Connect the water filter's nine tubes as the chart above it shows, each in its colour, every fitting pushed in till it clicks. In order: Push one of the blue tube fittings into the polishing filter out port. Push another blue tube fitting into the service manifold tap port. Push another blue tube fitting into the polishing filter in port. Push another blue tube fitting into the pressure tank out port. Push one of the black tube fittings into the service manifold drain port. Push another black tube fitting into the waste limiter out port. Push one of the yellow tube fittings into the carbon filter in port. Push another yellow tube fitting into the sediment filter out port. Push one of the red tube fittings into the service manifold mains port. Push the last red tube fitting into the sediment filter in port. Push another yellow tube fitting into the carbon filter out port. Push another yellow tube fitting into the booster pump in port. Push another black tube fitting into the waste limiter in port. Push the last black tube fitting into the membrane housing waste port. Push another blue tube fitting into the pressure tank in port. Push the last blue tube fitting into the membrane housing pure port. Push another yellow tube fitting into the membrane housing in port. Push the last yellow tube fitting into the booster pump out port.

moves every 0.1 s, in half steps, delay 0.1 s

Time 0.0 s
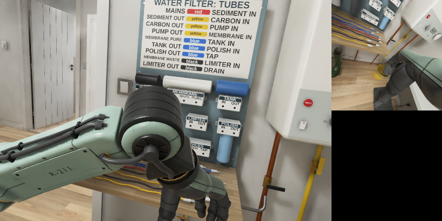C513 R518580331500600500570500571115t519487648i527625649m505626650r484626645e421554320

hold
Rm500498500
Ri497500500m500477498r500488501
Ri495500500m501448482r500451492
Ri493500499m502436455r502430465
Rm502454450r503441438
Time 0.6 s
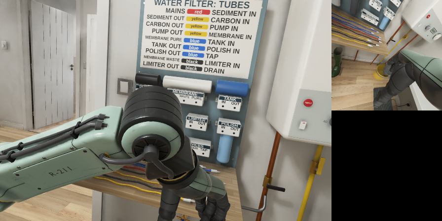C513 R518580331500600500571500571091t519487648i522623649m506572630r483576635e421554320

Rm502480465r504473445
Rm501496486
Rm500498492r500500491
Rm500500494
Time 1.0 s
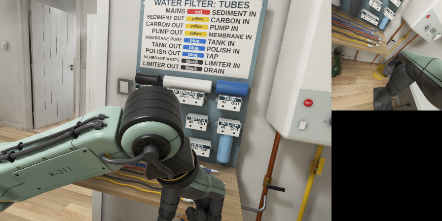C513 R518580331500600500571500571080t520487647i520621650m508553594r487549581e421554320

R500494500
R500480500e500482500
R500468500e500464500
R500466500e497462501
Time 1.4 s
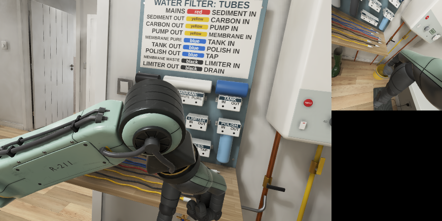C513 R518576331500600500570500571081t520487647i520621650m508553590r487549580e421550320

R498476499e497474501
hold
hold
hold
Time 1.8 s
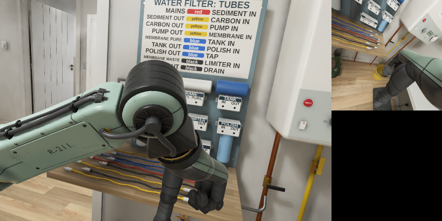C513 R518573331500600500570500571081t520487647i520621650m508553590r487549580e421546320

hold
hold
R493496524501502503500t500502501i500498500
R484494546501504505500t500506501i500495500
R475492571503504507500t500509501i500493500
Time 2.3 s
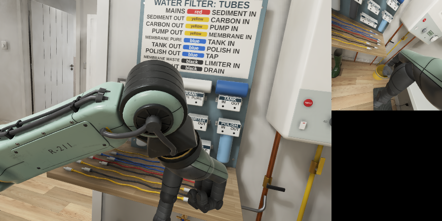C513 R516572335499600500571501570078t520488648i520617651m508553590r487549580e420547322

R469490589504506509500t500511501i500495499
R466490599504506509500t500509500
R465490600505506510500t500506499i500495499
R465488600505508510500t500504498i500493499
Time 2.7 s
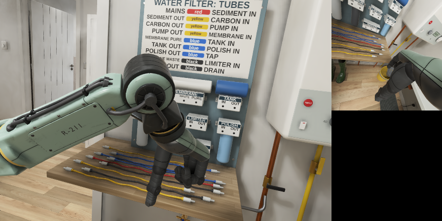C513 R509570355492600503574504567061t520501650i520609650m508553590r487549580e416548328

R466488599505508510500t500507500i500491496
R465490600504506512500t500509500i500490490
R465490600504506512500t500509495i501490485
R465488600505506510500t501511488i502491485
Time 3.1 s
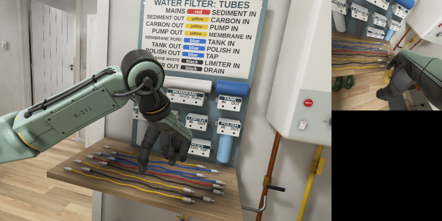C513 R501568377484598506577509563046t520509649i520596643m508553590r487549580e415548334

R465488600505506510500t501510484i502491490
R466488599505508510500t501507485i501491496
R466490599505508510500t501507491i501491499
R467490597505506510500t501508496i501495500
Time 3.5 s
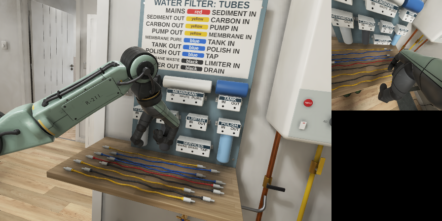C513 R493565400476597510580513558027t521522631i522584630m508553590r487549580e416547342

R468490591506506509500t501510499i501497500
R476492570505504508500
R482494548504502505500t500499499i500496499
R493496524502502501500t500504497i501490496m500500497r500500497
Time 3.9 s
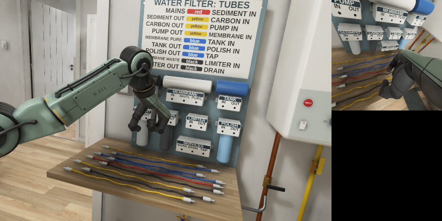C513 R486563418471595514581517556015t522532629i524580630m508553590r487549580e417546348

R497498505t500499500i499500500m500499500r499500500
Rt500503501m500500501r500500501
Ri499505502
hold
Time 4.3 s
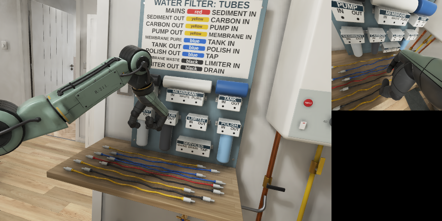C513 R485563420471594515582517555013t522533629i523578630m508552589r486548580e417546348

R499500502
B500500499
B500500498
R499500502 B500500497
R498500503 B500500496
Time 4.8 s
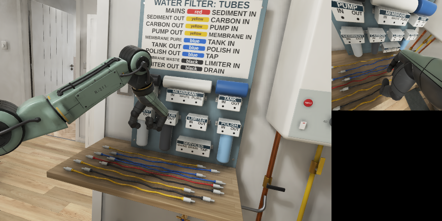C513 R486563420471594515582517555013t522534629i523579630m508553590r487549580e417546348

R498500503500498500500 B500500495
R494500506 B500500494
R493500507502498501500 B500500494
R492500509 B500500493
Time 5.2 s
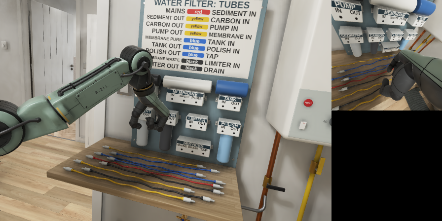C513 R486563419471594515582517555013t522534629i523579630m508553590r487549580e417546348

R492500509500498500500 B500500492
R489500510500496500500 B500500492
R488500512 B500500491
R487500513500496500500 B500500490
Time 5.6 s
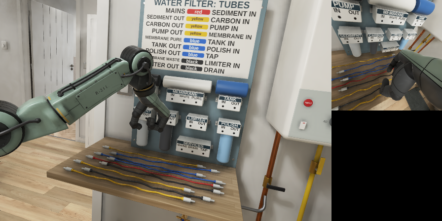C513 R487563418470594515582517555013t522534629i523579630m508553590r487549580e418546347

R486500515 B500500489
R485500517500496500500 B500500489
R484500518500496500500 B500500488
R483500520500496500500 B500500487
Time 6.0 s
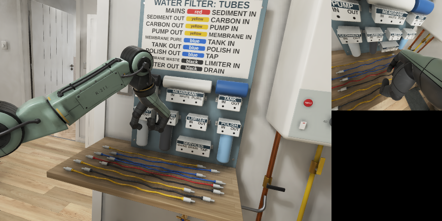C513 R487563418471594515582517554013t522534629i523579630m508553590r487549580e418546347

R483498520500496500500 B500500487
R481498519500494500500 B500500486
R480500521500494500500 B500500485
R479500522500494500500 B500500485
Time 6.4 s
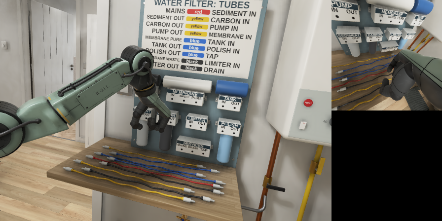C513 R488563417471594515583517554013t522534629i523579630m508553590r487549580e419546346

R478500524500494500500 B500500484
R477500526502494501500 B500500483
R477500526502494501500 B500500483
R476500528500494500500 B500500483
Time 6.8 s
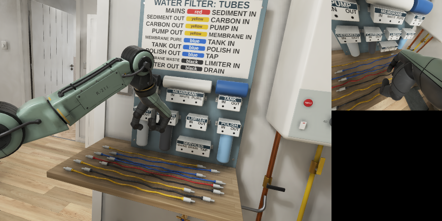C513 R488563417471594516583517553013t522534629i523579630m508553590r487549580e419546346

R475500529500494500500 B500500482
R473500528500492500500 B500500481
R473500528500492500500 B500500480
R472500530500492500500 B500500480
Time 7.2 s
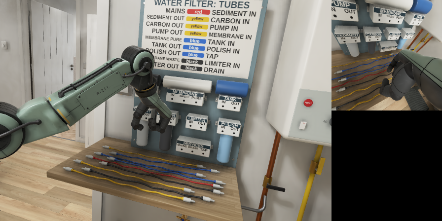C513 R488563417471594515583517553013t522534629i523579630m508553590r487549580e420546345

R471498532502492501500 B500500480
R470498533502492501500 B500500479
R470500533500492500500 B500500479
R469500535500492500500 B500500479
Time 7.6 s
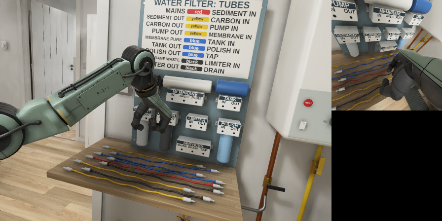C513 R489563416471594516583517553013t522534629i523579630m508553590r487549580e420546344

R469500535500492500500 B500500478
R469500535500492500500 B500500477
R469500535502492501500 B500500477
R466500536502490501500 B500500477
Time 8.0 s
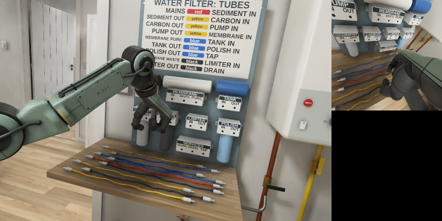C513 R489563416471594516584517552013t522534629i523579630m508553590r487549580e421546343

R465500537500490500500 B500500477
R465500537500490500500 B500500477
R466500540500490500500 B500500476
R466500540500492500500 B500500476
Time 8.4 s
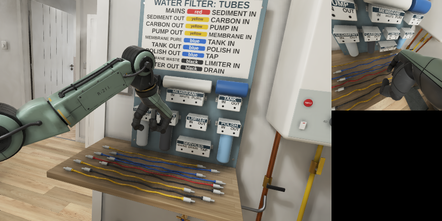C513 R489563416471594516583517553013t522534629i523579630m508553590r487549580e421545342

R465498537502492501500 B500500476
R464498539502490501500 B500500475
R464500539500490500500 B500500475
R464500539500490500500 B500500476
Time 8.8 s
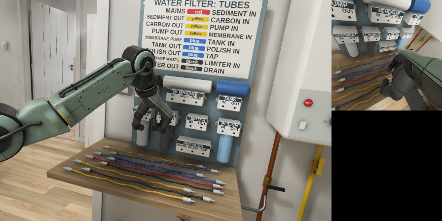C513 R489563416471594516584517552013t522534629i523579630m508553590r487549580e422545342

R463500541500490500500 B500500476
R463500541502490501500 B500500475
R463500541502490501500 B500500475
R463500541500490500500 B500500475
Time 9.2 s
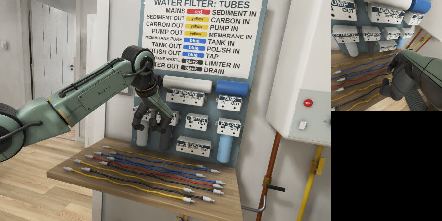C513 R489563416471594516584517552013t522534629i523579630m508553590r487549580e422545341

R463500541500490500500 B500500475
R463500541502490501500 B500500475
R463500541502490501500 B500500475
R463500541500490500500 B500500476
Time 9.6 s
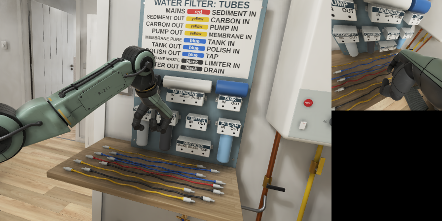C513 R489563416471594516583517552013t522534629i523579630m508553590r487549580e422545340

R463498541500490500500 B500500476
R463498541500490500500 B500500476
R464500539500490500500 B500500476
R464500539502490501500 B500500476
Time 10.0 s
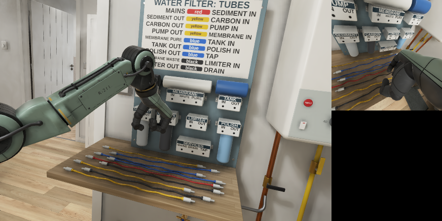C513 R489563416471595515583517553013t522534629i523579630m508553590r487549580e423544339

R464500539502490501500 B500500476
R465498537500490500500 B500500477
R465498537500490500500 B500500477
R466500540500490500500 B500500477
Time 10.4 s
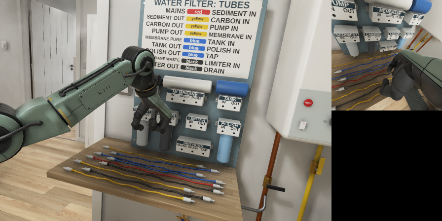C513 R489563416471594515583517553013t522534629i523579630m508553590r487549580e423544339

R467500538502492501500 B500500477
R466500536502492501500 B500500478
R466500536500490500500 B500500479
R465500537500490500500 B500500479
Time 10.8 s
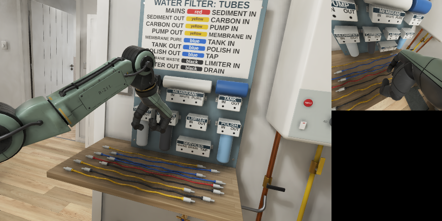C513 R489563416471594516583517553013t522534629i523579630m508553590r487549580e423544338

R466500536500492500500 B500500479
R469500535502492501500 B500500479
R470500533502492501500 B500500480
R470500533500492500500 B500500481
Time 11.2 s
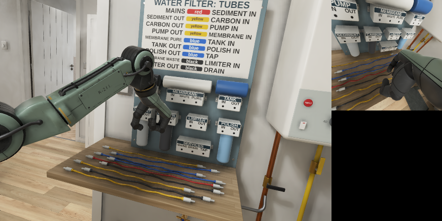C513 R488563417471594516583517553013t522534629i523579630m508553590r487549580e423543338

R470498533500492500500 B500500481
R471498532500492500500 B500500481
R471500532500492500500 B500500482
R472500530502492501500 B500500483
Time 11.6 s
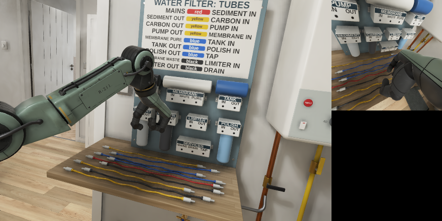C513 R488563417471594515583517554013t522534629i523579630m508553590r487549580e424543338

R472500530502492501500 B500500483
R474500527500494500500 B500500484
R474500527500494500500 B500500484
R474500527500494500500 B500500485
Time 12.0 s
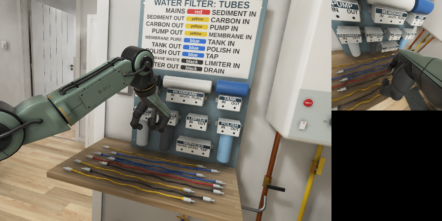C513 R487563418471594515583517554013t522534629i523579630m508553590r487549580e424543337

R477500526500494500500 B500500486
R478500524500494500500 B500500487
R478500524502494501500 B500500487
R479500522502494501500 B500500487
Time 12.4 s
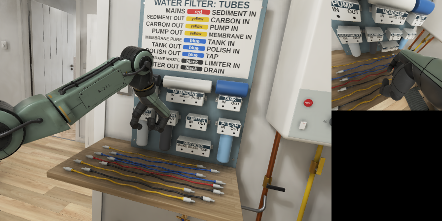C513 R487563419471594515582517554013t522534629i523579630m508553590r487549580e424542337

R481498519500494500500 B500500488
R481498519500494500500 B500500489
R481500519500496500500 B500500490
R484500518500496500500 B500500491
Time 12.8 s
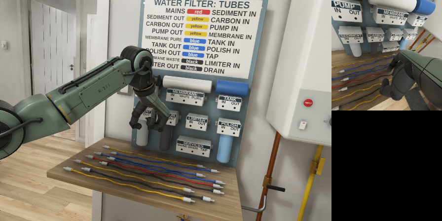C513 R486563419470594515582517555013t522534629i523579630m508553590r487549580e424542337

R484500518500496500500 B500500492
R486500515500496500500 B500500492
R487498513 B500500493
R488498512502496501500 B500500494
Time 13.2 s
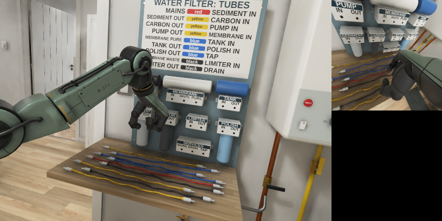C513 R486563419470594515582517555013t522534629i523579630m508553590r487549580e423542338

R488500512 B500500495
R491500511500498500500 B500500495
R492500509 B500500496
R494500506500498500500 B500500497
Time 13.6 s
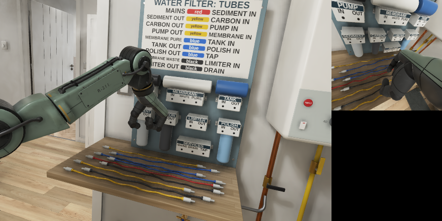C513 R485563420470594515581517555013t522534629i523579630m508553590r487549580e423542338

R494500506 B500500498
R494498506500498500500
hold
R504500493500502500500
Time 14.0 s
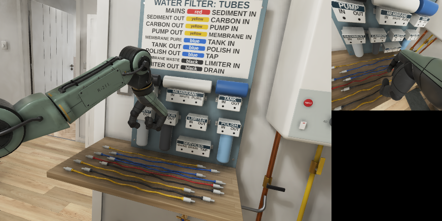C513 R485563421470594514581517556013t522534629i523579630m508553590r487549580e423541338

B501500500
R499500497 B503500500
R495500501 B504500500
R491500504 B504500500
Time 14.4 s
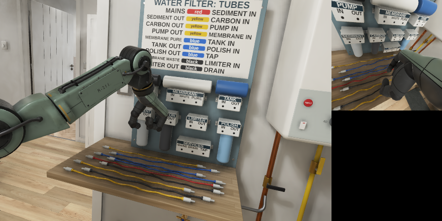C513 R486563420470594515582517555013t522534629i523579630m508553590r487549580e424542337

R490500505 B505500500
R487500506 B507500500
R486500503 B508500500
R486500503 B508500500
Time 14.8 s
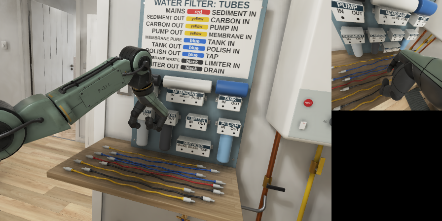C513 R485563420470594515582517555013t522534629i523579630m508553590r487549580e425542336

R484500507 B509500500
R480500509 B510500500
R479500508 B511500500
R479500508 B511500500
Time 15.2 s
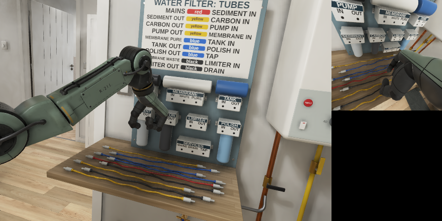C513 R485563420470594515582517555013t522534629i523579630m508553590r487549580e427543334

R479500508 B512500500
R477500511 B513500500
R475500510 B514500500
R475500510 B515500500
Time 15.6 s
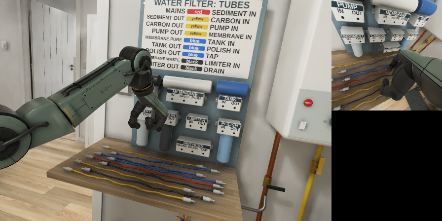C513 R485563420470594515582517555013t522534629i523579630m508553590r487549580e430544332

R472500511 B515500500
R472500511 B515500500
R469500512 B515500500
R469500512 B516500500
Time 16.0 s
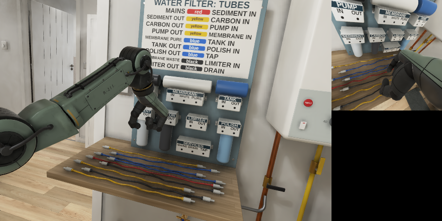C513 R485563420470594515582517555013t522534629i523579630m508553590r487549580e433544330

R471500513 B517500500
R471498513 B517500500
R469500512 B516500500
R469500512 B516500500
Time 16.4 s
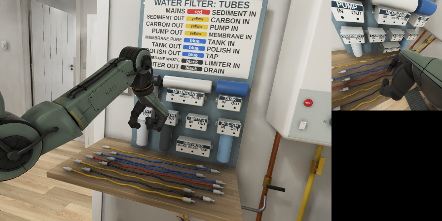C513 R485563420470594515582517555013t522534629i523579630m508553590r487549580e437545328

R468500513 B517500500
R468500513 B517500500
R471500513 B517500500
R471500513 B517500500
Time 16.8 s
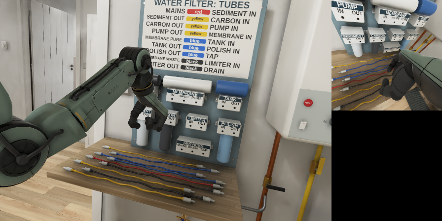C513 R485563420470594515582517555013t522534629i523579630m508553590r487549580e442545325

R469500512 B516500500
R469500512 B515500500
R469498512 B515500500
R472498511 B515500500
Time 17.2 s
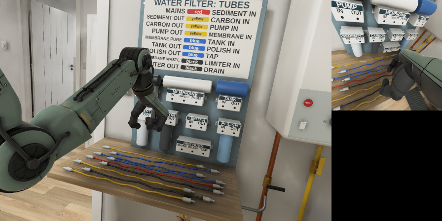C513 R485563420470594515582517555013t522534629i523579630m508553590r487549580e446546323

R475500510 B515500500
R475500510 B515500500
R475500510 B514500500
R477500511 B513500500
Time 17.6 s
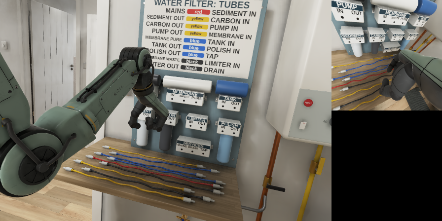C513 R486563420470594515582517555013t522534629i523579630m508553590r487549580e449546321

R478500510 B512500500
R479500508 B511500500
R481500507 B510500500
R481498507 B510500500
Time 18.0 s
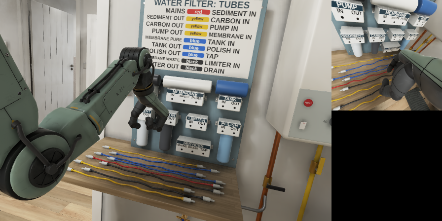C513 R486563420470594515582517555013t522534629i523579630m508553590r487549580e453546320

R484498507 B509500500
R487500506 B508500500
R487500506 B507500500
R488500504 B506500500
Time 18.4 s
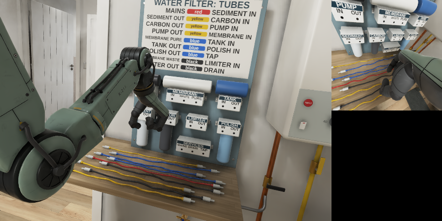C513 R486563420470594515582517555013t522534629i523579630m508553590r487549580e455546319

R489500503 B505500500
R492500502 B504500500
R495500501 B503500500
R496500502
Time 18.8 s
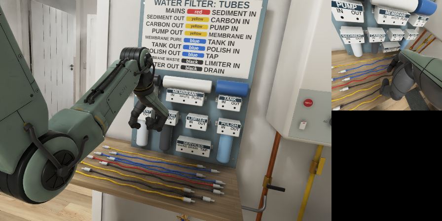C513 R486563420470594515582517555013t522534629i523579630m508553590r487549580e456546319

hold
R500500500
R501500498
B501500502
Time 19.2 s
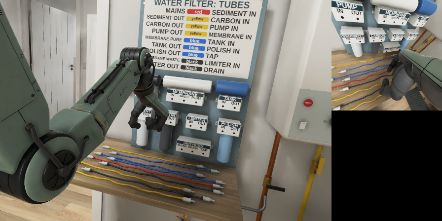C513 R486563420470594515582517555013t522534629i523579630m508553590r487549580e456546319

B501500503
R504500498 B500500503
R504500498 B500500504
R504498498500502500500 B500500505
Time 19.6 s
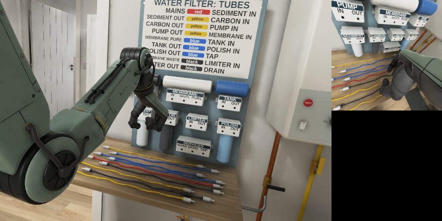C513 R485563420470594515581517556013t522534629i523579630m508553590r487549580e456546319

R507498497 B500500505
R509500496500502500500 B500500506
R509500496 B500500507
R509500496500502500500 B500500507
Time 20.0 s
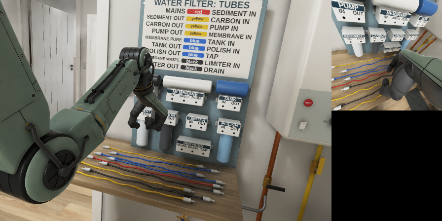C513 R485563420470594515581517556013t522534629i523579630m508553590r487549580e456546319

R510500495500504500500 B500500508
R511500493 B500500509
R514500492500502500500 B500500509
R517500492500504500500 B500500510
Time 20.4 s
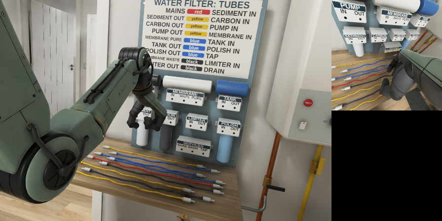C513 R484563421470594514581517557013t522534629i523579630m508553590r487549580e456546319

R517500492500504500500 B500500511
R517500492501504498500 B500500511
R519500493501504498500 B500500512
R520498491500504500500 B500500513
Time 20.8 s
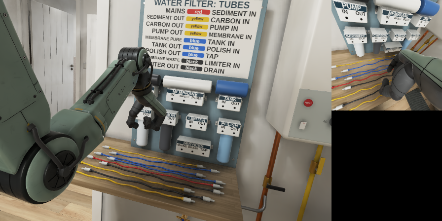C513 R483563421470594515581517557013t522534629i523579630m508553590r487549580e456546319

R521500489500504500500 B500500513
R523500489500506500500 B500500513
R523500489500506500500 B500500514
R523500489498506499500 B500500515
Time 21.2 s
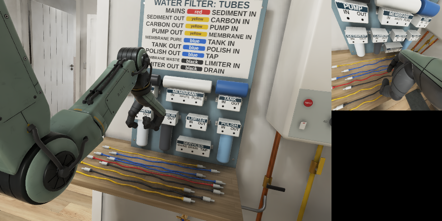C513 R483563421470594515580517557013t522534629i523579630m508553590r487549580e456546319

R524500487498506499500 B500500516
R526500488500506500500 B500500516
R529500487500506500500 B500500516
R530500485500506500500 B500500517
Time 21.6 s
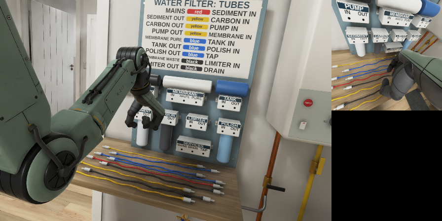C513 R482563421470594514580517557013t522534629i523579630m508553590r487549580e456547320

R530500485500506500500 B500500518
R529500487500506500500 B500500518
R530500485500508500500 B500500519
R533500485500508500500 B500500519
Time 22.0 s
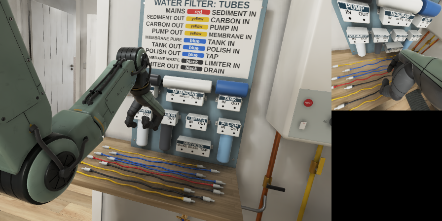C513 R482563421469594514580517558013t522534629i523579630m508553590r487549580e455547320

R533498485500506500500 B501500519
R535500484498508499500 B501500520
R535500484498508499500 B500500521
R535500484500508500500 B500500521
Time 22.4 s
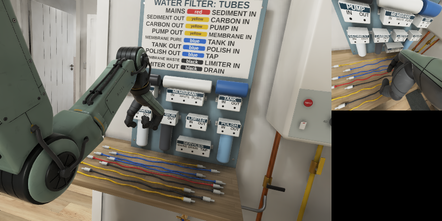C513 R482563422469594514580517558013t522534629i523579630m508553590r487549580e456547321

R534500483501508498500 B500500521
R538500481501508498500 B500500521
R539500482500508500500 B500500522
R539500482500510500500 B500500522
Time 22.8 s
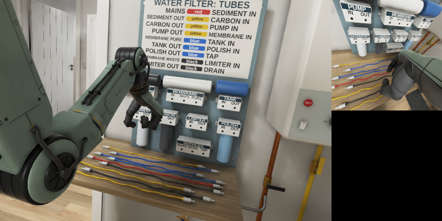C513 R481563422470594514579517558013t522534629i523579630m508553590r487549580e455548321

R538500483498510499500 B500500523
R539500482498508499500 B500500523
R539500482500508500500 B500500523
R542500481500510500500 B500500523
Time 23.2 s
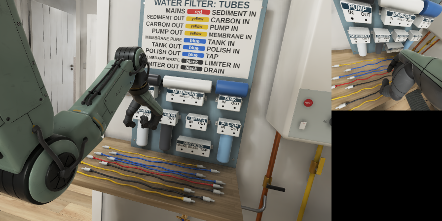C513 R481563422470594514579517558013t522534629i523579630m508553590r487549580e455548321

R542498481500510500500 B500500524
R543500479500508500500 B500500524
R542500481500508500500 B500500524
R542500481498510499500 B501500524
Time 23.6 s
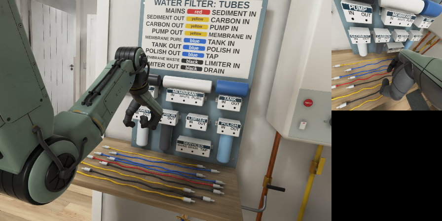C513 R480563422469594514579517559013t522534629i523579630m508553590r487549580e455548322

R543500479499510497500 B501500524
R546500479501510498500 B500500525
R543500479500510500500 B500500525
R543500479500510500500 B500500524
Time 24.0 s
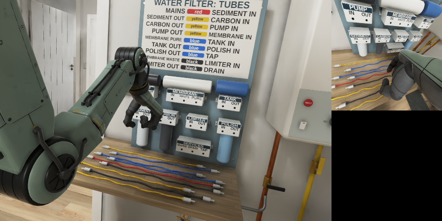C513 R480563422469594514579517559013t522534629i523579630m508553590r487549580e454549322

R545500480500510500500 B500500525
R545500480498510499500 B500500525
R545500480498510499500 B500500525
R545500480500510500500 B500500525
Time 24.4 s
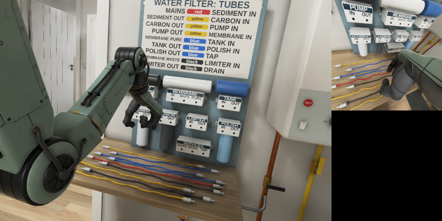C513 R480563422469594513579517559013t522534629i523579630m508553590r487549580e454549322

R546500479500510500500 B500500525
R546500479500510500500 B500500524
R546500479501510498500 B500500524
R543500479499510497500 B500500525
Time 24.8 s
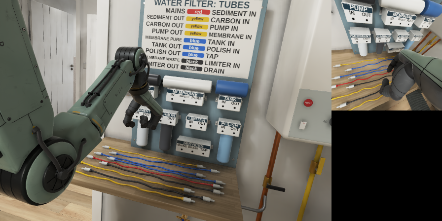C513 R480563422469594514579517559013t522534629i523579630m508553590r487549580e453550322

R543500479498510499500 B500500525
R545500480500510500500 B501500525
R545500480500510500500 B501500524
R545500480498510499500 B500500524
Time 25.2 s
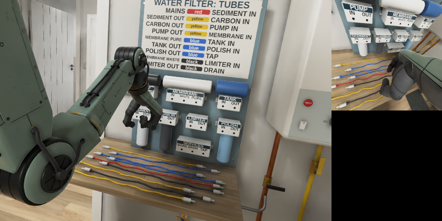C513 R480563422469594514579517559013t522534629i523579630m508553590r487549580e453550323

R543500479498510499500 B500500524
R542500481500510500500 B500500524
R542500481501510498500 B500500524
R543500479501510498500 B500500523
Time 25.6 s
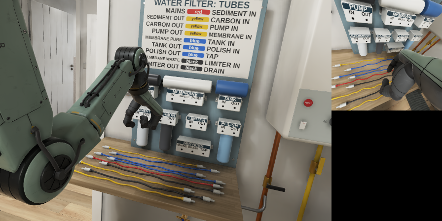C513 R480563422469594514579517559013t522534629i523579630m508553590r487549580e452550323

R543500479500510500500 B500500523
R545500480500510500500 B500500523
R542500481498508499500 B500500523
R539500482498508499500 B500500522
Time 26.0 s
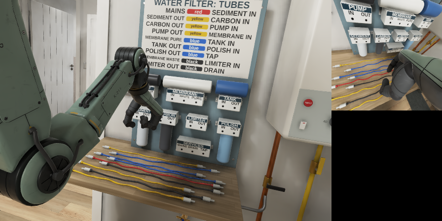C513 R481563422469594514579517559013t522534629i523579630m508553590r487549580e452550324

R539500482500510500500 B500500522
R539500482500510500500 B500500521
R539500482500508500500 B500500521
R541500483500508500500 B500500521
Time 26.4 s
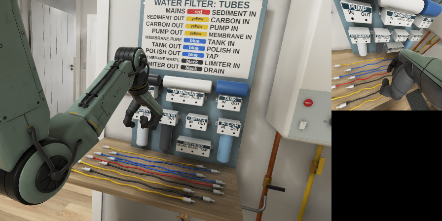C513 R481563422469594514579517558013t522534629i523579630m508553590r487549580e451551324

R539500482499510497500 B500500521
R536500482499508497500 B501500520
R536500482500508500500 B501500519
R537500485500508500500 B500500519
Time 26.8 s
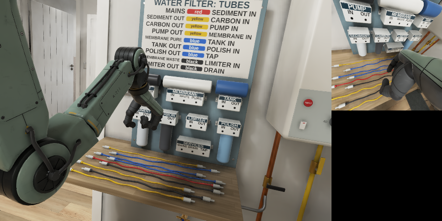C513 R481563422470594514579517558013t522534629i523579630m508553590r487549580e450551324

R537500485500508500500 B500500519
R534498483500508500500 B500500518
R533498485498508499500 B500500518
R533500485498508499500 B500500517
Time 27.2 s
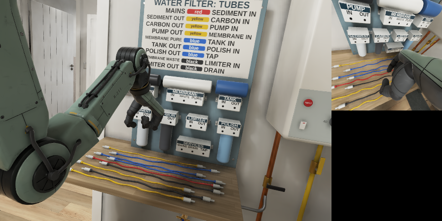C513 R481563421469594514580517558013t522534629i523579630m508553590r487549580e450551325

R532500487500506500500 B500500517
R532500487501506498500 B500500516
R530500485501508498500 B500500515
R530500485500508500500 B500500515
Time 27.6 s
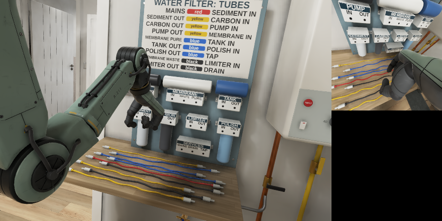C513 R482563421470594514580517558013t522534629i523579630m508553590r487549580e449551325

R527500486500506500500 B500500514
R526500488498506499500 B500500514
R525500490498506499500 B500500513
R525500490500506500500 B500500513
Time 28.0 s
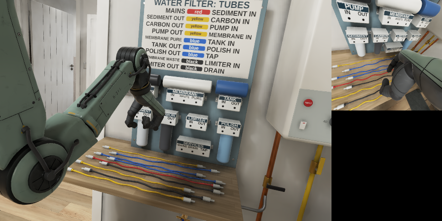C513 R482563421470594514580517557013t522534629i523579630m508553590r487549580e449551325

R523500489500504500500 B500500512
R523500489500504500500 B500500511
R522500490500506500500 B500500510
R520500491 B500500510
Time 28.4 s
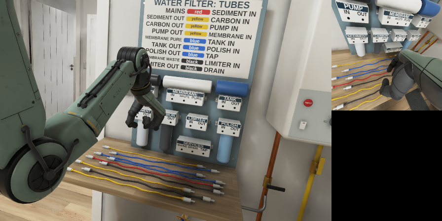C513 R483563421470594514580517557013t522534629i523579630m508553590r487549580e448551325

R517500492500504500500 B500500510
R517500492500504500500 B500500509
R517500492498504499500 B500500508
R517500492498504499500 B500500507
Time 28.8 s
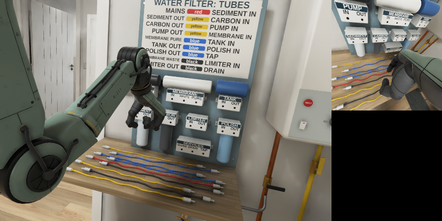C513 R483563421470594514580517557013t522534629i523579630m508553590r487549580e448551326

R516500493500504500500 B500500506
R513500494 B500500506
R510500495500502500500 B500500505
R510500495 B500500504
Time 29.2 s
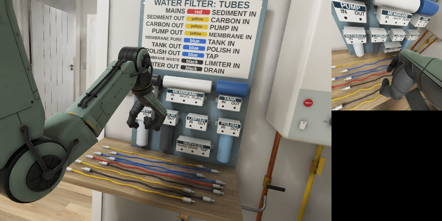C513 R484563420470594514581517557013t522534629i523579630m508553590r487549580e448551326

R510500495500502500500 B500500504
R509500496 B500500503
R505500499501502498500 B500500502
R504500498
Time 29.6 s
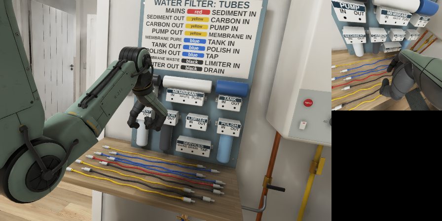C513 R485563420470594515581517556013t522534629i523579630m508553590r487549580e448551326

R504500498500502500500 B500500501
R504500498
R503500499
R503500499
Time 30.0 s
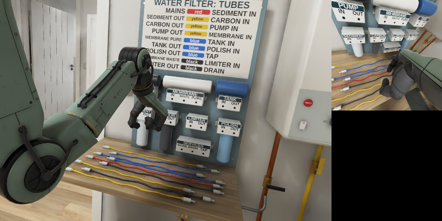C513 R485563420470594515581517556013t522534629i523579630m508553590r487549580e448551325

hold
hold
R492512514502492501500
R483526527503484502500
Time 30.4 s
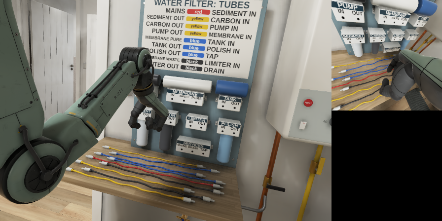C513 R485563420470594515581517556013t522534629i523579630m508553590r487549580e448551325

R474538543507478504500
R467548555509470505500
R464554560509466505500
R461556563510466506500
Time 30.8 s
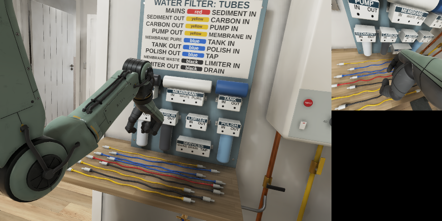C513 R479573430464593512567517572013t522534629i523579630m508553590r487549580e448551328

R461556563510466506500
R461556563510466506500
R463554564510466506500
R463554564510468506500
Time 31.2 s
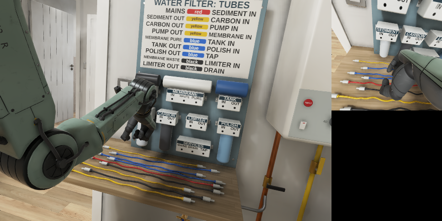C513 R470585444457590507545515588013t522534629i523579630m508553590r487549580e451548336

R462554561510468506500
R465550558510470506500
R473538544510476504500
R481526531508484502500
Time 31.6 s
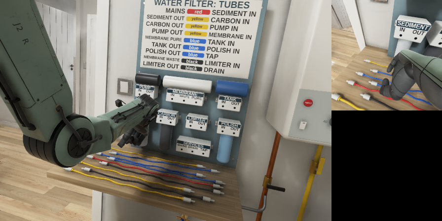C513 R462597457452587501522511597013t522534629i523579630m508553590r487549580e455543347

R491512515
hold
R498500499
R498500499500500500500
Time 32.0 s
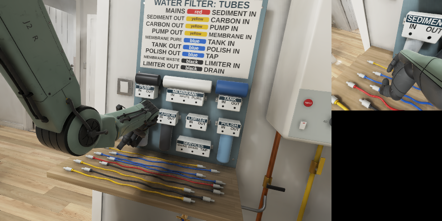C513 R460599460451587501517509598013t522534629i523579630m508553590r487549580e455542349

R500500500
R501502503t500502500i500499500
R491510511t500503500
R479518520t501506498i501495498m500500498r500500498
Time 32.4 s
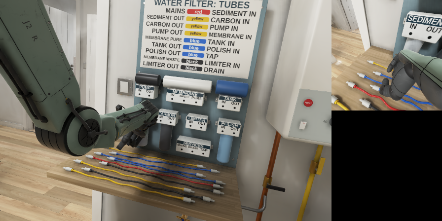C513 R460600460451587501517509598012t522534629i523578630m508553590r487549580e455542350

R470526526500498500500t500500499i500499500m500499500r500500499
R467530531t500501500m500500501
R473530526t500506498i501493498m500500499r500500499
R484528514501500498500t500499501i500499501m500501500r500500501
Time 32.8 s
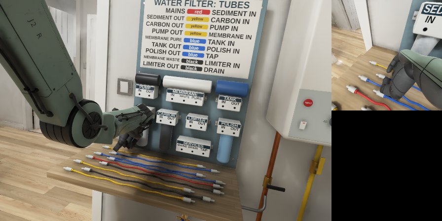C513 R453606466450587500515509598008t523537628i523577630m508552590r487549579e454539356

R494526506t500499500i500499500
R499524502t500505498i501495498m500500499r500500499
R500526500t500500501i500501501m500500501r500500501
R500524500
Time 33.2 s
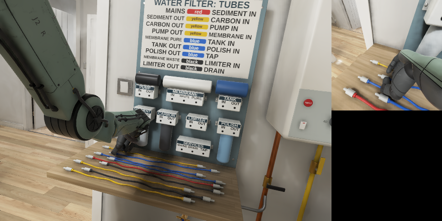C513 R452612467451587500515509598002t523541627i524571629m508553588r487549579e455537359

R500514500i499504502m500500501r500500501
Rt500501501i500500501
Rt500505500i500496501
Rt500506500
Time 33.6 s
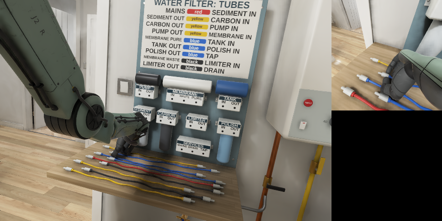C513 R452613468452588501516507599004t523539629i524572630m508553590r487548579e454537358

Ri500495500
Rt500504497i501495497
Rt502515492i503485492m500500497r500501498
Rt503524485i505477485m500500496r500500496
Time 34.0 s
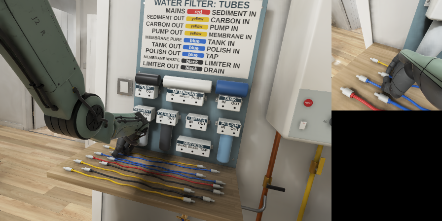C513 R452613468452588502516507599000t522543629i524570631m508553589r487548579e454537358

Rt504526484i505476483
Ri505476483m500500496r500500496
Rm500500496r500500497
Rm500500496r500500497
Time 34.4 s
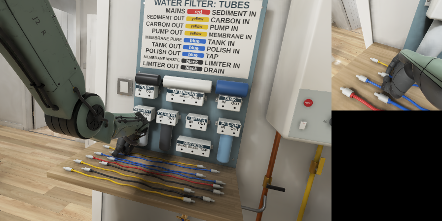C513 R452613468452588501515507599000t522544628i525569631m508553584r486549574e455537359

Rm500500496r500501497
hold
R499508495m500500496r500501497
R497492489
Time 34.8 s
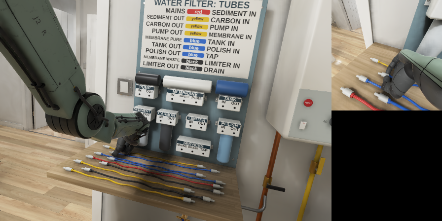C513 R452613468451587501515507599000t522544628i524569631m508553580r486550571e455537359

R496470484m500501497r500501498
R496448484501502503500
R495438481501504505500r500502499
R495428478505508508500
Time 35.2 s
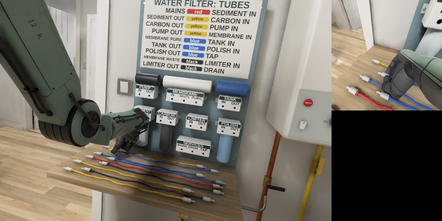C513 R451605465450587502516508598000t522544628i524569631m508554576r486551568e453542351

R496416476507510511500
R496408476508512514500
R498402476508512514500
R501398475509512515500
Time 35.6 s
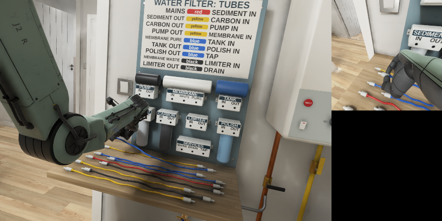C513 R450586460445582511525503597000t522544628i524569631m508554576r486552568e450546341

R503396476508512517500
R506398478508512517500
R508400479508514517500
R511400481510514518500
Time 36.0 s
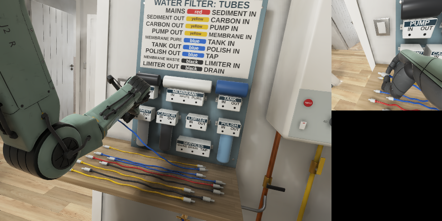C513 R451563455438574524535500594000t522544628i524569631m508554576r486552568e450548335

R515398483510512518500
R518398483508512517500
R521400485508512517500
R522402487510512518500
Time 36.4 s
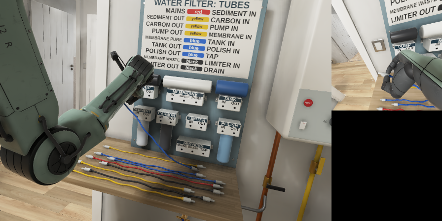C513 R454540452432564536545498589000t522544628i524569631m508554576r486552568e451548334

R524400487509512520500
R523400486508510517500
R523402486508512517500
R526406485508512517500
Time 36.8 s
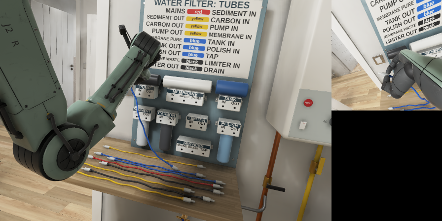C513 R459517449428552547554498584000t522544628i524569631m508554576r486552568e455547338

R533414485508514514500
R546446482502516508500
R560484478496516502500
R571520476493516496500
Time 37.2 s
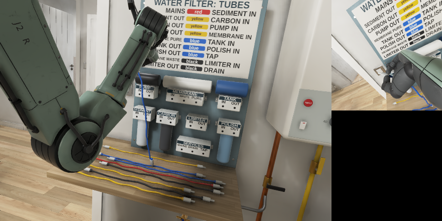C513 R468502446430544557563501577000t522544628i524569631m508554576r486552568e460545340

R578544475489516491500t504523486i505477485r500500499
R580556476487518490500t503521488i504479487m500501499
R578556475487518487500t504523486i505477485
R578556475487516487500t504526483i505475482
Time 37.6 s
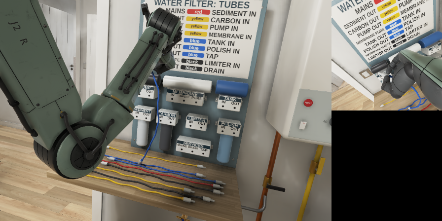C513 R486512440441553561573502568000t522544629i525569631m508554575r486552567e462546335

R580558476486518489500
R580558476486518489500t504524485i505477484
R580556476486520489500t504526483i505475482
R581554479486522489500
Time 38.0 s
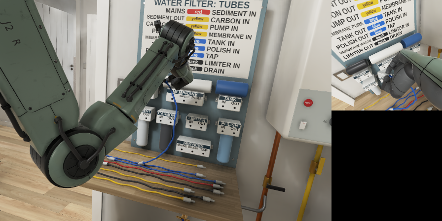C513 R505525435454564562581502558000t522544629i524569631m508555575r486552567e463547331

R580556481486522489500
R581556482486524492500
R580554483486526492500
R582552485488528493500
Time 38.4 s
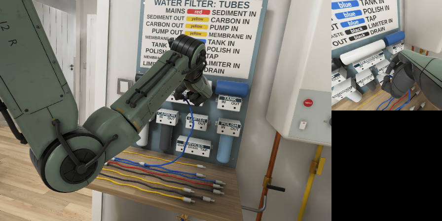C513 R523538430469572561590502543000t522544629i525569631m508555575r486552567e464547330

R584552486487530494500
R584552488487532494500
R585552491487534494500
R584554493487534494500
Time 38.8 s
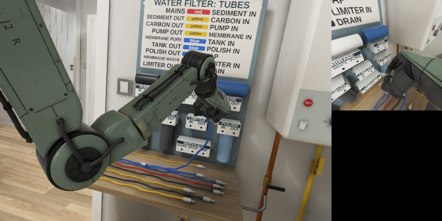C513 R543550427485579559598503521000t522544629i525569631m508555575r486552567e467546332

R583552494489534495500
R579548501488536497500
R574544510485536498500
R561538523482534498500
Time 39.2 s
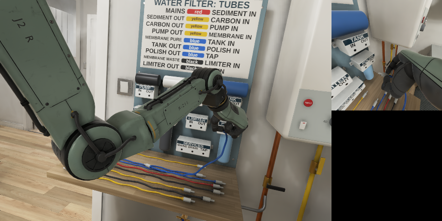C513 R562562426500585553600502496000t522544629i525569631m508555575r486552567e473542338

R549532535482530498500
R532522536485524498500
R519512530489518498500
R507504519494512499500
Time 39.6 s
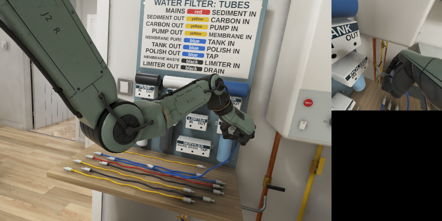C513 R572569432510590542597501475000t522544629i525569631m508555575r486552567e479534350

hold
R499498502t504525484i505476483
Rt503521487i504479486
Rt503517490i503482489m500500498r500501498
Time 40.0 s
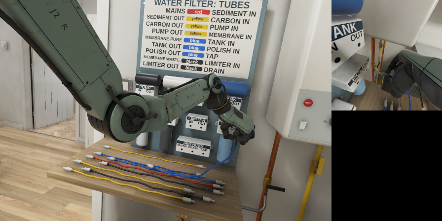C513 R573569433512591540596500472000t522544629i525569631m508555575r486552567e479533352

Rt502513493i502486492
R499500502t502512494i502487493m500500499r500500499
R499500502m500500501r500500501
R499500502
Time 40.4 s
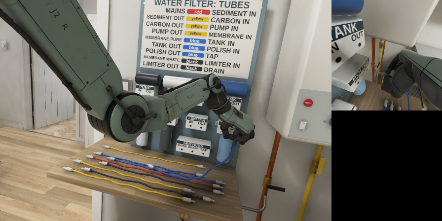C513 R573569433512591540596500472000t522544629i525569631m508555573r486552565e479533352

hold
hold
hold
hold
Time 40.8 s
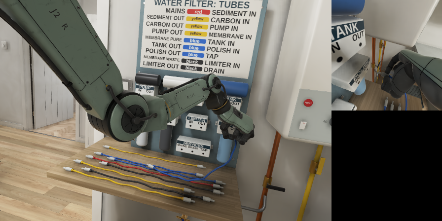C513 R573569434512591540596500472000t523544629i527569631m508555574r486553566e479533352

hold
hold
hold
hold
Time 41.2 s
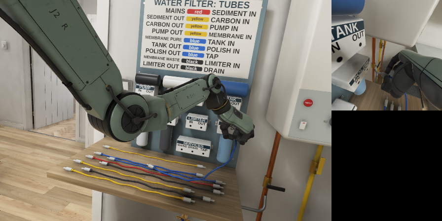C513 R573569434512591540596500472000t523544629i527569631m508555574r486553566e479533352

hold
hold
hold
R503498514496500502500
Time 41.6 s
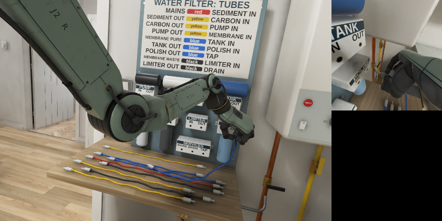C513 R573569434512591540596500472000t523544629i527569631m508555574r486553566e479533352

R504498528493500503500
R505496531495500501500t503514492i501486491m500499501r500499501
R506498525495500501500t502513493i500488492
R505498522
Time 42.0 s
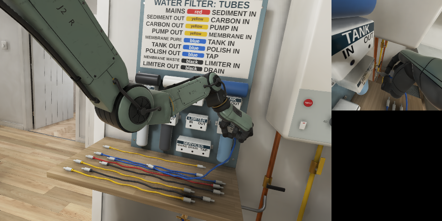C513 R574569439510593536596500472000t523544629i527569631m508554575r486552567e482527358

R503498518
R503498514
R504498512
R503500511
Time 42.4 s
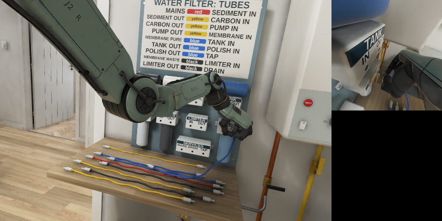C513 R575569442510593535596500472000t523544629i524569631m508554575r486552567e484524361

R500498512
R502496515t503515491i503485491
R504498516t504518490i504483490
R504498516t504521488i504480488
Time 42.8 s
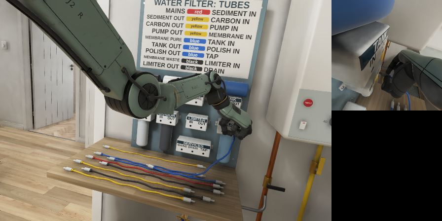C513 R575569444510593535596500472000t522544629i524569631m508554575r486552567e484522363

R504498516t505523486i505478486
R503496518t505525484i505476483
R503496518t506526483i506475482
R502496520
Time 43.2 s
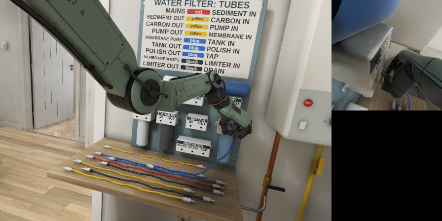C513 R575569445510593535596500472000t521544629i524570631m508554575r486552567e485520364

R500496523
R500494523
R499494521
R498498518
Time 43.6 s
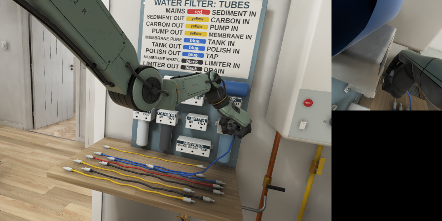C513 R575569447510593535596500471000t521544628i524570631m508554575r486552567e485520365

R501502517
R500500516
R498498518
hold
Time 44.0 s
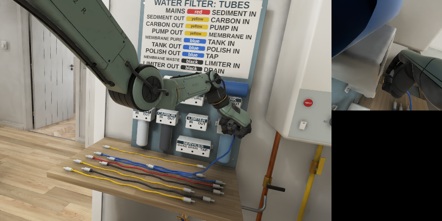C513 R575569447510593535596500471000t521544628i524570632m508554575r486552567e485519365

hold
R501500510
R501502503
R500502496
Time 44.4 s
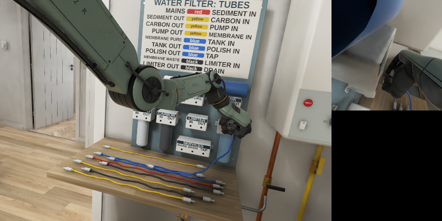C513 R575569447510593536596500472000t521544628i524570632m508554575r486552567e485520364

R500502493
R500502493
hold
Rt504525484
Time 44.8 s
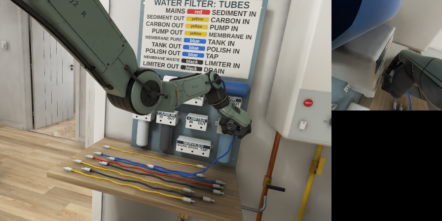C513 R575569447510593536596500472000t522544628i524569631m508554575r486552567e485521363

R501500494
Rt503520488i504480487
R500500493t501507496i501493496
Rt500499500i499500500
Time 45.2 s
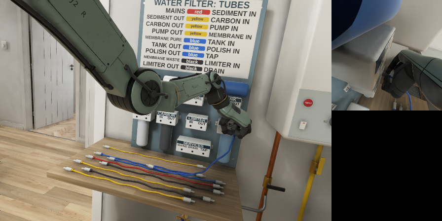C513 R575569446510593536596500472000t522544629i525569631m508554575r486552567e485521363

R499500495i499501500
Rt500499500
Ri500502500
Rt500497500i500503500
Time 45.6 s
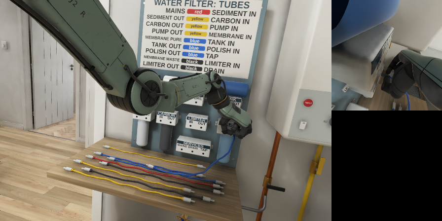C513 R575569445510593536596500472001t522542629i524571632m508554575r486552567e485521363

Rt500493499i499508499m500499504r500499503
Rt500491500i499506499m500499507r500499506
Rt500495500m500500507r500499506
R501496498t500499501m500500507r500499507
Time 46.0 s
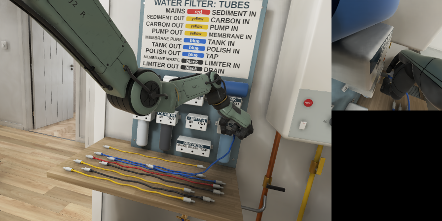C513 R575569445510593535596500472011t522535628i523578631m508553581r486550572e485521363

R498482492504500498500i500499500m500500507r500499506
R495468481508500498500t500499500i500501500r500498505
R493460470511500497500m500500503
R491458462511498497500
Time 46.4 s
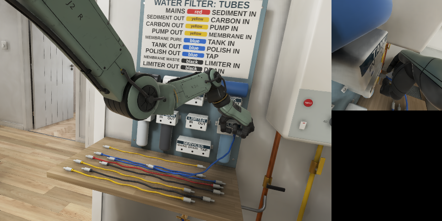C513 R575564443511591539596500472011t522535629i523578631m508553588r487549579e483526358

R483468447509496496500m500500501
R474478435508494498500
R463492438507486500500
R452506452505476499500
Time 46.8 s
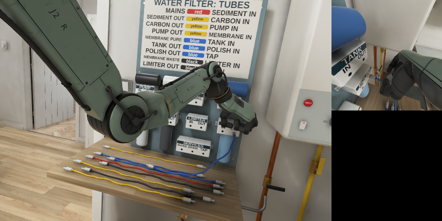C513 R570557431512588546597500476012t522534629i523579631m508553589r487548579e476537346

R444520468503468499500
R442528483502464501500
R445532490499464502500
R445532490499464502500
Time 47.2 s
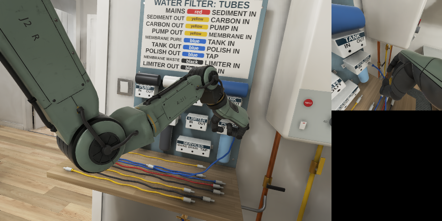C513 R557562424501587549600500500013t522534629i523579631m508553589r487548579e468544335

R443532489500464500500
R445530487500464500500
R443530489502464501500
R442530491501464503500
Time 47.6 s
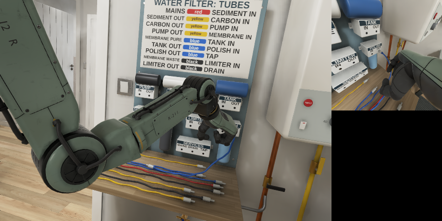C513 R544569422488587547596499527013t522534629i523579631m508553589r487548579e462548327

R445530490499464502500
R445530490500464500500
R444530492500464500500
R443530489499464502500
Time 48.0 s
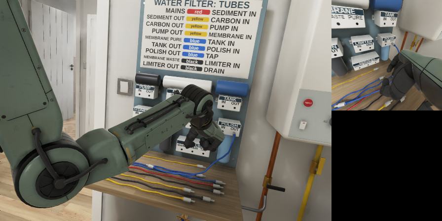C513 R531575420475588541585499552013t522534629i523579631m508553589r487548579e458550322

R443530489499464502500
R444530492499466502500
R446528493501466503500
R447528491501466503500
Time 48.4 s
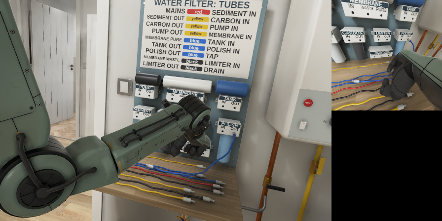C513 R518582417465588533568500573013t522534629i523579631m508553589r487548579e455551319

R456524492500472500500
R468516495500480500500
R483508497499490502500
R494504499499496502500
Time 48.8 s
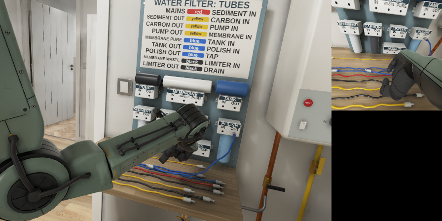C513 R509586415460588526553500585013t522534629i523579631m508553589r487548579e454551319

hold
hold
hold
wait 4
R498508515
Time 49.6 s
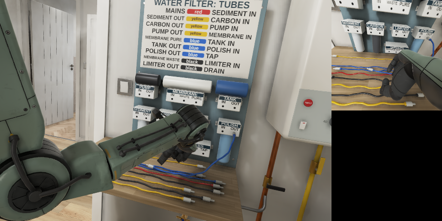C513 R509587415459588525552500585013t522534629i523579631m508553589r487548579e454551319

R496518533500498500500
R492528551500496500500
R490534566500496500500
R489536571
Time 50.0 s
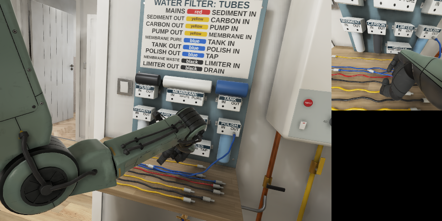C513 R507592424458588524551501586013t522534629i523579631m508553589r487548579e458550325

R490536566501498498500
R491528553503498499500
R493518535503498499500
R497508517
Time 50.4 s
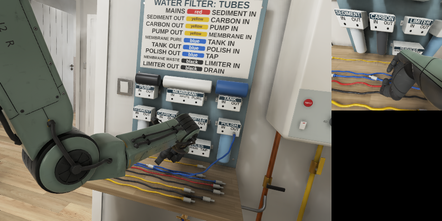C513 R505599437457587523548500587013t522534629i523579631m508553589r487548579e462547332

hold
hold
R500500500
R497502501t500501500i500499500
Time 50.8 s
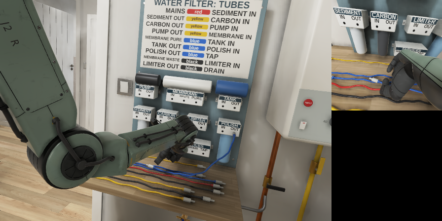C513 R505599438458588524548500588013t522534629i523579631m508553589r487548579e461547332

R484510507t500502499i500498499m500500499
R470522515499502502500t500501500i500499500m500500501
R465530516
R466530514500502500500m500500501
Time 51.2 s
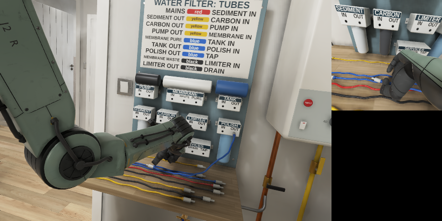C513 R501603441457587523549501587011t522535628i523578630m508552589r487548579e459548332

R478532510
R491530504
R499528502
R500526500
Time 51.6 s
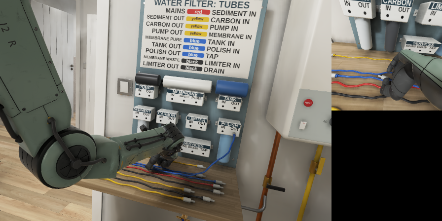C513 R496610442458587524549501587011t522535629i523578631m508552590r487548579e459548333

R500516500
hold
hold
Rt500502500i500498500
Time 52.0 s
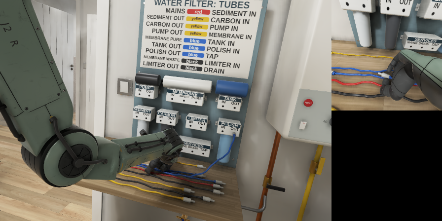C513 R496612442458587524550500587011t522535629i523578631m508552590r487548579e459547333

R500502500t500505500i500495500
hold
Ri501495500
Ri501495500
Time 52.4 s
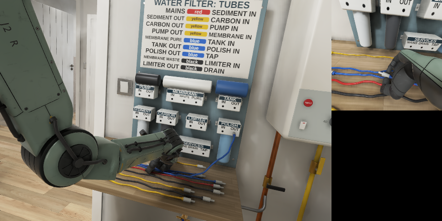C513 R497612442458587524550500587005t522539629i524574631m508552590r487548579e459547333

Ri501495500
Rt500502500i501495500
Rt500503498i500495497m500500499
Rt501514493i502486492m500500496r500501497
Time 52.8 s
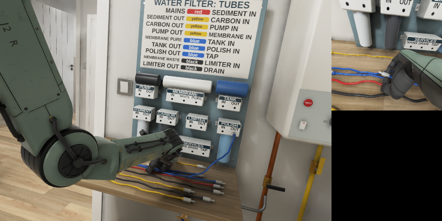C513 R497612442458587524550500587002t522539629i525570631m508553590r486548579e459547333

Rt503524487i505478485r500500496
Rt504526485i506476484m500500496
Rm500500496r500500497
Ri505477485m500500496r500500497
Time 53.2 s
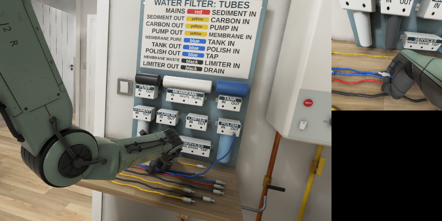C513 R496612442458587524550500587000t522542627i525567630m508553585r486548576e459548333

Rm500500496r500500497
Rm500500496r500501497
Rt504525486i505476484m500500496r500501497
hold
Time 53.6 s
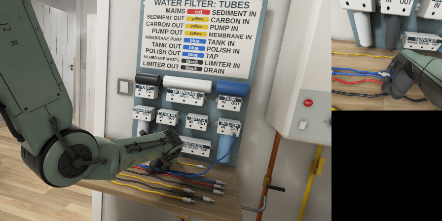C513 R496613442458587524550500587000t521543627i525568630m508553580r486549572e459548333

Rm500501497r500501497
hold
hold
R501480498i505475483m500501499r500502498
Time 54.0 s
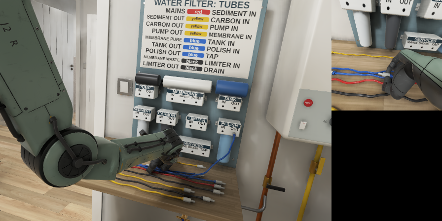C513 R496612442458587524550500587000t520543627i525568630m508554577r486550569e459548333

R501460498500502500500
R508448495502508501500
R514440492501514503500
R523438489501524505500
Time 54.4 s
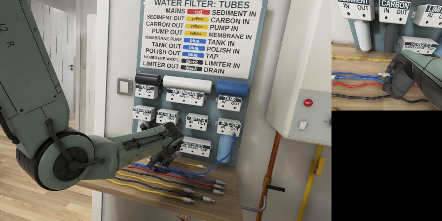C513 R498603442459587526554500584000t520543627i525568631m508555576r486552567e457549330

R528440484503530507500
R532442482503534507500
R534444483503534507500
R535452484504534505500
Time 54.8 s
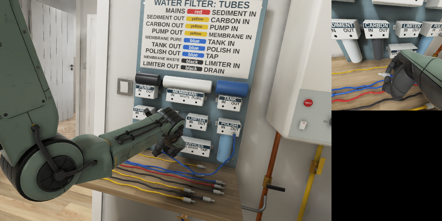C513 R504590438462585538572501569000t520543627i525568631m508555576r486552567e454550325

R538462483501536505500
R540472485500536504500
R542482488498536503500
R544496489498536503500
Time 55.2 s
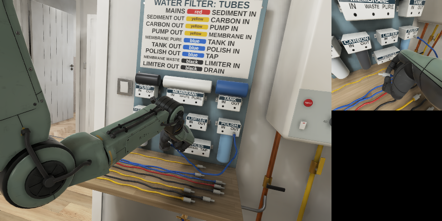C513 R514582435471583548588504547000t520543627i525568631m508555576r486552567e453551324

R547506489498534503500
R548516490496534502500
R552526492496536502500
R552532492496536502500
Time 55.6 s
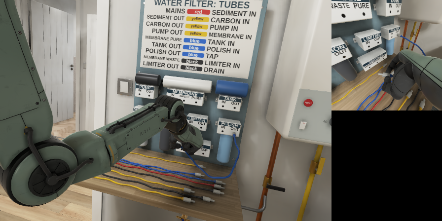C513 R525584433482583553597507521000t519543627i525567630m508555576r486552567e454550326

R552534492493536503500
R552534499492536502500
R550536507490534501500
R546534521486532503500
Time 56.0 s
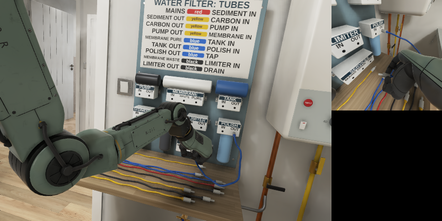C513 R537591432494585553599510494000t519543627i525567630m508555576r486552567e459548333

R540530534484530504500
R528522538485522502500
R518516532487514502500
R507506516493508500500t508525485
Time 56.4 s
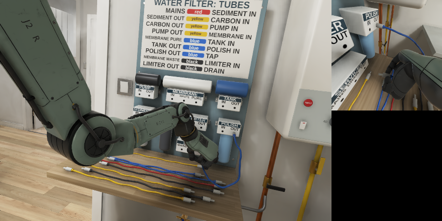C513 R545598439501590544596512474000t519543627i525567630m508555576r486552567e466540348

R501500503
hold
hold
R504504512507502497500
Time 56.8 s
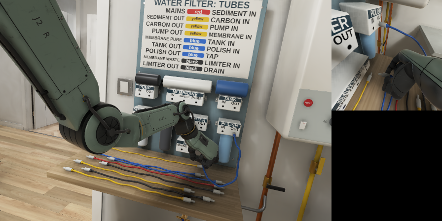C513 R546598440502591542595511471000t519543627i525567630m508555576r486552567e467539349

R506508525516504493500
R507510530520504494500
R507510530520504494500
R507506530513504494500
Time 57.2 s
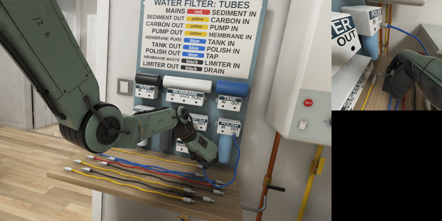C513 R548600445507585552595510470000t519543627i525567630m508555576r486552567e467539350

R507502527
R506498520
R503500511
R502498508
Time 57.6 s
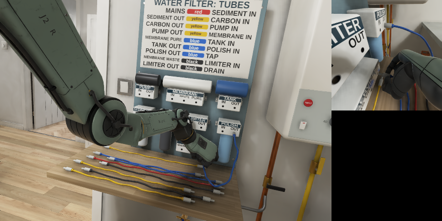C513 R549600451509583555595510469000t519543627i525567630m508555576r486552567e468536354

R503500507
R501500505
hold
hold
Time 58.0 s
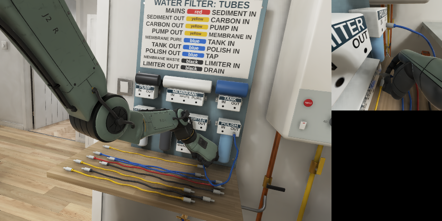C513 R549601451509583555595510469000t519543627i525567630m508555576r486552567e469535355

R498492503
R497488505
R496486507
R498486508
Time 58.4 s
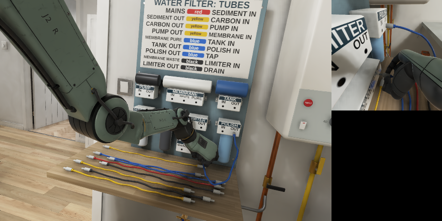C513 R549600451509583555594510469000t519543628i525567630m508555576r486552567e468536354

R498488511
R499490513
R500490516
R500490519
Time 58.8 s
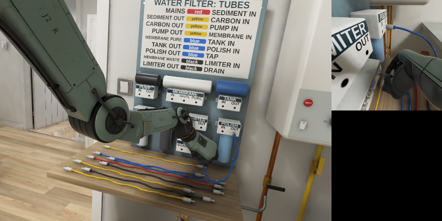C513 R549599452509583555594510469000t519543628i525567630m508555576r486552567e469535355

R499490521
R500488523
R499490525503498499500
R500492523t508526484i505476484
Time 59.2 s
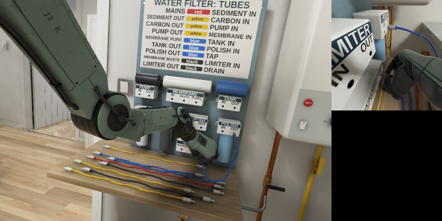C513 R549599453509583555594510468000t518543627i525567630m508555576r486552567e469534356

R499490528t507525485i505475483
R498490529
R497490528
R497490528
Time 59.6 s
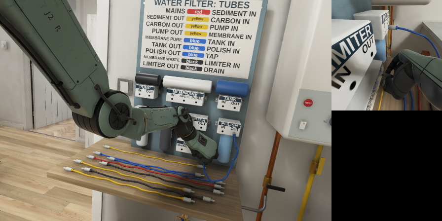C513 R549599454509583555594511468000t516544627i525568630m508555576r486552567e470534357

R497494528
R497498528
R497496528
R498494527
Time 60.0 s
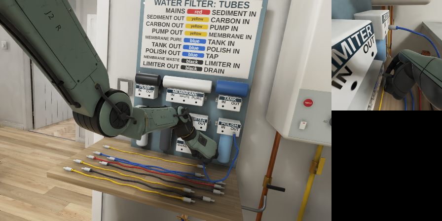C513 R549599454509583556594511468000t515544626i525568630m508555576r486552567e470533358

R498492527
hold
hold
R496494526
R494494525
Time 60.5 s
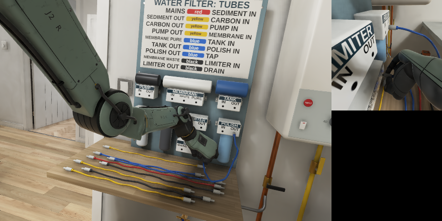C513 R549599454509583556594511468000t515544626i525568630m508555576r486552567e470533357

R495494523
R498492522
R501494522
R501496522
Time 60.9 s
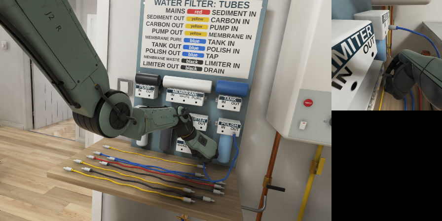C513 R549599454509583556594511468000t515544626i525567630m508555576r486552567e470533357

R501498522
R501500522
R500502523
R497502524
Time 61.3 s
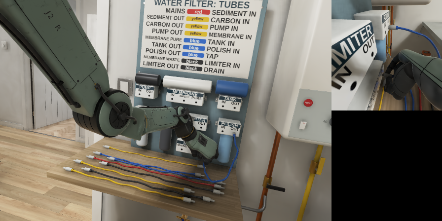C513 R550599454509582556594510468000t515544626i525567630m508555576r486552567e470533357

R494500525
R494498525
hold
R498496522
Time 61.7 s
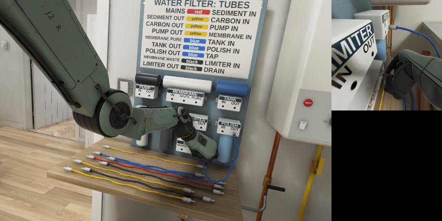C513 R549599454510582556594510468000t515544626i525567630m508555576r486552567e470533357

hold
R497496524
hold
R498496522
hold
R500498512
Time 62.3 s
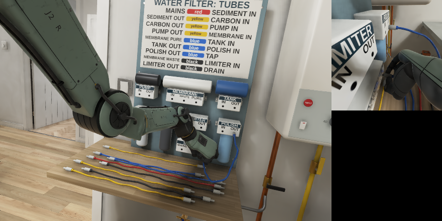C513 R549599454509583556594511468000t515544626i525567630m508555576r486552567e470533357

R501498503t511524487
R501500503t509518492i503482489m500499503r500498503
Rt507504498i500497496m500498509r500498506
R499500506t505495501i498508500m500500509r500496509
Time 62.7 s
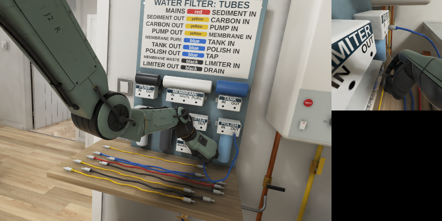C513 R549599453509582556595510469000t516543627i525568630m508553579r486550570e469534356

Rt505493501i498509500m500499509r500499507
Rt504493502i498508501m500500506r500499507
R503500499i499504500
Rt501499500i500501500
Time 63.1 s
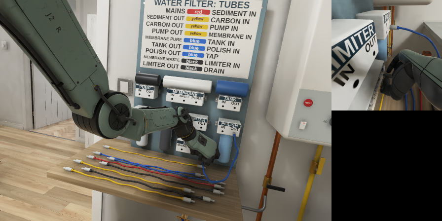C513 R549599454509582556595510470010t523536629i523577630m508553589r486548579e470534357

R498500499i500499500m499500501
R497500498495500501500t499501500
R499500495489498503500
R500498493485494505500
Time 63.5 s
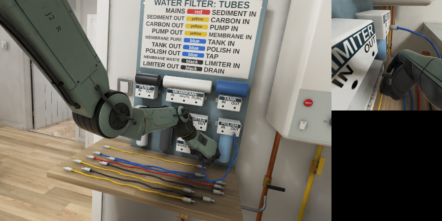C513 R549599453508585553595510470009t522536629i523577630m507553589r486548580e470533357

R499498490482494506500
R498496492485496505500
R497498493488496504500
hold
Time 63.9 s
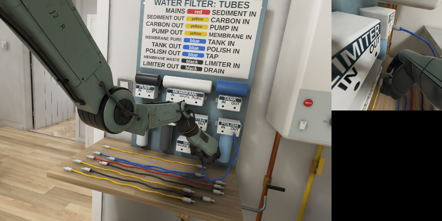C513 R549599451503590543596510472009t522536629i523577630m507553589r486548580e471531359

R500500500497500501500
hold
hold
Ri500498500
Rt500504500i500495500
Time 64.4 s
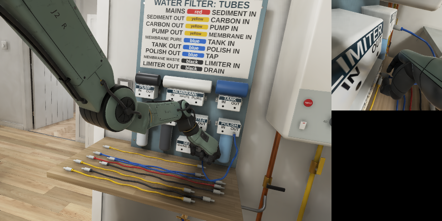C513 R549599451503591542595510472009t522536629i523576630m507553589r486548580e472531360

Ri501495500
Ri501495500
Rt500502500i501495500
Rt500497500i500495500
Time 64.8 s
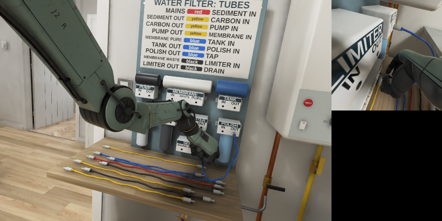C513 R549599451503591542596510472002t522540629i525570631m507553589r486548580e472531360

Ri500495500
Rt501504497i501496497m500500499r500500499
Rt502516493i503487492m501500497r500500497
Rt502520490i503484489m501500496r500500496
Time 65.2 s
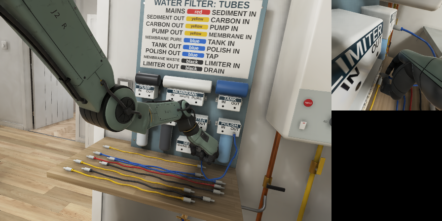C513 R549599451503591542595510472000t523540628i526567630m508553588r486548579e472531360

Rm500500496
Rt502520490i502481488m500500496r500500497
Rt503522488i503479486m500500496r500500497
Rt503523487i503478485m500500496r500500497
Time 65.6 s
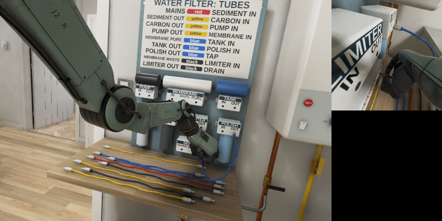C513 R549599451503591542595510472000t522542628i525567630m508553583r486549574e472531360

Rt504525486i505477484m500500496r500501497
Ri505477484m500500496r500501497
Rt503520489i504480487m500500497r500501497
R501502498t503516492i504484490m500500497r500501497
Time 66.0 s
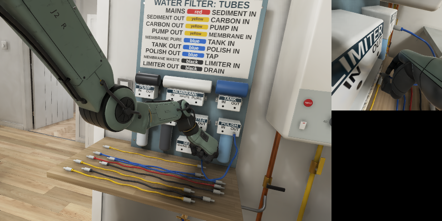C513 R548599451503591542596510472000t522542628i525567631m508553578r486550571e472531360

Rt502513494i502487492m500501497r500501497
R501502498t502512495i503488493
Rm500501499r500501498
Rt502512494
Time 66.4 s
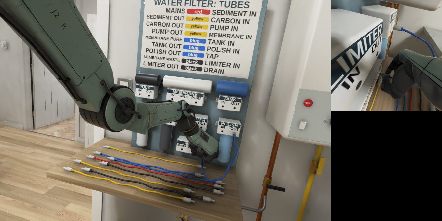C513 R549599451503591542595510472000t523542629i527567631m508554575r486551567e472531360

Rt501514493i500486491r500501500
Rt502517491i500483489
R500498507t502520489i499480486
R500496512t504522487i499478484
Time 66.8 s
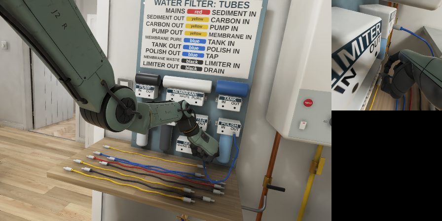C513 R549599451503591542595510472000t520542629i527567631m508554575r486552567e472530360

R500496512t505520489i502480487
R501498514t506522487i504479485
R503498518t507524486i505477483
R502498520t507526485i505475482
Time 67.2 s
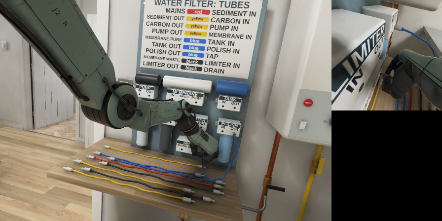C513 R549599452502591541595510472000t520542628i525567631m508554575r486552567e473529361

R503496523
R502494524t506526484i505476482
R500494526
R499494528
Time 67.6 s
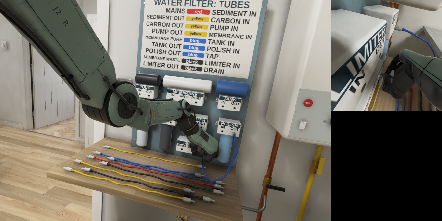C513 R549599452503591542595510471000t518543627i525567631m508554575r486552567e473529362

R500496526
R502502524
hold
R500498523
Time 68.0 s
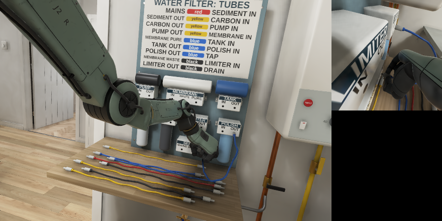C513 R549599453503591542595510471000t517543627i525568631m508554575r486552567e473528363

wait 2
R500496523
R498496522
R501496522
R504494521
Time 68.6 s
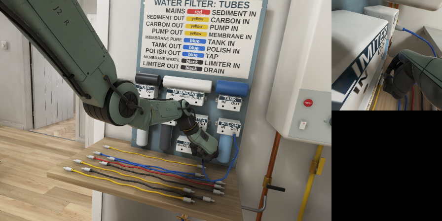C513 R549599453503591542595510471000t517544627i525568631m508554575r486552567e473529362

R504496521
R506498520
R506500520
R504502521
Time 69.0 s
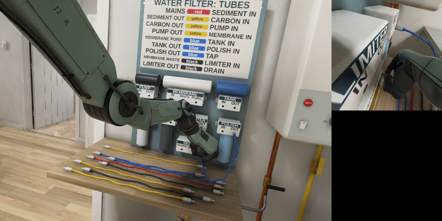C513 R549599453502591542595510472000t517543627i525568631m508554575r486552567e473528363

R501504522
hold
R498502522
R496502521
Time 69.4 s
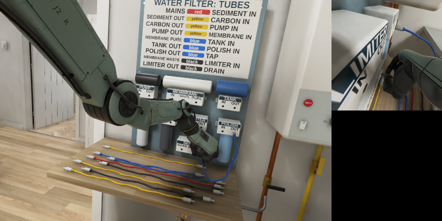C513 R549599453503591542595510471000t517544627i525568631m508554575r486552567e473528363

R499500521
R502500520
hold
hold
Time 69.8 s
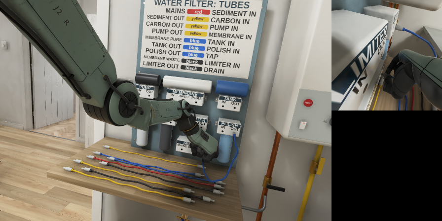C513 R549599453503591542595510471000t517544627i525568631m508554575r486552567e473528363

R501500510
R501500503t507519490i504480487
R502500501t502507497i501493496
Rt499500500i499500500
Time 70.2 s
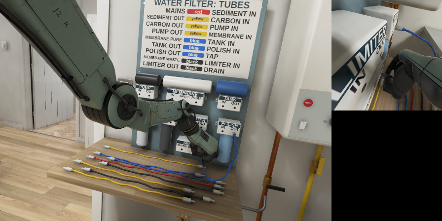C513 R549599452503591542595510472000t518543627i525568631m508554575r486552567e472530361

Rt499499500i500501500
hold
Rt500499500i500501500
Rt501497500i500502500
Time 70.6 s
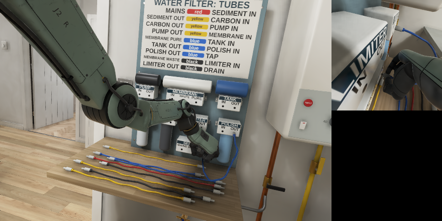C513 R549598453503591542596510472001t516541628i524569631m508554575r486552567e473529361

Rt502493501i499508499m500499504r500499503
R500502500t505492501i499508499m500498508r500499506
Rt504496501i499505500m500498509r500499506
Rt503501500i500501500m500499508r500499507
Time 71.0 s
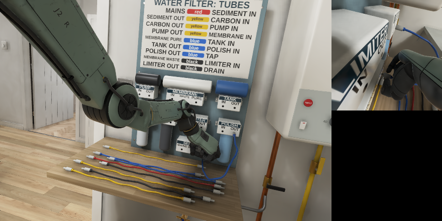C513 R549599453503591542596510472012t521534628i523577630m508552582r486550573e473529362

R499500495i500499500m500501506r500499506
R499500490t501502500m500501504r500498505
Rm500501503
R499500497
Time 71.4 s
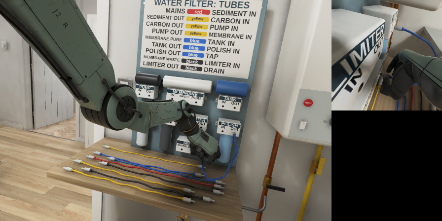C513 R549599451503591542595510472009t522536628i523577631m508552589r487548579e472530360

hold
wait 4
R499498502
hold
hold
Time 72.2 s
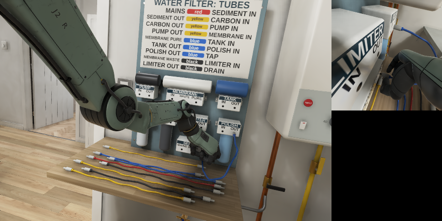C513 R549599452503591542596510472009t522536629i523577631m508553590r486548579e472530360

hold
Rt500499500
Rt500503500i500496500
Rt500504500i500495500
Ri501495500
Ri501495500
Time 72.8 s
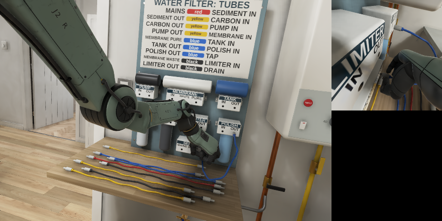C513 R549599452503591542596510472004t522539629i524573631m508553590r486548579e472530360

Rt500497500i501495500
Ri500495500
Rt501505498i501495498m500500499
Rt502516493i503487492m500500496r500501497
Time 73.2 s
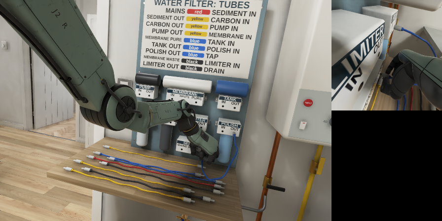C513 R549599451503591542595510472004t522537629i525568631m508553590r486548579e472530360

Rt503525486i504480485r500500496
Rt503524486i504479484m500500496
Rt503525486i503476483m500500496r500500497
Rt504525486m500500496r500500497
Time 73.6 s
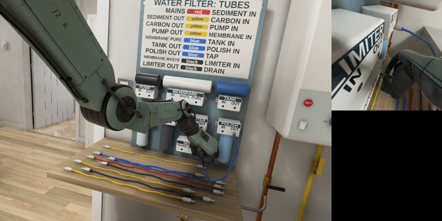C513 R549599452503591542595510472000t522542628i525567630m508553585r487548576e472530360

Rm500500496r500500497
Rm500500496r500501497
Rm500500496r500501497
hold
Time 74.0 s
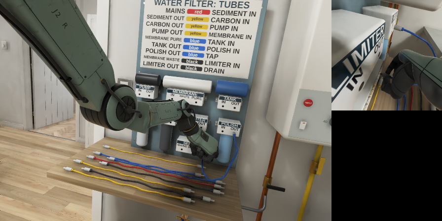C513 R549599452503591542596510472000t522542628i525567631m508553579r486549572e472530360

R501498505m500501497r500501497
R502498513
R501496517
R502496520r500502499
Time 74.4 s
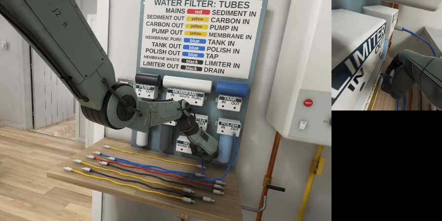C513 R549599452502591542595510472000t521542628i525567631m508554576r486550568e472529361

R504494521
R500494523
R499492525
R499492525
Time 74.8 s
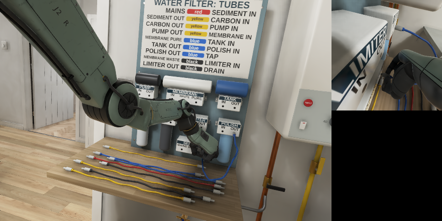C513 R549599452503591542595510471000t520542628i525567631m508554576r486552568e473529362

R499496525
R500500523
hold
R499498521
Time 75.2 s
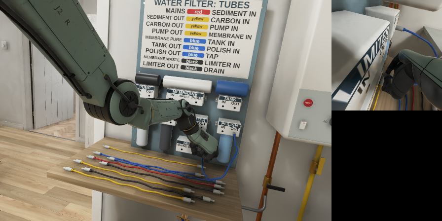C513 R549599453503591542595510471000t519543627i525567631m508554576r486552568e473528363

R499496521
hold
hold
R501498514
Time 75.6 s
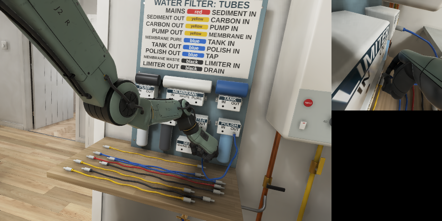C513 R549599453503591542595510471000t519543627i525567631m508554576r486552568e473528363

R501500505
R500500500
R499500495
hold
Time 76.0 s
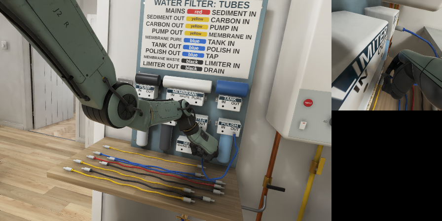C513 R549598453503591542595510472000t521542628i525567631m508554576r486552568e472530361

Rt505525485
hold
hold
R499500506
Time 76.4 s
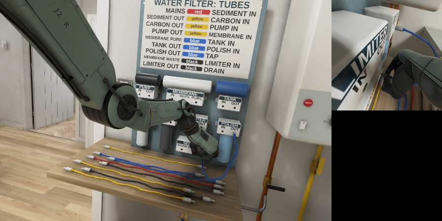C513 R549598452502591542595510472000t521542628i525567631m508554576r486552568e472530361

R499500513
R499498521
R497496524
R500494523
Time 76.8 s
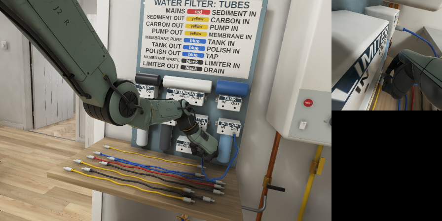C513 R549599453503591541595510471000t520543627i525567631m508554576r486552568e473528363

hold
R504496521
hold
R504500521
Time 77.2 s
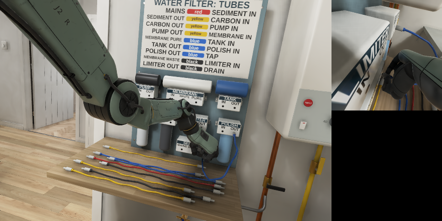C513 R549598453503591542595510471000t519543627i525567631m508554576r486552568e473528363

R504502521
R501502522
R499504521
R496502521
R496500521
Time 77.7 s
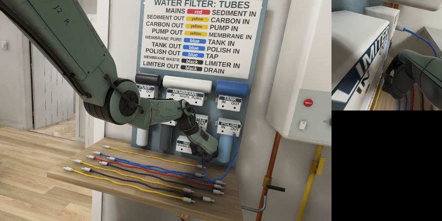C513 R549599453503591542595510471000t519543627i525567631m508554576r486552568e473528363

hold
R499498521
R502498520
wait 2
R500498512
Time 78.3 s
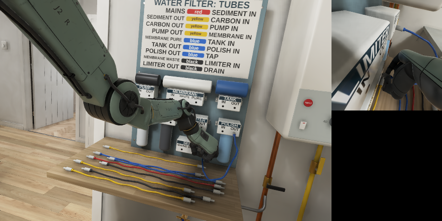C513 R549599453503591542595510471000t519543627i525567631m508554576r486552568e473528363

R500498504t505519490i504481488
R501500503t501507497i501493497
Rt499500500i500499500
Rt500499500i500501500
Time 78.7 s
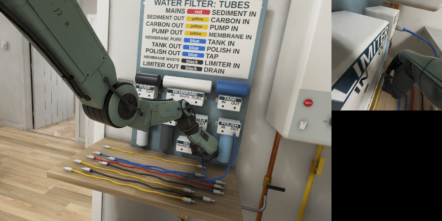C513 R549598453503591542595510472000t519542628i524568631m508554576r486552568e473529362

hold
Rt500499499i500501499
Rt500497500i500502500
Rt501493500i499508499m500499504r500498503
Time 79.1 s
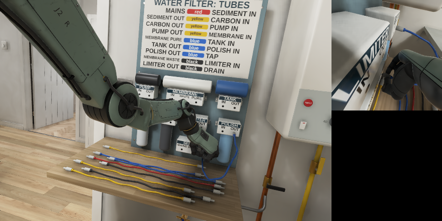C513 R549598453503591542595510472002t519540627i524570631m508554576r486552568e473529362

Rt503493502i499508500m500500507r500497507
Rt503497501i499505500m500500507r500497508
R499498497t502501501i500501500m500500507r500498507
R500500493t501503500i500499500m500499506r500499505
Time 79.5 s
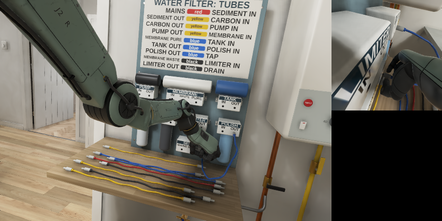C513 R549598453503591542596510472012t521534629i523577631m508553583r486549575e473529362

R499502490m500499505
R498500492r500500502
hold
hold
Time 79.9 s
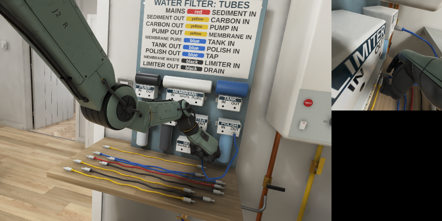C513 R549599452503591542595510472008t522537629i523577631m508552589r487548579e472531360

Rm500500501
hold
Ri500498500
Rt500504500i500495500
hold
Ri500495500
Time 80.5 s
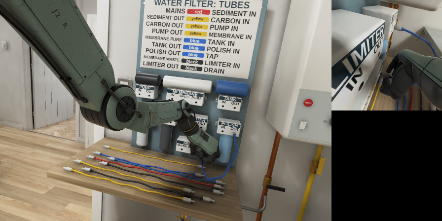C513 R549599452503591542595510472005t522539629i524573631m508552590r487548579e472530360

Rt500497500i500495500
Ri500495500
Rt500499500i500499500
Rt502512495i502491494m500500498r500501498
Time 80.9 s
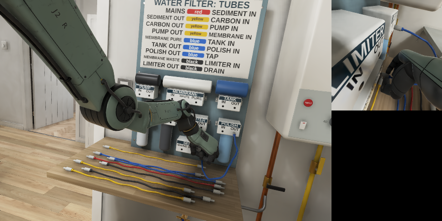C513 R549599452503591542595510472004t522537629i524568631m508552590r487548579e472530360

Rt503522489i504483488m500499496r500500496
Rt503526485i505478484
Rt503523487i505479486m500500496r500500497
Rt503525486i505477485m500500496r500500497
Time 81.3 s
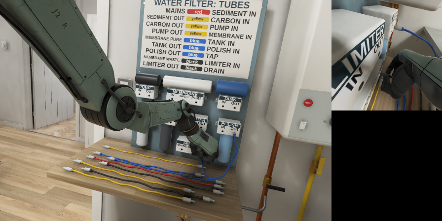C513 R549599452503591542595510472000t522542627i525567629m508551586r487548576e472530360

Rm500500496r500500497
Rt504524486m500500496r500501497
Rt504524485m500500496r500501497
R501500503
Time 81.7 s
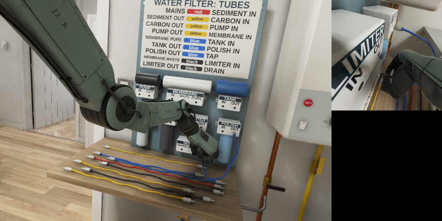C513 R549599452503591542595510472000t522542628i525567630m508552581r486549572e472530360

R502498508m500501497r500501497
R502496515
R503496518
R502496520m500501498r500502498
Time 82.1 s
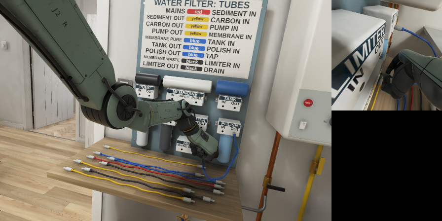C513 R549599452502591542595510472000t521543628i525567630m508553577r486550569e473529362

R501494522
R500494523
R499492525
R499492525
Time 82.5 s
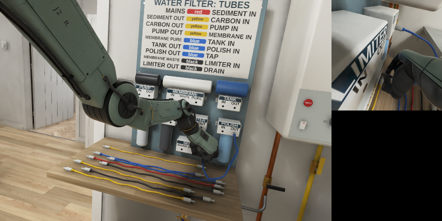C513 R549598453503591542595510471000t520543628i525568630m508554575r486552567e473528363

R498500518
R498504518
R498502518
R498500518
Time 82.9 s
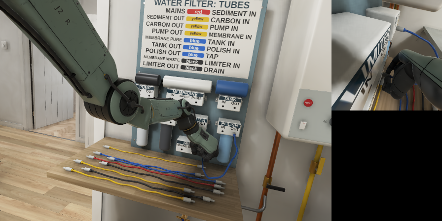C513 R549598454503591542595510471000t520543628i525568630m508554575r486552567e473528363

R498498518
hold
R500498516
hold
R500500516
R499500509
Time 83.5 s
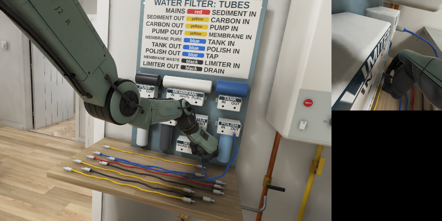C513 R549598454503591542595510471000t520543627i525568630m508554575r486552567e473528363

R501502503
R499502497
R500502493
R499502495
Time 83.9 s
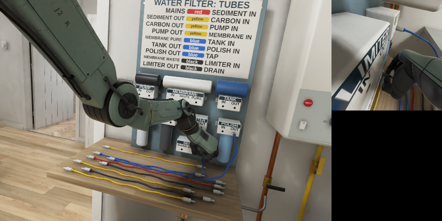C513 R549598453503591542595510472000t521543628i525568630m508554575r486552567e472529362

hold
hold
Rt503518490i504483489
Rt501505497i501494497
Rt500499500i501500500
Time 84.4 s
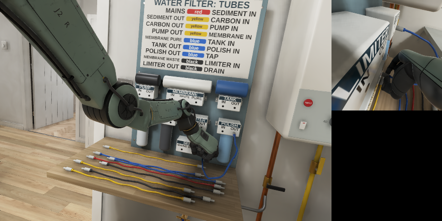C513 R549598453503591542596510472000t522543628i525568630m508554575r486552567e472529362

Ri500501500
Ri500501500
Rt500500499i500501500
Rt500497499i500503499
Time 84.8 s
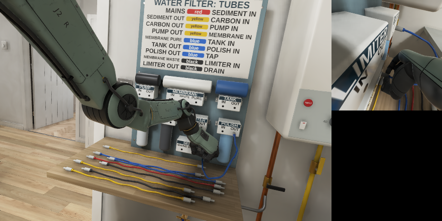C513 R549598453503591542596510472002t522540628i525569631m508554575r486552567e472530361

R501502498t500493501i499509500m500499505r500498504
Rt500492501i498509500m500499507r500498506
Rt500496501i499505500m500500507r500499506
R499496497t500501500m499500507r500499507
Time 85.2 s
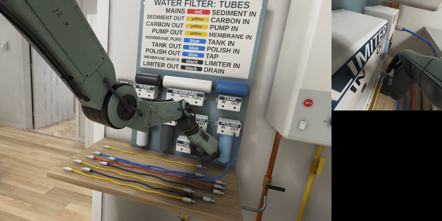C513 R549599452503591542595510472013t522533629i523578631m508552581r486550572e472530361

R499480490504500498500i500499500m499500507r500499506
R499466478508500498500t501500500i500501500r500498505
R496460467511500497500
R493460458511500497500t500499500m500500501
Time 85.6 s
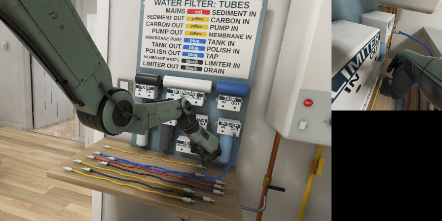C513 R549593449504589546596510472012t522534629i523578631m508552589r487548579e469536354

R482468445511498497500
R474474435509496496500
R461486448507486497500
R451494473505476499500
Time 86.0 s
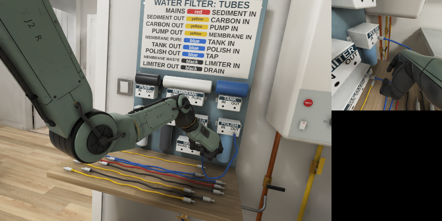C513 R544586437505585552597509476013t522534629i523579630m508552589r487548579e461545339

R443504493503468499500
R438510509500464500500
R437512515498464499500
R437512515498464499500
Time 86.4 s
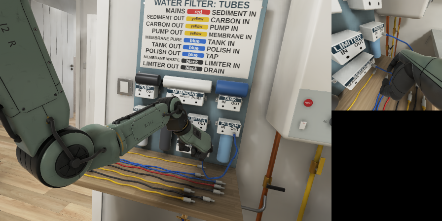C513 R531587436493585553600509500013t522534629i523579630m508552589r487548579e456549331

R438510514500462500500
R438510514500462500500
R438512514500464500500
R440512515500464500500
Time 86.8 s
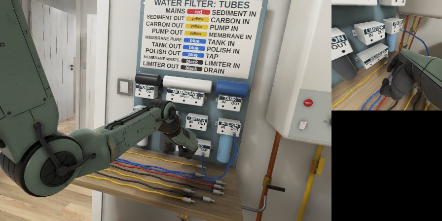C513 R516590439479585548596508528013t522534629i523579630m508552589r487548579e453550328

R438510516499464502500
R437510515499464502500
R437510515500462500500
R437512515500464500500
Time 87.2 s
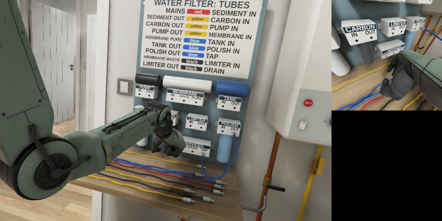C513 R501592442467586539584508553013t522534629i523579630m508552589r487548579e451550327

R437512515500464500500
R438510516498464499500
R437510518497464501500
R436510517499464502500
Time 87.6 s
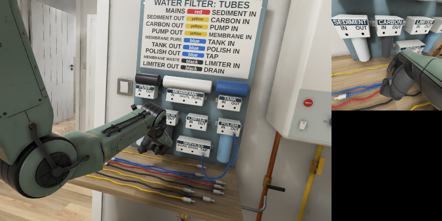C513 R487595445459587528566507574013t522534629i523579630m508552589r487548579e451550330

R436510517500464500500
R437510515500464500500
R437510515500464500500
R441510516498466499500
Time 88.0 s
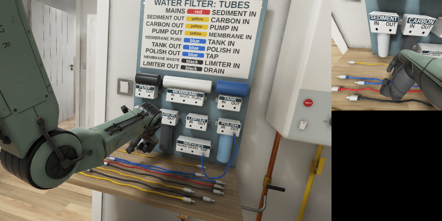C513 R472597448453587515543508590013t522534629i523579630m508552589r487548579e452548334

R452508513497472501500
R466506510499480502500
R481504505
R495500501500498500500
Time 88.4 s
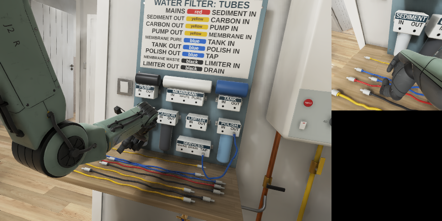C513 R463599451451587505526509596013t522534629i523579630m508552589r487548579e452547338

hold
hold
R485514505502498501500t500501500i500499500
R469530509t500504500i500496500
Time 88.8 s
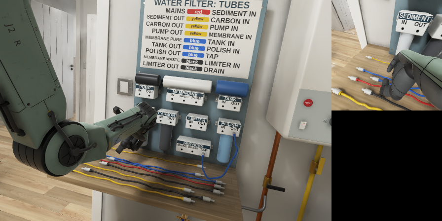C513 R462599451452587505525508596013t522534629i523579630m508552589r487548579e452547339

R462538509499498502500t501506498i501495498m500500499r500501499
R464538509499496502500t500501500i500499500m500500501r500500501
R475536506t500499500i500499500r500500501
R489534503t500505498i501493498m500500499r500500499
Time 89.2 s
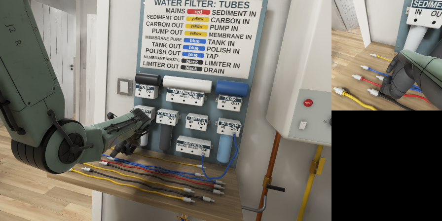C513 R454607453450587503522509597007t522538628i524576630m508552589r487548579e451546340

R497532501t500499500i500499500m500501500r500501500
R500528500t500501500i500499500r500500501
R501516498t500498502i499503502m500500501r500500501
R500514496i499503504
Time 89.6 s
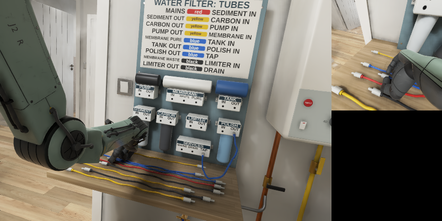C513 R453613454450587504522508597004t522538628i525570627m508553589r487549580e451546341

Rt500503500i499499503
Rt500506500
R499514495i500499503
Rt500504498i500500501
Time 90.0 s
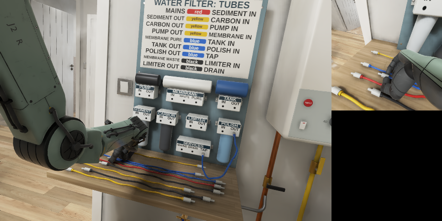C513 R453612454451587505522507597001t522541629i525569628m508552589r487549580e451546341

Rt502514492i502490496m500500497r500500497
Rt503523486i503481490m500500496r500500496
Rt503526484i504478487
Rm500500496r500500497
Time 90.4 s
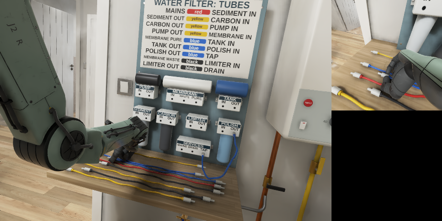C513 R454613454451587505523507597000t523542629i526569628m508552586r487549577e451546341

Rt503527483i504478487m500500496r500500497
Rr500500497
Rm500500496r500501497
Rt503527482r500501497
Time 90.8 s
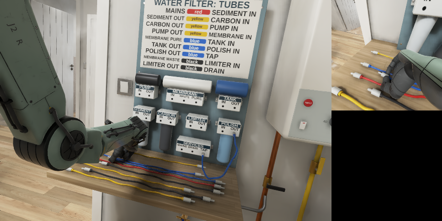C513 R453612454451587505522507597000t524542629i525569628m508552582r487549573e451546341

Rm500500496r500501497
hold
Rm500501497r500501497
hold
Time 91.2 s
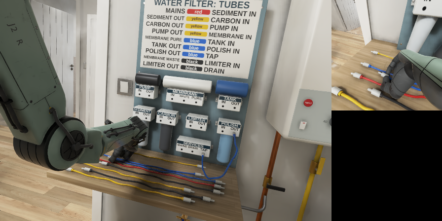C513 R453612454451587505522507597000t524542629i525569628m508552578r487550570e451546341

R499510495
R501500498
R501494503
R502500508t503528482i505477486m500501500r500501500
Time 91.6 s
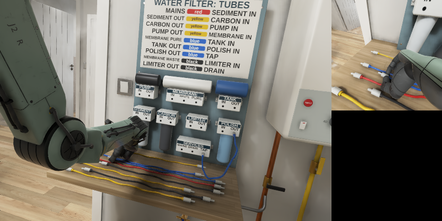C513 R454612454451587504522508597000t523542630i525569629m508553576r486551568e451546342

R502504508t503527483i505478486
Rt501518489i503487492m500499504r500499504
Rt499503496i500500498m500498509r500499507
Rt499496499i499506501m500500508r500497511
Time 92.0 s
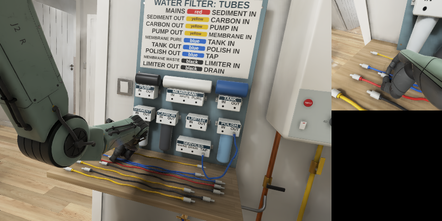C513 R454612455450587504522509597000t523542630i526569630m508553578r487550570e451545343

Rt499495499i497507501m500500508
Rt499495500i498507502m500500506r500499505
Rt500498500i498506502
Ri498505502
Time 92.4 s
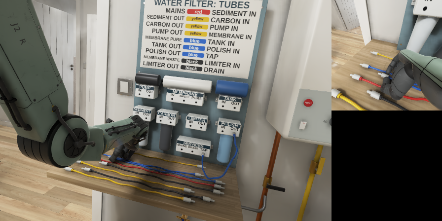C513 R454612455450587504522508597006t522538628i524573629m508552589r487548580e451545343

R501506503i498505502
R501514503
R501518503
R502518501498500499500t500501500i499505503
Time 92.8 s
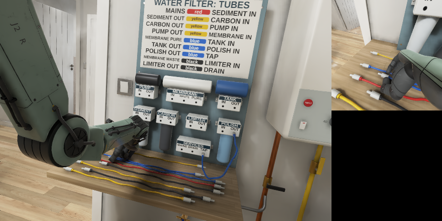C513 R454612456450587504522508597005t522538628i524572628m508552589r487548580e451545344

Rt500505500i500500503
Ri500499503
Rt500504500
Rt500502499i499502502
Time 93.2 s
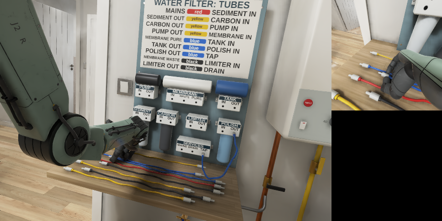C513 R454613456451587505522507597001t522541629i525569627m508552589r487548580e452545344

Rt502513494i501493498m500500497r500500497
Rt503522487i503484492m500500496r500500496
Rt504526485i504480489
Rm500500496r500500497
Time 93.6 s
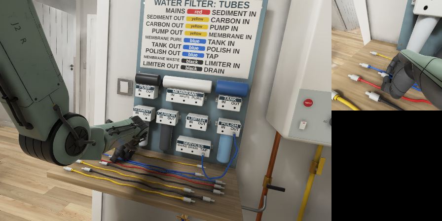C513 R454613456451587505522507597000t523542628i525569627m508552586r487548577e452545344

Rt503526484i504479489m500500496r500500497
Rm500500496r500500497
Rm500500496r500501497
Rt504527483i504478487m500500496r500501497
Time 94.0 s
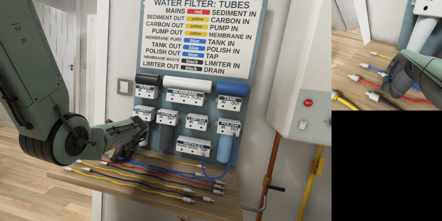C513 R454613456451587505522507597000t523542629i525569628m508553582r487549573e452545344

R497514493
R497500493m500501497r500501497
R499480495
R498456496501502503500
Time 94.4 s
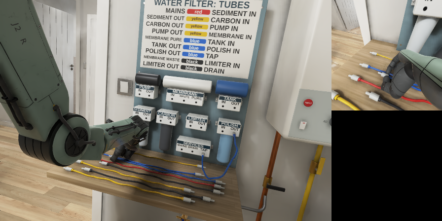C513 R454612456451587504522508597000t523543629i525570630m508553577r487550569e451546343

R499436497502504504500t503525485i505478487m500501498r500501498
R500422496505506508500t502522486i504480488
R499408495509510512500t503525484i505478486r500501499
R499400495511510513500t504527482i506476484
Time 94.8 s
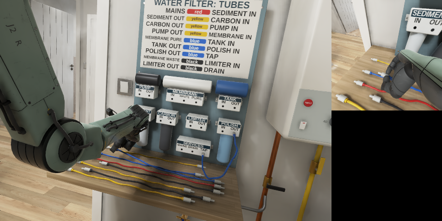C513 R454596455448585509526506596000t523543629i524570631m508554575r487551567e450548338

R500398493511510513500
R500398493509512515500
R500398493508512517500i506476483
R498398492508510517500
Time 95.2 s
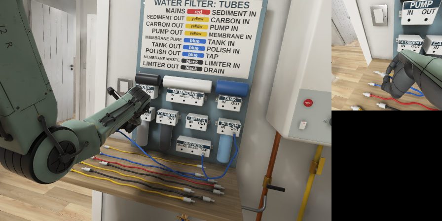C513 R453573454441578521535501594000t523543630i524570631m508554575r487551567e449549334

R500398493511510516500
R499398495511512516500
R500398493510512518500
R500398493510510518500
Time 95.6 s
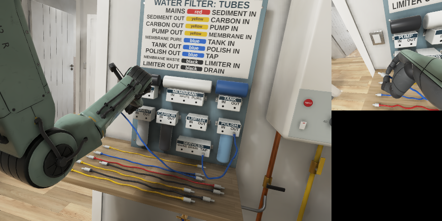C513 R453550453435568533544499590000t523543630i524570631m508554575r487551567e449549333

R500398493510510518500
R500398493508510517500
R500400493508510517500
R498400492510510518500
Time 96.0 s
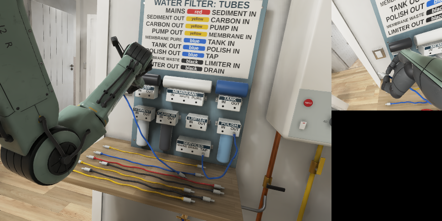C513 R453527451430557543552498586000t523543629i524570631m508554575r487551567e451548335

R501400491510512518500
R506410490509512515500
R515424488507512511500
R533456485501514505500
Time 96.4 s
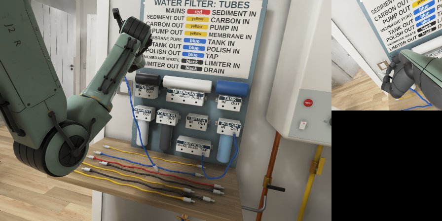C513 R453505450428545554560499580000t523543629i524570631m508554575r487551567e454546340

R552494480496516500500
R567524478491516495500
R576546476489516491500t503524484i505478485
R578556475487516490500t503520487i504481488m500500499r500501499
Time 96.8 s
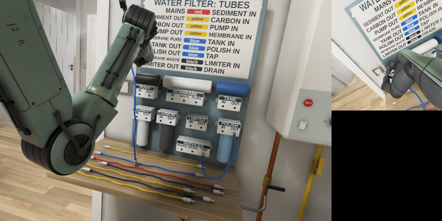C513 R466506445436548560569501572000t523543629i524570631m508554575r487551567e456547337

R578558475486516489500t503520488i504482489
R578556475486518489500t503522486i504480487m501500500
R577556477486518489500t503525484i505478485m500500501
R579556478486518489500t504527482i506476483r500499501
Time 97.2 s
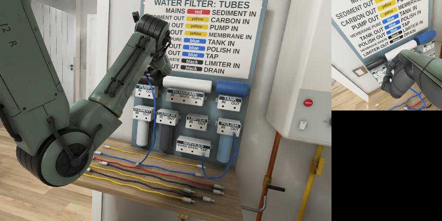C513 R485519440448559562578502562000t523543629i525570631m508554574r486552566e457548332

R579556478486520489500
R581556479487520490500
R581556479487522490500
R581554482486524492500
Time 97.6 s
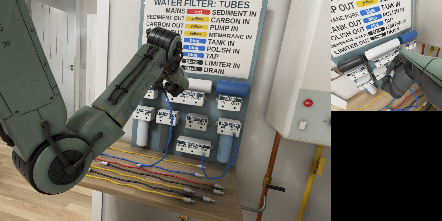C513 R503532435462568563586502550000t523543629i524570631m508554575r487551567e458549329

R580554483486526492500
R582554485485528493500
R581554486487530494500
R582552489487532494500
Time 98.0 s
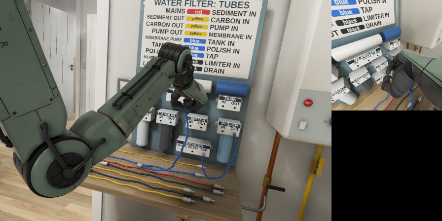C513 R523544431477576561595503532000t523543629i524570631m508554575r487551567e459549329

R583552490489534495500
R585550491489534495500
R584550493489534495500
R579548501486536496500
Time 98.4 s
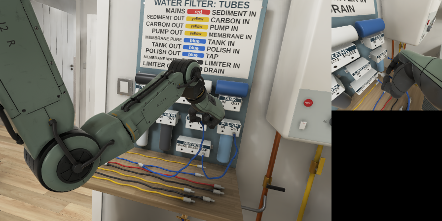C513 R542556428494582557600502508000t523543629i524570631m508554575r487551567e463547332

R571544511485534498500
R558538524484532500500
R547532534484532500500
R532522536485526498500
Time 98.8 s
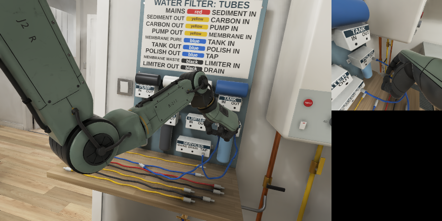C513 R557566431507588548599502483000t523543629i524570631m508554575r487551567e470540344

R519512530488518500500
R509504520493510500500
hold
Rt504524485i505478485
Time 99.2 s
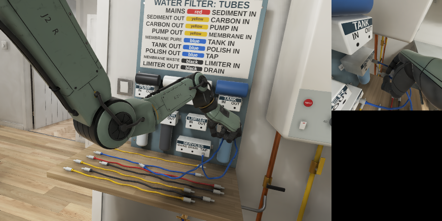C513 R562569436512591540596500472000t523543629i524570631m508554575r487551567e473536351

Rt503520488i504481488m500500498r500501498
Rt502516491i503485491m500501498
Rt501513493i502488493m500500499
Rm500500501r500500501
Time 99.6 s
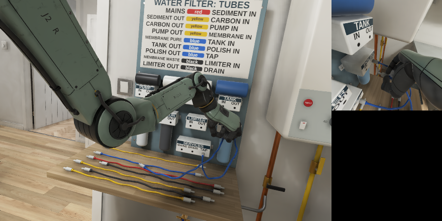C513 R562569436512591540596500472000t523543629i524570631m508555574r486552566e473536351

hold
R501498510
R503496525496498502500
R505496534495496501500
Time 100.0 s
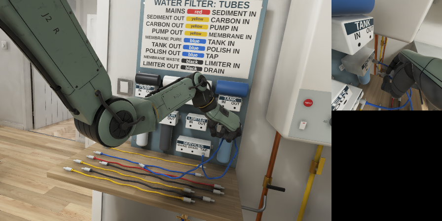C513 R562569437511591540596500472000t523543629i524570631m508555575r486552567e474534353

R506496532496498500500t502515492i503486492m500499501
R505498526497500501500t502516491i503485491
R504498521t502517490i503484490
R502498515t502517491i503485491
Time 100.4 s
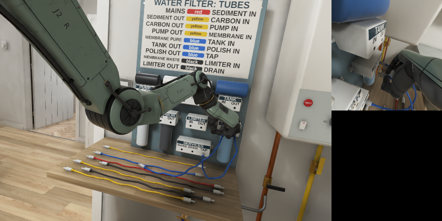C513 R563569444510592537596500473000t523543629i524570631m508554575r486552567e477530359

R503500511t501513493i501488493
R503500511t502512493i498488492
R504498509t503513493
R501498505
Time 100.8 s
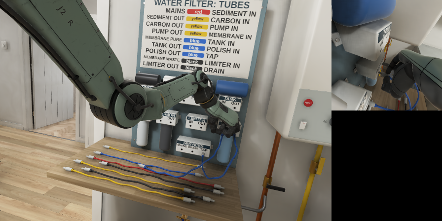C513 R564569446510592537596500473000t521543630i525570631m508554576r486552567e477528360

Rt504517491i503485491
Rt504519489i503483489
R501498505t504522487i502480487
R499498506500498500500t505523485i500478484
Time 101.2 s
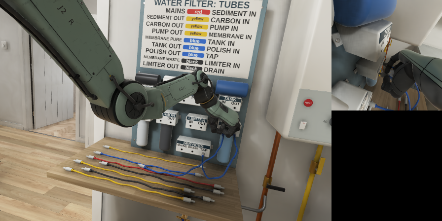C513 R564569446510592537596500473000t521544629i528570631m508554576r486552567e478528361

Rt507526483i503475482
hold
Rt507527482
hold
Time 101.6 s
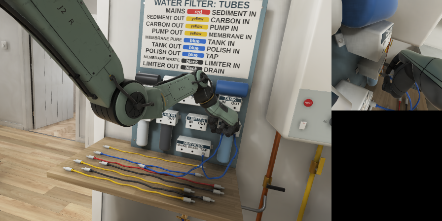C513 R564569447510592537597500474000t520543630i525570631m508554576r486552567e478528361

R501500505
R502498508
R502498513
R503498518
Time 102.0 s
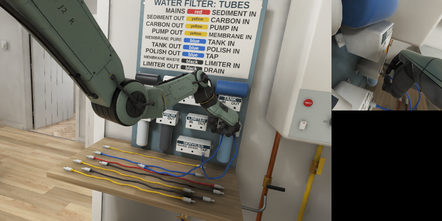C513 R564569447510592537597500474000t520544630i524570631m508554576r486552567e478527361

R503498518
R500498519
R501498522
R500496523
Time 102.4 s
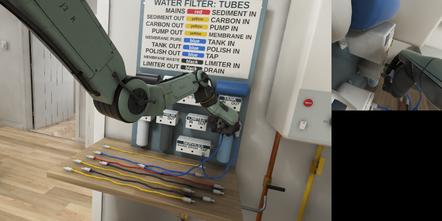C513 R564568448510592537596500473000t519544630i524570631m508554576r486552567e479526363

R499496525t507527482
R498496527
R496496526
R496502521
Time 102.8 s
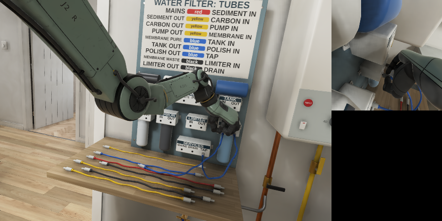C513 R564568450510592537596500473000t518544630i524570631m508554576r486552567e479524364

R497506517
R497504517
R497502517
hold
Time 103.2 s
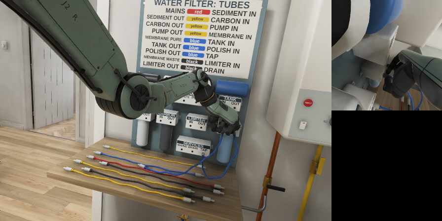C513 R564568450510592537596500473000t518544630i524570631m508554576r486552567e479524364

R498502515
hold
hold
R498504511
R498504503
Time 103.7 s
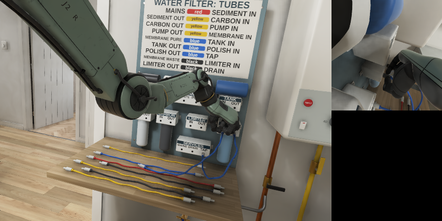C513 R564568450510592537596500473000t518544630i524570631m508554576r486552567e479525364

R499506497
R499506495
R497504493
hold
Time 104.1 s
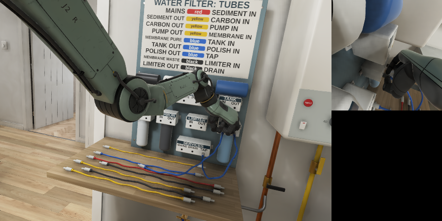C513 R564568450510592538597500474000t519544630i525570631m508554576r486552567e478526363

hold
Rt506521487i504480488
Rt502508496i501493496
R499504495t500499500i501500500
Ri500501500
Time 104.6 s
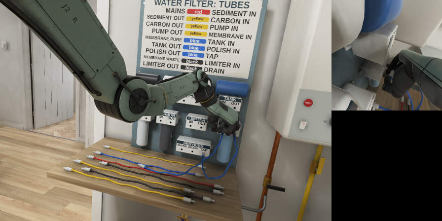C513 R564568450510592537597500474000t519544630i524570631m508554576r486552567e478526362

Rt499499500
Rt499498500i499502500
Rt499496500i500504500
Rt501492500i500506500m500499504r500498504
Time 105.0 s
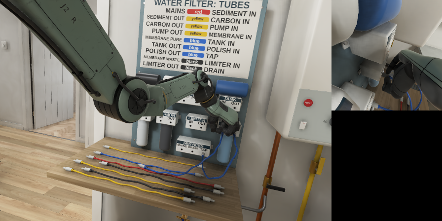C513 R564569449510592537597500474002t519542630i524571631m508554576r486552567e478526362

Rt502492499i499508499m500499507r500498506
Rt503496499i499508499m500500507r500499506
Rt502500499i498507500m500500507r500499507
Rm500500507r500499506
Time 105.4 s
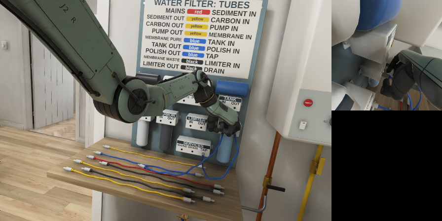C513 R564568449510592537597500474011t521534629i524577629m508553583r487550573e478526362

R502500497r500498505
R500486488504500500500m500500503r500499503
R498472480507500500500t501498500i499504501
R493460473510500499500i500500501m500500501
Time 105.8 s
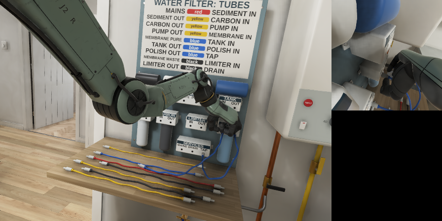C513 R564566448511592539597500474012t522535628i523582630m508553589r487548579e477529360

R490458463511500497500i500498500
R481466446511498497500
R473476432509494496500i501498499
R463494438508484498500i500499500
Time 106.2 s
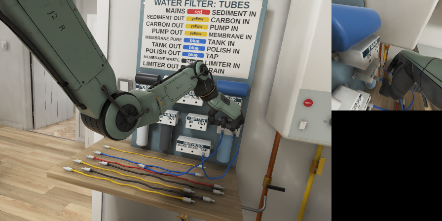C513 R561558438512588546597500475014t523533628i523580631m508553590r487549579e472537349

R450508451504474500500i500499500
R444522468502468501500
R442530483500466500500
R443532489500464500500
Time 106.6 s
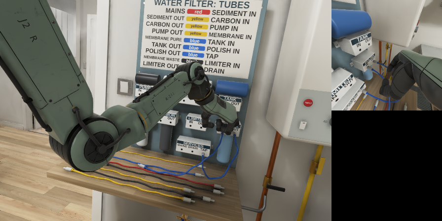C513 R549560428503586550600500495013t523533628i523579630m508553590r487549579e464545335

R443530489500464500500
R445530487500464500500
R443530489499466502500
R443532489499466502500
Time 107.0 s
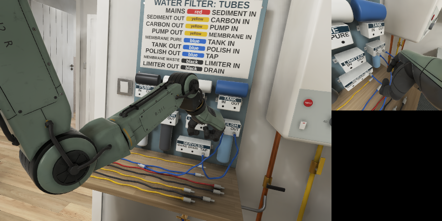C513 R536567426490587549598499522013t523533628i523579630m508553590r487549579e458549327

R443532489500464500500
R443532489500464500500
R445530490499464502500
R445530490499464502500
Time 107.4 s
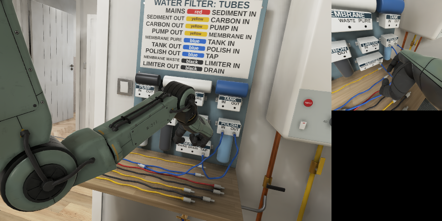C513 R523574423478587544588499547013t523533628i523579630m508553590r487549579e453551321

R443532489499466502500
R443530489502466501500
R442530491502464501500
R444530492499466502500
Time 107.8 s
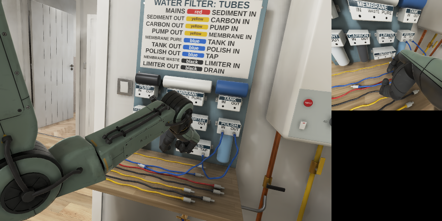C513 R510581420467587536572499569013t523533628i523579630m508553590r487549579e450552317

R449528492499468502500
R458522493499474502500
R471516494499482502500
R485508498500490500500
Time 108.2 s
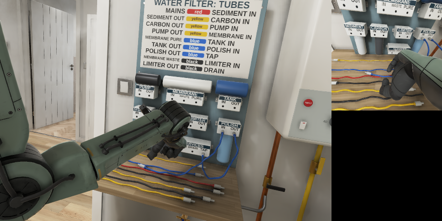C513 R499586418460587527555500583013t523533628i523579630m508553590r487549579e448553316

R496502500500496500500
hold
hold
R499508513
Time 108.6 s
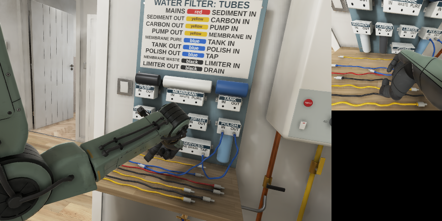C513 R498587418459587526553500585013t523533628i523579630m508553590r487549579e448553316

R497518528
R495528546
R495536558
R496538561
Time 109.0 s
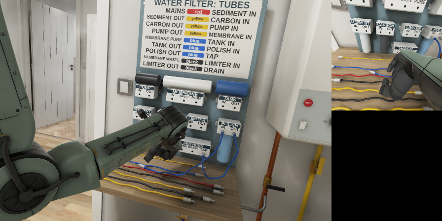C513 R497592426458587525553500585013t523533628i523579630m508553590r487549579e452551321

R494534555
R496526545
R497518531
R498510515
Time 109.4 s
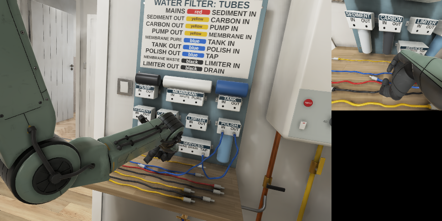C513 R496599437458587525552501585013t523533628i523579630m508553590r487549579e455550327

hold
hold
hold
hold
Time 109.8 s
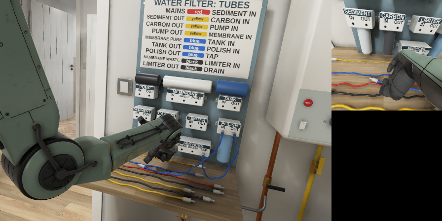C513 R496599438459587526553500585013t523533628i523579630m508553590r487549579e455550327

R485514509t499501500i500498500
R471528517500498500500t500504500i501495500
R466536521t500502499i500498499
R469536521500498500500t501510496i502491496m500500497r500500498
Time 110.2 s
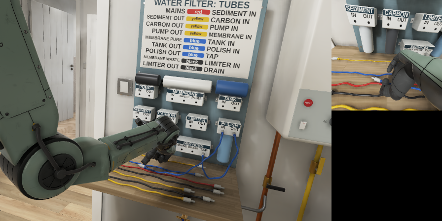C513 R491604441458587525552500585010t522535629i524576630m508553590r487549579e454550328

R478536513500498500500t500501500i500499500m499500500r500500501
R490532505i500499500m500500501r500500501
R497530501t501505498i501494498m500500499r500500498
R500528500t500499501i500501501m500500501r500499500
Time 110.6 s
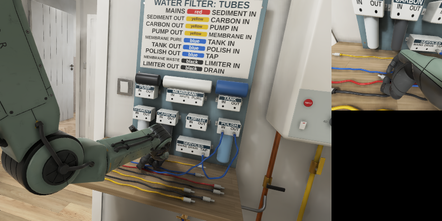C513 R487611443458587525551500586006t522538628i524574629m508553589r487548580e454549330

R500518500t500503499i500497500m500500499r500500499
Rt499501502m500500501r500500501
Rt500511497i502489495m500500497r500501498
Rt498496503i500501502m500500501r500500501
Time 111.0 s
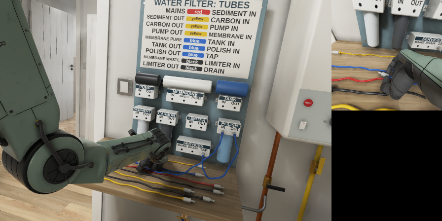C513 R488613443458587525551500586001t524541626i524570629m508552589r487548579e454549330

Rt498501501i500499500m500500501
Rt498502501i500498500m501500500r500500499
Rt498503500m500500498
Rt498504500i500497499m500500497r500501498
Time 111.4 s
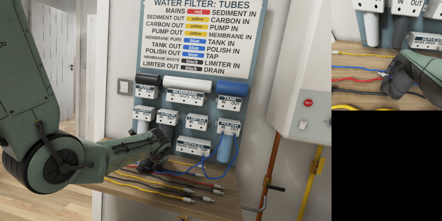C513 R488613443458587525551500586001t524541626i525569629m508552588r487549578e454549330

Ri501496499m500500497r500500498
Rt499505500r500500498
Rt499506499i501495498m500500498
Rt499507499i501494497r500500499
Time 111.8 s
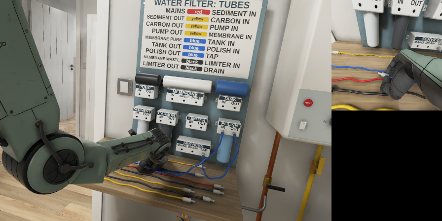C513 R488613443458587525551500586000t524541626i525569630m508552585r487549575e454549330

hold
Rt499508499i501493497m500500499r500500499
R499498502t499509498
R500478500i501492496
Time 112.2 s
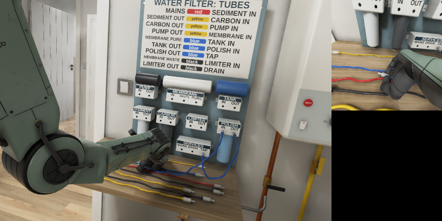C513 R488613443458587525551500586000t524542627i525569630m508553583r487549574e454549330

R504456500500502500500t500510496i501490495m500500499r500501499
R509438496502506501500
R518424490501510503500t501512495i502488494
R529412487501516503500
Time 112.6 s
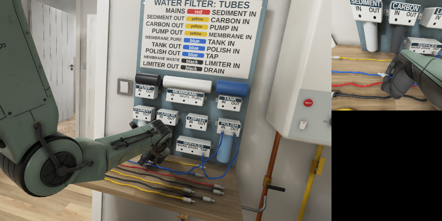C513 R489602443459587527554500584000t523542628i524569630m508553583r487550573e453550328

R536406487503520502500t501513494i503487493m500500499r500500499
R539406486502522504500
R537404485502522504500t501514493i502486492r500500499
R537402485502522504500t501515492i501485491m500500499
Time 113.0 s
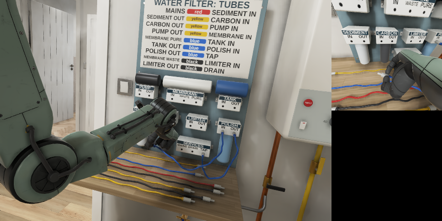C513 R497581440462586535567500574000t523542629i526569631m508553582r487550573e453550326

R537404485502522504500
R537404485502522504500t502517491i503484491r500500499
R542404486503522502500
R547408484502524501500
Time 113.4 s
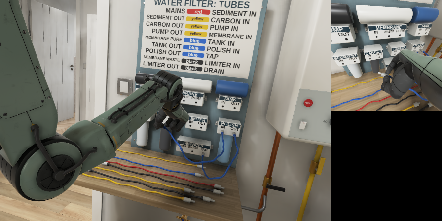C513 R505560437467584543579499562000t523543629i527568631m508553581r487550572e456549328

R557416483501528503500t502518490i500483489m500501499
R569426483501532503500
R579442482499534502500t503518490i501482488m500500499r500501499
R584458481497536501500t504519489m500500499
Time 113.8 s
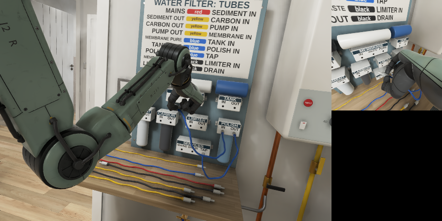C513 R519542433476583551591500542000t521543629i525569631m508553580r487550571e463546335

R590476480496536500500i504481487
R594490480497536498500t504520488i504480487m500500499r500500499
R595500483497536498500
R595504483497536498500t504521488i504479486m500500499
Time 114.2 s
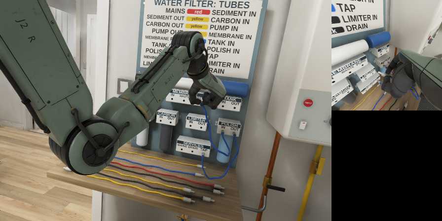C513 R540538429490584554599501516000t522543629i525568631m508553579r487551570e470542339

R592506488494536499500
R589508496492536498500t504522487i504478485r500500499
R577512512489536498500
R560516528486532501500t504523486i505478484m500500499
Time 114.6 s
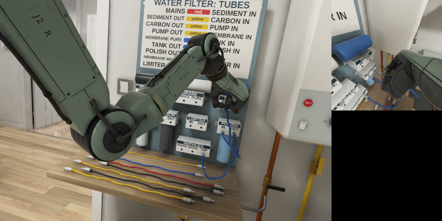C513 R561540427504586551599501489000t522543629i524569632m508553578r487551569e477536347

R542516535484526500500
R524512533487518499500t505524485i505477483r500501499
R510508522491510499500
Rt505525484i506476482m500501499
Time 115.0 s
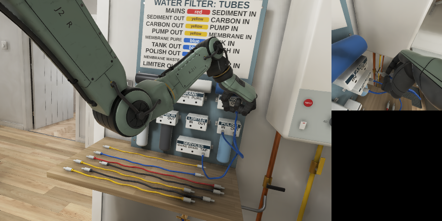C513 R569543434511591541596501472000t522543629i525569632m508553577r487551568e481529356

hold
hold
hold
hold
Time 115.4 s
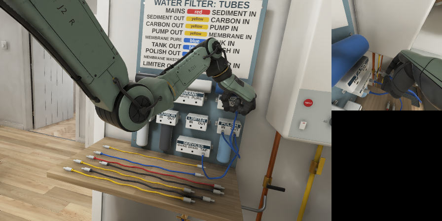C513 R569543434512591540596500471000t523543629i524568631m508554576r487552568e481529356

hold
R502502501
hold
hold
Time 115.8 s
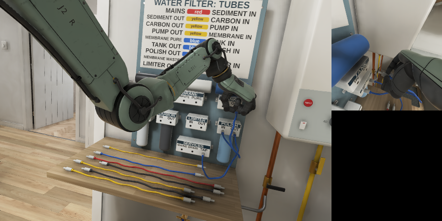C513 R569543434512591540596500471000t523543629i524568631m508554576r487552568e481529356

hold
R500498512493496503500
R503496523486494503500
R506496529484494504500
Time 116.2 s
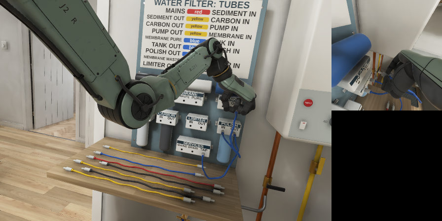C513 R570543436510593535596500474000t523543629i524568631m508554576r487552568e483525359

R506498532482492506500
R506498529
R506498525496498500500
R504498516
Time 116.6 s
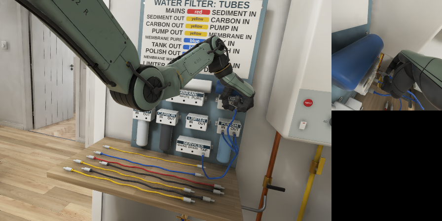C513 R571543442506596527597500477000t523543629i524568631m508554576r487552568e486518366

R503498511500500500500
R503500511
R501500510
hold
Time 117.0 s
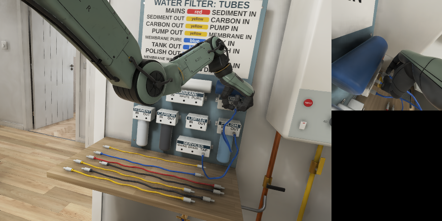C513 R571543444506596527597500477000t523543629i524568631m508554576r487552568e487516368

hold
hold
R502500504
R503500507
R503498511
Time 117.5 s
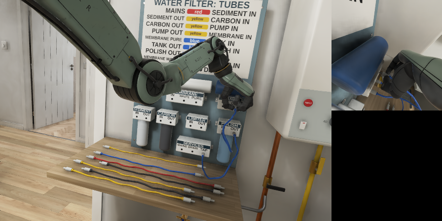C513 R571543445506596527597500477000t523543629i524568631m508554576r487552568e487516368

R502498515
R503498518
R503498518
R502496520
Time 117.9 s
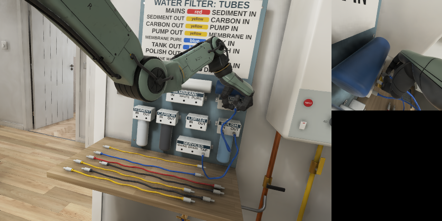C513 R572543446506596527597500477000t521544628i524568631m508554576r487552568e487514369

R502498520
R500498523
R499496525t505526484i506475482m500500499r500500499
R499496525
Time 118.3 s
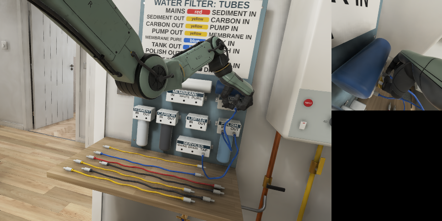C513 R572543448506596527597500477000t521544628i524569631m508554576r487552568e487513370

R496496521
R497498520
R498502518
hold
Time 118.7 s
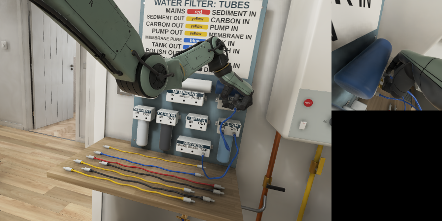C513 R572543448506596527597500476000t520544628i524569632m508554576r487552567e487513370

R497500520
R497498520
hold
R500498519
hold
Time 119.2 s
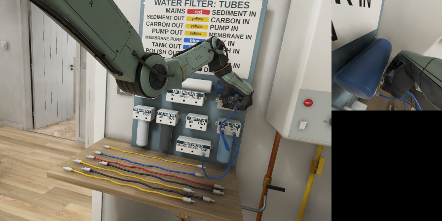C513 R572543448506596527597500476000t520544628i524569632m508554576r487552567e487513370

R500498516
R500500512
R500502504
R499502497
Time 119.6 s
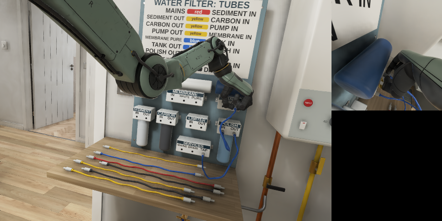C513 R572543448506596528597500477000t520544628i524569632m508554576r487552567e487513370

R500502493
hold
hold
R499500495
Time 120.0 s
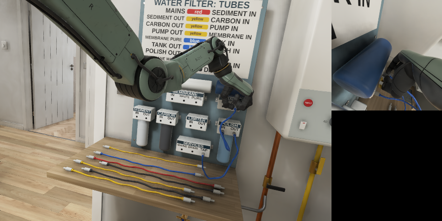C513 R572543447506596528597500477000t521544629i524569632m508554576r487552567e487514369

Rt503517490i504483489
Rt500504498i501495498
Rt500499500i500501500
hold
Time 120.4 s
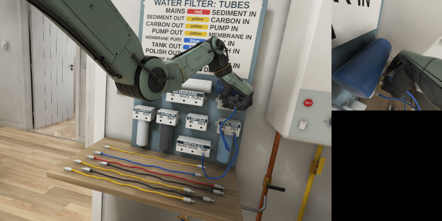C513 R572543447506596527597500477000t522543629i524569632m508554576r487552567e487514369

Rt500499500i500501500
Ri500501500
Rt499496500i499504500
R500502500t499492500i499509499m500499505r500498504
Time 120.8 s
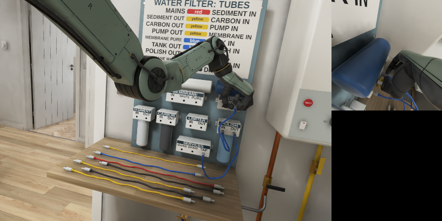C513 R572543446506596527597500477002t522541629i524570632m508554576r487552567e487515369

Rt500491500i499507499m500498509r500499506
Rt501496500i500503499m500498509r500499506
R498494499t501500500m500500507r500499507
R498478492505500499500t500502500m500500505r500499506
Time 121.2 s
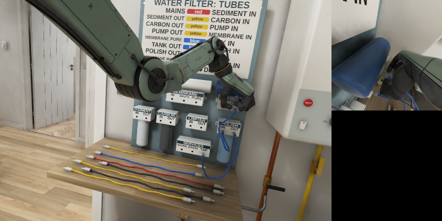C513 R572543446506596527597500477012t522534629i523578631m508552585r487550573e487515369

R495464481510500499500t500499500i500502500r500499505
R493456470511500497500t500499500m500500502
R488460458511498497500
R476472443510496499500
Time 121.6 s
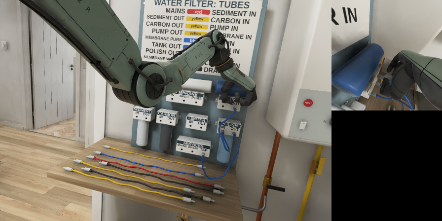C513 R570535442508594534597500477013t522534629i523579631m508552589r487549579e486520363

R462490439510492499500
R443514456507480500500
R426536476504472500500
R419548495503468502500
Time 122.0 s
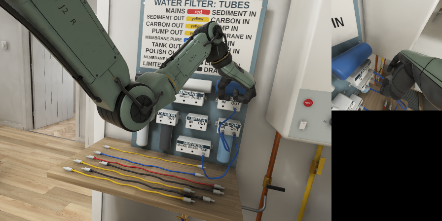C513 R560534431505591541599500488013t522534629i523579631m508552589r487549579e478533352

R417554506502466504500
R416558507501464503500
R416558507502464501500
R418554508503466502500
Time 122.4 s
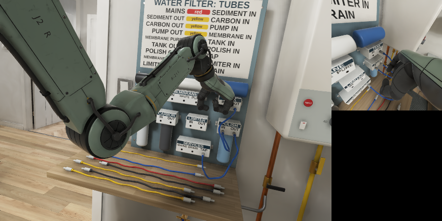C513 R541546432493591542599501514013t522534629i523579631m508552589r487549579e467542342

R418554508502466504500
R416556507501464503500
R417556510502464501500
R417554510503466502500
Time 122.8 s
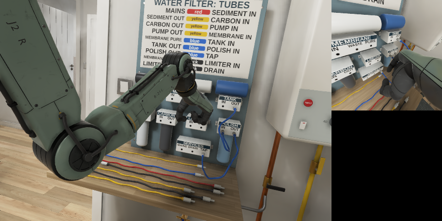C513 R522559433481590539592501540013t522534629i523579631m508552589r487549579e459548333

R418554508502466504500
R418554508502466504500
R418556508503466502500
R418556508502466501500
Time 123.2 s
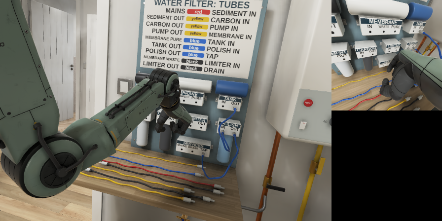C513 R503570435470589534578502562013t522534629i523579631m508552589r487549579e452551326

R415556509502464501500
R417556510503464502500
R417556510502466504500
R417554510502466504500
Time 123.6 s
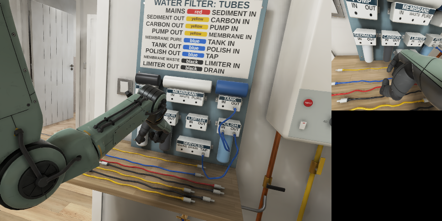C513 R483583437462589526558501581013t522534629i523579631m508552589r487549579e448552322

R417556510502466501500
R419554509502468501500
R428548507501470503500
R445538506501476503500
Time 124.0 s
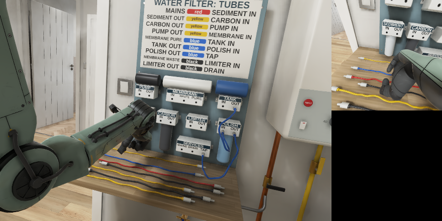C513 R465595439455588517536501593013t522534629i523579631m508552589r487549579e446552322

R462526505502484501500
R482512503
hold
R500500500
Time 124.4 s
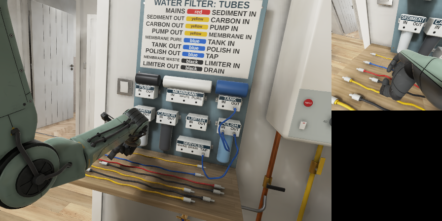C513 R458599439454588513527500596013t522534629i523579631m508552589r487549579e446552323

hold
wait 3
R499498497
hold
R500500500
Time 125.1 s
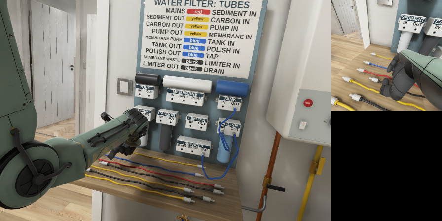C513 R458599439454588513527500596013t522534629i523579631m508552589r487549579e446552323

hold
Ri500499500
R489508503500498500500t500504500i500496500
R474522508t500503499i500497499
R465534511502498501500t501511496i501490496m500500497r500500498
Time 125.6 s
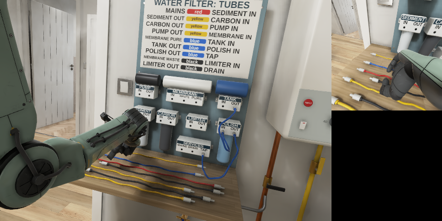C513 R456601440453588512526500597010t522535629i523577631m508552589r487549579e445552323

R462538512502498501500t500501500i500498500m500500501r500500501
R471538508500498500500t500501499i500497499m499500500r500499500
R486534503t501507497i502492497m500500498r500500497
R496532500t500499501i500502501m500500501r500500501
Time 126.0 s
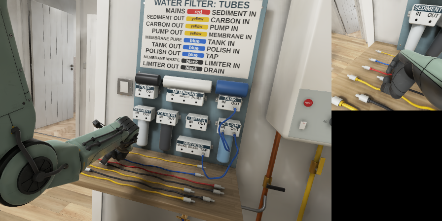C513 R449609442453587512524500597003t522540627i524572629m508552589r487548579e444552324

R498530499r500500501
R498524499500500500500i498505504
R500514500t500502500i500496500m500500499r500500499
Rt500505498i500495499m500500497r500501498
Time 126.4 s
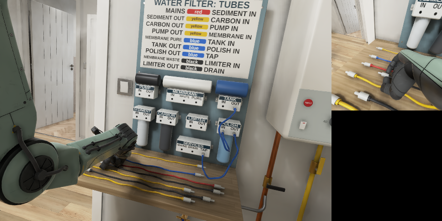C513 R449613442453588513525499597004t523539628i524572630m508552590r487548579e445551324

Rt500504500i500498500m500501500r500501501
Rt500503500i500498500m500500501
Rt501512495i502489495m500500499r500501500
Rt502522488i504480488m500500496r500500497
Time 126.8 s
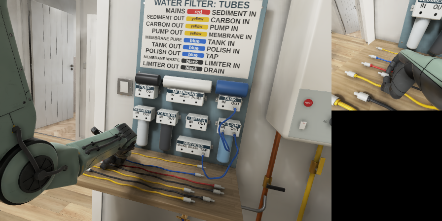C513 R449613442454588513525499597000t523542628i524570630m508552589r487548578e444552324

Rt503525485i505477485m500500496
Ri505477485m500500496r500500496
Rt503525485i505477485m500500496
Rm500500496r500500497
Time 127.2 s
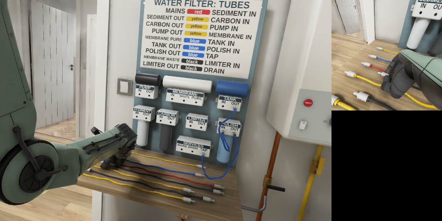C513 R449613442454588513524499597000t523543628i525569630m508552583r486549575e445552325

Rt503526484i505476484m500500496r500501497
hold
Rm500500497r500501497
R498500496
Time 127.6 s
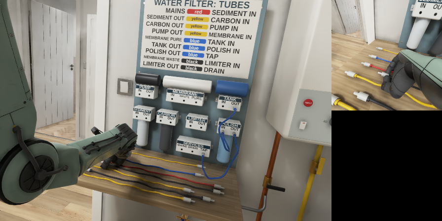C513 R449613442453588513524499597000t523544628i525569630m508553579r486550572e445552325

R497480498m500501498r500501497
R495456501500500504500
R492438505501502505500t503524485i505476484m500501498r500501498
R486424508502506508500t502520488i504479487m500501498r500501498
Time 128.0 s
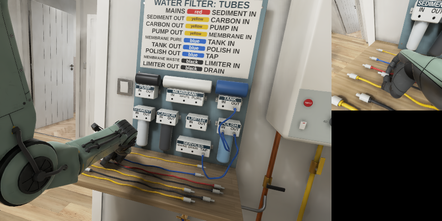C513 R448606442452587513525500597000t523544628i525570631m508553577r486551569e444552323

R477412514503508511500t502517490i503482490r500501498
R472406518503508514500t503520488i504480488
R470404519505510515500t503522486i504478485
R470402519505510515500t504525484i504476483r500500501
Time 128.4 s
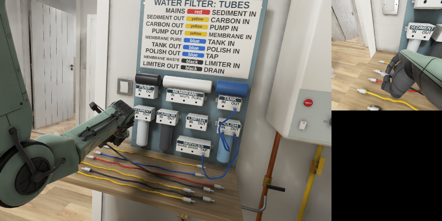C513 R443586446446582518531499595000t523544629i525569631m508554575r486552566e443552323

R467404520507508516500t504526483i505475482m500500501
R467404520507510516500
R467404520507510516500
R468406522507510516500
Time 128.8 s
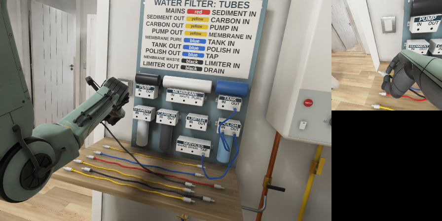C513 R435564450439574527539499592000t522545628i524569631m508554576r486552567e443551326

R465406523507508516500
R465406523509508515500
R462406524509510515500
R463410522508510517500
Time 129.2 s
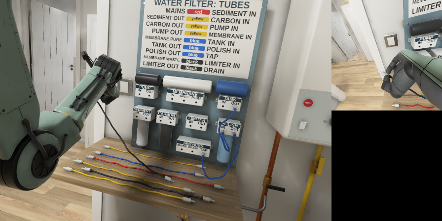C513 R427543456433565536546498589000t522545629i524569631m508554576r486552567e442550333

R462408524509510515500
R462408524509510515500
R462406524511510516500
R463410522509510515500
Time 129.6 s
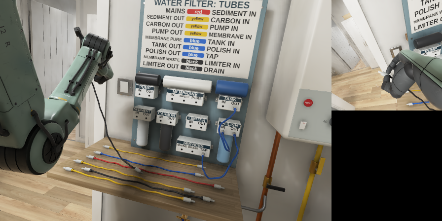C513 R418522461429554546553499585000t522545629i524569631m508554576r486552567e440547341

R463412522509510515500
R473426517508510514500
R492446509505512510500
R518480497500512504500
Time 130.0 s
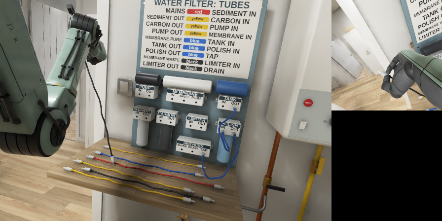C513 R412503466428543555560500580000t522545629i524570631m508554576r486552567e437544349

R544518482494512499500t504524485i505476484
R563544473491514495500t503520488i504480487m500500498r500501499
R573558469491514492500t502516491i503483490m500501497r500501498
R574564468489512491500t502513493i503486492m500501498
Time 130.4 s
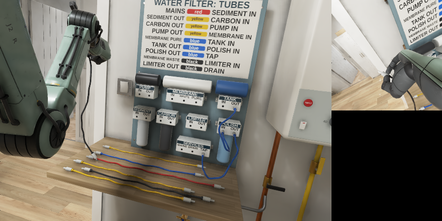C513 R423509462435547560568502573000t523545629i525569631m508554575r486552567e439547342

R574564468488512493500t501512493
R573564469488514493500t502515492i500485491m500499502r500500501
R574564470487514490500t502518490i499483489
R574564470487514490500t502515492i499485491
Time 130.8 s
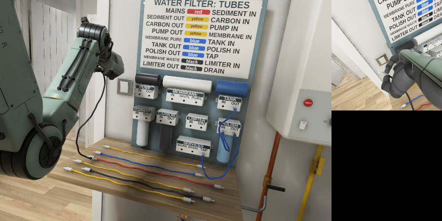C513 R440523455444555561575504566000t523544629i527569631m508555574r486553566e442550332

R575564469489514491500t503517490i501483489r500499500
R574564468489514491500t504520488i503480487r500499500
R573562472488514493500t504522486i505478486
R575564473488516493500t504525484i505476484
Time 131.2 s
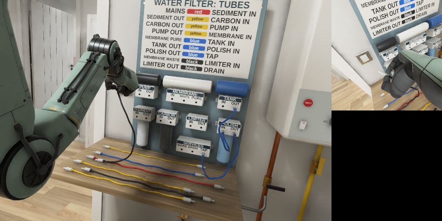C513 R457538448454564561582504557000t523544629i524569631m508554575r486552567e443552323

R575564473488518493500t505526483i506475482
R576562476487518494500
R576562479489520495500t504526483
R578564480489522495500
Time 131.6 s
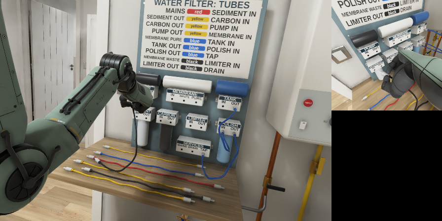C513 R475552443465571560589505546000t523545629i524569631m508554575r486552567e443553319

R579562482488524497500
R579562485489524498500
R581562486491526499500
R580560488490526501500
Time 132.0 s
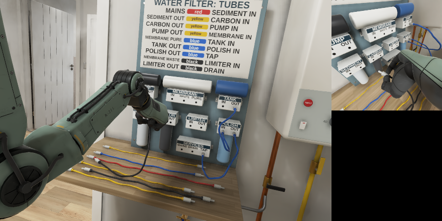C513 R493567438476577559595508529000t523545629i524569631m508554575r486552567e444552319

R582560489488528500500
R582562489489528498500
R581560491491528499500
R580560495488530500500
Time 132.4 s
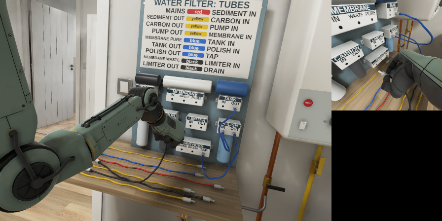C513 R512581436487581557599510509000t523545629i524569631m508554575r486552567e448551324

R581558502486530501500
R572552516485530502500
R560544532483532501500
R543530538484528500500
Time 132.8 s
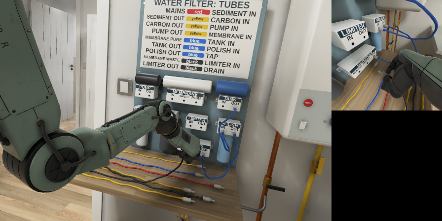C513 R529594437497586550598512485000t523545629i524569631m508554575r486552567e457546338

R524516533486520501500
R513506522490512501500
R504500509
hold
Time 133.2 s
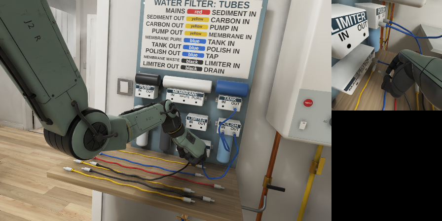C513 R534598442502591542595511472000t523545629i524569631m508554575r486552567e461541348

Rt503521487i505478486
Rt502518490i504482489m500501498r500501498
R499500506497498501500t502514492i503485491
R500498512492494502500t502512494i503487493m500500499r500501499
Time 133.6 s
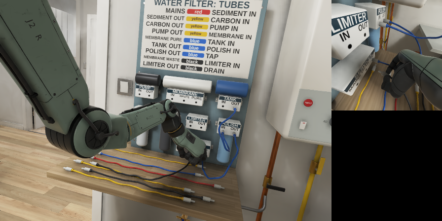C513 R534598442502591542595511472000t523545629i524569631m508555574r486552566e461541348

R503496518486492503500m500499501r500500501
R504496524482490503500
R503496525482490503500t501513492i501486491
R504496524486490503500m500500501r500499501
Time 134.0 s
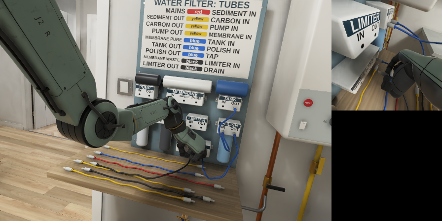C513 R535598446498595532597510477000t523544629i526569631m508554574r486552566e465535357

R504498521491494504500
R505498519t502513493i503487492
R504498516i503488493
R503498514t501512494
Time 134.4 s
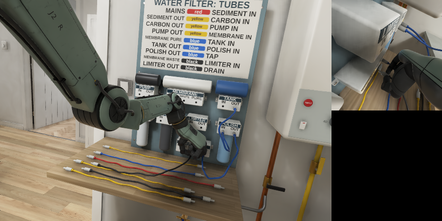C513 R535598451495596526597510480000t523544629i524569631m508554575r486552567e468530363

R503498511
R502500508
R501498510t502515492i501485491
Rt503518490i502482489
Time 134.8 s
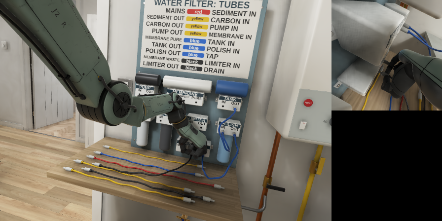C513 R536598452495596526597510480000t522544629i526569631m508554575r486552567e469529364

Rt504520488i504480487
Rt504522486i505478485
Rt505526484i506475483
R498498503500498500500t504526483i505475482
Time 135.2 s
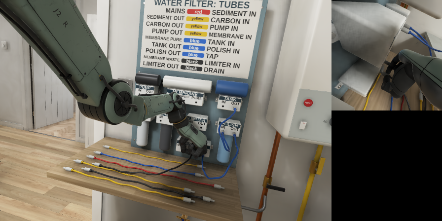C513 R536598453495596526597510480000t522544629i524569631m508554575r486552567e469529365

R500498504
R500496507i506475482
R500496512
R500496516
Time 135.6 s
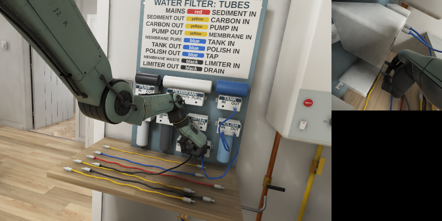C513 R536598453495597526597511480000t522545629i524570631m508554575r486552567e469528365

R500494519
R500496519
R499496521
R499496521
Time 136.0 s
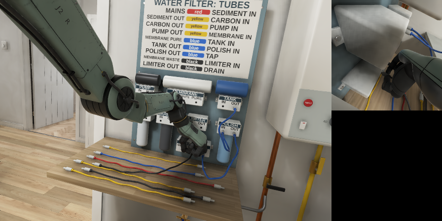C513 R536597455495597525597510479000t521545629i524570631m508554575r486552567e470526367

R500494523
R498494527
R498492527
R495492523
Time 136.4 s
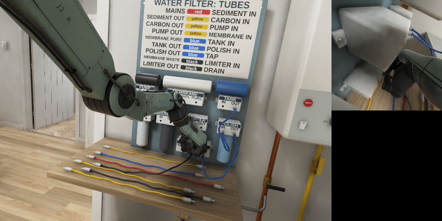C513 R537598456495597525597510479000t521545629i524570632m508554575r486552567e470525369

R496494521
R497498520
hold
R496496521
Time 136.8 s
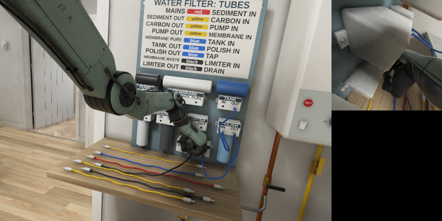C513 R537598456495597526597510479000t521545629i524570632m508554575r486552567e470524369

R496494521
hold
R499494521
hold
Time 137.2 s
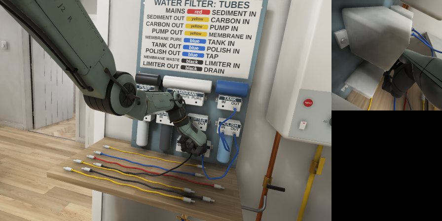C513 R537598456495597525597510479000t521545629i524570632m508554575r486552567e470525369

hold
R498496515
R498498508
R497498501
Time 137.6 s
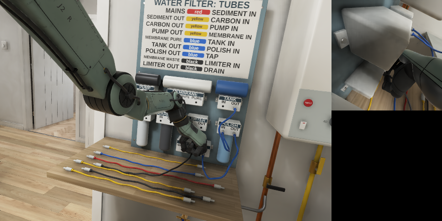C513 R537598456495596526597510479000t521545629i524570632m508554575r486552567e470525368

R498500496
R497500493
hold
hold
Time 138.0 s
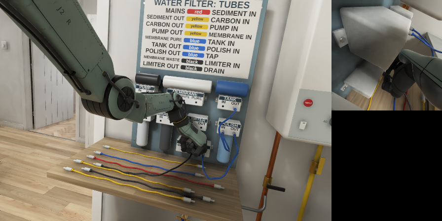C513 R537598456495596526598510480000t522545629i524570631m508554575r486552567e469527367

Rt503523485i505477484
Rt501511494i502488494
Rt500499500i500499500
Ri500501500
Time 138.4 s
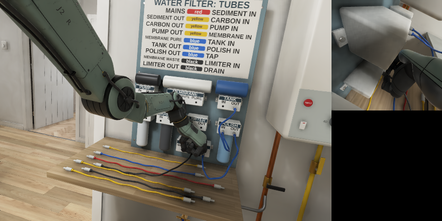C513 R537597455495597526598510480000t523544629i524570632m508554575r486552567e470527367

R498500496
Rt500499500i500501500
Rt500498500i500502500
Rt499494499i499505499m500499502r500499502
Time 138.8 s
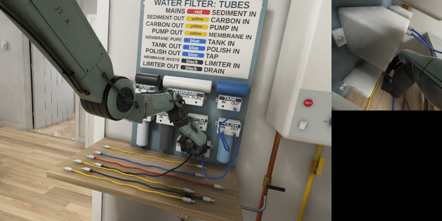C513 R536597455495596526598510480001t523543629i524571632m508554575r486552567e469527366

Rt500492500i499508499m500499507r500498506
Rt500494500i499508499r500497508
Ri499508500m500500507r500498508
Rm500500507r500499506
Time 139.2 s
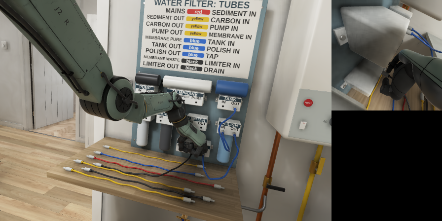C513 R536597455495596526598510481010t523536629i524576629m508553583r486548575e469527366

Rm500500506r500500504
R504492490504502500500m500500504
R502476478507502500500t500498500i499507502
R499462464512500500500r500500501
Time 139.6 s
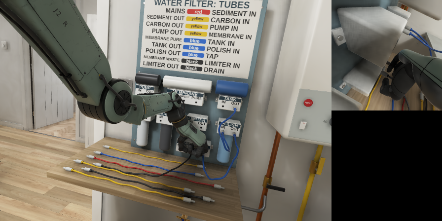C513 R536597453497597525597509479012t523535629i523580630m508553589r486548579e468530364

R495446455519498500500m500500501
R484446446521496501500i500498500
R471466445516492500500i501496500
R460478454512486500500
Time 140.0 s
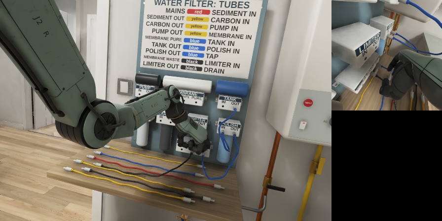C513 R532586442497593537598509483015t523533629i523581631m508553590r486548580e462541348

R441490471509476501500i500498500
R425496485507468500500
R419500490505466499500
R419502495505464499500
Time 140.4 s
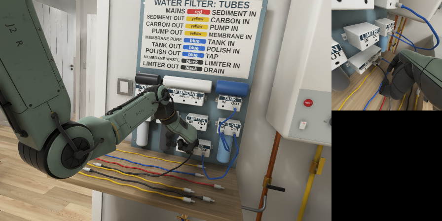C513 R517585438490591540600509505013t523534629i523580631m508553590r486548580e453548334

R421504499504464500500
R422504501506464501500
R420504500506464501500
R418504499504464500500
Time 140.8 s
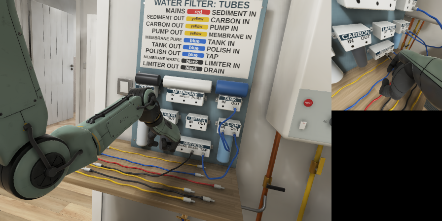C513 R498585438480590539594507532013t523533629i523580631m508553590r486548580e447551325

R419502498505464499500
R421502499505464499500
R420504500504464500500
R420504500506464501500
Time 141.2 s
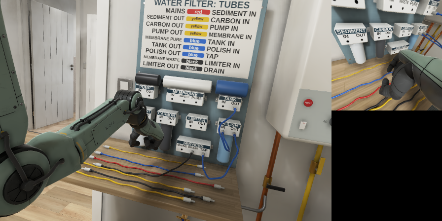C513 R480586437471589535582504557013t523533629i523580631m508553590r486548580e443553318

R420504500506464501500
R420504500504464500500
R422502501504464500500
R429502501504468500500
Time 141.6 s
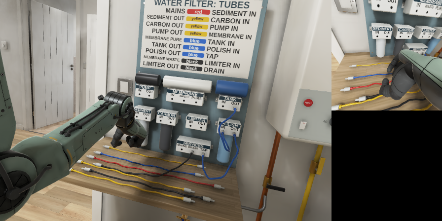C513 R462586437463588529564501577013t523533629i523580631m508553590r486548580e441553314

R446502500504476500500
R463502499502484501500
R481500500502492501500
hold
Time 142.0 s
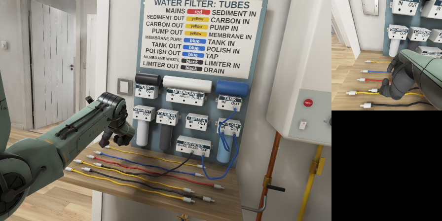C513 R453587437459588526553499585013t523533629i523580631m508553590r486548580e440553313

hold
R500504500499498502500t500499500i500499500
R496514500500492500500t500503500i501496500
R490528501500486500500t500504500i501495500
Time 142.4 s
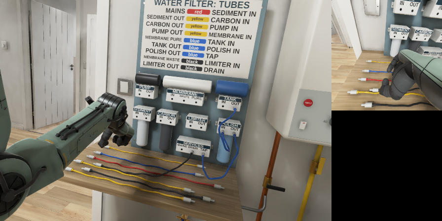C513 R452588437458587525551500586013t523534629i523578631m508553590r486548580e440553313

R482544503500480500500
R476556504500476500500t500501499i500498499
R476560504500474500500t500505497i501494497m500500497r500500497
R477558503499474502500t499500500i499500500m499500500r501500500
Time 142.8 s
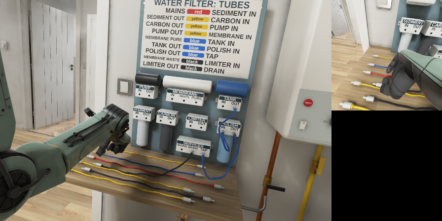C513 R447600437455587517534500594006t523538628i524573630m508553589r486548579e441553316

R483550501500480500500t500499500i500499500r500500501
R490540501500486500500t500499502i500503502m500500502
R494532499t500500501i500502501
R498528499500498500500
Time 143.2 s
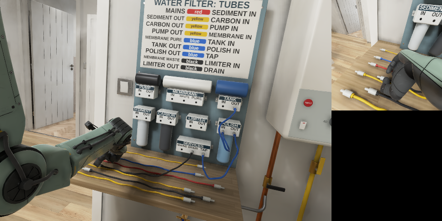C513 R445609437453587511523501597006t522538629i524574631m508553590r486548580e442553319

R500528500
R500526500
R498518499
Rt498499501i500496500
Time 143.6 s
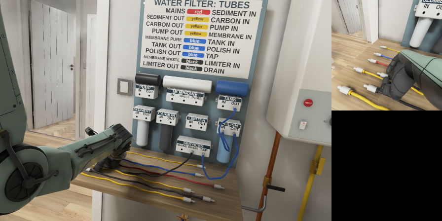C513 R445613437453587511523500597006t524538627i524575631m508553590r486548580e443552320

Ri500495500
Ri500495500
Ri501495500
Ri501495500
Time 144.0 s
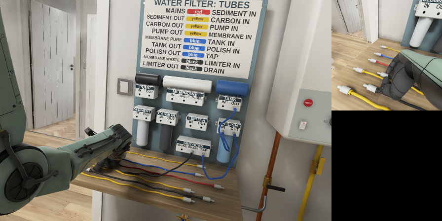C513 R445613437453587511523500597004t524538626i524569631m508553590r486548580e443552320

Ri501495500
Rt499505500i501494496m500500498r500500498
Rt500515496i503486491m500499496r500500496
Rt501524490i504479485
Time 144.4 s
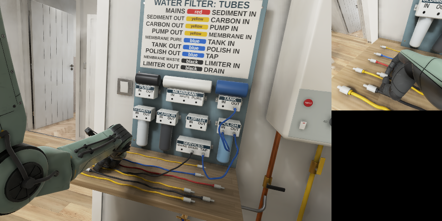C513 R445613437453587511523500597001t524539626i525565629m508553588r486548578e443552320

Rt502526488i505478485m500500496r500500496
Rt502526487m500500496r500500497
Ri505478484m500500496r500500497
Rt502527487i505477484m500500496r500501497
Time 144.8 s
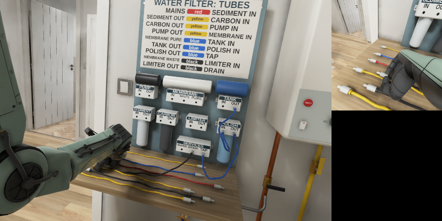C513 R445613437453587511523500597000t524539627i525565630m508552583r486548574e443552320

Rm500500496r500501497
hold
Rt502527486m500500497r500501497
hold
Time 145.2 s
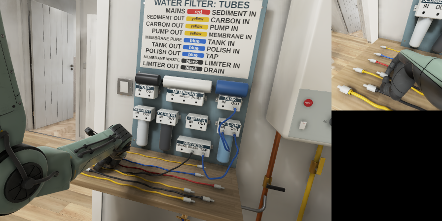C513 R445613437453587511523500597000t524540627i525565630m508552579r486550570e443552320

Ri506476483m500501498r500501497
Rt501526487i505478484r500501499
Rt500517493i503488491m500500502r500499503
Rt499504499i500503498m500499506r500498509
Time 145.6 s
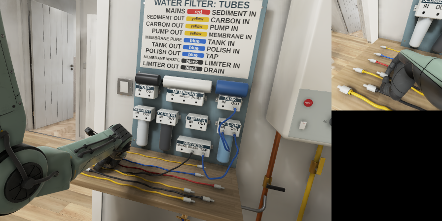C513 R445613437453587511523500597000t524539627i525565630m508553577r486550569e443552320

Rt498497501i499511500m500499511r500498510
Rt498496502i499512501
Rt497496503i498510501r500500504
Rt496497504i499503501m499501503
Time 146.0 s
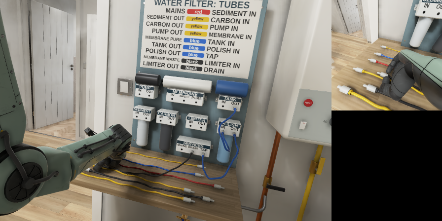C513 R445613437453587511523500597008t524538626i524577630m508552588r486548579e443552320

R498512499t496497504i500499500
R498510499t496497504m500500501
R498504499t495497505
R496500500
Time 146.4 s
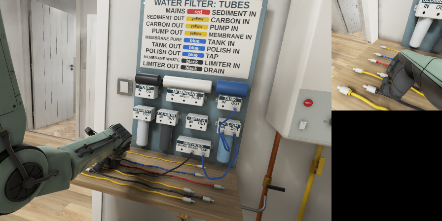C513 R445612438453587511523500597008t523537628i524576631m508552589r486548580e443552320

R494502499t496496504
R492508498
R495516497t498496502
R496522495t500497501i500499500
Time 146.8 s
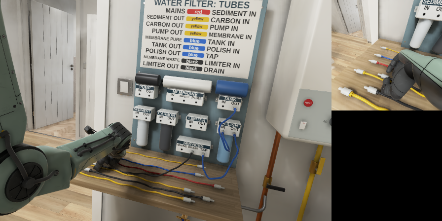C513 R444612438453587511523500597007t521538629i524576630m508552589r486548580e443552320

Rt501502500i500496500
Ri500495500
Rt500497502i500495500
R496514502i501495500
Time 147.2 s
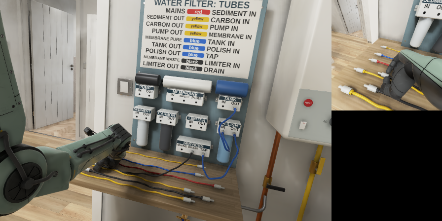C513 R444613437453587511523500597003t523540626i524572631m508552589r486548580e442552320

Ri501495500
Ri500495500
Ri500495500
Rt500503501i501496498m500500499r500500499
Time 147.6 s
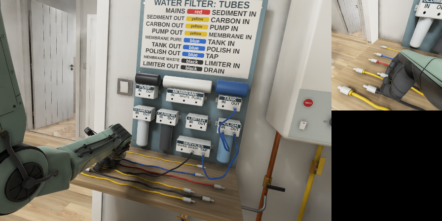C513 R444613438453587511523500597003t523538626i524567631m508552589r486548580e443552320

Rt501512497i503488492m500500497r500500497
Rt502521492i504480486m500500496r500500496
Rt503525489i504477484m500500496
Rt503525488i503477483m500500496r500500497
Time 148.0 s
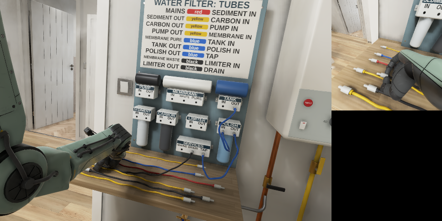C513 R444613437453587511523500597000t522539626i526566630m508552585r486548576e443552320

Ri504476483m500500496r500500497
Rt503526487i505476483m500500496r500500497
Rm500500496r500501497
Rm500500496r500501497
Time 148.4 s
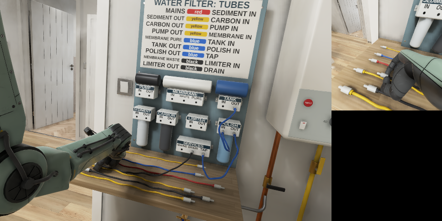C513 R444613437453587511523500597000t522540627i525565631m508552580r486549573e442552320

hold
Rt504526486i506475482m500501497r500501497
hold
R496504502
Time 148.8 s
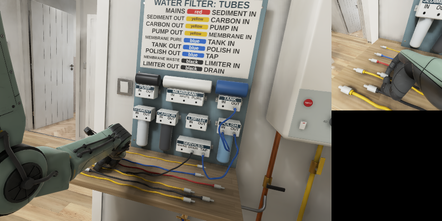C513 R444613437453587511523500597000t522540627i525565631m508553576r486550569e442552320

R497484501t504527486m500501499r500501498
R502462501500504500500
R513444498502510501500t504526486i506476482r500501499
R529432494502518504500t503522488i505479485r500501499
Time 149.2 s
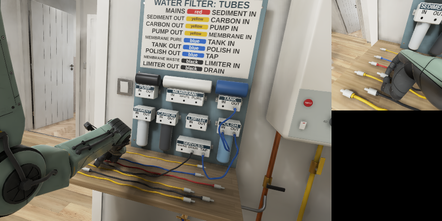C513 R445605438453587513527500596000t522540628i525565632m508554575r486551567e442553318

R547426491501528505500t503524487i505477483r500501500
R556424492502532504500t504526485i506475481
R560424494502534504500t504527484i506474480
R560424494501536505500
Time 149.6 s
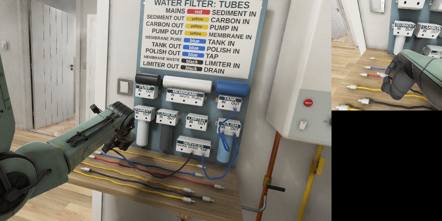C513 R457588436455585526548499587000t522541629i525565632m508554575r486552567e441553313

R560426494502536504500
R561430493502536504500
R565438493502536504500
R570446496501538503500
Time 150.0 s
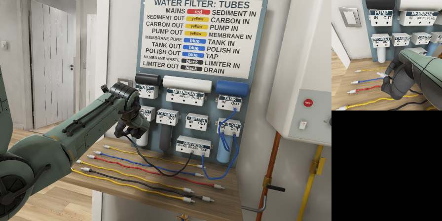C513 R471573435461583539571500571000t522541629i525565632m508554575r486552567e441553313

R573456495499538502500
R576466495500536500500
R579476494500536500500
R583484494498536499500
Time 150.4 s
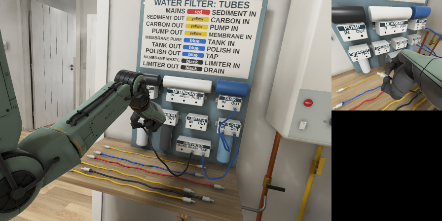C513 R488565434472582549588501548000t522541629i525565632m508554575r486552567e444553317

R589494493497538498500
R589500496497538498500
R589504496497536498500
R590504494497536498500
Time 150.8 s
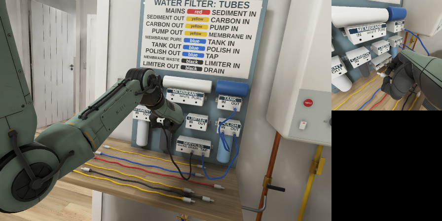C513 R508564433486583553597502522000t522541629i525565632m508554575r486552567e448551323

R592504495495538497500
R590504499494538499500
R586506505494538499500
R576512518489536498500
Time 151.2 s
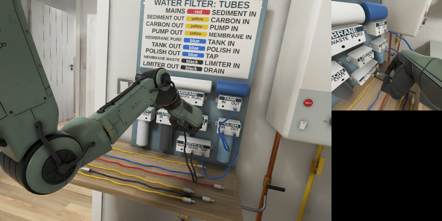C513 R529565433502585552600502494000t522541629i525565632m508554575r486552567e455548333

R563516531486532501500
R544516539486526501500
R526514537486520501500
R513508524490512501500
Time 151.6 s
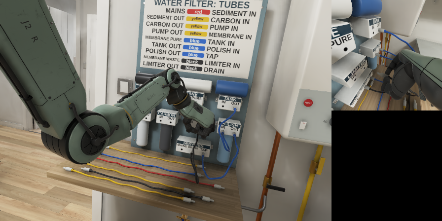C513 R540569440510590542597501474000t522541629i525565632m508554575r486552567e462541348

hold
hold
Rt504524486i505477483
Rt503520489i504480486m500501498r500501498
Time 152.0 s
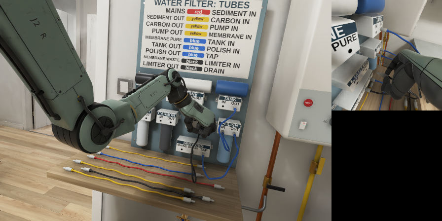C513 R540569441511591540596501472000t522541629i525565632m508554575r486552567e463540350

Rt502516492i503484489
Rt502513494i503486492m500500499r500500499
Ri502486491m500499501
R500500500
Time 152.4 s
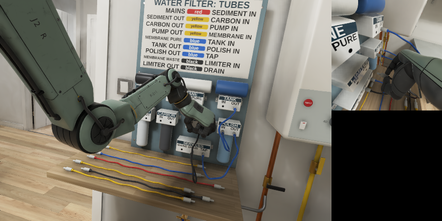C513 R540569441511591540596501472001t522540629i525565632m508555574r486552566e463540350

Rt502515493i503485491r500500501
Rm500500501
Ri501485490
Rr500499501
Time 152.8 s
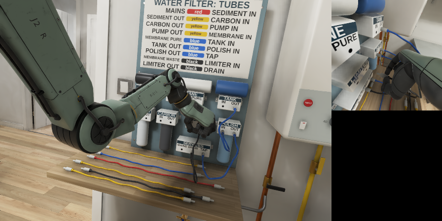C513 R540569441511591540596501472000t522540629i526565632m508554575r486552567e463540350

hold
R502498508498500499500
R504498524496498500500
R506498532496496500500
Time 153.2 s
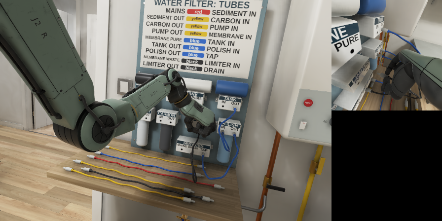C513 R541569443511592539596500473000t522540629i526565632m508554575r486552567e464538352

R507498530496498500500
R506498525
R505498519
R503500514
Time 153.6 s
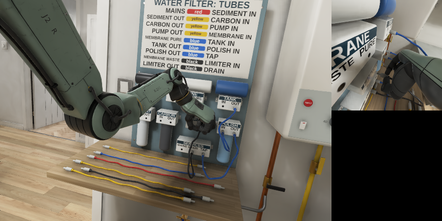C513 R542569449510592537596500474000t522540629i526565632m508554575r486552567e466535358

R504498512t503516492
R503500511
R502500508
R500498507t503517492i503484490
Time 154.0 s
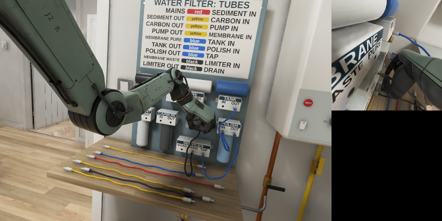C513 R543569451510592537596500473000t522540629i525565632m508554575r486552567e466533359

Rt503519490i503481488
Rt504522488i504479486
Rt504524486i505477483
Rt505527483i506474480
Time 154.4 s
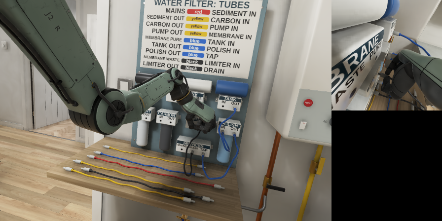C513 R543569451511592537596500473000t522540629i525565632m508554575r486552567e466533359

Rt505528483
R501498505
R500498507
R502498513
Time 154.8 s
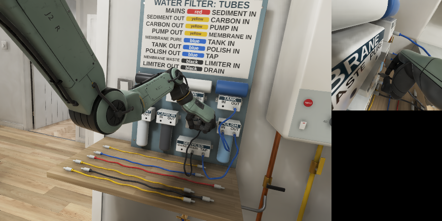C513 R543569451510592537596500473000t522541629i525565632m508554575r486552567e467533360

R502496515
R501496517
R500496519
R502496520501498498500
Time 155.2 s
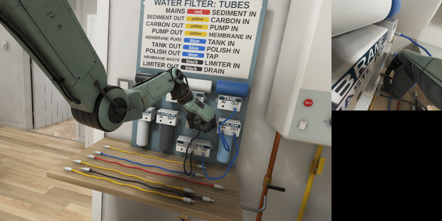C513 R543569453510592537596500473000t521541629i525565632m508554575r486552567e467532361

R501496522
R500496523
R498496527
R496494521
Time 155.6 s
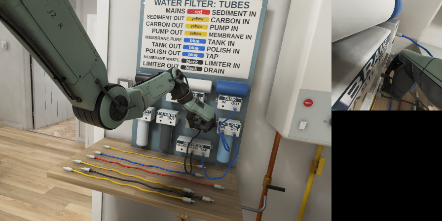C513 R543569454511593536596499473000t520541629i524566632m508554575r486552567e467531362

R495492523
R497496524
R498500522
R498500522
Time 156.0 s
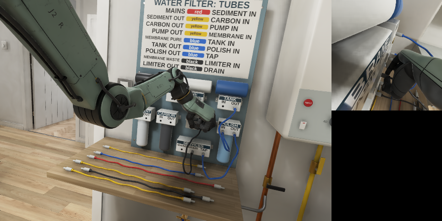C513 R543569454511592537596499473000t520541629i524566633m508554575r486552567e467531363

R498498522
hold
hold
R499498513
R499500506
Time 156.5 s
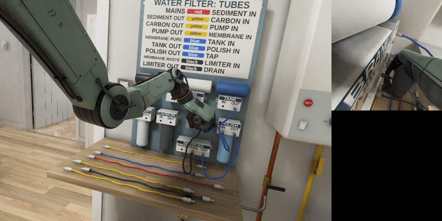C513 R543569454511592537596499473000t520541629i524566633m508554575r486552567e467531362

R497500501
R498500496
R498500496
hold
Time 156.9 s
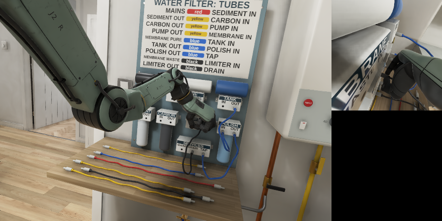C513 R543569454511592537597499474000t521541629i525566633m508554575r486552567e467532361

hold
Rt502514493i503485491
Rt499500500i500499500
Rt500499500i500501500
hold
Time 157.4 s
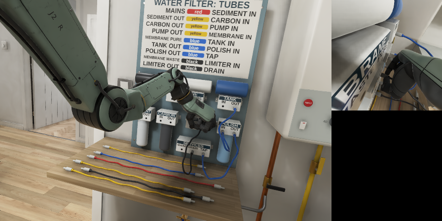C513 R543569454511592537597499474001t522540629i525566633m508554575r486552567e467532361

Rt500499499i500501499
hold
Rt500495499i499504499m500500501r500500501
Rt500491501i498511498m500499506r500498506
Rt500493500i498512498m500499507r500497508
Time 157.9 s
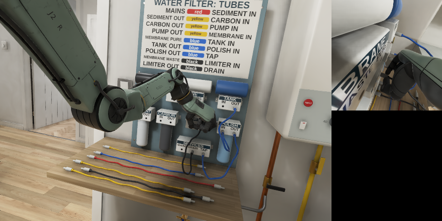C513 R543569453511592537597499474006t522537628i524570632m508554576r486551568e467532361

Rt500498500i499506499m500500507r500497508
Rt501502500m500500507r500499506
Rt500503500i500498500m500499506r500500504
Rt500503500m500499505
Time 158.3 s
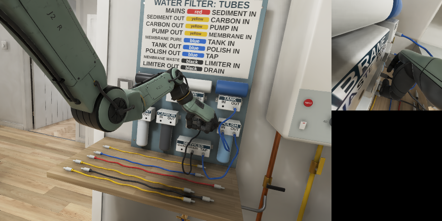C513 R543569453511592537597499474014t522533629i523578631m508553586r486548578e467532361

Rt500502500
R499490495503500499500r500500501
R497474486505500499500
R493460473508500498500t500498500i500502500
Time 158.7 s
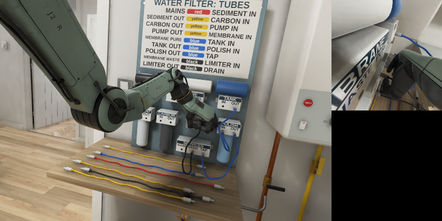C513 R543567453511592538597499474010t522535629i523577630m508552589r486548579e466533359

R491456464511500497500
R484464450511498497500
R473472437511494497500
R459490444510486499500
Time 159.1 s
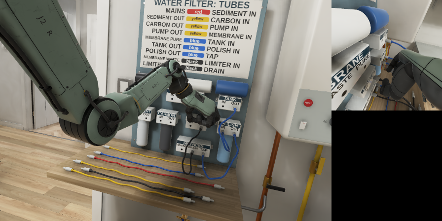C513 R540558443512588546597499475013t522534629i523579631m508552589r486548580e462541348

R445508471505476499500
R437522499501470498500
R432532519500466500500
R429536527499462502500
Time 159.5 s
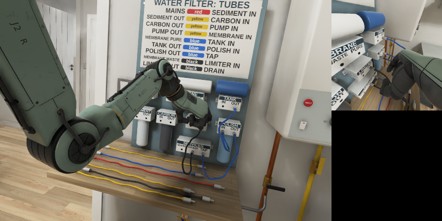C513 R527560439504586551600499494013t522533629i523579631m508552589r486548580e455547337

R432536527499462502500
R432534527500462500500
R431534526500462500500
R429534527500464500500
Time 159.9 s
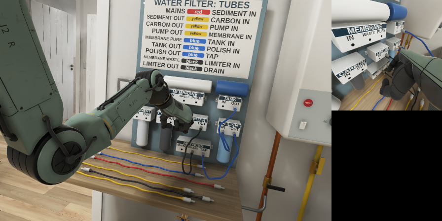C513 R511568445490587549597499523013t522533629i523579631m508552589r486548580e451549333

R431536528502464501500
R431536528501462503500
R432536527499462502500
R431536528500462500500
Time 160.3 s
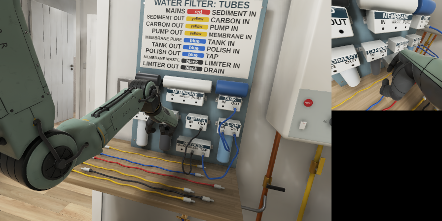C513 R495576451476587544587499549013t522533629i523579631m508552589r486548580e449549332

R428534529500464500500
R429534527500464500500
R431534528502462501500
R430534530502462501500
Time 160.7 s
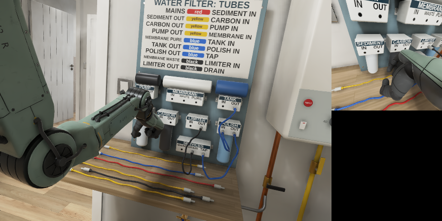C513 R478584457466587535570499572013t522533629i523579631m508552589r486548580e449549334

R429536527499464502500
R429538527499464502500
R428538529500462500500
R430534530500464500500
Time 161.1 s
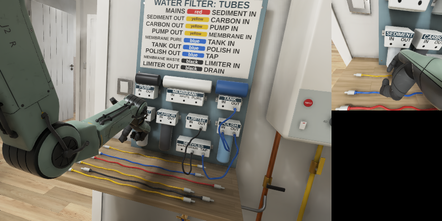C513 R462592463457587523546499589013t522533629i523579631m508552589r486548580e449547340

R434530532500464500500
R444524527500470500500
R458518519500478500500
R475512510499486502500
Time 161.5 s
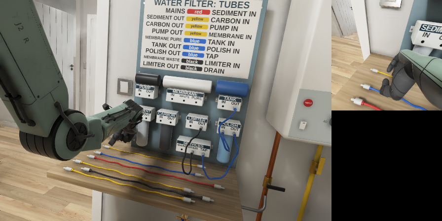C513 R448599468453588512523499597013t522533629i523579631m508552589r486548580e450543349

hold
hold
R500500500
hold
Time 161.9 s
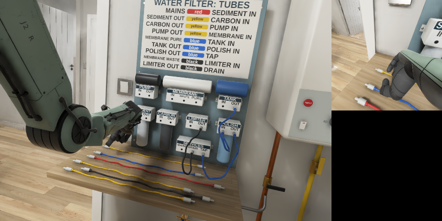C513 R446600469452587510519500598013t522533629i523579631m508552589r486548580e450542351

R495504509t500504500i500496500
R489512522500502500500t500503499i500497499
R483520536501504498500t501510496i501490496m500500497r500500497
R475526548501506498500t500501500i500498500m499500500r501500500
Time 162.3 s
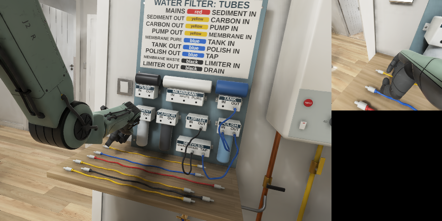C513 R444602474452587510520500598006t522538628i524575629m508552589r486548579e449540355

R475528548500506500500t501500500i500498500r501500500
R483528536498504499500t501506498i501493498m500500498r500500498
R491526523501504498500t500499501i500501501m500500501r499500501
R495526511
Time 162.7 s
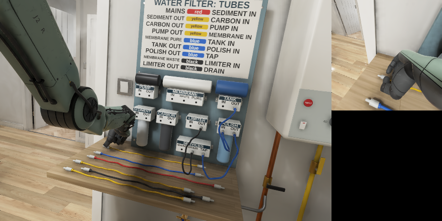C513 R439609482453587511523500597000t523542626i525569628m508552587r487548578e449534365

R499528502r500500502
R500526500
R500522500
hold
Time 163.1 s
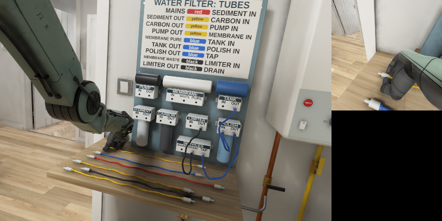C513 R439613483453587512524499597006t523538628i524574630m508552590r487548580e449531368

Rt499504500i500497500
Rt499505501i500495501
Ri500495500
Ri501495500
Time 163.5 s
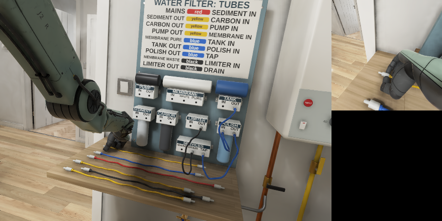C513 R439613483453587513524499597001t523541629i524571631m508552590r487548580e449531368

Rt499503498i501496497m500500499r500500499
Rt501513493i503487492m500500497r500500497
Rt502522487i504479486m500500496r500500496
Rt502523486i504478485m500500496
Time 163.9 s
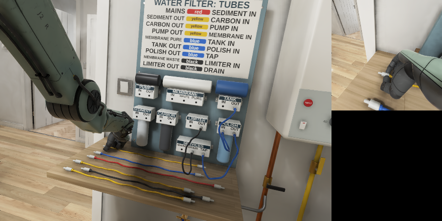C513 R439614483453588512524499597000t524543627i526569629m508552587r487548577e449531368

Rt502524486i504477485m500500496r500500497
Rm500500496r500500497
Rm500500496r500500497
Rm500500496r500501497
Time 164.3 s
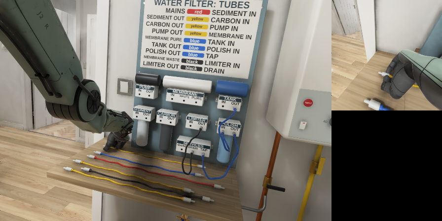C513 R439613483453588512524499597000t523543627i525569630m508552582r487548573e449531368

Rm500500496r500501497
R499496495
R497478489m500501497r500501497
R495458485t503522487i505478486
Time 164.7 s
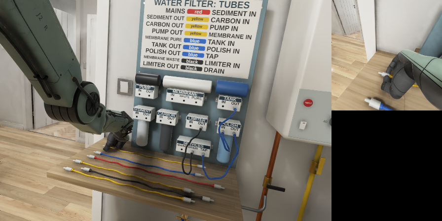C513 R439612482453588512524500597000t523543628i524569630m508553578r487550570e448534365

R492446479501502503500t502519490i504482489m500501498r500501497
R485440474501504505500t503522488i505479487m500501499r500501498
R480436471502504508500t503524485i505477484r500502499
R475434468501504510500
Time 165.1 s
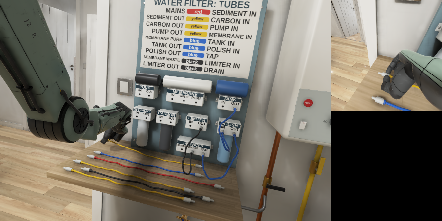C513 R436598476451586515527499596000t523543628i524569630m508554576r487551567e446541354

R470426465503506511500
R466414463503508514500
R465408465504510516500
R465406469505510515500
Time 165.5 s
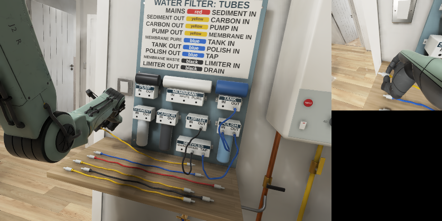C513 R429580469445581521534499594000t523543628i525569630m508554576r487552567e443546342

R463406475507508516500
R467404482506508518500
R466404486506508518500
R465402493507510516500
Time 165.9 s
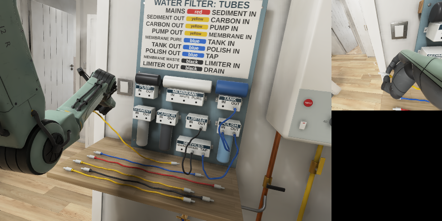C513 R421558465438572529541498591000t523543628i525569630m508554576r487552567e441548338

R467402501508510517500
R468402506508510517500
R468402511508510517500
R468402513508508517500
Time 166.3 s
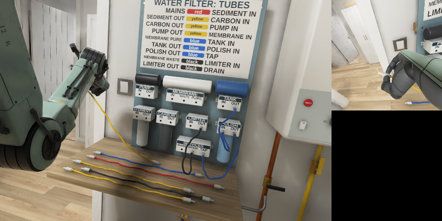C513 R414536466432562540549498587000t523543628i525569630m508554576r487552567e439547341

R470404515508510517500
R468404513510510518500
R468406513511510516500
R470408515509510515500
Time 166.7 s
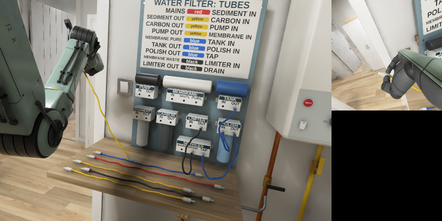C513 R407514469429550549556499583000t523543628i525569630m508554576r487552567e436544348

R481422507506512513500
R498444499504514509500
R523480486499516502500
R544516473493516496500t504523485i504478485
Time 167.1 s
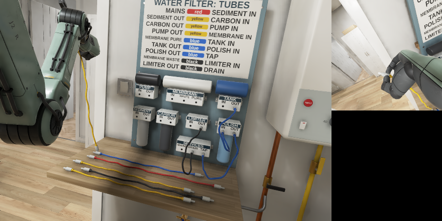C513 R406502470431544558565501576000t523543628i525569630m508554576r487552567e433542352

R560542467489516491500t504520488i504481488m500500499
R570554463486518489500i504480488
R572560462487518487500t504523486i505478486
R572562462485518486500t504524485i505477485m500500501
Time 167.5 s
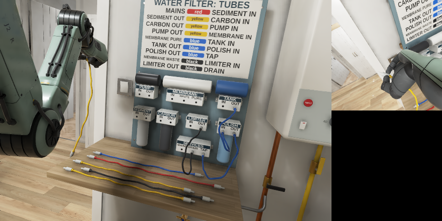C513 R422513462443554562574502567000t523543628i524569630m508554575r487552567e436546343

R572562462484518488500
R574562463484520488500
R573562465484522488500
R574562468486522489500
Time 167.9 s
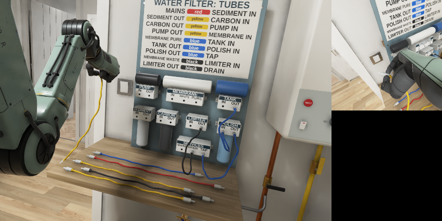C513 R439527454458566563584502554000t523543628i525569630m508554576r487552567e438549334

R576562471485524491500
R578562475484528492500
R579560478485530493500
R580560481485530493500
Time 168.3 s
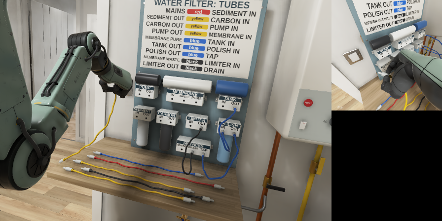C513 R457541448474574562593502536000t524543628i525569630m508554576r487552567e439551328

R579558485485532493500
R580558488484534495500
R578556491486534496500
R577554493488536497500
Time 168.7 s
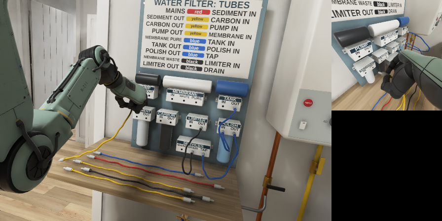C513 R475554445491581558599502512000t524543628i525569630m508554576r487552567e441551329

R573552500486536496500
R566548510485534498500
R557540525484532500500
R546532535484530500500
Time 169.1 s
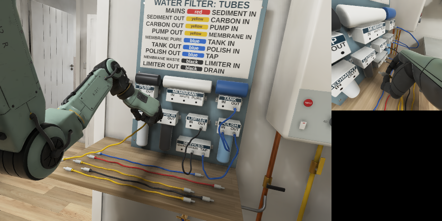C513 R491565446506587549599501486000t524543628i525569630m508554576r487552567e443548340

R533522534484526500500
R519514526487518502500
R509506515493508500500
R502500504498502499500
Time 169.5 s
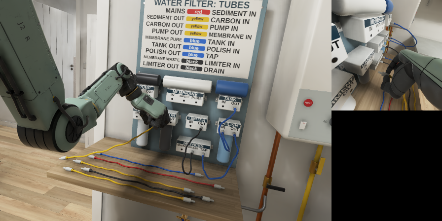C513 R496569452512591539596500472000t524543628i525569630m508554576r487552567e445542352

Rt503523485i505478485
R500498500500500500500t503520488i504481488m500500499r499500499
Rt502516491i503485491m500501497r499501498
Rt501511494i502489494
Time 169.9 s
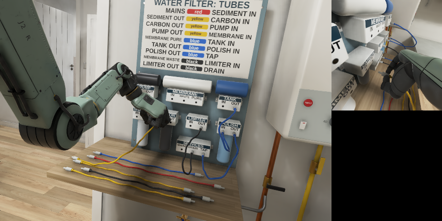C513 R496569452512591539596500472000t524543628i525569630m508554575r486553566e445542352

Ri501490494m500500499
Rt501510495m500499501r500500501
hold
R500500504
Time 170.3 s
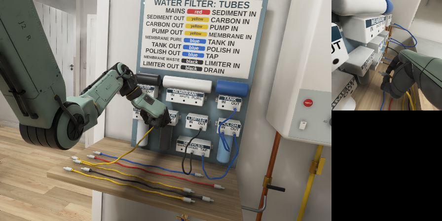C513 R496569452512591540596500472000t524543628i524569630m508554574r486553566e445542352

R502502520497496501500
R505502531496494502500
R506500532496496502500t501511494i502489494m500500501r500499501
R506500529497496501500t502514493i503487493
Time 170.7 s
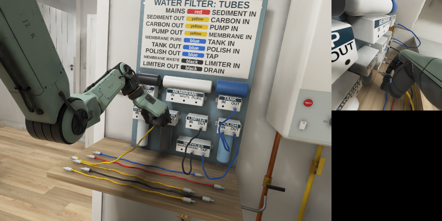C513 R497569458510592538597500475000t524543628i524569630m508554574r486552567e447539357

R504500524t501512494i502488494
R504498516t501510495i502490494
R503498514i501489494
R504498512
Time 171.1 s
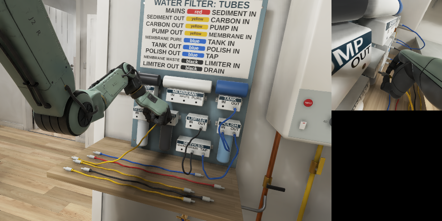C513 R498569462509592537597500476000t524543628i524569630m508554575r486552568e447536361

R503500511
R503500511
R502498513t501512494i502488493
R502498515t502515492i503485491
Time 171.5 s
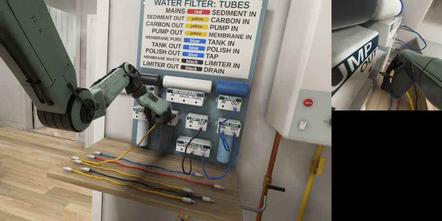C513 R498569464509592537597500476000t523543627i524569630m508554575r486552568e448535363

R502498520t503518491i504483490
R503498518t503520489i504481488
R500498519t505522487i504478485
R500498519t506524485i505477484
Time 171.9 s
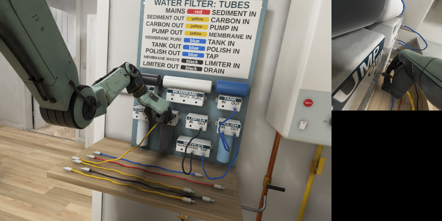C513 R499569465509592537597500475000t522544627i524569630m508554575r486552568e448534365

R499496521t506524486
R498496522t504523486
R498494522
R496494518
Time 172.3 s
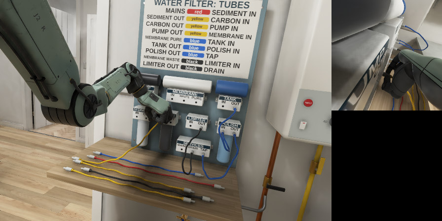C513 R499569466509592537597500475000t521544627i524569631m508554575r486552568e448533366

R498498518
R498502518
R498500518
R497498517
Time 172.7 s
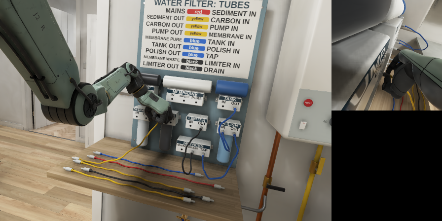C513 R499569466510592537597500475000t521544627i524569631m508554575r486552568e448533366

hold
hold
R498500511
R498500503
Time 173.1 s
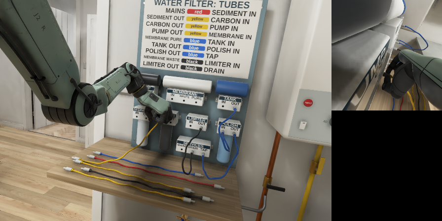C513 R499569466510592538597500475000t521544627i524569631m508554575r486552568e448533366

R498500499
R499500495
hold
R498500496
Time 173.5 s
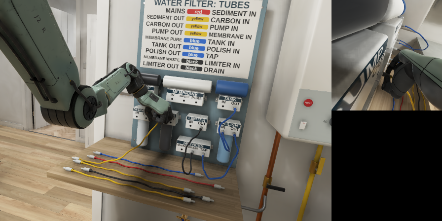C513 R499569466509592538597500476000t522544628i525569631m508554575r486552568e448534365

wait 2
Rt502512494i502487493
Rt499500500i500499500
Rt500499500i500501500
R498502496
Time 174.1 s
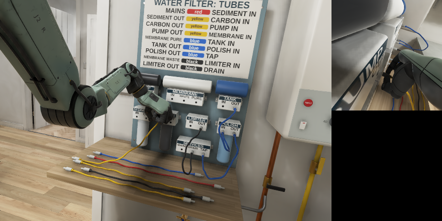C513 R499569466509592538597500476001t522542628i524570631m508554575r486552568e448534365

Rt500499499i500501499
hold
Rt500495500i500505500m500500501r500500501
Rt500492501i499507500m500499506r500498505
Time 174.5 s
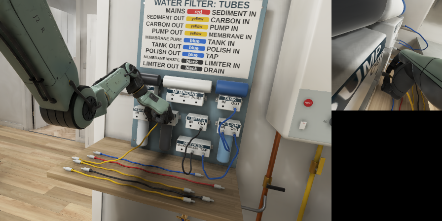C513 R499570465509592537597500476003t522541627i524572630m508554575r486552568e448534364

Rt500494501m500499507r501497508
Rt500498501i499502500m500500507r501497508
R499490495503500499500m500500507r500499506
R498472485505500499500i500499500m500500506r500500504
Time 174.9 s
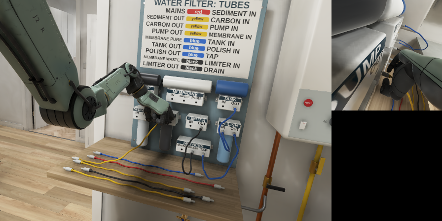C513 R498569465509592538597500476011t522535629i523578631m508553584r487548577e448535364

R495460474508500498500t501498500i500501500m500499505
R491456462511500497500m500500502
R483462447511498497500t500498500m500500502r500500501
R471474433511492497500m500500501
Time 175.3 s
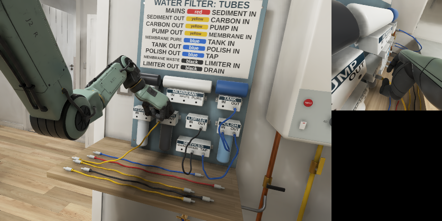C513 R496560457511589545597500476013t523534629i523579631m508553589r487549579e446540355

R457490432508484498500
R447508453505474499500
R441522478503468499500
R439532493500464500500
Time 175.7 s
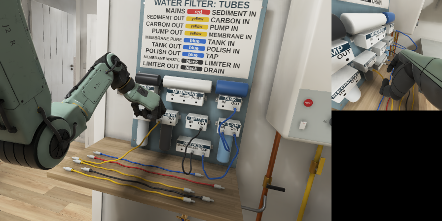C513 R485560446503586551600500494013t522533629i523579631m508552590r487549580e442548338

R437534499500462500500
R438534497500462500500
R438532497497462501500
R438532497499462502500
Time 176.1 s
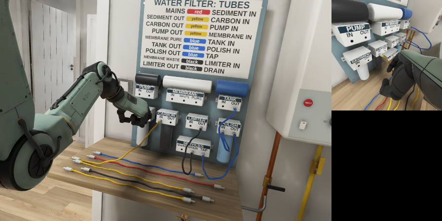C513 R470568446489587548597499523013t522533629i523579631m508552590r487549580e440551328

R437532499500462500500
R437532499500462500500
R439532500499462502500
R439532500499462502500
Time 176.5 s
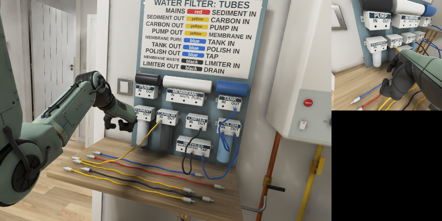C513 R456575446476587542587499550013t522533629i523579631m508552590r487549580e439552321

R438534497500462500500
R437532499500462500500
R439532500499464502500
R439532500499464502500
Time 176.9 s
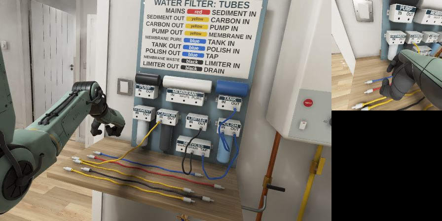C513 R441582445465588533569500573013t522533629i523579631m508552590r487549580e439553318

R446528500499468502500
R462520500500476500500
R477512500502484501500
R488506500
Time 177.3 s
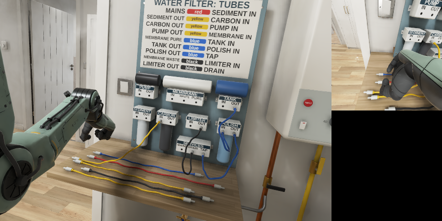C513 R432587445460588526554499584013t522533629i523579631m508552590r487549580e438553317

hold
hold
R487514502499494502500t500501500i500498500
R472532504499488502500i500498499
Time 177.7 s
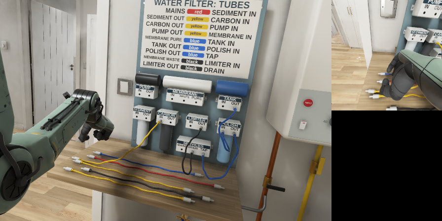C513 R430588445458587525552500586013t522533629i523579631m508552590r487549580e438553318

R461544507500482500500t501506498i501494498m500500498r500500498
R454550507500478500500t500503500i500498500m500500501r500499500
R451554507500478500500t500503499i500496499m500500499r500500499
R453552509500478500500t500498501i500501501m500500501r500500501
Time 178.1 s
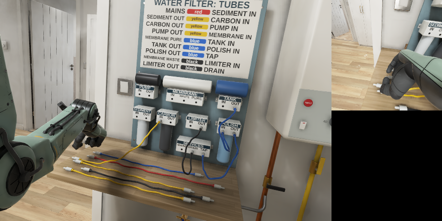C513 R420599446455588518538500593007t522537628i524575630m508552589r487548579e438552321

R459546506500482500500t500499501
R470542503500488500500t500499501
R485536502500492500500
R495530501
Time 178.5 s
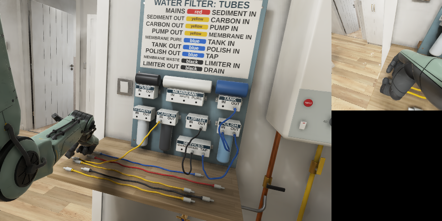C513 R413609447454588513527501596008t522537629i524575630m508552589r487548580e437552324

R498530499
R498528499
R500516500
hold
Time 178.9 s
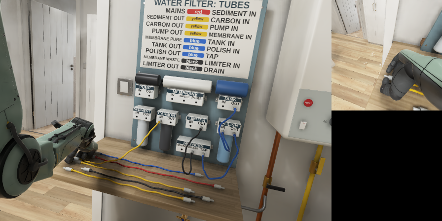C513 R413613448454588513527500596008t523537629i524576631m508552589r487548580e437552325

R499508497t499500500
R499508497499500502500t499502500i500498500
Rt499505500i500495500
hold
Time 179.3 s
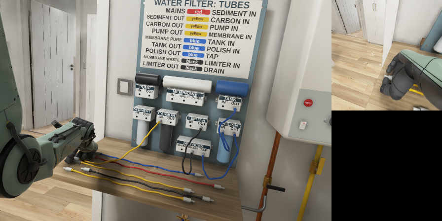C513 R413613448453588513527501596006t523538629i524574631m508552588r487548580e437552325

Rt499499500i500495500
Ri500495500
Ri500495500
Ri501495500
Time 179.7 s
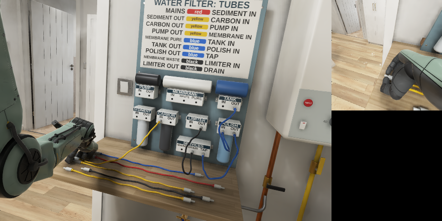C513 R413613448453588513527501596003t523538628i524568631m508552588r487548580e437552325

Ri501495500
Ri501495500
Rt500500501i500499499
Rt501511496i502491494m500500499r500500498
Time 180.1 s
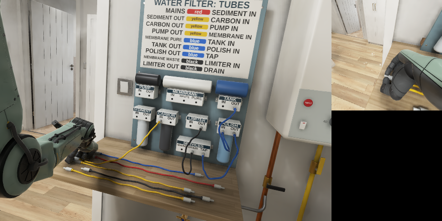C513 R413613448453588513527501596001t523538628i525563631m508552588r487548580e437552325

Rt502521490i504482487m500500497r500500496
Rt503527485i505477482m500500496
Rt502527485i504478483m500500496r500500496
Ri505479484m500500496r500500497
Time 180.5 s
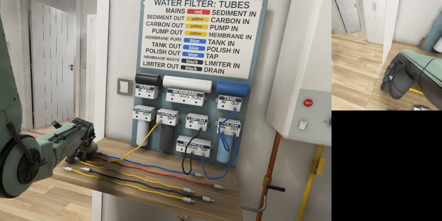C513 R413614447453588513527501596000t524543627i526560628m508553584r487548575e437552325

Rt503525486i505478484m500500496r500500497
Rt503526485m500500496r500501497
R501504498m500500496r500501497
R505490499
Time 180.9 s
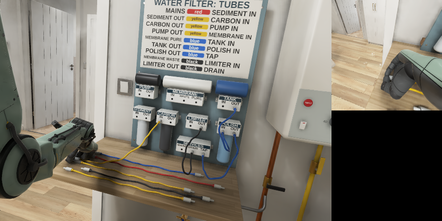C513 R413613447453587513527501596000t523543628i526560630m508553579r487549571e437552325

R511478497i505477482m500501497r500501497
R527478493t503524485i505478483r500501497
R543486487t502520488i504481486m500501497r500501497
R552494485t502516491i503485489m500501497r500501497
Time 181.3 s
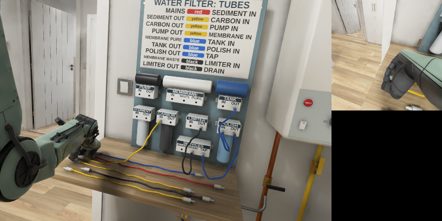C513 R419609446453588513527501596000t523544628i526560630m508554576r486550568e438552323

R553504486t501512494i502488492r500501498
R544514489i502489492m500501500r500502499
R529522492t502512494m500500501
R514516497r500500501
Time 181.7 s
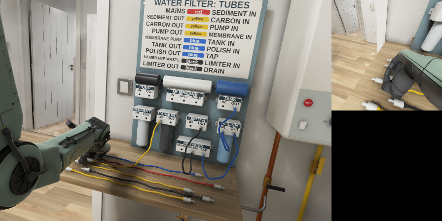C513 R428612443453587513527501596000t522543628i526560630m508555574r486552566e440552321

Rt502513494i502488492m500499501
Rt502516492i503485490
Rt502519490i503483488
Rt503521488i504481486m500500501
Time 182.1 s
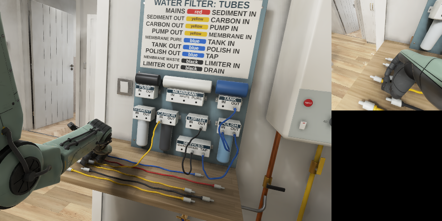C513 R429612443453587513527501596000t522543628i526560630m508554575r486552567e440552321

R499504497t503522488i504481485r500500501
Rt502515492i502489491m500499504r500499503
Rt501501499i500505497m500498508r500497507
Rt500492501i498517500m500499508r500499508
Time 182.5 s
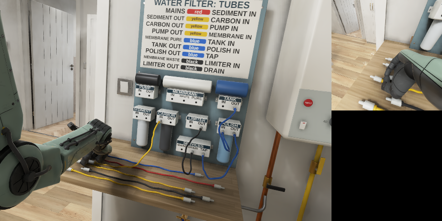C513 R429612443453587513527501596000t523544628i526562629m508553579r487550570e440552321

Rt500488502i497519501m500500507r500499507
Rt499487503i497515502m500500507r500499506
Rt499490501i499506501
Rt499493500i499500500
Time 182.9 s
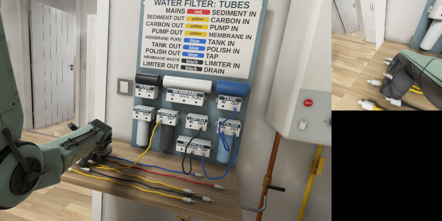C513 R429612443453587512527501596014t523533629i523581630m508552589r487548579e440552321

R498500499i500499500r500500501
R499486495t499497501i500499500
R499470490t499499501
R510458487t499503501
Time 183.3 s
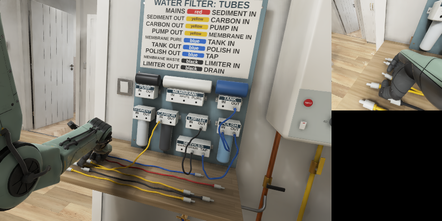C513 R429609442453587512527501596018t522529629i523580631m508552589r487548580e440553319

R526454488496500502500t500504500
R547464489492500502500t500504499
R561474493489500503500
R557480495491498504500
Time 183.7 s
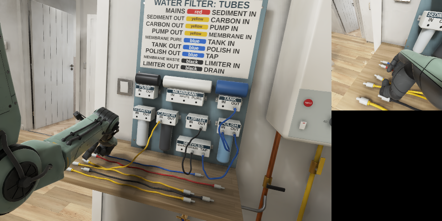C513 R438601439452587508528506596014t522533629i523580631m508552589r487548580e441552320

R542486497492498502500
R520494498
hold
hold
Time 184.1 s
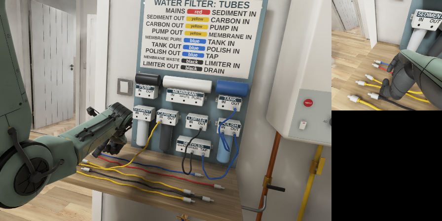C513 R444599438451587505527510596013t522533628i523580631m508552589r487548580e443552323

R500500500
hold
hold
hold
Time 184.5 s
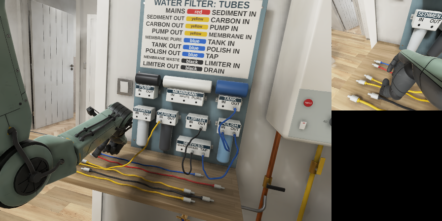C513 R444599438451587505527510596013t522533628i523580631m508552589r487548580e443552323

hold
R482508506i500498500
R463516510500502500500
R448522513t501505499i501494498m500500498r500500498
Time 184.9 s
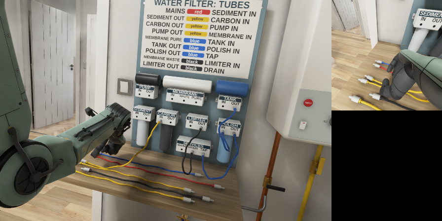C513 R440601440451587505527510596013t522533628i523578631m508552589r487548580e442552323

R442528514503502499500t500502500i500499500m500501500r500500501
R451528512t501503499i501497499m500500499r500500499
R463526508t500499501i500502501m500500501r500500501
R478526505
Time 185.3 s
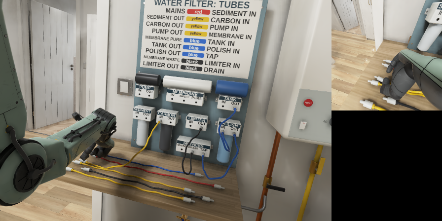C513 R429607442452587506528509596008t522537628i524575630m508552589r487548579e440552323

R492528502
R497528501
R500526500
R501516498
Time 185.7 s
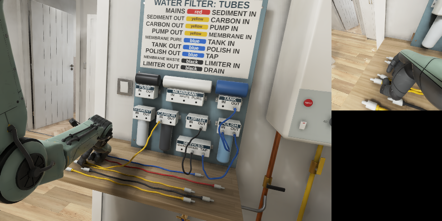C513 R428612443451587507528508596010t523536628i524577630m508552589r487548580e440552324

R499512497
Ri500497500
Ri500495500
hold
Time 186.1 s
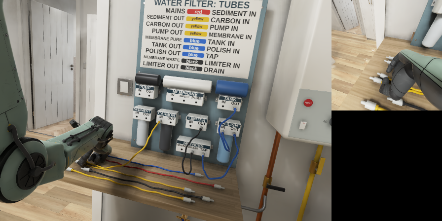C513 R428613443451587507528508596008t524536627i524575631m508552589r487548580e440552324

Ri501495500
Ri501495500
Ri501495500
Ri500495500
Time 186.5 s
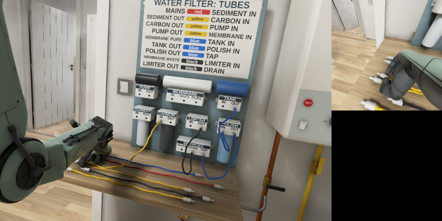C513 R428613443451587507528509596005t524536627i525569631m508552589r487548580e440552324

Ri500495500
Ri500495500
Ri501495499
Rt498500501i500499499
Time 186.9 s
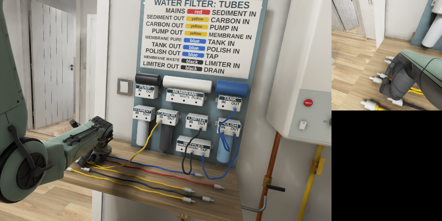C513 R428613443451587507528509596003t524536628i525564631m508552589r487548580e440552324

Rt500510497i502491494m500500498r500500498
Rt501520492i504482488m500500496r500500496
Rt502527487i506476482
Rt502527486i506475481m500500496r500500496
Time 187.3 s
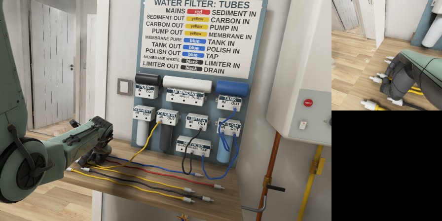C513 R428612443451587507528508596001t524538628i525564631m508552586r487548576e440552324

Rt502527485i506474480m500500496r500500497
Rt502528484m500500496r500500497
Ri507473479m500500496r500501497
hold
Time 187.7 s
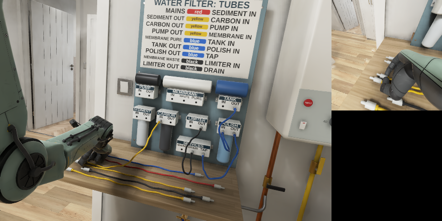C513 R428612443451587507528508596001t523538629i525564632m508553581r487549572e440552324

R498502499t503528483m500500496r500501497
R498482499
R503460499501504498500t503529482i507472477m500501497r500501497
R507444500503510499500t503528484i507474479
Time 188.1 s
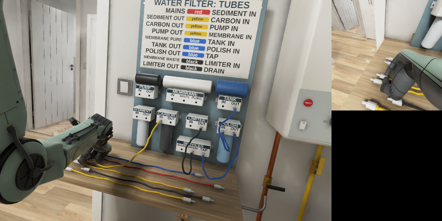C513 R428608443452587507530508595001t523538630i525564633m508553577r487550569e440552323

R514434497503518502500t502524487i505477482m500501498r500501498
R523426497505526503500t503526485i506475480m500501499r500502499
R529424499506532501500t503528483i506473478
R531424500506534501500t504530482i507472477
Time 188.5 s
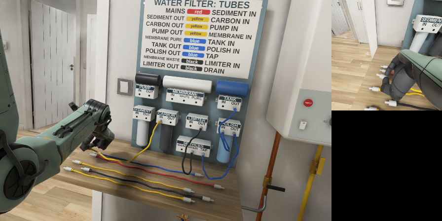C513 R433592443453586520547505588001t523538630i525564633m508554575r487552567e439553318

R531426500506534501500
R531428500506534501500
R531432500506536501500
R531440500504536500500
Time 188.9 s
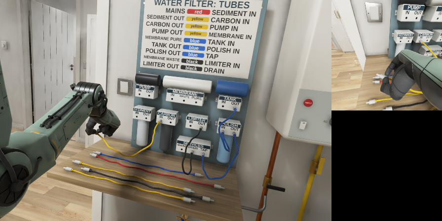C513 R440576443460584536569502572001t523538630i525564633m508554575r487552567e439553315

R534448502503534499500
R536454503503534499500
R538464502502536501500
R540474503500536500500
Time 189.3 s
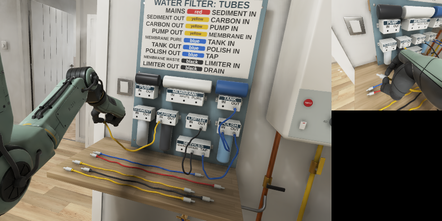C513 R448566444471583548586501551001t523538630i525564633m508554575r487552567e438553318

R542486504498536499500
R544494505497536498500
R544500505497536498500
R544504505497536498500
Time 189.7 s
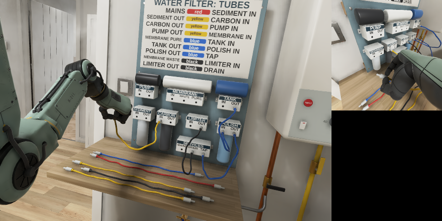C513 R458564445485584553597501526001t523538630i525564633m508554575r487552567e438552324

R544504505497534498500
R545504507497534498500
R545506511494536499500
R543506517491536499500
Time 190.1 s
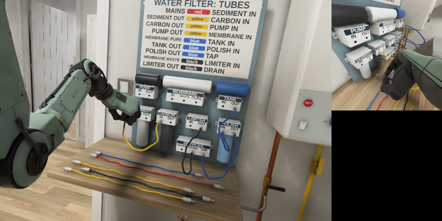C513 R469565446500585553600501499001t523538630i525564633m508554575r487552567e438550333

R541510525491534499500
R536516536487530502500
R530516539485524502500
R521510534487518502500
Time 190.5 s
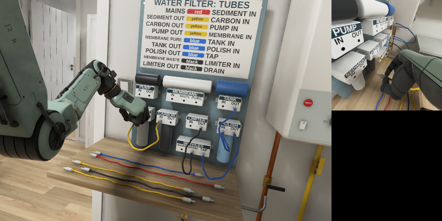C513 R478568453510589543597500476001t523538630i525564633m508554575r487552567e439543350

R513506522493510500500
R505502508496504500500
R500500500t503528483i507473478
Rt503524486i506477481m500500499r500500499
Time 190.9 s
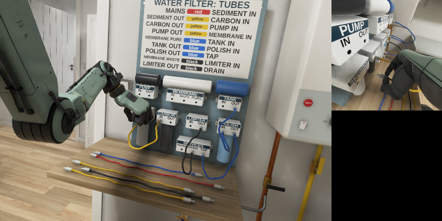C513 R479569456512591539596500471001t523538630i525564633m508554575r487552567e439540355

Rt502520489i505480485m500501498r500501498
Rt501516492i504484488
Rt501515492m499500500r499500500
Rm500499501r500499501
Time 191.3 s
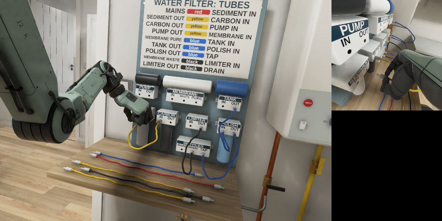C513 R479569456512591539596500471002t523538630i525563633m508555574r486553566e439540355

R502498504
R507496516
R509494527499498502500
R510496530
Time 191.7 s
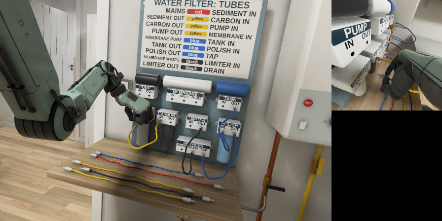C513 R480568459511591539596500472002t523538630i525563633m508554574r487552567e440539358

R509496524
R506498520
R504498516
R503498514
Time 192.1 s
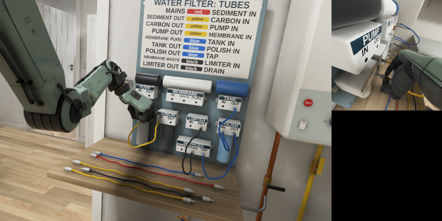C513 R482568464511591539596500472002t523538630i525563633m508554574r487552567e441536363

R503500511
R504500509
R503500507
Rt502518492i504483488m500500501
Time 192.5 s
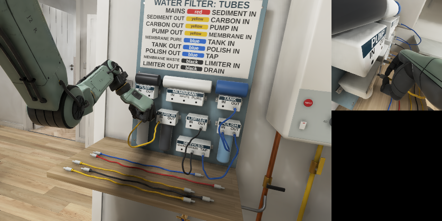C513 R482568466511592539596500472002t522538630i525563633m508554574r487552567e441535364

Rt502521490i505480486
Rt502523488i505478483
Rt503526486i506476481
Rt504529483i507474478
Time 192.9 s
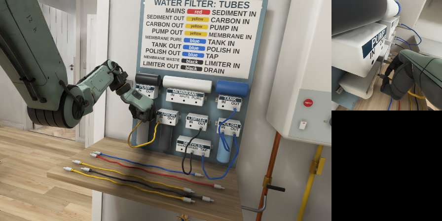C513 R482568466511591539596500472002t522538630i525563633m508554575r487552567e441535364

R502498504t504530482i507473476
R501498505
R502498508
R503498514
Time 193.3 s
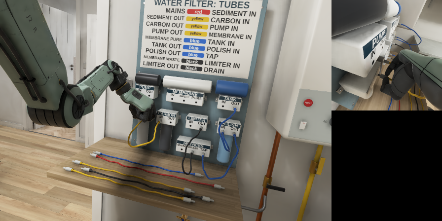C513 R482568466511592539596500472001t522538630i525563633m508554575r487552567e441534365

R504498516
R502498515
R503496518
R504496521
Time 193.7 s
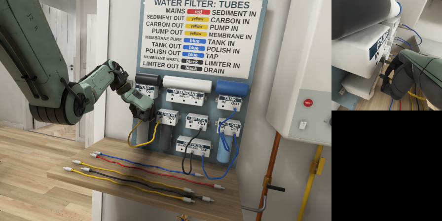C513 R483568468511592538596500472001t521539630i525564633m508554575r487552567e441533367

R503496523
R501496522
R501494522
R498492518
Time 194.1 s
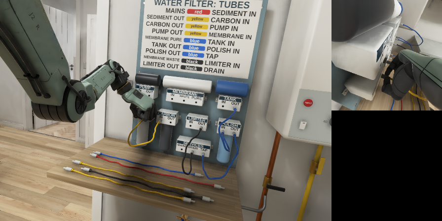C513 R483568470511592538596500472000t519540629i525564633m508554575r487552567e441532368

R498492518
R500498516
R501500517
R500496516
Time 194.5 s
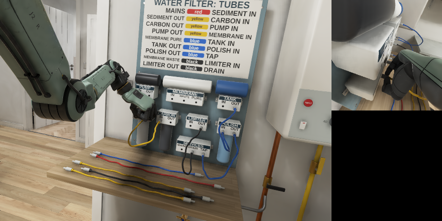C513 R483568470511592539596500472000t519540629i525564633m508554575r487552567e441532368

R500494516
hold
hold
R499496509
R501498503
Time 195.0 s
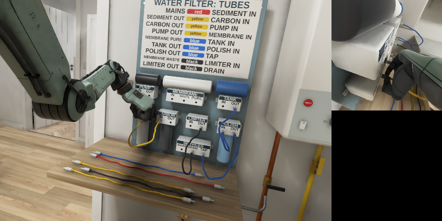C513 R483568470511592539596500472000t519540629i525564633m508554575r487552567e441532368

R499498497
R500498493
R500498493
Rt505526485i506474479
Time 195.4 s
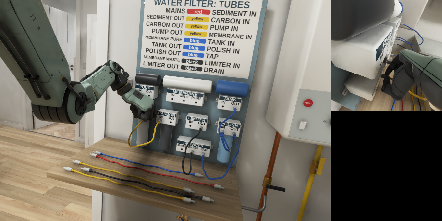C513 R483568469511591539596500473000t521539629i525564633m508554575r487552567e441533367

Rt505528483i507472476
hold
hold
R500496496500500500500
Rt504525486i505476481
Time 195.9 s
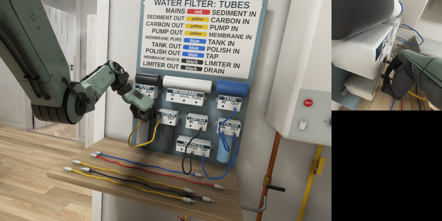C513 R483568469511592539596500473000t521539629i525563633m508554575r487552567e441533367

Rt501511495i502489493
Rt500499500i500500501
Ri500501500
Rt500499500i500501500
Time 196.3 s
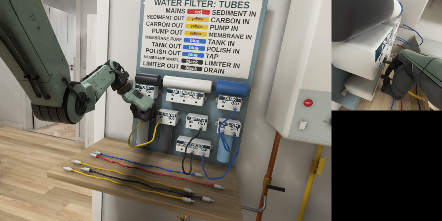C513 R483568469511592539596500472002t520538630i525564634m508554575r487552567e441533367

Ri500501500
Rt500498499i500503500
Rt500494499i499507499m500499503r500499502
Rt501492499i498512498m500498508r500497507
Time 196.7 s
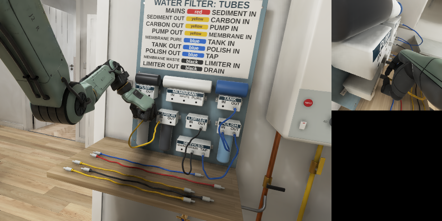C513 R483568469511592539596500472006t521535629i525567633m508554576r487552567e441533367

Rt502495500i499510498m500498509r500497508
Rt501500500m500499508r500498508
Rt501503500i500502499m500500506r500500506
Rt500503500r500500504
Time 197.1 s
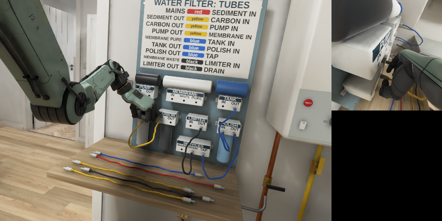C513 R483568469511592539596500472013t522532629i523577631m508552587r487548577e441533367

R498486492503500499500t500503500m499501503
R495468481507500497500t500501500i500502500r500500501
R491458469509500496500
R490458459511500497500
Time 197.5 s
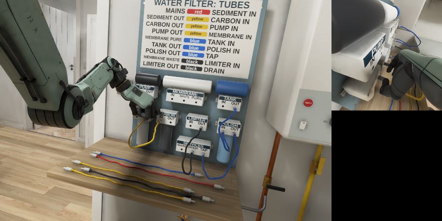C513 R482562465512589543596500473012t522534629i524579631m507553589r487549579e440536362

R485466444511498497500
R477478430509492496500
R471498440508482495500
R471516463504474493500
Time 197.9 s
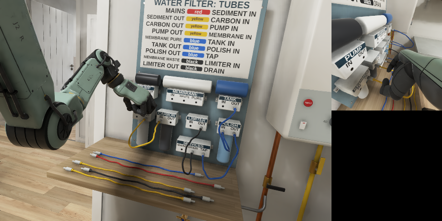C513 R477557452511586551598499480013t522534629i523579631m507553590r487549579e439545347

R470530484501470494500
R469536497499466495500
R468536502499464495500
R467532504500462493500
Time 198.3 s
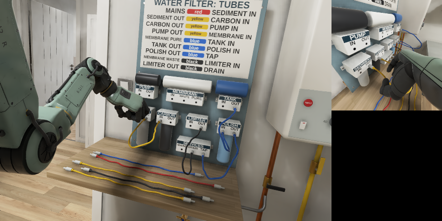C513 R470564450502585552600494505013t522534629i524579631m507553590r487549579e438549335

R464532501500462493500
R463532499500464493500
R462532498500464493500
R459532498498464492500
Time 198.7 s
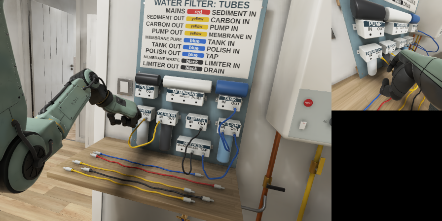C513 R461571450493586550594488533013t522534629i524579631m507553590r487549579e438552326

R458534500498464492500
R458534503498464492500
R462534505498464492500
R465536507497464493500
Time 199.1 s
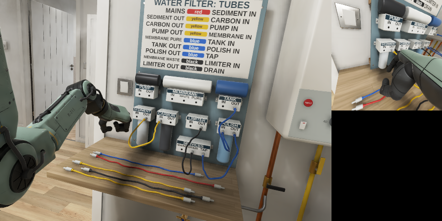C513 R452579451486588545580483557013t522534629i524579631m507553590r487549579e438553320

R469538509498462496500
R470538510498462496500
R477544507498464499500
R485548505499464502500
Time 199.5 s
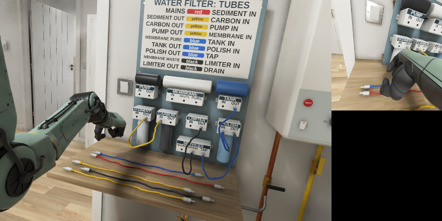C513 R445588452477590538560482578013t522534629i524579631m507553590r487549579e439553319

R493548503502464501500
R496542502503466499500
R493532503501472498500
R491522504501480498500
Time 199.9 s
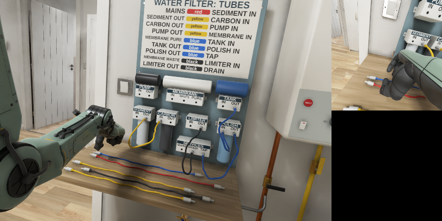C513 R443597453469590532538481590013t522534629i524579631m507553590r487549579e440552321

R493512500500488500500
hold
hold
R484514507t500501500i500499500
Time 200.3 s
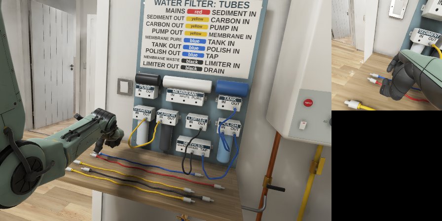C513 R442598453468590530533481592013t522534629i524579631m507553590r487549579e441552322

R467528512t500502499i500498499
R461536514t500504498i500496498m501500497r500500498
R466538514t500501500i500499500m501500500r500500501
R478536510t500502500i500498500m500500499r500500499
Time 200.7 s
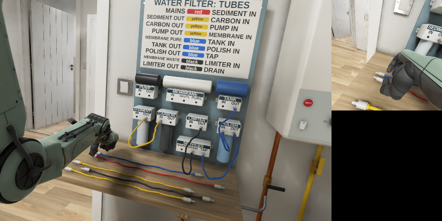C513 R434606456467590530533482592008t522537627i524577630m508553588r487549579e440552324

R491532504t500498501i500501501m500500502r500500501
R498530499
R498526499m500500501
R500516500
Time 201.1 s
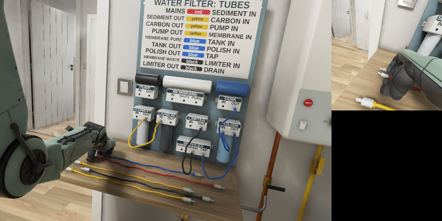C513 R433612456467590530534481592010t522535628i524577630m508553590r487549579e439551326

hold
R498512499498500499500t500503500i500498501
Rt500504500i500496501
hold
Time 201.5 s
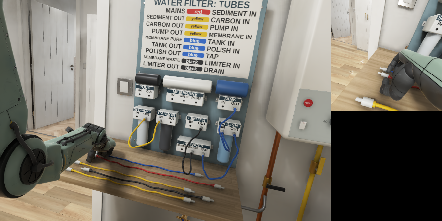C513 R433612456468590531534480592007t523537628i524574630m508553590r487549579e439551326

Rt499503500i500497501
Ri500496501
Rt499502500
Rt499503500i500496501
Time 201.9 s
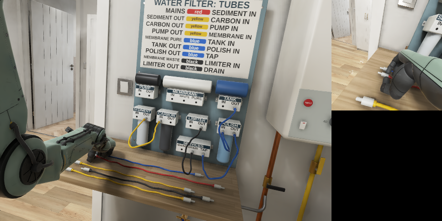C513 R433612456468590531534480592002t523540628i524569630m508553590r487549579e439551326

Rt500504501i501496501
Rt500499500i500501500
Rt501509495i501492495m500500498r500500499
Rt502518489i503483488m500499496r500500496
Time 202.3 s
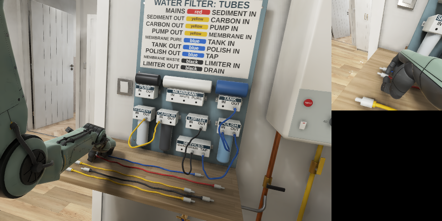C513 R433612457468589531534480592000t523541628i525568630m508553589r487549579e439551326

Rt503525485i505477484
R499510497497500501500m500500496r500500496
Rt503525485i504476484m500500496r500500497
Rm500500496r500500497
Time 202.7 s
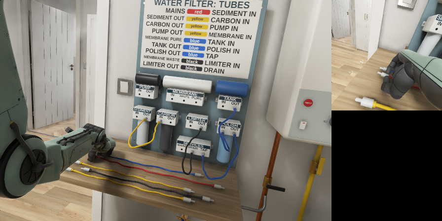C513 R433612457468589531534480592000t523542628i525568630m508552584r487549574e439551326

Ri505475483m500500496r500501497
Rm500500496r500501497
R499498497
R498480496t504525484m500501497r500501497
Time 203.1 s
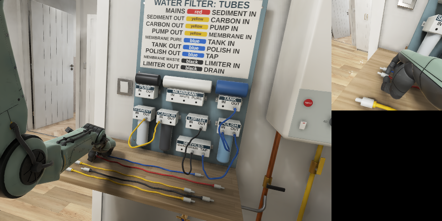C513 R433612456468590531534480592000t523542629i525568631m508552579r487550571e439552326

R496456500498500503500
R492438498499502506500t503522486i505479485m500501497r500501497
R485426493497502512500t502518489i504482488m500501497r500501497
R476414493496504518500t502514492i503486491m500501497
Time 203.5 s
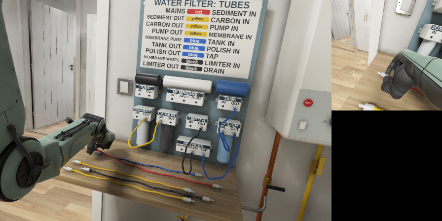C513 R431599455464588530536483592000t522542629i524568631m508553575r487551567e439552323

R472406492495506523500t502516491i504484490r500502499
R469402493497504524500t502518489i504482488m500501500r500501500
R468400495499504525500t503521488i505480486m500500501r500500501
R469398497500506523500t503523486i505478484
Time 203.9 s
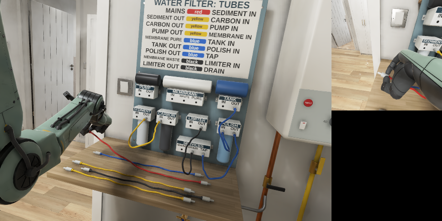C513 R424578454450581530542492590000t523542629i524568631m508555574r487552566e439552323

R469398500501504522500t504526484i506476482m500500501
R469400505500504519500
R470400507500504519500
R473400509503504518500
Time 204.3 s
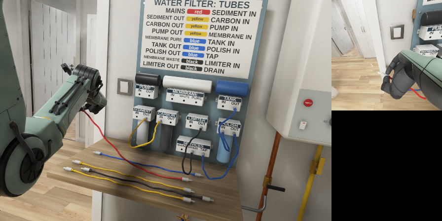C513 R416555454440573533547498588000t523542629i524568631m508554575r487552567e438551328

R474400512507506516500
R473400514508506514500
R473400514506506513500
R473400517506506513500
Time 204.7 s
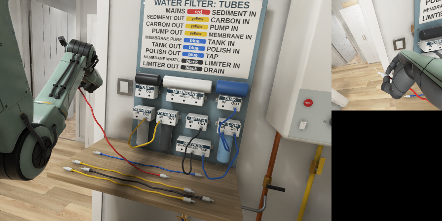C513 R410532457434564540551499586000t523542629i524568631m508554575r487552567e437549337

R473400517509504512500
R473402517509504512500
R473402517507506511500
R474400515507506511500
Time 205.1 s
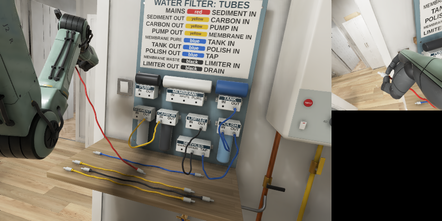C513 R404510462431555547555499583000t523542629i524568631m508554575r487552567e434544348

R474400515509506512500
R473402517509506512500
R474406515507506511500
R481416512505506510500
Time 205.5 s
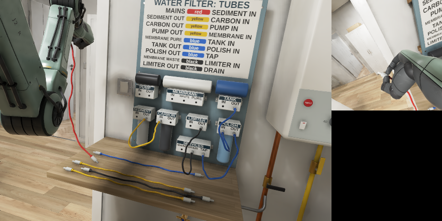C513 R398487465428546553559500581000t523542629i524568631m508554575r487552567e430537361

R499442502505508508500
R522478487500510504500
R545514476494512499500t503524485i505477483
R561546469491512495500t502520488i504480486m500500499r500501499
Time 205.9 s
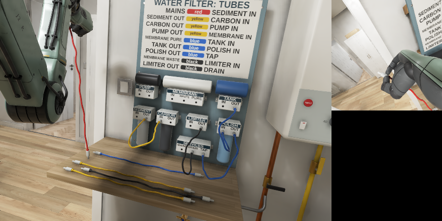C513 R402482463432544558565502576000t523542629i524568631m508554575r487552567e429535364

R566562465491512492500t502516491i504483489m500501498r500501498
R569568465489512491500t501512493i502487491m500500499r500501499
R569570465488512493500t502514492i503485490
R569570465489512491500t502517491i504483489m500499501r500500501
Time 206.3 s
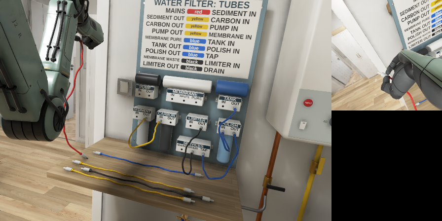C513 R418497456440552560572504569000t523542629i524568631m508555574r487553566e435542352

R570566463489514491500t502520489i504481487
R570568463488514493500t503522488i505479485m500500501r500499501
R567568463489512491500t503524485i506476482
R567568466489512491500t503525484
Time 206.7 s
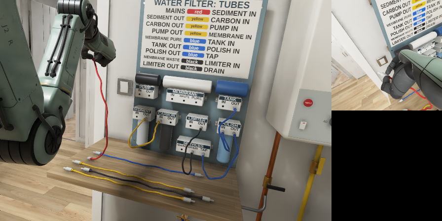C513 R434512447449560561579504561000t523542629i524568631m508554575r487552567e439548339

R567568466488514493500
R569568467488514493500
R571568468490514494500
R572570474490516494500
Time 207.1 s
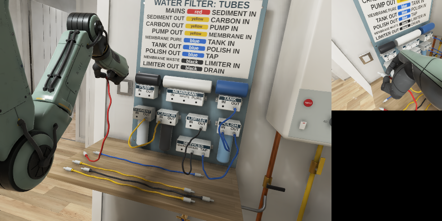C513 R450528440459568561585505553000t523542629i524568631m508554575r487552567e441551326

R572570478490516494500
R573570481489516495500
R571574483488518497500
R567576487488518500500
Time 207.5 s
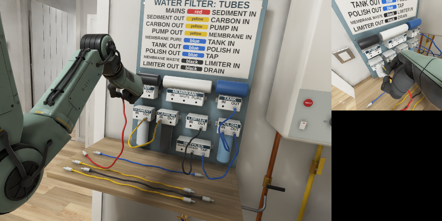C513 R467544436468574559591506541000t523542629i524568631m508554575r487552567e441553318

R569574491490520501500
R576570490491522499500
R582560489491524499500
R588548486492526498500
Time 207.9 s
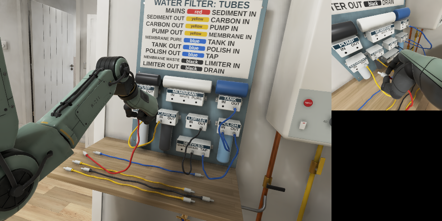C513 R484560433476578558596510526000t523542629i524568631m508554575r487552567e442553316

R593542486494528499500
R593542486495528497500
R582552492492526498500
R566568503491524499500
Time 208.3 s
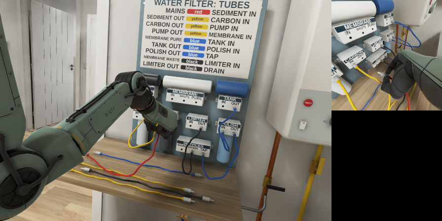C513 R504571430488581558599510506000t523542629i524568631m508554575r487552567e445552319

R553580516490524501500
R545586530487524502500
R540576541486524501500
R537560546486524501500t504527483i506474482
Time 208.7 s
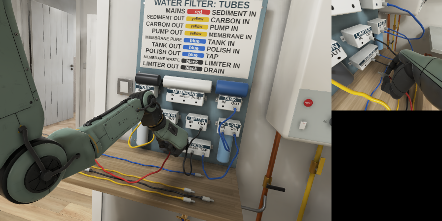C513 R516589435496586551599511488000t523542629i524568631m508554575r487552567e450550329

R536546548486522501500
R528534546486520501500
R519522538490516501500t504528482i506474481
R510508522495508501500
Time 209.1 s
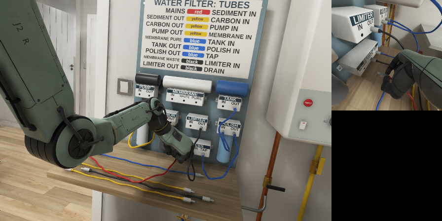C513 R522598445502590543596511473000t523542629i524567632m508554575r487552567e456544346

hold
Rt504527483i506475482
Rt503523486i505478485m500500499r500501499
Rt502519489i504481488m500501498r499501498
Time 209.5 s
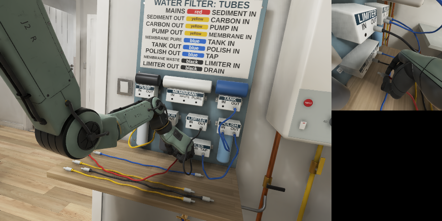C513 R523598445502591542595511472000t523542629i524568632m508554575r487552567e456543347

Rt501515492i503485491
Rm501500500r499500500
R500500500t501515493m500499501r500500501
hold
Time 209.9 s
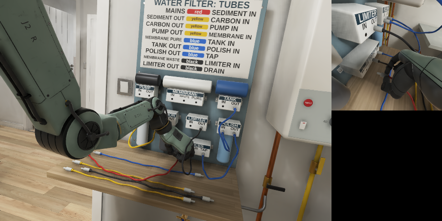C513 R523598445502591542595511472000t523542629i528568632m509555574r486552566e456543347

hold
hold
hold
hold
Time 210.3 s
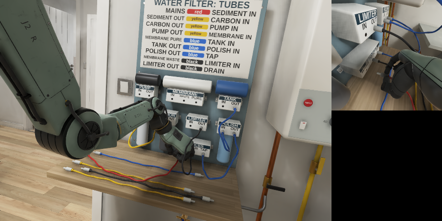C513 R523598445502591542595511472000t523542630i528568632m508554574r486552566e456543347

R503498514496498500500
R504496528490496501500
R506498532490496501500t503516491i500484490m500500501r500499501
R506500529492498502500t502515492i499485491
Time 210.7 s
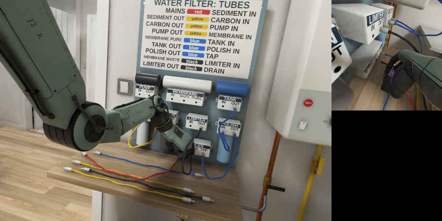C513 R524598450501593537596510473000t523542630i527568632m508554575r486552567e459539354

R504498524496498502500
R505496519t502516492i500484490
R506498513t503515492
R503498511t505515492
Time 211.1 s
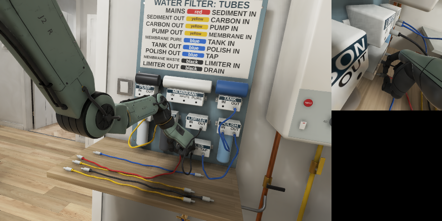C513 R525597454500593536596510474000t520543630i529567633m508554575r486551567e461535359

R502500508t506515492i499485490
R502498508
R503498507i501486491
Rt505518490i503485491
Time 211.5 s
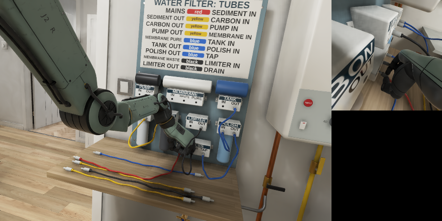C513 R525597456500593536596510474001t523541631i524567632m508554575r486551567e461534361

Rt504521488i504483490
R499500502t503519490i503486492
Rt503521488i502483489
Rt503517490i503487492r500501499
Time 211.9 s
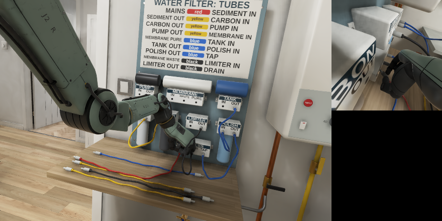C513 R525597456500593536596510474001t524541631i525567632m508554575r486551567e461534361

R501498503t502518490i502485491r500501500
R501498505t502517490i501486491
R501498510t502518490i498483489
R502498513t504521488i497481487
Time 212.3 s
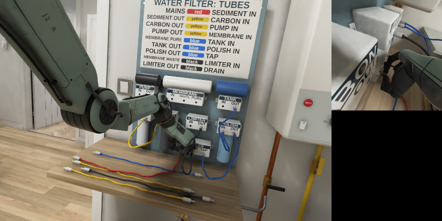C513 R525597457500593536596510474000t523542630i531567632m508554575r486552567e461533362

R502498515t505523486i499479485r500499500
R502498513t507526483i504477484
R502498515t503521487i504482487
R501498517t503522486i504481486
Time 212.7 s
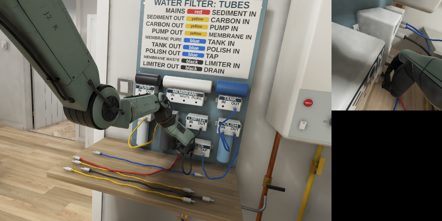C513 R525597458500593536596510474000t523548627i526561628m508554575r486552567e462532363

R499496521t504523486i505480486
R500496523i505479485
R497494524t505523485
R497494524i505478485
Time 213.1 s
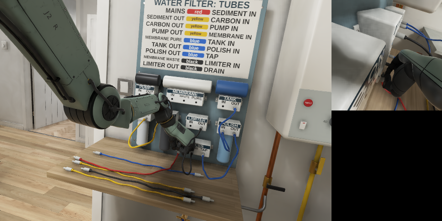C513 R525597458500593536596510474000t521549627i525562629m508554575r486552567e462532363

R499498525i505478484
R500502523
R498500522i505477484
R498496522t507523485
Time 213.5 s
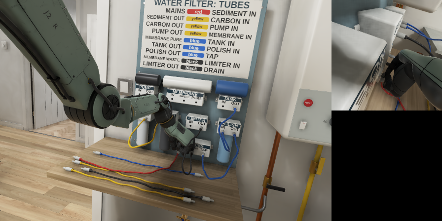C513 R525597459500593537596510474000t519550627i526561629m508554575r486552567e462531364

hold
R500494519
Rt508523484i505477483
hold
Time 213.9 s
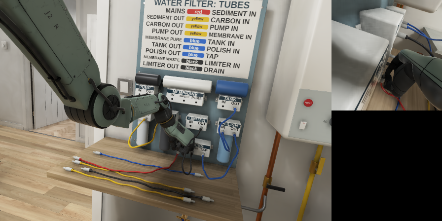C513 R525597459500593537596510474000t518550627i526561629m508554575r486552567e462532364

hold
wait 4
R501498510
R501500503
R500500496t508524484
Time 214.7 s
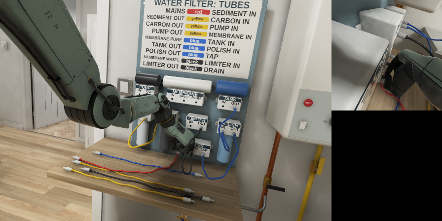C513 R525597459500593537596510474000t519550627i526561629m508554575r486552567e462532363

R500500493t508522486i505479485
R500500493t507521487i504480486m500500501
Rt505511494i502490494m500499502r500500502
Rt505509495i501492495m500499503r501499502
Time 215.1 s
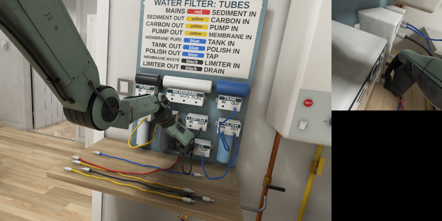C513 R525597458500593536596510474000t519550628i526560630m508554576r486552567e462533363

Rt505510495m500499503r501499503
R500502500t506515492i503487492
Rt506519489i504484489r500500501
Rt506518489
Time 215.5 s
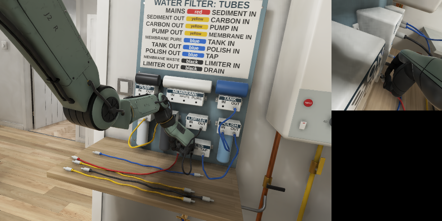C513 R525597458500593536596510474000t519549628i525561630m508553579r487550570e462533363

Rt505516491i503486491
Ri503487491
Rt505513492i503490492m500500497r500501497
Rt504510494i502492494
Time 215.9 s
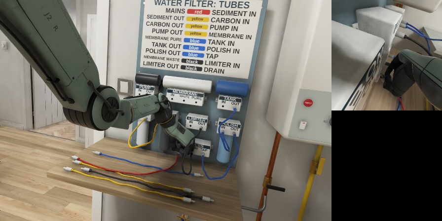C513 R525598458500593536596510474000t519549628i525561630m508553579r487551570e462533363

Rt504508494i502494495m500500497r500501497
Rt504507495i502494496m500501497r500501497
Rt503502498i501498499m500501497
Rt501498500i499503501m500501497r499501498
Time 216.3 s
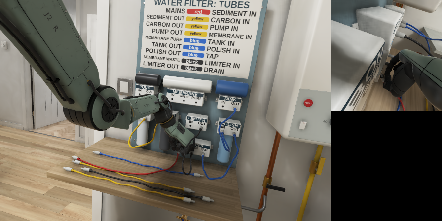C513 R525598458500593536596510474000t521549627i528561629m508554575r487552566e462533363

Rm500500502r500499502
Rm500499505r500498504
Rt502505497i501495497m500499507r500498506
Rt503514491i503486491
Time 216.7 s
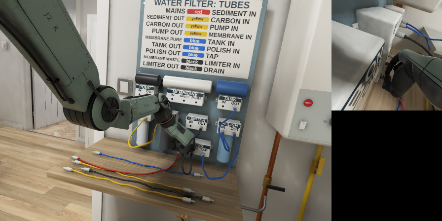C513 R525598458500593536596510474000t521548627i527564630m508553577r486551568e462533363

Rt505522485i505479484m500500501r500500501
Rt504517489i504485489m500500497r500501497
Rt503512492i504489492
Rt502508495i503493495m500500497r500501497
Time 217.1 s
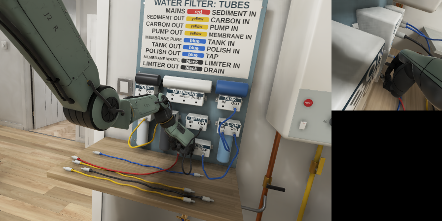C513 R525598458500593536596510474000t521550626i526562628m508553578r486551569e462533363

Rt502505497i503496497m500500498r500501498
Rt501499498i501502499m500500501r500499501
Rt500488501i496512502m500500507r500499506
Rt500481503i496520504m500497510r501496509
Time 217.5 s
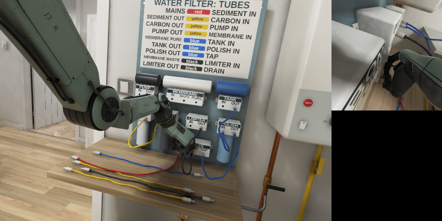C513 R525597458500593536596510474000t521549625i529563628m508553577r486551568e462533363

Rt500483504m500500511r501497509
Ri498511502r500499507
R505500496t502497501i498507502
R506486487503502499500t501502500i498505502
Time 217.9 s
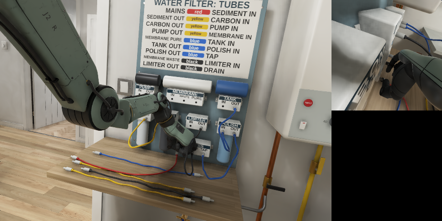C513 R525597458500593536596510474015t521530628i526577630m508552589r487548579e461533363

R503468476508502498500t500498500i497504501
R498458466510500499500t500501499i499498498m500500499r500500499
R492458455510500499500t501504498i501493496m500500496r500500496
R479470443510498499500t500500501i501500500m500500501r500500501
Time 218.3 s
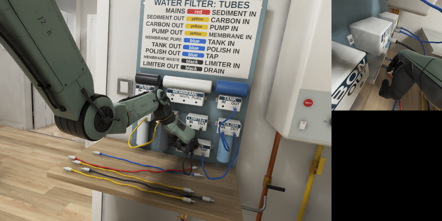C513 R525590453502591541596510474016t522531628i523579630m508553589r486549579e458540352

R466480433510496499500t500499501i500502501r500500502
R464482422507492500500t500502500i500498500m500500501r500500501
R466480414507486500500t500501500i499501500m500500501r500500501
R461482415505482499500t500502500i500498500m499500500r500500499
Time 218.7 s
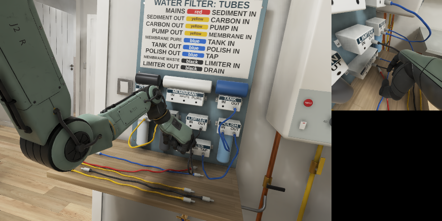C513 R518584437501588547597510479012t522533628i524577629m508553589r486549579e451549333

R448490424503480499500t500500501i499502501m500500501r500500501
R433498438500476500500
R415504451499472502500
R404508462499470502500
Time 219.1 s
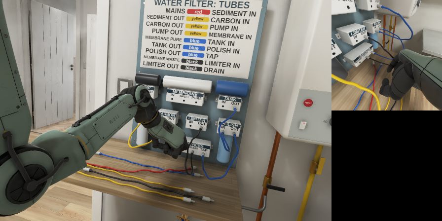C513 R505582421493587548599510496013t522534629i523579630m508553590r486548580e442553314

R399508469500470500500
R398506475500468500500
R397506481502468501500
R396504490502466501500
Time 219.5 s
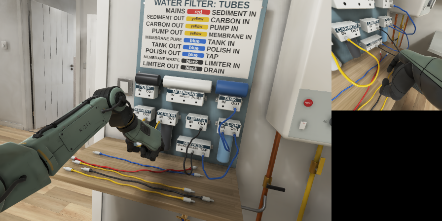C513 R482583415483587545598509519013t522534629i523579630m508553590r486548580e436553299

R396502502500464500500
R396502516499464502500
R398502529501464503500
R398502536501464503500
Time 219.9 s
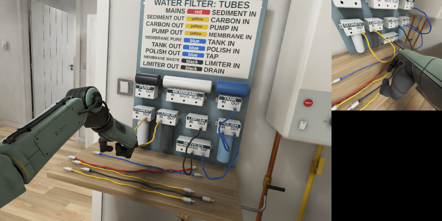C513 R459584416473588540590509543013t522534629i523579630m508553590r486548580e436553294

R399502539502466501500
R399500539502464501500
R399500539499464502500
R407508544499464502500
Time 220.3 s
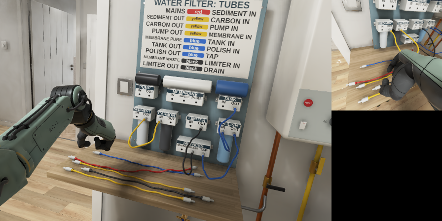C513 R436584424464588531576508565013t522534629i523579630m508553590r486548580e438553301

R419522551501462503500
R448538558501464503500
R484554561502470501500
R509558555502478501500
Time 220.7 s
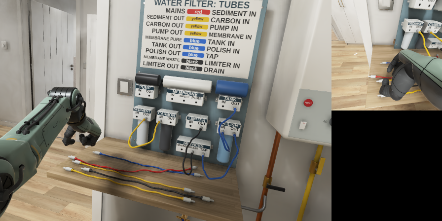C513 R422591435456588520556509583013t522534629i523579630m508553590r486548580e438553313

R518546539502486501500
R515528521502492501500
R507512507
hold
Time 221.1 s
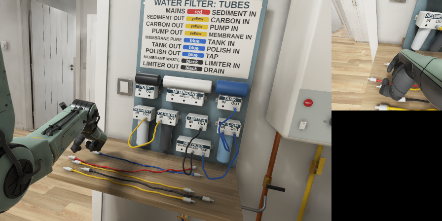C513 R424599442454587516547509588013t522534629i523579630m508553590r486548580e438553319

R500500500
hold
R492506505501498498500t500504500i501497500
R479514508504492498500t500503499i500498499m500500499r500500499
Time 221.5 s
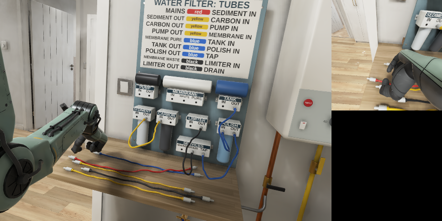C513 R424599443454587516547508588013t522534629i523579630m508553590r486548580e438553319

R466522514507488497500t501510496i502491496m500500497r500500497
R456528518509486496500t500501500i500498500m499500500r500499500
R459530517509488496500t500501500i500498500m499500500r500500501
R471528513507490497500t500507498i501493498m500500498r500501498
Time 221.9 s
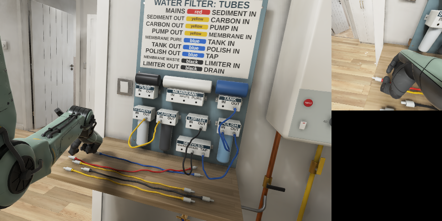C513 R416605446455588516539503592004t523540627i524573629m508553588r487548579e437552321

R484526507t500499501i500501501m500500501r500501500
R492526502503498499500r500500501
R497526501
R500526500i499502501
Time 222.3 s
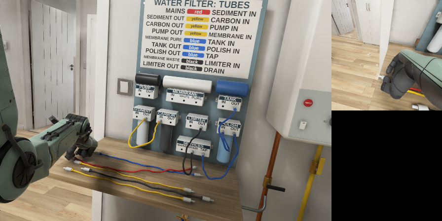C513 R413611447455588517535500594004t523539628i524574630m508553589r487549579e437552323

R500520500
hold
Rt499499501
Rt499503501i500497501
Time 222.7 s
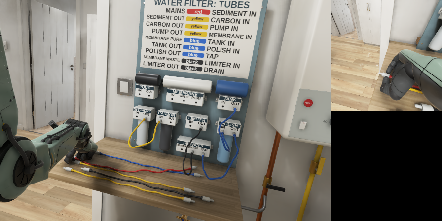C513 R413613447455588518535499594005t523539628i524574630m508553590r486549580e437552323

Rt499505501i501495501
Rt499504500
Rt499503500i501495500
Rt499504498i500495497m500500499r500500499
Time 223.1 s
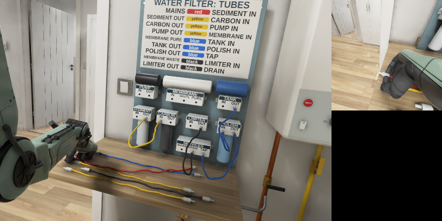C513 R413613448455588518535499594001t524541629i525571631m508553590r486549580e437552323

Rt500514493i502486492m500500496r500500497
Rt502523486i505478485r500500496
Rt502525485i505476484m500500496
Rm500500496r500500497
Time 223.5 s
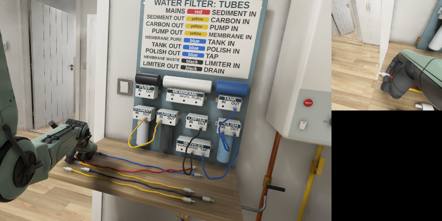C513 R413613448455588518535499594000t524543627i525569630m508553586r487549576e437552323

Rr500500497
Rm500500496r500500497
Rm500500496r500501497
Rr500501497
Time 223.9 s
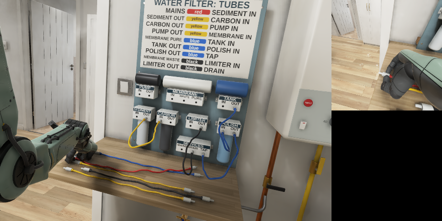C513 R413613447455588518535499594000t524543628i525569630m508553581r487549573e437552323

Rm500500497r500501497
Rm500501497r500501497
R500494500
R500474500
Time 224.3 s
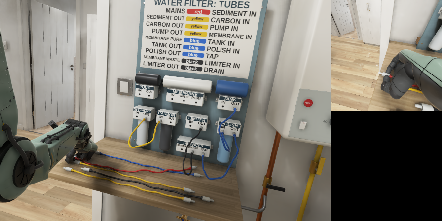C513 R413613447455588517535499594000t523543628i525569630m508553577r486550569e437552323

R496452502501500503500t503522487i505478486m500501499r500501498
R493440503501502505500t502519489i503481488m500501498
R491426506503504507500t502515492i503485491m500501497r500501497
R485412512505504510500t501512494i502488493r500502498
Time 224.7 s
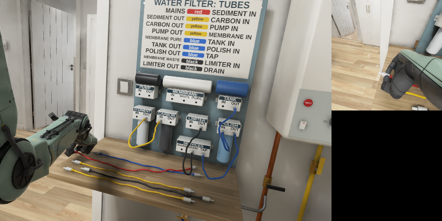C513 R412602448453586519537499593000t523543628i525569630m508555575r486551567e437552322

R481404516506506513500t502515492i502485491m501500500r500501500
R480400518505506515500t502518490i503483489
R481400516505506515500t503520488i504481488m500499502
R482400515506506513500t503523486i505479486
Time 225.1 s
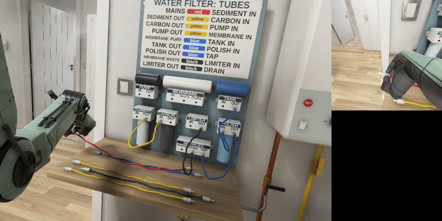C513 R408580452446580525541499591000t523543628i524568630m509555574r486552566e436552324

R482400515506506513500t503525485i505477484r500499501
R483400516506506513500
R486400515508506514500
R486400515508506514500
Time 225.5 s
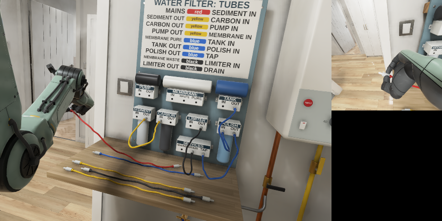C513 R404557455440573532546499589000t523543628i525569630m508554576r486552567e435551330

R488398516506506513500
R489400514507506511500t503522487i504479486
R489400514509506512500t504524485i505476484
R489398514509506512500
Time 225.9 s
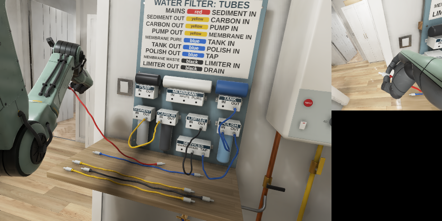C513 R401534459435565539551498586000t523543628i525569630m508554576r486552567e434548338

R490398513507506511500t503522487i504479486
R490400513506506513500t503524485i505477484
R491400515508506514500
R491398515509506512500
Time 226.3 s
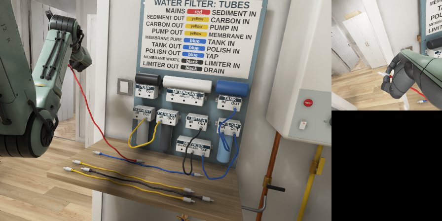C513 R398511462431556546555499583000t523543628i525568630m508554576r486552567e431543350

R489398514509506512500
R490400513509506512500
R494408510507506511500
R500418507505508510500
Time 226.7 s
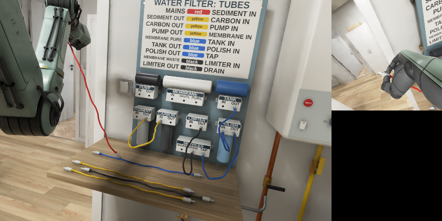C513 R396488466429546553559499581000t523543628i524568630m508554576r486552567e428536362

R518452497501508505500t503522487i505479486
R538494483497510501500t503520489i504481488
R554528472495512497500t503522487i505479486
R565552467491512495500t503518489i504482489m500500499r500501499
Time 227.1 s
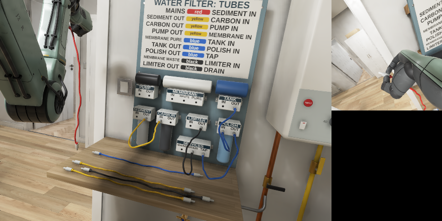C513 R402481464431544558565501576000t523543628i525568630m508554576r486552567e430536363

R569564465490512494500t502514492i503486492m500501498r500501498
R569568465489512491500t501511494i502489494m500501499r500501499
R569568465489512491500t501514493i502487492
R567568463489512491500t502516491i502484490m500499501r500500501
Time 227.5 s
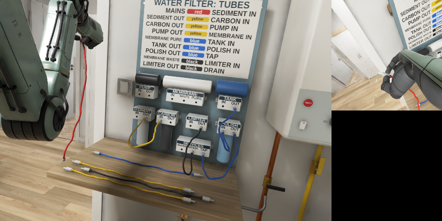C513 R417496456440552561572503569000t523543628i525568630m508555574r486553566e435543351

R567568463489514491500t503519489i504482489
R569568465489514491500t503521487i504480487r500499501
R569568465488512493500t502519489i503482488
R569568465488512493500t502518490i503483489
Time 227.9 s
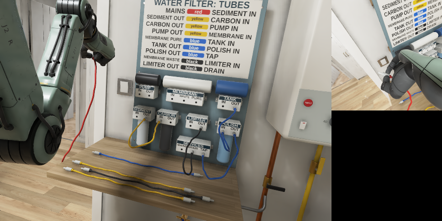C513 R433511448449560562579503562000t523543628i525568630m508554575r486552567e439548337

R567566466489512491500t502519489i503482488
R568566469488514493500t503521487i504480487
R572568471488516493500t503524485i504478484
R571568476490516494500t503525484i504477483
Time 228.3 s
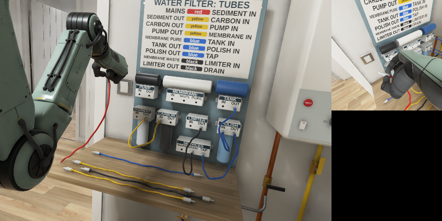C513 R449527441458568561585504553000t523543628i525568630m508554575r486552567e441552325

R572570478489516495500t504526484i505475483
R573570481489516495500
R569572486489518498500
R566576489488518500500
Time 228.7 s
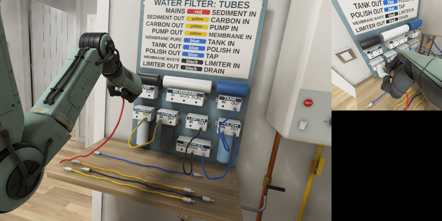C513 R466543436468574559590505543000t523543628i525568631m508554575r486552567e441553318

R569574491488520500500
R576568490491522499500
R582558489493524500500
R588546486494526499500
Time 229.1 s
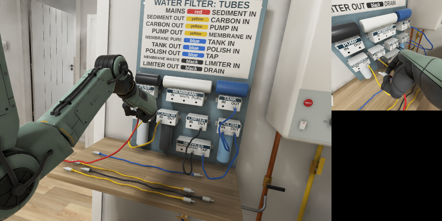C513 R482559434476578558596509528000t523543628i525568631m508554575r486552567e442553316

R591540485495528497500
R591542485493528496500
R580554492492526498500
R565570505491524499500
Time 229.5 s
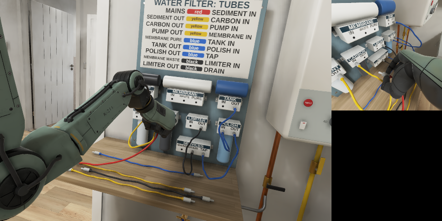C513 R503569430488581558599509508000t523543628i525568631m508554575r486552567e445552319

R551582520490522501500
R544586532487524502500
R540574541486524501500
R539558547485524502500
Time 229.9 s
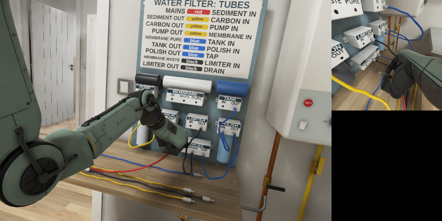C513 R515588435496585552599511490000t523543628i525568631m508554575r486552567e450550330

R535544550485522502500
R527530544487518502500
R517520534490514501500
R508508517
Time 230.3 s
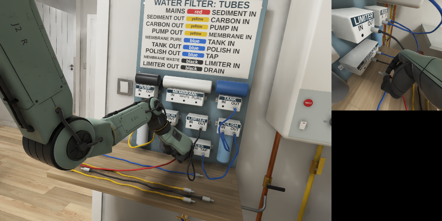C513 R522598444502590543596511474000t523543628i525568631m508554575r486552567e456543346

hold
hold
Rt503524486i505477485
Rt502521488i504479487
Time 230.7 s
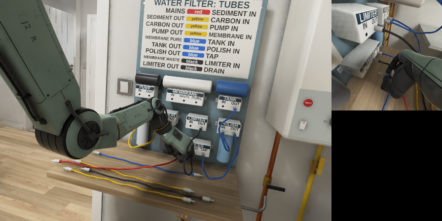C513 R523598445503591542595510472000t523543628i525568631m508554575r486552567e456543347

Rt501517491i503483490m500501499r500501499
Rt501513494i503487493
hold
Ri500487493m500500501
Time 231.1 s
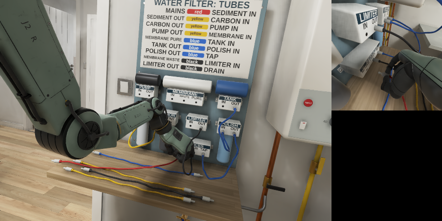C513 R523598446503591542595510472000t523543629i528568631m508555574r486553566e456543347

hold
Rt501514493r500499501
Rt502516491i502485491
Rt501514493i502488493
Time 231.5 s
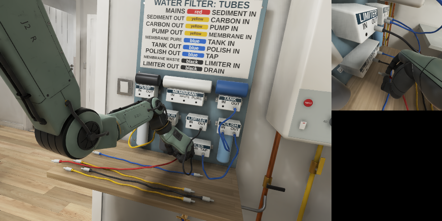C513 R523598446503591542595510472000t523543629i525568631m508555575r486552567e456543347

Ri501487493
Rt501514493i500487492
Rt502516492i503485492
Rt502514493i503487493
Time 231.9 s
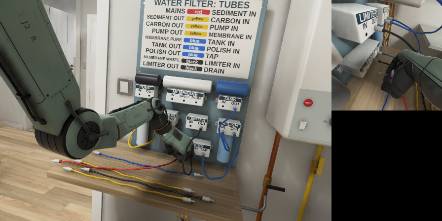C513 R523598446503591542595510472000t523543629i524568631m508555575r486552567e456543347

hold
Rt502513493
hold
hold
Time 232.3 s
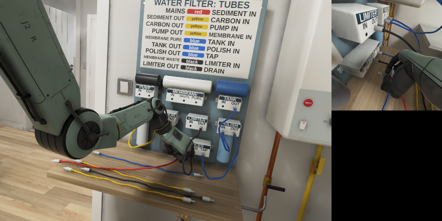C513 R523598446503591542595510472000t523543629i527568631m508555575r486552567e456543347

R501500510497498501500
R503500525495494501500
R506498532495494501500t502515492i501486491
R507498530495496501500t502518491i501484490
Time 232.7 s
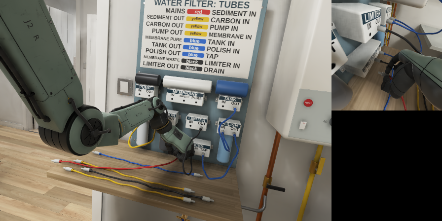C513 R523598449501592540596510474000t523543629i527568631m508555575r486552567e458540352

R505498526497496501500t502520488i499481487
R505498522t503518490i496485490
R504500516t505520488i502481488
R504500512t505519489i503482489
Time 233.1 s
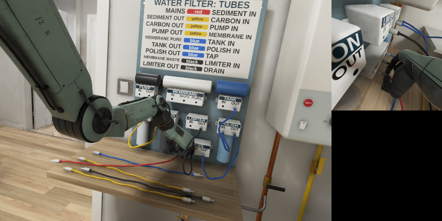C513 R524598455500592538597510476000t522543629i526568631m508555575r486552567e460536358

R504498509t504520488i503482488
R502500508t504523486i504480486
R502498508t504520488i504482488
Rt504522487i504480487
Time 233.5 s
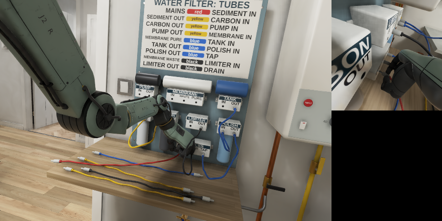C513 R524598456500593538596510476000t523543629i525568631m508555575r486552567e461535359

Rt505525484i505477484
Rt505527482i505475482
hold
hold
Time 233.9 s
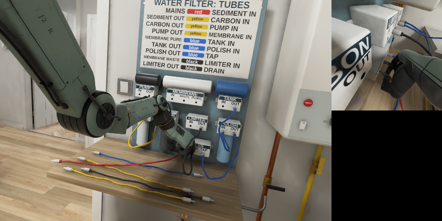C513 R525598456500592538596510476000t523543629i525568631m508555575r486552567e461535359

R500498500
R497498493
R497500489
R498500487t505525484i505477484
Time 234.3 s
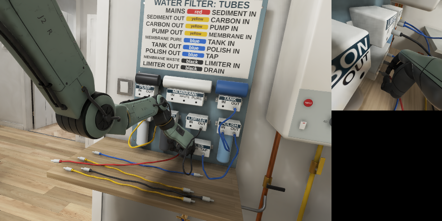C513 R524598455500592538597510476000t523543629i525568631m508555575r486552567e460537357

Rt504521487i504480487r500501499
R499500497t504517490i503484490m500500498r500501498
Rt503513493i502488493m500500499r500501499
hold
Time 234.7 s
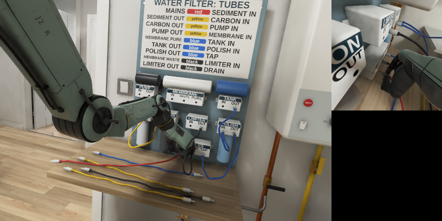C513 R524598454500592538597510476000t524543629i524568631m508555574r486553566e460537356

Rm500500501r500500501
hold
hold
hold
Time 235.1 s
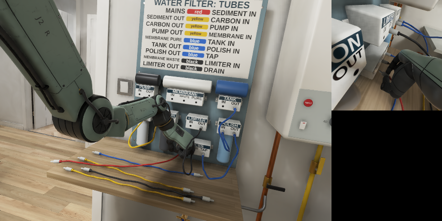C513 R524598454500592538597510476000t524543629i524568631m508555575r486553567e460537356

hold
hold
R501480491503500499500
R502458482505500499500
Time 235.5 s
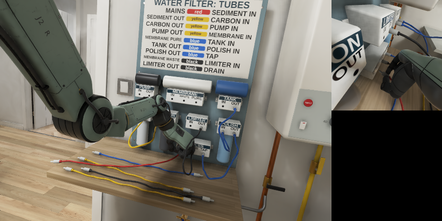C513 R524598454500592539597510476000t524543629i524568631m508555575r486553567e459538355

R498444476508500498500t502515492i503487492m500499501r500499501
R497440475511500497500t502518490i503484491
R496444476511500497500t503520488i504482489
R498454480510500499500t502523487i503479486
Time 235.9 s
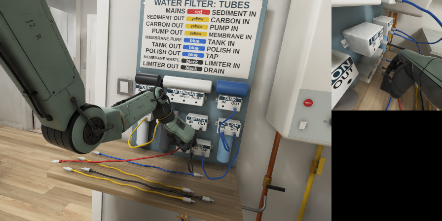C513 R524585448502589545597510476000t524543629i527568631m508554576r486552567e457543347

R497488489506498501500t502525484i503476483
R495526497505496503500t503528482i505474481
R492556502502494504500i506474481
R490570505501492505500
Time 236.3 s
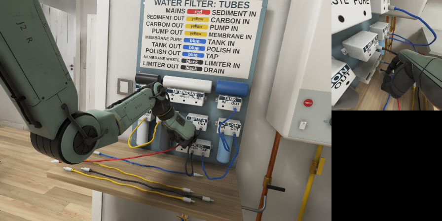C513 R522585447500587549597512479000t523543629i525568631m508554576r486552568e456544344

R486574508503490507500t503525484i505476483
R483574508503490507500t504527482i506474481
R485568509501492505500
R489558507500492504500
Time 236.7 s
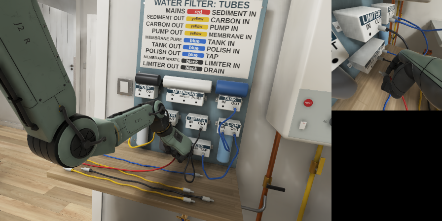C513 R519602449492586550597517486000t522543629i524568631m508554576r486552568e456545343

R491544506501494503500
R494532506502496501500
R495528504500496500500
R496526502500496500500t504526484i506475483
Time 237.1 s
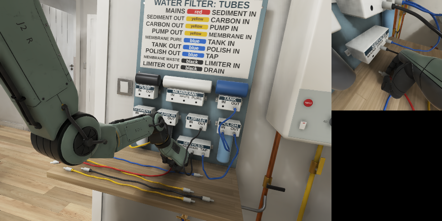C513 R517611450489586550598519490000t523543629i524568631m508554576r486552568e457544345

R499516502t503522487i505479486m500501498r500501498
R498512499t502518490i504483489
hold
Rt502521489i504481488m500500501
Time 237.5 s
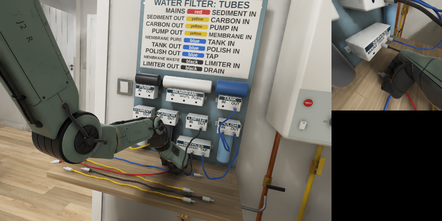C513 R517612450488586550598518491000t523543629i524567631m508555574r486552566e457544345

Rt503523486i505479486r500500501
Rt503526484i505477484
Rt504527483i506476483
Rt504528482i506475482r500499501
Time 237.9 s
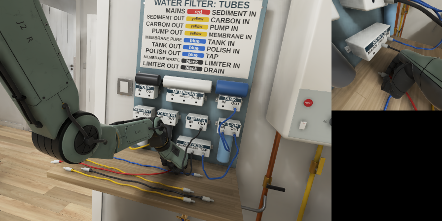C513 R517613450489586550598518491000t522543629i525567631m508555575r486553567e457544345

hold
hold
hold
hold
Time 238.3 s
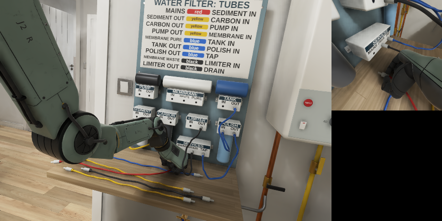C513 R517613450489586550598518491000t522543629i524567631m508555575r486552567e457544345

hold
hold
hold
hold
hold
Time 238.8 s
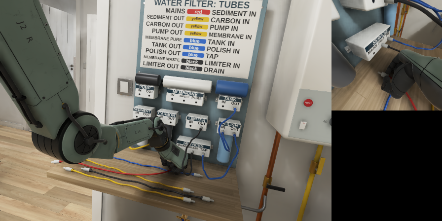C513 R517612450489586550598518491000t522543629i524568631m508555575r486552567e457544345

Rt504527483i505476483
R500512500500500500500t502514493i503487493
R500514500498500499500t500500499i500499500
Rt500499500i499500500
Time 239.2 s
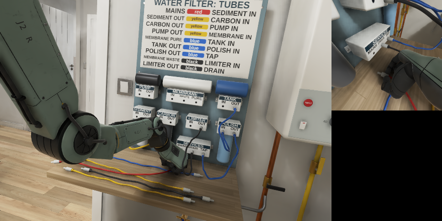C513 R517613450489586550598517491000t523542629i526567631m508555575r486552567e457544345

R500512500i498501500
Rt499500500i499502500
Rt500499500i499503501
Rt500496500i499508501m500500501r500499501
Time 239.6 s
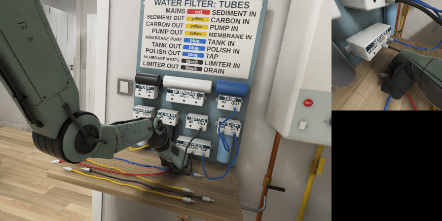C513 R517613451489586550598517491002t522540629i525568630m508555575r486552567e457544345

Rt500493501i498511501m500499506r500498506
Rt500494500i498512501m500499507
Rt500497500i498512502m500500507r500499507
R502510497499500502500t500502499i498510502m500500507r500499507
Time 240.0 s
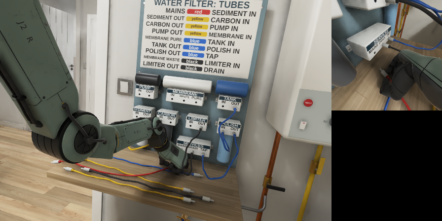C513 R517613451490586550598516491011t522534629i524575629m508554582r487549574e456544345

Rm500499506r500499507
R502512497i498507503m500499505
Rm500500502r500500504
Ri498506504m500500502
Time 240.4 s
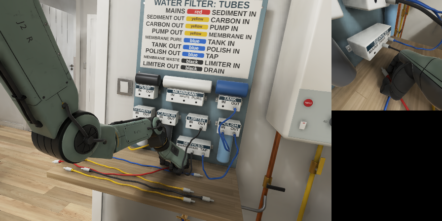C513 R517613451490586549598516492010t522536629i524578629m508553589r487548581e456544345

R500510496i498505504
R502508497i498505504r500501501
R504508498502506504500i498505504r500501500
R507508504506514509500i498505504
R506514506506514509500r500500499
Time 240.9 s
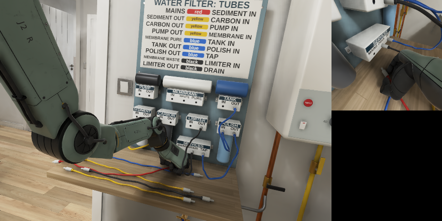C513 R518612451491585552597518487010t522536629i523577631m508553590r487549582e457543346

R504524505504508505500i498504503
R501528503t500502500i500498501r500500498
Rt500504500i501495500
Ri501495500
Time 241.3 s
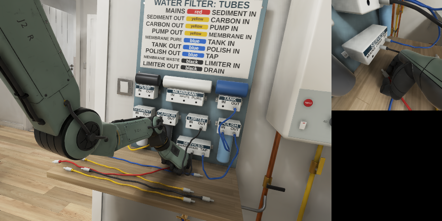C513 R519612451493585553597518483006t522538629i524575631m508553590r487548579e457543347

R493526503i500495500
Rt500502498i500496498m500500499
Rt501513494i502487493m500500497r500501498
Rt503522487i505478486m500499496r500500496
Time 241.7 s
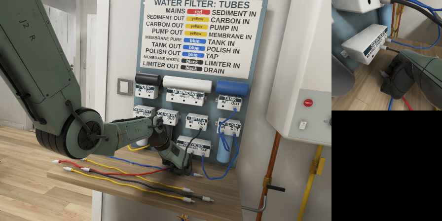C513 R519612451493585552597518483001t522541627i524569629m508553588r486548579e457542348

Rt503525486i505477485m500500496
Rm500500496r500500496
Rt504525485i505477485m500500496r500500496
R496524500m500500496
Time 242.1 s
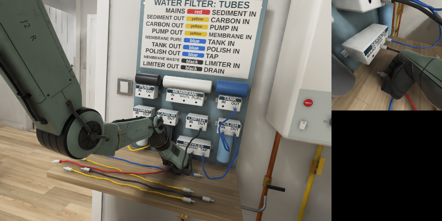C513 R519613452493585552597518484000t522542628i525568630m508552583r486548574e457542347

Rt504526484i505476484m500500496r501501497
Rt504526484m500500496r501501497
R495514501
R495500501m500501497r500501497
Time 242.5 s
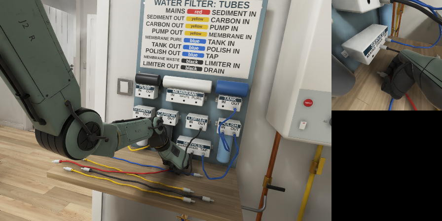C513 R519613452492585553597519484000t522542628i525568631m508552578r487549570e457543347

R498484503501502503500
R502468508500502500500
R507460507498504496500t504522487i505478486m500501498r500502498
R516466500496506495500t503518490i504482489m500501497r500501498
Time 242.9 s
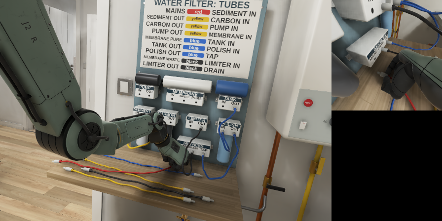C513 R519607453494585552597518482000t522542629i524568631m508554576r487551568e457543347

R519472500494508494500t502514492i503486491r500501498
R520472503493508493500t502514493i503486492r500501499
R514476504494506494500m500500501
Rt502517492i503484491r500500501
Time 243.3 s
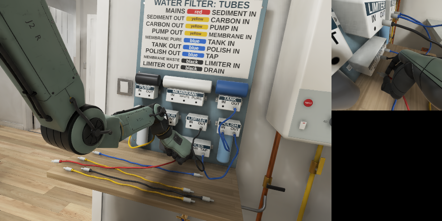C513 R523602453500588548596513475000t522542629i526567631m508554574r487552566e458541350

Rt503520490i503482489
Rt503523487i504480486m500500501
Rt504525485i505477484
Rt505528483i506475481
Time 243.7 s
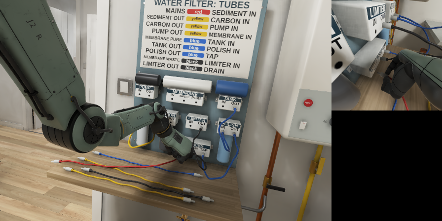C513 R523601453501588548596513475000t522542629i524567632m508554575r487552567e458541351

Rt505529482i506474480
hold
hold
hold
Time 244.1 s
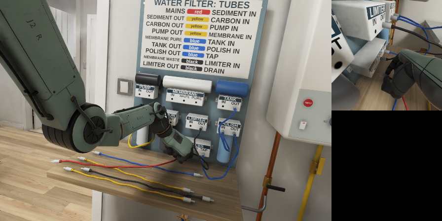C513 R523601453501588548596513475000t522542629i524567632m508554575r487552567e458541351

hold
hold
R490492501
R480486502
R482480503496498500500
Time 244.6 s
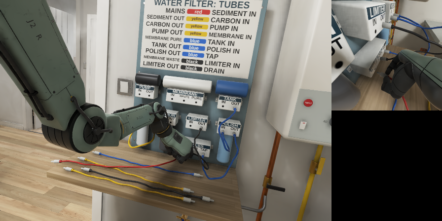C513 R522600453501587549596513475000t522542630i525568632m508554575r487552567e457541350

R490480501490498501500
R499476502486498501500t504526484i505475482
R507478500483498501500t504523487i505478485m500500499
R514488499487498502500t503519489i504482488m500501498r499501498
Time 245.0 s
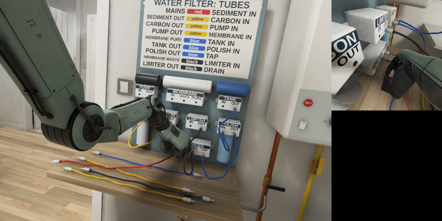C513 R520595453500591541596511475000t522542630i525568632m508554575r487552567e458539354

R517502499493498500500t502515492i503485491r500501499
R519512500m500499500
R517516499m500499501r500500501
R510512499
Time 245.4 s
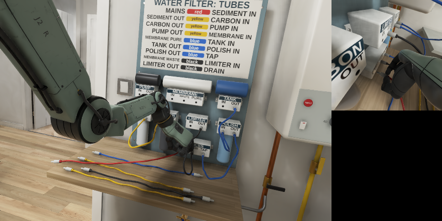C513 R524596453499593537596510476000t522542630i524567632m508554574r486553566e460537356

hold
hold
Rt503518490i504483489m500500501r500499501
Rt503522487i504479486
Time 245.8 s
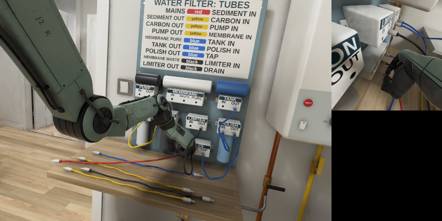C513 R524597453500593537596510476000t522542630i524567632m508554575r486552567e460537356

R501498503496500502500t503524485i505477484
R500498507493498503500t504527484i506475482
R501498510495498501500t504524486i505477484
R502502508t504527484i505475482
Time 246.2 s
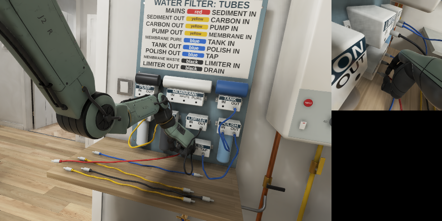C513 R524597454498594534596511476000t522542630i524567632m508554576r486552568e461535359

R502500508t505529481i507473479
R502498508
Rt504527482i506474481
hold
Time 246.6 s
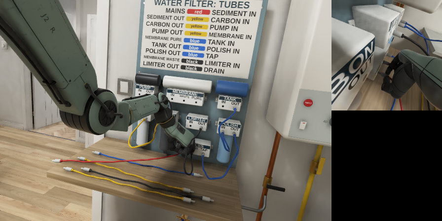C513 R525597455498594533597510476000t522543630i524567632m508554576r486552568e461534360

Rt505529481i507473480
hold
hold
hold
hold
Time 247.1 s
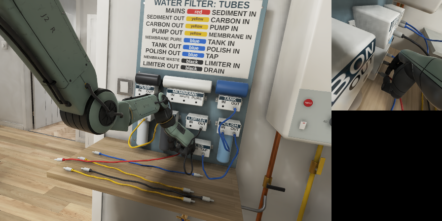C513 R525597455498594533597510476000t522543630i524567632m508554576r486552568e461534360

R502498504
R503496507
R503496511
R505496515
R506494518
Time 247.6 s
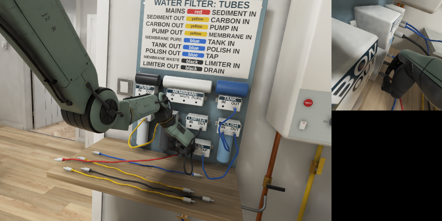C513 R525597456498594533596510476000t522543630i524567633m508554576r486552568e462533362

R503494518
R503494518
R504496521
R503494523
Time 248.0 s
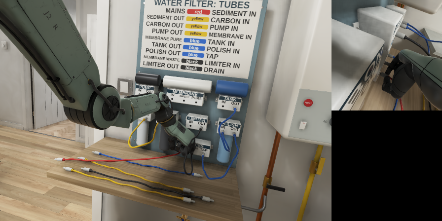C513 R525597457498594533596510475000t520543630i524567633m508554576r486552568e462532364

R503492523
R500492523
R497490520
R497494520
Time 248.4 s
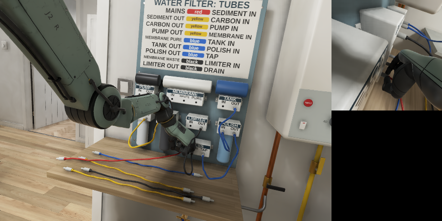C513 R525597458498594534597510476000t520543630i524568633m508554576r486552568e462532364

R499498521
hold
R499494521
hold
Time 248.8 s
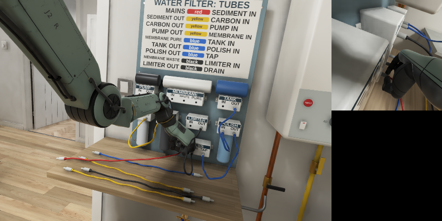C513 R525597458499594534597510476000t520543630i524568633m508554576r486552568e462531364

hold
R500496512
R501498503
R499500497
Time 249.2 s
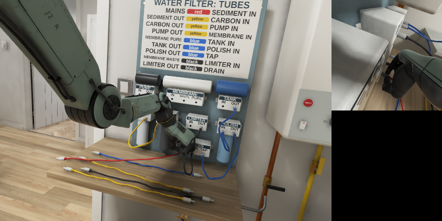C513 R525597458499594534597510476000t520543630i524567633m508554576r486552568e462532363

R500500493
R500500493
hold
hold
Rt502515492i503485491
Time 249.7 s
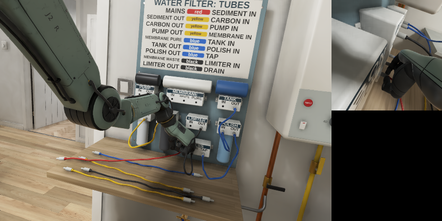C513 R525597458498594534597510476000t521543630i524567633m508554576r486552568e462532363

Rt500501500i500499500
Rt499499500i499500500
Rt499499500i498501500
R499502497t500499499
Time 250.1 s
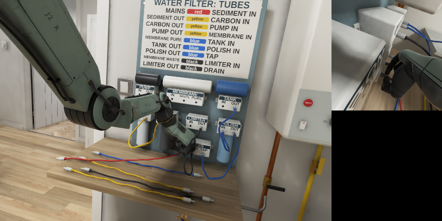C513 R525597457498594534597510476000t521541630i524568633m508554576r486552568e462532363

Ri500502500
Rt500495499i499506499m500500501r500500501
Rt501491500i499510498m500499506r500498505
Rt501492499i499512497m500499507r500497508
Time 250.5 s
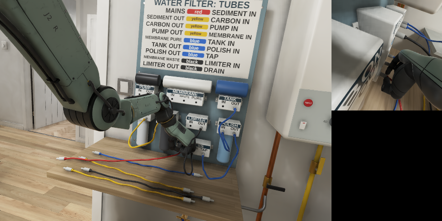C513 R525597457498594534597510476005t521538629i524570632m508554576r486551568e462533362

Rt501497499i499510498m500500507r500497508
Rt500502500i499508500m500500507r500499506
Rt500503500i499507501m500499506r500500504
Ri499506502m500499505
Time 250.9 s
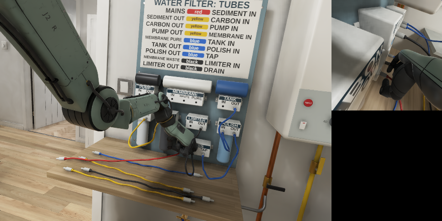C513 R525597457499594534597510476012t522534629i524577628m508553586r486548578e462533362

hold
Ri499505503
hold
Ri499504503r500500501
Ri499504503
R505492496502500501500
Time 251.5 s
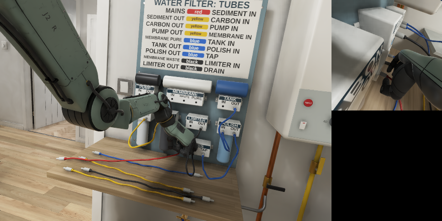C513 R525597457499594534597510476010t522536629i523578630m508552589r486548580e462533362

R506476487507500500500i499504502
R503464476510500499500t500498500i499504501
R496458465510500499500i500500499
R484462450510500499500i500498498
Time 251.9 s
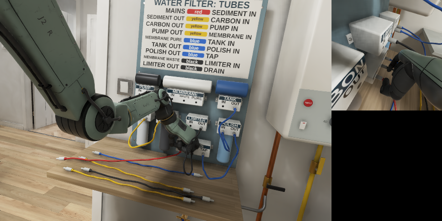C513 R525590452500592539597510476014t522535629i522583632m508552589r486548580e460538354

R469478436510496499500i501497498
R461488425508492498500
R460488419507490497500
R463484419505488499500i500499500
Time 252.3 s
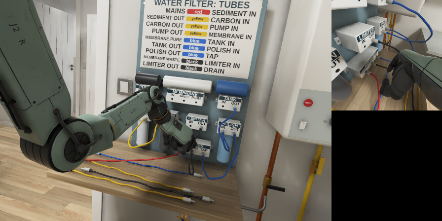C513 R517585437500589545598510481013t522534629i523580630m508552589r486548580e452548335

R468478426505486499500
R458482439505482499500
R434494450502478501500
R415504460499476502500
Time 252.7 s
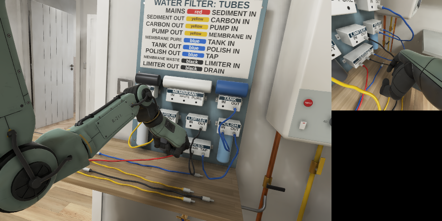C513 R507582422494588548599510495013t522534629i523579630m508552589r486548580e444553318

R405506468500474500500
R403506471500474500500
R399504473500474500500
R398500480500474500500
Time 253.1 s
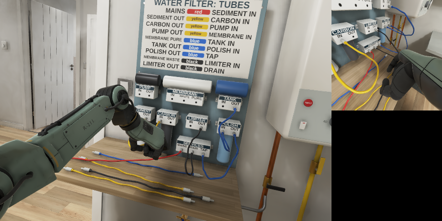C513 R485583415486588546599508514013t522534629i523579630m508552589r486548580e437554302

R400496488501472498500
R399492497501470498500
R399486508500470500500
R400484518500470500500
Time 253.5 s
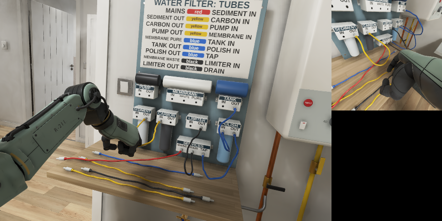C513 R462580414479588542594506534013t522534629i523579630m508552589r486548580e436553294

R399486523503470499500
R398484525503470499500
R400482526502470501500
R401482528503468502500
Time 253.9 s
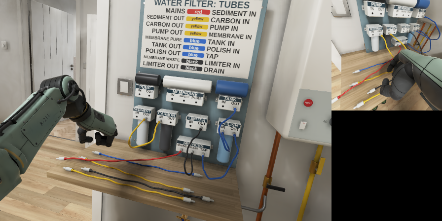C513 R440577419472588538585504553013t522534629i523579630m508552589r486548580e439553296

R401484528504468500500
R404488530504468500500
R411498535503468499500
R429516539503468499500
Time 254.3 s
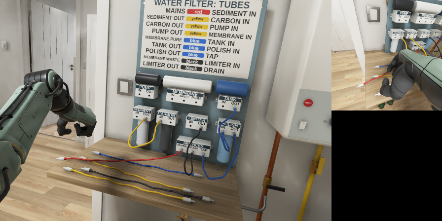C513 R419575426465588533570501572013t522534629i523579630m508552589r486548580e438554302

R462540540502470501500
R491554537502474501500
R509550527502482501500
R514534516502490501500
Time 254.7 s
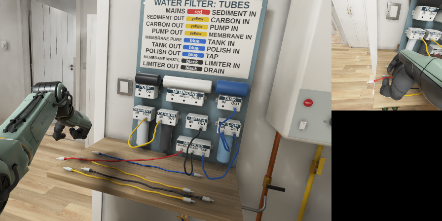C513 R415585433459588526555501584013t522534629i523579630m508552589r486548580e438554307

R507518507
hold
R499500502501500498500
hold
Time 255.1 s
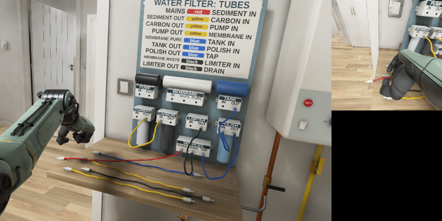C513 R416587434459587526553500585013t522534629i523579630m508552589r486548580e438554307

R500500500
R499502502500498500500
R498508508499490497500
R497516517498482496500
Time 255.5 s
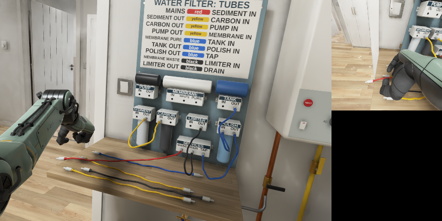C513 R416588435459588524550500587013t522534629i523579630m508552589r486548580e438554308

R494524525497474493500
R493530531496468491500
R492530533497466489500
R492528533498468492500
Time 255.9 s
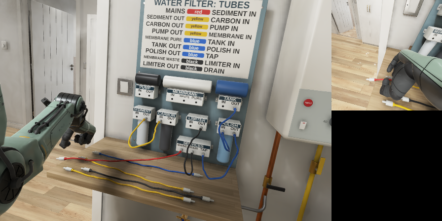C513 R414594440461591512529499596013t522534629i523579630m508552589r486548580e437553318

R491528530498468492500
R492526528498470492500
R495520520497478493500
R497512512499486495500
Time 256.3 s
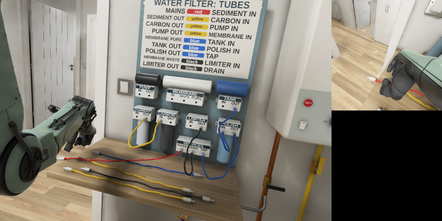C513 R413600446464593502507501600013t522534629i523579630m508552589r486548580e437551328

hold
hold
R500498500
hold
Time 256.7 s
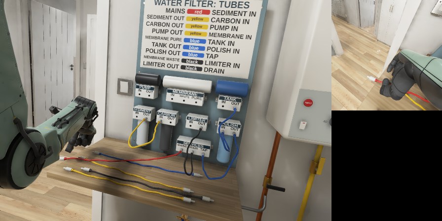C513 R412600446466594501505500600013t522534629i523579630m508552589r486548580e437551329

R493506500500502500500
R475516499500504500500t501503499i501497499m500500499r500500499
R462526498501506498500t501500500i500499500m499500500r501500500
R457532497501508498500t500503499i500497499m500500499r500500499
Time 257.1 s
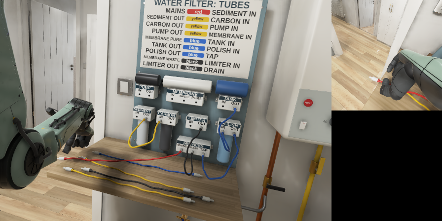C513 R408604447466594502507500600010t522535628i524577630m508552589r486548579e436551329

R462534498501508498500t500499501i500500501m500500501r500500501
R478534498
R493532500t500499501i500501501
R500530500500500500500
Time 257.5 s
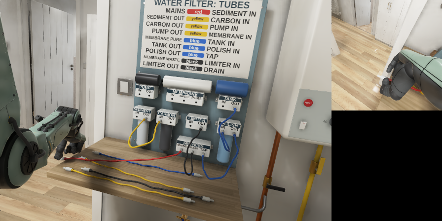C513 R402611446467594504511500599011t522535629i524577631m508552590r486548580e434551329

R503524499r500500499
R501512498
R500502500
hold
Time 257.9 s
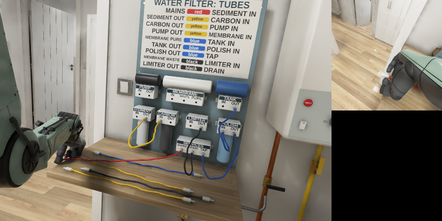C513 R402614446467594504511500599011t523535629i524578631m508552590r486548579e434551329

Rt500503500i500497500
Rt499505500i500495500
Ri500495500
Rt500503500i501495500
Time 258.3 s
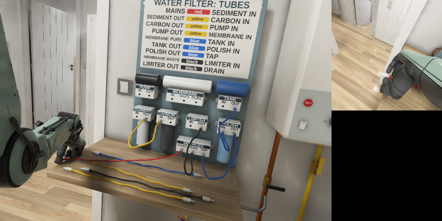C513 R402614446467594504511500599005t522539629i524573631m508552590r486548579e434551329

Ri501495500
Ri501495500
Rt500503500i501494500
Rt500506497i501493497m500500499r500500499
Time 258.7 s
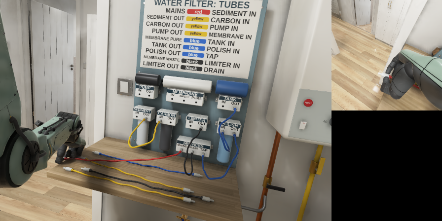C513 R402615446467594504511500599001t523540629i525569632m508552590r486548579e434551329

Rt502516492i503485491m500500496r500500497
Rt503524486i504478484r500500496
Rt503525485i505477484m500500496
Rt503524486i505478485m500500496r500500497
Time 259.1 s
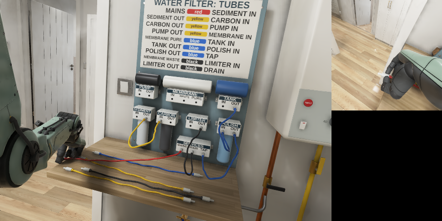C513 R402615446467594504511500599000t523542628i525567631m508552586r486548576e434551329

Rt503520489i504481488m500500496r500500497
Rt502516492i503485491m500500496r500501497
Rt501512494i502487493m500500496r500501497
R500492500m500500496r500501497
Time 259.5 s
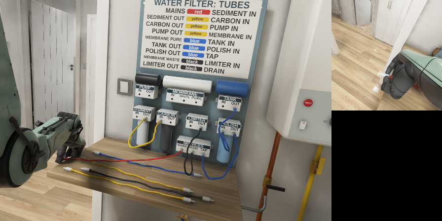C513 R402614446467594504511500599000t522542629i524567631m508552581r486549572e434551329

R500474500
R504456500502504501500m500501497r500501497
R510444499501510503500t502514493i503487492
R517436499501516505500t502517491i503484490m500501498r500501498
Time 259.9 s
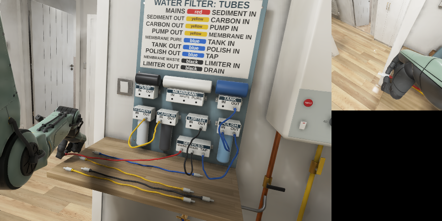C513 R403606446466594506515499599000t522542629i525567631m508553577r486550568e435551327

R526434500504524509500t503519489i504482488r500501499
R533434499505532510500t503522488i503479486
R536432499507534511500t503524486i503477484
R534432498506534513500t504526484i505475482
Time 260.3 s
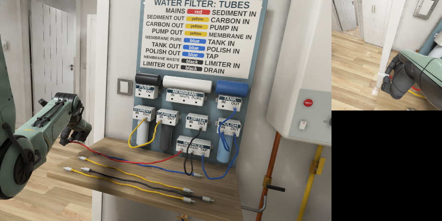C513 R410591447462591518536497593000t522542629i525567631m508554576r486551567e436552322

R535432500504534512500
R535434500505534510500
R535438500505534510500
R535442500504534509500
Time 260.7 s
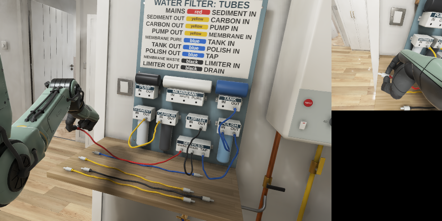C513 R418576447460586532560498580000t522542629i525567631m508554576r486551567e436553320

R539448501505536508500
R541458502503536507500
R544468501501536505500
R547476503501536503500
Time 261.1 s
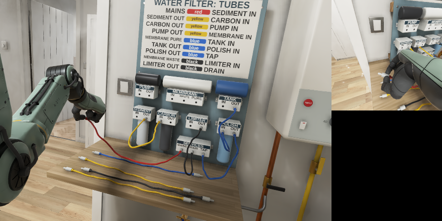C513 R428566447466583544579500561000t522542629i525567631m508554576r486551567e436552321

R550484502500538500500
R550492502498538499500
R552498503497536498500
R553504505497536498500
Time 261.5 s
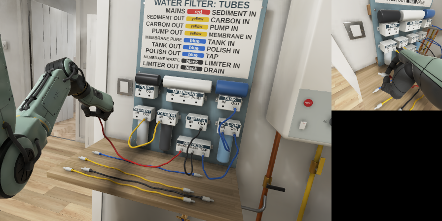C513 R440563448479583552593501537000t522542629i525567631m508554576r486551567e435552325

R555504506497538498500
R555504506497538498500
R553504505497538498500
R552504506496536500500
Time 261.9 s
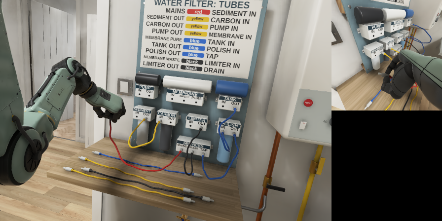C513 R453564449495584554600501508000t522542629i525567631m508554576r486551567e435550332

R552506511494536499500
R551510520491536499500
R545514534486534501500
R536516541486528501500
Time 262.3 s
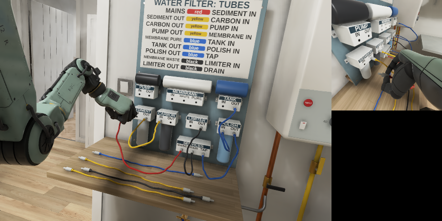C513 R464567453508588548598501481000t522542629i525567631m508554576r486551567e435545347

R525514536487520502500
R515508526490512501500
R505502510
hold
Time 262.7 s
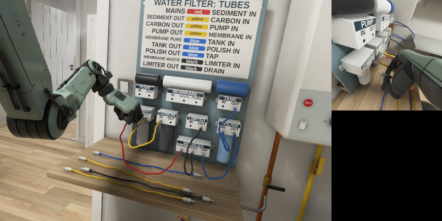C513 R468569459512591540596500471000t522542629i525567631m508554576r486551567e435539357

Rt504522487i504479486m500501499r500501499
R499498502t503518490i503483489m500501498r500501498
R499500502499500502500t503514493i503486492m500501498r500501498
R501500510t503512494i502487493m500500499r500500499
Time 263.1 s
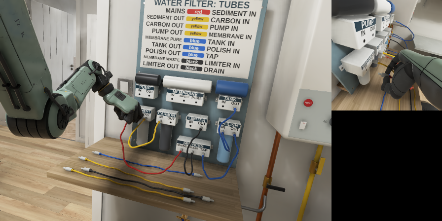C513 R468569459512591540596500471000t522542629i525567631m508555574r486552566e435539357

R507500523m500500501r500500501
R508498533497498501500
R506498532t502514493i502486492
R507498527t502517491i502484490m500499501
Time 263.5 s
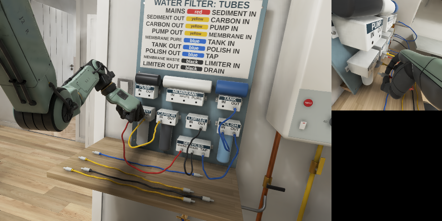C513 R469569465511591539596500472000t523542629i526567631m508555575r486552567e435535363

R506500520
R504498516t502513493i502488492
R503498511
R503498511
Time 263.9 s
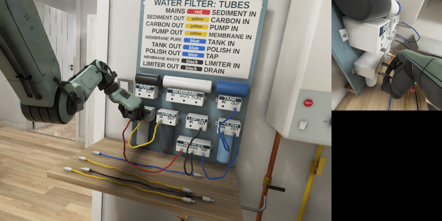C513 R470569469511591539596500472000t523542629i526567631m508554575r486552567e436533367

R503500511t501513494
Rt502515492i501484490
R499498506t503518490i502482488r500499501
Rt504520489i503480487
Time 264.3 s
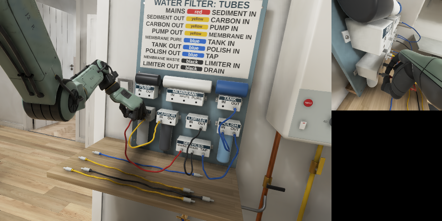C513 R471569470511591539596500472000t522542628i524567631m508554575r486552567e436532368

Rt505523487i505478485
Rt505525485i506476483
Rt505526484i506475482
hold
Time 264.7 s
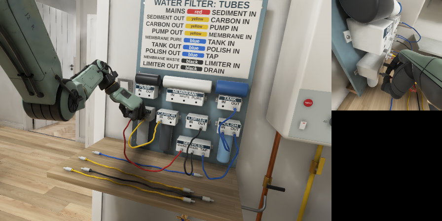C513 R471569470511591539596500472000t522542628i524567631m508554575r486552568e436532368

R501498505
R501498510
R503498514
R504498516
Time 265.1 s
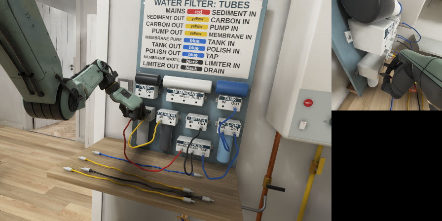C513 R471569471511592539596500472000t522542628i524567631m508554575r486552568e436531369

R501496517
R502496520
R501496522
R501496522
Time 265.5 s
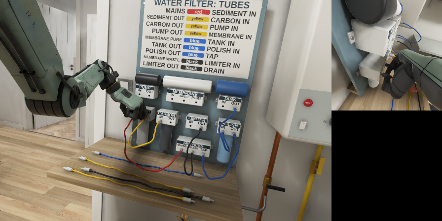C513 R471569473511592539596500472000t521543628i524568631m508554575r486552568e436530371

R499496521
R497494520
R498492522
R498494522
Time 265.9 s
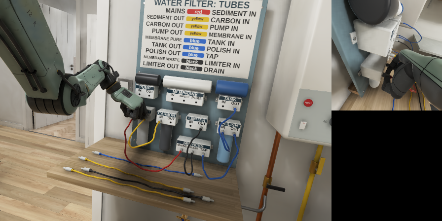C513 R471569473511592538596500472000t521543628i524568632m508554575r486552568e436529371

R501500522
hold
R499498521
R499496521
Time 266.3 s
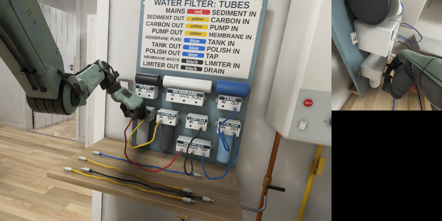C513 R471569473511591539596500472000t520543628i524568631m508554575r486552568e436529371

hold
hold
R500498512
R500500504
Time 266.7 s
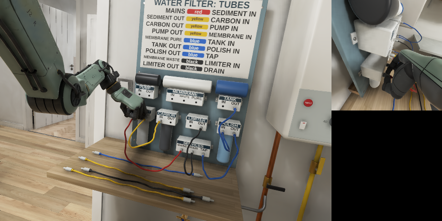C513 R471569473511591539596500472000t520543628i524568632m508554575r486552568e436530371

R498500499
R499500495
R499500495
Rt504523486i506477484
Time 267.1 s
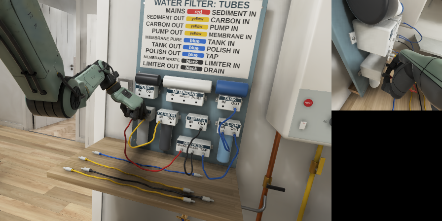C513 R471569473511591539596500472000t522543629i524567631m508554575r486552568e436531370

Rt504525484i506475482
hold
Rt503520489i505480487
Rt501507496i502493496
Rt500499500i500500501
Ri500501500
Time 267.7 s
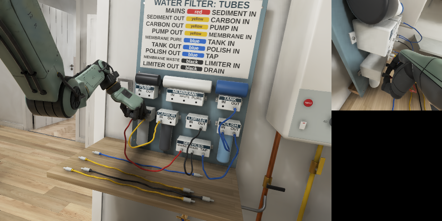C513 R471569473511591539596500472000t522542629i525568632m508554575r486552568e436531370

Rt500499500
Ri500501499
Rt500497499i499503499
Rt500493500i499508499m500499504r500499503
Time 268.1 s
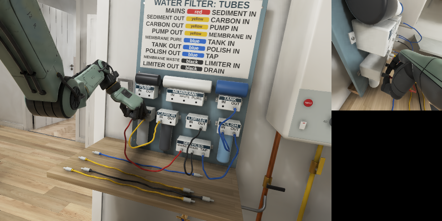C513 R471569472511591539596500472002t522540629i524570631m508554575r486552568e436531370

R501500498t500492500i498511499m500499507r500497507
Rt500496501i498510500m500500507r500497508
R502498497t500501500i498509500m500500507r500499507
R502484489504500500500i499507501m500500507r500500505
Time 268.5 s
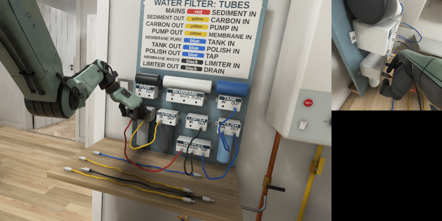C513 R470569472511591539596500472012t522534629i523577629m508553584r486548576e436531369

R501468479508500498500t500499500i498508501
R495458469511500497500i499502501m500500503r500500502
R488458458511500497500i500497500
R481466439511496497500m500500501
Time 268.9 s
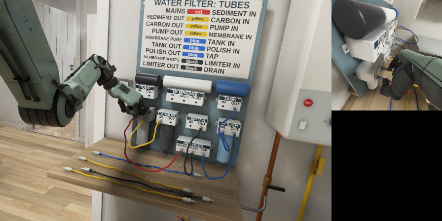C513 R469560466513588546596500473015t522533629i523583630m508553589r486549579e435537362

R477478427509492496500i500496500
R475498440507484497500i500498500
R476516462503474499500
R476528481500466500500
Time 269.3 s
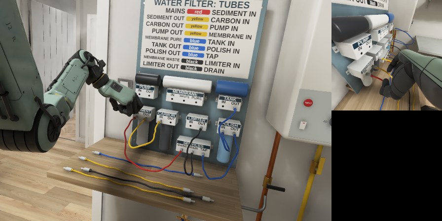C513 R464559453508585552599500485013t522533629i523579630m508553589r486549579e435545345

R477532491500464500500
R478534494500464500500
R478534494500462500500
R475534494500462500500
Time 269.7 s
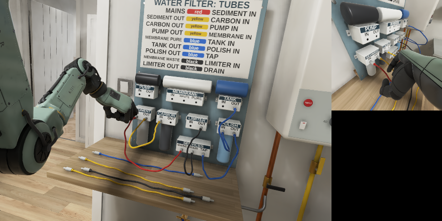C513 R458567452493586551599500514013t522533629i523579630m508553589r486549579e436550334

R477534495500464500500
R477534495500464500500
R477534495500464500500
R477534495498462499500
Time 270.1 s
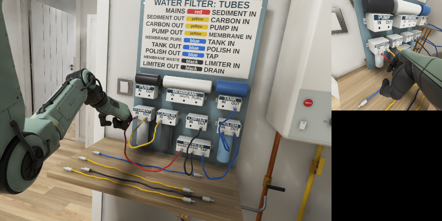C513 R452574450480586547591499541013t522533629i523579630m508553589r486549579e438552325

R475534494498462499500
R473534495501464498500
R474532496501464498500
R474532496498462499500
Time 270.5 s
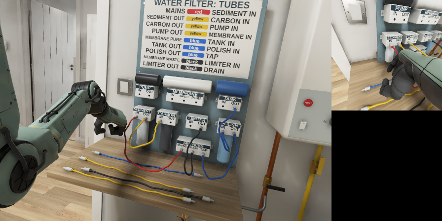C513 R446582449469587539576498565013t522533629i523579630m508553589r486549579e439552320

R472532497498462499500
R470532496500464500500
R470534496499464502500
R473536498497464501500
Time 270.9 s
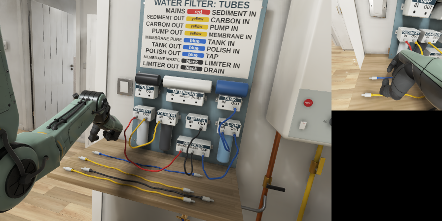C513 R439589448460588527554499584013t522533629i523579630m508553589r486549579e439553319

R478536498499462502500
R484536500499464502500
R490534501497468501500
R491526499499474502500
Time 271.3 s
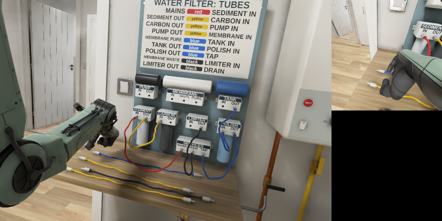C513 R434597447454588514530500595013t522533629i523579630m508553589r486549579e441552324

R491516499499482502500
R494508499500490500500
hold
hold
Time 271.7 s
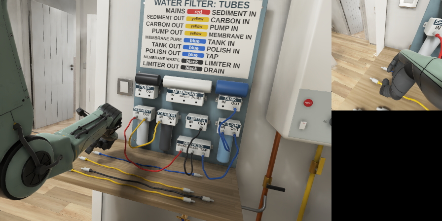C513 R433599447453588510521500598013t522533629i523579630m508553589r486549579e442551326

hold
R485514502500506500500t500503500i500497500
R467528504500512500500t500504500i500496500
R461536502500514500500
R464538501500514500500t500501499i500498499
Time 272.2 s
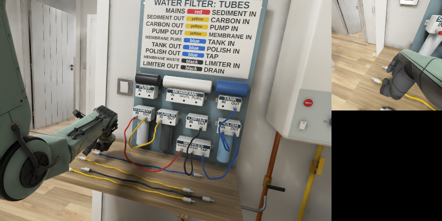C513 R429603447453588513527500596009t522536629i523576630m508553589r486549579e440552324

R476536502t501506497i501493497m500500497r500500498
R490534501502504501500t500499500i500499500m499500500r500500501
R499530502t501500500i500499500r500500501
R500528500t500498502i500503502m500500502
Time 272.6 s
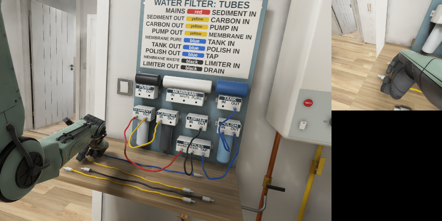C513 R424611448454587515532500595005t522539628i524573629m508552588r486549579e439552324

R500516500t500500501i500502501
hold
R499508497t499502501i500497501
R499508497498500499500t499504501i500496501
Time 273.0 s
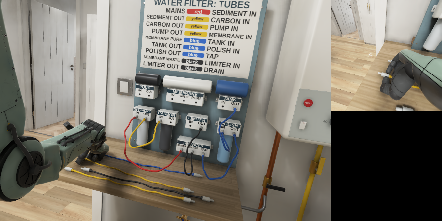C513 R424613448454587516532500595005t523539628i524574630m508553590r486549580e439552324

Ri500495500
Ri500495500
Rt499503498i500496498r500500499
Rt501513493i503487492m500500497r500500497
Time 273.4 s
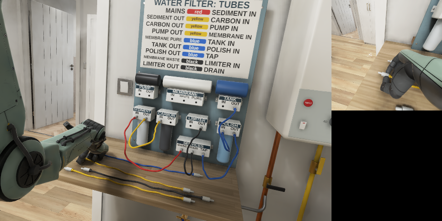C513 R424613448454587516532500595001t523541629i524570631m508553590r486549580e439552324

Rt502522487i505479486m500499496r500500496
Rt503524486i505478485
Ri504477486m500500496r500500497
R500506500t503524486m500500496r500500497
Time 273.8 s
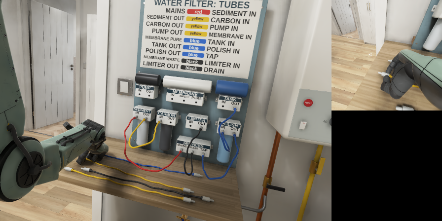C513 R424614448454587516532500595000t524543627i525569629m508552586r486549576e439552324

Rm500500496r500500497
Rm500500496r500501497
Rm500500496r500501497
R498496499
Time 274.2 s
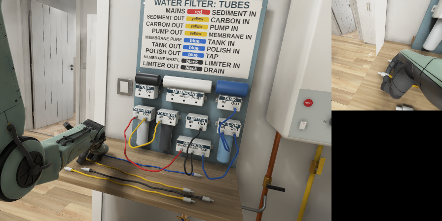C513 R424613448454587516532500595000t524543628i525568630m508552580r486549572e439552324

R498476499m500501497r500501497
R499454502502500501500t502523486i504479485r500501497
R496440502502502504500t502519489i503482489m500501497r500501497
R492426505503504507500t501515492i502486492m500501497r500501497
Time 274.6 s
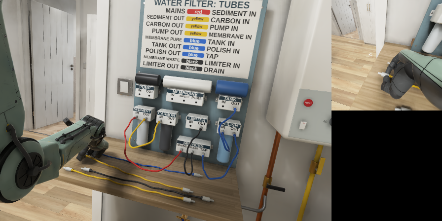C513 R424607448454587516533500595000t523543628i525568630m508553577r486551568e439552323

R488412509503506511500t502512494i502489494r500501498
R483404513503506514500t502515492i503486492m500501499r500501499
R482400515505508515500t503517490i504484490
R480400514507508516500t503520488i503482488m500500501r500500501
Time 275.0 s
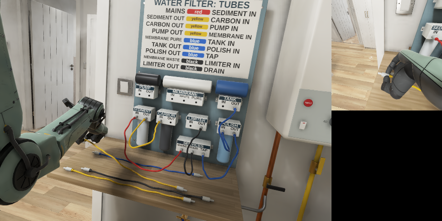C513 R421587450447582521537500593000t523543628i525568630m508554574r486552566e439552323

R480402514508508514500t504522487i505480487
R480402514507508516500t504525485i505478485
R480402514507508516500
R479402515509508515500
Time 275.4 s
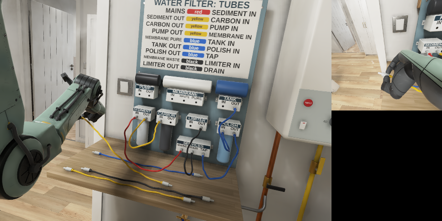C513 R416564453440574530544499590000t523543628i525568630m508554575r486552567e438551327

R476402516509508515500t504524485
R476402516508508517500
R476402516508508517500
R476404516509508515500
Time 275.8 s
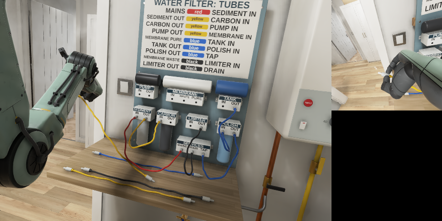C513 R411541457434564539550499587000t523543628i525568630m508554575r486552567e437550333

R476404516511508516500
R476404516511508516500
R474402515508508517500
R477406514509508515500
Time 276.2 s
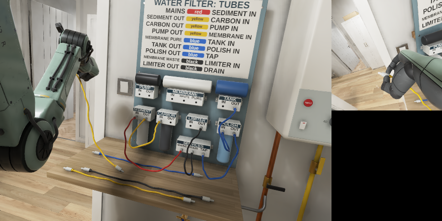C513 R405519461430553548556499583000t523543628i525568630m508554575r486552567e435547342

R483414513509508515500
R499434506504510512500
R523464497499514506500t504522487i505480487
R546500486493514500500t504524485i505478485
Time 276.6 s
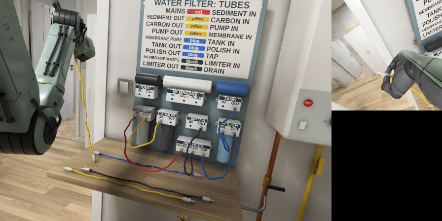C513 R403502464429543556562501578000t523543628i525568630m508554575r486552567e433544348

R566532477489514495500t504523486i505479486
R577550474486516492500t503521488i504481488
R578554472486516492500t503517491i503485491
R578556472484514492500t503518490i504483490
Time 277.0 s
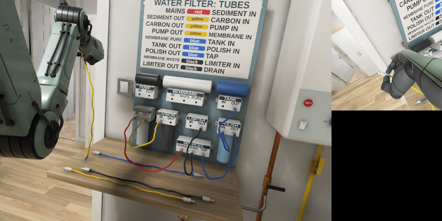C513 R418510459438551560571505570000t523543628i525568630m508554575r486552567e437547342

R578558472482514491500t503521488i503481488
R579556474485516491500t504523485i504479485
R580558472484516492500t504525485i505478485
R579556474483518494500
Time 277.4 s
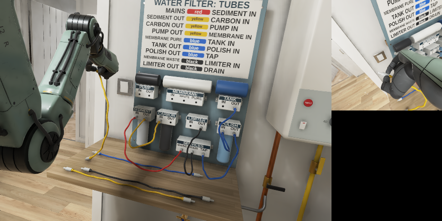C513 R436523453448561559579509561000t523543628i525568630m508554575r486552567e440549335

R580558476483520497500
R581556479483520497500
R582556480484522500500t504523486i505479486
R583556483483526501500
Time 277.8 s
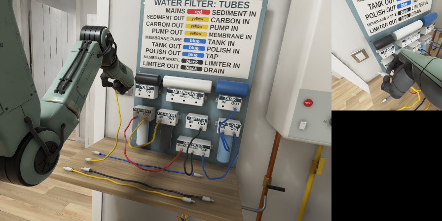C513 R455536447458570558587514547000t523543628i524568630m508554575r486552567e443550331

R585554484484526504500t504524485i505478485
R584554486485528505500
R586554487484530507500
R584552488483530508500
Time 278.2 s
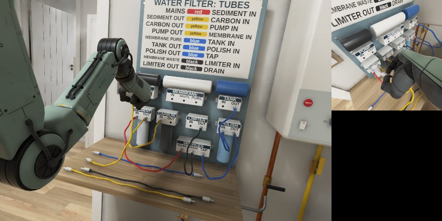C513 R474549444466575557594523526000t523543628i525568630m508554575r486552567e446550331

R585552491485532509500
R582552496485532509500
R578548503484532507500
R569542514482532506500
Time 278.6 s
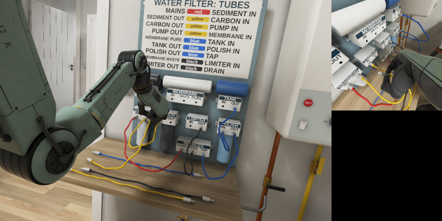C513 R494561442473579555595532500000t523543628i525568630m508554575r486552567e451548337

R556536527480530506500
R542528535481524505500
R527518533485518502500
R515510521491510499500
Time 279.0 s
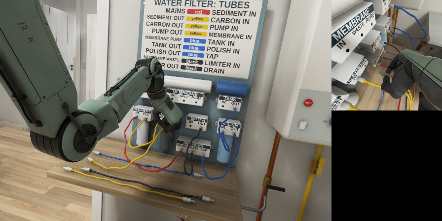C513 R505569448480585549591535477000t523543628i525568630m508554575r486552567e457541350

hold
Rt504523486i505479487
Rt504519489i504483490m500501499r500501499
Rt503515491i503486492m500501498r500501498
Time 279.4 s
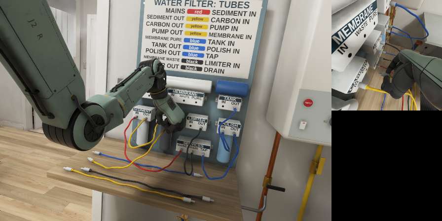C513 R507569449481586547590534473000t523543628i524568630m508554575r486552567e457540352

Rt502511494i502490495
R500500512499500502500m500499500r500499500
R502498527496498502500m500499501r500500501
R505498534495496501500
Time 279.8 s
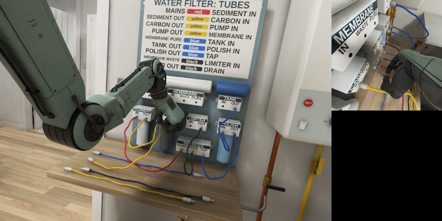C513 R507569451481586547590534473000t524543628i525568630m508554574r486552566e458538355

R506498532t502513493i502489494m500500501r500500501
R504498528497498501500m500500501
R503498523t502511494i502490495
R502500515
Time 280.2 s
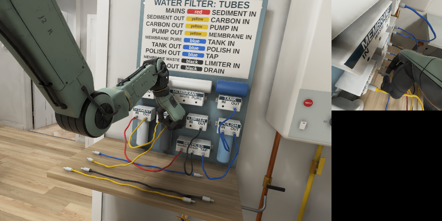C513 R508569458479588543590534474000t524543628i525568630m508554575r486552567e460534361

R503500511
R504500509
R504498509
Rt502512494i502489494
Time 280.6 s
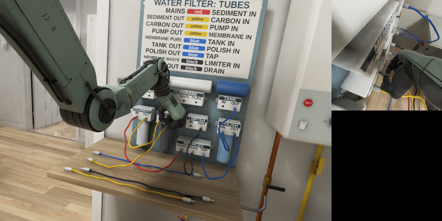C513 R508569460479588543590534474000t524543628i525568631m508554575r486552567e460533363

R501498505t502515492i502486492
Rt503518490i503484490
Rt503520488i503482488
Rt504523486i505479486
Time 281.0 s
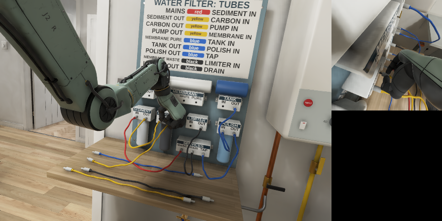C513 R508569461479588544590534474000t523543628i524568630m508554575r486552567e460533363

Rt504525485i505478485
R502498508
R503498511
R503496514
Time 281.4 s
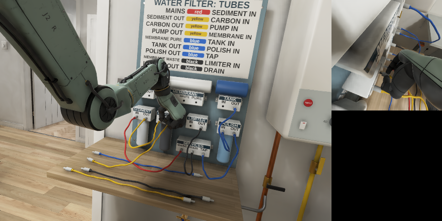C513 R508569461479588544590534474000t523543628i524569631m508554575r486552567e461532363

R504496516
R505496519
R504496521
R504496521
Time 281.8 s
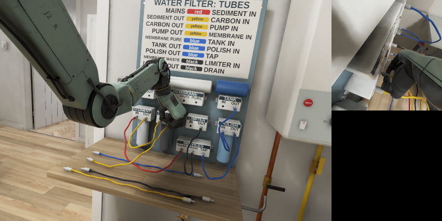C513 R509569462479588543590534474000t522544628i524569631m508554575r486552567e461531365

R503494523t504523485i506477483
R502494520
R502492520
R501492522
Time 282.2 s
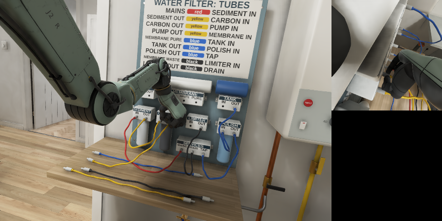C513 R509569463479588543590534473000t521544628i524569631m508554575r486552567e461530366

R499494521
R499500521
hold
R500496519
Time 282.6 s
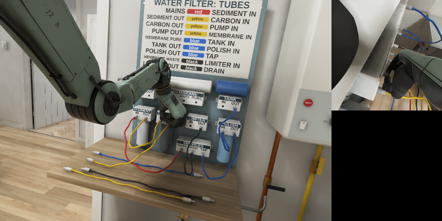C513 R509569464479588544590534473000t520545627i524570631m508554575r486552567e461530366

hold
hold
R500498512
R500500504
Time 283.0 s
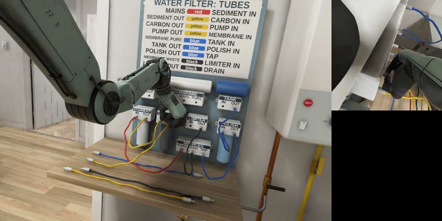C513 R509569464479588544590534473000t520545627i524570631m508554575r486552567e461530366

R498502499
R499502495
R499500495
Rt504521487i505478485
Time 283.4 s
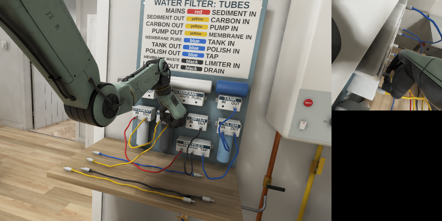C513 R509569463479587544590534474000t522544628i524569631m508554575r486552567e461531365

Rt504522486
Rt504523485i505476483
Rt503518489i504481488
Rt501506497i501493497
Rt500499500i499500500
Ri500501500
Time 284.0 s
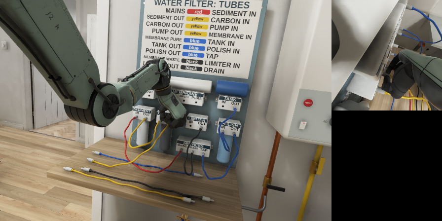C513 R509569463479588544590534474000t522544628i524569631m508554575r486552567e461531365

Rt500499500i500501500
Ri500501500
Rt499497500i499503500
Rt500493500i499507499m500499504r500498504
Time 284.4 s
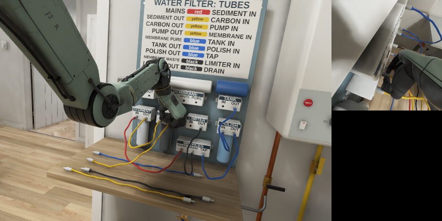C513 R509569463479588544590534474002t522542628i524572631m508554575r486552567e461531364

Rt500491501i499507499m500498508r500497507
R500500500t501496500i500504499m500499510r500497509
R501498498m500499508r500499507
R505484489503502499500t500501500i500499500m500500506r500500505
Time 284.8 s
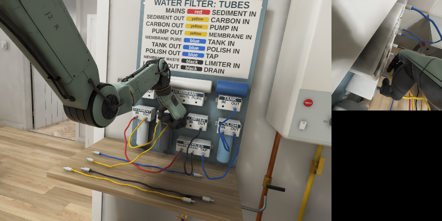C513 R509569463479588544590534474011t522535628i524578630m508552586r486549576e461532364

R506468478508504498500t500499500i500501500r500500503
R505462465511504497500
R502462454509502496500m500500501r500500501
R491468438509500496500
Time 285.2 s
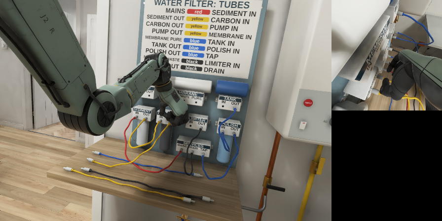C513 R510561456482585550590534474012t522534628i524579630m508552589r486549579e460536358

R478480425511494497500
R461498437510484495500
R448512459507474493500
R440524480504468490500
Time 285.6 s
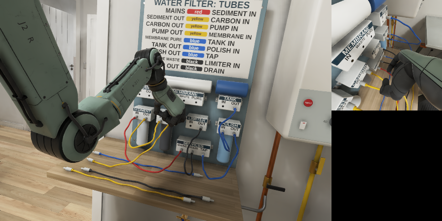C513 R502559443480582554594531487012t522534628i524579630m508552589r486549579e454545342

R438530490504466490500
R439532493504466490500
R439530493502466492500
R439528493502464492500
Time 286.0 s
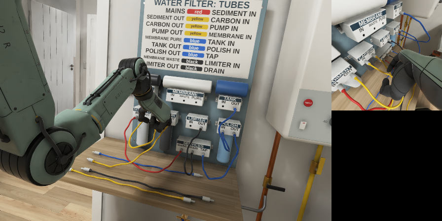C513 R488566441473583550596524513012t522534628i524579630m508552589r486549579e447550331

R437528492505464491500
R437524487505466491500
R437518485505466489500
R437508485507466488500
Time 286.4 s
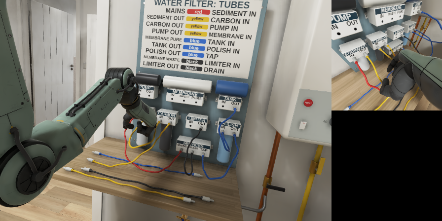C513 R474571438467584544591515539012t522534628i524579630m508552589r486549579e443552321

R438502486509468489500
R434512490505466491500
R430526492502466492500
R435540495501466494500
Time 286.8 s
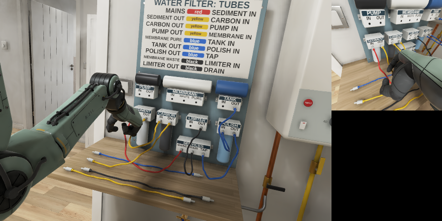C513 R458574435464585538578506562012t522534628i524579630m508552589r486549579e439553312

R441548501500464496500
R448550501501466494500
R455544501501468494500
R463530499503476495500
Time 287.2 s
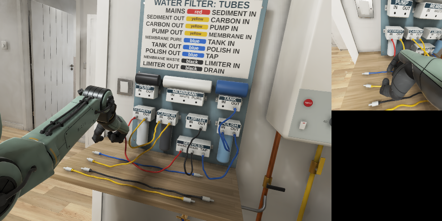C513 R446585435459587528560502580012t522534628i524579630m508552589r486549579e439554309

R472516499502484497500
R485508498
R497502501500498500500
hold
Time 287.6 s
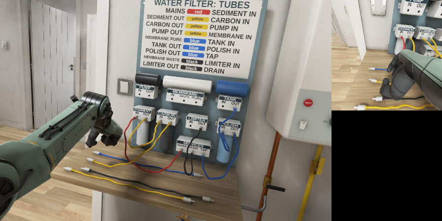C513 R442587435459588526554500584012t522534628i524579630m508552589r486549579e438554308

hold
R493514507500498500500t500501500i500499500
R485532517500496500500t500504500i500496500
R480546525500496500500t501506498i501495498m500500499r500500499
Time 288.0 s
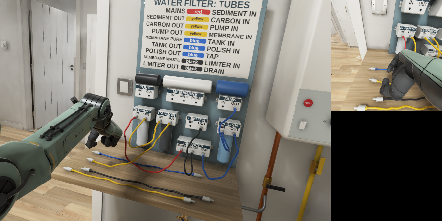C513 R441591436459588525552500585010t522535628i524578630m508552589r486549579e439553310

R476552532502494501500t500500501i500500501m500501500r500500501
R474556531502494501500t500500501i500500501
R475556529500496500500t501505498i501493498m500500499r500500499
R481548524501496498500t500499500i500499500m500500501r500499500
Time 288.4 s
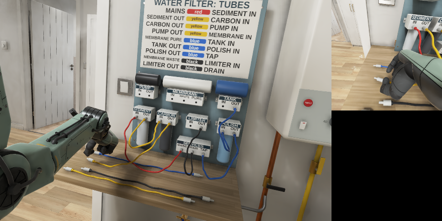C513 R435603443457587523549501587006t523538628i524574630m508553589r486549580e439553316

R486540515t500501499i500498499m500500501
R493532507t499498502i499503502r500500501
R499530502
R500528500
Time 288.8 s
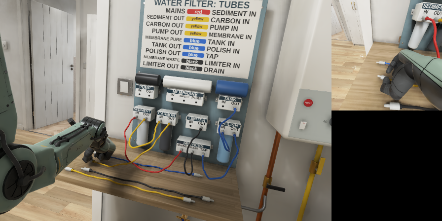C513 R433611445457588523548500588005t522539629i524574631m508553590r486548580e439553319

R500526500
R500514500
R499510497
Rt499503500i500496500
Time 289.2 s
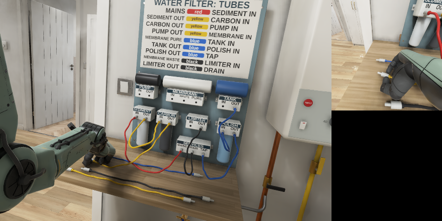C513 R433613446458587524548499588005t523539628i524574631m508553590r486548580e439553319

Rt499505500i500495500
hold
Rt499498500i500498500
Rt500507496i502491495m500500498r500500498
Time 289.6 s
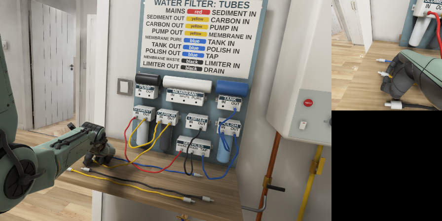C513 R433613446458587524548499588001t523542628i524571631m508553590r486548580e439553319

Rt502517491i504482490m500499496r500500496
Rt503525486i505477485
Rm500500496r500500496
Rt503524487i505478486m500500496r500500497
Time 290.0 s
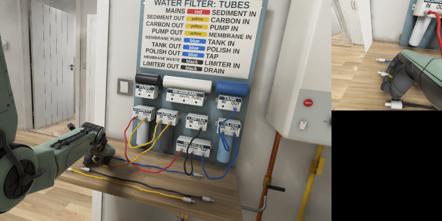C513 R433614446458587524548499588000t524543627i525569629m508552585r486549576e439553319

Rm500500496r500500497
Rt503524486m500500496r500501497
hold
Rm500500496r500501497
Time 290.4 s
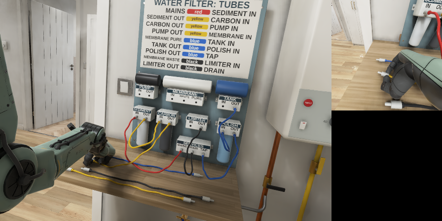C513 R433614446458587524548499588000t524543627i525569630m508552580r486549572e439553319

R500498500
R500478500m500501497r500501497
R502456501499502502500t503523487i505478486m500501498
R503442499501504503500t502519490i504482489m500501498r500501497
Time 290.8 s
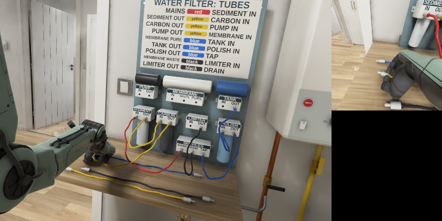C513 R433609446458587524548500588000t523544628i524569630m508553577r486550569e439553318

R507428497502510501500t501515492i503485491m500501497r500501497
R513414498502516501500t501514493r500501498
R514404499502522504500t502517491i503483490m500501499r500501500
R516400500502524504500t503520488i501481487m500500501
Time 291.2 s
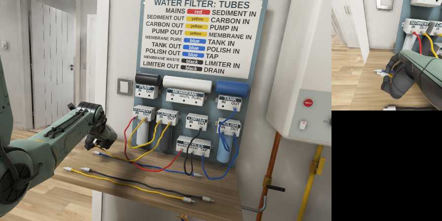C513 R436590445459586530559499581000t522543628i527568630m508554574r486552566e439553316

R516400500502522504500t504522486i502479486
R514398499503522502500t504524485i505478485
R514398499503524502500
R516398500502524504500
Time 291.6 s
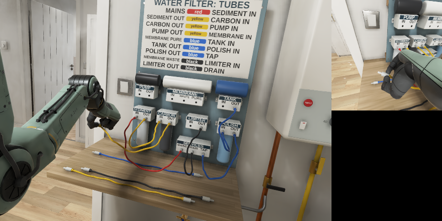C513 R440568445464584540572499569000t522543628i525568630m508554575r486552567e438553318

R518400502502526504500
R520402503501530503500
R524412503501532503500
R527428502499534502500
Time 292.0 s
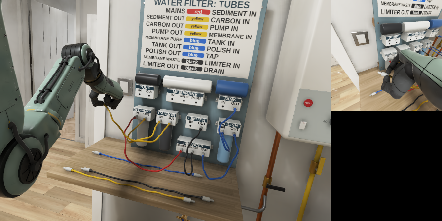C513 R445546446471582549586500551000t522543628i525568630m508554575r486552567e438551328

R530446504497534501500
R531462507498534499500
R534480506497536498500
R534492506496536500500
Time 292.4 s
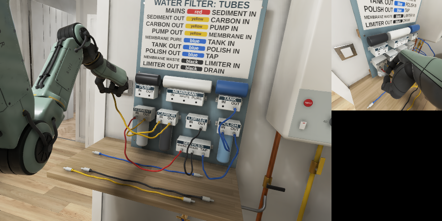C513 R452538447485583554597500526000t522543628i525568630m508554575r486552567e436548339

R533500508496536500500t505524484
R534504509497536498500t504523486i504479487
R535506512494534499500
R535508516491534499500
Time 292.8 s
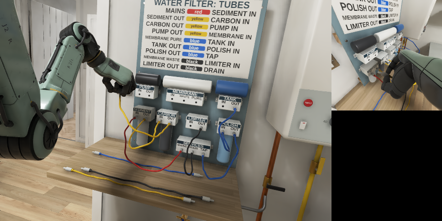C513 R461539449500585553600501499000t523543628i525568630m508554575r486552567e435545347

R534510525491534499500t504523485i504479486
R531514538488530500500t504525484i504478485
R527516540485524502500t504522486i504480487
R520512536487518502500t505524484i505478485
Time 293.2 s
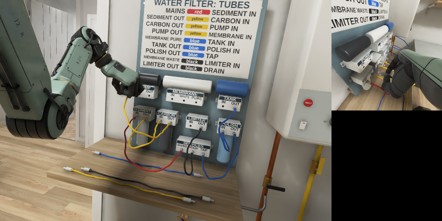C513 R468542456510589544597500476000t522543628i525568630m508554575r486552567e435537361

R511508523493510500500
R505502508497504501500
Rt504523486i504479487
Rt503519489i503483490m500501499
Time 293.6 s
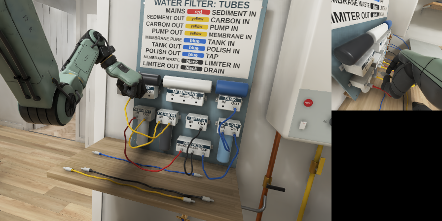C513 R470543459512591540596500471000t523544628i525568630m508554575r486552567e435534365

Rt503515491i503486492m500501498r500501498
Rt502511494i501490495r500501499
Rm500499500
Ri497490494m500499501r500500501
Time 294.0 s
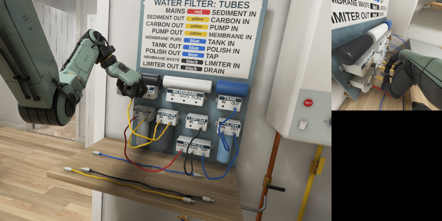C513 R470543459512591540596500472000t523543628i527568631m508555573r486553566e435534365

hold
hold
hold
hold
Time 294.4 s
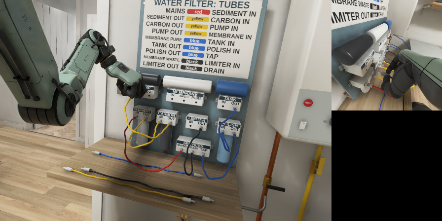C513 R470543459512591540596500472000t523543628i524569630m508554574r486553567e435534365

hold
hold
R503500518495496501500
R506500536492492502500
R505500538493494503500t502512494i502489494m500500501r500499501
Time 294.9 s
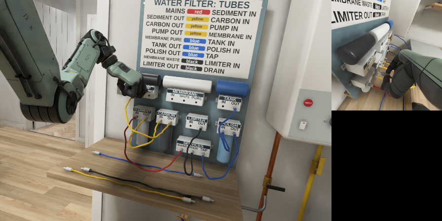C513 R470543462510592538597500475000t523543628i524569630m508554574r486553567e436532369

R504502528495498501500t503515492i503487492
R503498514t503518490i503484490
Rt502514493i502487493r500500499
Rt502511494i500490494
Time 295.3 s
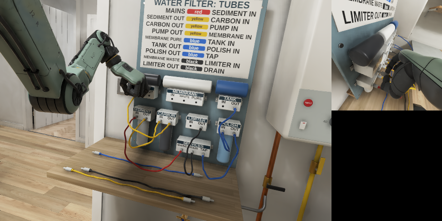C513 R471543466509593535597500475000t524543628i526569631m508554575r486552567e436529372

hold
hold
Rr500500501
hold
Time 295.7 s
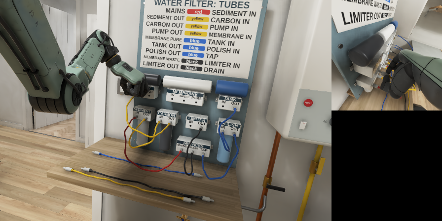C513 R471543466509593535597500475000t524543628i525569630m508554575r486552567e436529372

hold
hold
hold
R501500503496498502500
R501500505492496502500
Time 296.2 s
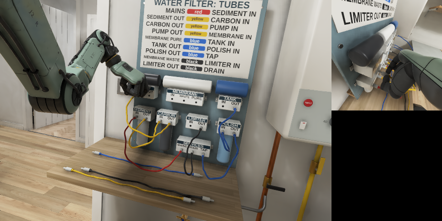C513 R471543466508594534597500476000t524543628i525569630m508554575r486552567e436528372

R500498507489496503500
R501500505491498504500
R502498508
R504500509498498499500
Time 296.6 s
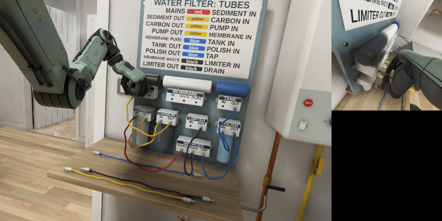C513 R471543468506596529597501478000t524543628i525569630m508554575r486552567e437526376

R504500509
R503500507500500500500
R501500505
Rt501514493i502487493
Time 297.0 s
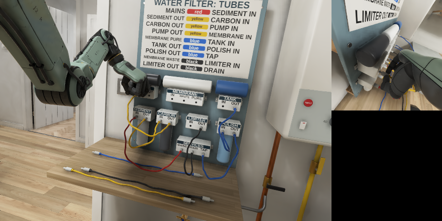C513 R471543469506596528598500478000t524543628i525569630m508554575r486552567e437525377

Rt502516491i503485491
Rt503519490i504483490
Rt503522487i504480487
R502500504t504524485i505478485
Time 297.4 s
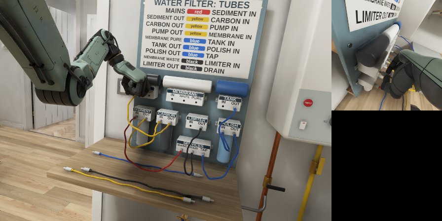C513 R471543469506596529598500478000t524544628i524569630m508554575r486552567e437525377

R503500507
R503498511t504525484i505476484
R502498515
R501498517
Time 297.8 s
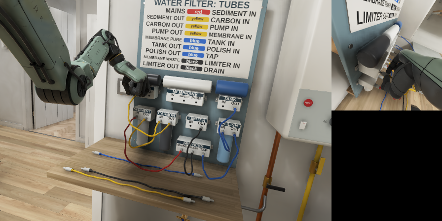C513 R472543470506596528598500478000t523544628i524569630m508554575r486552567e437524378

R501498517
R500498519
R501498522
R500498523
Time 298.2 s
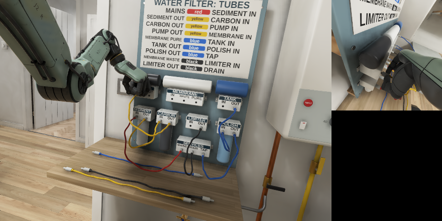C513 R472543471506596528597500478000t522544628i524569630m508554575r486552567e438522379

R500498523t504525485
R497496520
R497496520
R498500518
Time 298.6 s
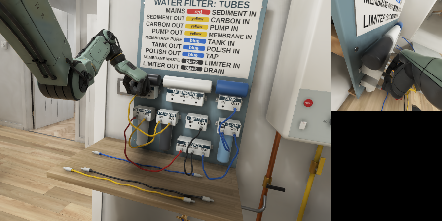C513 R472543472507596528597500477000t520545628i524570631m508554575r486552567e437521380

R500504516
hold
R498500518
hold
hold
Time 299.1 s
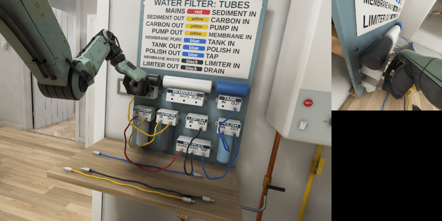C513 R472543472507596529597500477000t520545628i524570631m508554575r486552567e437521380

R499502509
R499502502
R499504497
R500502493
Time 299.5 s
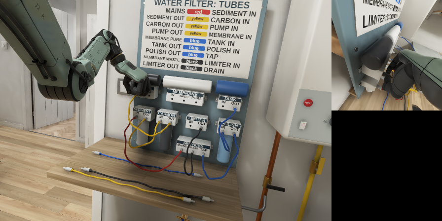C513 R472543472507595529597500478000t521545628i524569631m508554575r486552567e438523379

R498502492
hold
hold
hold
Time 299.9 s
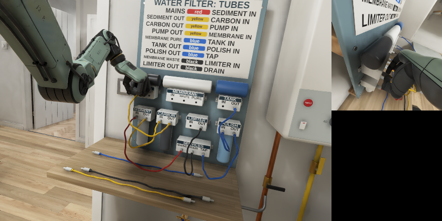C513 R472543472506596529598500478000t522544628i524569631m508554575r486552567e438523378

Rt503518490i504482489
Rt501505497i501494497
Rt500499500i501500500
Ri500501500
Ri500501500
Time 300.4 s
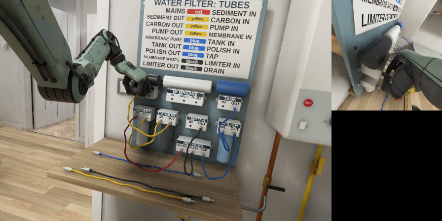C513 R472543471506596529598500478001t522542629i525570631m508554575r486552567e438523378

R499502497t499500500i499501500
Rt499497500i499503500
Rt500492500i499507499m500499505r500498504
Rt500491501i499508499m500499507r500497507
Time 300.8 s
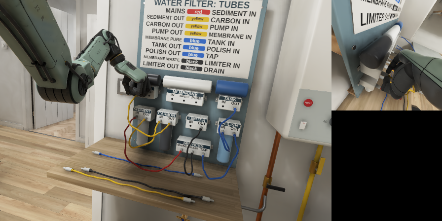C513 R472543471506596528598500478005t522539628i524574631m508554576r486551568e437523378

Rt501495500i500504499m500500507r500497508
R499494497t500499500m500500507r500499507
R498480492505500499500t500501500i500498500m500500507r500500505
R496466484508500498500t500499500i500501500m500499506
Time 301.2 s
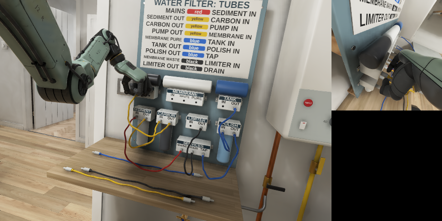C513 R472541470507595530598500478011t522535629i523578630m508553586r486548578e437524377

R492458471511500497500r500500502
R490460459511500497500
R485472440510496499500
R479486426510490499500
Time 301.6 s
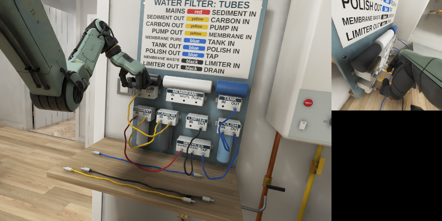C513 R469533461507592538598500480013t522534629i523579630m508552589r486548580e436530370

R478512433507482500500
R480534448502474501500
R483548459499468502500
R484552465501466503500
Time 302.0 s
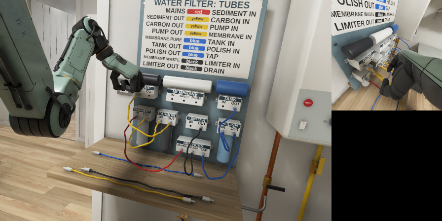C513 R464539449499591542600501499013t522534629i523579630m508552589r486548580e436541354

R482548464501464503500
R478542459502464501500
R475540457504466500500
R472542457503466499500
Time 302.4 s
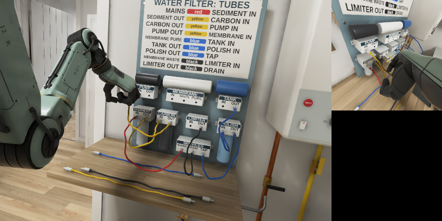C513 R459549440487590542597502526013t522534629i523579630m508552590r486548580e438549335

R470548461501466498500
R470552465503464499500
R468554471502464501500
R470556477499466502500
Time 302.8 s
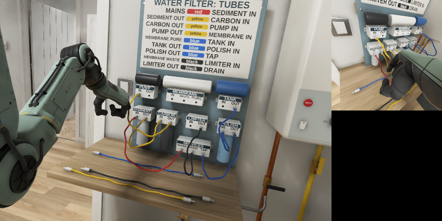C513 R452560432477590537586500551013t522534629i523579630m508552590r486548580e438553317

R479566480498466503500
R489574484497466505500
R499572483497466505500
R506566483499466506500
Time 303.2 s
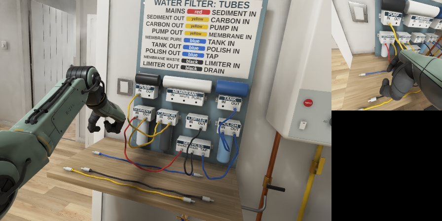C513 R448575428466590527569504572013t522534629i523579630m508552590r486548580e438554307

R503560480499466506500
R497554482499466506500
R494552482499466506500
R493552484500466504500
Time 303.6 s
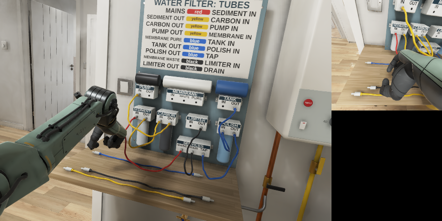C513 R447588423456588516547508588013t522534629i523579630m508552590r486548580e438554305

R492550483500468504500
R490546482501470503500
R492536483501476503500
R491526488499484502500
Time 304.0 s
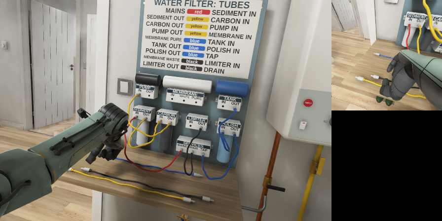C513 R445598419451587506526508596013t522534629i523579630m508552590r486548580e438554305

R497512493500492500500
R499504497
hold
hold
R489508510t500502500i500499500
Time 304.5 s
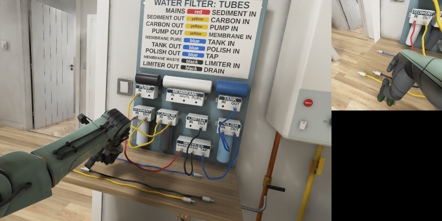C513 R444600418451587504522508597013t522534629i523579630m508552590r486548580e438554305

R479518522498500499500t500504500i500495500
R471526532t501506498i501494498m500500499r500500499
R469530535t500499500i500499500m499500500r501500500
R475530525t500501500i500499500r500500501
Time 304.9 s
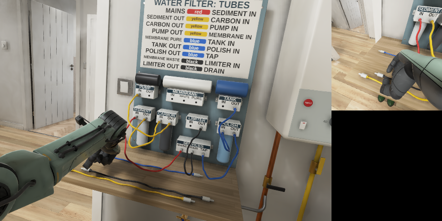C513 R439604423451587503522509597006t523538628i524575629m508552589r486548579e439553310

R486526515t501505498i501494498m500500499r500500499
R493524507t500499501i500500501m500500501r499500500
R496526502t500499500i500500501m500500501
R500526500500500500500t499498502i499503502r500500501
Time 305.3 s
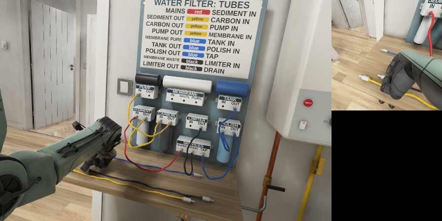C513 R436610427451587503522509597005t523539628i524573630m508552589r486548579e440553311

R500524500
R500514500
hold
Rt500505499i500498501
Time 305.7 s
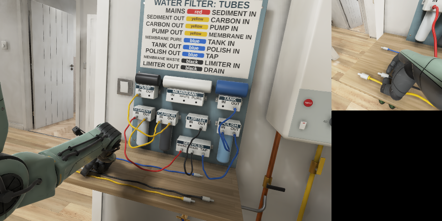C513 R436613427451587503522509597006t522538629i524573629m508552590r486548580e440553312

Rt500506499i500497501
Ri500496501
Ri500496501
Rt500504498i500497499m500500499r500500499
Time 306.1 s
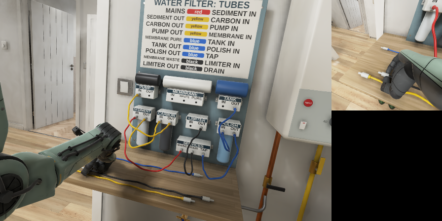C513 R436613427452587503522508597001t523541629i524571630m508552590r486548580e440553312

Rt501514492i502487493m500500497r500500497
Rt503524486i505479487m500500496r500500496
Rt503525485i505478486m500500496
Rm500500496r500500497
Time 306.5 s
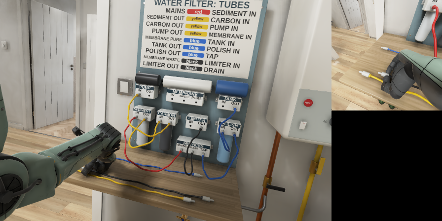C513 R436613427452587503522509597000t523543628i524569629m508552586r486549577e440553312

Rt503525485i505477485m500500496r500500497
Rm500500496r500500497
Rt503525485m500500496r500501497
Rm500500496r500501497
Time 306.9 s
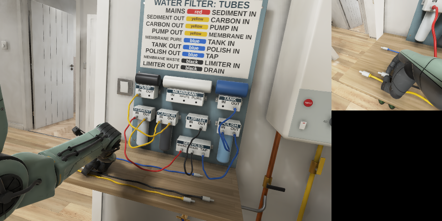C513 R436613427452587504522508597000t523543628i525569630m508552581r486549573e440553312

hold
R497494498i505476485m500501497r500501497
R497474498
R496452502501500503500t503523486i505477485m500501498r500501497
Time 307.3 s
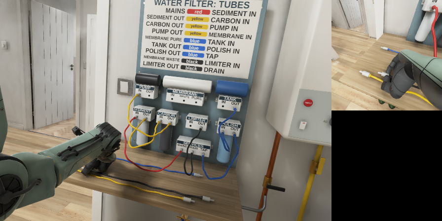C513 R436612427451587503522509597000t523544628i524569631m508553577r486550569e439553311

R494438506502502504500t502520489i504481488m500501497r500501497
R488426512506506506500t501516492i503485491
R481414519508510510500t501515492m500501498r500502499
R475406525509510512500t502518490i504483489m500501500r500501500
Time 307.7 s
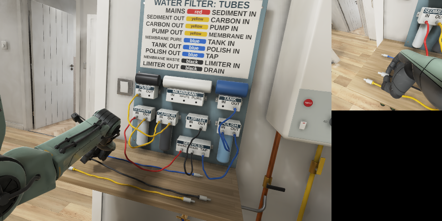C513 R434597429449585508525506596000t522544629i524569631m508554574r486551566e439553310

R474404527511510513500t503521488i504480488m500500501
R474404527509512515500t503523486i505478486r500500501
R474406527509512515500t504525484i506476483
R472406527511510513500
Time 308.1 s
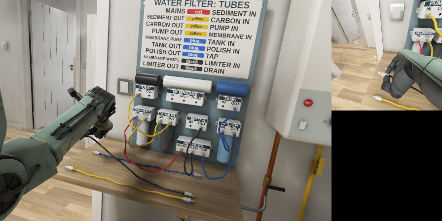C513 R428575435442579519534502594000t523544629i524569631m508554575r486552567e439553313

R472406527509510515500m500500501
R473408528509510515500
R472408530509510515500
R470408531509510515500
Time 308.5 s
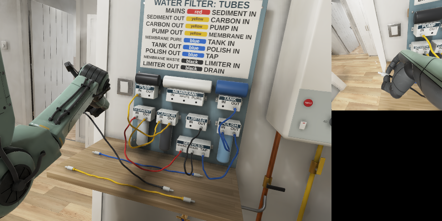C513 R421554442435570530541500591000t523544628i524569631m508554576r486552567e439553319

R470410531509512515500
R468408530509510515500
R468408530509510515500
R469410532509510515500
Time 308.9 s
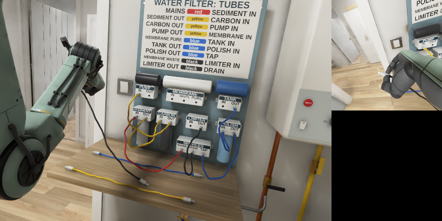C513 R414533449431560540549498587000t523544628i524569631m508554576r486552567e438551329

R469410532509510515500
R469410532509510515500
R468412530509510515500
R478422524506512513500
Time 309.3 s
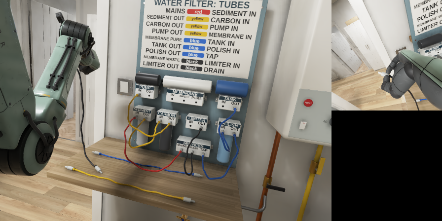C513 R407512457428549549556499583000t523544628i524569631m508554576r486552567e436547341

R496438518504512509500
R522468506501514505500
R549502493496514500500
R570528482493514493500t503523486i505478485
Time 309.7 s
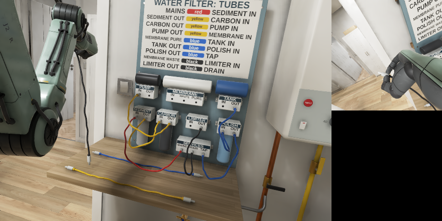C513 R409502460431544557564501577000t523544628i524569631m508554576r486552567e435545346

R581544475489516491500t502519489i504481488m500500499r500500499
R584550474487516490500t502515492i503485491
R583552476487514490500t502516491i503484490
R583550476487514490500t503519489i504481488r500500501
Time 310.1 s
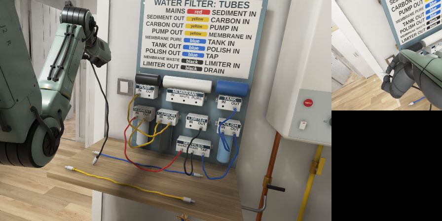C513 R427511455441553561573502568000t523544629i524569631m508554575r486552566e439548338

R584552474488516488500t502517490i502483489
R584552474488516488500t502519489i500481488
R585550477487516490500t503522487i502479486m500500501
R584550478487518490500t504524485i502477484
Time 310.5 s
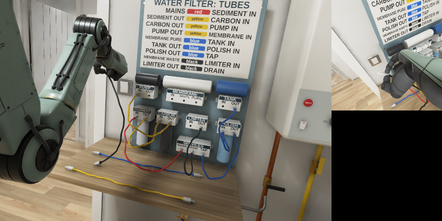C513 R446523449452562562580502560000t522544629i527569631m508554575r486552567e442550331

R584550478487520490500t505526483i504475482
R584548478488520493500
R587548480488522493500i506475483
R587548480488524493500
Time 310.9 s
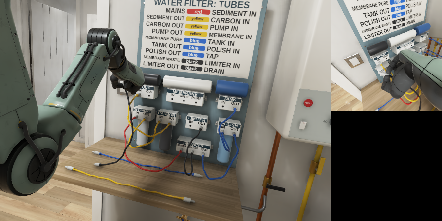C513 R466535444465571562588502547000t522544628i524569631m508554576r486552567e444551327

R586548482487524494500
R587548485489526495500
R587548485489528495500
R587548485489528495500
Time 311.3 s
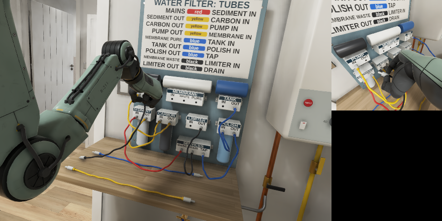C513 R486546440479577560596503529000t522544628i524569631m508554576r486552567e446551326

R587544488489530495500
R589544489490530496500
R588546490490530496500
R585546496488532497500
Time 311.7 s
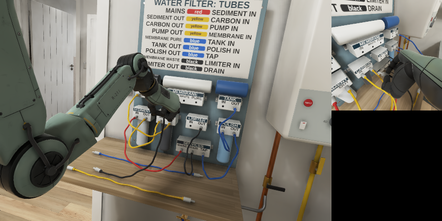C513 R507557437493582557600502508000t522544628i524569631m508554576r486552567e449550329

R581544505485534498500
R570538519484532500500
R556532532484530500500
R537522535484526500500
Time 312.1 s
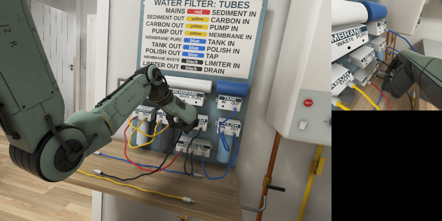C513 R524566439506588548599502484000t522544628i524569631m508554576r486552567e455545342

R521512531488520500500
R508504521493512500500
hold
R500498500t505523486i505477485
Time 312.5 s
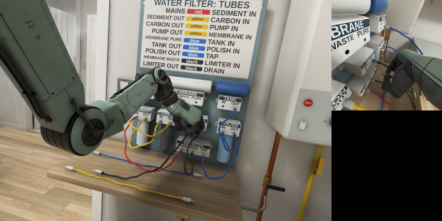C513 R529569444511591540596501471000t522544628i524569631m508554576r486552567e458541350

Rt504519489i504481488m500500498r500500498
Rt503515492i503485491m500501497r500501498
R500500512498498499500t502512494i502488493m500501498
R502500527496496500500m501500500r500500501
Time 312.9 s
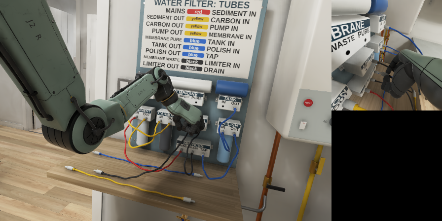C513 R529569444511591539596500472000t523544629i524569631m508555573r486553566e458541351

R504498533495496501500m500499502
R505498531t502513493r500499501
R503498525499498502500t502512493
R504498521500498500500
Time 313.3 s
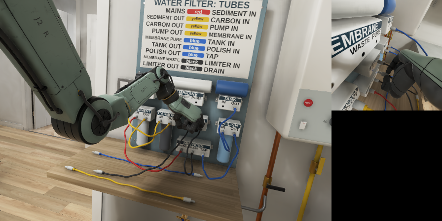C513 R530569451510592537596500474000t523544629i524569631m508554575r486552567e460537357

R504498516
R503500511t502512494
R502500508
R502500508
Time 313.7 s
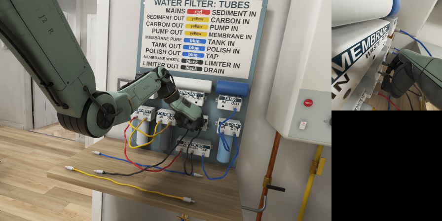C513 R530569454510592537597500474000t523544629i524569631m508554575r486552567e461535359

hold
Rt503514492i503487492
Rt503517491i504484491
Rt503519489i504482489
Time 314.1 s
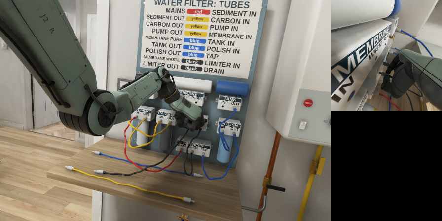C513 R531569455510592537597500474000t523544628i524569631m508554575r486552567e461535360

R501498503t504522486i505479486
Rt504523485i505478485
Rt504526484i505476483
hold
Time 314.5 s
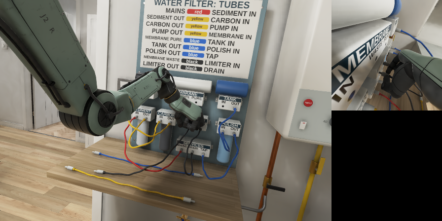C513 R531569455510592537597500474000t523544628i524569631m508554575r486552567e461535360

hold
hold
hold
R501498505
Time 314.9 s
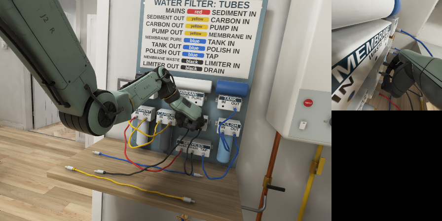C513 R531569455510592537597500474000t523544629i525569631m508554575r486552567e461535360

R500498507
R502496513
R502498515
R501498517
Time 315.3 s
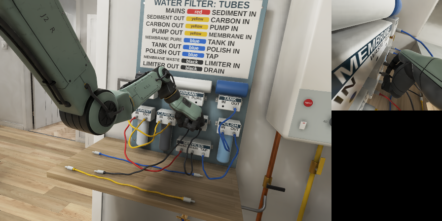C513 R531569456510592537597500474000t522545629i525570631m508554575r486552567e462534361

R501496517
R502496520
R501498522
R500496523
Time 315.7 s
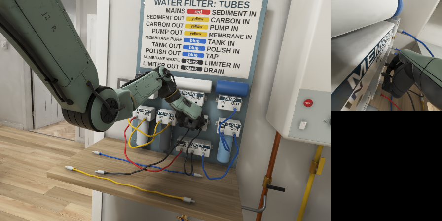C513 R531569457510592537596500474000t521545628i525570631m508554575r486552567e462533362

R500496523
R496496521
R495494520
R497498520
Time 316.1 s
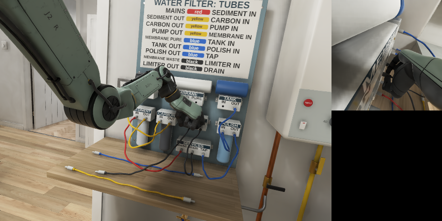C513 R531569458510593537596500473000t520545628i525570632m508554575r486552567e462532363

R498502518
R497500520
R497498520
hold
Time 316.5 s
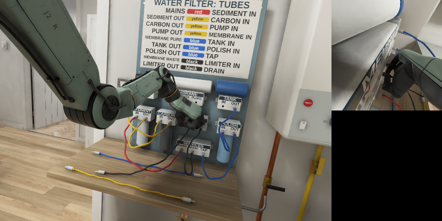C513 R531569458510592537596500473000t520545628i525570631m508554575r486552567e462532363

hold
R498500511
R500500504
R499502497
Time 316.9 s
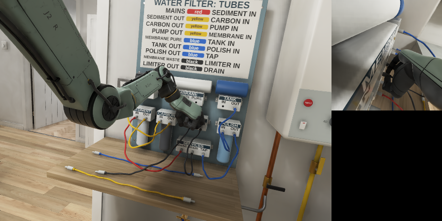C513 R531569458510592537596500474000t521545628i525570632m508554575r486552567e462533363

R497502493
R497500493
hold
hold
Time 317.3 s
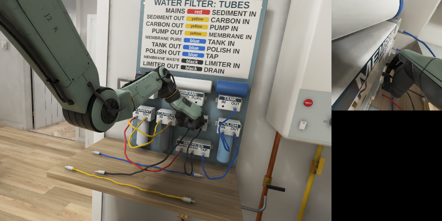C513 R531569457510592537597500474000t522545629i525570632m508554575r486552567e462533362

Rt502513493i502486492
R499500495t499500500i500499500
Rt500499500i500501500
hold
Rt500499499i500501499
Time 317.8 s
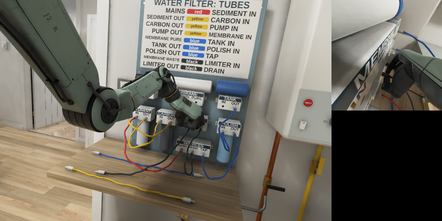C513 R531569457510592537597500474000t522543629i525571632m508554575r486552567e462533362

Ri500501500
Rt500495500i500505500m500500501r500500501
Rt500491501i499508500m500499506r500498506
Rt500493500i498508499m500499507
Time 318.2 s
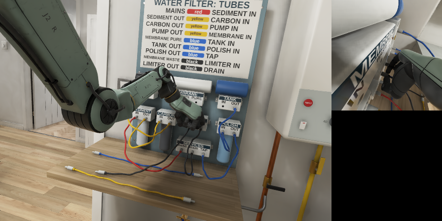C513 R531569457510592537597500474004t522540629i525573631m508554576r486552568e462533361

Rt500497500i498508500m500500507r500499506
Ri498506500m500500507r500499506
Ri498505501m500500506r500499506
R503492495502500501500m500499505
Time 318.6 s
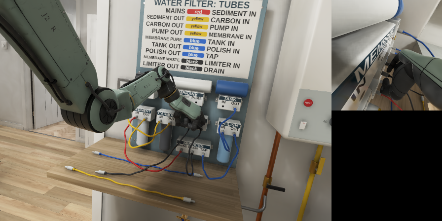C513 R530569457510592537597499475010t522536629i524577629m508553586r486549576e461533361

R500478484504500500500m500500502
R497464475508500498500t500498500i498504501m500500502r500500501
R494460468511500497500i500499500m500500501
R486462454511498497500i500498500
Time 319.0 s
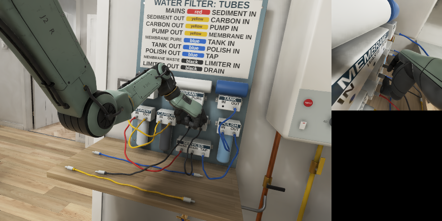C513 R530563453511590541597500475014t522535629i523582631m508553589r486549579e460537356

R475470433511496497500i500497500
R462484428510490499500i500498500
R448502435505478499500
R439518451503468499500
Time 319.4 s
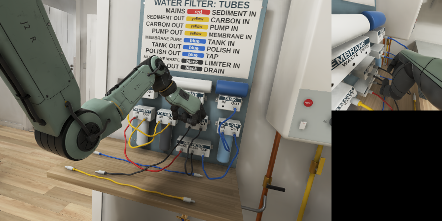C513 R524558439510587549598500481013t522533629i523579631m508553590r486549579e453546339

R435528468500466500500
R436532475500466500500
R436532478500464500500
R439530477499464502500
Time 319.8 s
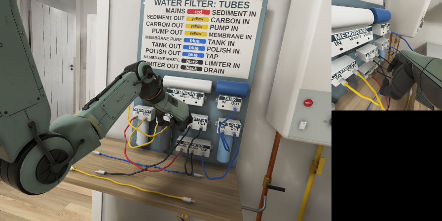C513 R509564432498587550600499507013t522533629i523579631m508553590r486549579e446552324

R439530477499464502500
R437530476500464500500
R436530475500466500500
R438530471500466500500
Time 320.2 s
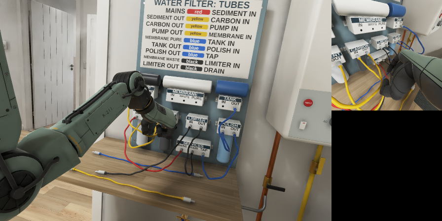C513 R494570426485587547594499533013t522533629i523579631m508553590r486549579e441553311

R435530468502464501500
R435530465501464503500
R432532466499464502500
R433532475499466502500
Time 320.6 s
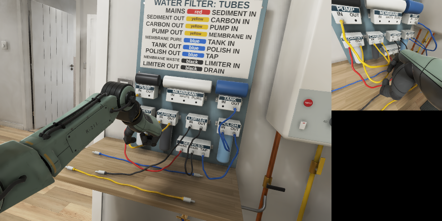C513 R479577419473587541582499557013t522533629i523579631m508553590r486549579e435553299

R437532487499466502500
R442530495499466502500
R445530494499466502500
R453524492499470502500
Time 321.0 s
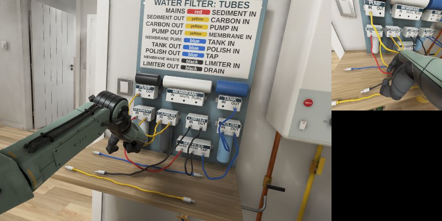C513 R465584416463587532564499577013t522533629i523579631m508553590r486549579e433553295

R465516493500478500500
R478512494500488500500
R490506496
hold
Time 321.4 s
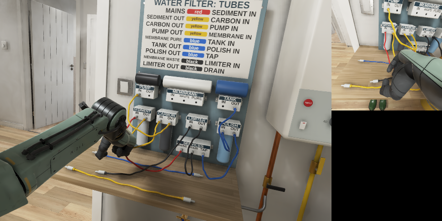C513 R458587414460588526553499585013t522533629i523579631m508553590r486549579e433553294

hold
R499510506499492502500t500501500i500498500
R494520513499486502500t501504500i501495500
R490530520500478500500t500501500i500499500
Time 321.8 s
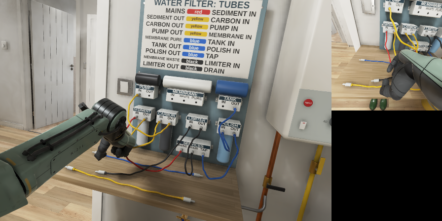C513 R457589415458587524550500587012t522534629i523578631m508553590r486549579e434553296

R487540525500472500500t501506498i501495498m500500498r500500499
R488544528500470500500t500499500i500499500m500499500r500499500
R488546528500468500500t500502500m500500501
R486544527500468500500t500503498i500495498m500500499r500500499
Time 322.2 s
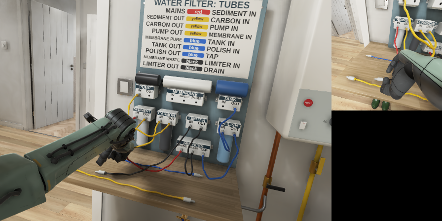C513 R454598420454587514530500595007t522537628i524575630m508552589r486548579e438554306

R487542525500472500500t500499500i499500500m500501500r500500501
R490538520500478500500t500499500i500499500r500500501
R493532515500484500500t500499501i500503501
R496528507500492500500t500501501m500500501
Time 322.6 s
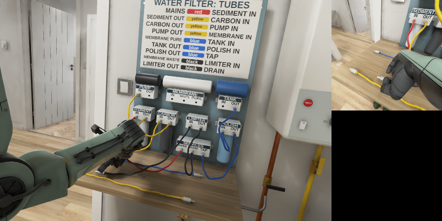C513 R451607424451587504510501600007t522537628i524574630m508553589r486548580e443553315

R499528502
R500528500
R500526500
R500516500
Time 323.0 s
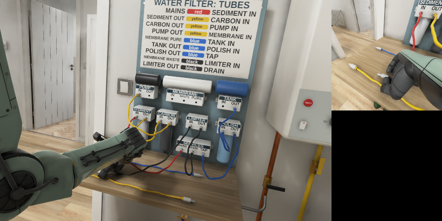C513 R451613425451587503508501600006t523538629i524575630m508553590r486548580e443553316

Rt499500500i500499500
Ri500496500
hold
Rt499500501i500496501
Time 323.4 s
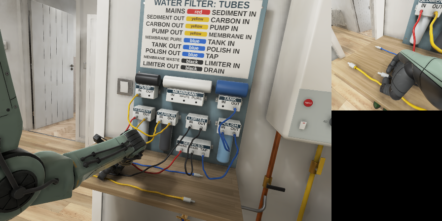C513 R451613425452587503508501600007t524537628i524573630m508553590r486548580e443553317

Ri500496501
Ri500496500
Ri500495500
Ri501495500
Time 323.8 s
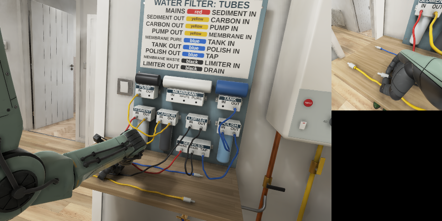C513 R451613425452587503508500600004t524537628i524568630m508553590r486548580e443553317

Ri500501500
Rt500511496i502492495m500500498r500500498
Rt501521490i504483489m500499496r500500496
Rt502528485i505476484
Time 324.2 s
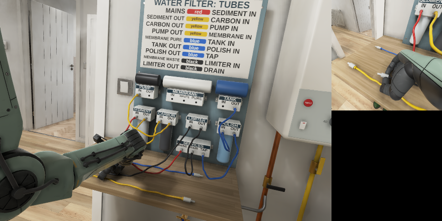C513 R451614425452587503508501600001t524538628i525566629m508553589r486548579e443553316

Ri505478485m500500496r500500496
Rm500500496r500500497
Rt502528485i505477484m500500496r500500497
Rm500500496r500501497
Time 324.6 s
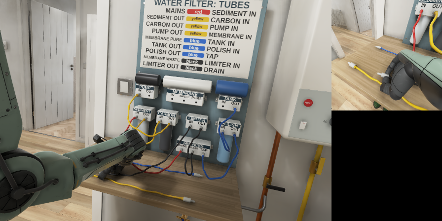C513 R451614425452587503508501600000t524539628i525565630m508552583r486548574e443553316

Rm500500496r500501497
R497506501
R497490501i505476483m500500497r500501497
R499468502
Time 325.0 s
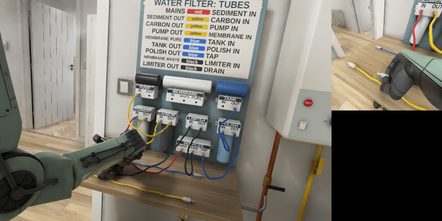C513 R451613425452587503508501600000t524540628i525565631m508552579r486549571e443553316

R504446500502504501500i505476483m500501498r500501497
R507432497502510501500t502523488i505479486m500501497
R509418489504516500500t501519490i503482489r500501497
R508406484506522501500t501518491i504483490m500501498r500502498
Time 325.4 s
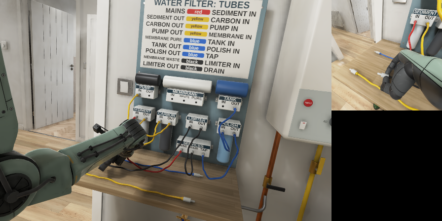C513 R452600425452587507513499599000t523541629i525566631m508553576r486550568e441553312

R511400478506526501500t502521489i504480487r500502499
R515400476506528501500t503524487i505478485m500501500r500501501
R523402486505530503500t503526485i505476483m500500501
R532406501504530505500t503528483i506474481
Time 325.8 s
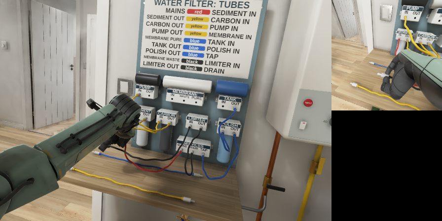C513 R455578421454586522534494594000t523541629i525566631m508554574r486552566e437554304

R545412523500530507500
R553420537498530508500
R553420540498532508500
R550418533496534507500
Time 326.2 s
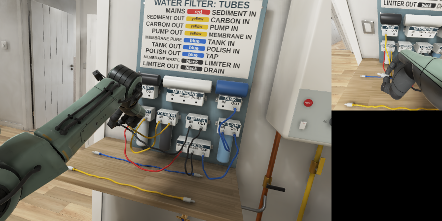C513 R466559426456584533556497583000t523541629i525566632m508554575r486552567e442553314

R546420521497534505500
R543430510498534503500
R545446507499536502500
R547460508499536502500
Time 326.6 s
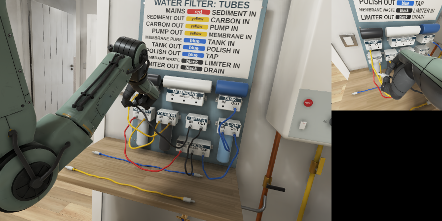C513 R476542431463583543576501565000t523541629i525566632m508554575r486552567e448551325

R549476509498536499500
R551488508497536498500
R551496508497536498500
R553502509497536498500
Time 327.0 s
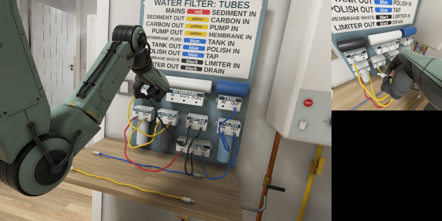C513 R488537433476583550591502541000t523541629i525566632m508554575r486552567e450550331

R553504509497536498500
R552504511497536498500
R552504511497536498500
R554506512497536498500
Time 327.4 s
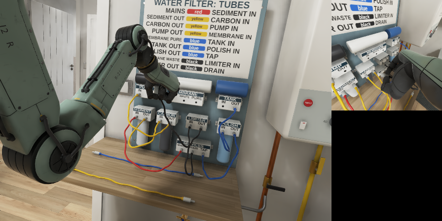C513 R501538435490584553599502515000t523541629i525566632m508554575r486552567e451547337

R552506515495536497500
R550508521492536498500
R546512533488534500500
R538516542486530501500
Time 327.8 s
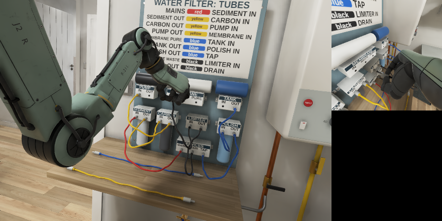C513 R513540439505587549599501487000t523541629i525566632m508554575r486552567e455542349

R527516540487522502500
R518512532490514501500
R508506517493508500500
hold
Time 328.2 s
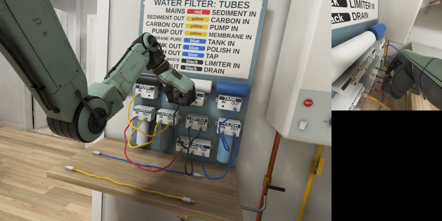C513 R519543446511591540596501472000t523541629i525566632m508554575r486552567e457536359

R498498499t503527484i506475482
Rt503523487i505478485m500501499r500500499
Rt502519490i504482488m500501498r500501498
Rt501515492i503486491
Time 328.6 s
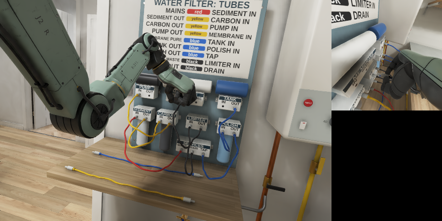C513 R519543446511591540596500471000t523541629i525566632m508555575r486552566e457536359

Rt501514493i503486492m500499500r499500500
Rr500499501
hold
hold
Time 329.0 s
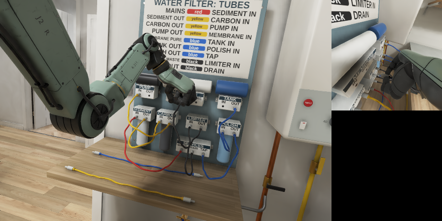C513 R519543446511591540596500471000t522540629i525566632m508554574r486552567e457536359

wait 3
R503498514503500499500
R507498527503502499500
R506498532501502498500m500500501r500500501
R506498529
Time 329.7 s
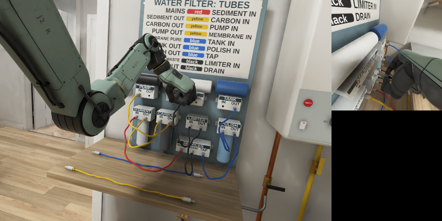C513 R520543450512591541596500471000t522540629i525566632m508554574r486552567e457534362

R505498522
R506498518
R503498514
R503500511
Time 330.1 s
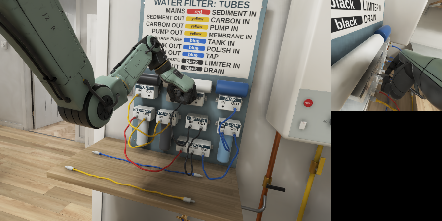C513 R521543455513590541596500470000t522540629i525566632m508554575r486552567e458532365

R502500508
R502498508
hold
R501500503503500499500t502516492i503485491
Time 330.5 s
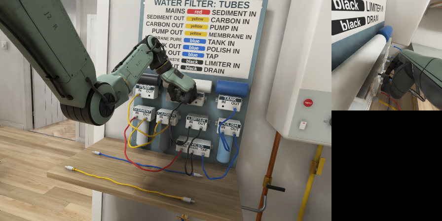C513 R521543457513590541596500470000t522541629i525566632m508554575r486552567e459531366

Rt503519490i504482489
R499500502500500500500t503521488i504480486
Rt504524486i505478484
Rt504526484i506476482
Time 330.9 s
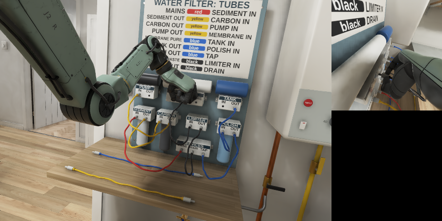C513 R521543457513590541595500470000t522541629i525566632m508554575r486552568e459531366

Rt504527483i506475481
Rt504528482i506474480
hold
hold
R501500503
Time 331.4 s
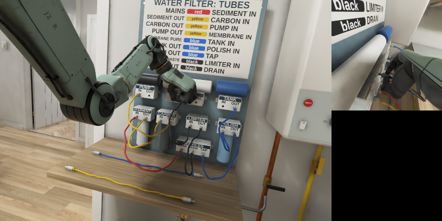C513 R521543457513590541595500470000t522541629i525566632m508554575r486552568e458531366

R501500505
R503498511
R503498514
R501498517
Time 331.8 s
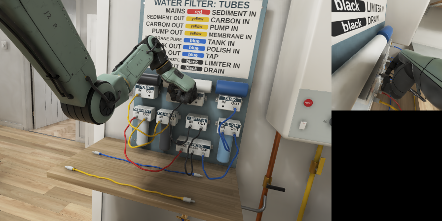C513 R522543458513590541595500470000t522541629i525566632m508554575r486552568e459530367

R501498517
R501498517
R500498519
R501498522
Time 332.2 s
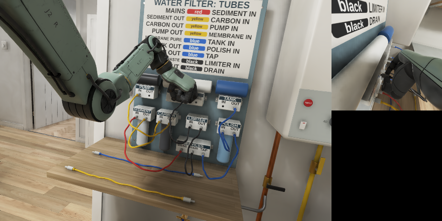C513 R522542459513590541595500470000t521542629i524566632m508554575r486552568e459529368

R500496523
R497496524
hold
R497498517
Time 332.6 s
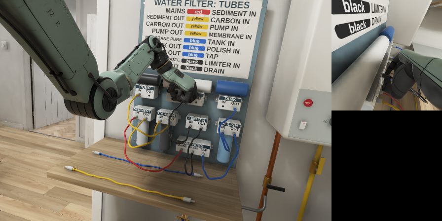C513 R522542460513590541595500470000t520542629i524566632m508554575r486552568e459529369

R498502518
hold
R497498517
hold
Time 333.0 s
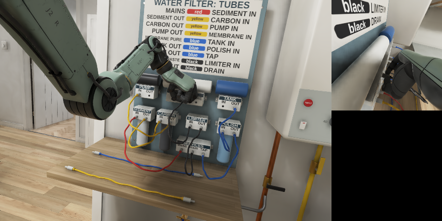C513 R522543460513590541595500469000t520542629i524567632m508554575r486552568e459529369

R498498518
hold
hold
R498500511
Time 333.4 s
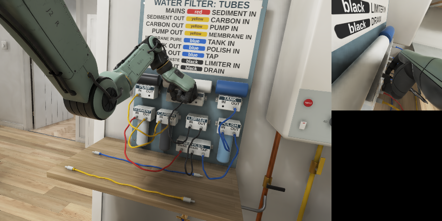C513 R522543460513590541595500470000t520542629i524567632m508554575r486552568e459529369

R498500503
R499500497
R500500493
hold
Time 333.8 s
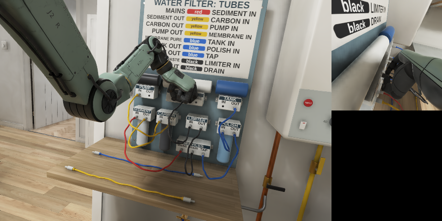C513 R522543460513590542596500470000t521542629i525566632m508554575r486552568e459530368

R499500495t504525485i505475482
Rt505528483i506473480
Ri506473479
Rt503522487i504479485
Rt501508497i501492496
Rt500499500i501500500
Ri500501500
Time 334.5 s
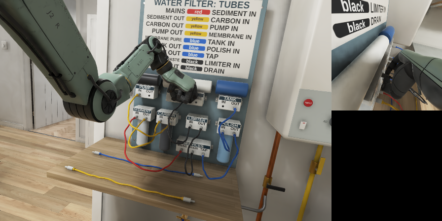C513 R522543460513590541596500470000t522541630i525566632m508554575r486552568e459530368

Rt500499499i500501500
Ri500501499
Rt500498499i500503499
Rt500494500i499508499m500499504r500499503
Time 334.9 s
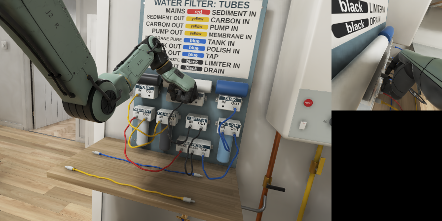C513 R522543459513590541595500470003t522539629i525568632m508554575r486552568e459530367

Rt500491500i498511499m500499507r500499506
Rt501495500i499507499m500500507r500499506
Rt501500500i499502499m500500507r500499507
Rt500503500m500500507r500499505
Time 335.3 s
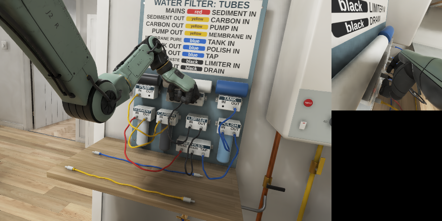C513 R522543459513590541595500470015t522532629i523578631m508553582r486550574e459530367

Rt500503500i500499500m500499506r500498505
hold
R499496497
R497482489503500499500
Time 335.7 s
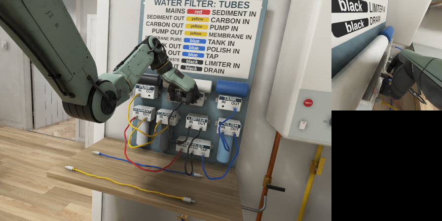C513 R522543459513590541595500470010t522535629i523577631m508552589r486548579e459530367

R494468480507500497500t500499500i500502500
R493460470509500496500
R489460460511500497500
R480466441511498497500t500499500
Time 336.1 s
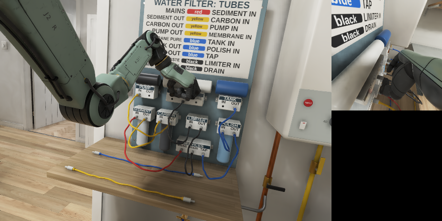C513 R520535454515587547596500470012t522534629i523579631m508552589r486548579e458534363

R468474429509492496500
R455488440505482496500
R442502460498474496500
R434512481495470497500
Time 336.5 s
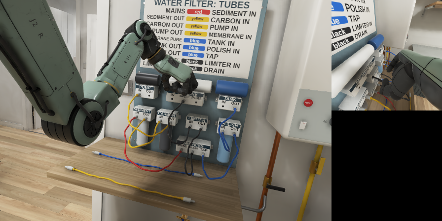C513 R512531441512584553598498480013t522534629i523579631m508552589r486548579e453542350

R432518496493466496500
R434520500493464496500
R436520501492464498500
R436518498492464498500
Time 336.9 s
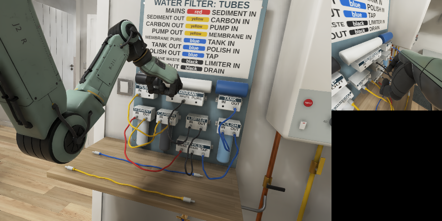C513 R497535439502587550600494506013t522534629i523579631m508552589r486548579e448546342

R436516498494464499500
R434518500494464499500
R436520501495466497500
R437520499495466497500
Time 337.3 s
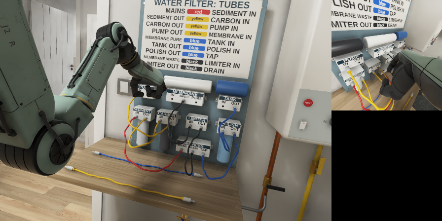C513 R482539439491589544594493533013t522534629i523579631m508552589r486548579e445549336

R434518500492464498500
R433520502492464498500
R432526503493466496500
R432536508493466496500
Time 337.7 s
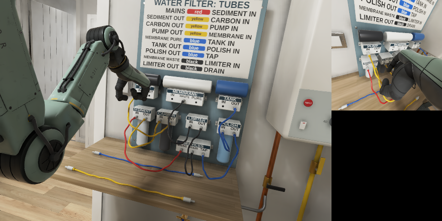C513 R467543439483592536582493557013t522534629i523579631m508552589r486548579e442550332

R432544512494466494500
R433554518493466493500
R433562525493466493500
R435568530495466492500
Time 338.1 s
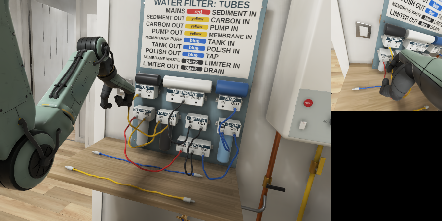C513 R451554442481595525563493577013t522534629i523579631m508552589r486548579e440551330

R440574536496468495500
R461580542496472500500
R485586544495476501500
R502592546496480502500
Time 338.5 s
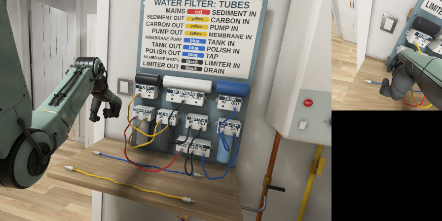C513 R440571450479596516543495590013t522534629i523579631m508552589r486548579e439550332

R511592547497482505500
R504588543497482505500
R497582540499482502500
R493564531498486499500
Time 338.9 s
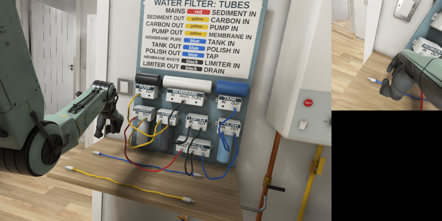C513 R440592459474596508529500596013t522534629i523579631m508552589r486548579e442547340

R492542521498490499500
R495520511
hold
hold
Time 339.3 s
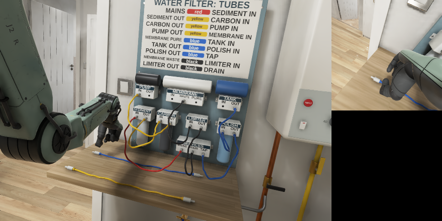C513 R438600463474597505522501598013t522534629i523579631m508552589r486548579e442546344

hold
hold
R497508501503502507500t500504500i500496500
R492518502503502514500t500503499i500497499
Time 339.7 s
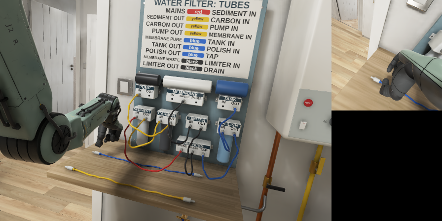C513 R438600463474596506523500597013t522534629i523579631m508552589r486548579e442546343

R488526500506504520500t501510496i502491496m500500497r500501498
R486528501509504524500t500501500i500498500m500501500r500500501
R488530500507504523500t500501499i500497499r501500500
R491530499506504518500t500506497i501492497m500500498r500500498
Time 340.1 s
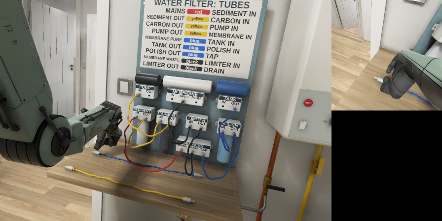C513 R435605464459591511525499597004t523540627i524573629m508552588r486548579e443547342

R496530500503502511500t500499501i500501501m500500501r500500501
R497530501i499504502r500500501
R499528502
R498526499
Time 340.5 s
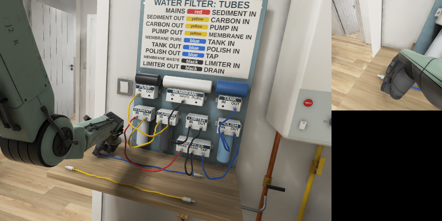C513 R434612464453587513526500597004t523539628i524573630m508553589r487548580e444546343

R501516498
hold
Rt499503501i500497501
Rt498505501i500496501
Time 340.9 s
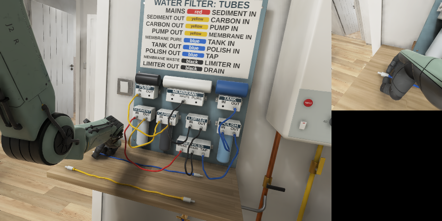C513 R434613464453587513526499596005t524539628i524574630m508553589r487548580e444546344

Rt499505501
Ri501495500
Rt499502498i501496498
Rt500512493i503487492m500500497r500500497
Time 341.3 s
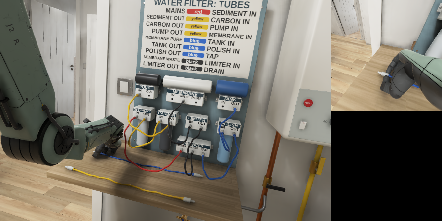C513 R434613464453587514526499596000t524542629i524571631m508553589r487548580e444546343

Rt501521487i504479486m500499496r500500496
Rt502524486i504477485
R498508499m500500496r500500497
Rm500500496r500500497
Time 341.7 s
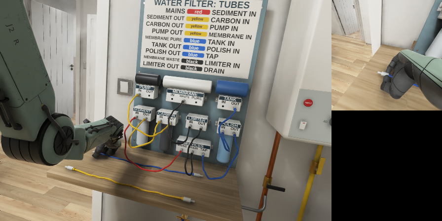C513 R434614464453587513526499596000t524543627i525569629m508552586r487549576e444546343

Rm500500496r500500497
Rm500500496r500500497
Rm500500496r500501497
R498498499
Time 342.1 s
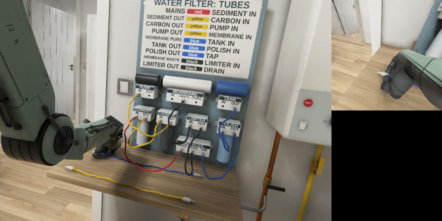C513 R434614464453587513526499596000t524544627i525569629m508552580r487549572e444546343

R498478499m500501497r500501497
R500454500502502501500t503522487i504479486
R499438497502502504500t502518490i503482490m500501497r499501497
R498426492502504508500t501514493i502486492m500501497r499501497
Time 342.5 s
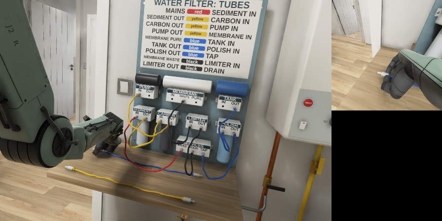C513 R434607464453587514527499596000t523544627i525569630m508553577r487550569e443547340

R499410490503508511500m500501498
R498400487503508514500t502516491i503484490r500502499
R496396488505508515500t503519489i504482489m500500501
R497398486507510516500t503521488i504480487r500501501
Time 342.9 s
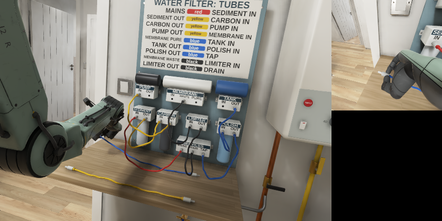C513 R433586461447582520533499594000t522544628i526569630m508554574r486552566e443549335

R498396487506510518500t504524485i503477484
R498396487506510518500
R498396487508510517500
R498398487508510517500i505478485
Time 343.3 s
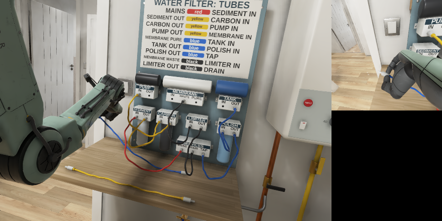C513 R432563459439574529541498591000t522544627i525569630m508554575r486552567e443550332

R499396490507510519500
R499396490509510520500
R497396489510510518500
R498398487508508517500
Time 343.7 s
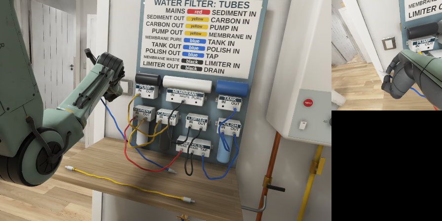C513 R432539456433563539549498587000t522544627i524569630m508554575r486552567e443550333

R498398487510508518500
R497398489510510518500
R497398489511510516500
R506406487509512515500
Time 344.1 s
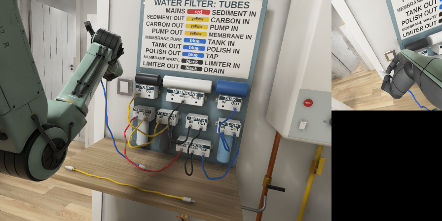C513 R431516454429550549556499583000t522544627i524569630m508554575r486552567e444548337

R518418485506512513500
R539444482501514505500
R565482479496516500500
R582510477491516495500
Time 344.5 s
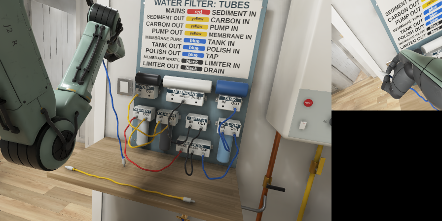C513 R437500451432544558565500576000t522544627i524569630m508554575r486552567e447547341

R590526475490516489500
R593534475488516488500
R593536475487518487500
R592536476487518487500
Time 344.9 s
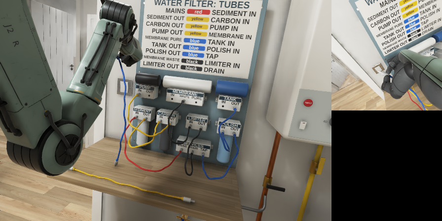C513 R458507445443553562574501567000t522544627i524569630m508554575r486552567e451547337

R591536478487516487500
R592536476486518489500
R592534476486520489500
R592534479486522489500
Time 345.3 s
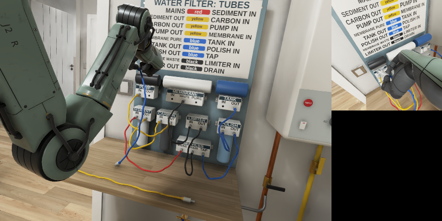C513 R479515440456564563583501556000t522544627i524569630m508554575r486552567e455548335

R592534479487522490500
R594534480487524490500
R595532483487526490500
R594532485486526492500
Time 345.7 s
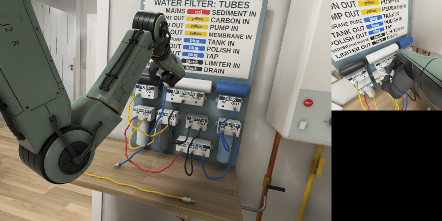C513 R501523435472572563591499541000t522544627i524569630m508554575r486552567e458547335

R594530485488528493500
R595528486488532493500
R595530486488532493500
R597530487488532493500
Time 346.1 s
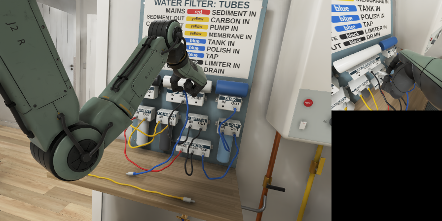C513 R523530432489579560598498521000t522544627i524569630m508554575r486552567e462545337

R596528488488534493500
R592528495488536493500
R584528504487536494500
R571528518486534496500
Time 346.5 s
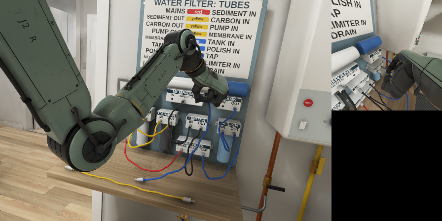C513 R545537429506584553600495496000t522544627i524569630m508554575r486552567e468542343

R558526531485532498500
R541520537484528500500
R522512532488520500500
R510506522494512499500
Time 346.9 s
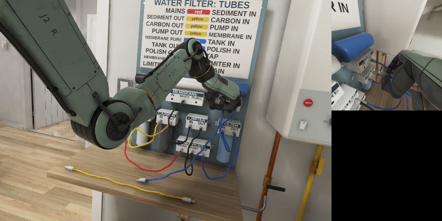C513 R557543435516590541597494475000t522544627i524569630m508554575r486552567e473534354

hold
R499498502t504522487i505479486
Rt504518490i504482489m500501499r500500499
Rt503514493i503486492m500501498r500501498
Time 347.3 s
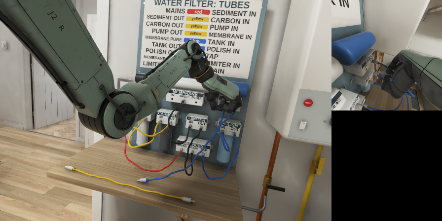C513 R558543436518590539596493472000t523544627i524569630m508554575r486552567e473533356

Rt502510495i502490494
Rm500499500r501500500
Rt502510495r500500501
hold
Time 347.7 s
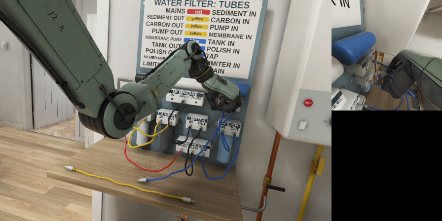C513 R558543437518590539596493472000t523544628i524569630m508554574r487553566e473533356

R501500503497500501500
R503500514492498502500
R504500524486494503500i502490495m500500501r500499501
R504500528485494505500
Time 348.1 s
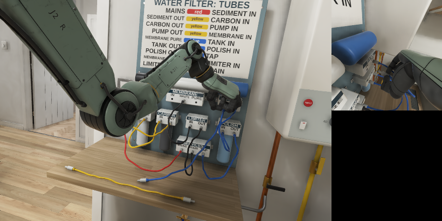C513 R559543438517592535596492473000t524543628i524569630m508554574r486553567e475530359

R505498531485494505500t501512494i502489494m500500501
R507496527489496503500
R507498523t501511494
R504500516t501510495i502490495
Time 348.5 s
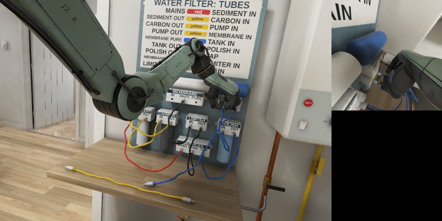C513 R560543444513595527597493477000t523543628i524569630m508554575r486552567e478524366

R502498513
R501498510
R502500508
Rt502512494i502488493
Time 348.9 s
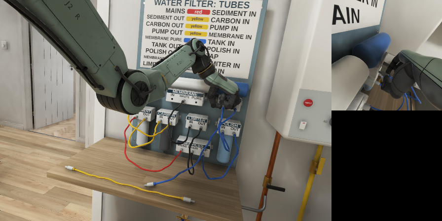C513 R560543447513595527597493477000t523543628i524569630m508554575r486552567e478522367

Rt503514493i503486492
Rt503517491i504484490
Rt503519489i504482488
Rt504522487i505480486
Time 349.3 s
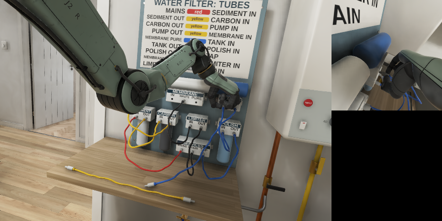C513 R560543447513595527597493477000t523544628i524569630m508554575r486552567e478522367

Rt504524485i505477484
hold
R501498505t504525485i506476484
R502498508
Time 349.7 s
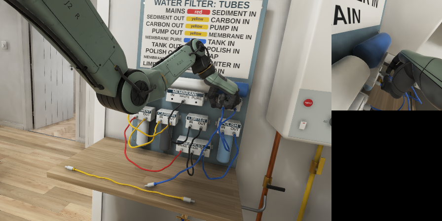C513 R560543447513595527597493477000t523544628i525569630m508554575r486552567e478522367

R503498514
R504498516
R502500515
R502500520
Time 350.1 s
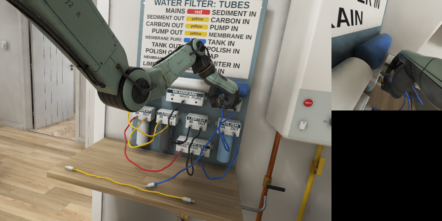C513 R561543448513595527597493477000t522544628i524569631m508554575r486552567e478521368

R501498522500498500500
R501498522
R500498523
R499498525
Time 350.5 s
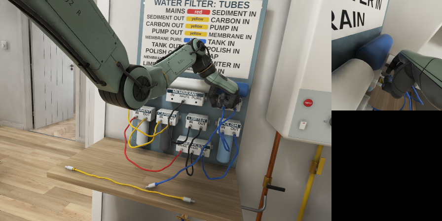C513 R561543449513595527597493477000t520544628i524569631m508554575r486552567e479520369

R498496527
R496498521
R497502520
R499504521
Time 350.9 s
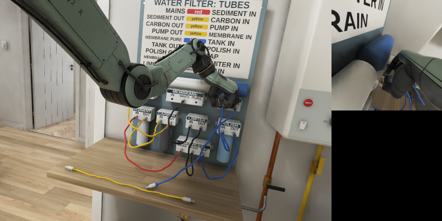C513 R561543450513595527597493477000t520545628i524569631m508554575r486552567e479519370

R499502521
R497500520
hold
hold
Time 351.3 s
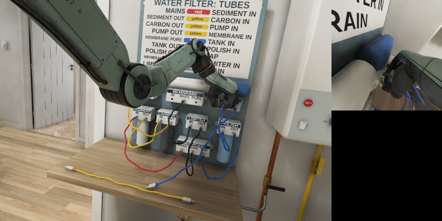C513 R561543450513595527597493477000t520545628i524569631m508554575r486552567e479519370

R500500512
R500502504
R500502500
R499502495
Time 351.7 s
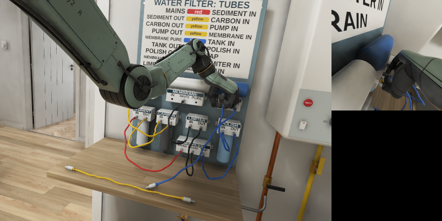C513 R561543450513595527597493477000t521544628i524569631m508554575r486552567e479520369

hold
hold
Rt504525484
hold
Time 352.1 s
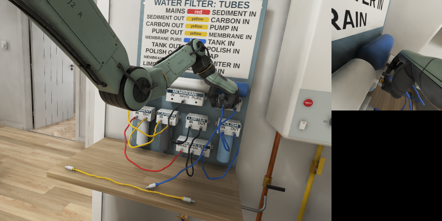C513 R561543450513595527597493478000t522544628i524569631m508554575r486552567e479521369

Rt503519489i504481488
Rt501507497i501493497
Rt500499500i500500501
Ri500501500
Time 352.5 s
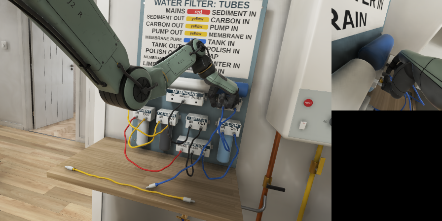C513 R561543450513595527597493478000t522543628i524569631m508554575r486552567e479520369

Rt500499500
Ri500501499
Rt500497500i500503500
Rt500493500i499507499m500499504r500499503
Rt500491501i499508500m500498508r500499506
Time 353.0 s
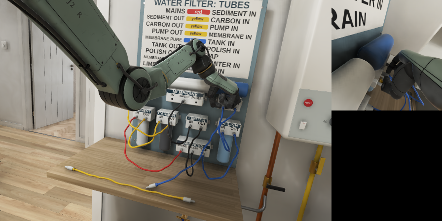C513 R561543449513595527597493478004t522539628i524572630m508554576r486551568e479521368

Rt500496500i499508500m500499510r500499506
R502498497i499507501m500499508r500499507
R501484491504500500500i499506501m500500506r500499506
R497468482509500501500t500499500i498506501r500498505
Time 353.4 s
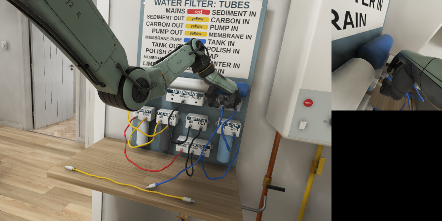C513 R560542449514595528597493478011t522535628i523580630m508552587r486550577e478521368

R492458471510500499500t500498500i499501500
R486458461511498497500i500498500m500501501
R481470444511494497500
R476484429511492497500i500497500
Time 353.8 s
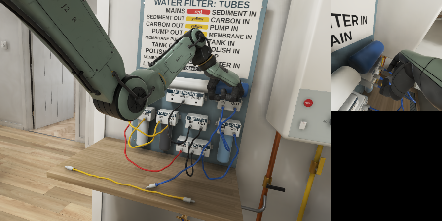C513 R557533440515592536598493479014t522533628i523580630m508552589r486548579e476528361

R472504431508484495500
R471526445505472496500i500499500
R469542458503466495500
R471548466501466494500
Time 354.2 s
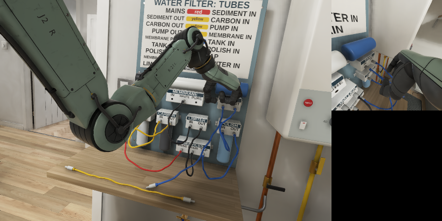C513 R551537428511590543599489497013t522533628i523579630m508553589r486548579e470540345

R472548469500466496500
R474548470502464497500
R474548470503464495500
R472548469503466495500
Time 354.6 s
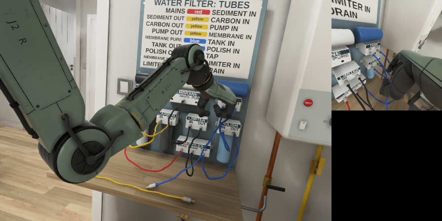C513 R544548421502589545596485524013t522533628i523579630m508553589r486548580e463547331

R471548471503466495500
R473548472501466494500
R473550472500466496500
R473550472502464497500
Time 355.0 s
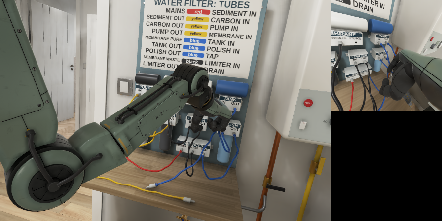C513 R537559415494589546585481548013t522533628i523579630m508553589r486548579e457551321

R471548471502464497500
R471546471501466494500
R473548472501466494500
R473548472502466497500
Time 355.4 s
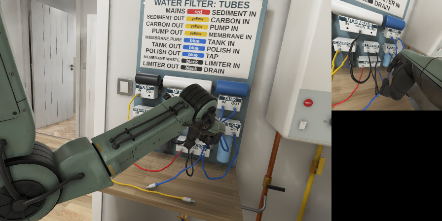C513 R531570408486589544568476569013t522533628i523579630m508553589r486548580e452552314

R474548473500464496500
R473548472500464496500
R473548472500466496500
R472548473500466496500
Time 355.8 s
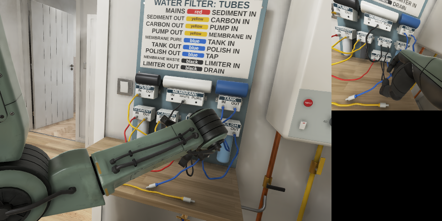C513 R524580402478589540546473585013t522533628i523579630m508553589r486548580e451552312

R472546473500466496500
R473542474500466496500
R480536479500472496500
R487524487501482498500
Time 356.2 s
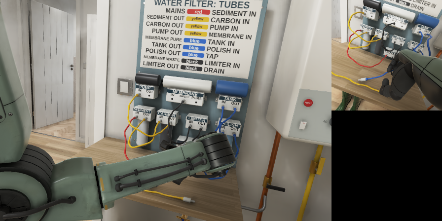C513 R518590396473590535523471593013t522533628i523579630m508553589r486548580e453552312

R493512493500490500500
R498504496
hold
hold
R491502506494500494500
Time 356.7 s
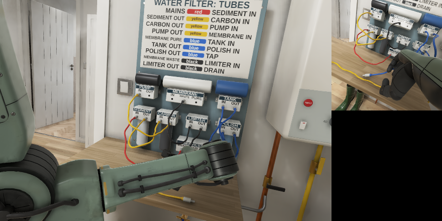C513 R517591395471590534519471594013t522533628i523579630m508553589r486548580e454552312

R479504511489500487500
R469506516482500480500
R460508520478500475500
R458508523477500472500
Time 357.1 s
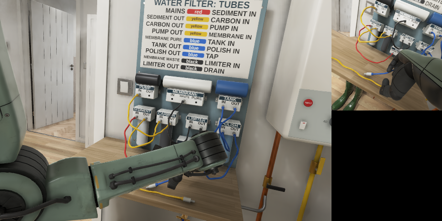C513 R513593397482596524516479596013t522533628i523579630m508553589r486548579e447553311

R459508522477500472500
R459508522476500474500
R461508521478498475500
R469508516485498479500
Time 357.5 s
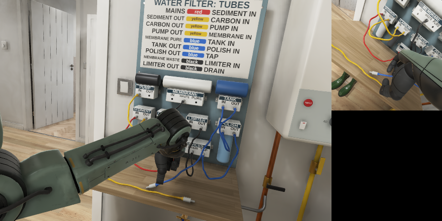C513 R504595401503600505513494599013t522533628i523579630m508553589r486548580e442553309

R479506511489500487500
R490502505495500492500
hold
hold
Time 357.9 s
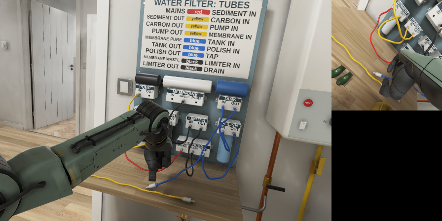C513 R501596403512599498512500599013t522533628i523579630m508553589r486548580e441554308

R500516512501498503500t500501500i500499500
R500532523500494504500i500498500
R500538526500494504500t501505498i501495498m500500498r500500498
R501538522501496503500t500501500i500499500m499500500r501500500
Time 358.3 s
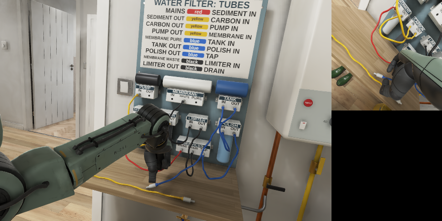C513 R501600406510599499510500600012t522534628i523578630m508553589r486548579e443553311

R504534512501498503500m500500501r500500501
R507530504502498501500
R505528499
R505526499
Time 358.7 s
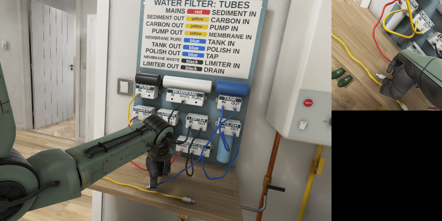C513 R502608409509600499508500600010t522535628i523577630m508553590r486548580e444553313

R504516500
hold
hold
Rt500501500i500498500
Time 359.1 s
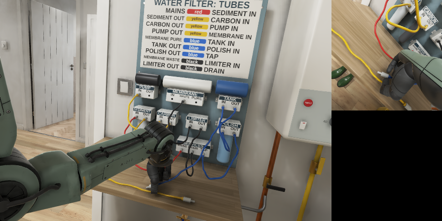C513 R502611409509600499508500600011t522535628i523577630m508553590r486548580e444553313

Rt500505500i501495500
hold
Ri501495500
Ri500495500
Rt500501500i500495500
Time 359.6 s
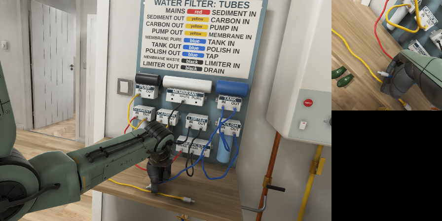C513 R502611409509600499508500600003t522540629i524571631m508553590r486548580e444553313

Rt500497500i500499500
Rt501508496i502492495m500500498r500500498
Rt502518490i503483489m500499496r500500496
Rt503525486i505478485
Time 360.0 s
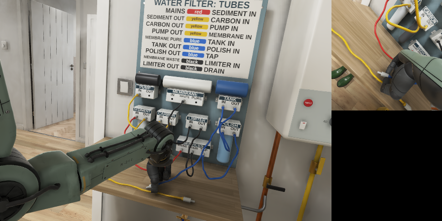C513 R502611409509600499508500600001t522540628i525568630m508553589r486548579e444553313

Rt504525486i504477485m500500496r500500496
Rt504524487m500500496r500500497
Rm500500496r500500497
Ri505477485m500500496r500501497
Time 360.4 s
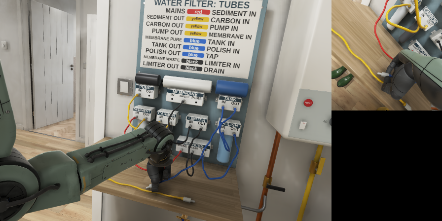C513 R502611409509600499508500600000t521542627i525567629m508552583r486548574e444553313

Rm500500496r500501497
hold
Rm500500497r500501497
hold
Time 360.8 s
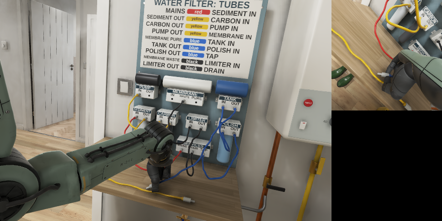C513 R502611409509600499508500600000t520542627i525567630m508552579r486549571e444553313

Rm500501498r500501498
Rr500501498
hold
hold
R500480500
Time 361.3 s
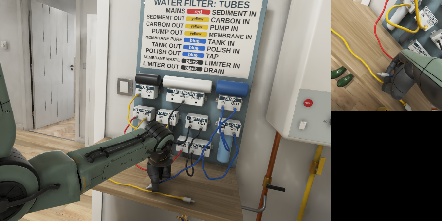C513 R502611409509600499508500600000t520542627i525567630m508553577r486551567e444553313

R499458497499502502500
R500446493501506505500
R499444486502510508500
R495452469502516515500
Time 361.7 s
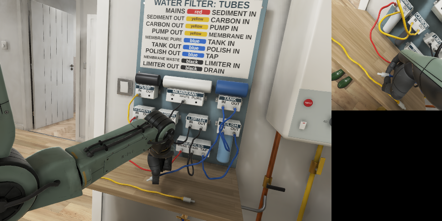C513 R502600407506600500512499599000t520542627i525567630m508553577r486551567e444553312

R491462457504520521500
R492458460505520519500
R496448472507518516500
R502428492511516513500
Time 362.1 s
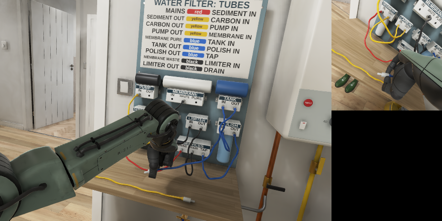C513 R500590399492600505527497596000t520542627i525567630m508553577r486551567e441554308

R509412508512514512500
R511414509509516515500
R510420499505518519500
R512422491504522524500
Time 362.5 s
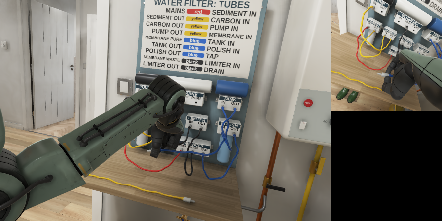C513 R501571400482597514540494592000t520542627i525567630m508553577r486551567e445553311

R518422490504524524500
R515422488503524525500
R509422485505524526500
R507422485506526525500
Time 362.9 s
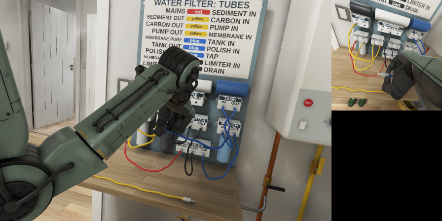C513 R503553397467592523557500582000t520542627i525567630m508553577r486551567e452552316

R507426485505526522500
R508436491505528522500
R513446498505530519500
R515458507502530515500
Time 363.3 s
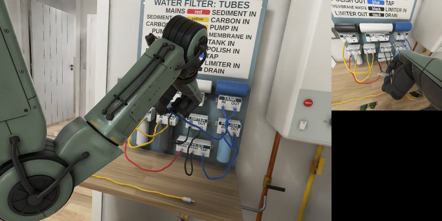C513 R505538396460585535573507568000t520542627i525567630m508553577r486551567e458551318

R517468515501532514500
R517480522499532513500
R518490528498532511500
R522500532496534507500
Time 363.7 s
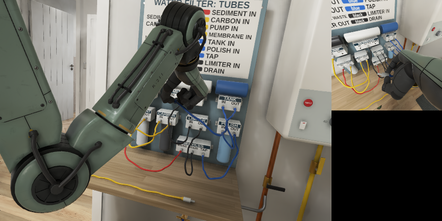C513 R509533401461581545587515548000t520542627i525567630m508553577r486551567e461549323

R525504536494534506500
R524506538496534507500
R524508538496536507500
R524508538494536506500
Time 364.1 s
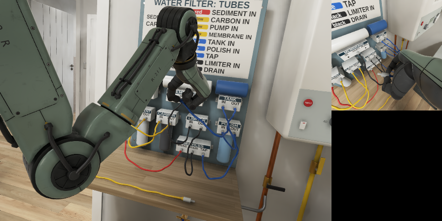C513 R515535409469580551595522522000t520542627i525567630m508553577r486551567e462548329

R524508538494534506500
R524508541494534506500
R525510548492534505500
R529514564490532505500
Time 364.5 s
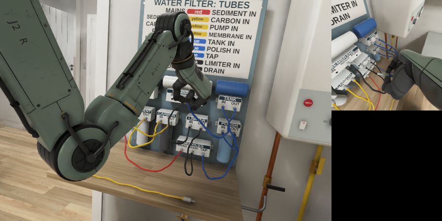C513 R521537419479582554596528495000t520542627i525567630m508553577r486551567e465544338

R533518581488528504500
R535520589486522503500
R531522587487514502500
R523516566490508501500
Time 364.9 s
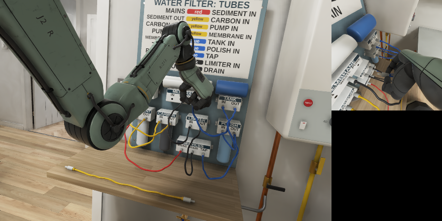C513 R529542437485586548593530477000t520542627i525567630m508553577r486551567e470535354

R516510543495506501500
R508504521498504499500
hold
hold
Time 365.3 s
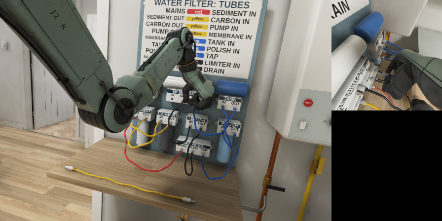C513 R531543443486588546592529473000t520542627i525567630m508553577r486551567e471531359

R502504513505506499500
R503510525509510496500
R505510531510512495500
R505510531509512496500
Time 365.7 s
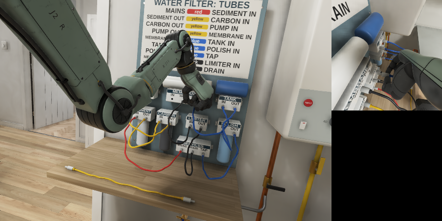C513 R532545448491585552590529468000t520542627i525567630m508553577r486551567e470532360

R507504527507508497500
R507500523
R504500516
R503500511
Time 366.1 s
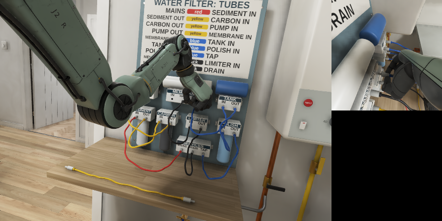C513 R533545453494584554590529466000t520542627i525567630m508553577r486551567e470530363

R502500508
R502498508
hold
hold
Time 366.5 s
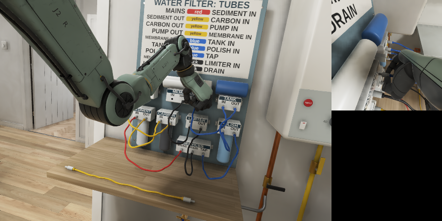C513 R533545455494584554590529466000t520542627i525567630m508553577r486551567e470529363

R500500504
hold
hold
R500496504
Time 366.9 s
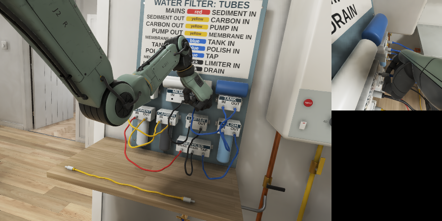C513 R533545455494584555590529466000t520542627i525567630m508553577r486551567e470529363

R500492504
R499490506
R498492508500500500500
R499492509
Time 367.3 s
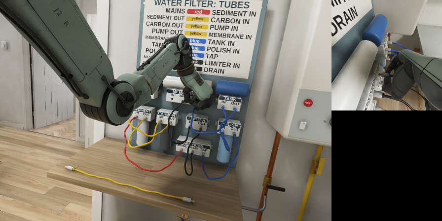C513 R533544455494584554589529466000t520542627i525567630m508553577r486551567e470529364

R500494512
R501494514
R501494514
R501494514
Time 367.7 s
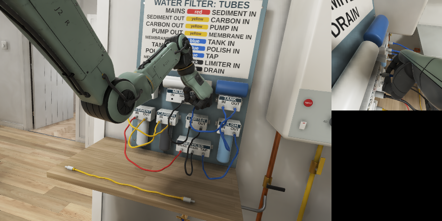C513 R534544456494584554589529465000t519542627i525567630m508553577r486551567e471528365

R500494519t507524487i505476484m500501499r500501500
R501494522
R500494523
R498496522
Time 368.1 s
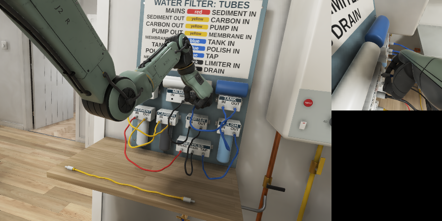C513 R534544457494584554589529465000t517543627i525567630m508554576r486552567e471527366

R500494523
R499494525t508524486i505475483
R498494527
R496500526
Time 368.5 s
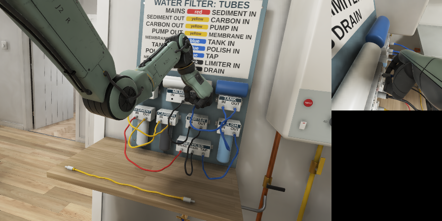C513 R534543457494584554589529465000t515544626i525568630m508554576r486552567e471526367

R495504523
R495502523
R495498523
hold
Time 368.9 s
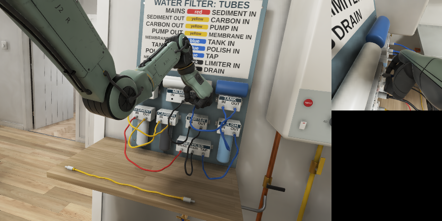C513 R534543457494584555589529465000t515544626i525568630m508554576r486552567e471526366

hold
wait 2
R495496523
R498496522
R501498522
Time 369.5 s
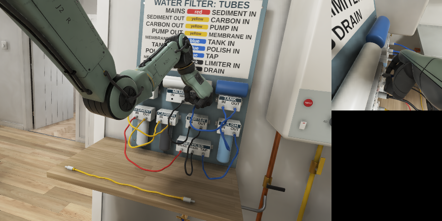C513 R534543457494584554589529465000t515544626i525568630m508554576r486552567e471526367

R502500520
R501504522
R499506521
R496506521
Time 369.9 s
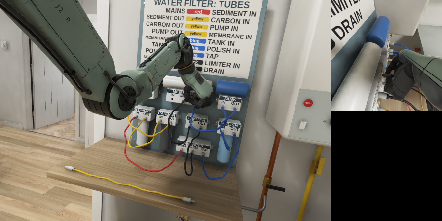C513 R534543458494584555589529465000t515544626i525567630m508554576r486552567e471526366

R495506523
R493502524
R493500524
hold
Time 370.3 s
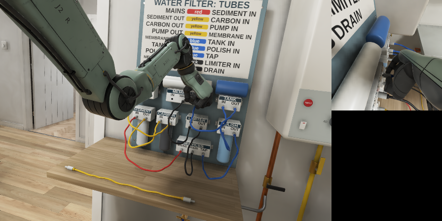C513 R534544458495584555589529465000t515544626i525567630m508554576r486552567e471526366

R496500521
hold
hold
R497500512
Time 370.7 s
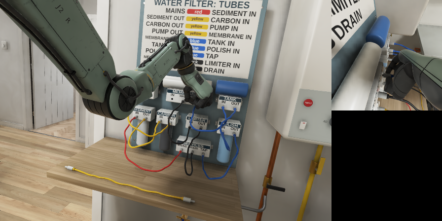C513 R534544458494584555589529465000t515544626i525567630m508554576r486552567e471526366

R501500503t511523488i505475484
R501500503t509517492i503482489m500499503r500499503
Rt507504498i500497497m500498509r500497508
Rt505495501i498508500m500499508r500498507
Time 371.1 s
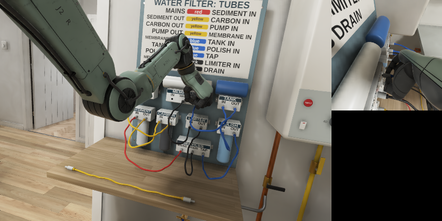C513 R534543457494584555589529466000t516543627i525568630m508553579r486550571e471527366

R499500506t505493502i498509500m500500507r500498508
Rt505493503i499509501m499500507r500499506
Rt503496502i500504501m500499504
Rt501499500i500500501m500500503
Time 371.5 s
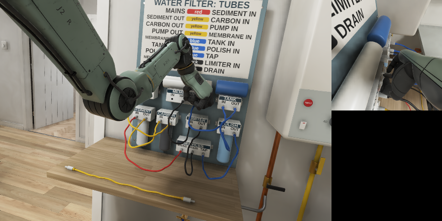C513 R534544458494584554590529466010t523536629i524578631m508552589r486548579e471527366

R500498496t499501499i500499500
R501500494496494502500i500499500
R500500493491488504500
R498500492488486504500
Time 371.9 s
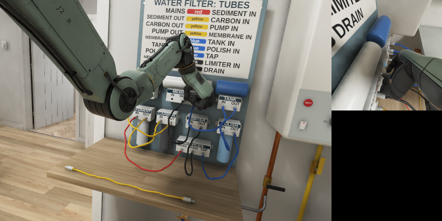C513 R534543457490585551591529469009t522537628i524577631m508552589r486548580e472526366

R498500492491488504500
hold
R499498497499498502500
hold
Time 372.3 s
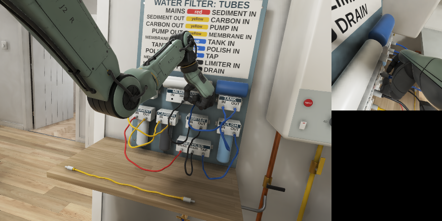C513 R533544455486587547592529473009t522537628i524577631m508552589r486548580e473525367

hold
hold
Rt500501501i500497500
Rt500504501i500495500
R500500500i501495500
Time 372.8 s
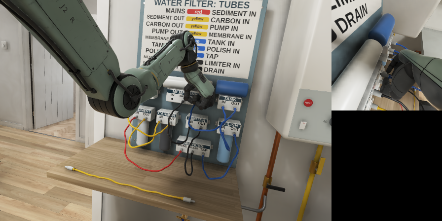C513 R533544455486587547592530473006t522538629i524574631m508552589r486548580e473525367

Rt500503500i501495500
Rt500497500i501495500
Ri500495500
Rt500501499i500498499
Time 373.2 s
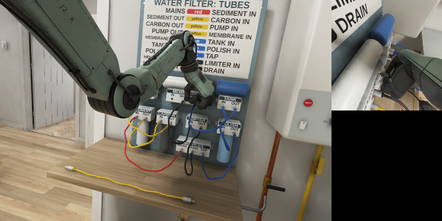C513 R533544455486587547592530473004t522537629i525568631m508552589r486548580e473525367

Rt501513494i502490493m500500498r500500498
Rt503523488i504482487m500499496r500500496
Rt504526485i505478484
Ri505478485m500500496r500500496
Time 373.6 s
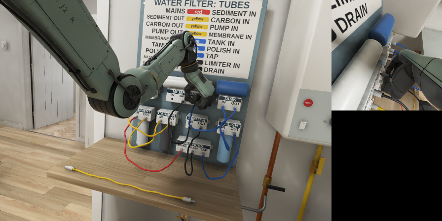C513 R533544455486587547592530473000t522541628i525567629m508552586r486548576e473525367

Rt504525486i505477485m500500496r500500497
Rm500500496r500500497
Ri505477484m500500496r500501497
Rm500500496r500501497
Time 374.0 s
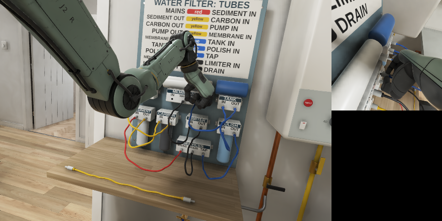C513 R533544455486587547592530473000t522542628i525567630m508552581r486549572e473525367

R501500503
R501498510m500501497r500501497
R502498515
R503496518
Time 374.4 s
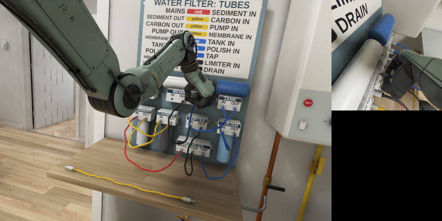C513 R534544455486587547591530473000t521542628i525567630m508553577r486550569e474524367

R502496520m500501498r500502498
R501496522
R500496523
R498494522
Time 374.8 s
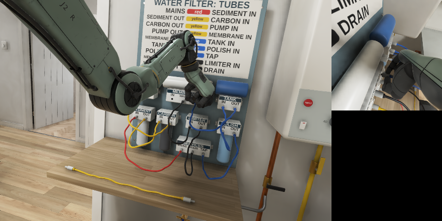C513 R534543457486587547591530472000t520542628i525567631m508554575r486552567e474523368

R497496520
R498500518
R498504518
R498502518
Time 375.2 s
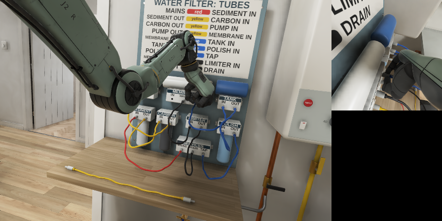C513 R534543457486587547591530472000t520542628i525567631m508554575r486552567e474523369

R498498518
R500498516
hold
hold
R498500511
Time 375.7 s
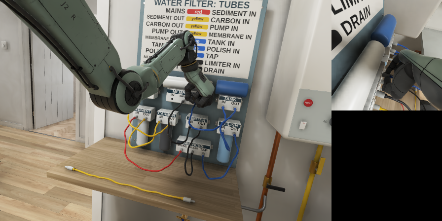C513 R534543457486587547591530472000t520542628i525567631m508554575r486552567e474523369

R498502503
R498502496
R498502492498498499500
hold
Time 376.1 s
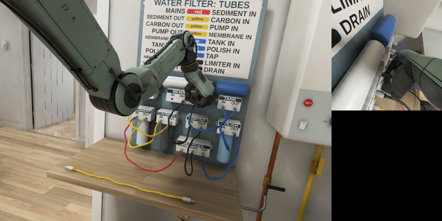C513 R534543457486587547592529473000t522542628i525567631m508554575r486552567e473524367

hold
Rt503519489i504482488
Rt501507497i501493497
Rt500499500i501500500
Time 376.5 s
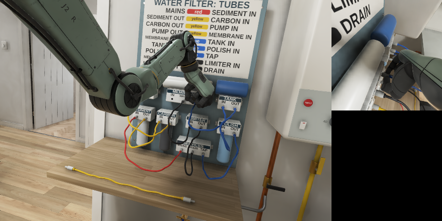C513 R534543457486588546592529473000t522542628i525567631m508554575r486552567e474524368

R499502495i500501500
hold
Rt500500499i500501499
Rt500498499i500503499
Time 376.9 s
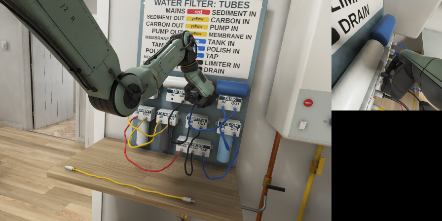C513 R534543456486588546592529473002t522540629i525569631m508554575r486552567e473524367

Rt500493501i499509500m500499504r500498504
Rt500492501i499509500m500499507r500497507
Rt500495500i499505500m500501508r500497509
R501496498t500501500m500500507r500499507
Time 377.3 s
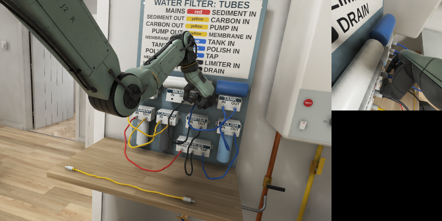C513 R534544456486588546592529473014t522532629i524578630m508553582r486549574e473525367

R502482489505502499500t500503500m500500507r500500505
R504468479508502498500t500501500i499502500r500500503
R504462467508502498500
R501462456509502496500m500500501r500500501
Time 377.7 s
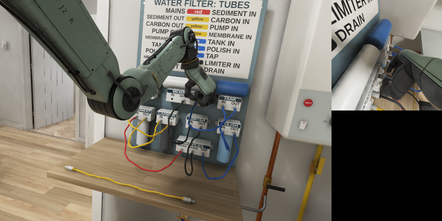C513 R534538452488585551592529473013t522534629i523579630m508553589r486549579e474527364

R490470440509500496500
R477482427509496496500
R452508436509486496500
R433530452506476494500
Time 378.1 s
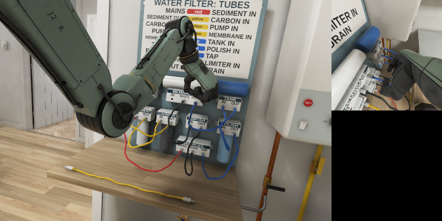C513 R529534438489581557594528479013t522534629i523579630m508553589r486549579e469536353

R424538467502470492500
R419536476504466490500
R416524484505466489500
R417514489505466489500
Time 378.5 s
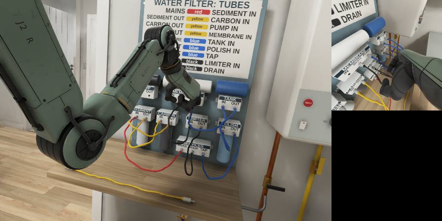C513 R511541432482581555598520503013t522534629i523579630m508553589r486549579e457546338

R416522496502466492500
R416540500501466494500
R425562501499468497500
R436576498497470498500
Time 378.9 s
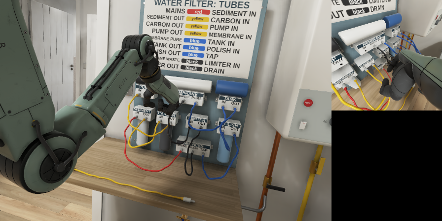C513 R492550431473582550595514528013t522534629i523579630m508553589r486549579e449551327

R443578489499470497500
R444574480505470496500
R438558464509470494500
R431542451509470494500
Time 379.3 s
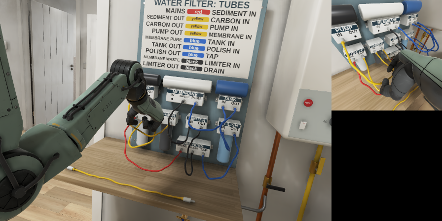C513 R478565426465583544586510550013t522534629i523579630m508553589r486549579e441553311

R429544452505472496500
R427554462501472498500
R424558486498470499500
R427558509499468497500
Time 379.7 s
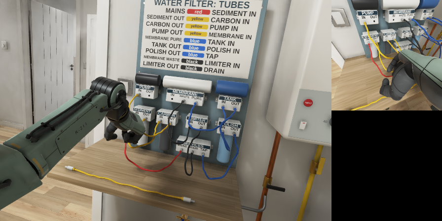C513 R461576418459583537573506568013t522534629i523579630m508553589r486549579e435553297

R435550530500466496500
R440546541501464494500
R441546532501464494500
R436550517501466494500
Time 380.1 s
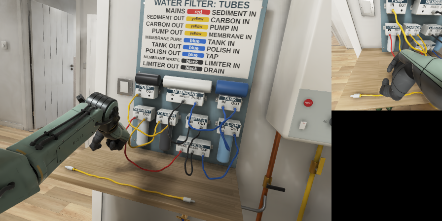C513 R447588425454585525552503585013t522534629i523579630m508553589r486549579e436553300

R432548503500466496500
R433546494502468497500
R445538494502476497500
R462526498502484497500
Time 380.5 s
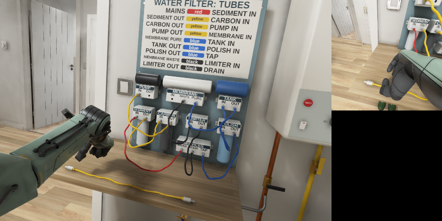C513 R432598424453587515532500595013t522534629i523579630m508553589r486549579e437553301

R481512500501492498500
hold
hold
R485514505499498502500t500502500i500498500
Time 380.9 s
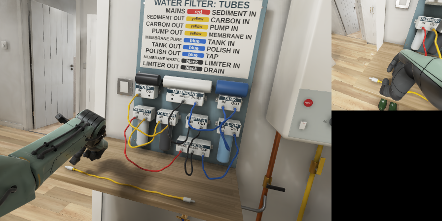C513 R430599424454587514528500596013t522534629i523579630m508553589r486549579e437553301

R468528511t500504500i500495500
R461536514500498500500t501506498i501495498m500500499r500500499
R463538510t500499500i500499500m500500501r500500501
R475536506t500499500i500500501
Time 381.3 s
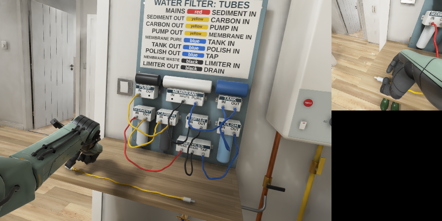C513 R422607426453587513526500596006t523538628i524575629m508553589r486549579e438554303

R489532503t500505498i501493498m500500499r500500499
R497530501t500499500i500499500m499500500r501500500
R500528500t500501500i500499500
R500516500t500498502i500503502m500500501r500500501
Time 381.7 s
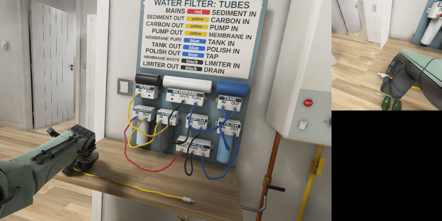C513 R421613427453587513527500596005t523538627i524573630m508553589r487549580e438554304

Ri500502501
Rt499501501i500498501
R500508500t499504501i500496501
hold
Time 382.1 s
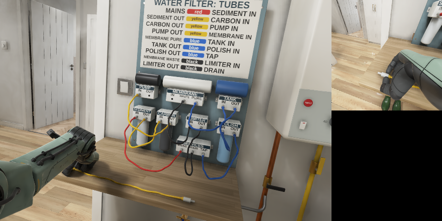C513 R421613427453587513527500596004t523539628i524572630m508553589r486549580e438554304

Ri500495500
Rt499503499i500496498r500500499
Rt501513493i503487492m500500497r500500497
Rt502522487i505479486m500499496r500500496
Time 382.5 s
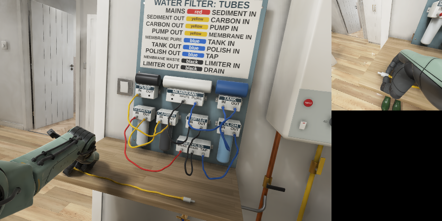C513 R421613427453587513527500596000t524542628i525569630m508553589r486549579e438554304

Rt502524486i505478485
Rt502524486i504477485m500500496r500500497
Rm500500496r500500497
Rm500500496r500500497
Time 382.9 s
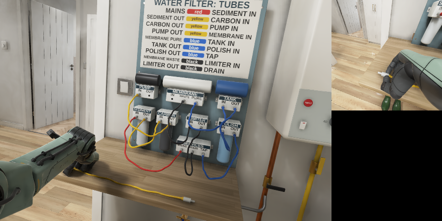C513 R421614427453587513527500596000t523543627i525568630m508552583r486549574e438554304

Rm500500496r500501497
Rm500500496r500501497
R498496499
R500476500m500501497r500501497
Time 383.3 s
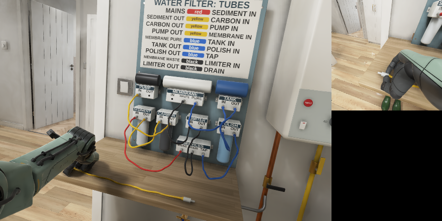C513 R421613426453587513527500596000t523543628i525568630m508552579r486550571e438554304

R500454504501500503500t503522487i505478486r500501497
R498442503t502519490i503482489m500501497r500501497
R495428509501504505500t502515492i503485491m500501497r500501497
R494412517503508511500t501512494i502488493r500501498
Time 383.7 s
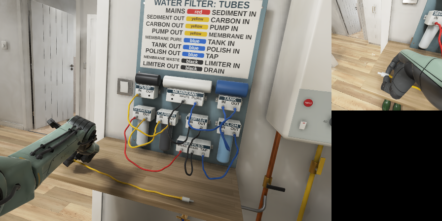C513 R420600428451586515528500596000t523543628i526568630m508554575r486551567e438554303

R494406522505508515500t502514492i502486491r500501499
R491402523505508515500t502517491i502483490m500500501
R490402524505510515500t503520489i503481488r500500501
R490402524507510516500t503523486i500479486
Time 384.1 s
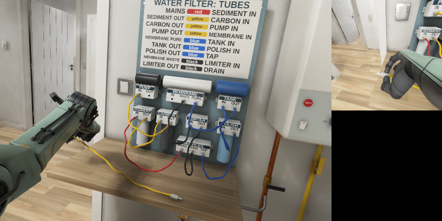C513 R418579433443580522536500593000t522542628i528568630m508554575r486552566e438554307

R490402524507508516500t505525484i502477484
R492402525507508516500
R491404527508510514500i505478485
R489404529508510514500
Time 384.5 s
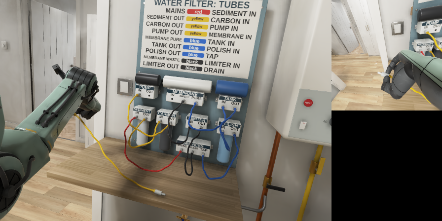C513 R416556439437571531543499590000t522543628i525568630m508554575r486552567e438553314

R488404528508510517500
R488406528508510517500
R489406529509508515500
R489404529509508515500
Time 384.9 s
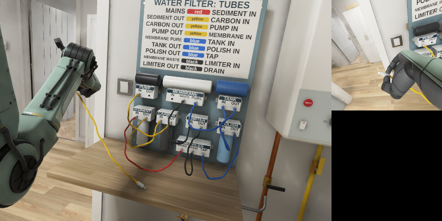C513 R413534446431561540549499587000t522543628i525568630m508554575r486552567e438552324

R488404530510510518500
R487404529511510516500
R488408528509510515500
R491410527509510515500
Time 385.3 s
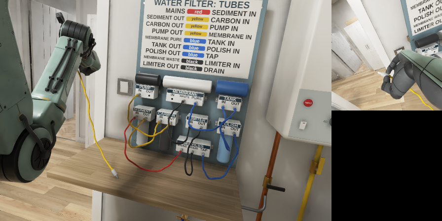C513 R410513453428548549556499583000t522543628i525568630m508554575r486552567e437549336

R505424522507512511500
R525448513501516505500
R548480499496518500500t505523486i505479487
R568512485490520494500t504519489i504483490m500501499r500501499
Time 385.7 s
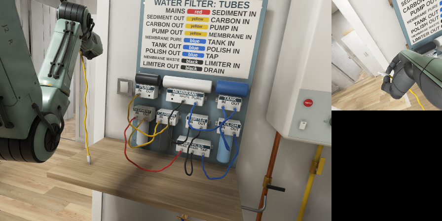C513 R415501456432544558565501576000t522543628i525568630m508554575r486552567e437546344

R581532479486520489500t504515491i503486492m500501498r500501498
R586540478485520486500t503513493i502488494r500501499
R586544478483520485500t503516491i503486492m500499500
R586544478482522487500t503519489i504483490m500499501r500500501
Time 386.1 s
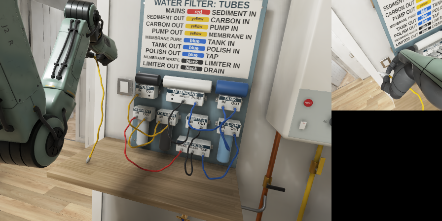C513 R435509451446557562576502565000t524543628i524568630m508555573r486553566e440547341

R586544478482524487500t503521488i504481488m500499502r500499501
R588544479482524487500t504523486i505479486
R589542481484526488500t504525485i505478485
R588542483483528490500
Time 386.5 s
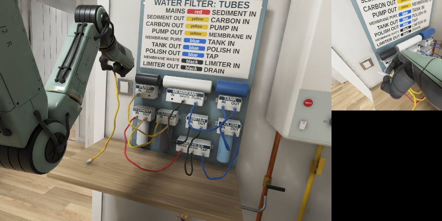C513 R455519447463568563587502549000t524543628i524568630m508554575r486552567e443548338

R588542483482530491500
R588540486484534492500
R586536489485534493500
R581536491485534493500
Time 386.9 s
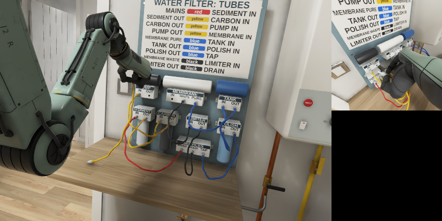C513 R475528443481577561596503526000t524543628i524568631m508554575r486552567e445548338

R578534491486534496500
R577532493486534496500
R574532498486536496500
R568530508485536498500
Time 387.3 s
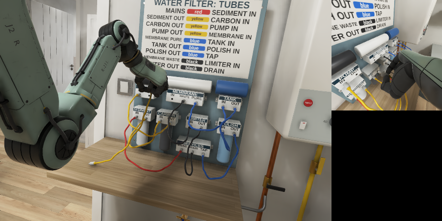C513 R493536442498583555600502500000t524543628i524568631m508554575r486552567e447546343

R557528521484532500500
R548526532484530500500
R536522534484526500500
R522514530486520501500
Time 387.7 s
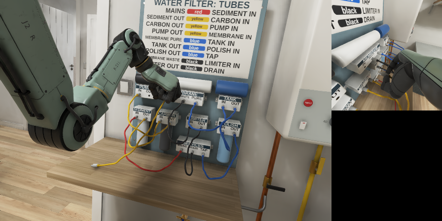C513 R505542447509589544597501477000t524543628i524568631m508554575r486552567e451540355

R511508521493512500500
hold
hold
Rt503521487i505480487
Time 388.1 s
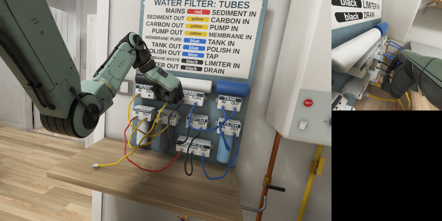C513 R506543449512591541596500472000t524543628i524568631m508554575r486552567e451537359

Rt502517490i503484490m500501498r500501498
Rt502513493i503488493
Rt501510494i502490494r500501499
Rm500500501r500500501
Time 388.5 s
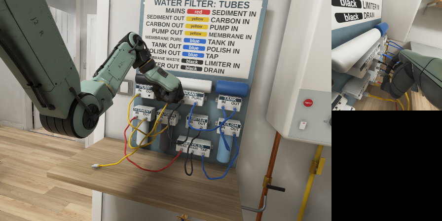C513 R506543450512591541596500472000t524543628i527568631m508555574r486552565e451537359

hold
R500500500497500501500
hold
R501500510496498500500
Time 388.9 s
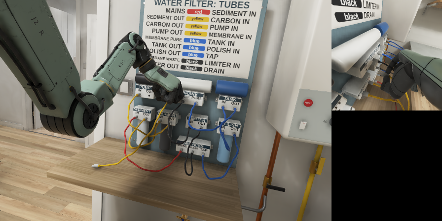C513 R506543449511591540596500472000t524542628i525568630m508555575r486552566e451537360

R504500521490494501500
R507500527486492503500
R507500530488494504500
R506500529491496504500t502512494m500499501r500499501
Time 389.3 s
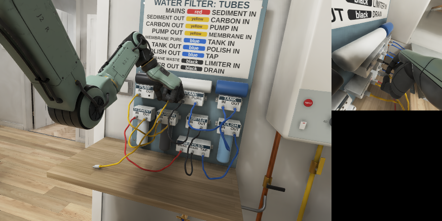C513 R507543455508594532597500477000t524542628i525568630m508555575r486552566e453532366

R504498524
R503498518t502511495
R502500513500498500500
R501498510
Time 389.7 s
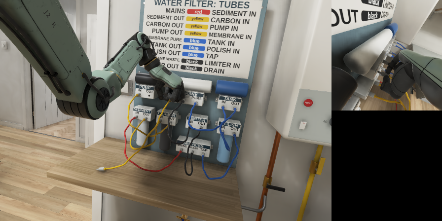C513 R508543459507595530598500478000t524542628i525568630m508554576r486552567e454529370

R504498509
Rt502513493i502488493
Rt502516492i502486492
R500500504t503518490i503483490
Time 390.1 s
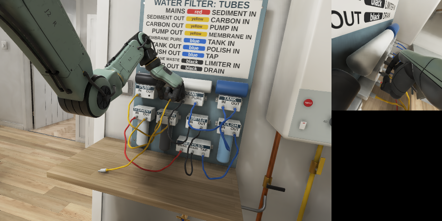C513 R508543460507595530598500478000t524543628i525568630m508554576r486552567e455528371

Rt503521488i503481488
Rt504523486i505479486
Rt504525485i505478485
hold
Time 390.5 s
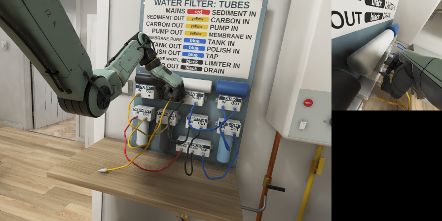C513 R508543460507595530598500478000t523543628i524568630m508554576r486552567e454528371

hold
hold
hold
hold
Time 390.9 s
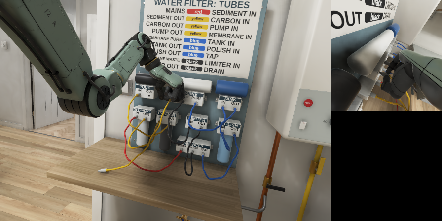C513 R508543460507595530598500478000t523543628i524568631m508554576r486552567e454528371

R502500504
R503500507
R503500511
R502500515
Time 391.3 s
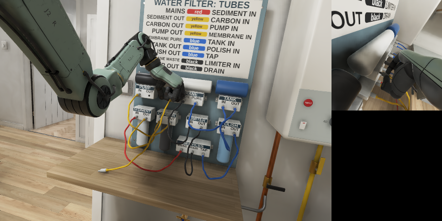C513 R508543461507595531598500478000t523543628i524568631m508554576r486552567e455528371

R502500515
R503498518
R502498520
R501498522
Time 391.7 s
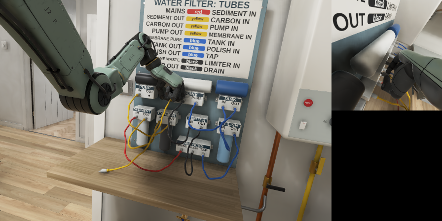C513 R509543462507595530597500478000t522544628i524569631m508554576r486552567e455526372

R501498522
R501498522t504523485i505476483
R498496518
R499496521
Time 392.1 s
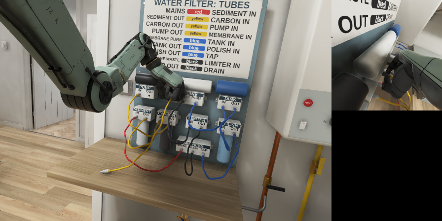C513 R509543463507595530597500477000t521544628i524569631m508554576r486552567e455526373

R499500521
R500504519
R500502516
R498500518
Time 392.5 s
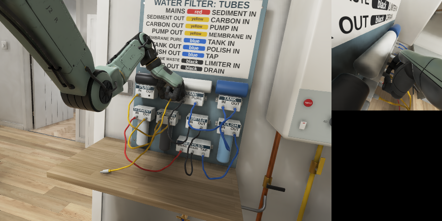C513 R509543463507595530597500477000t520544628i525569631m508554576r486552567e455525374

hold
hold
hold
R500500516
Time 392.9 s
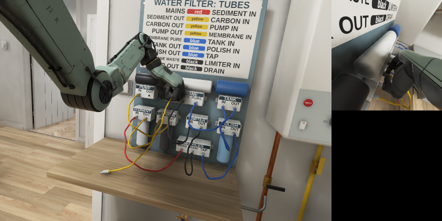C513 R509543463507595530597500477000t520544628i525569631m508554576r486552567e455525374

R498500511
R500502504
R499502497
R500502493
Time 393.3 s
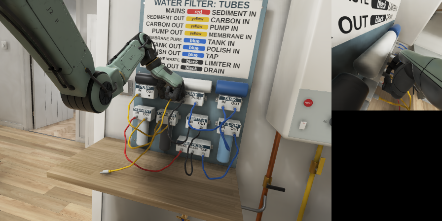C513 R509543463507595531597500478000t521544628i525569631m508554576r486552567e455526373

hold
hold
hold
hold
hold
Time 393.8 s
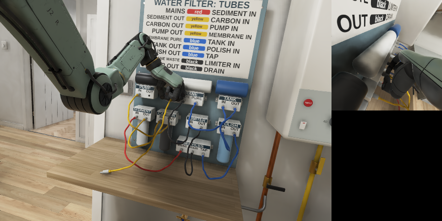C513 R509543463507595530598500478000t522544628i525569631m508554576r486552567e455527372

Rt503520488i504479486
Rt501509496i501491495
Rt500499500i500499500
Ri500501500
hold
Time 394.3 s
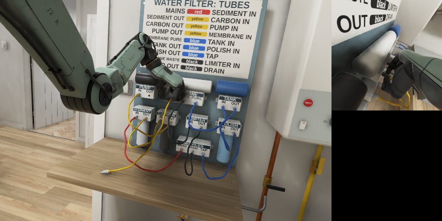C513 R509543463507595530598500478001t522542628i525569631m508554576r486552567e455527372

Rt500500499i500501500
Rt500498500i500502500
Rt500494500i500507500m500499503r500499502
Rt500491501i499509499m500499507r500499506
Rt500494500i499506499m500500507r500499506
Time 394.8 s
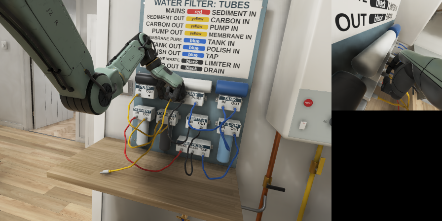C513 R509543462507595530598500478006t522538628i525574631m508553577r487551568e455527372

R501498498t500499500m500500507r500499507
R501486491503500499500i499503501m500500507r500499506
R499470483508500498500t500500501i498504501r500498505
R495460474510500499500t500499500i499502500m500500503r500499503
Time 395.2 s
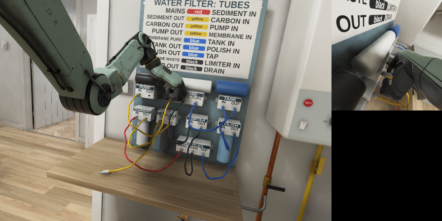C513 R509541461507594532598500478011t522535628i523579630m508553587r487549577e454528371

R490458463510500499500i500501500
R482464445511498497500i500499500m500500501r500500501
R475478426511492497500
R471496428507484497500
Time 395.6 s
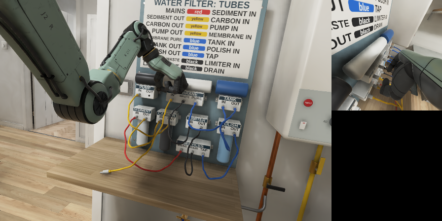C513 R506533451508591540598500480013t522534628i523580631m508553589r487548579e452535362

R467514442501474498500
R467528459498466499500
R468536469498464499500
R467538473497466501500
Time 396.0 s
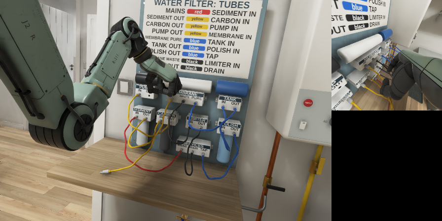C513 R498536439501590543600498501013t522534628i523580631m508553589r487548580e449544346

R469536474497466501500
R469536474498464499500
R468536471498464499500
R468536471498464499500
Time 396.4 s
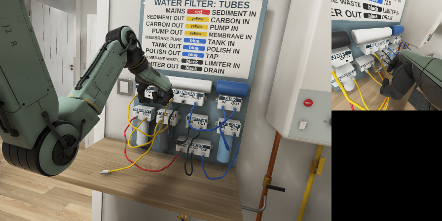C513 R490544433490591540596498528013t522534628i523580631m508553589r487548580e447549333

R469536474498464499500
R469536474497466501500
R466536475497466501500
R466534475500464500500
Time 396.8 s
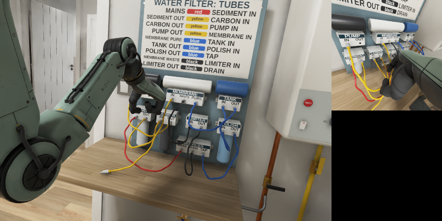C513 R483552427481592534585498553013t522534628i523580631m508553589r487548580e444552322

R469536474498464499500
R469536474497464501500
R467536473497464501500
R469536474498466499500
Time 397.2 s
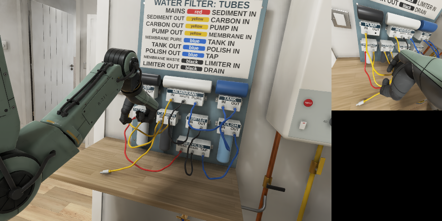C513 R475560421473593526566499575013t522534628i523580631m508553589r487548580e442553313

R466536475498466499500
R468534476497466501500
R470532477497466501500
R475526480498472499500
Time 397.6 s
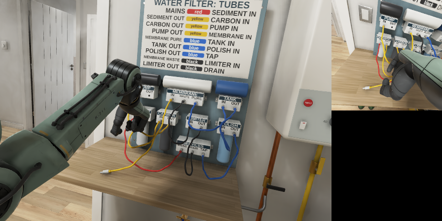C513 R467568415468593516544499590013t522534628i523580631m508553589r487548580e439554308

R482520487500480500500
R490512494499490502500
hold
hold
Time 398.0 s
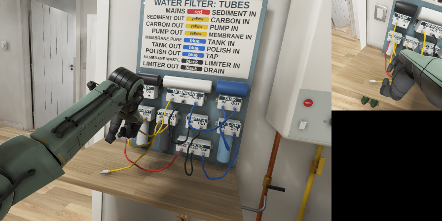C513 R464572412467594512533500595013t522534628i523580631m508553589r487548580e439554307

R492516505497496493500
R485534509497492486500
R477552514496488479500
R471566520493484473500
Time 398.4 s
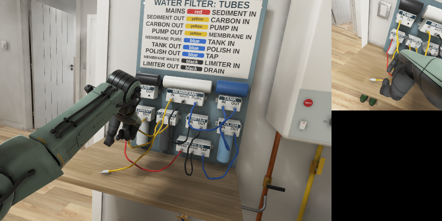C513 R462577414473596508528500596013t522534628i523580631m508553589r487548580e438554306

R469572521493484470500
R470568519494486471500
R474554515497488477500
R483538508498492485500
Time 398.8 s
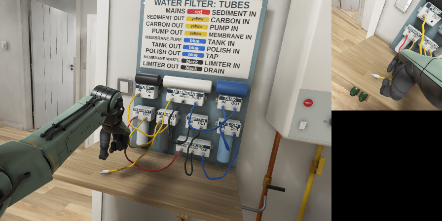C513 R456593418494600501517500599013t522534628i523580631m508553589r487548580e438554305

R492518505500496493500
hold
R500500500
hold
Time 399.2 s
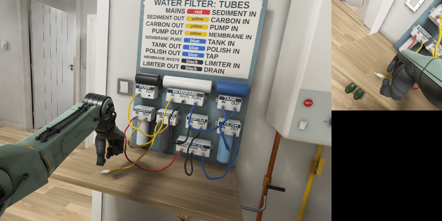C513 R455596419499600500514500599013t522534628i523580631m508553589r487548580e438554305

R499502502t500501500i500498500
R500516512499502497500t501502500i501498499
R500530523498504492500t500501500i500499500
R500536526498504492500t500502499i500498499r500500499
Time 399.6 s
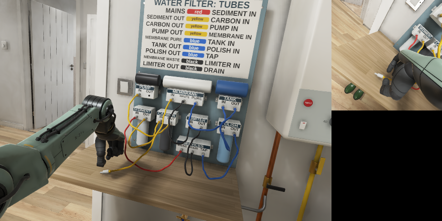C513 R455600421501600499516500599011t522535628i524578630m508553589r487548580e438554307

R500536523499502495500t501504498i501495498m500500496r500500497
R503534511500502496500t500499500i500499500m499500500r500500501
R505530503t500498501i500502501m500500501r500500501
R507528500
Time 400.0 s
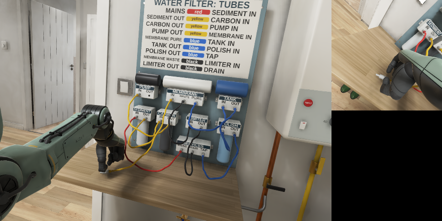C513 R456608425504600499517500599009t522536628i524576630m508552589r487548580e439553310

R507524500t500499501m500500501
R504514500
hold
hold
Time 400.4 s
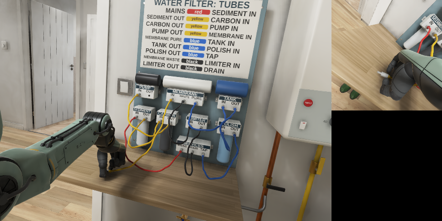C513 R457611425504600499517500599011t522535629i524578630m508552590r487548580e439553310

Rt500502500i500499500
Rt500505500i500495500
hold
Ri500495500
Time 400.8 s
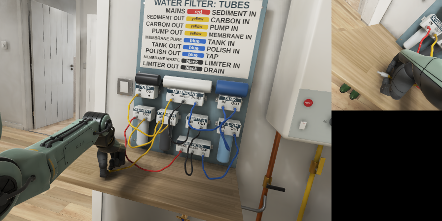C513 R457611424505600499517500599005t522539629i524574630m508552590r487548580e439553310

Ri501495500
Rt500501500i501495500
Rt500501500i501495500
Rt500503500i500495500
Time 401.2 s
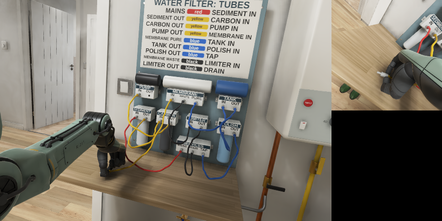C513 R457611424505600499517500599001t522540629i525569631m508552590r487548580e439553310

Rt500505498i500495498m500500499
Rt502516492i503486491m500500497r500500497
Rt503525485i505477484m500500496r500500496
Rt504527483i504475482m500500496
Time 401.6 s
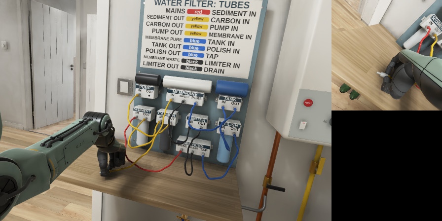C513 R457611424505600499517500599000t522542629i528567631m508552587r487548577e439553310

Rm500500496r500500497
Rt504526484m500500496r500500497
Rm500500496r500500497
Rm500500496r500501497
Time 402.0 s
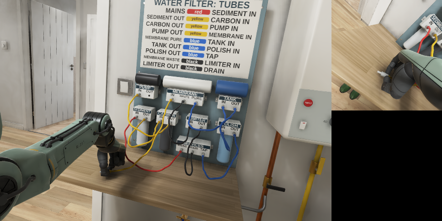C513 R457611424505600499517500599000t522543628i525567631m508553582r487548573e439553310

Rm500500496r500501497
R498496499
R499478497501502503500m500501497r500501497
R501464491502502508500
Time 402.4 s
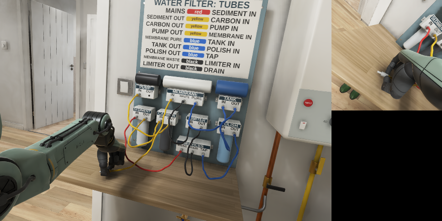C513 R457609424504600500518500598000t522543628i525567631m508553577r487550570e439554309

R500468477502506515500
R495482462504510524500r500502499
R485494451506510529500
R481498446506510532500
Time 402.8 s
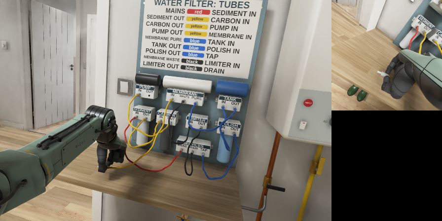C513 R454604417487599503524500597000t522543628i525567631m508554576r487552568e437554301

R499484464508512529500
R521468485510514525500
R527462491509518524500
R523460486503522525500
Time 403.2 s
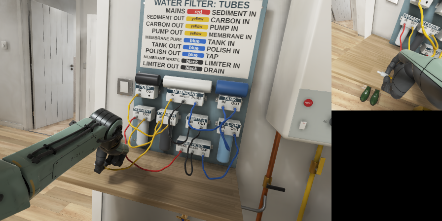C513 R456598412468594513535499594000t522543628i525567631m508554576r487552568e434553296

R513442487500528523500
R507426493498532518500
R504416498499534513500
R504414498498534511500
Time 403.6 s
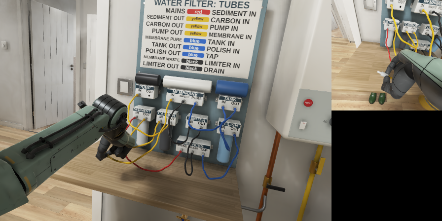C513 R458582410459588522556505583000t522543628i525567631m508554576r487552568e433553294

R504414498498536511500
R505414499499536509500
R505416503499536509500
R505418508498536511500
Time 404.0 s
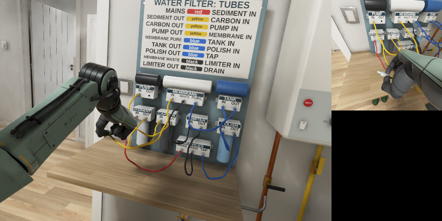C513 R459563410460585534576510564000t522543628i525567631m508554576r487552568e435553296

R508426517498536511500
R512434526498534511500
R516444535496534510500
R520452545496536510500
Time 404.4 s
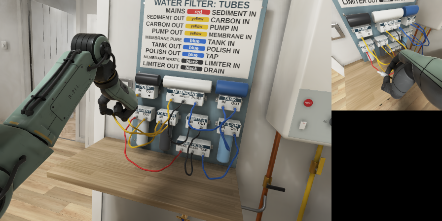C513 R462548415463582544589518541000t522543628i525567631m508554576r487552568e439553311

R523462554496536510500
R524470561495534511500
R528480569495534511500
R530486574495536509500
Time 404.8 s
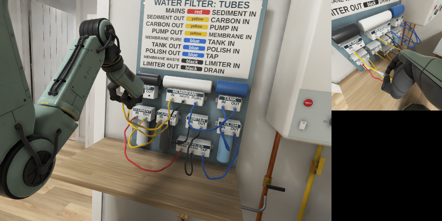C513 R468542429469581551595527515000t522543628i525567631m508554576r487552568e443550332

R530490577495536509500
R532492578492534509500
R535500577489532507500
R534508575485530505500
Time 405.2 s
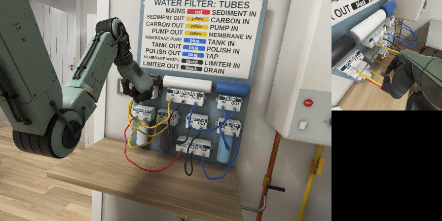C513 R475541447477582552593534488000t522543628i525567631m508554576r487552568e447541353

R527512559485522505500
R520512540489514503500
R510506518495506501500
R503500502498502499500
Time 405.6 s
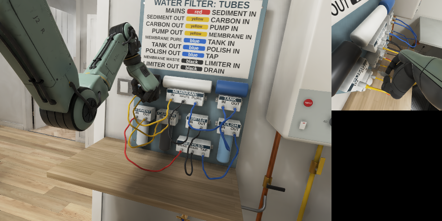C513 R480543456481586547590535473000t522543628i525567631m508554576r487552568e449534364

hold
R498500499
hold
hold
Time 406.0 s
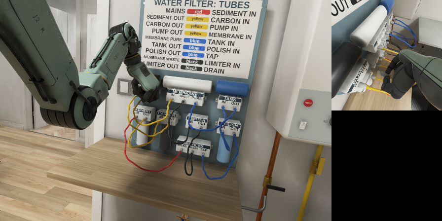C513 R480543456482586547590534473000t522543628i525567631m508554576r487552568e448534364

R502500501
R503500511495496501500
R505498522488492504500
R506498529485490505500
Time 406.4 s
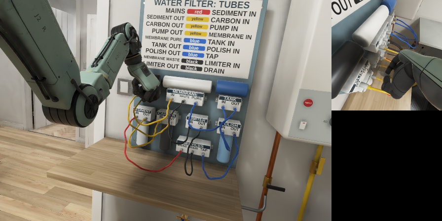C513 R480543458479588543590534474000t522543628i525567631m508554576r487552568e450532368

R506500532488490504500
R507500527493494503500
R505498522497496501500
R504496516
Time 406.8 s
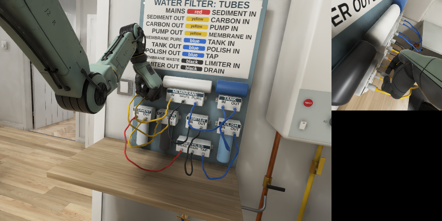C513 R482543464475590536591534477000t522543628i525567631m508554576r487552568e452526374

R503498511500500500500
R504500509
R504500509
hold
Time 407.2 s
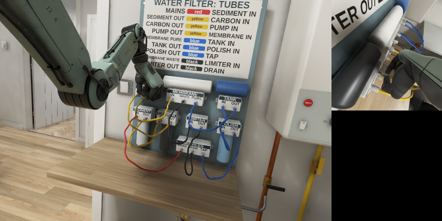C513 R482543466475590535591535477000t522543628i525567631m508554576r487552568e452524375

hold
hold
R500498507
R502496508
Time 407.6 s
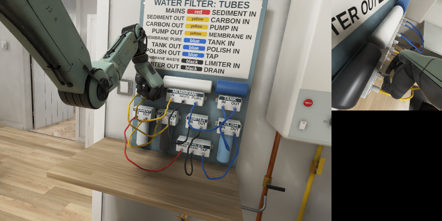C513 R482543466475590536591535477000t522543628i525568631m508554576r487552568e452524376

R502496513
R502498515
R504496516
R503496518
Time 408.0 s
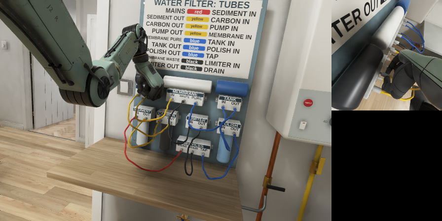C513 R482543467475590535591535477000t521543628i525568631m508554576r487552568e452523377

R503496523
R502496524
R501496522
R500494519
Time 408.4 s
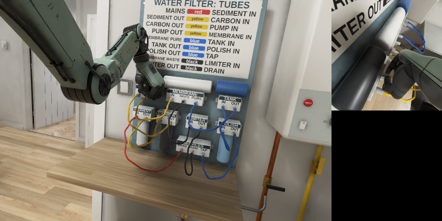C513 R483543469475590535591535476000t519544628i525568631m508554576r487552568e453522378

R499494521
R499494521
R499498521
R499502521
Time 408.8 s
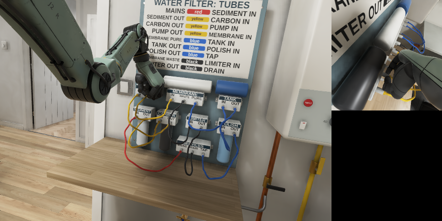C513 R483543469475590536591535476000t519544628i524568632m508554576r487552568e453521378

R500500519
R500498519
hold
hold
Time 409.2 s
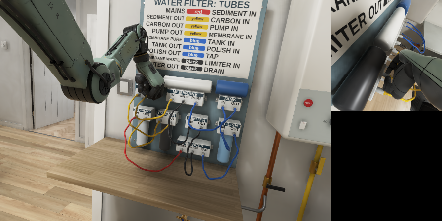C513 R483543469475590536591535476000t519544628i524568632m508554576r487552568e453521378

R500500512
R500500504
R498502499
R497502493
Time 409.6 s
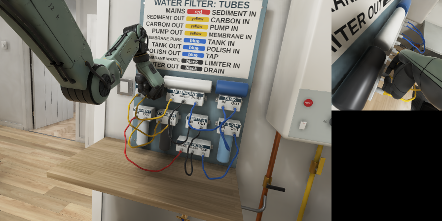C513 R483543469475590536591535476000t520543628i525568631m508554576r487552568e452522377

hold
R498500496
hold
hold
Rt502514493i502486492
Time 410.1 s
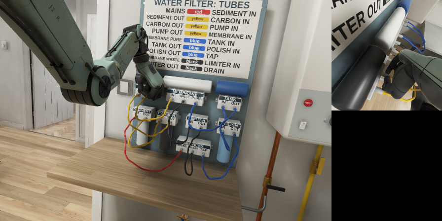C513 R483543469475590536591535477000t520543628i525568631m508554576r487552568e452523377

Rt499500500i500499500
Rt500499500i501500500
Ri500501500
Rt500500499
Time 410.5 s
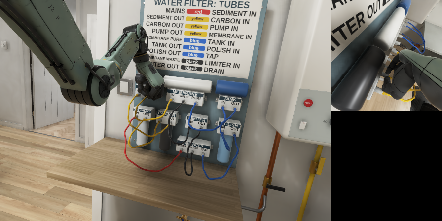C513 R483543469475590536591535477001t520541629i525569632m508554576r487552568e452523377

Rt500499499i500501499
Rt500495499i500505499m500500501r500500501
Rt501491502i499510499m500499506r500498505
Rt502493501i499508499m500500507r500497508
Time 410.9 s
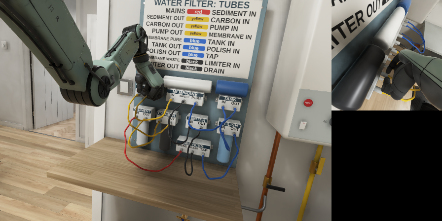C513 R482543468475590536591535477008t521537628i524575631m508553578r487551569e452523377

Rt501498500i499503499m500500507r500497508
R502494497503502499500t501502499i500499500m500500507r500499506
R506484490508504498500m500499506r500500504
R506474483516506496500r500500502
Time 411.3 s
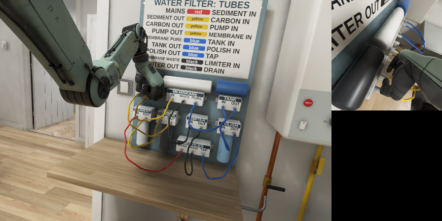C513 R483541468476589539591534477010t522535628i524577631m508552588r487549578e452524376

R506466475522508495500
R505462461523508493500t500498500i499502500r500500501
R499466441524508491500
R493470428523506489500
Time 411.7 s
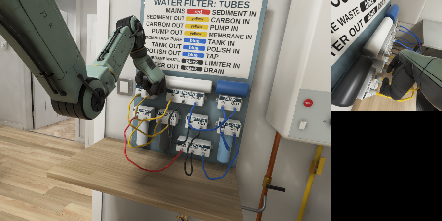C513 R484533459484582555591534477012t522534628i523579631m508552589r487549580e450533366

R490470421522502483500
R488470427517496475500
R489474442511492471500
R493478454504492470500
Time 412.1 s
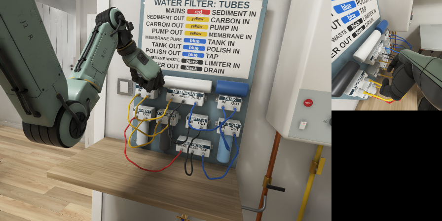C513 R482526444496575566596520483013t522534628i523579631m508552589r487549580e445543350

R494480459502490471500
R495482466503492476500
R496488476504494482500
R498494485502496489500
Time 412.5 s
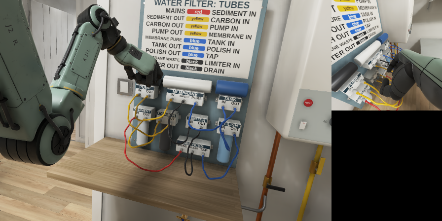C513 R482522436506573568599502489013t522534628i523579631m508552589r487549580e442547341

R499498495500498496500
hold
hold
R500500500
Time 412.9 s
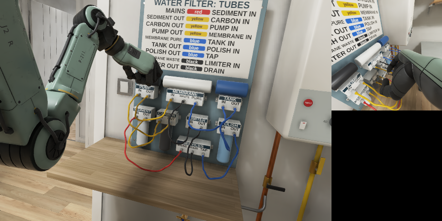C513 R482522436507573568600500490013t522534628i523579631m508552589r487549580e441547340

hold
hold
hold
hold
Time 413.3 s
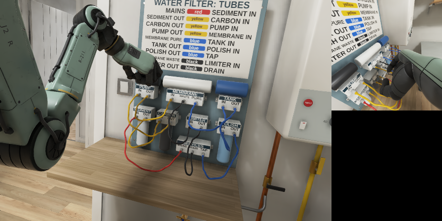C513 R481522436507573568600500490013t522534628i523579631m508552589r487549580e441547340

hold
hold
hold
hold
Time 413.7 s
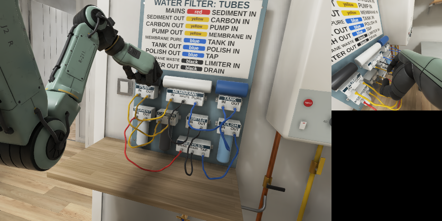C513 R481522436507573568600500490013t522534628i523579631m508552589r487549580e441547340

hold
hold
hold
hold
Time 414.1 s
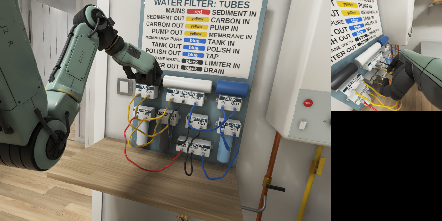C513 R481522436507573568600500490013t522534628i523579631m508552589r487549580e441547340

done
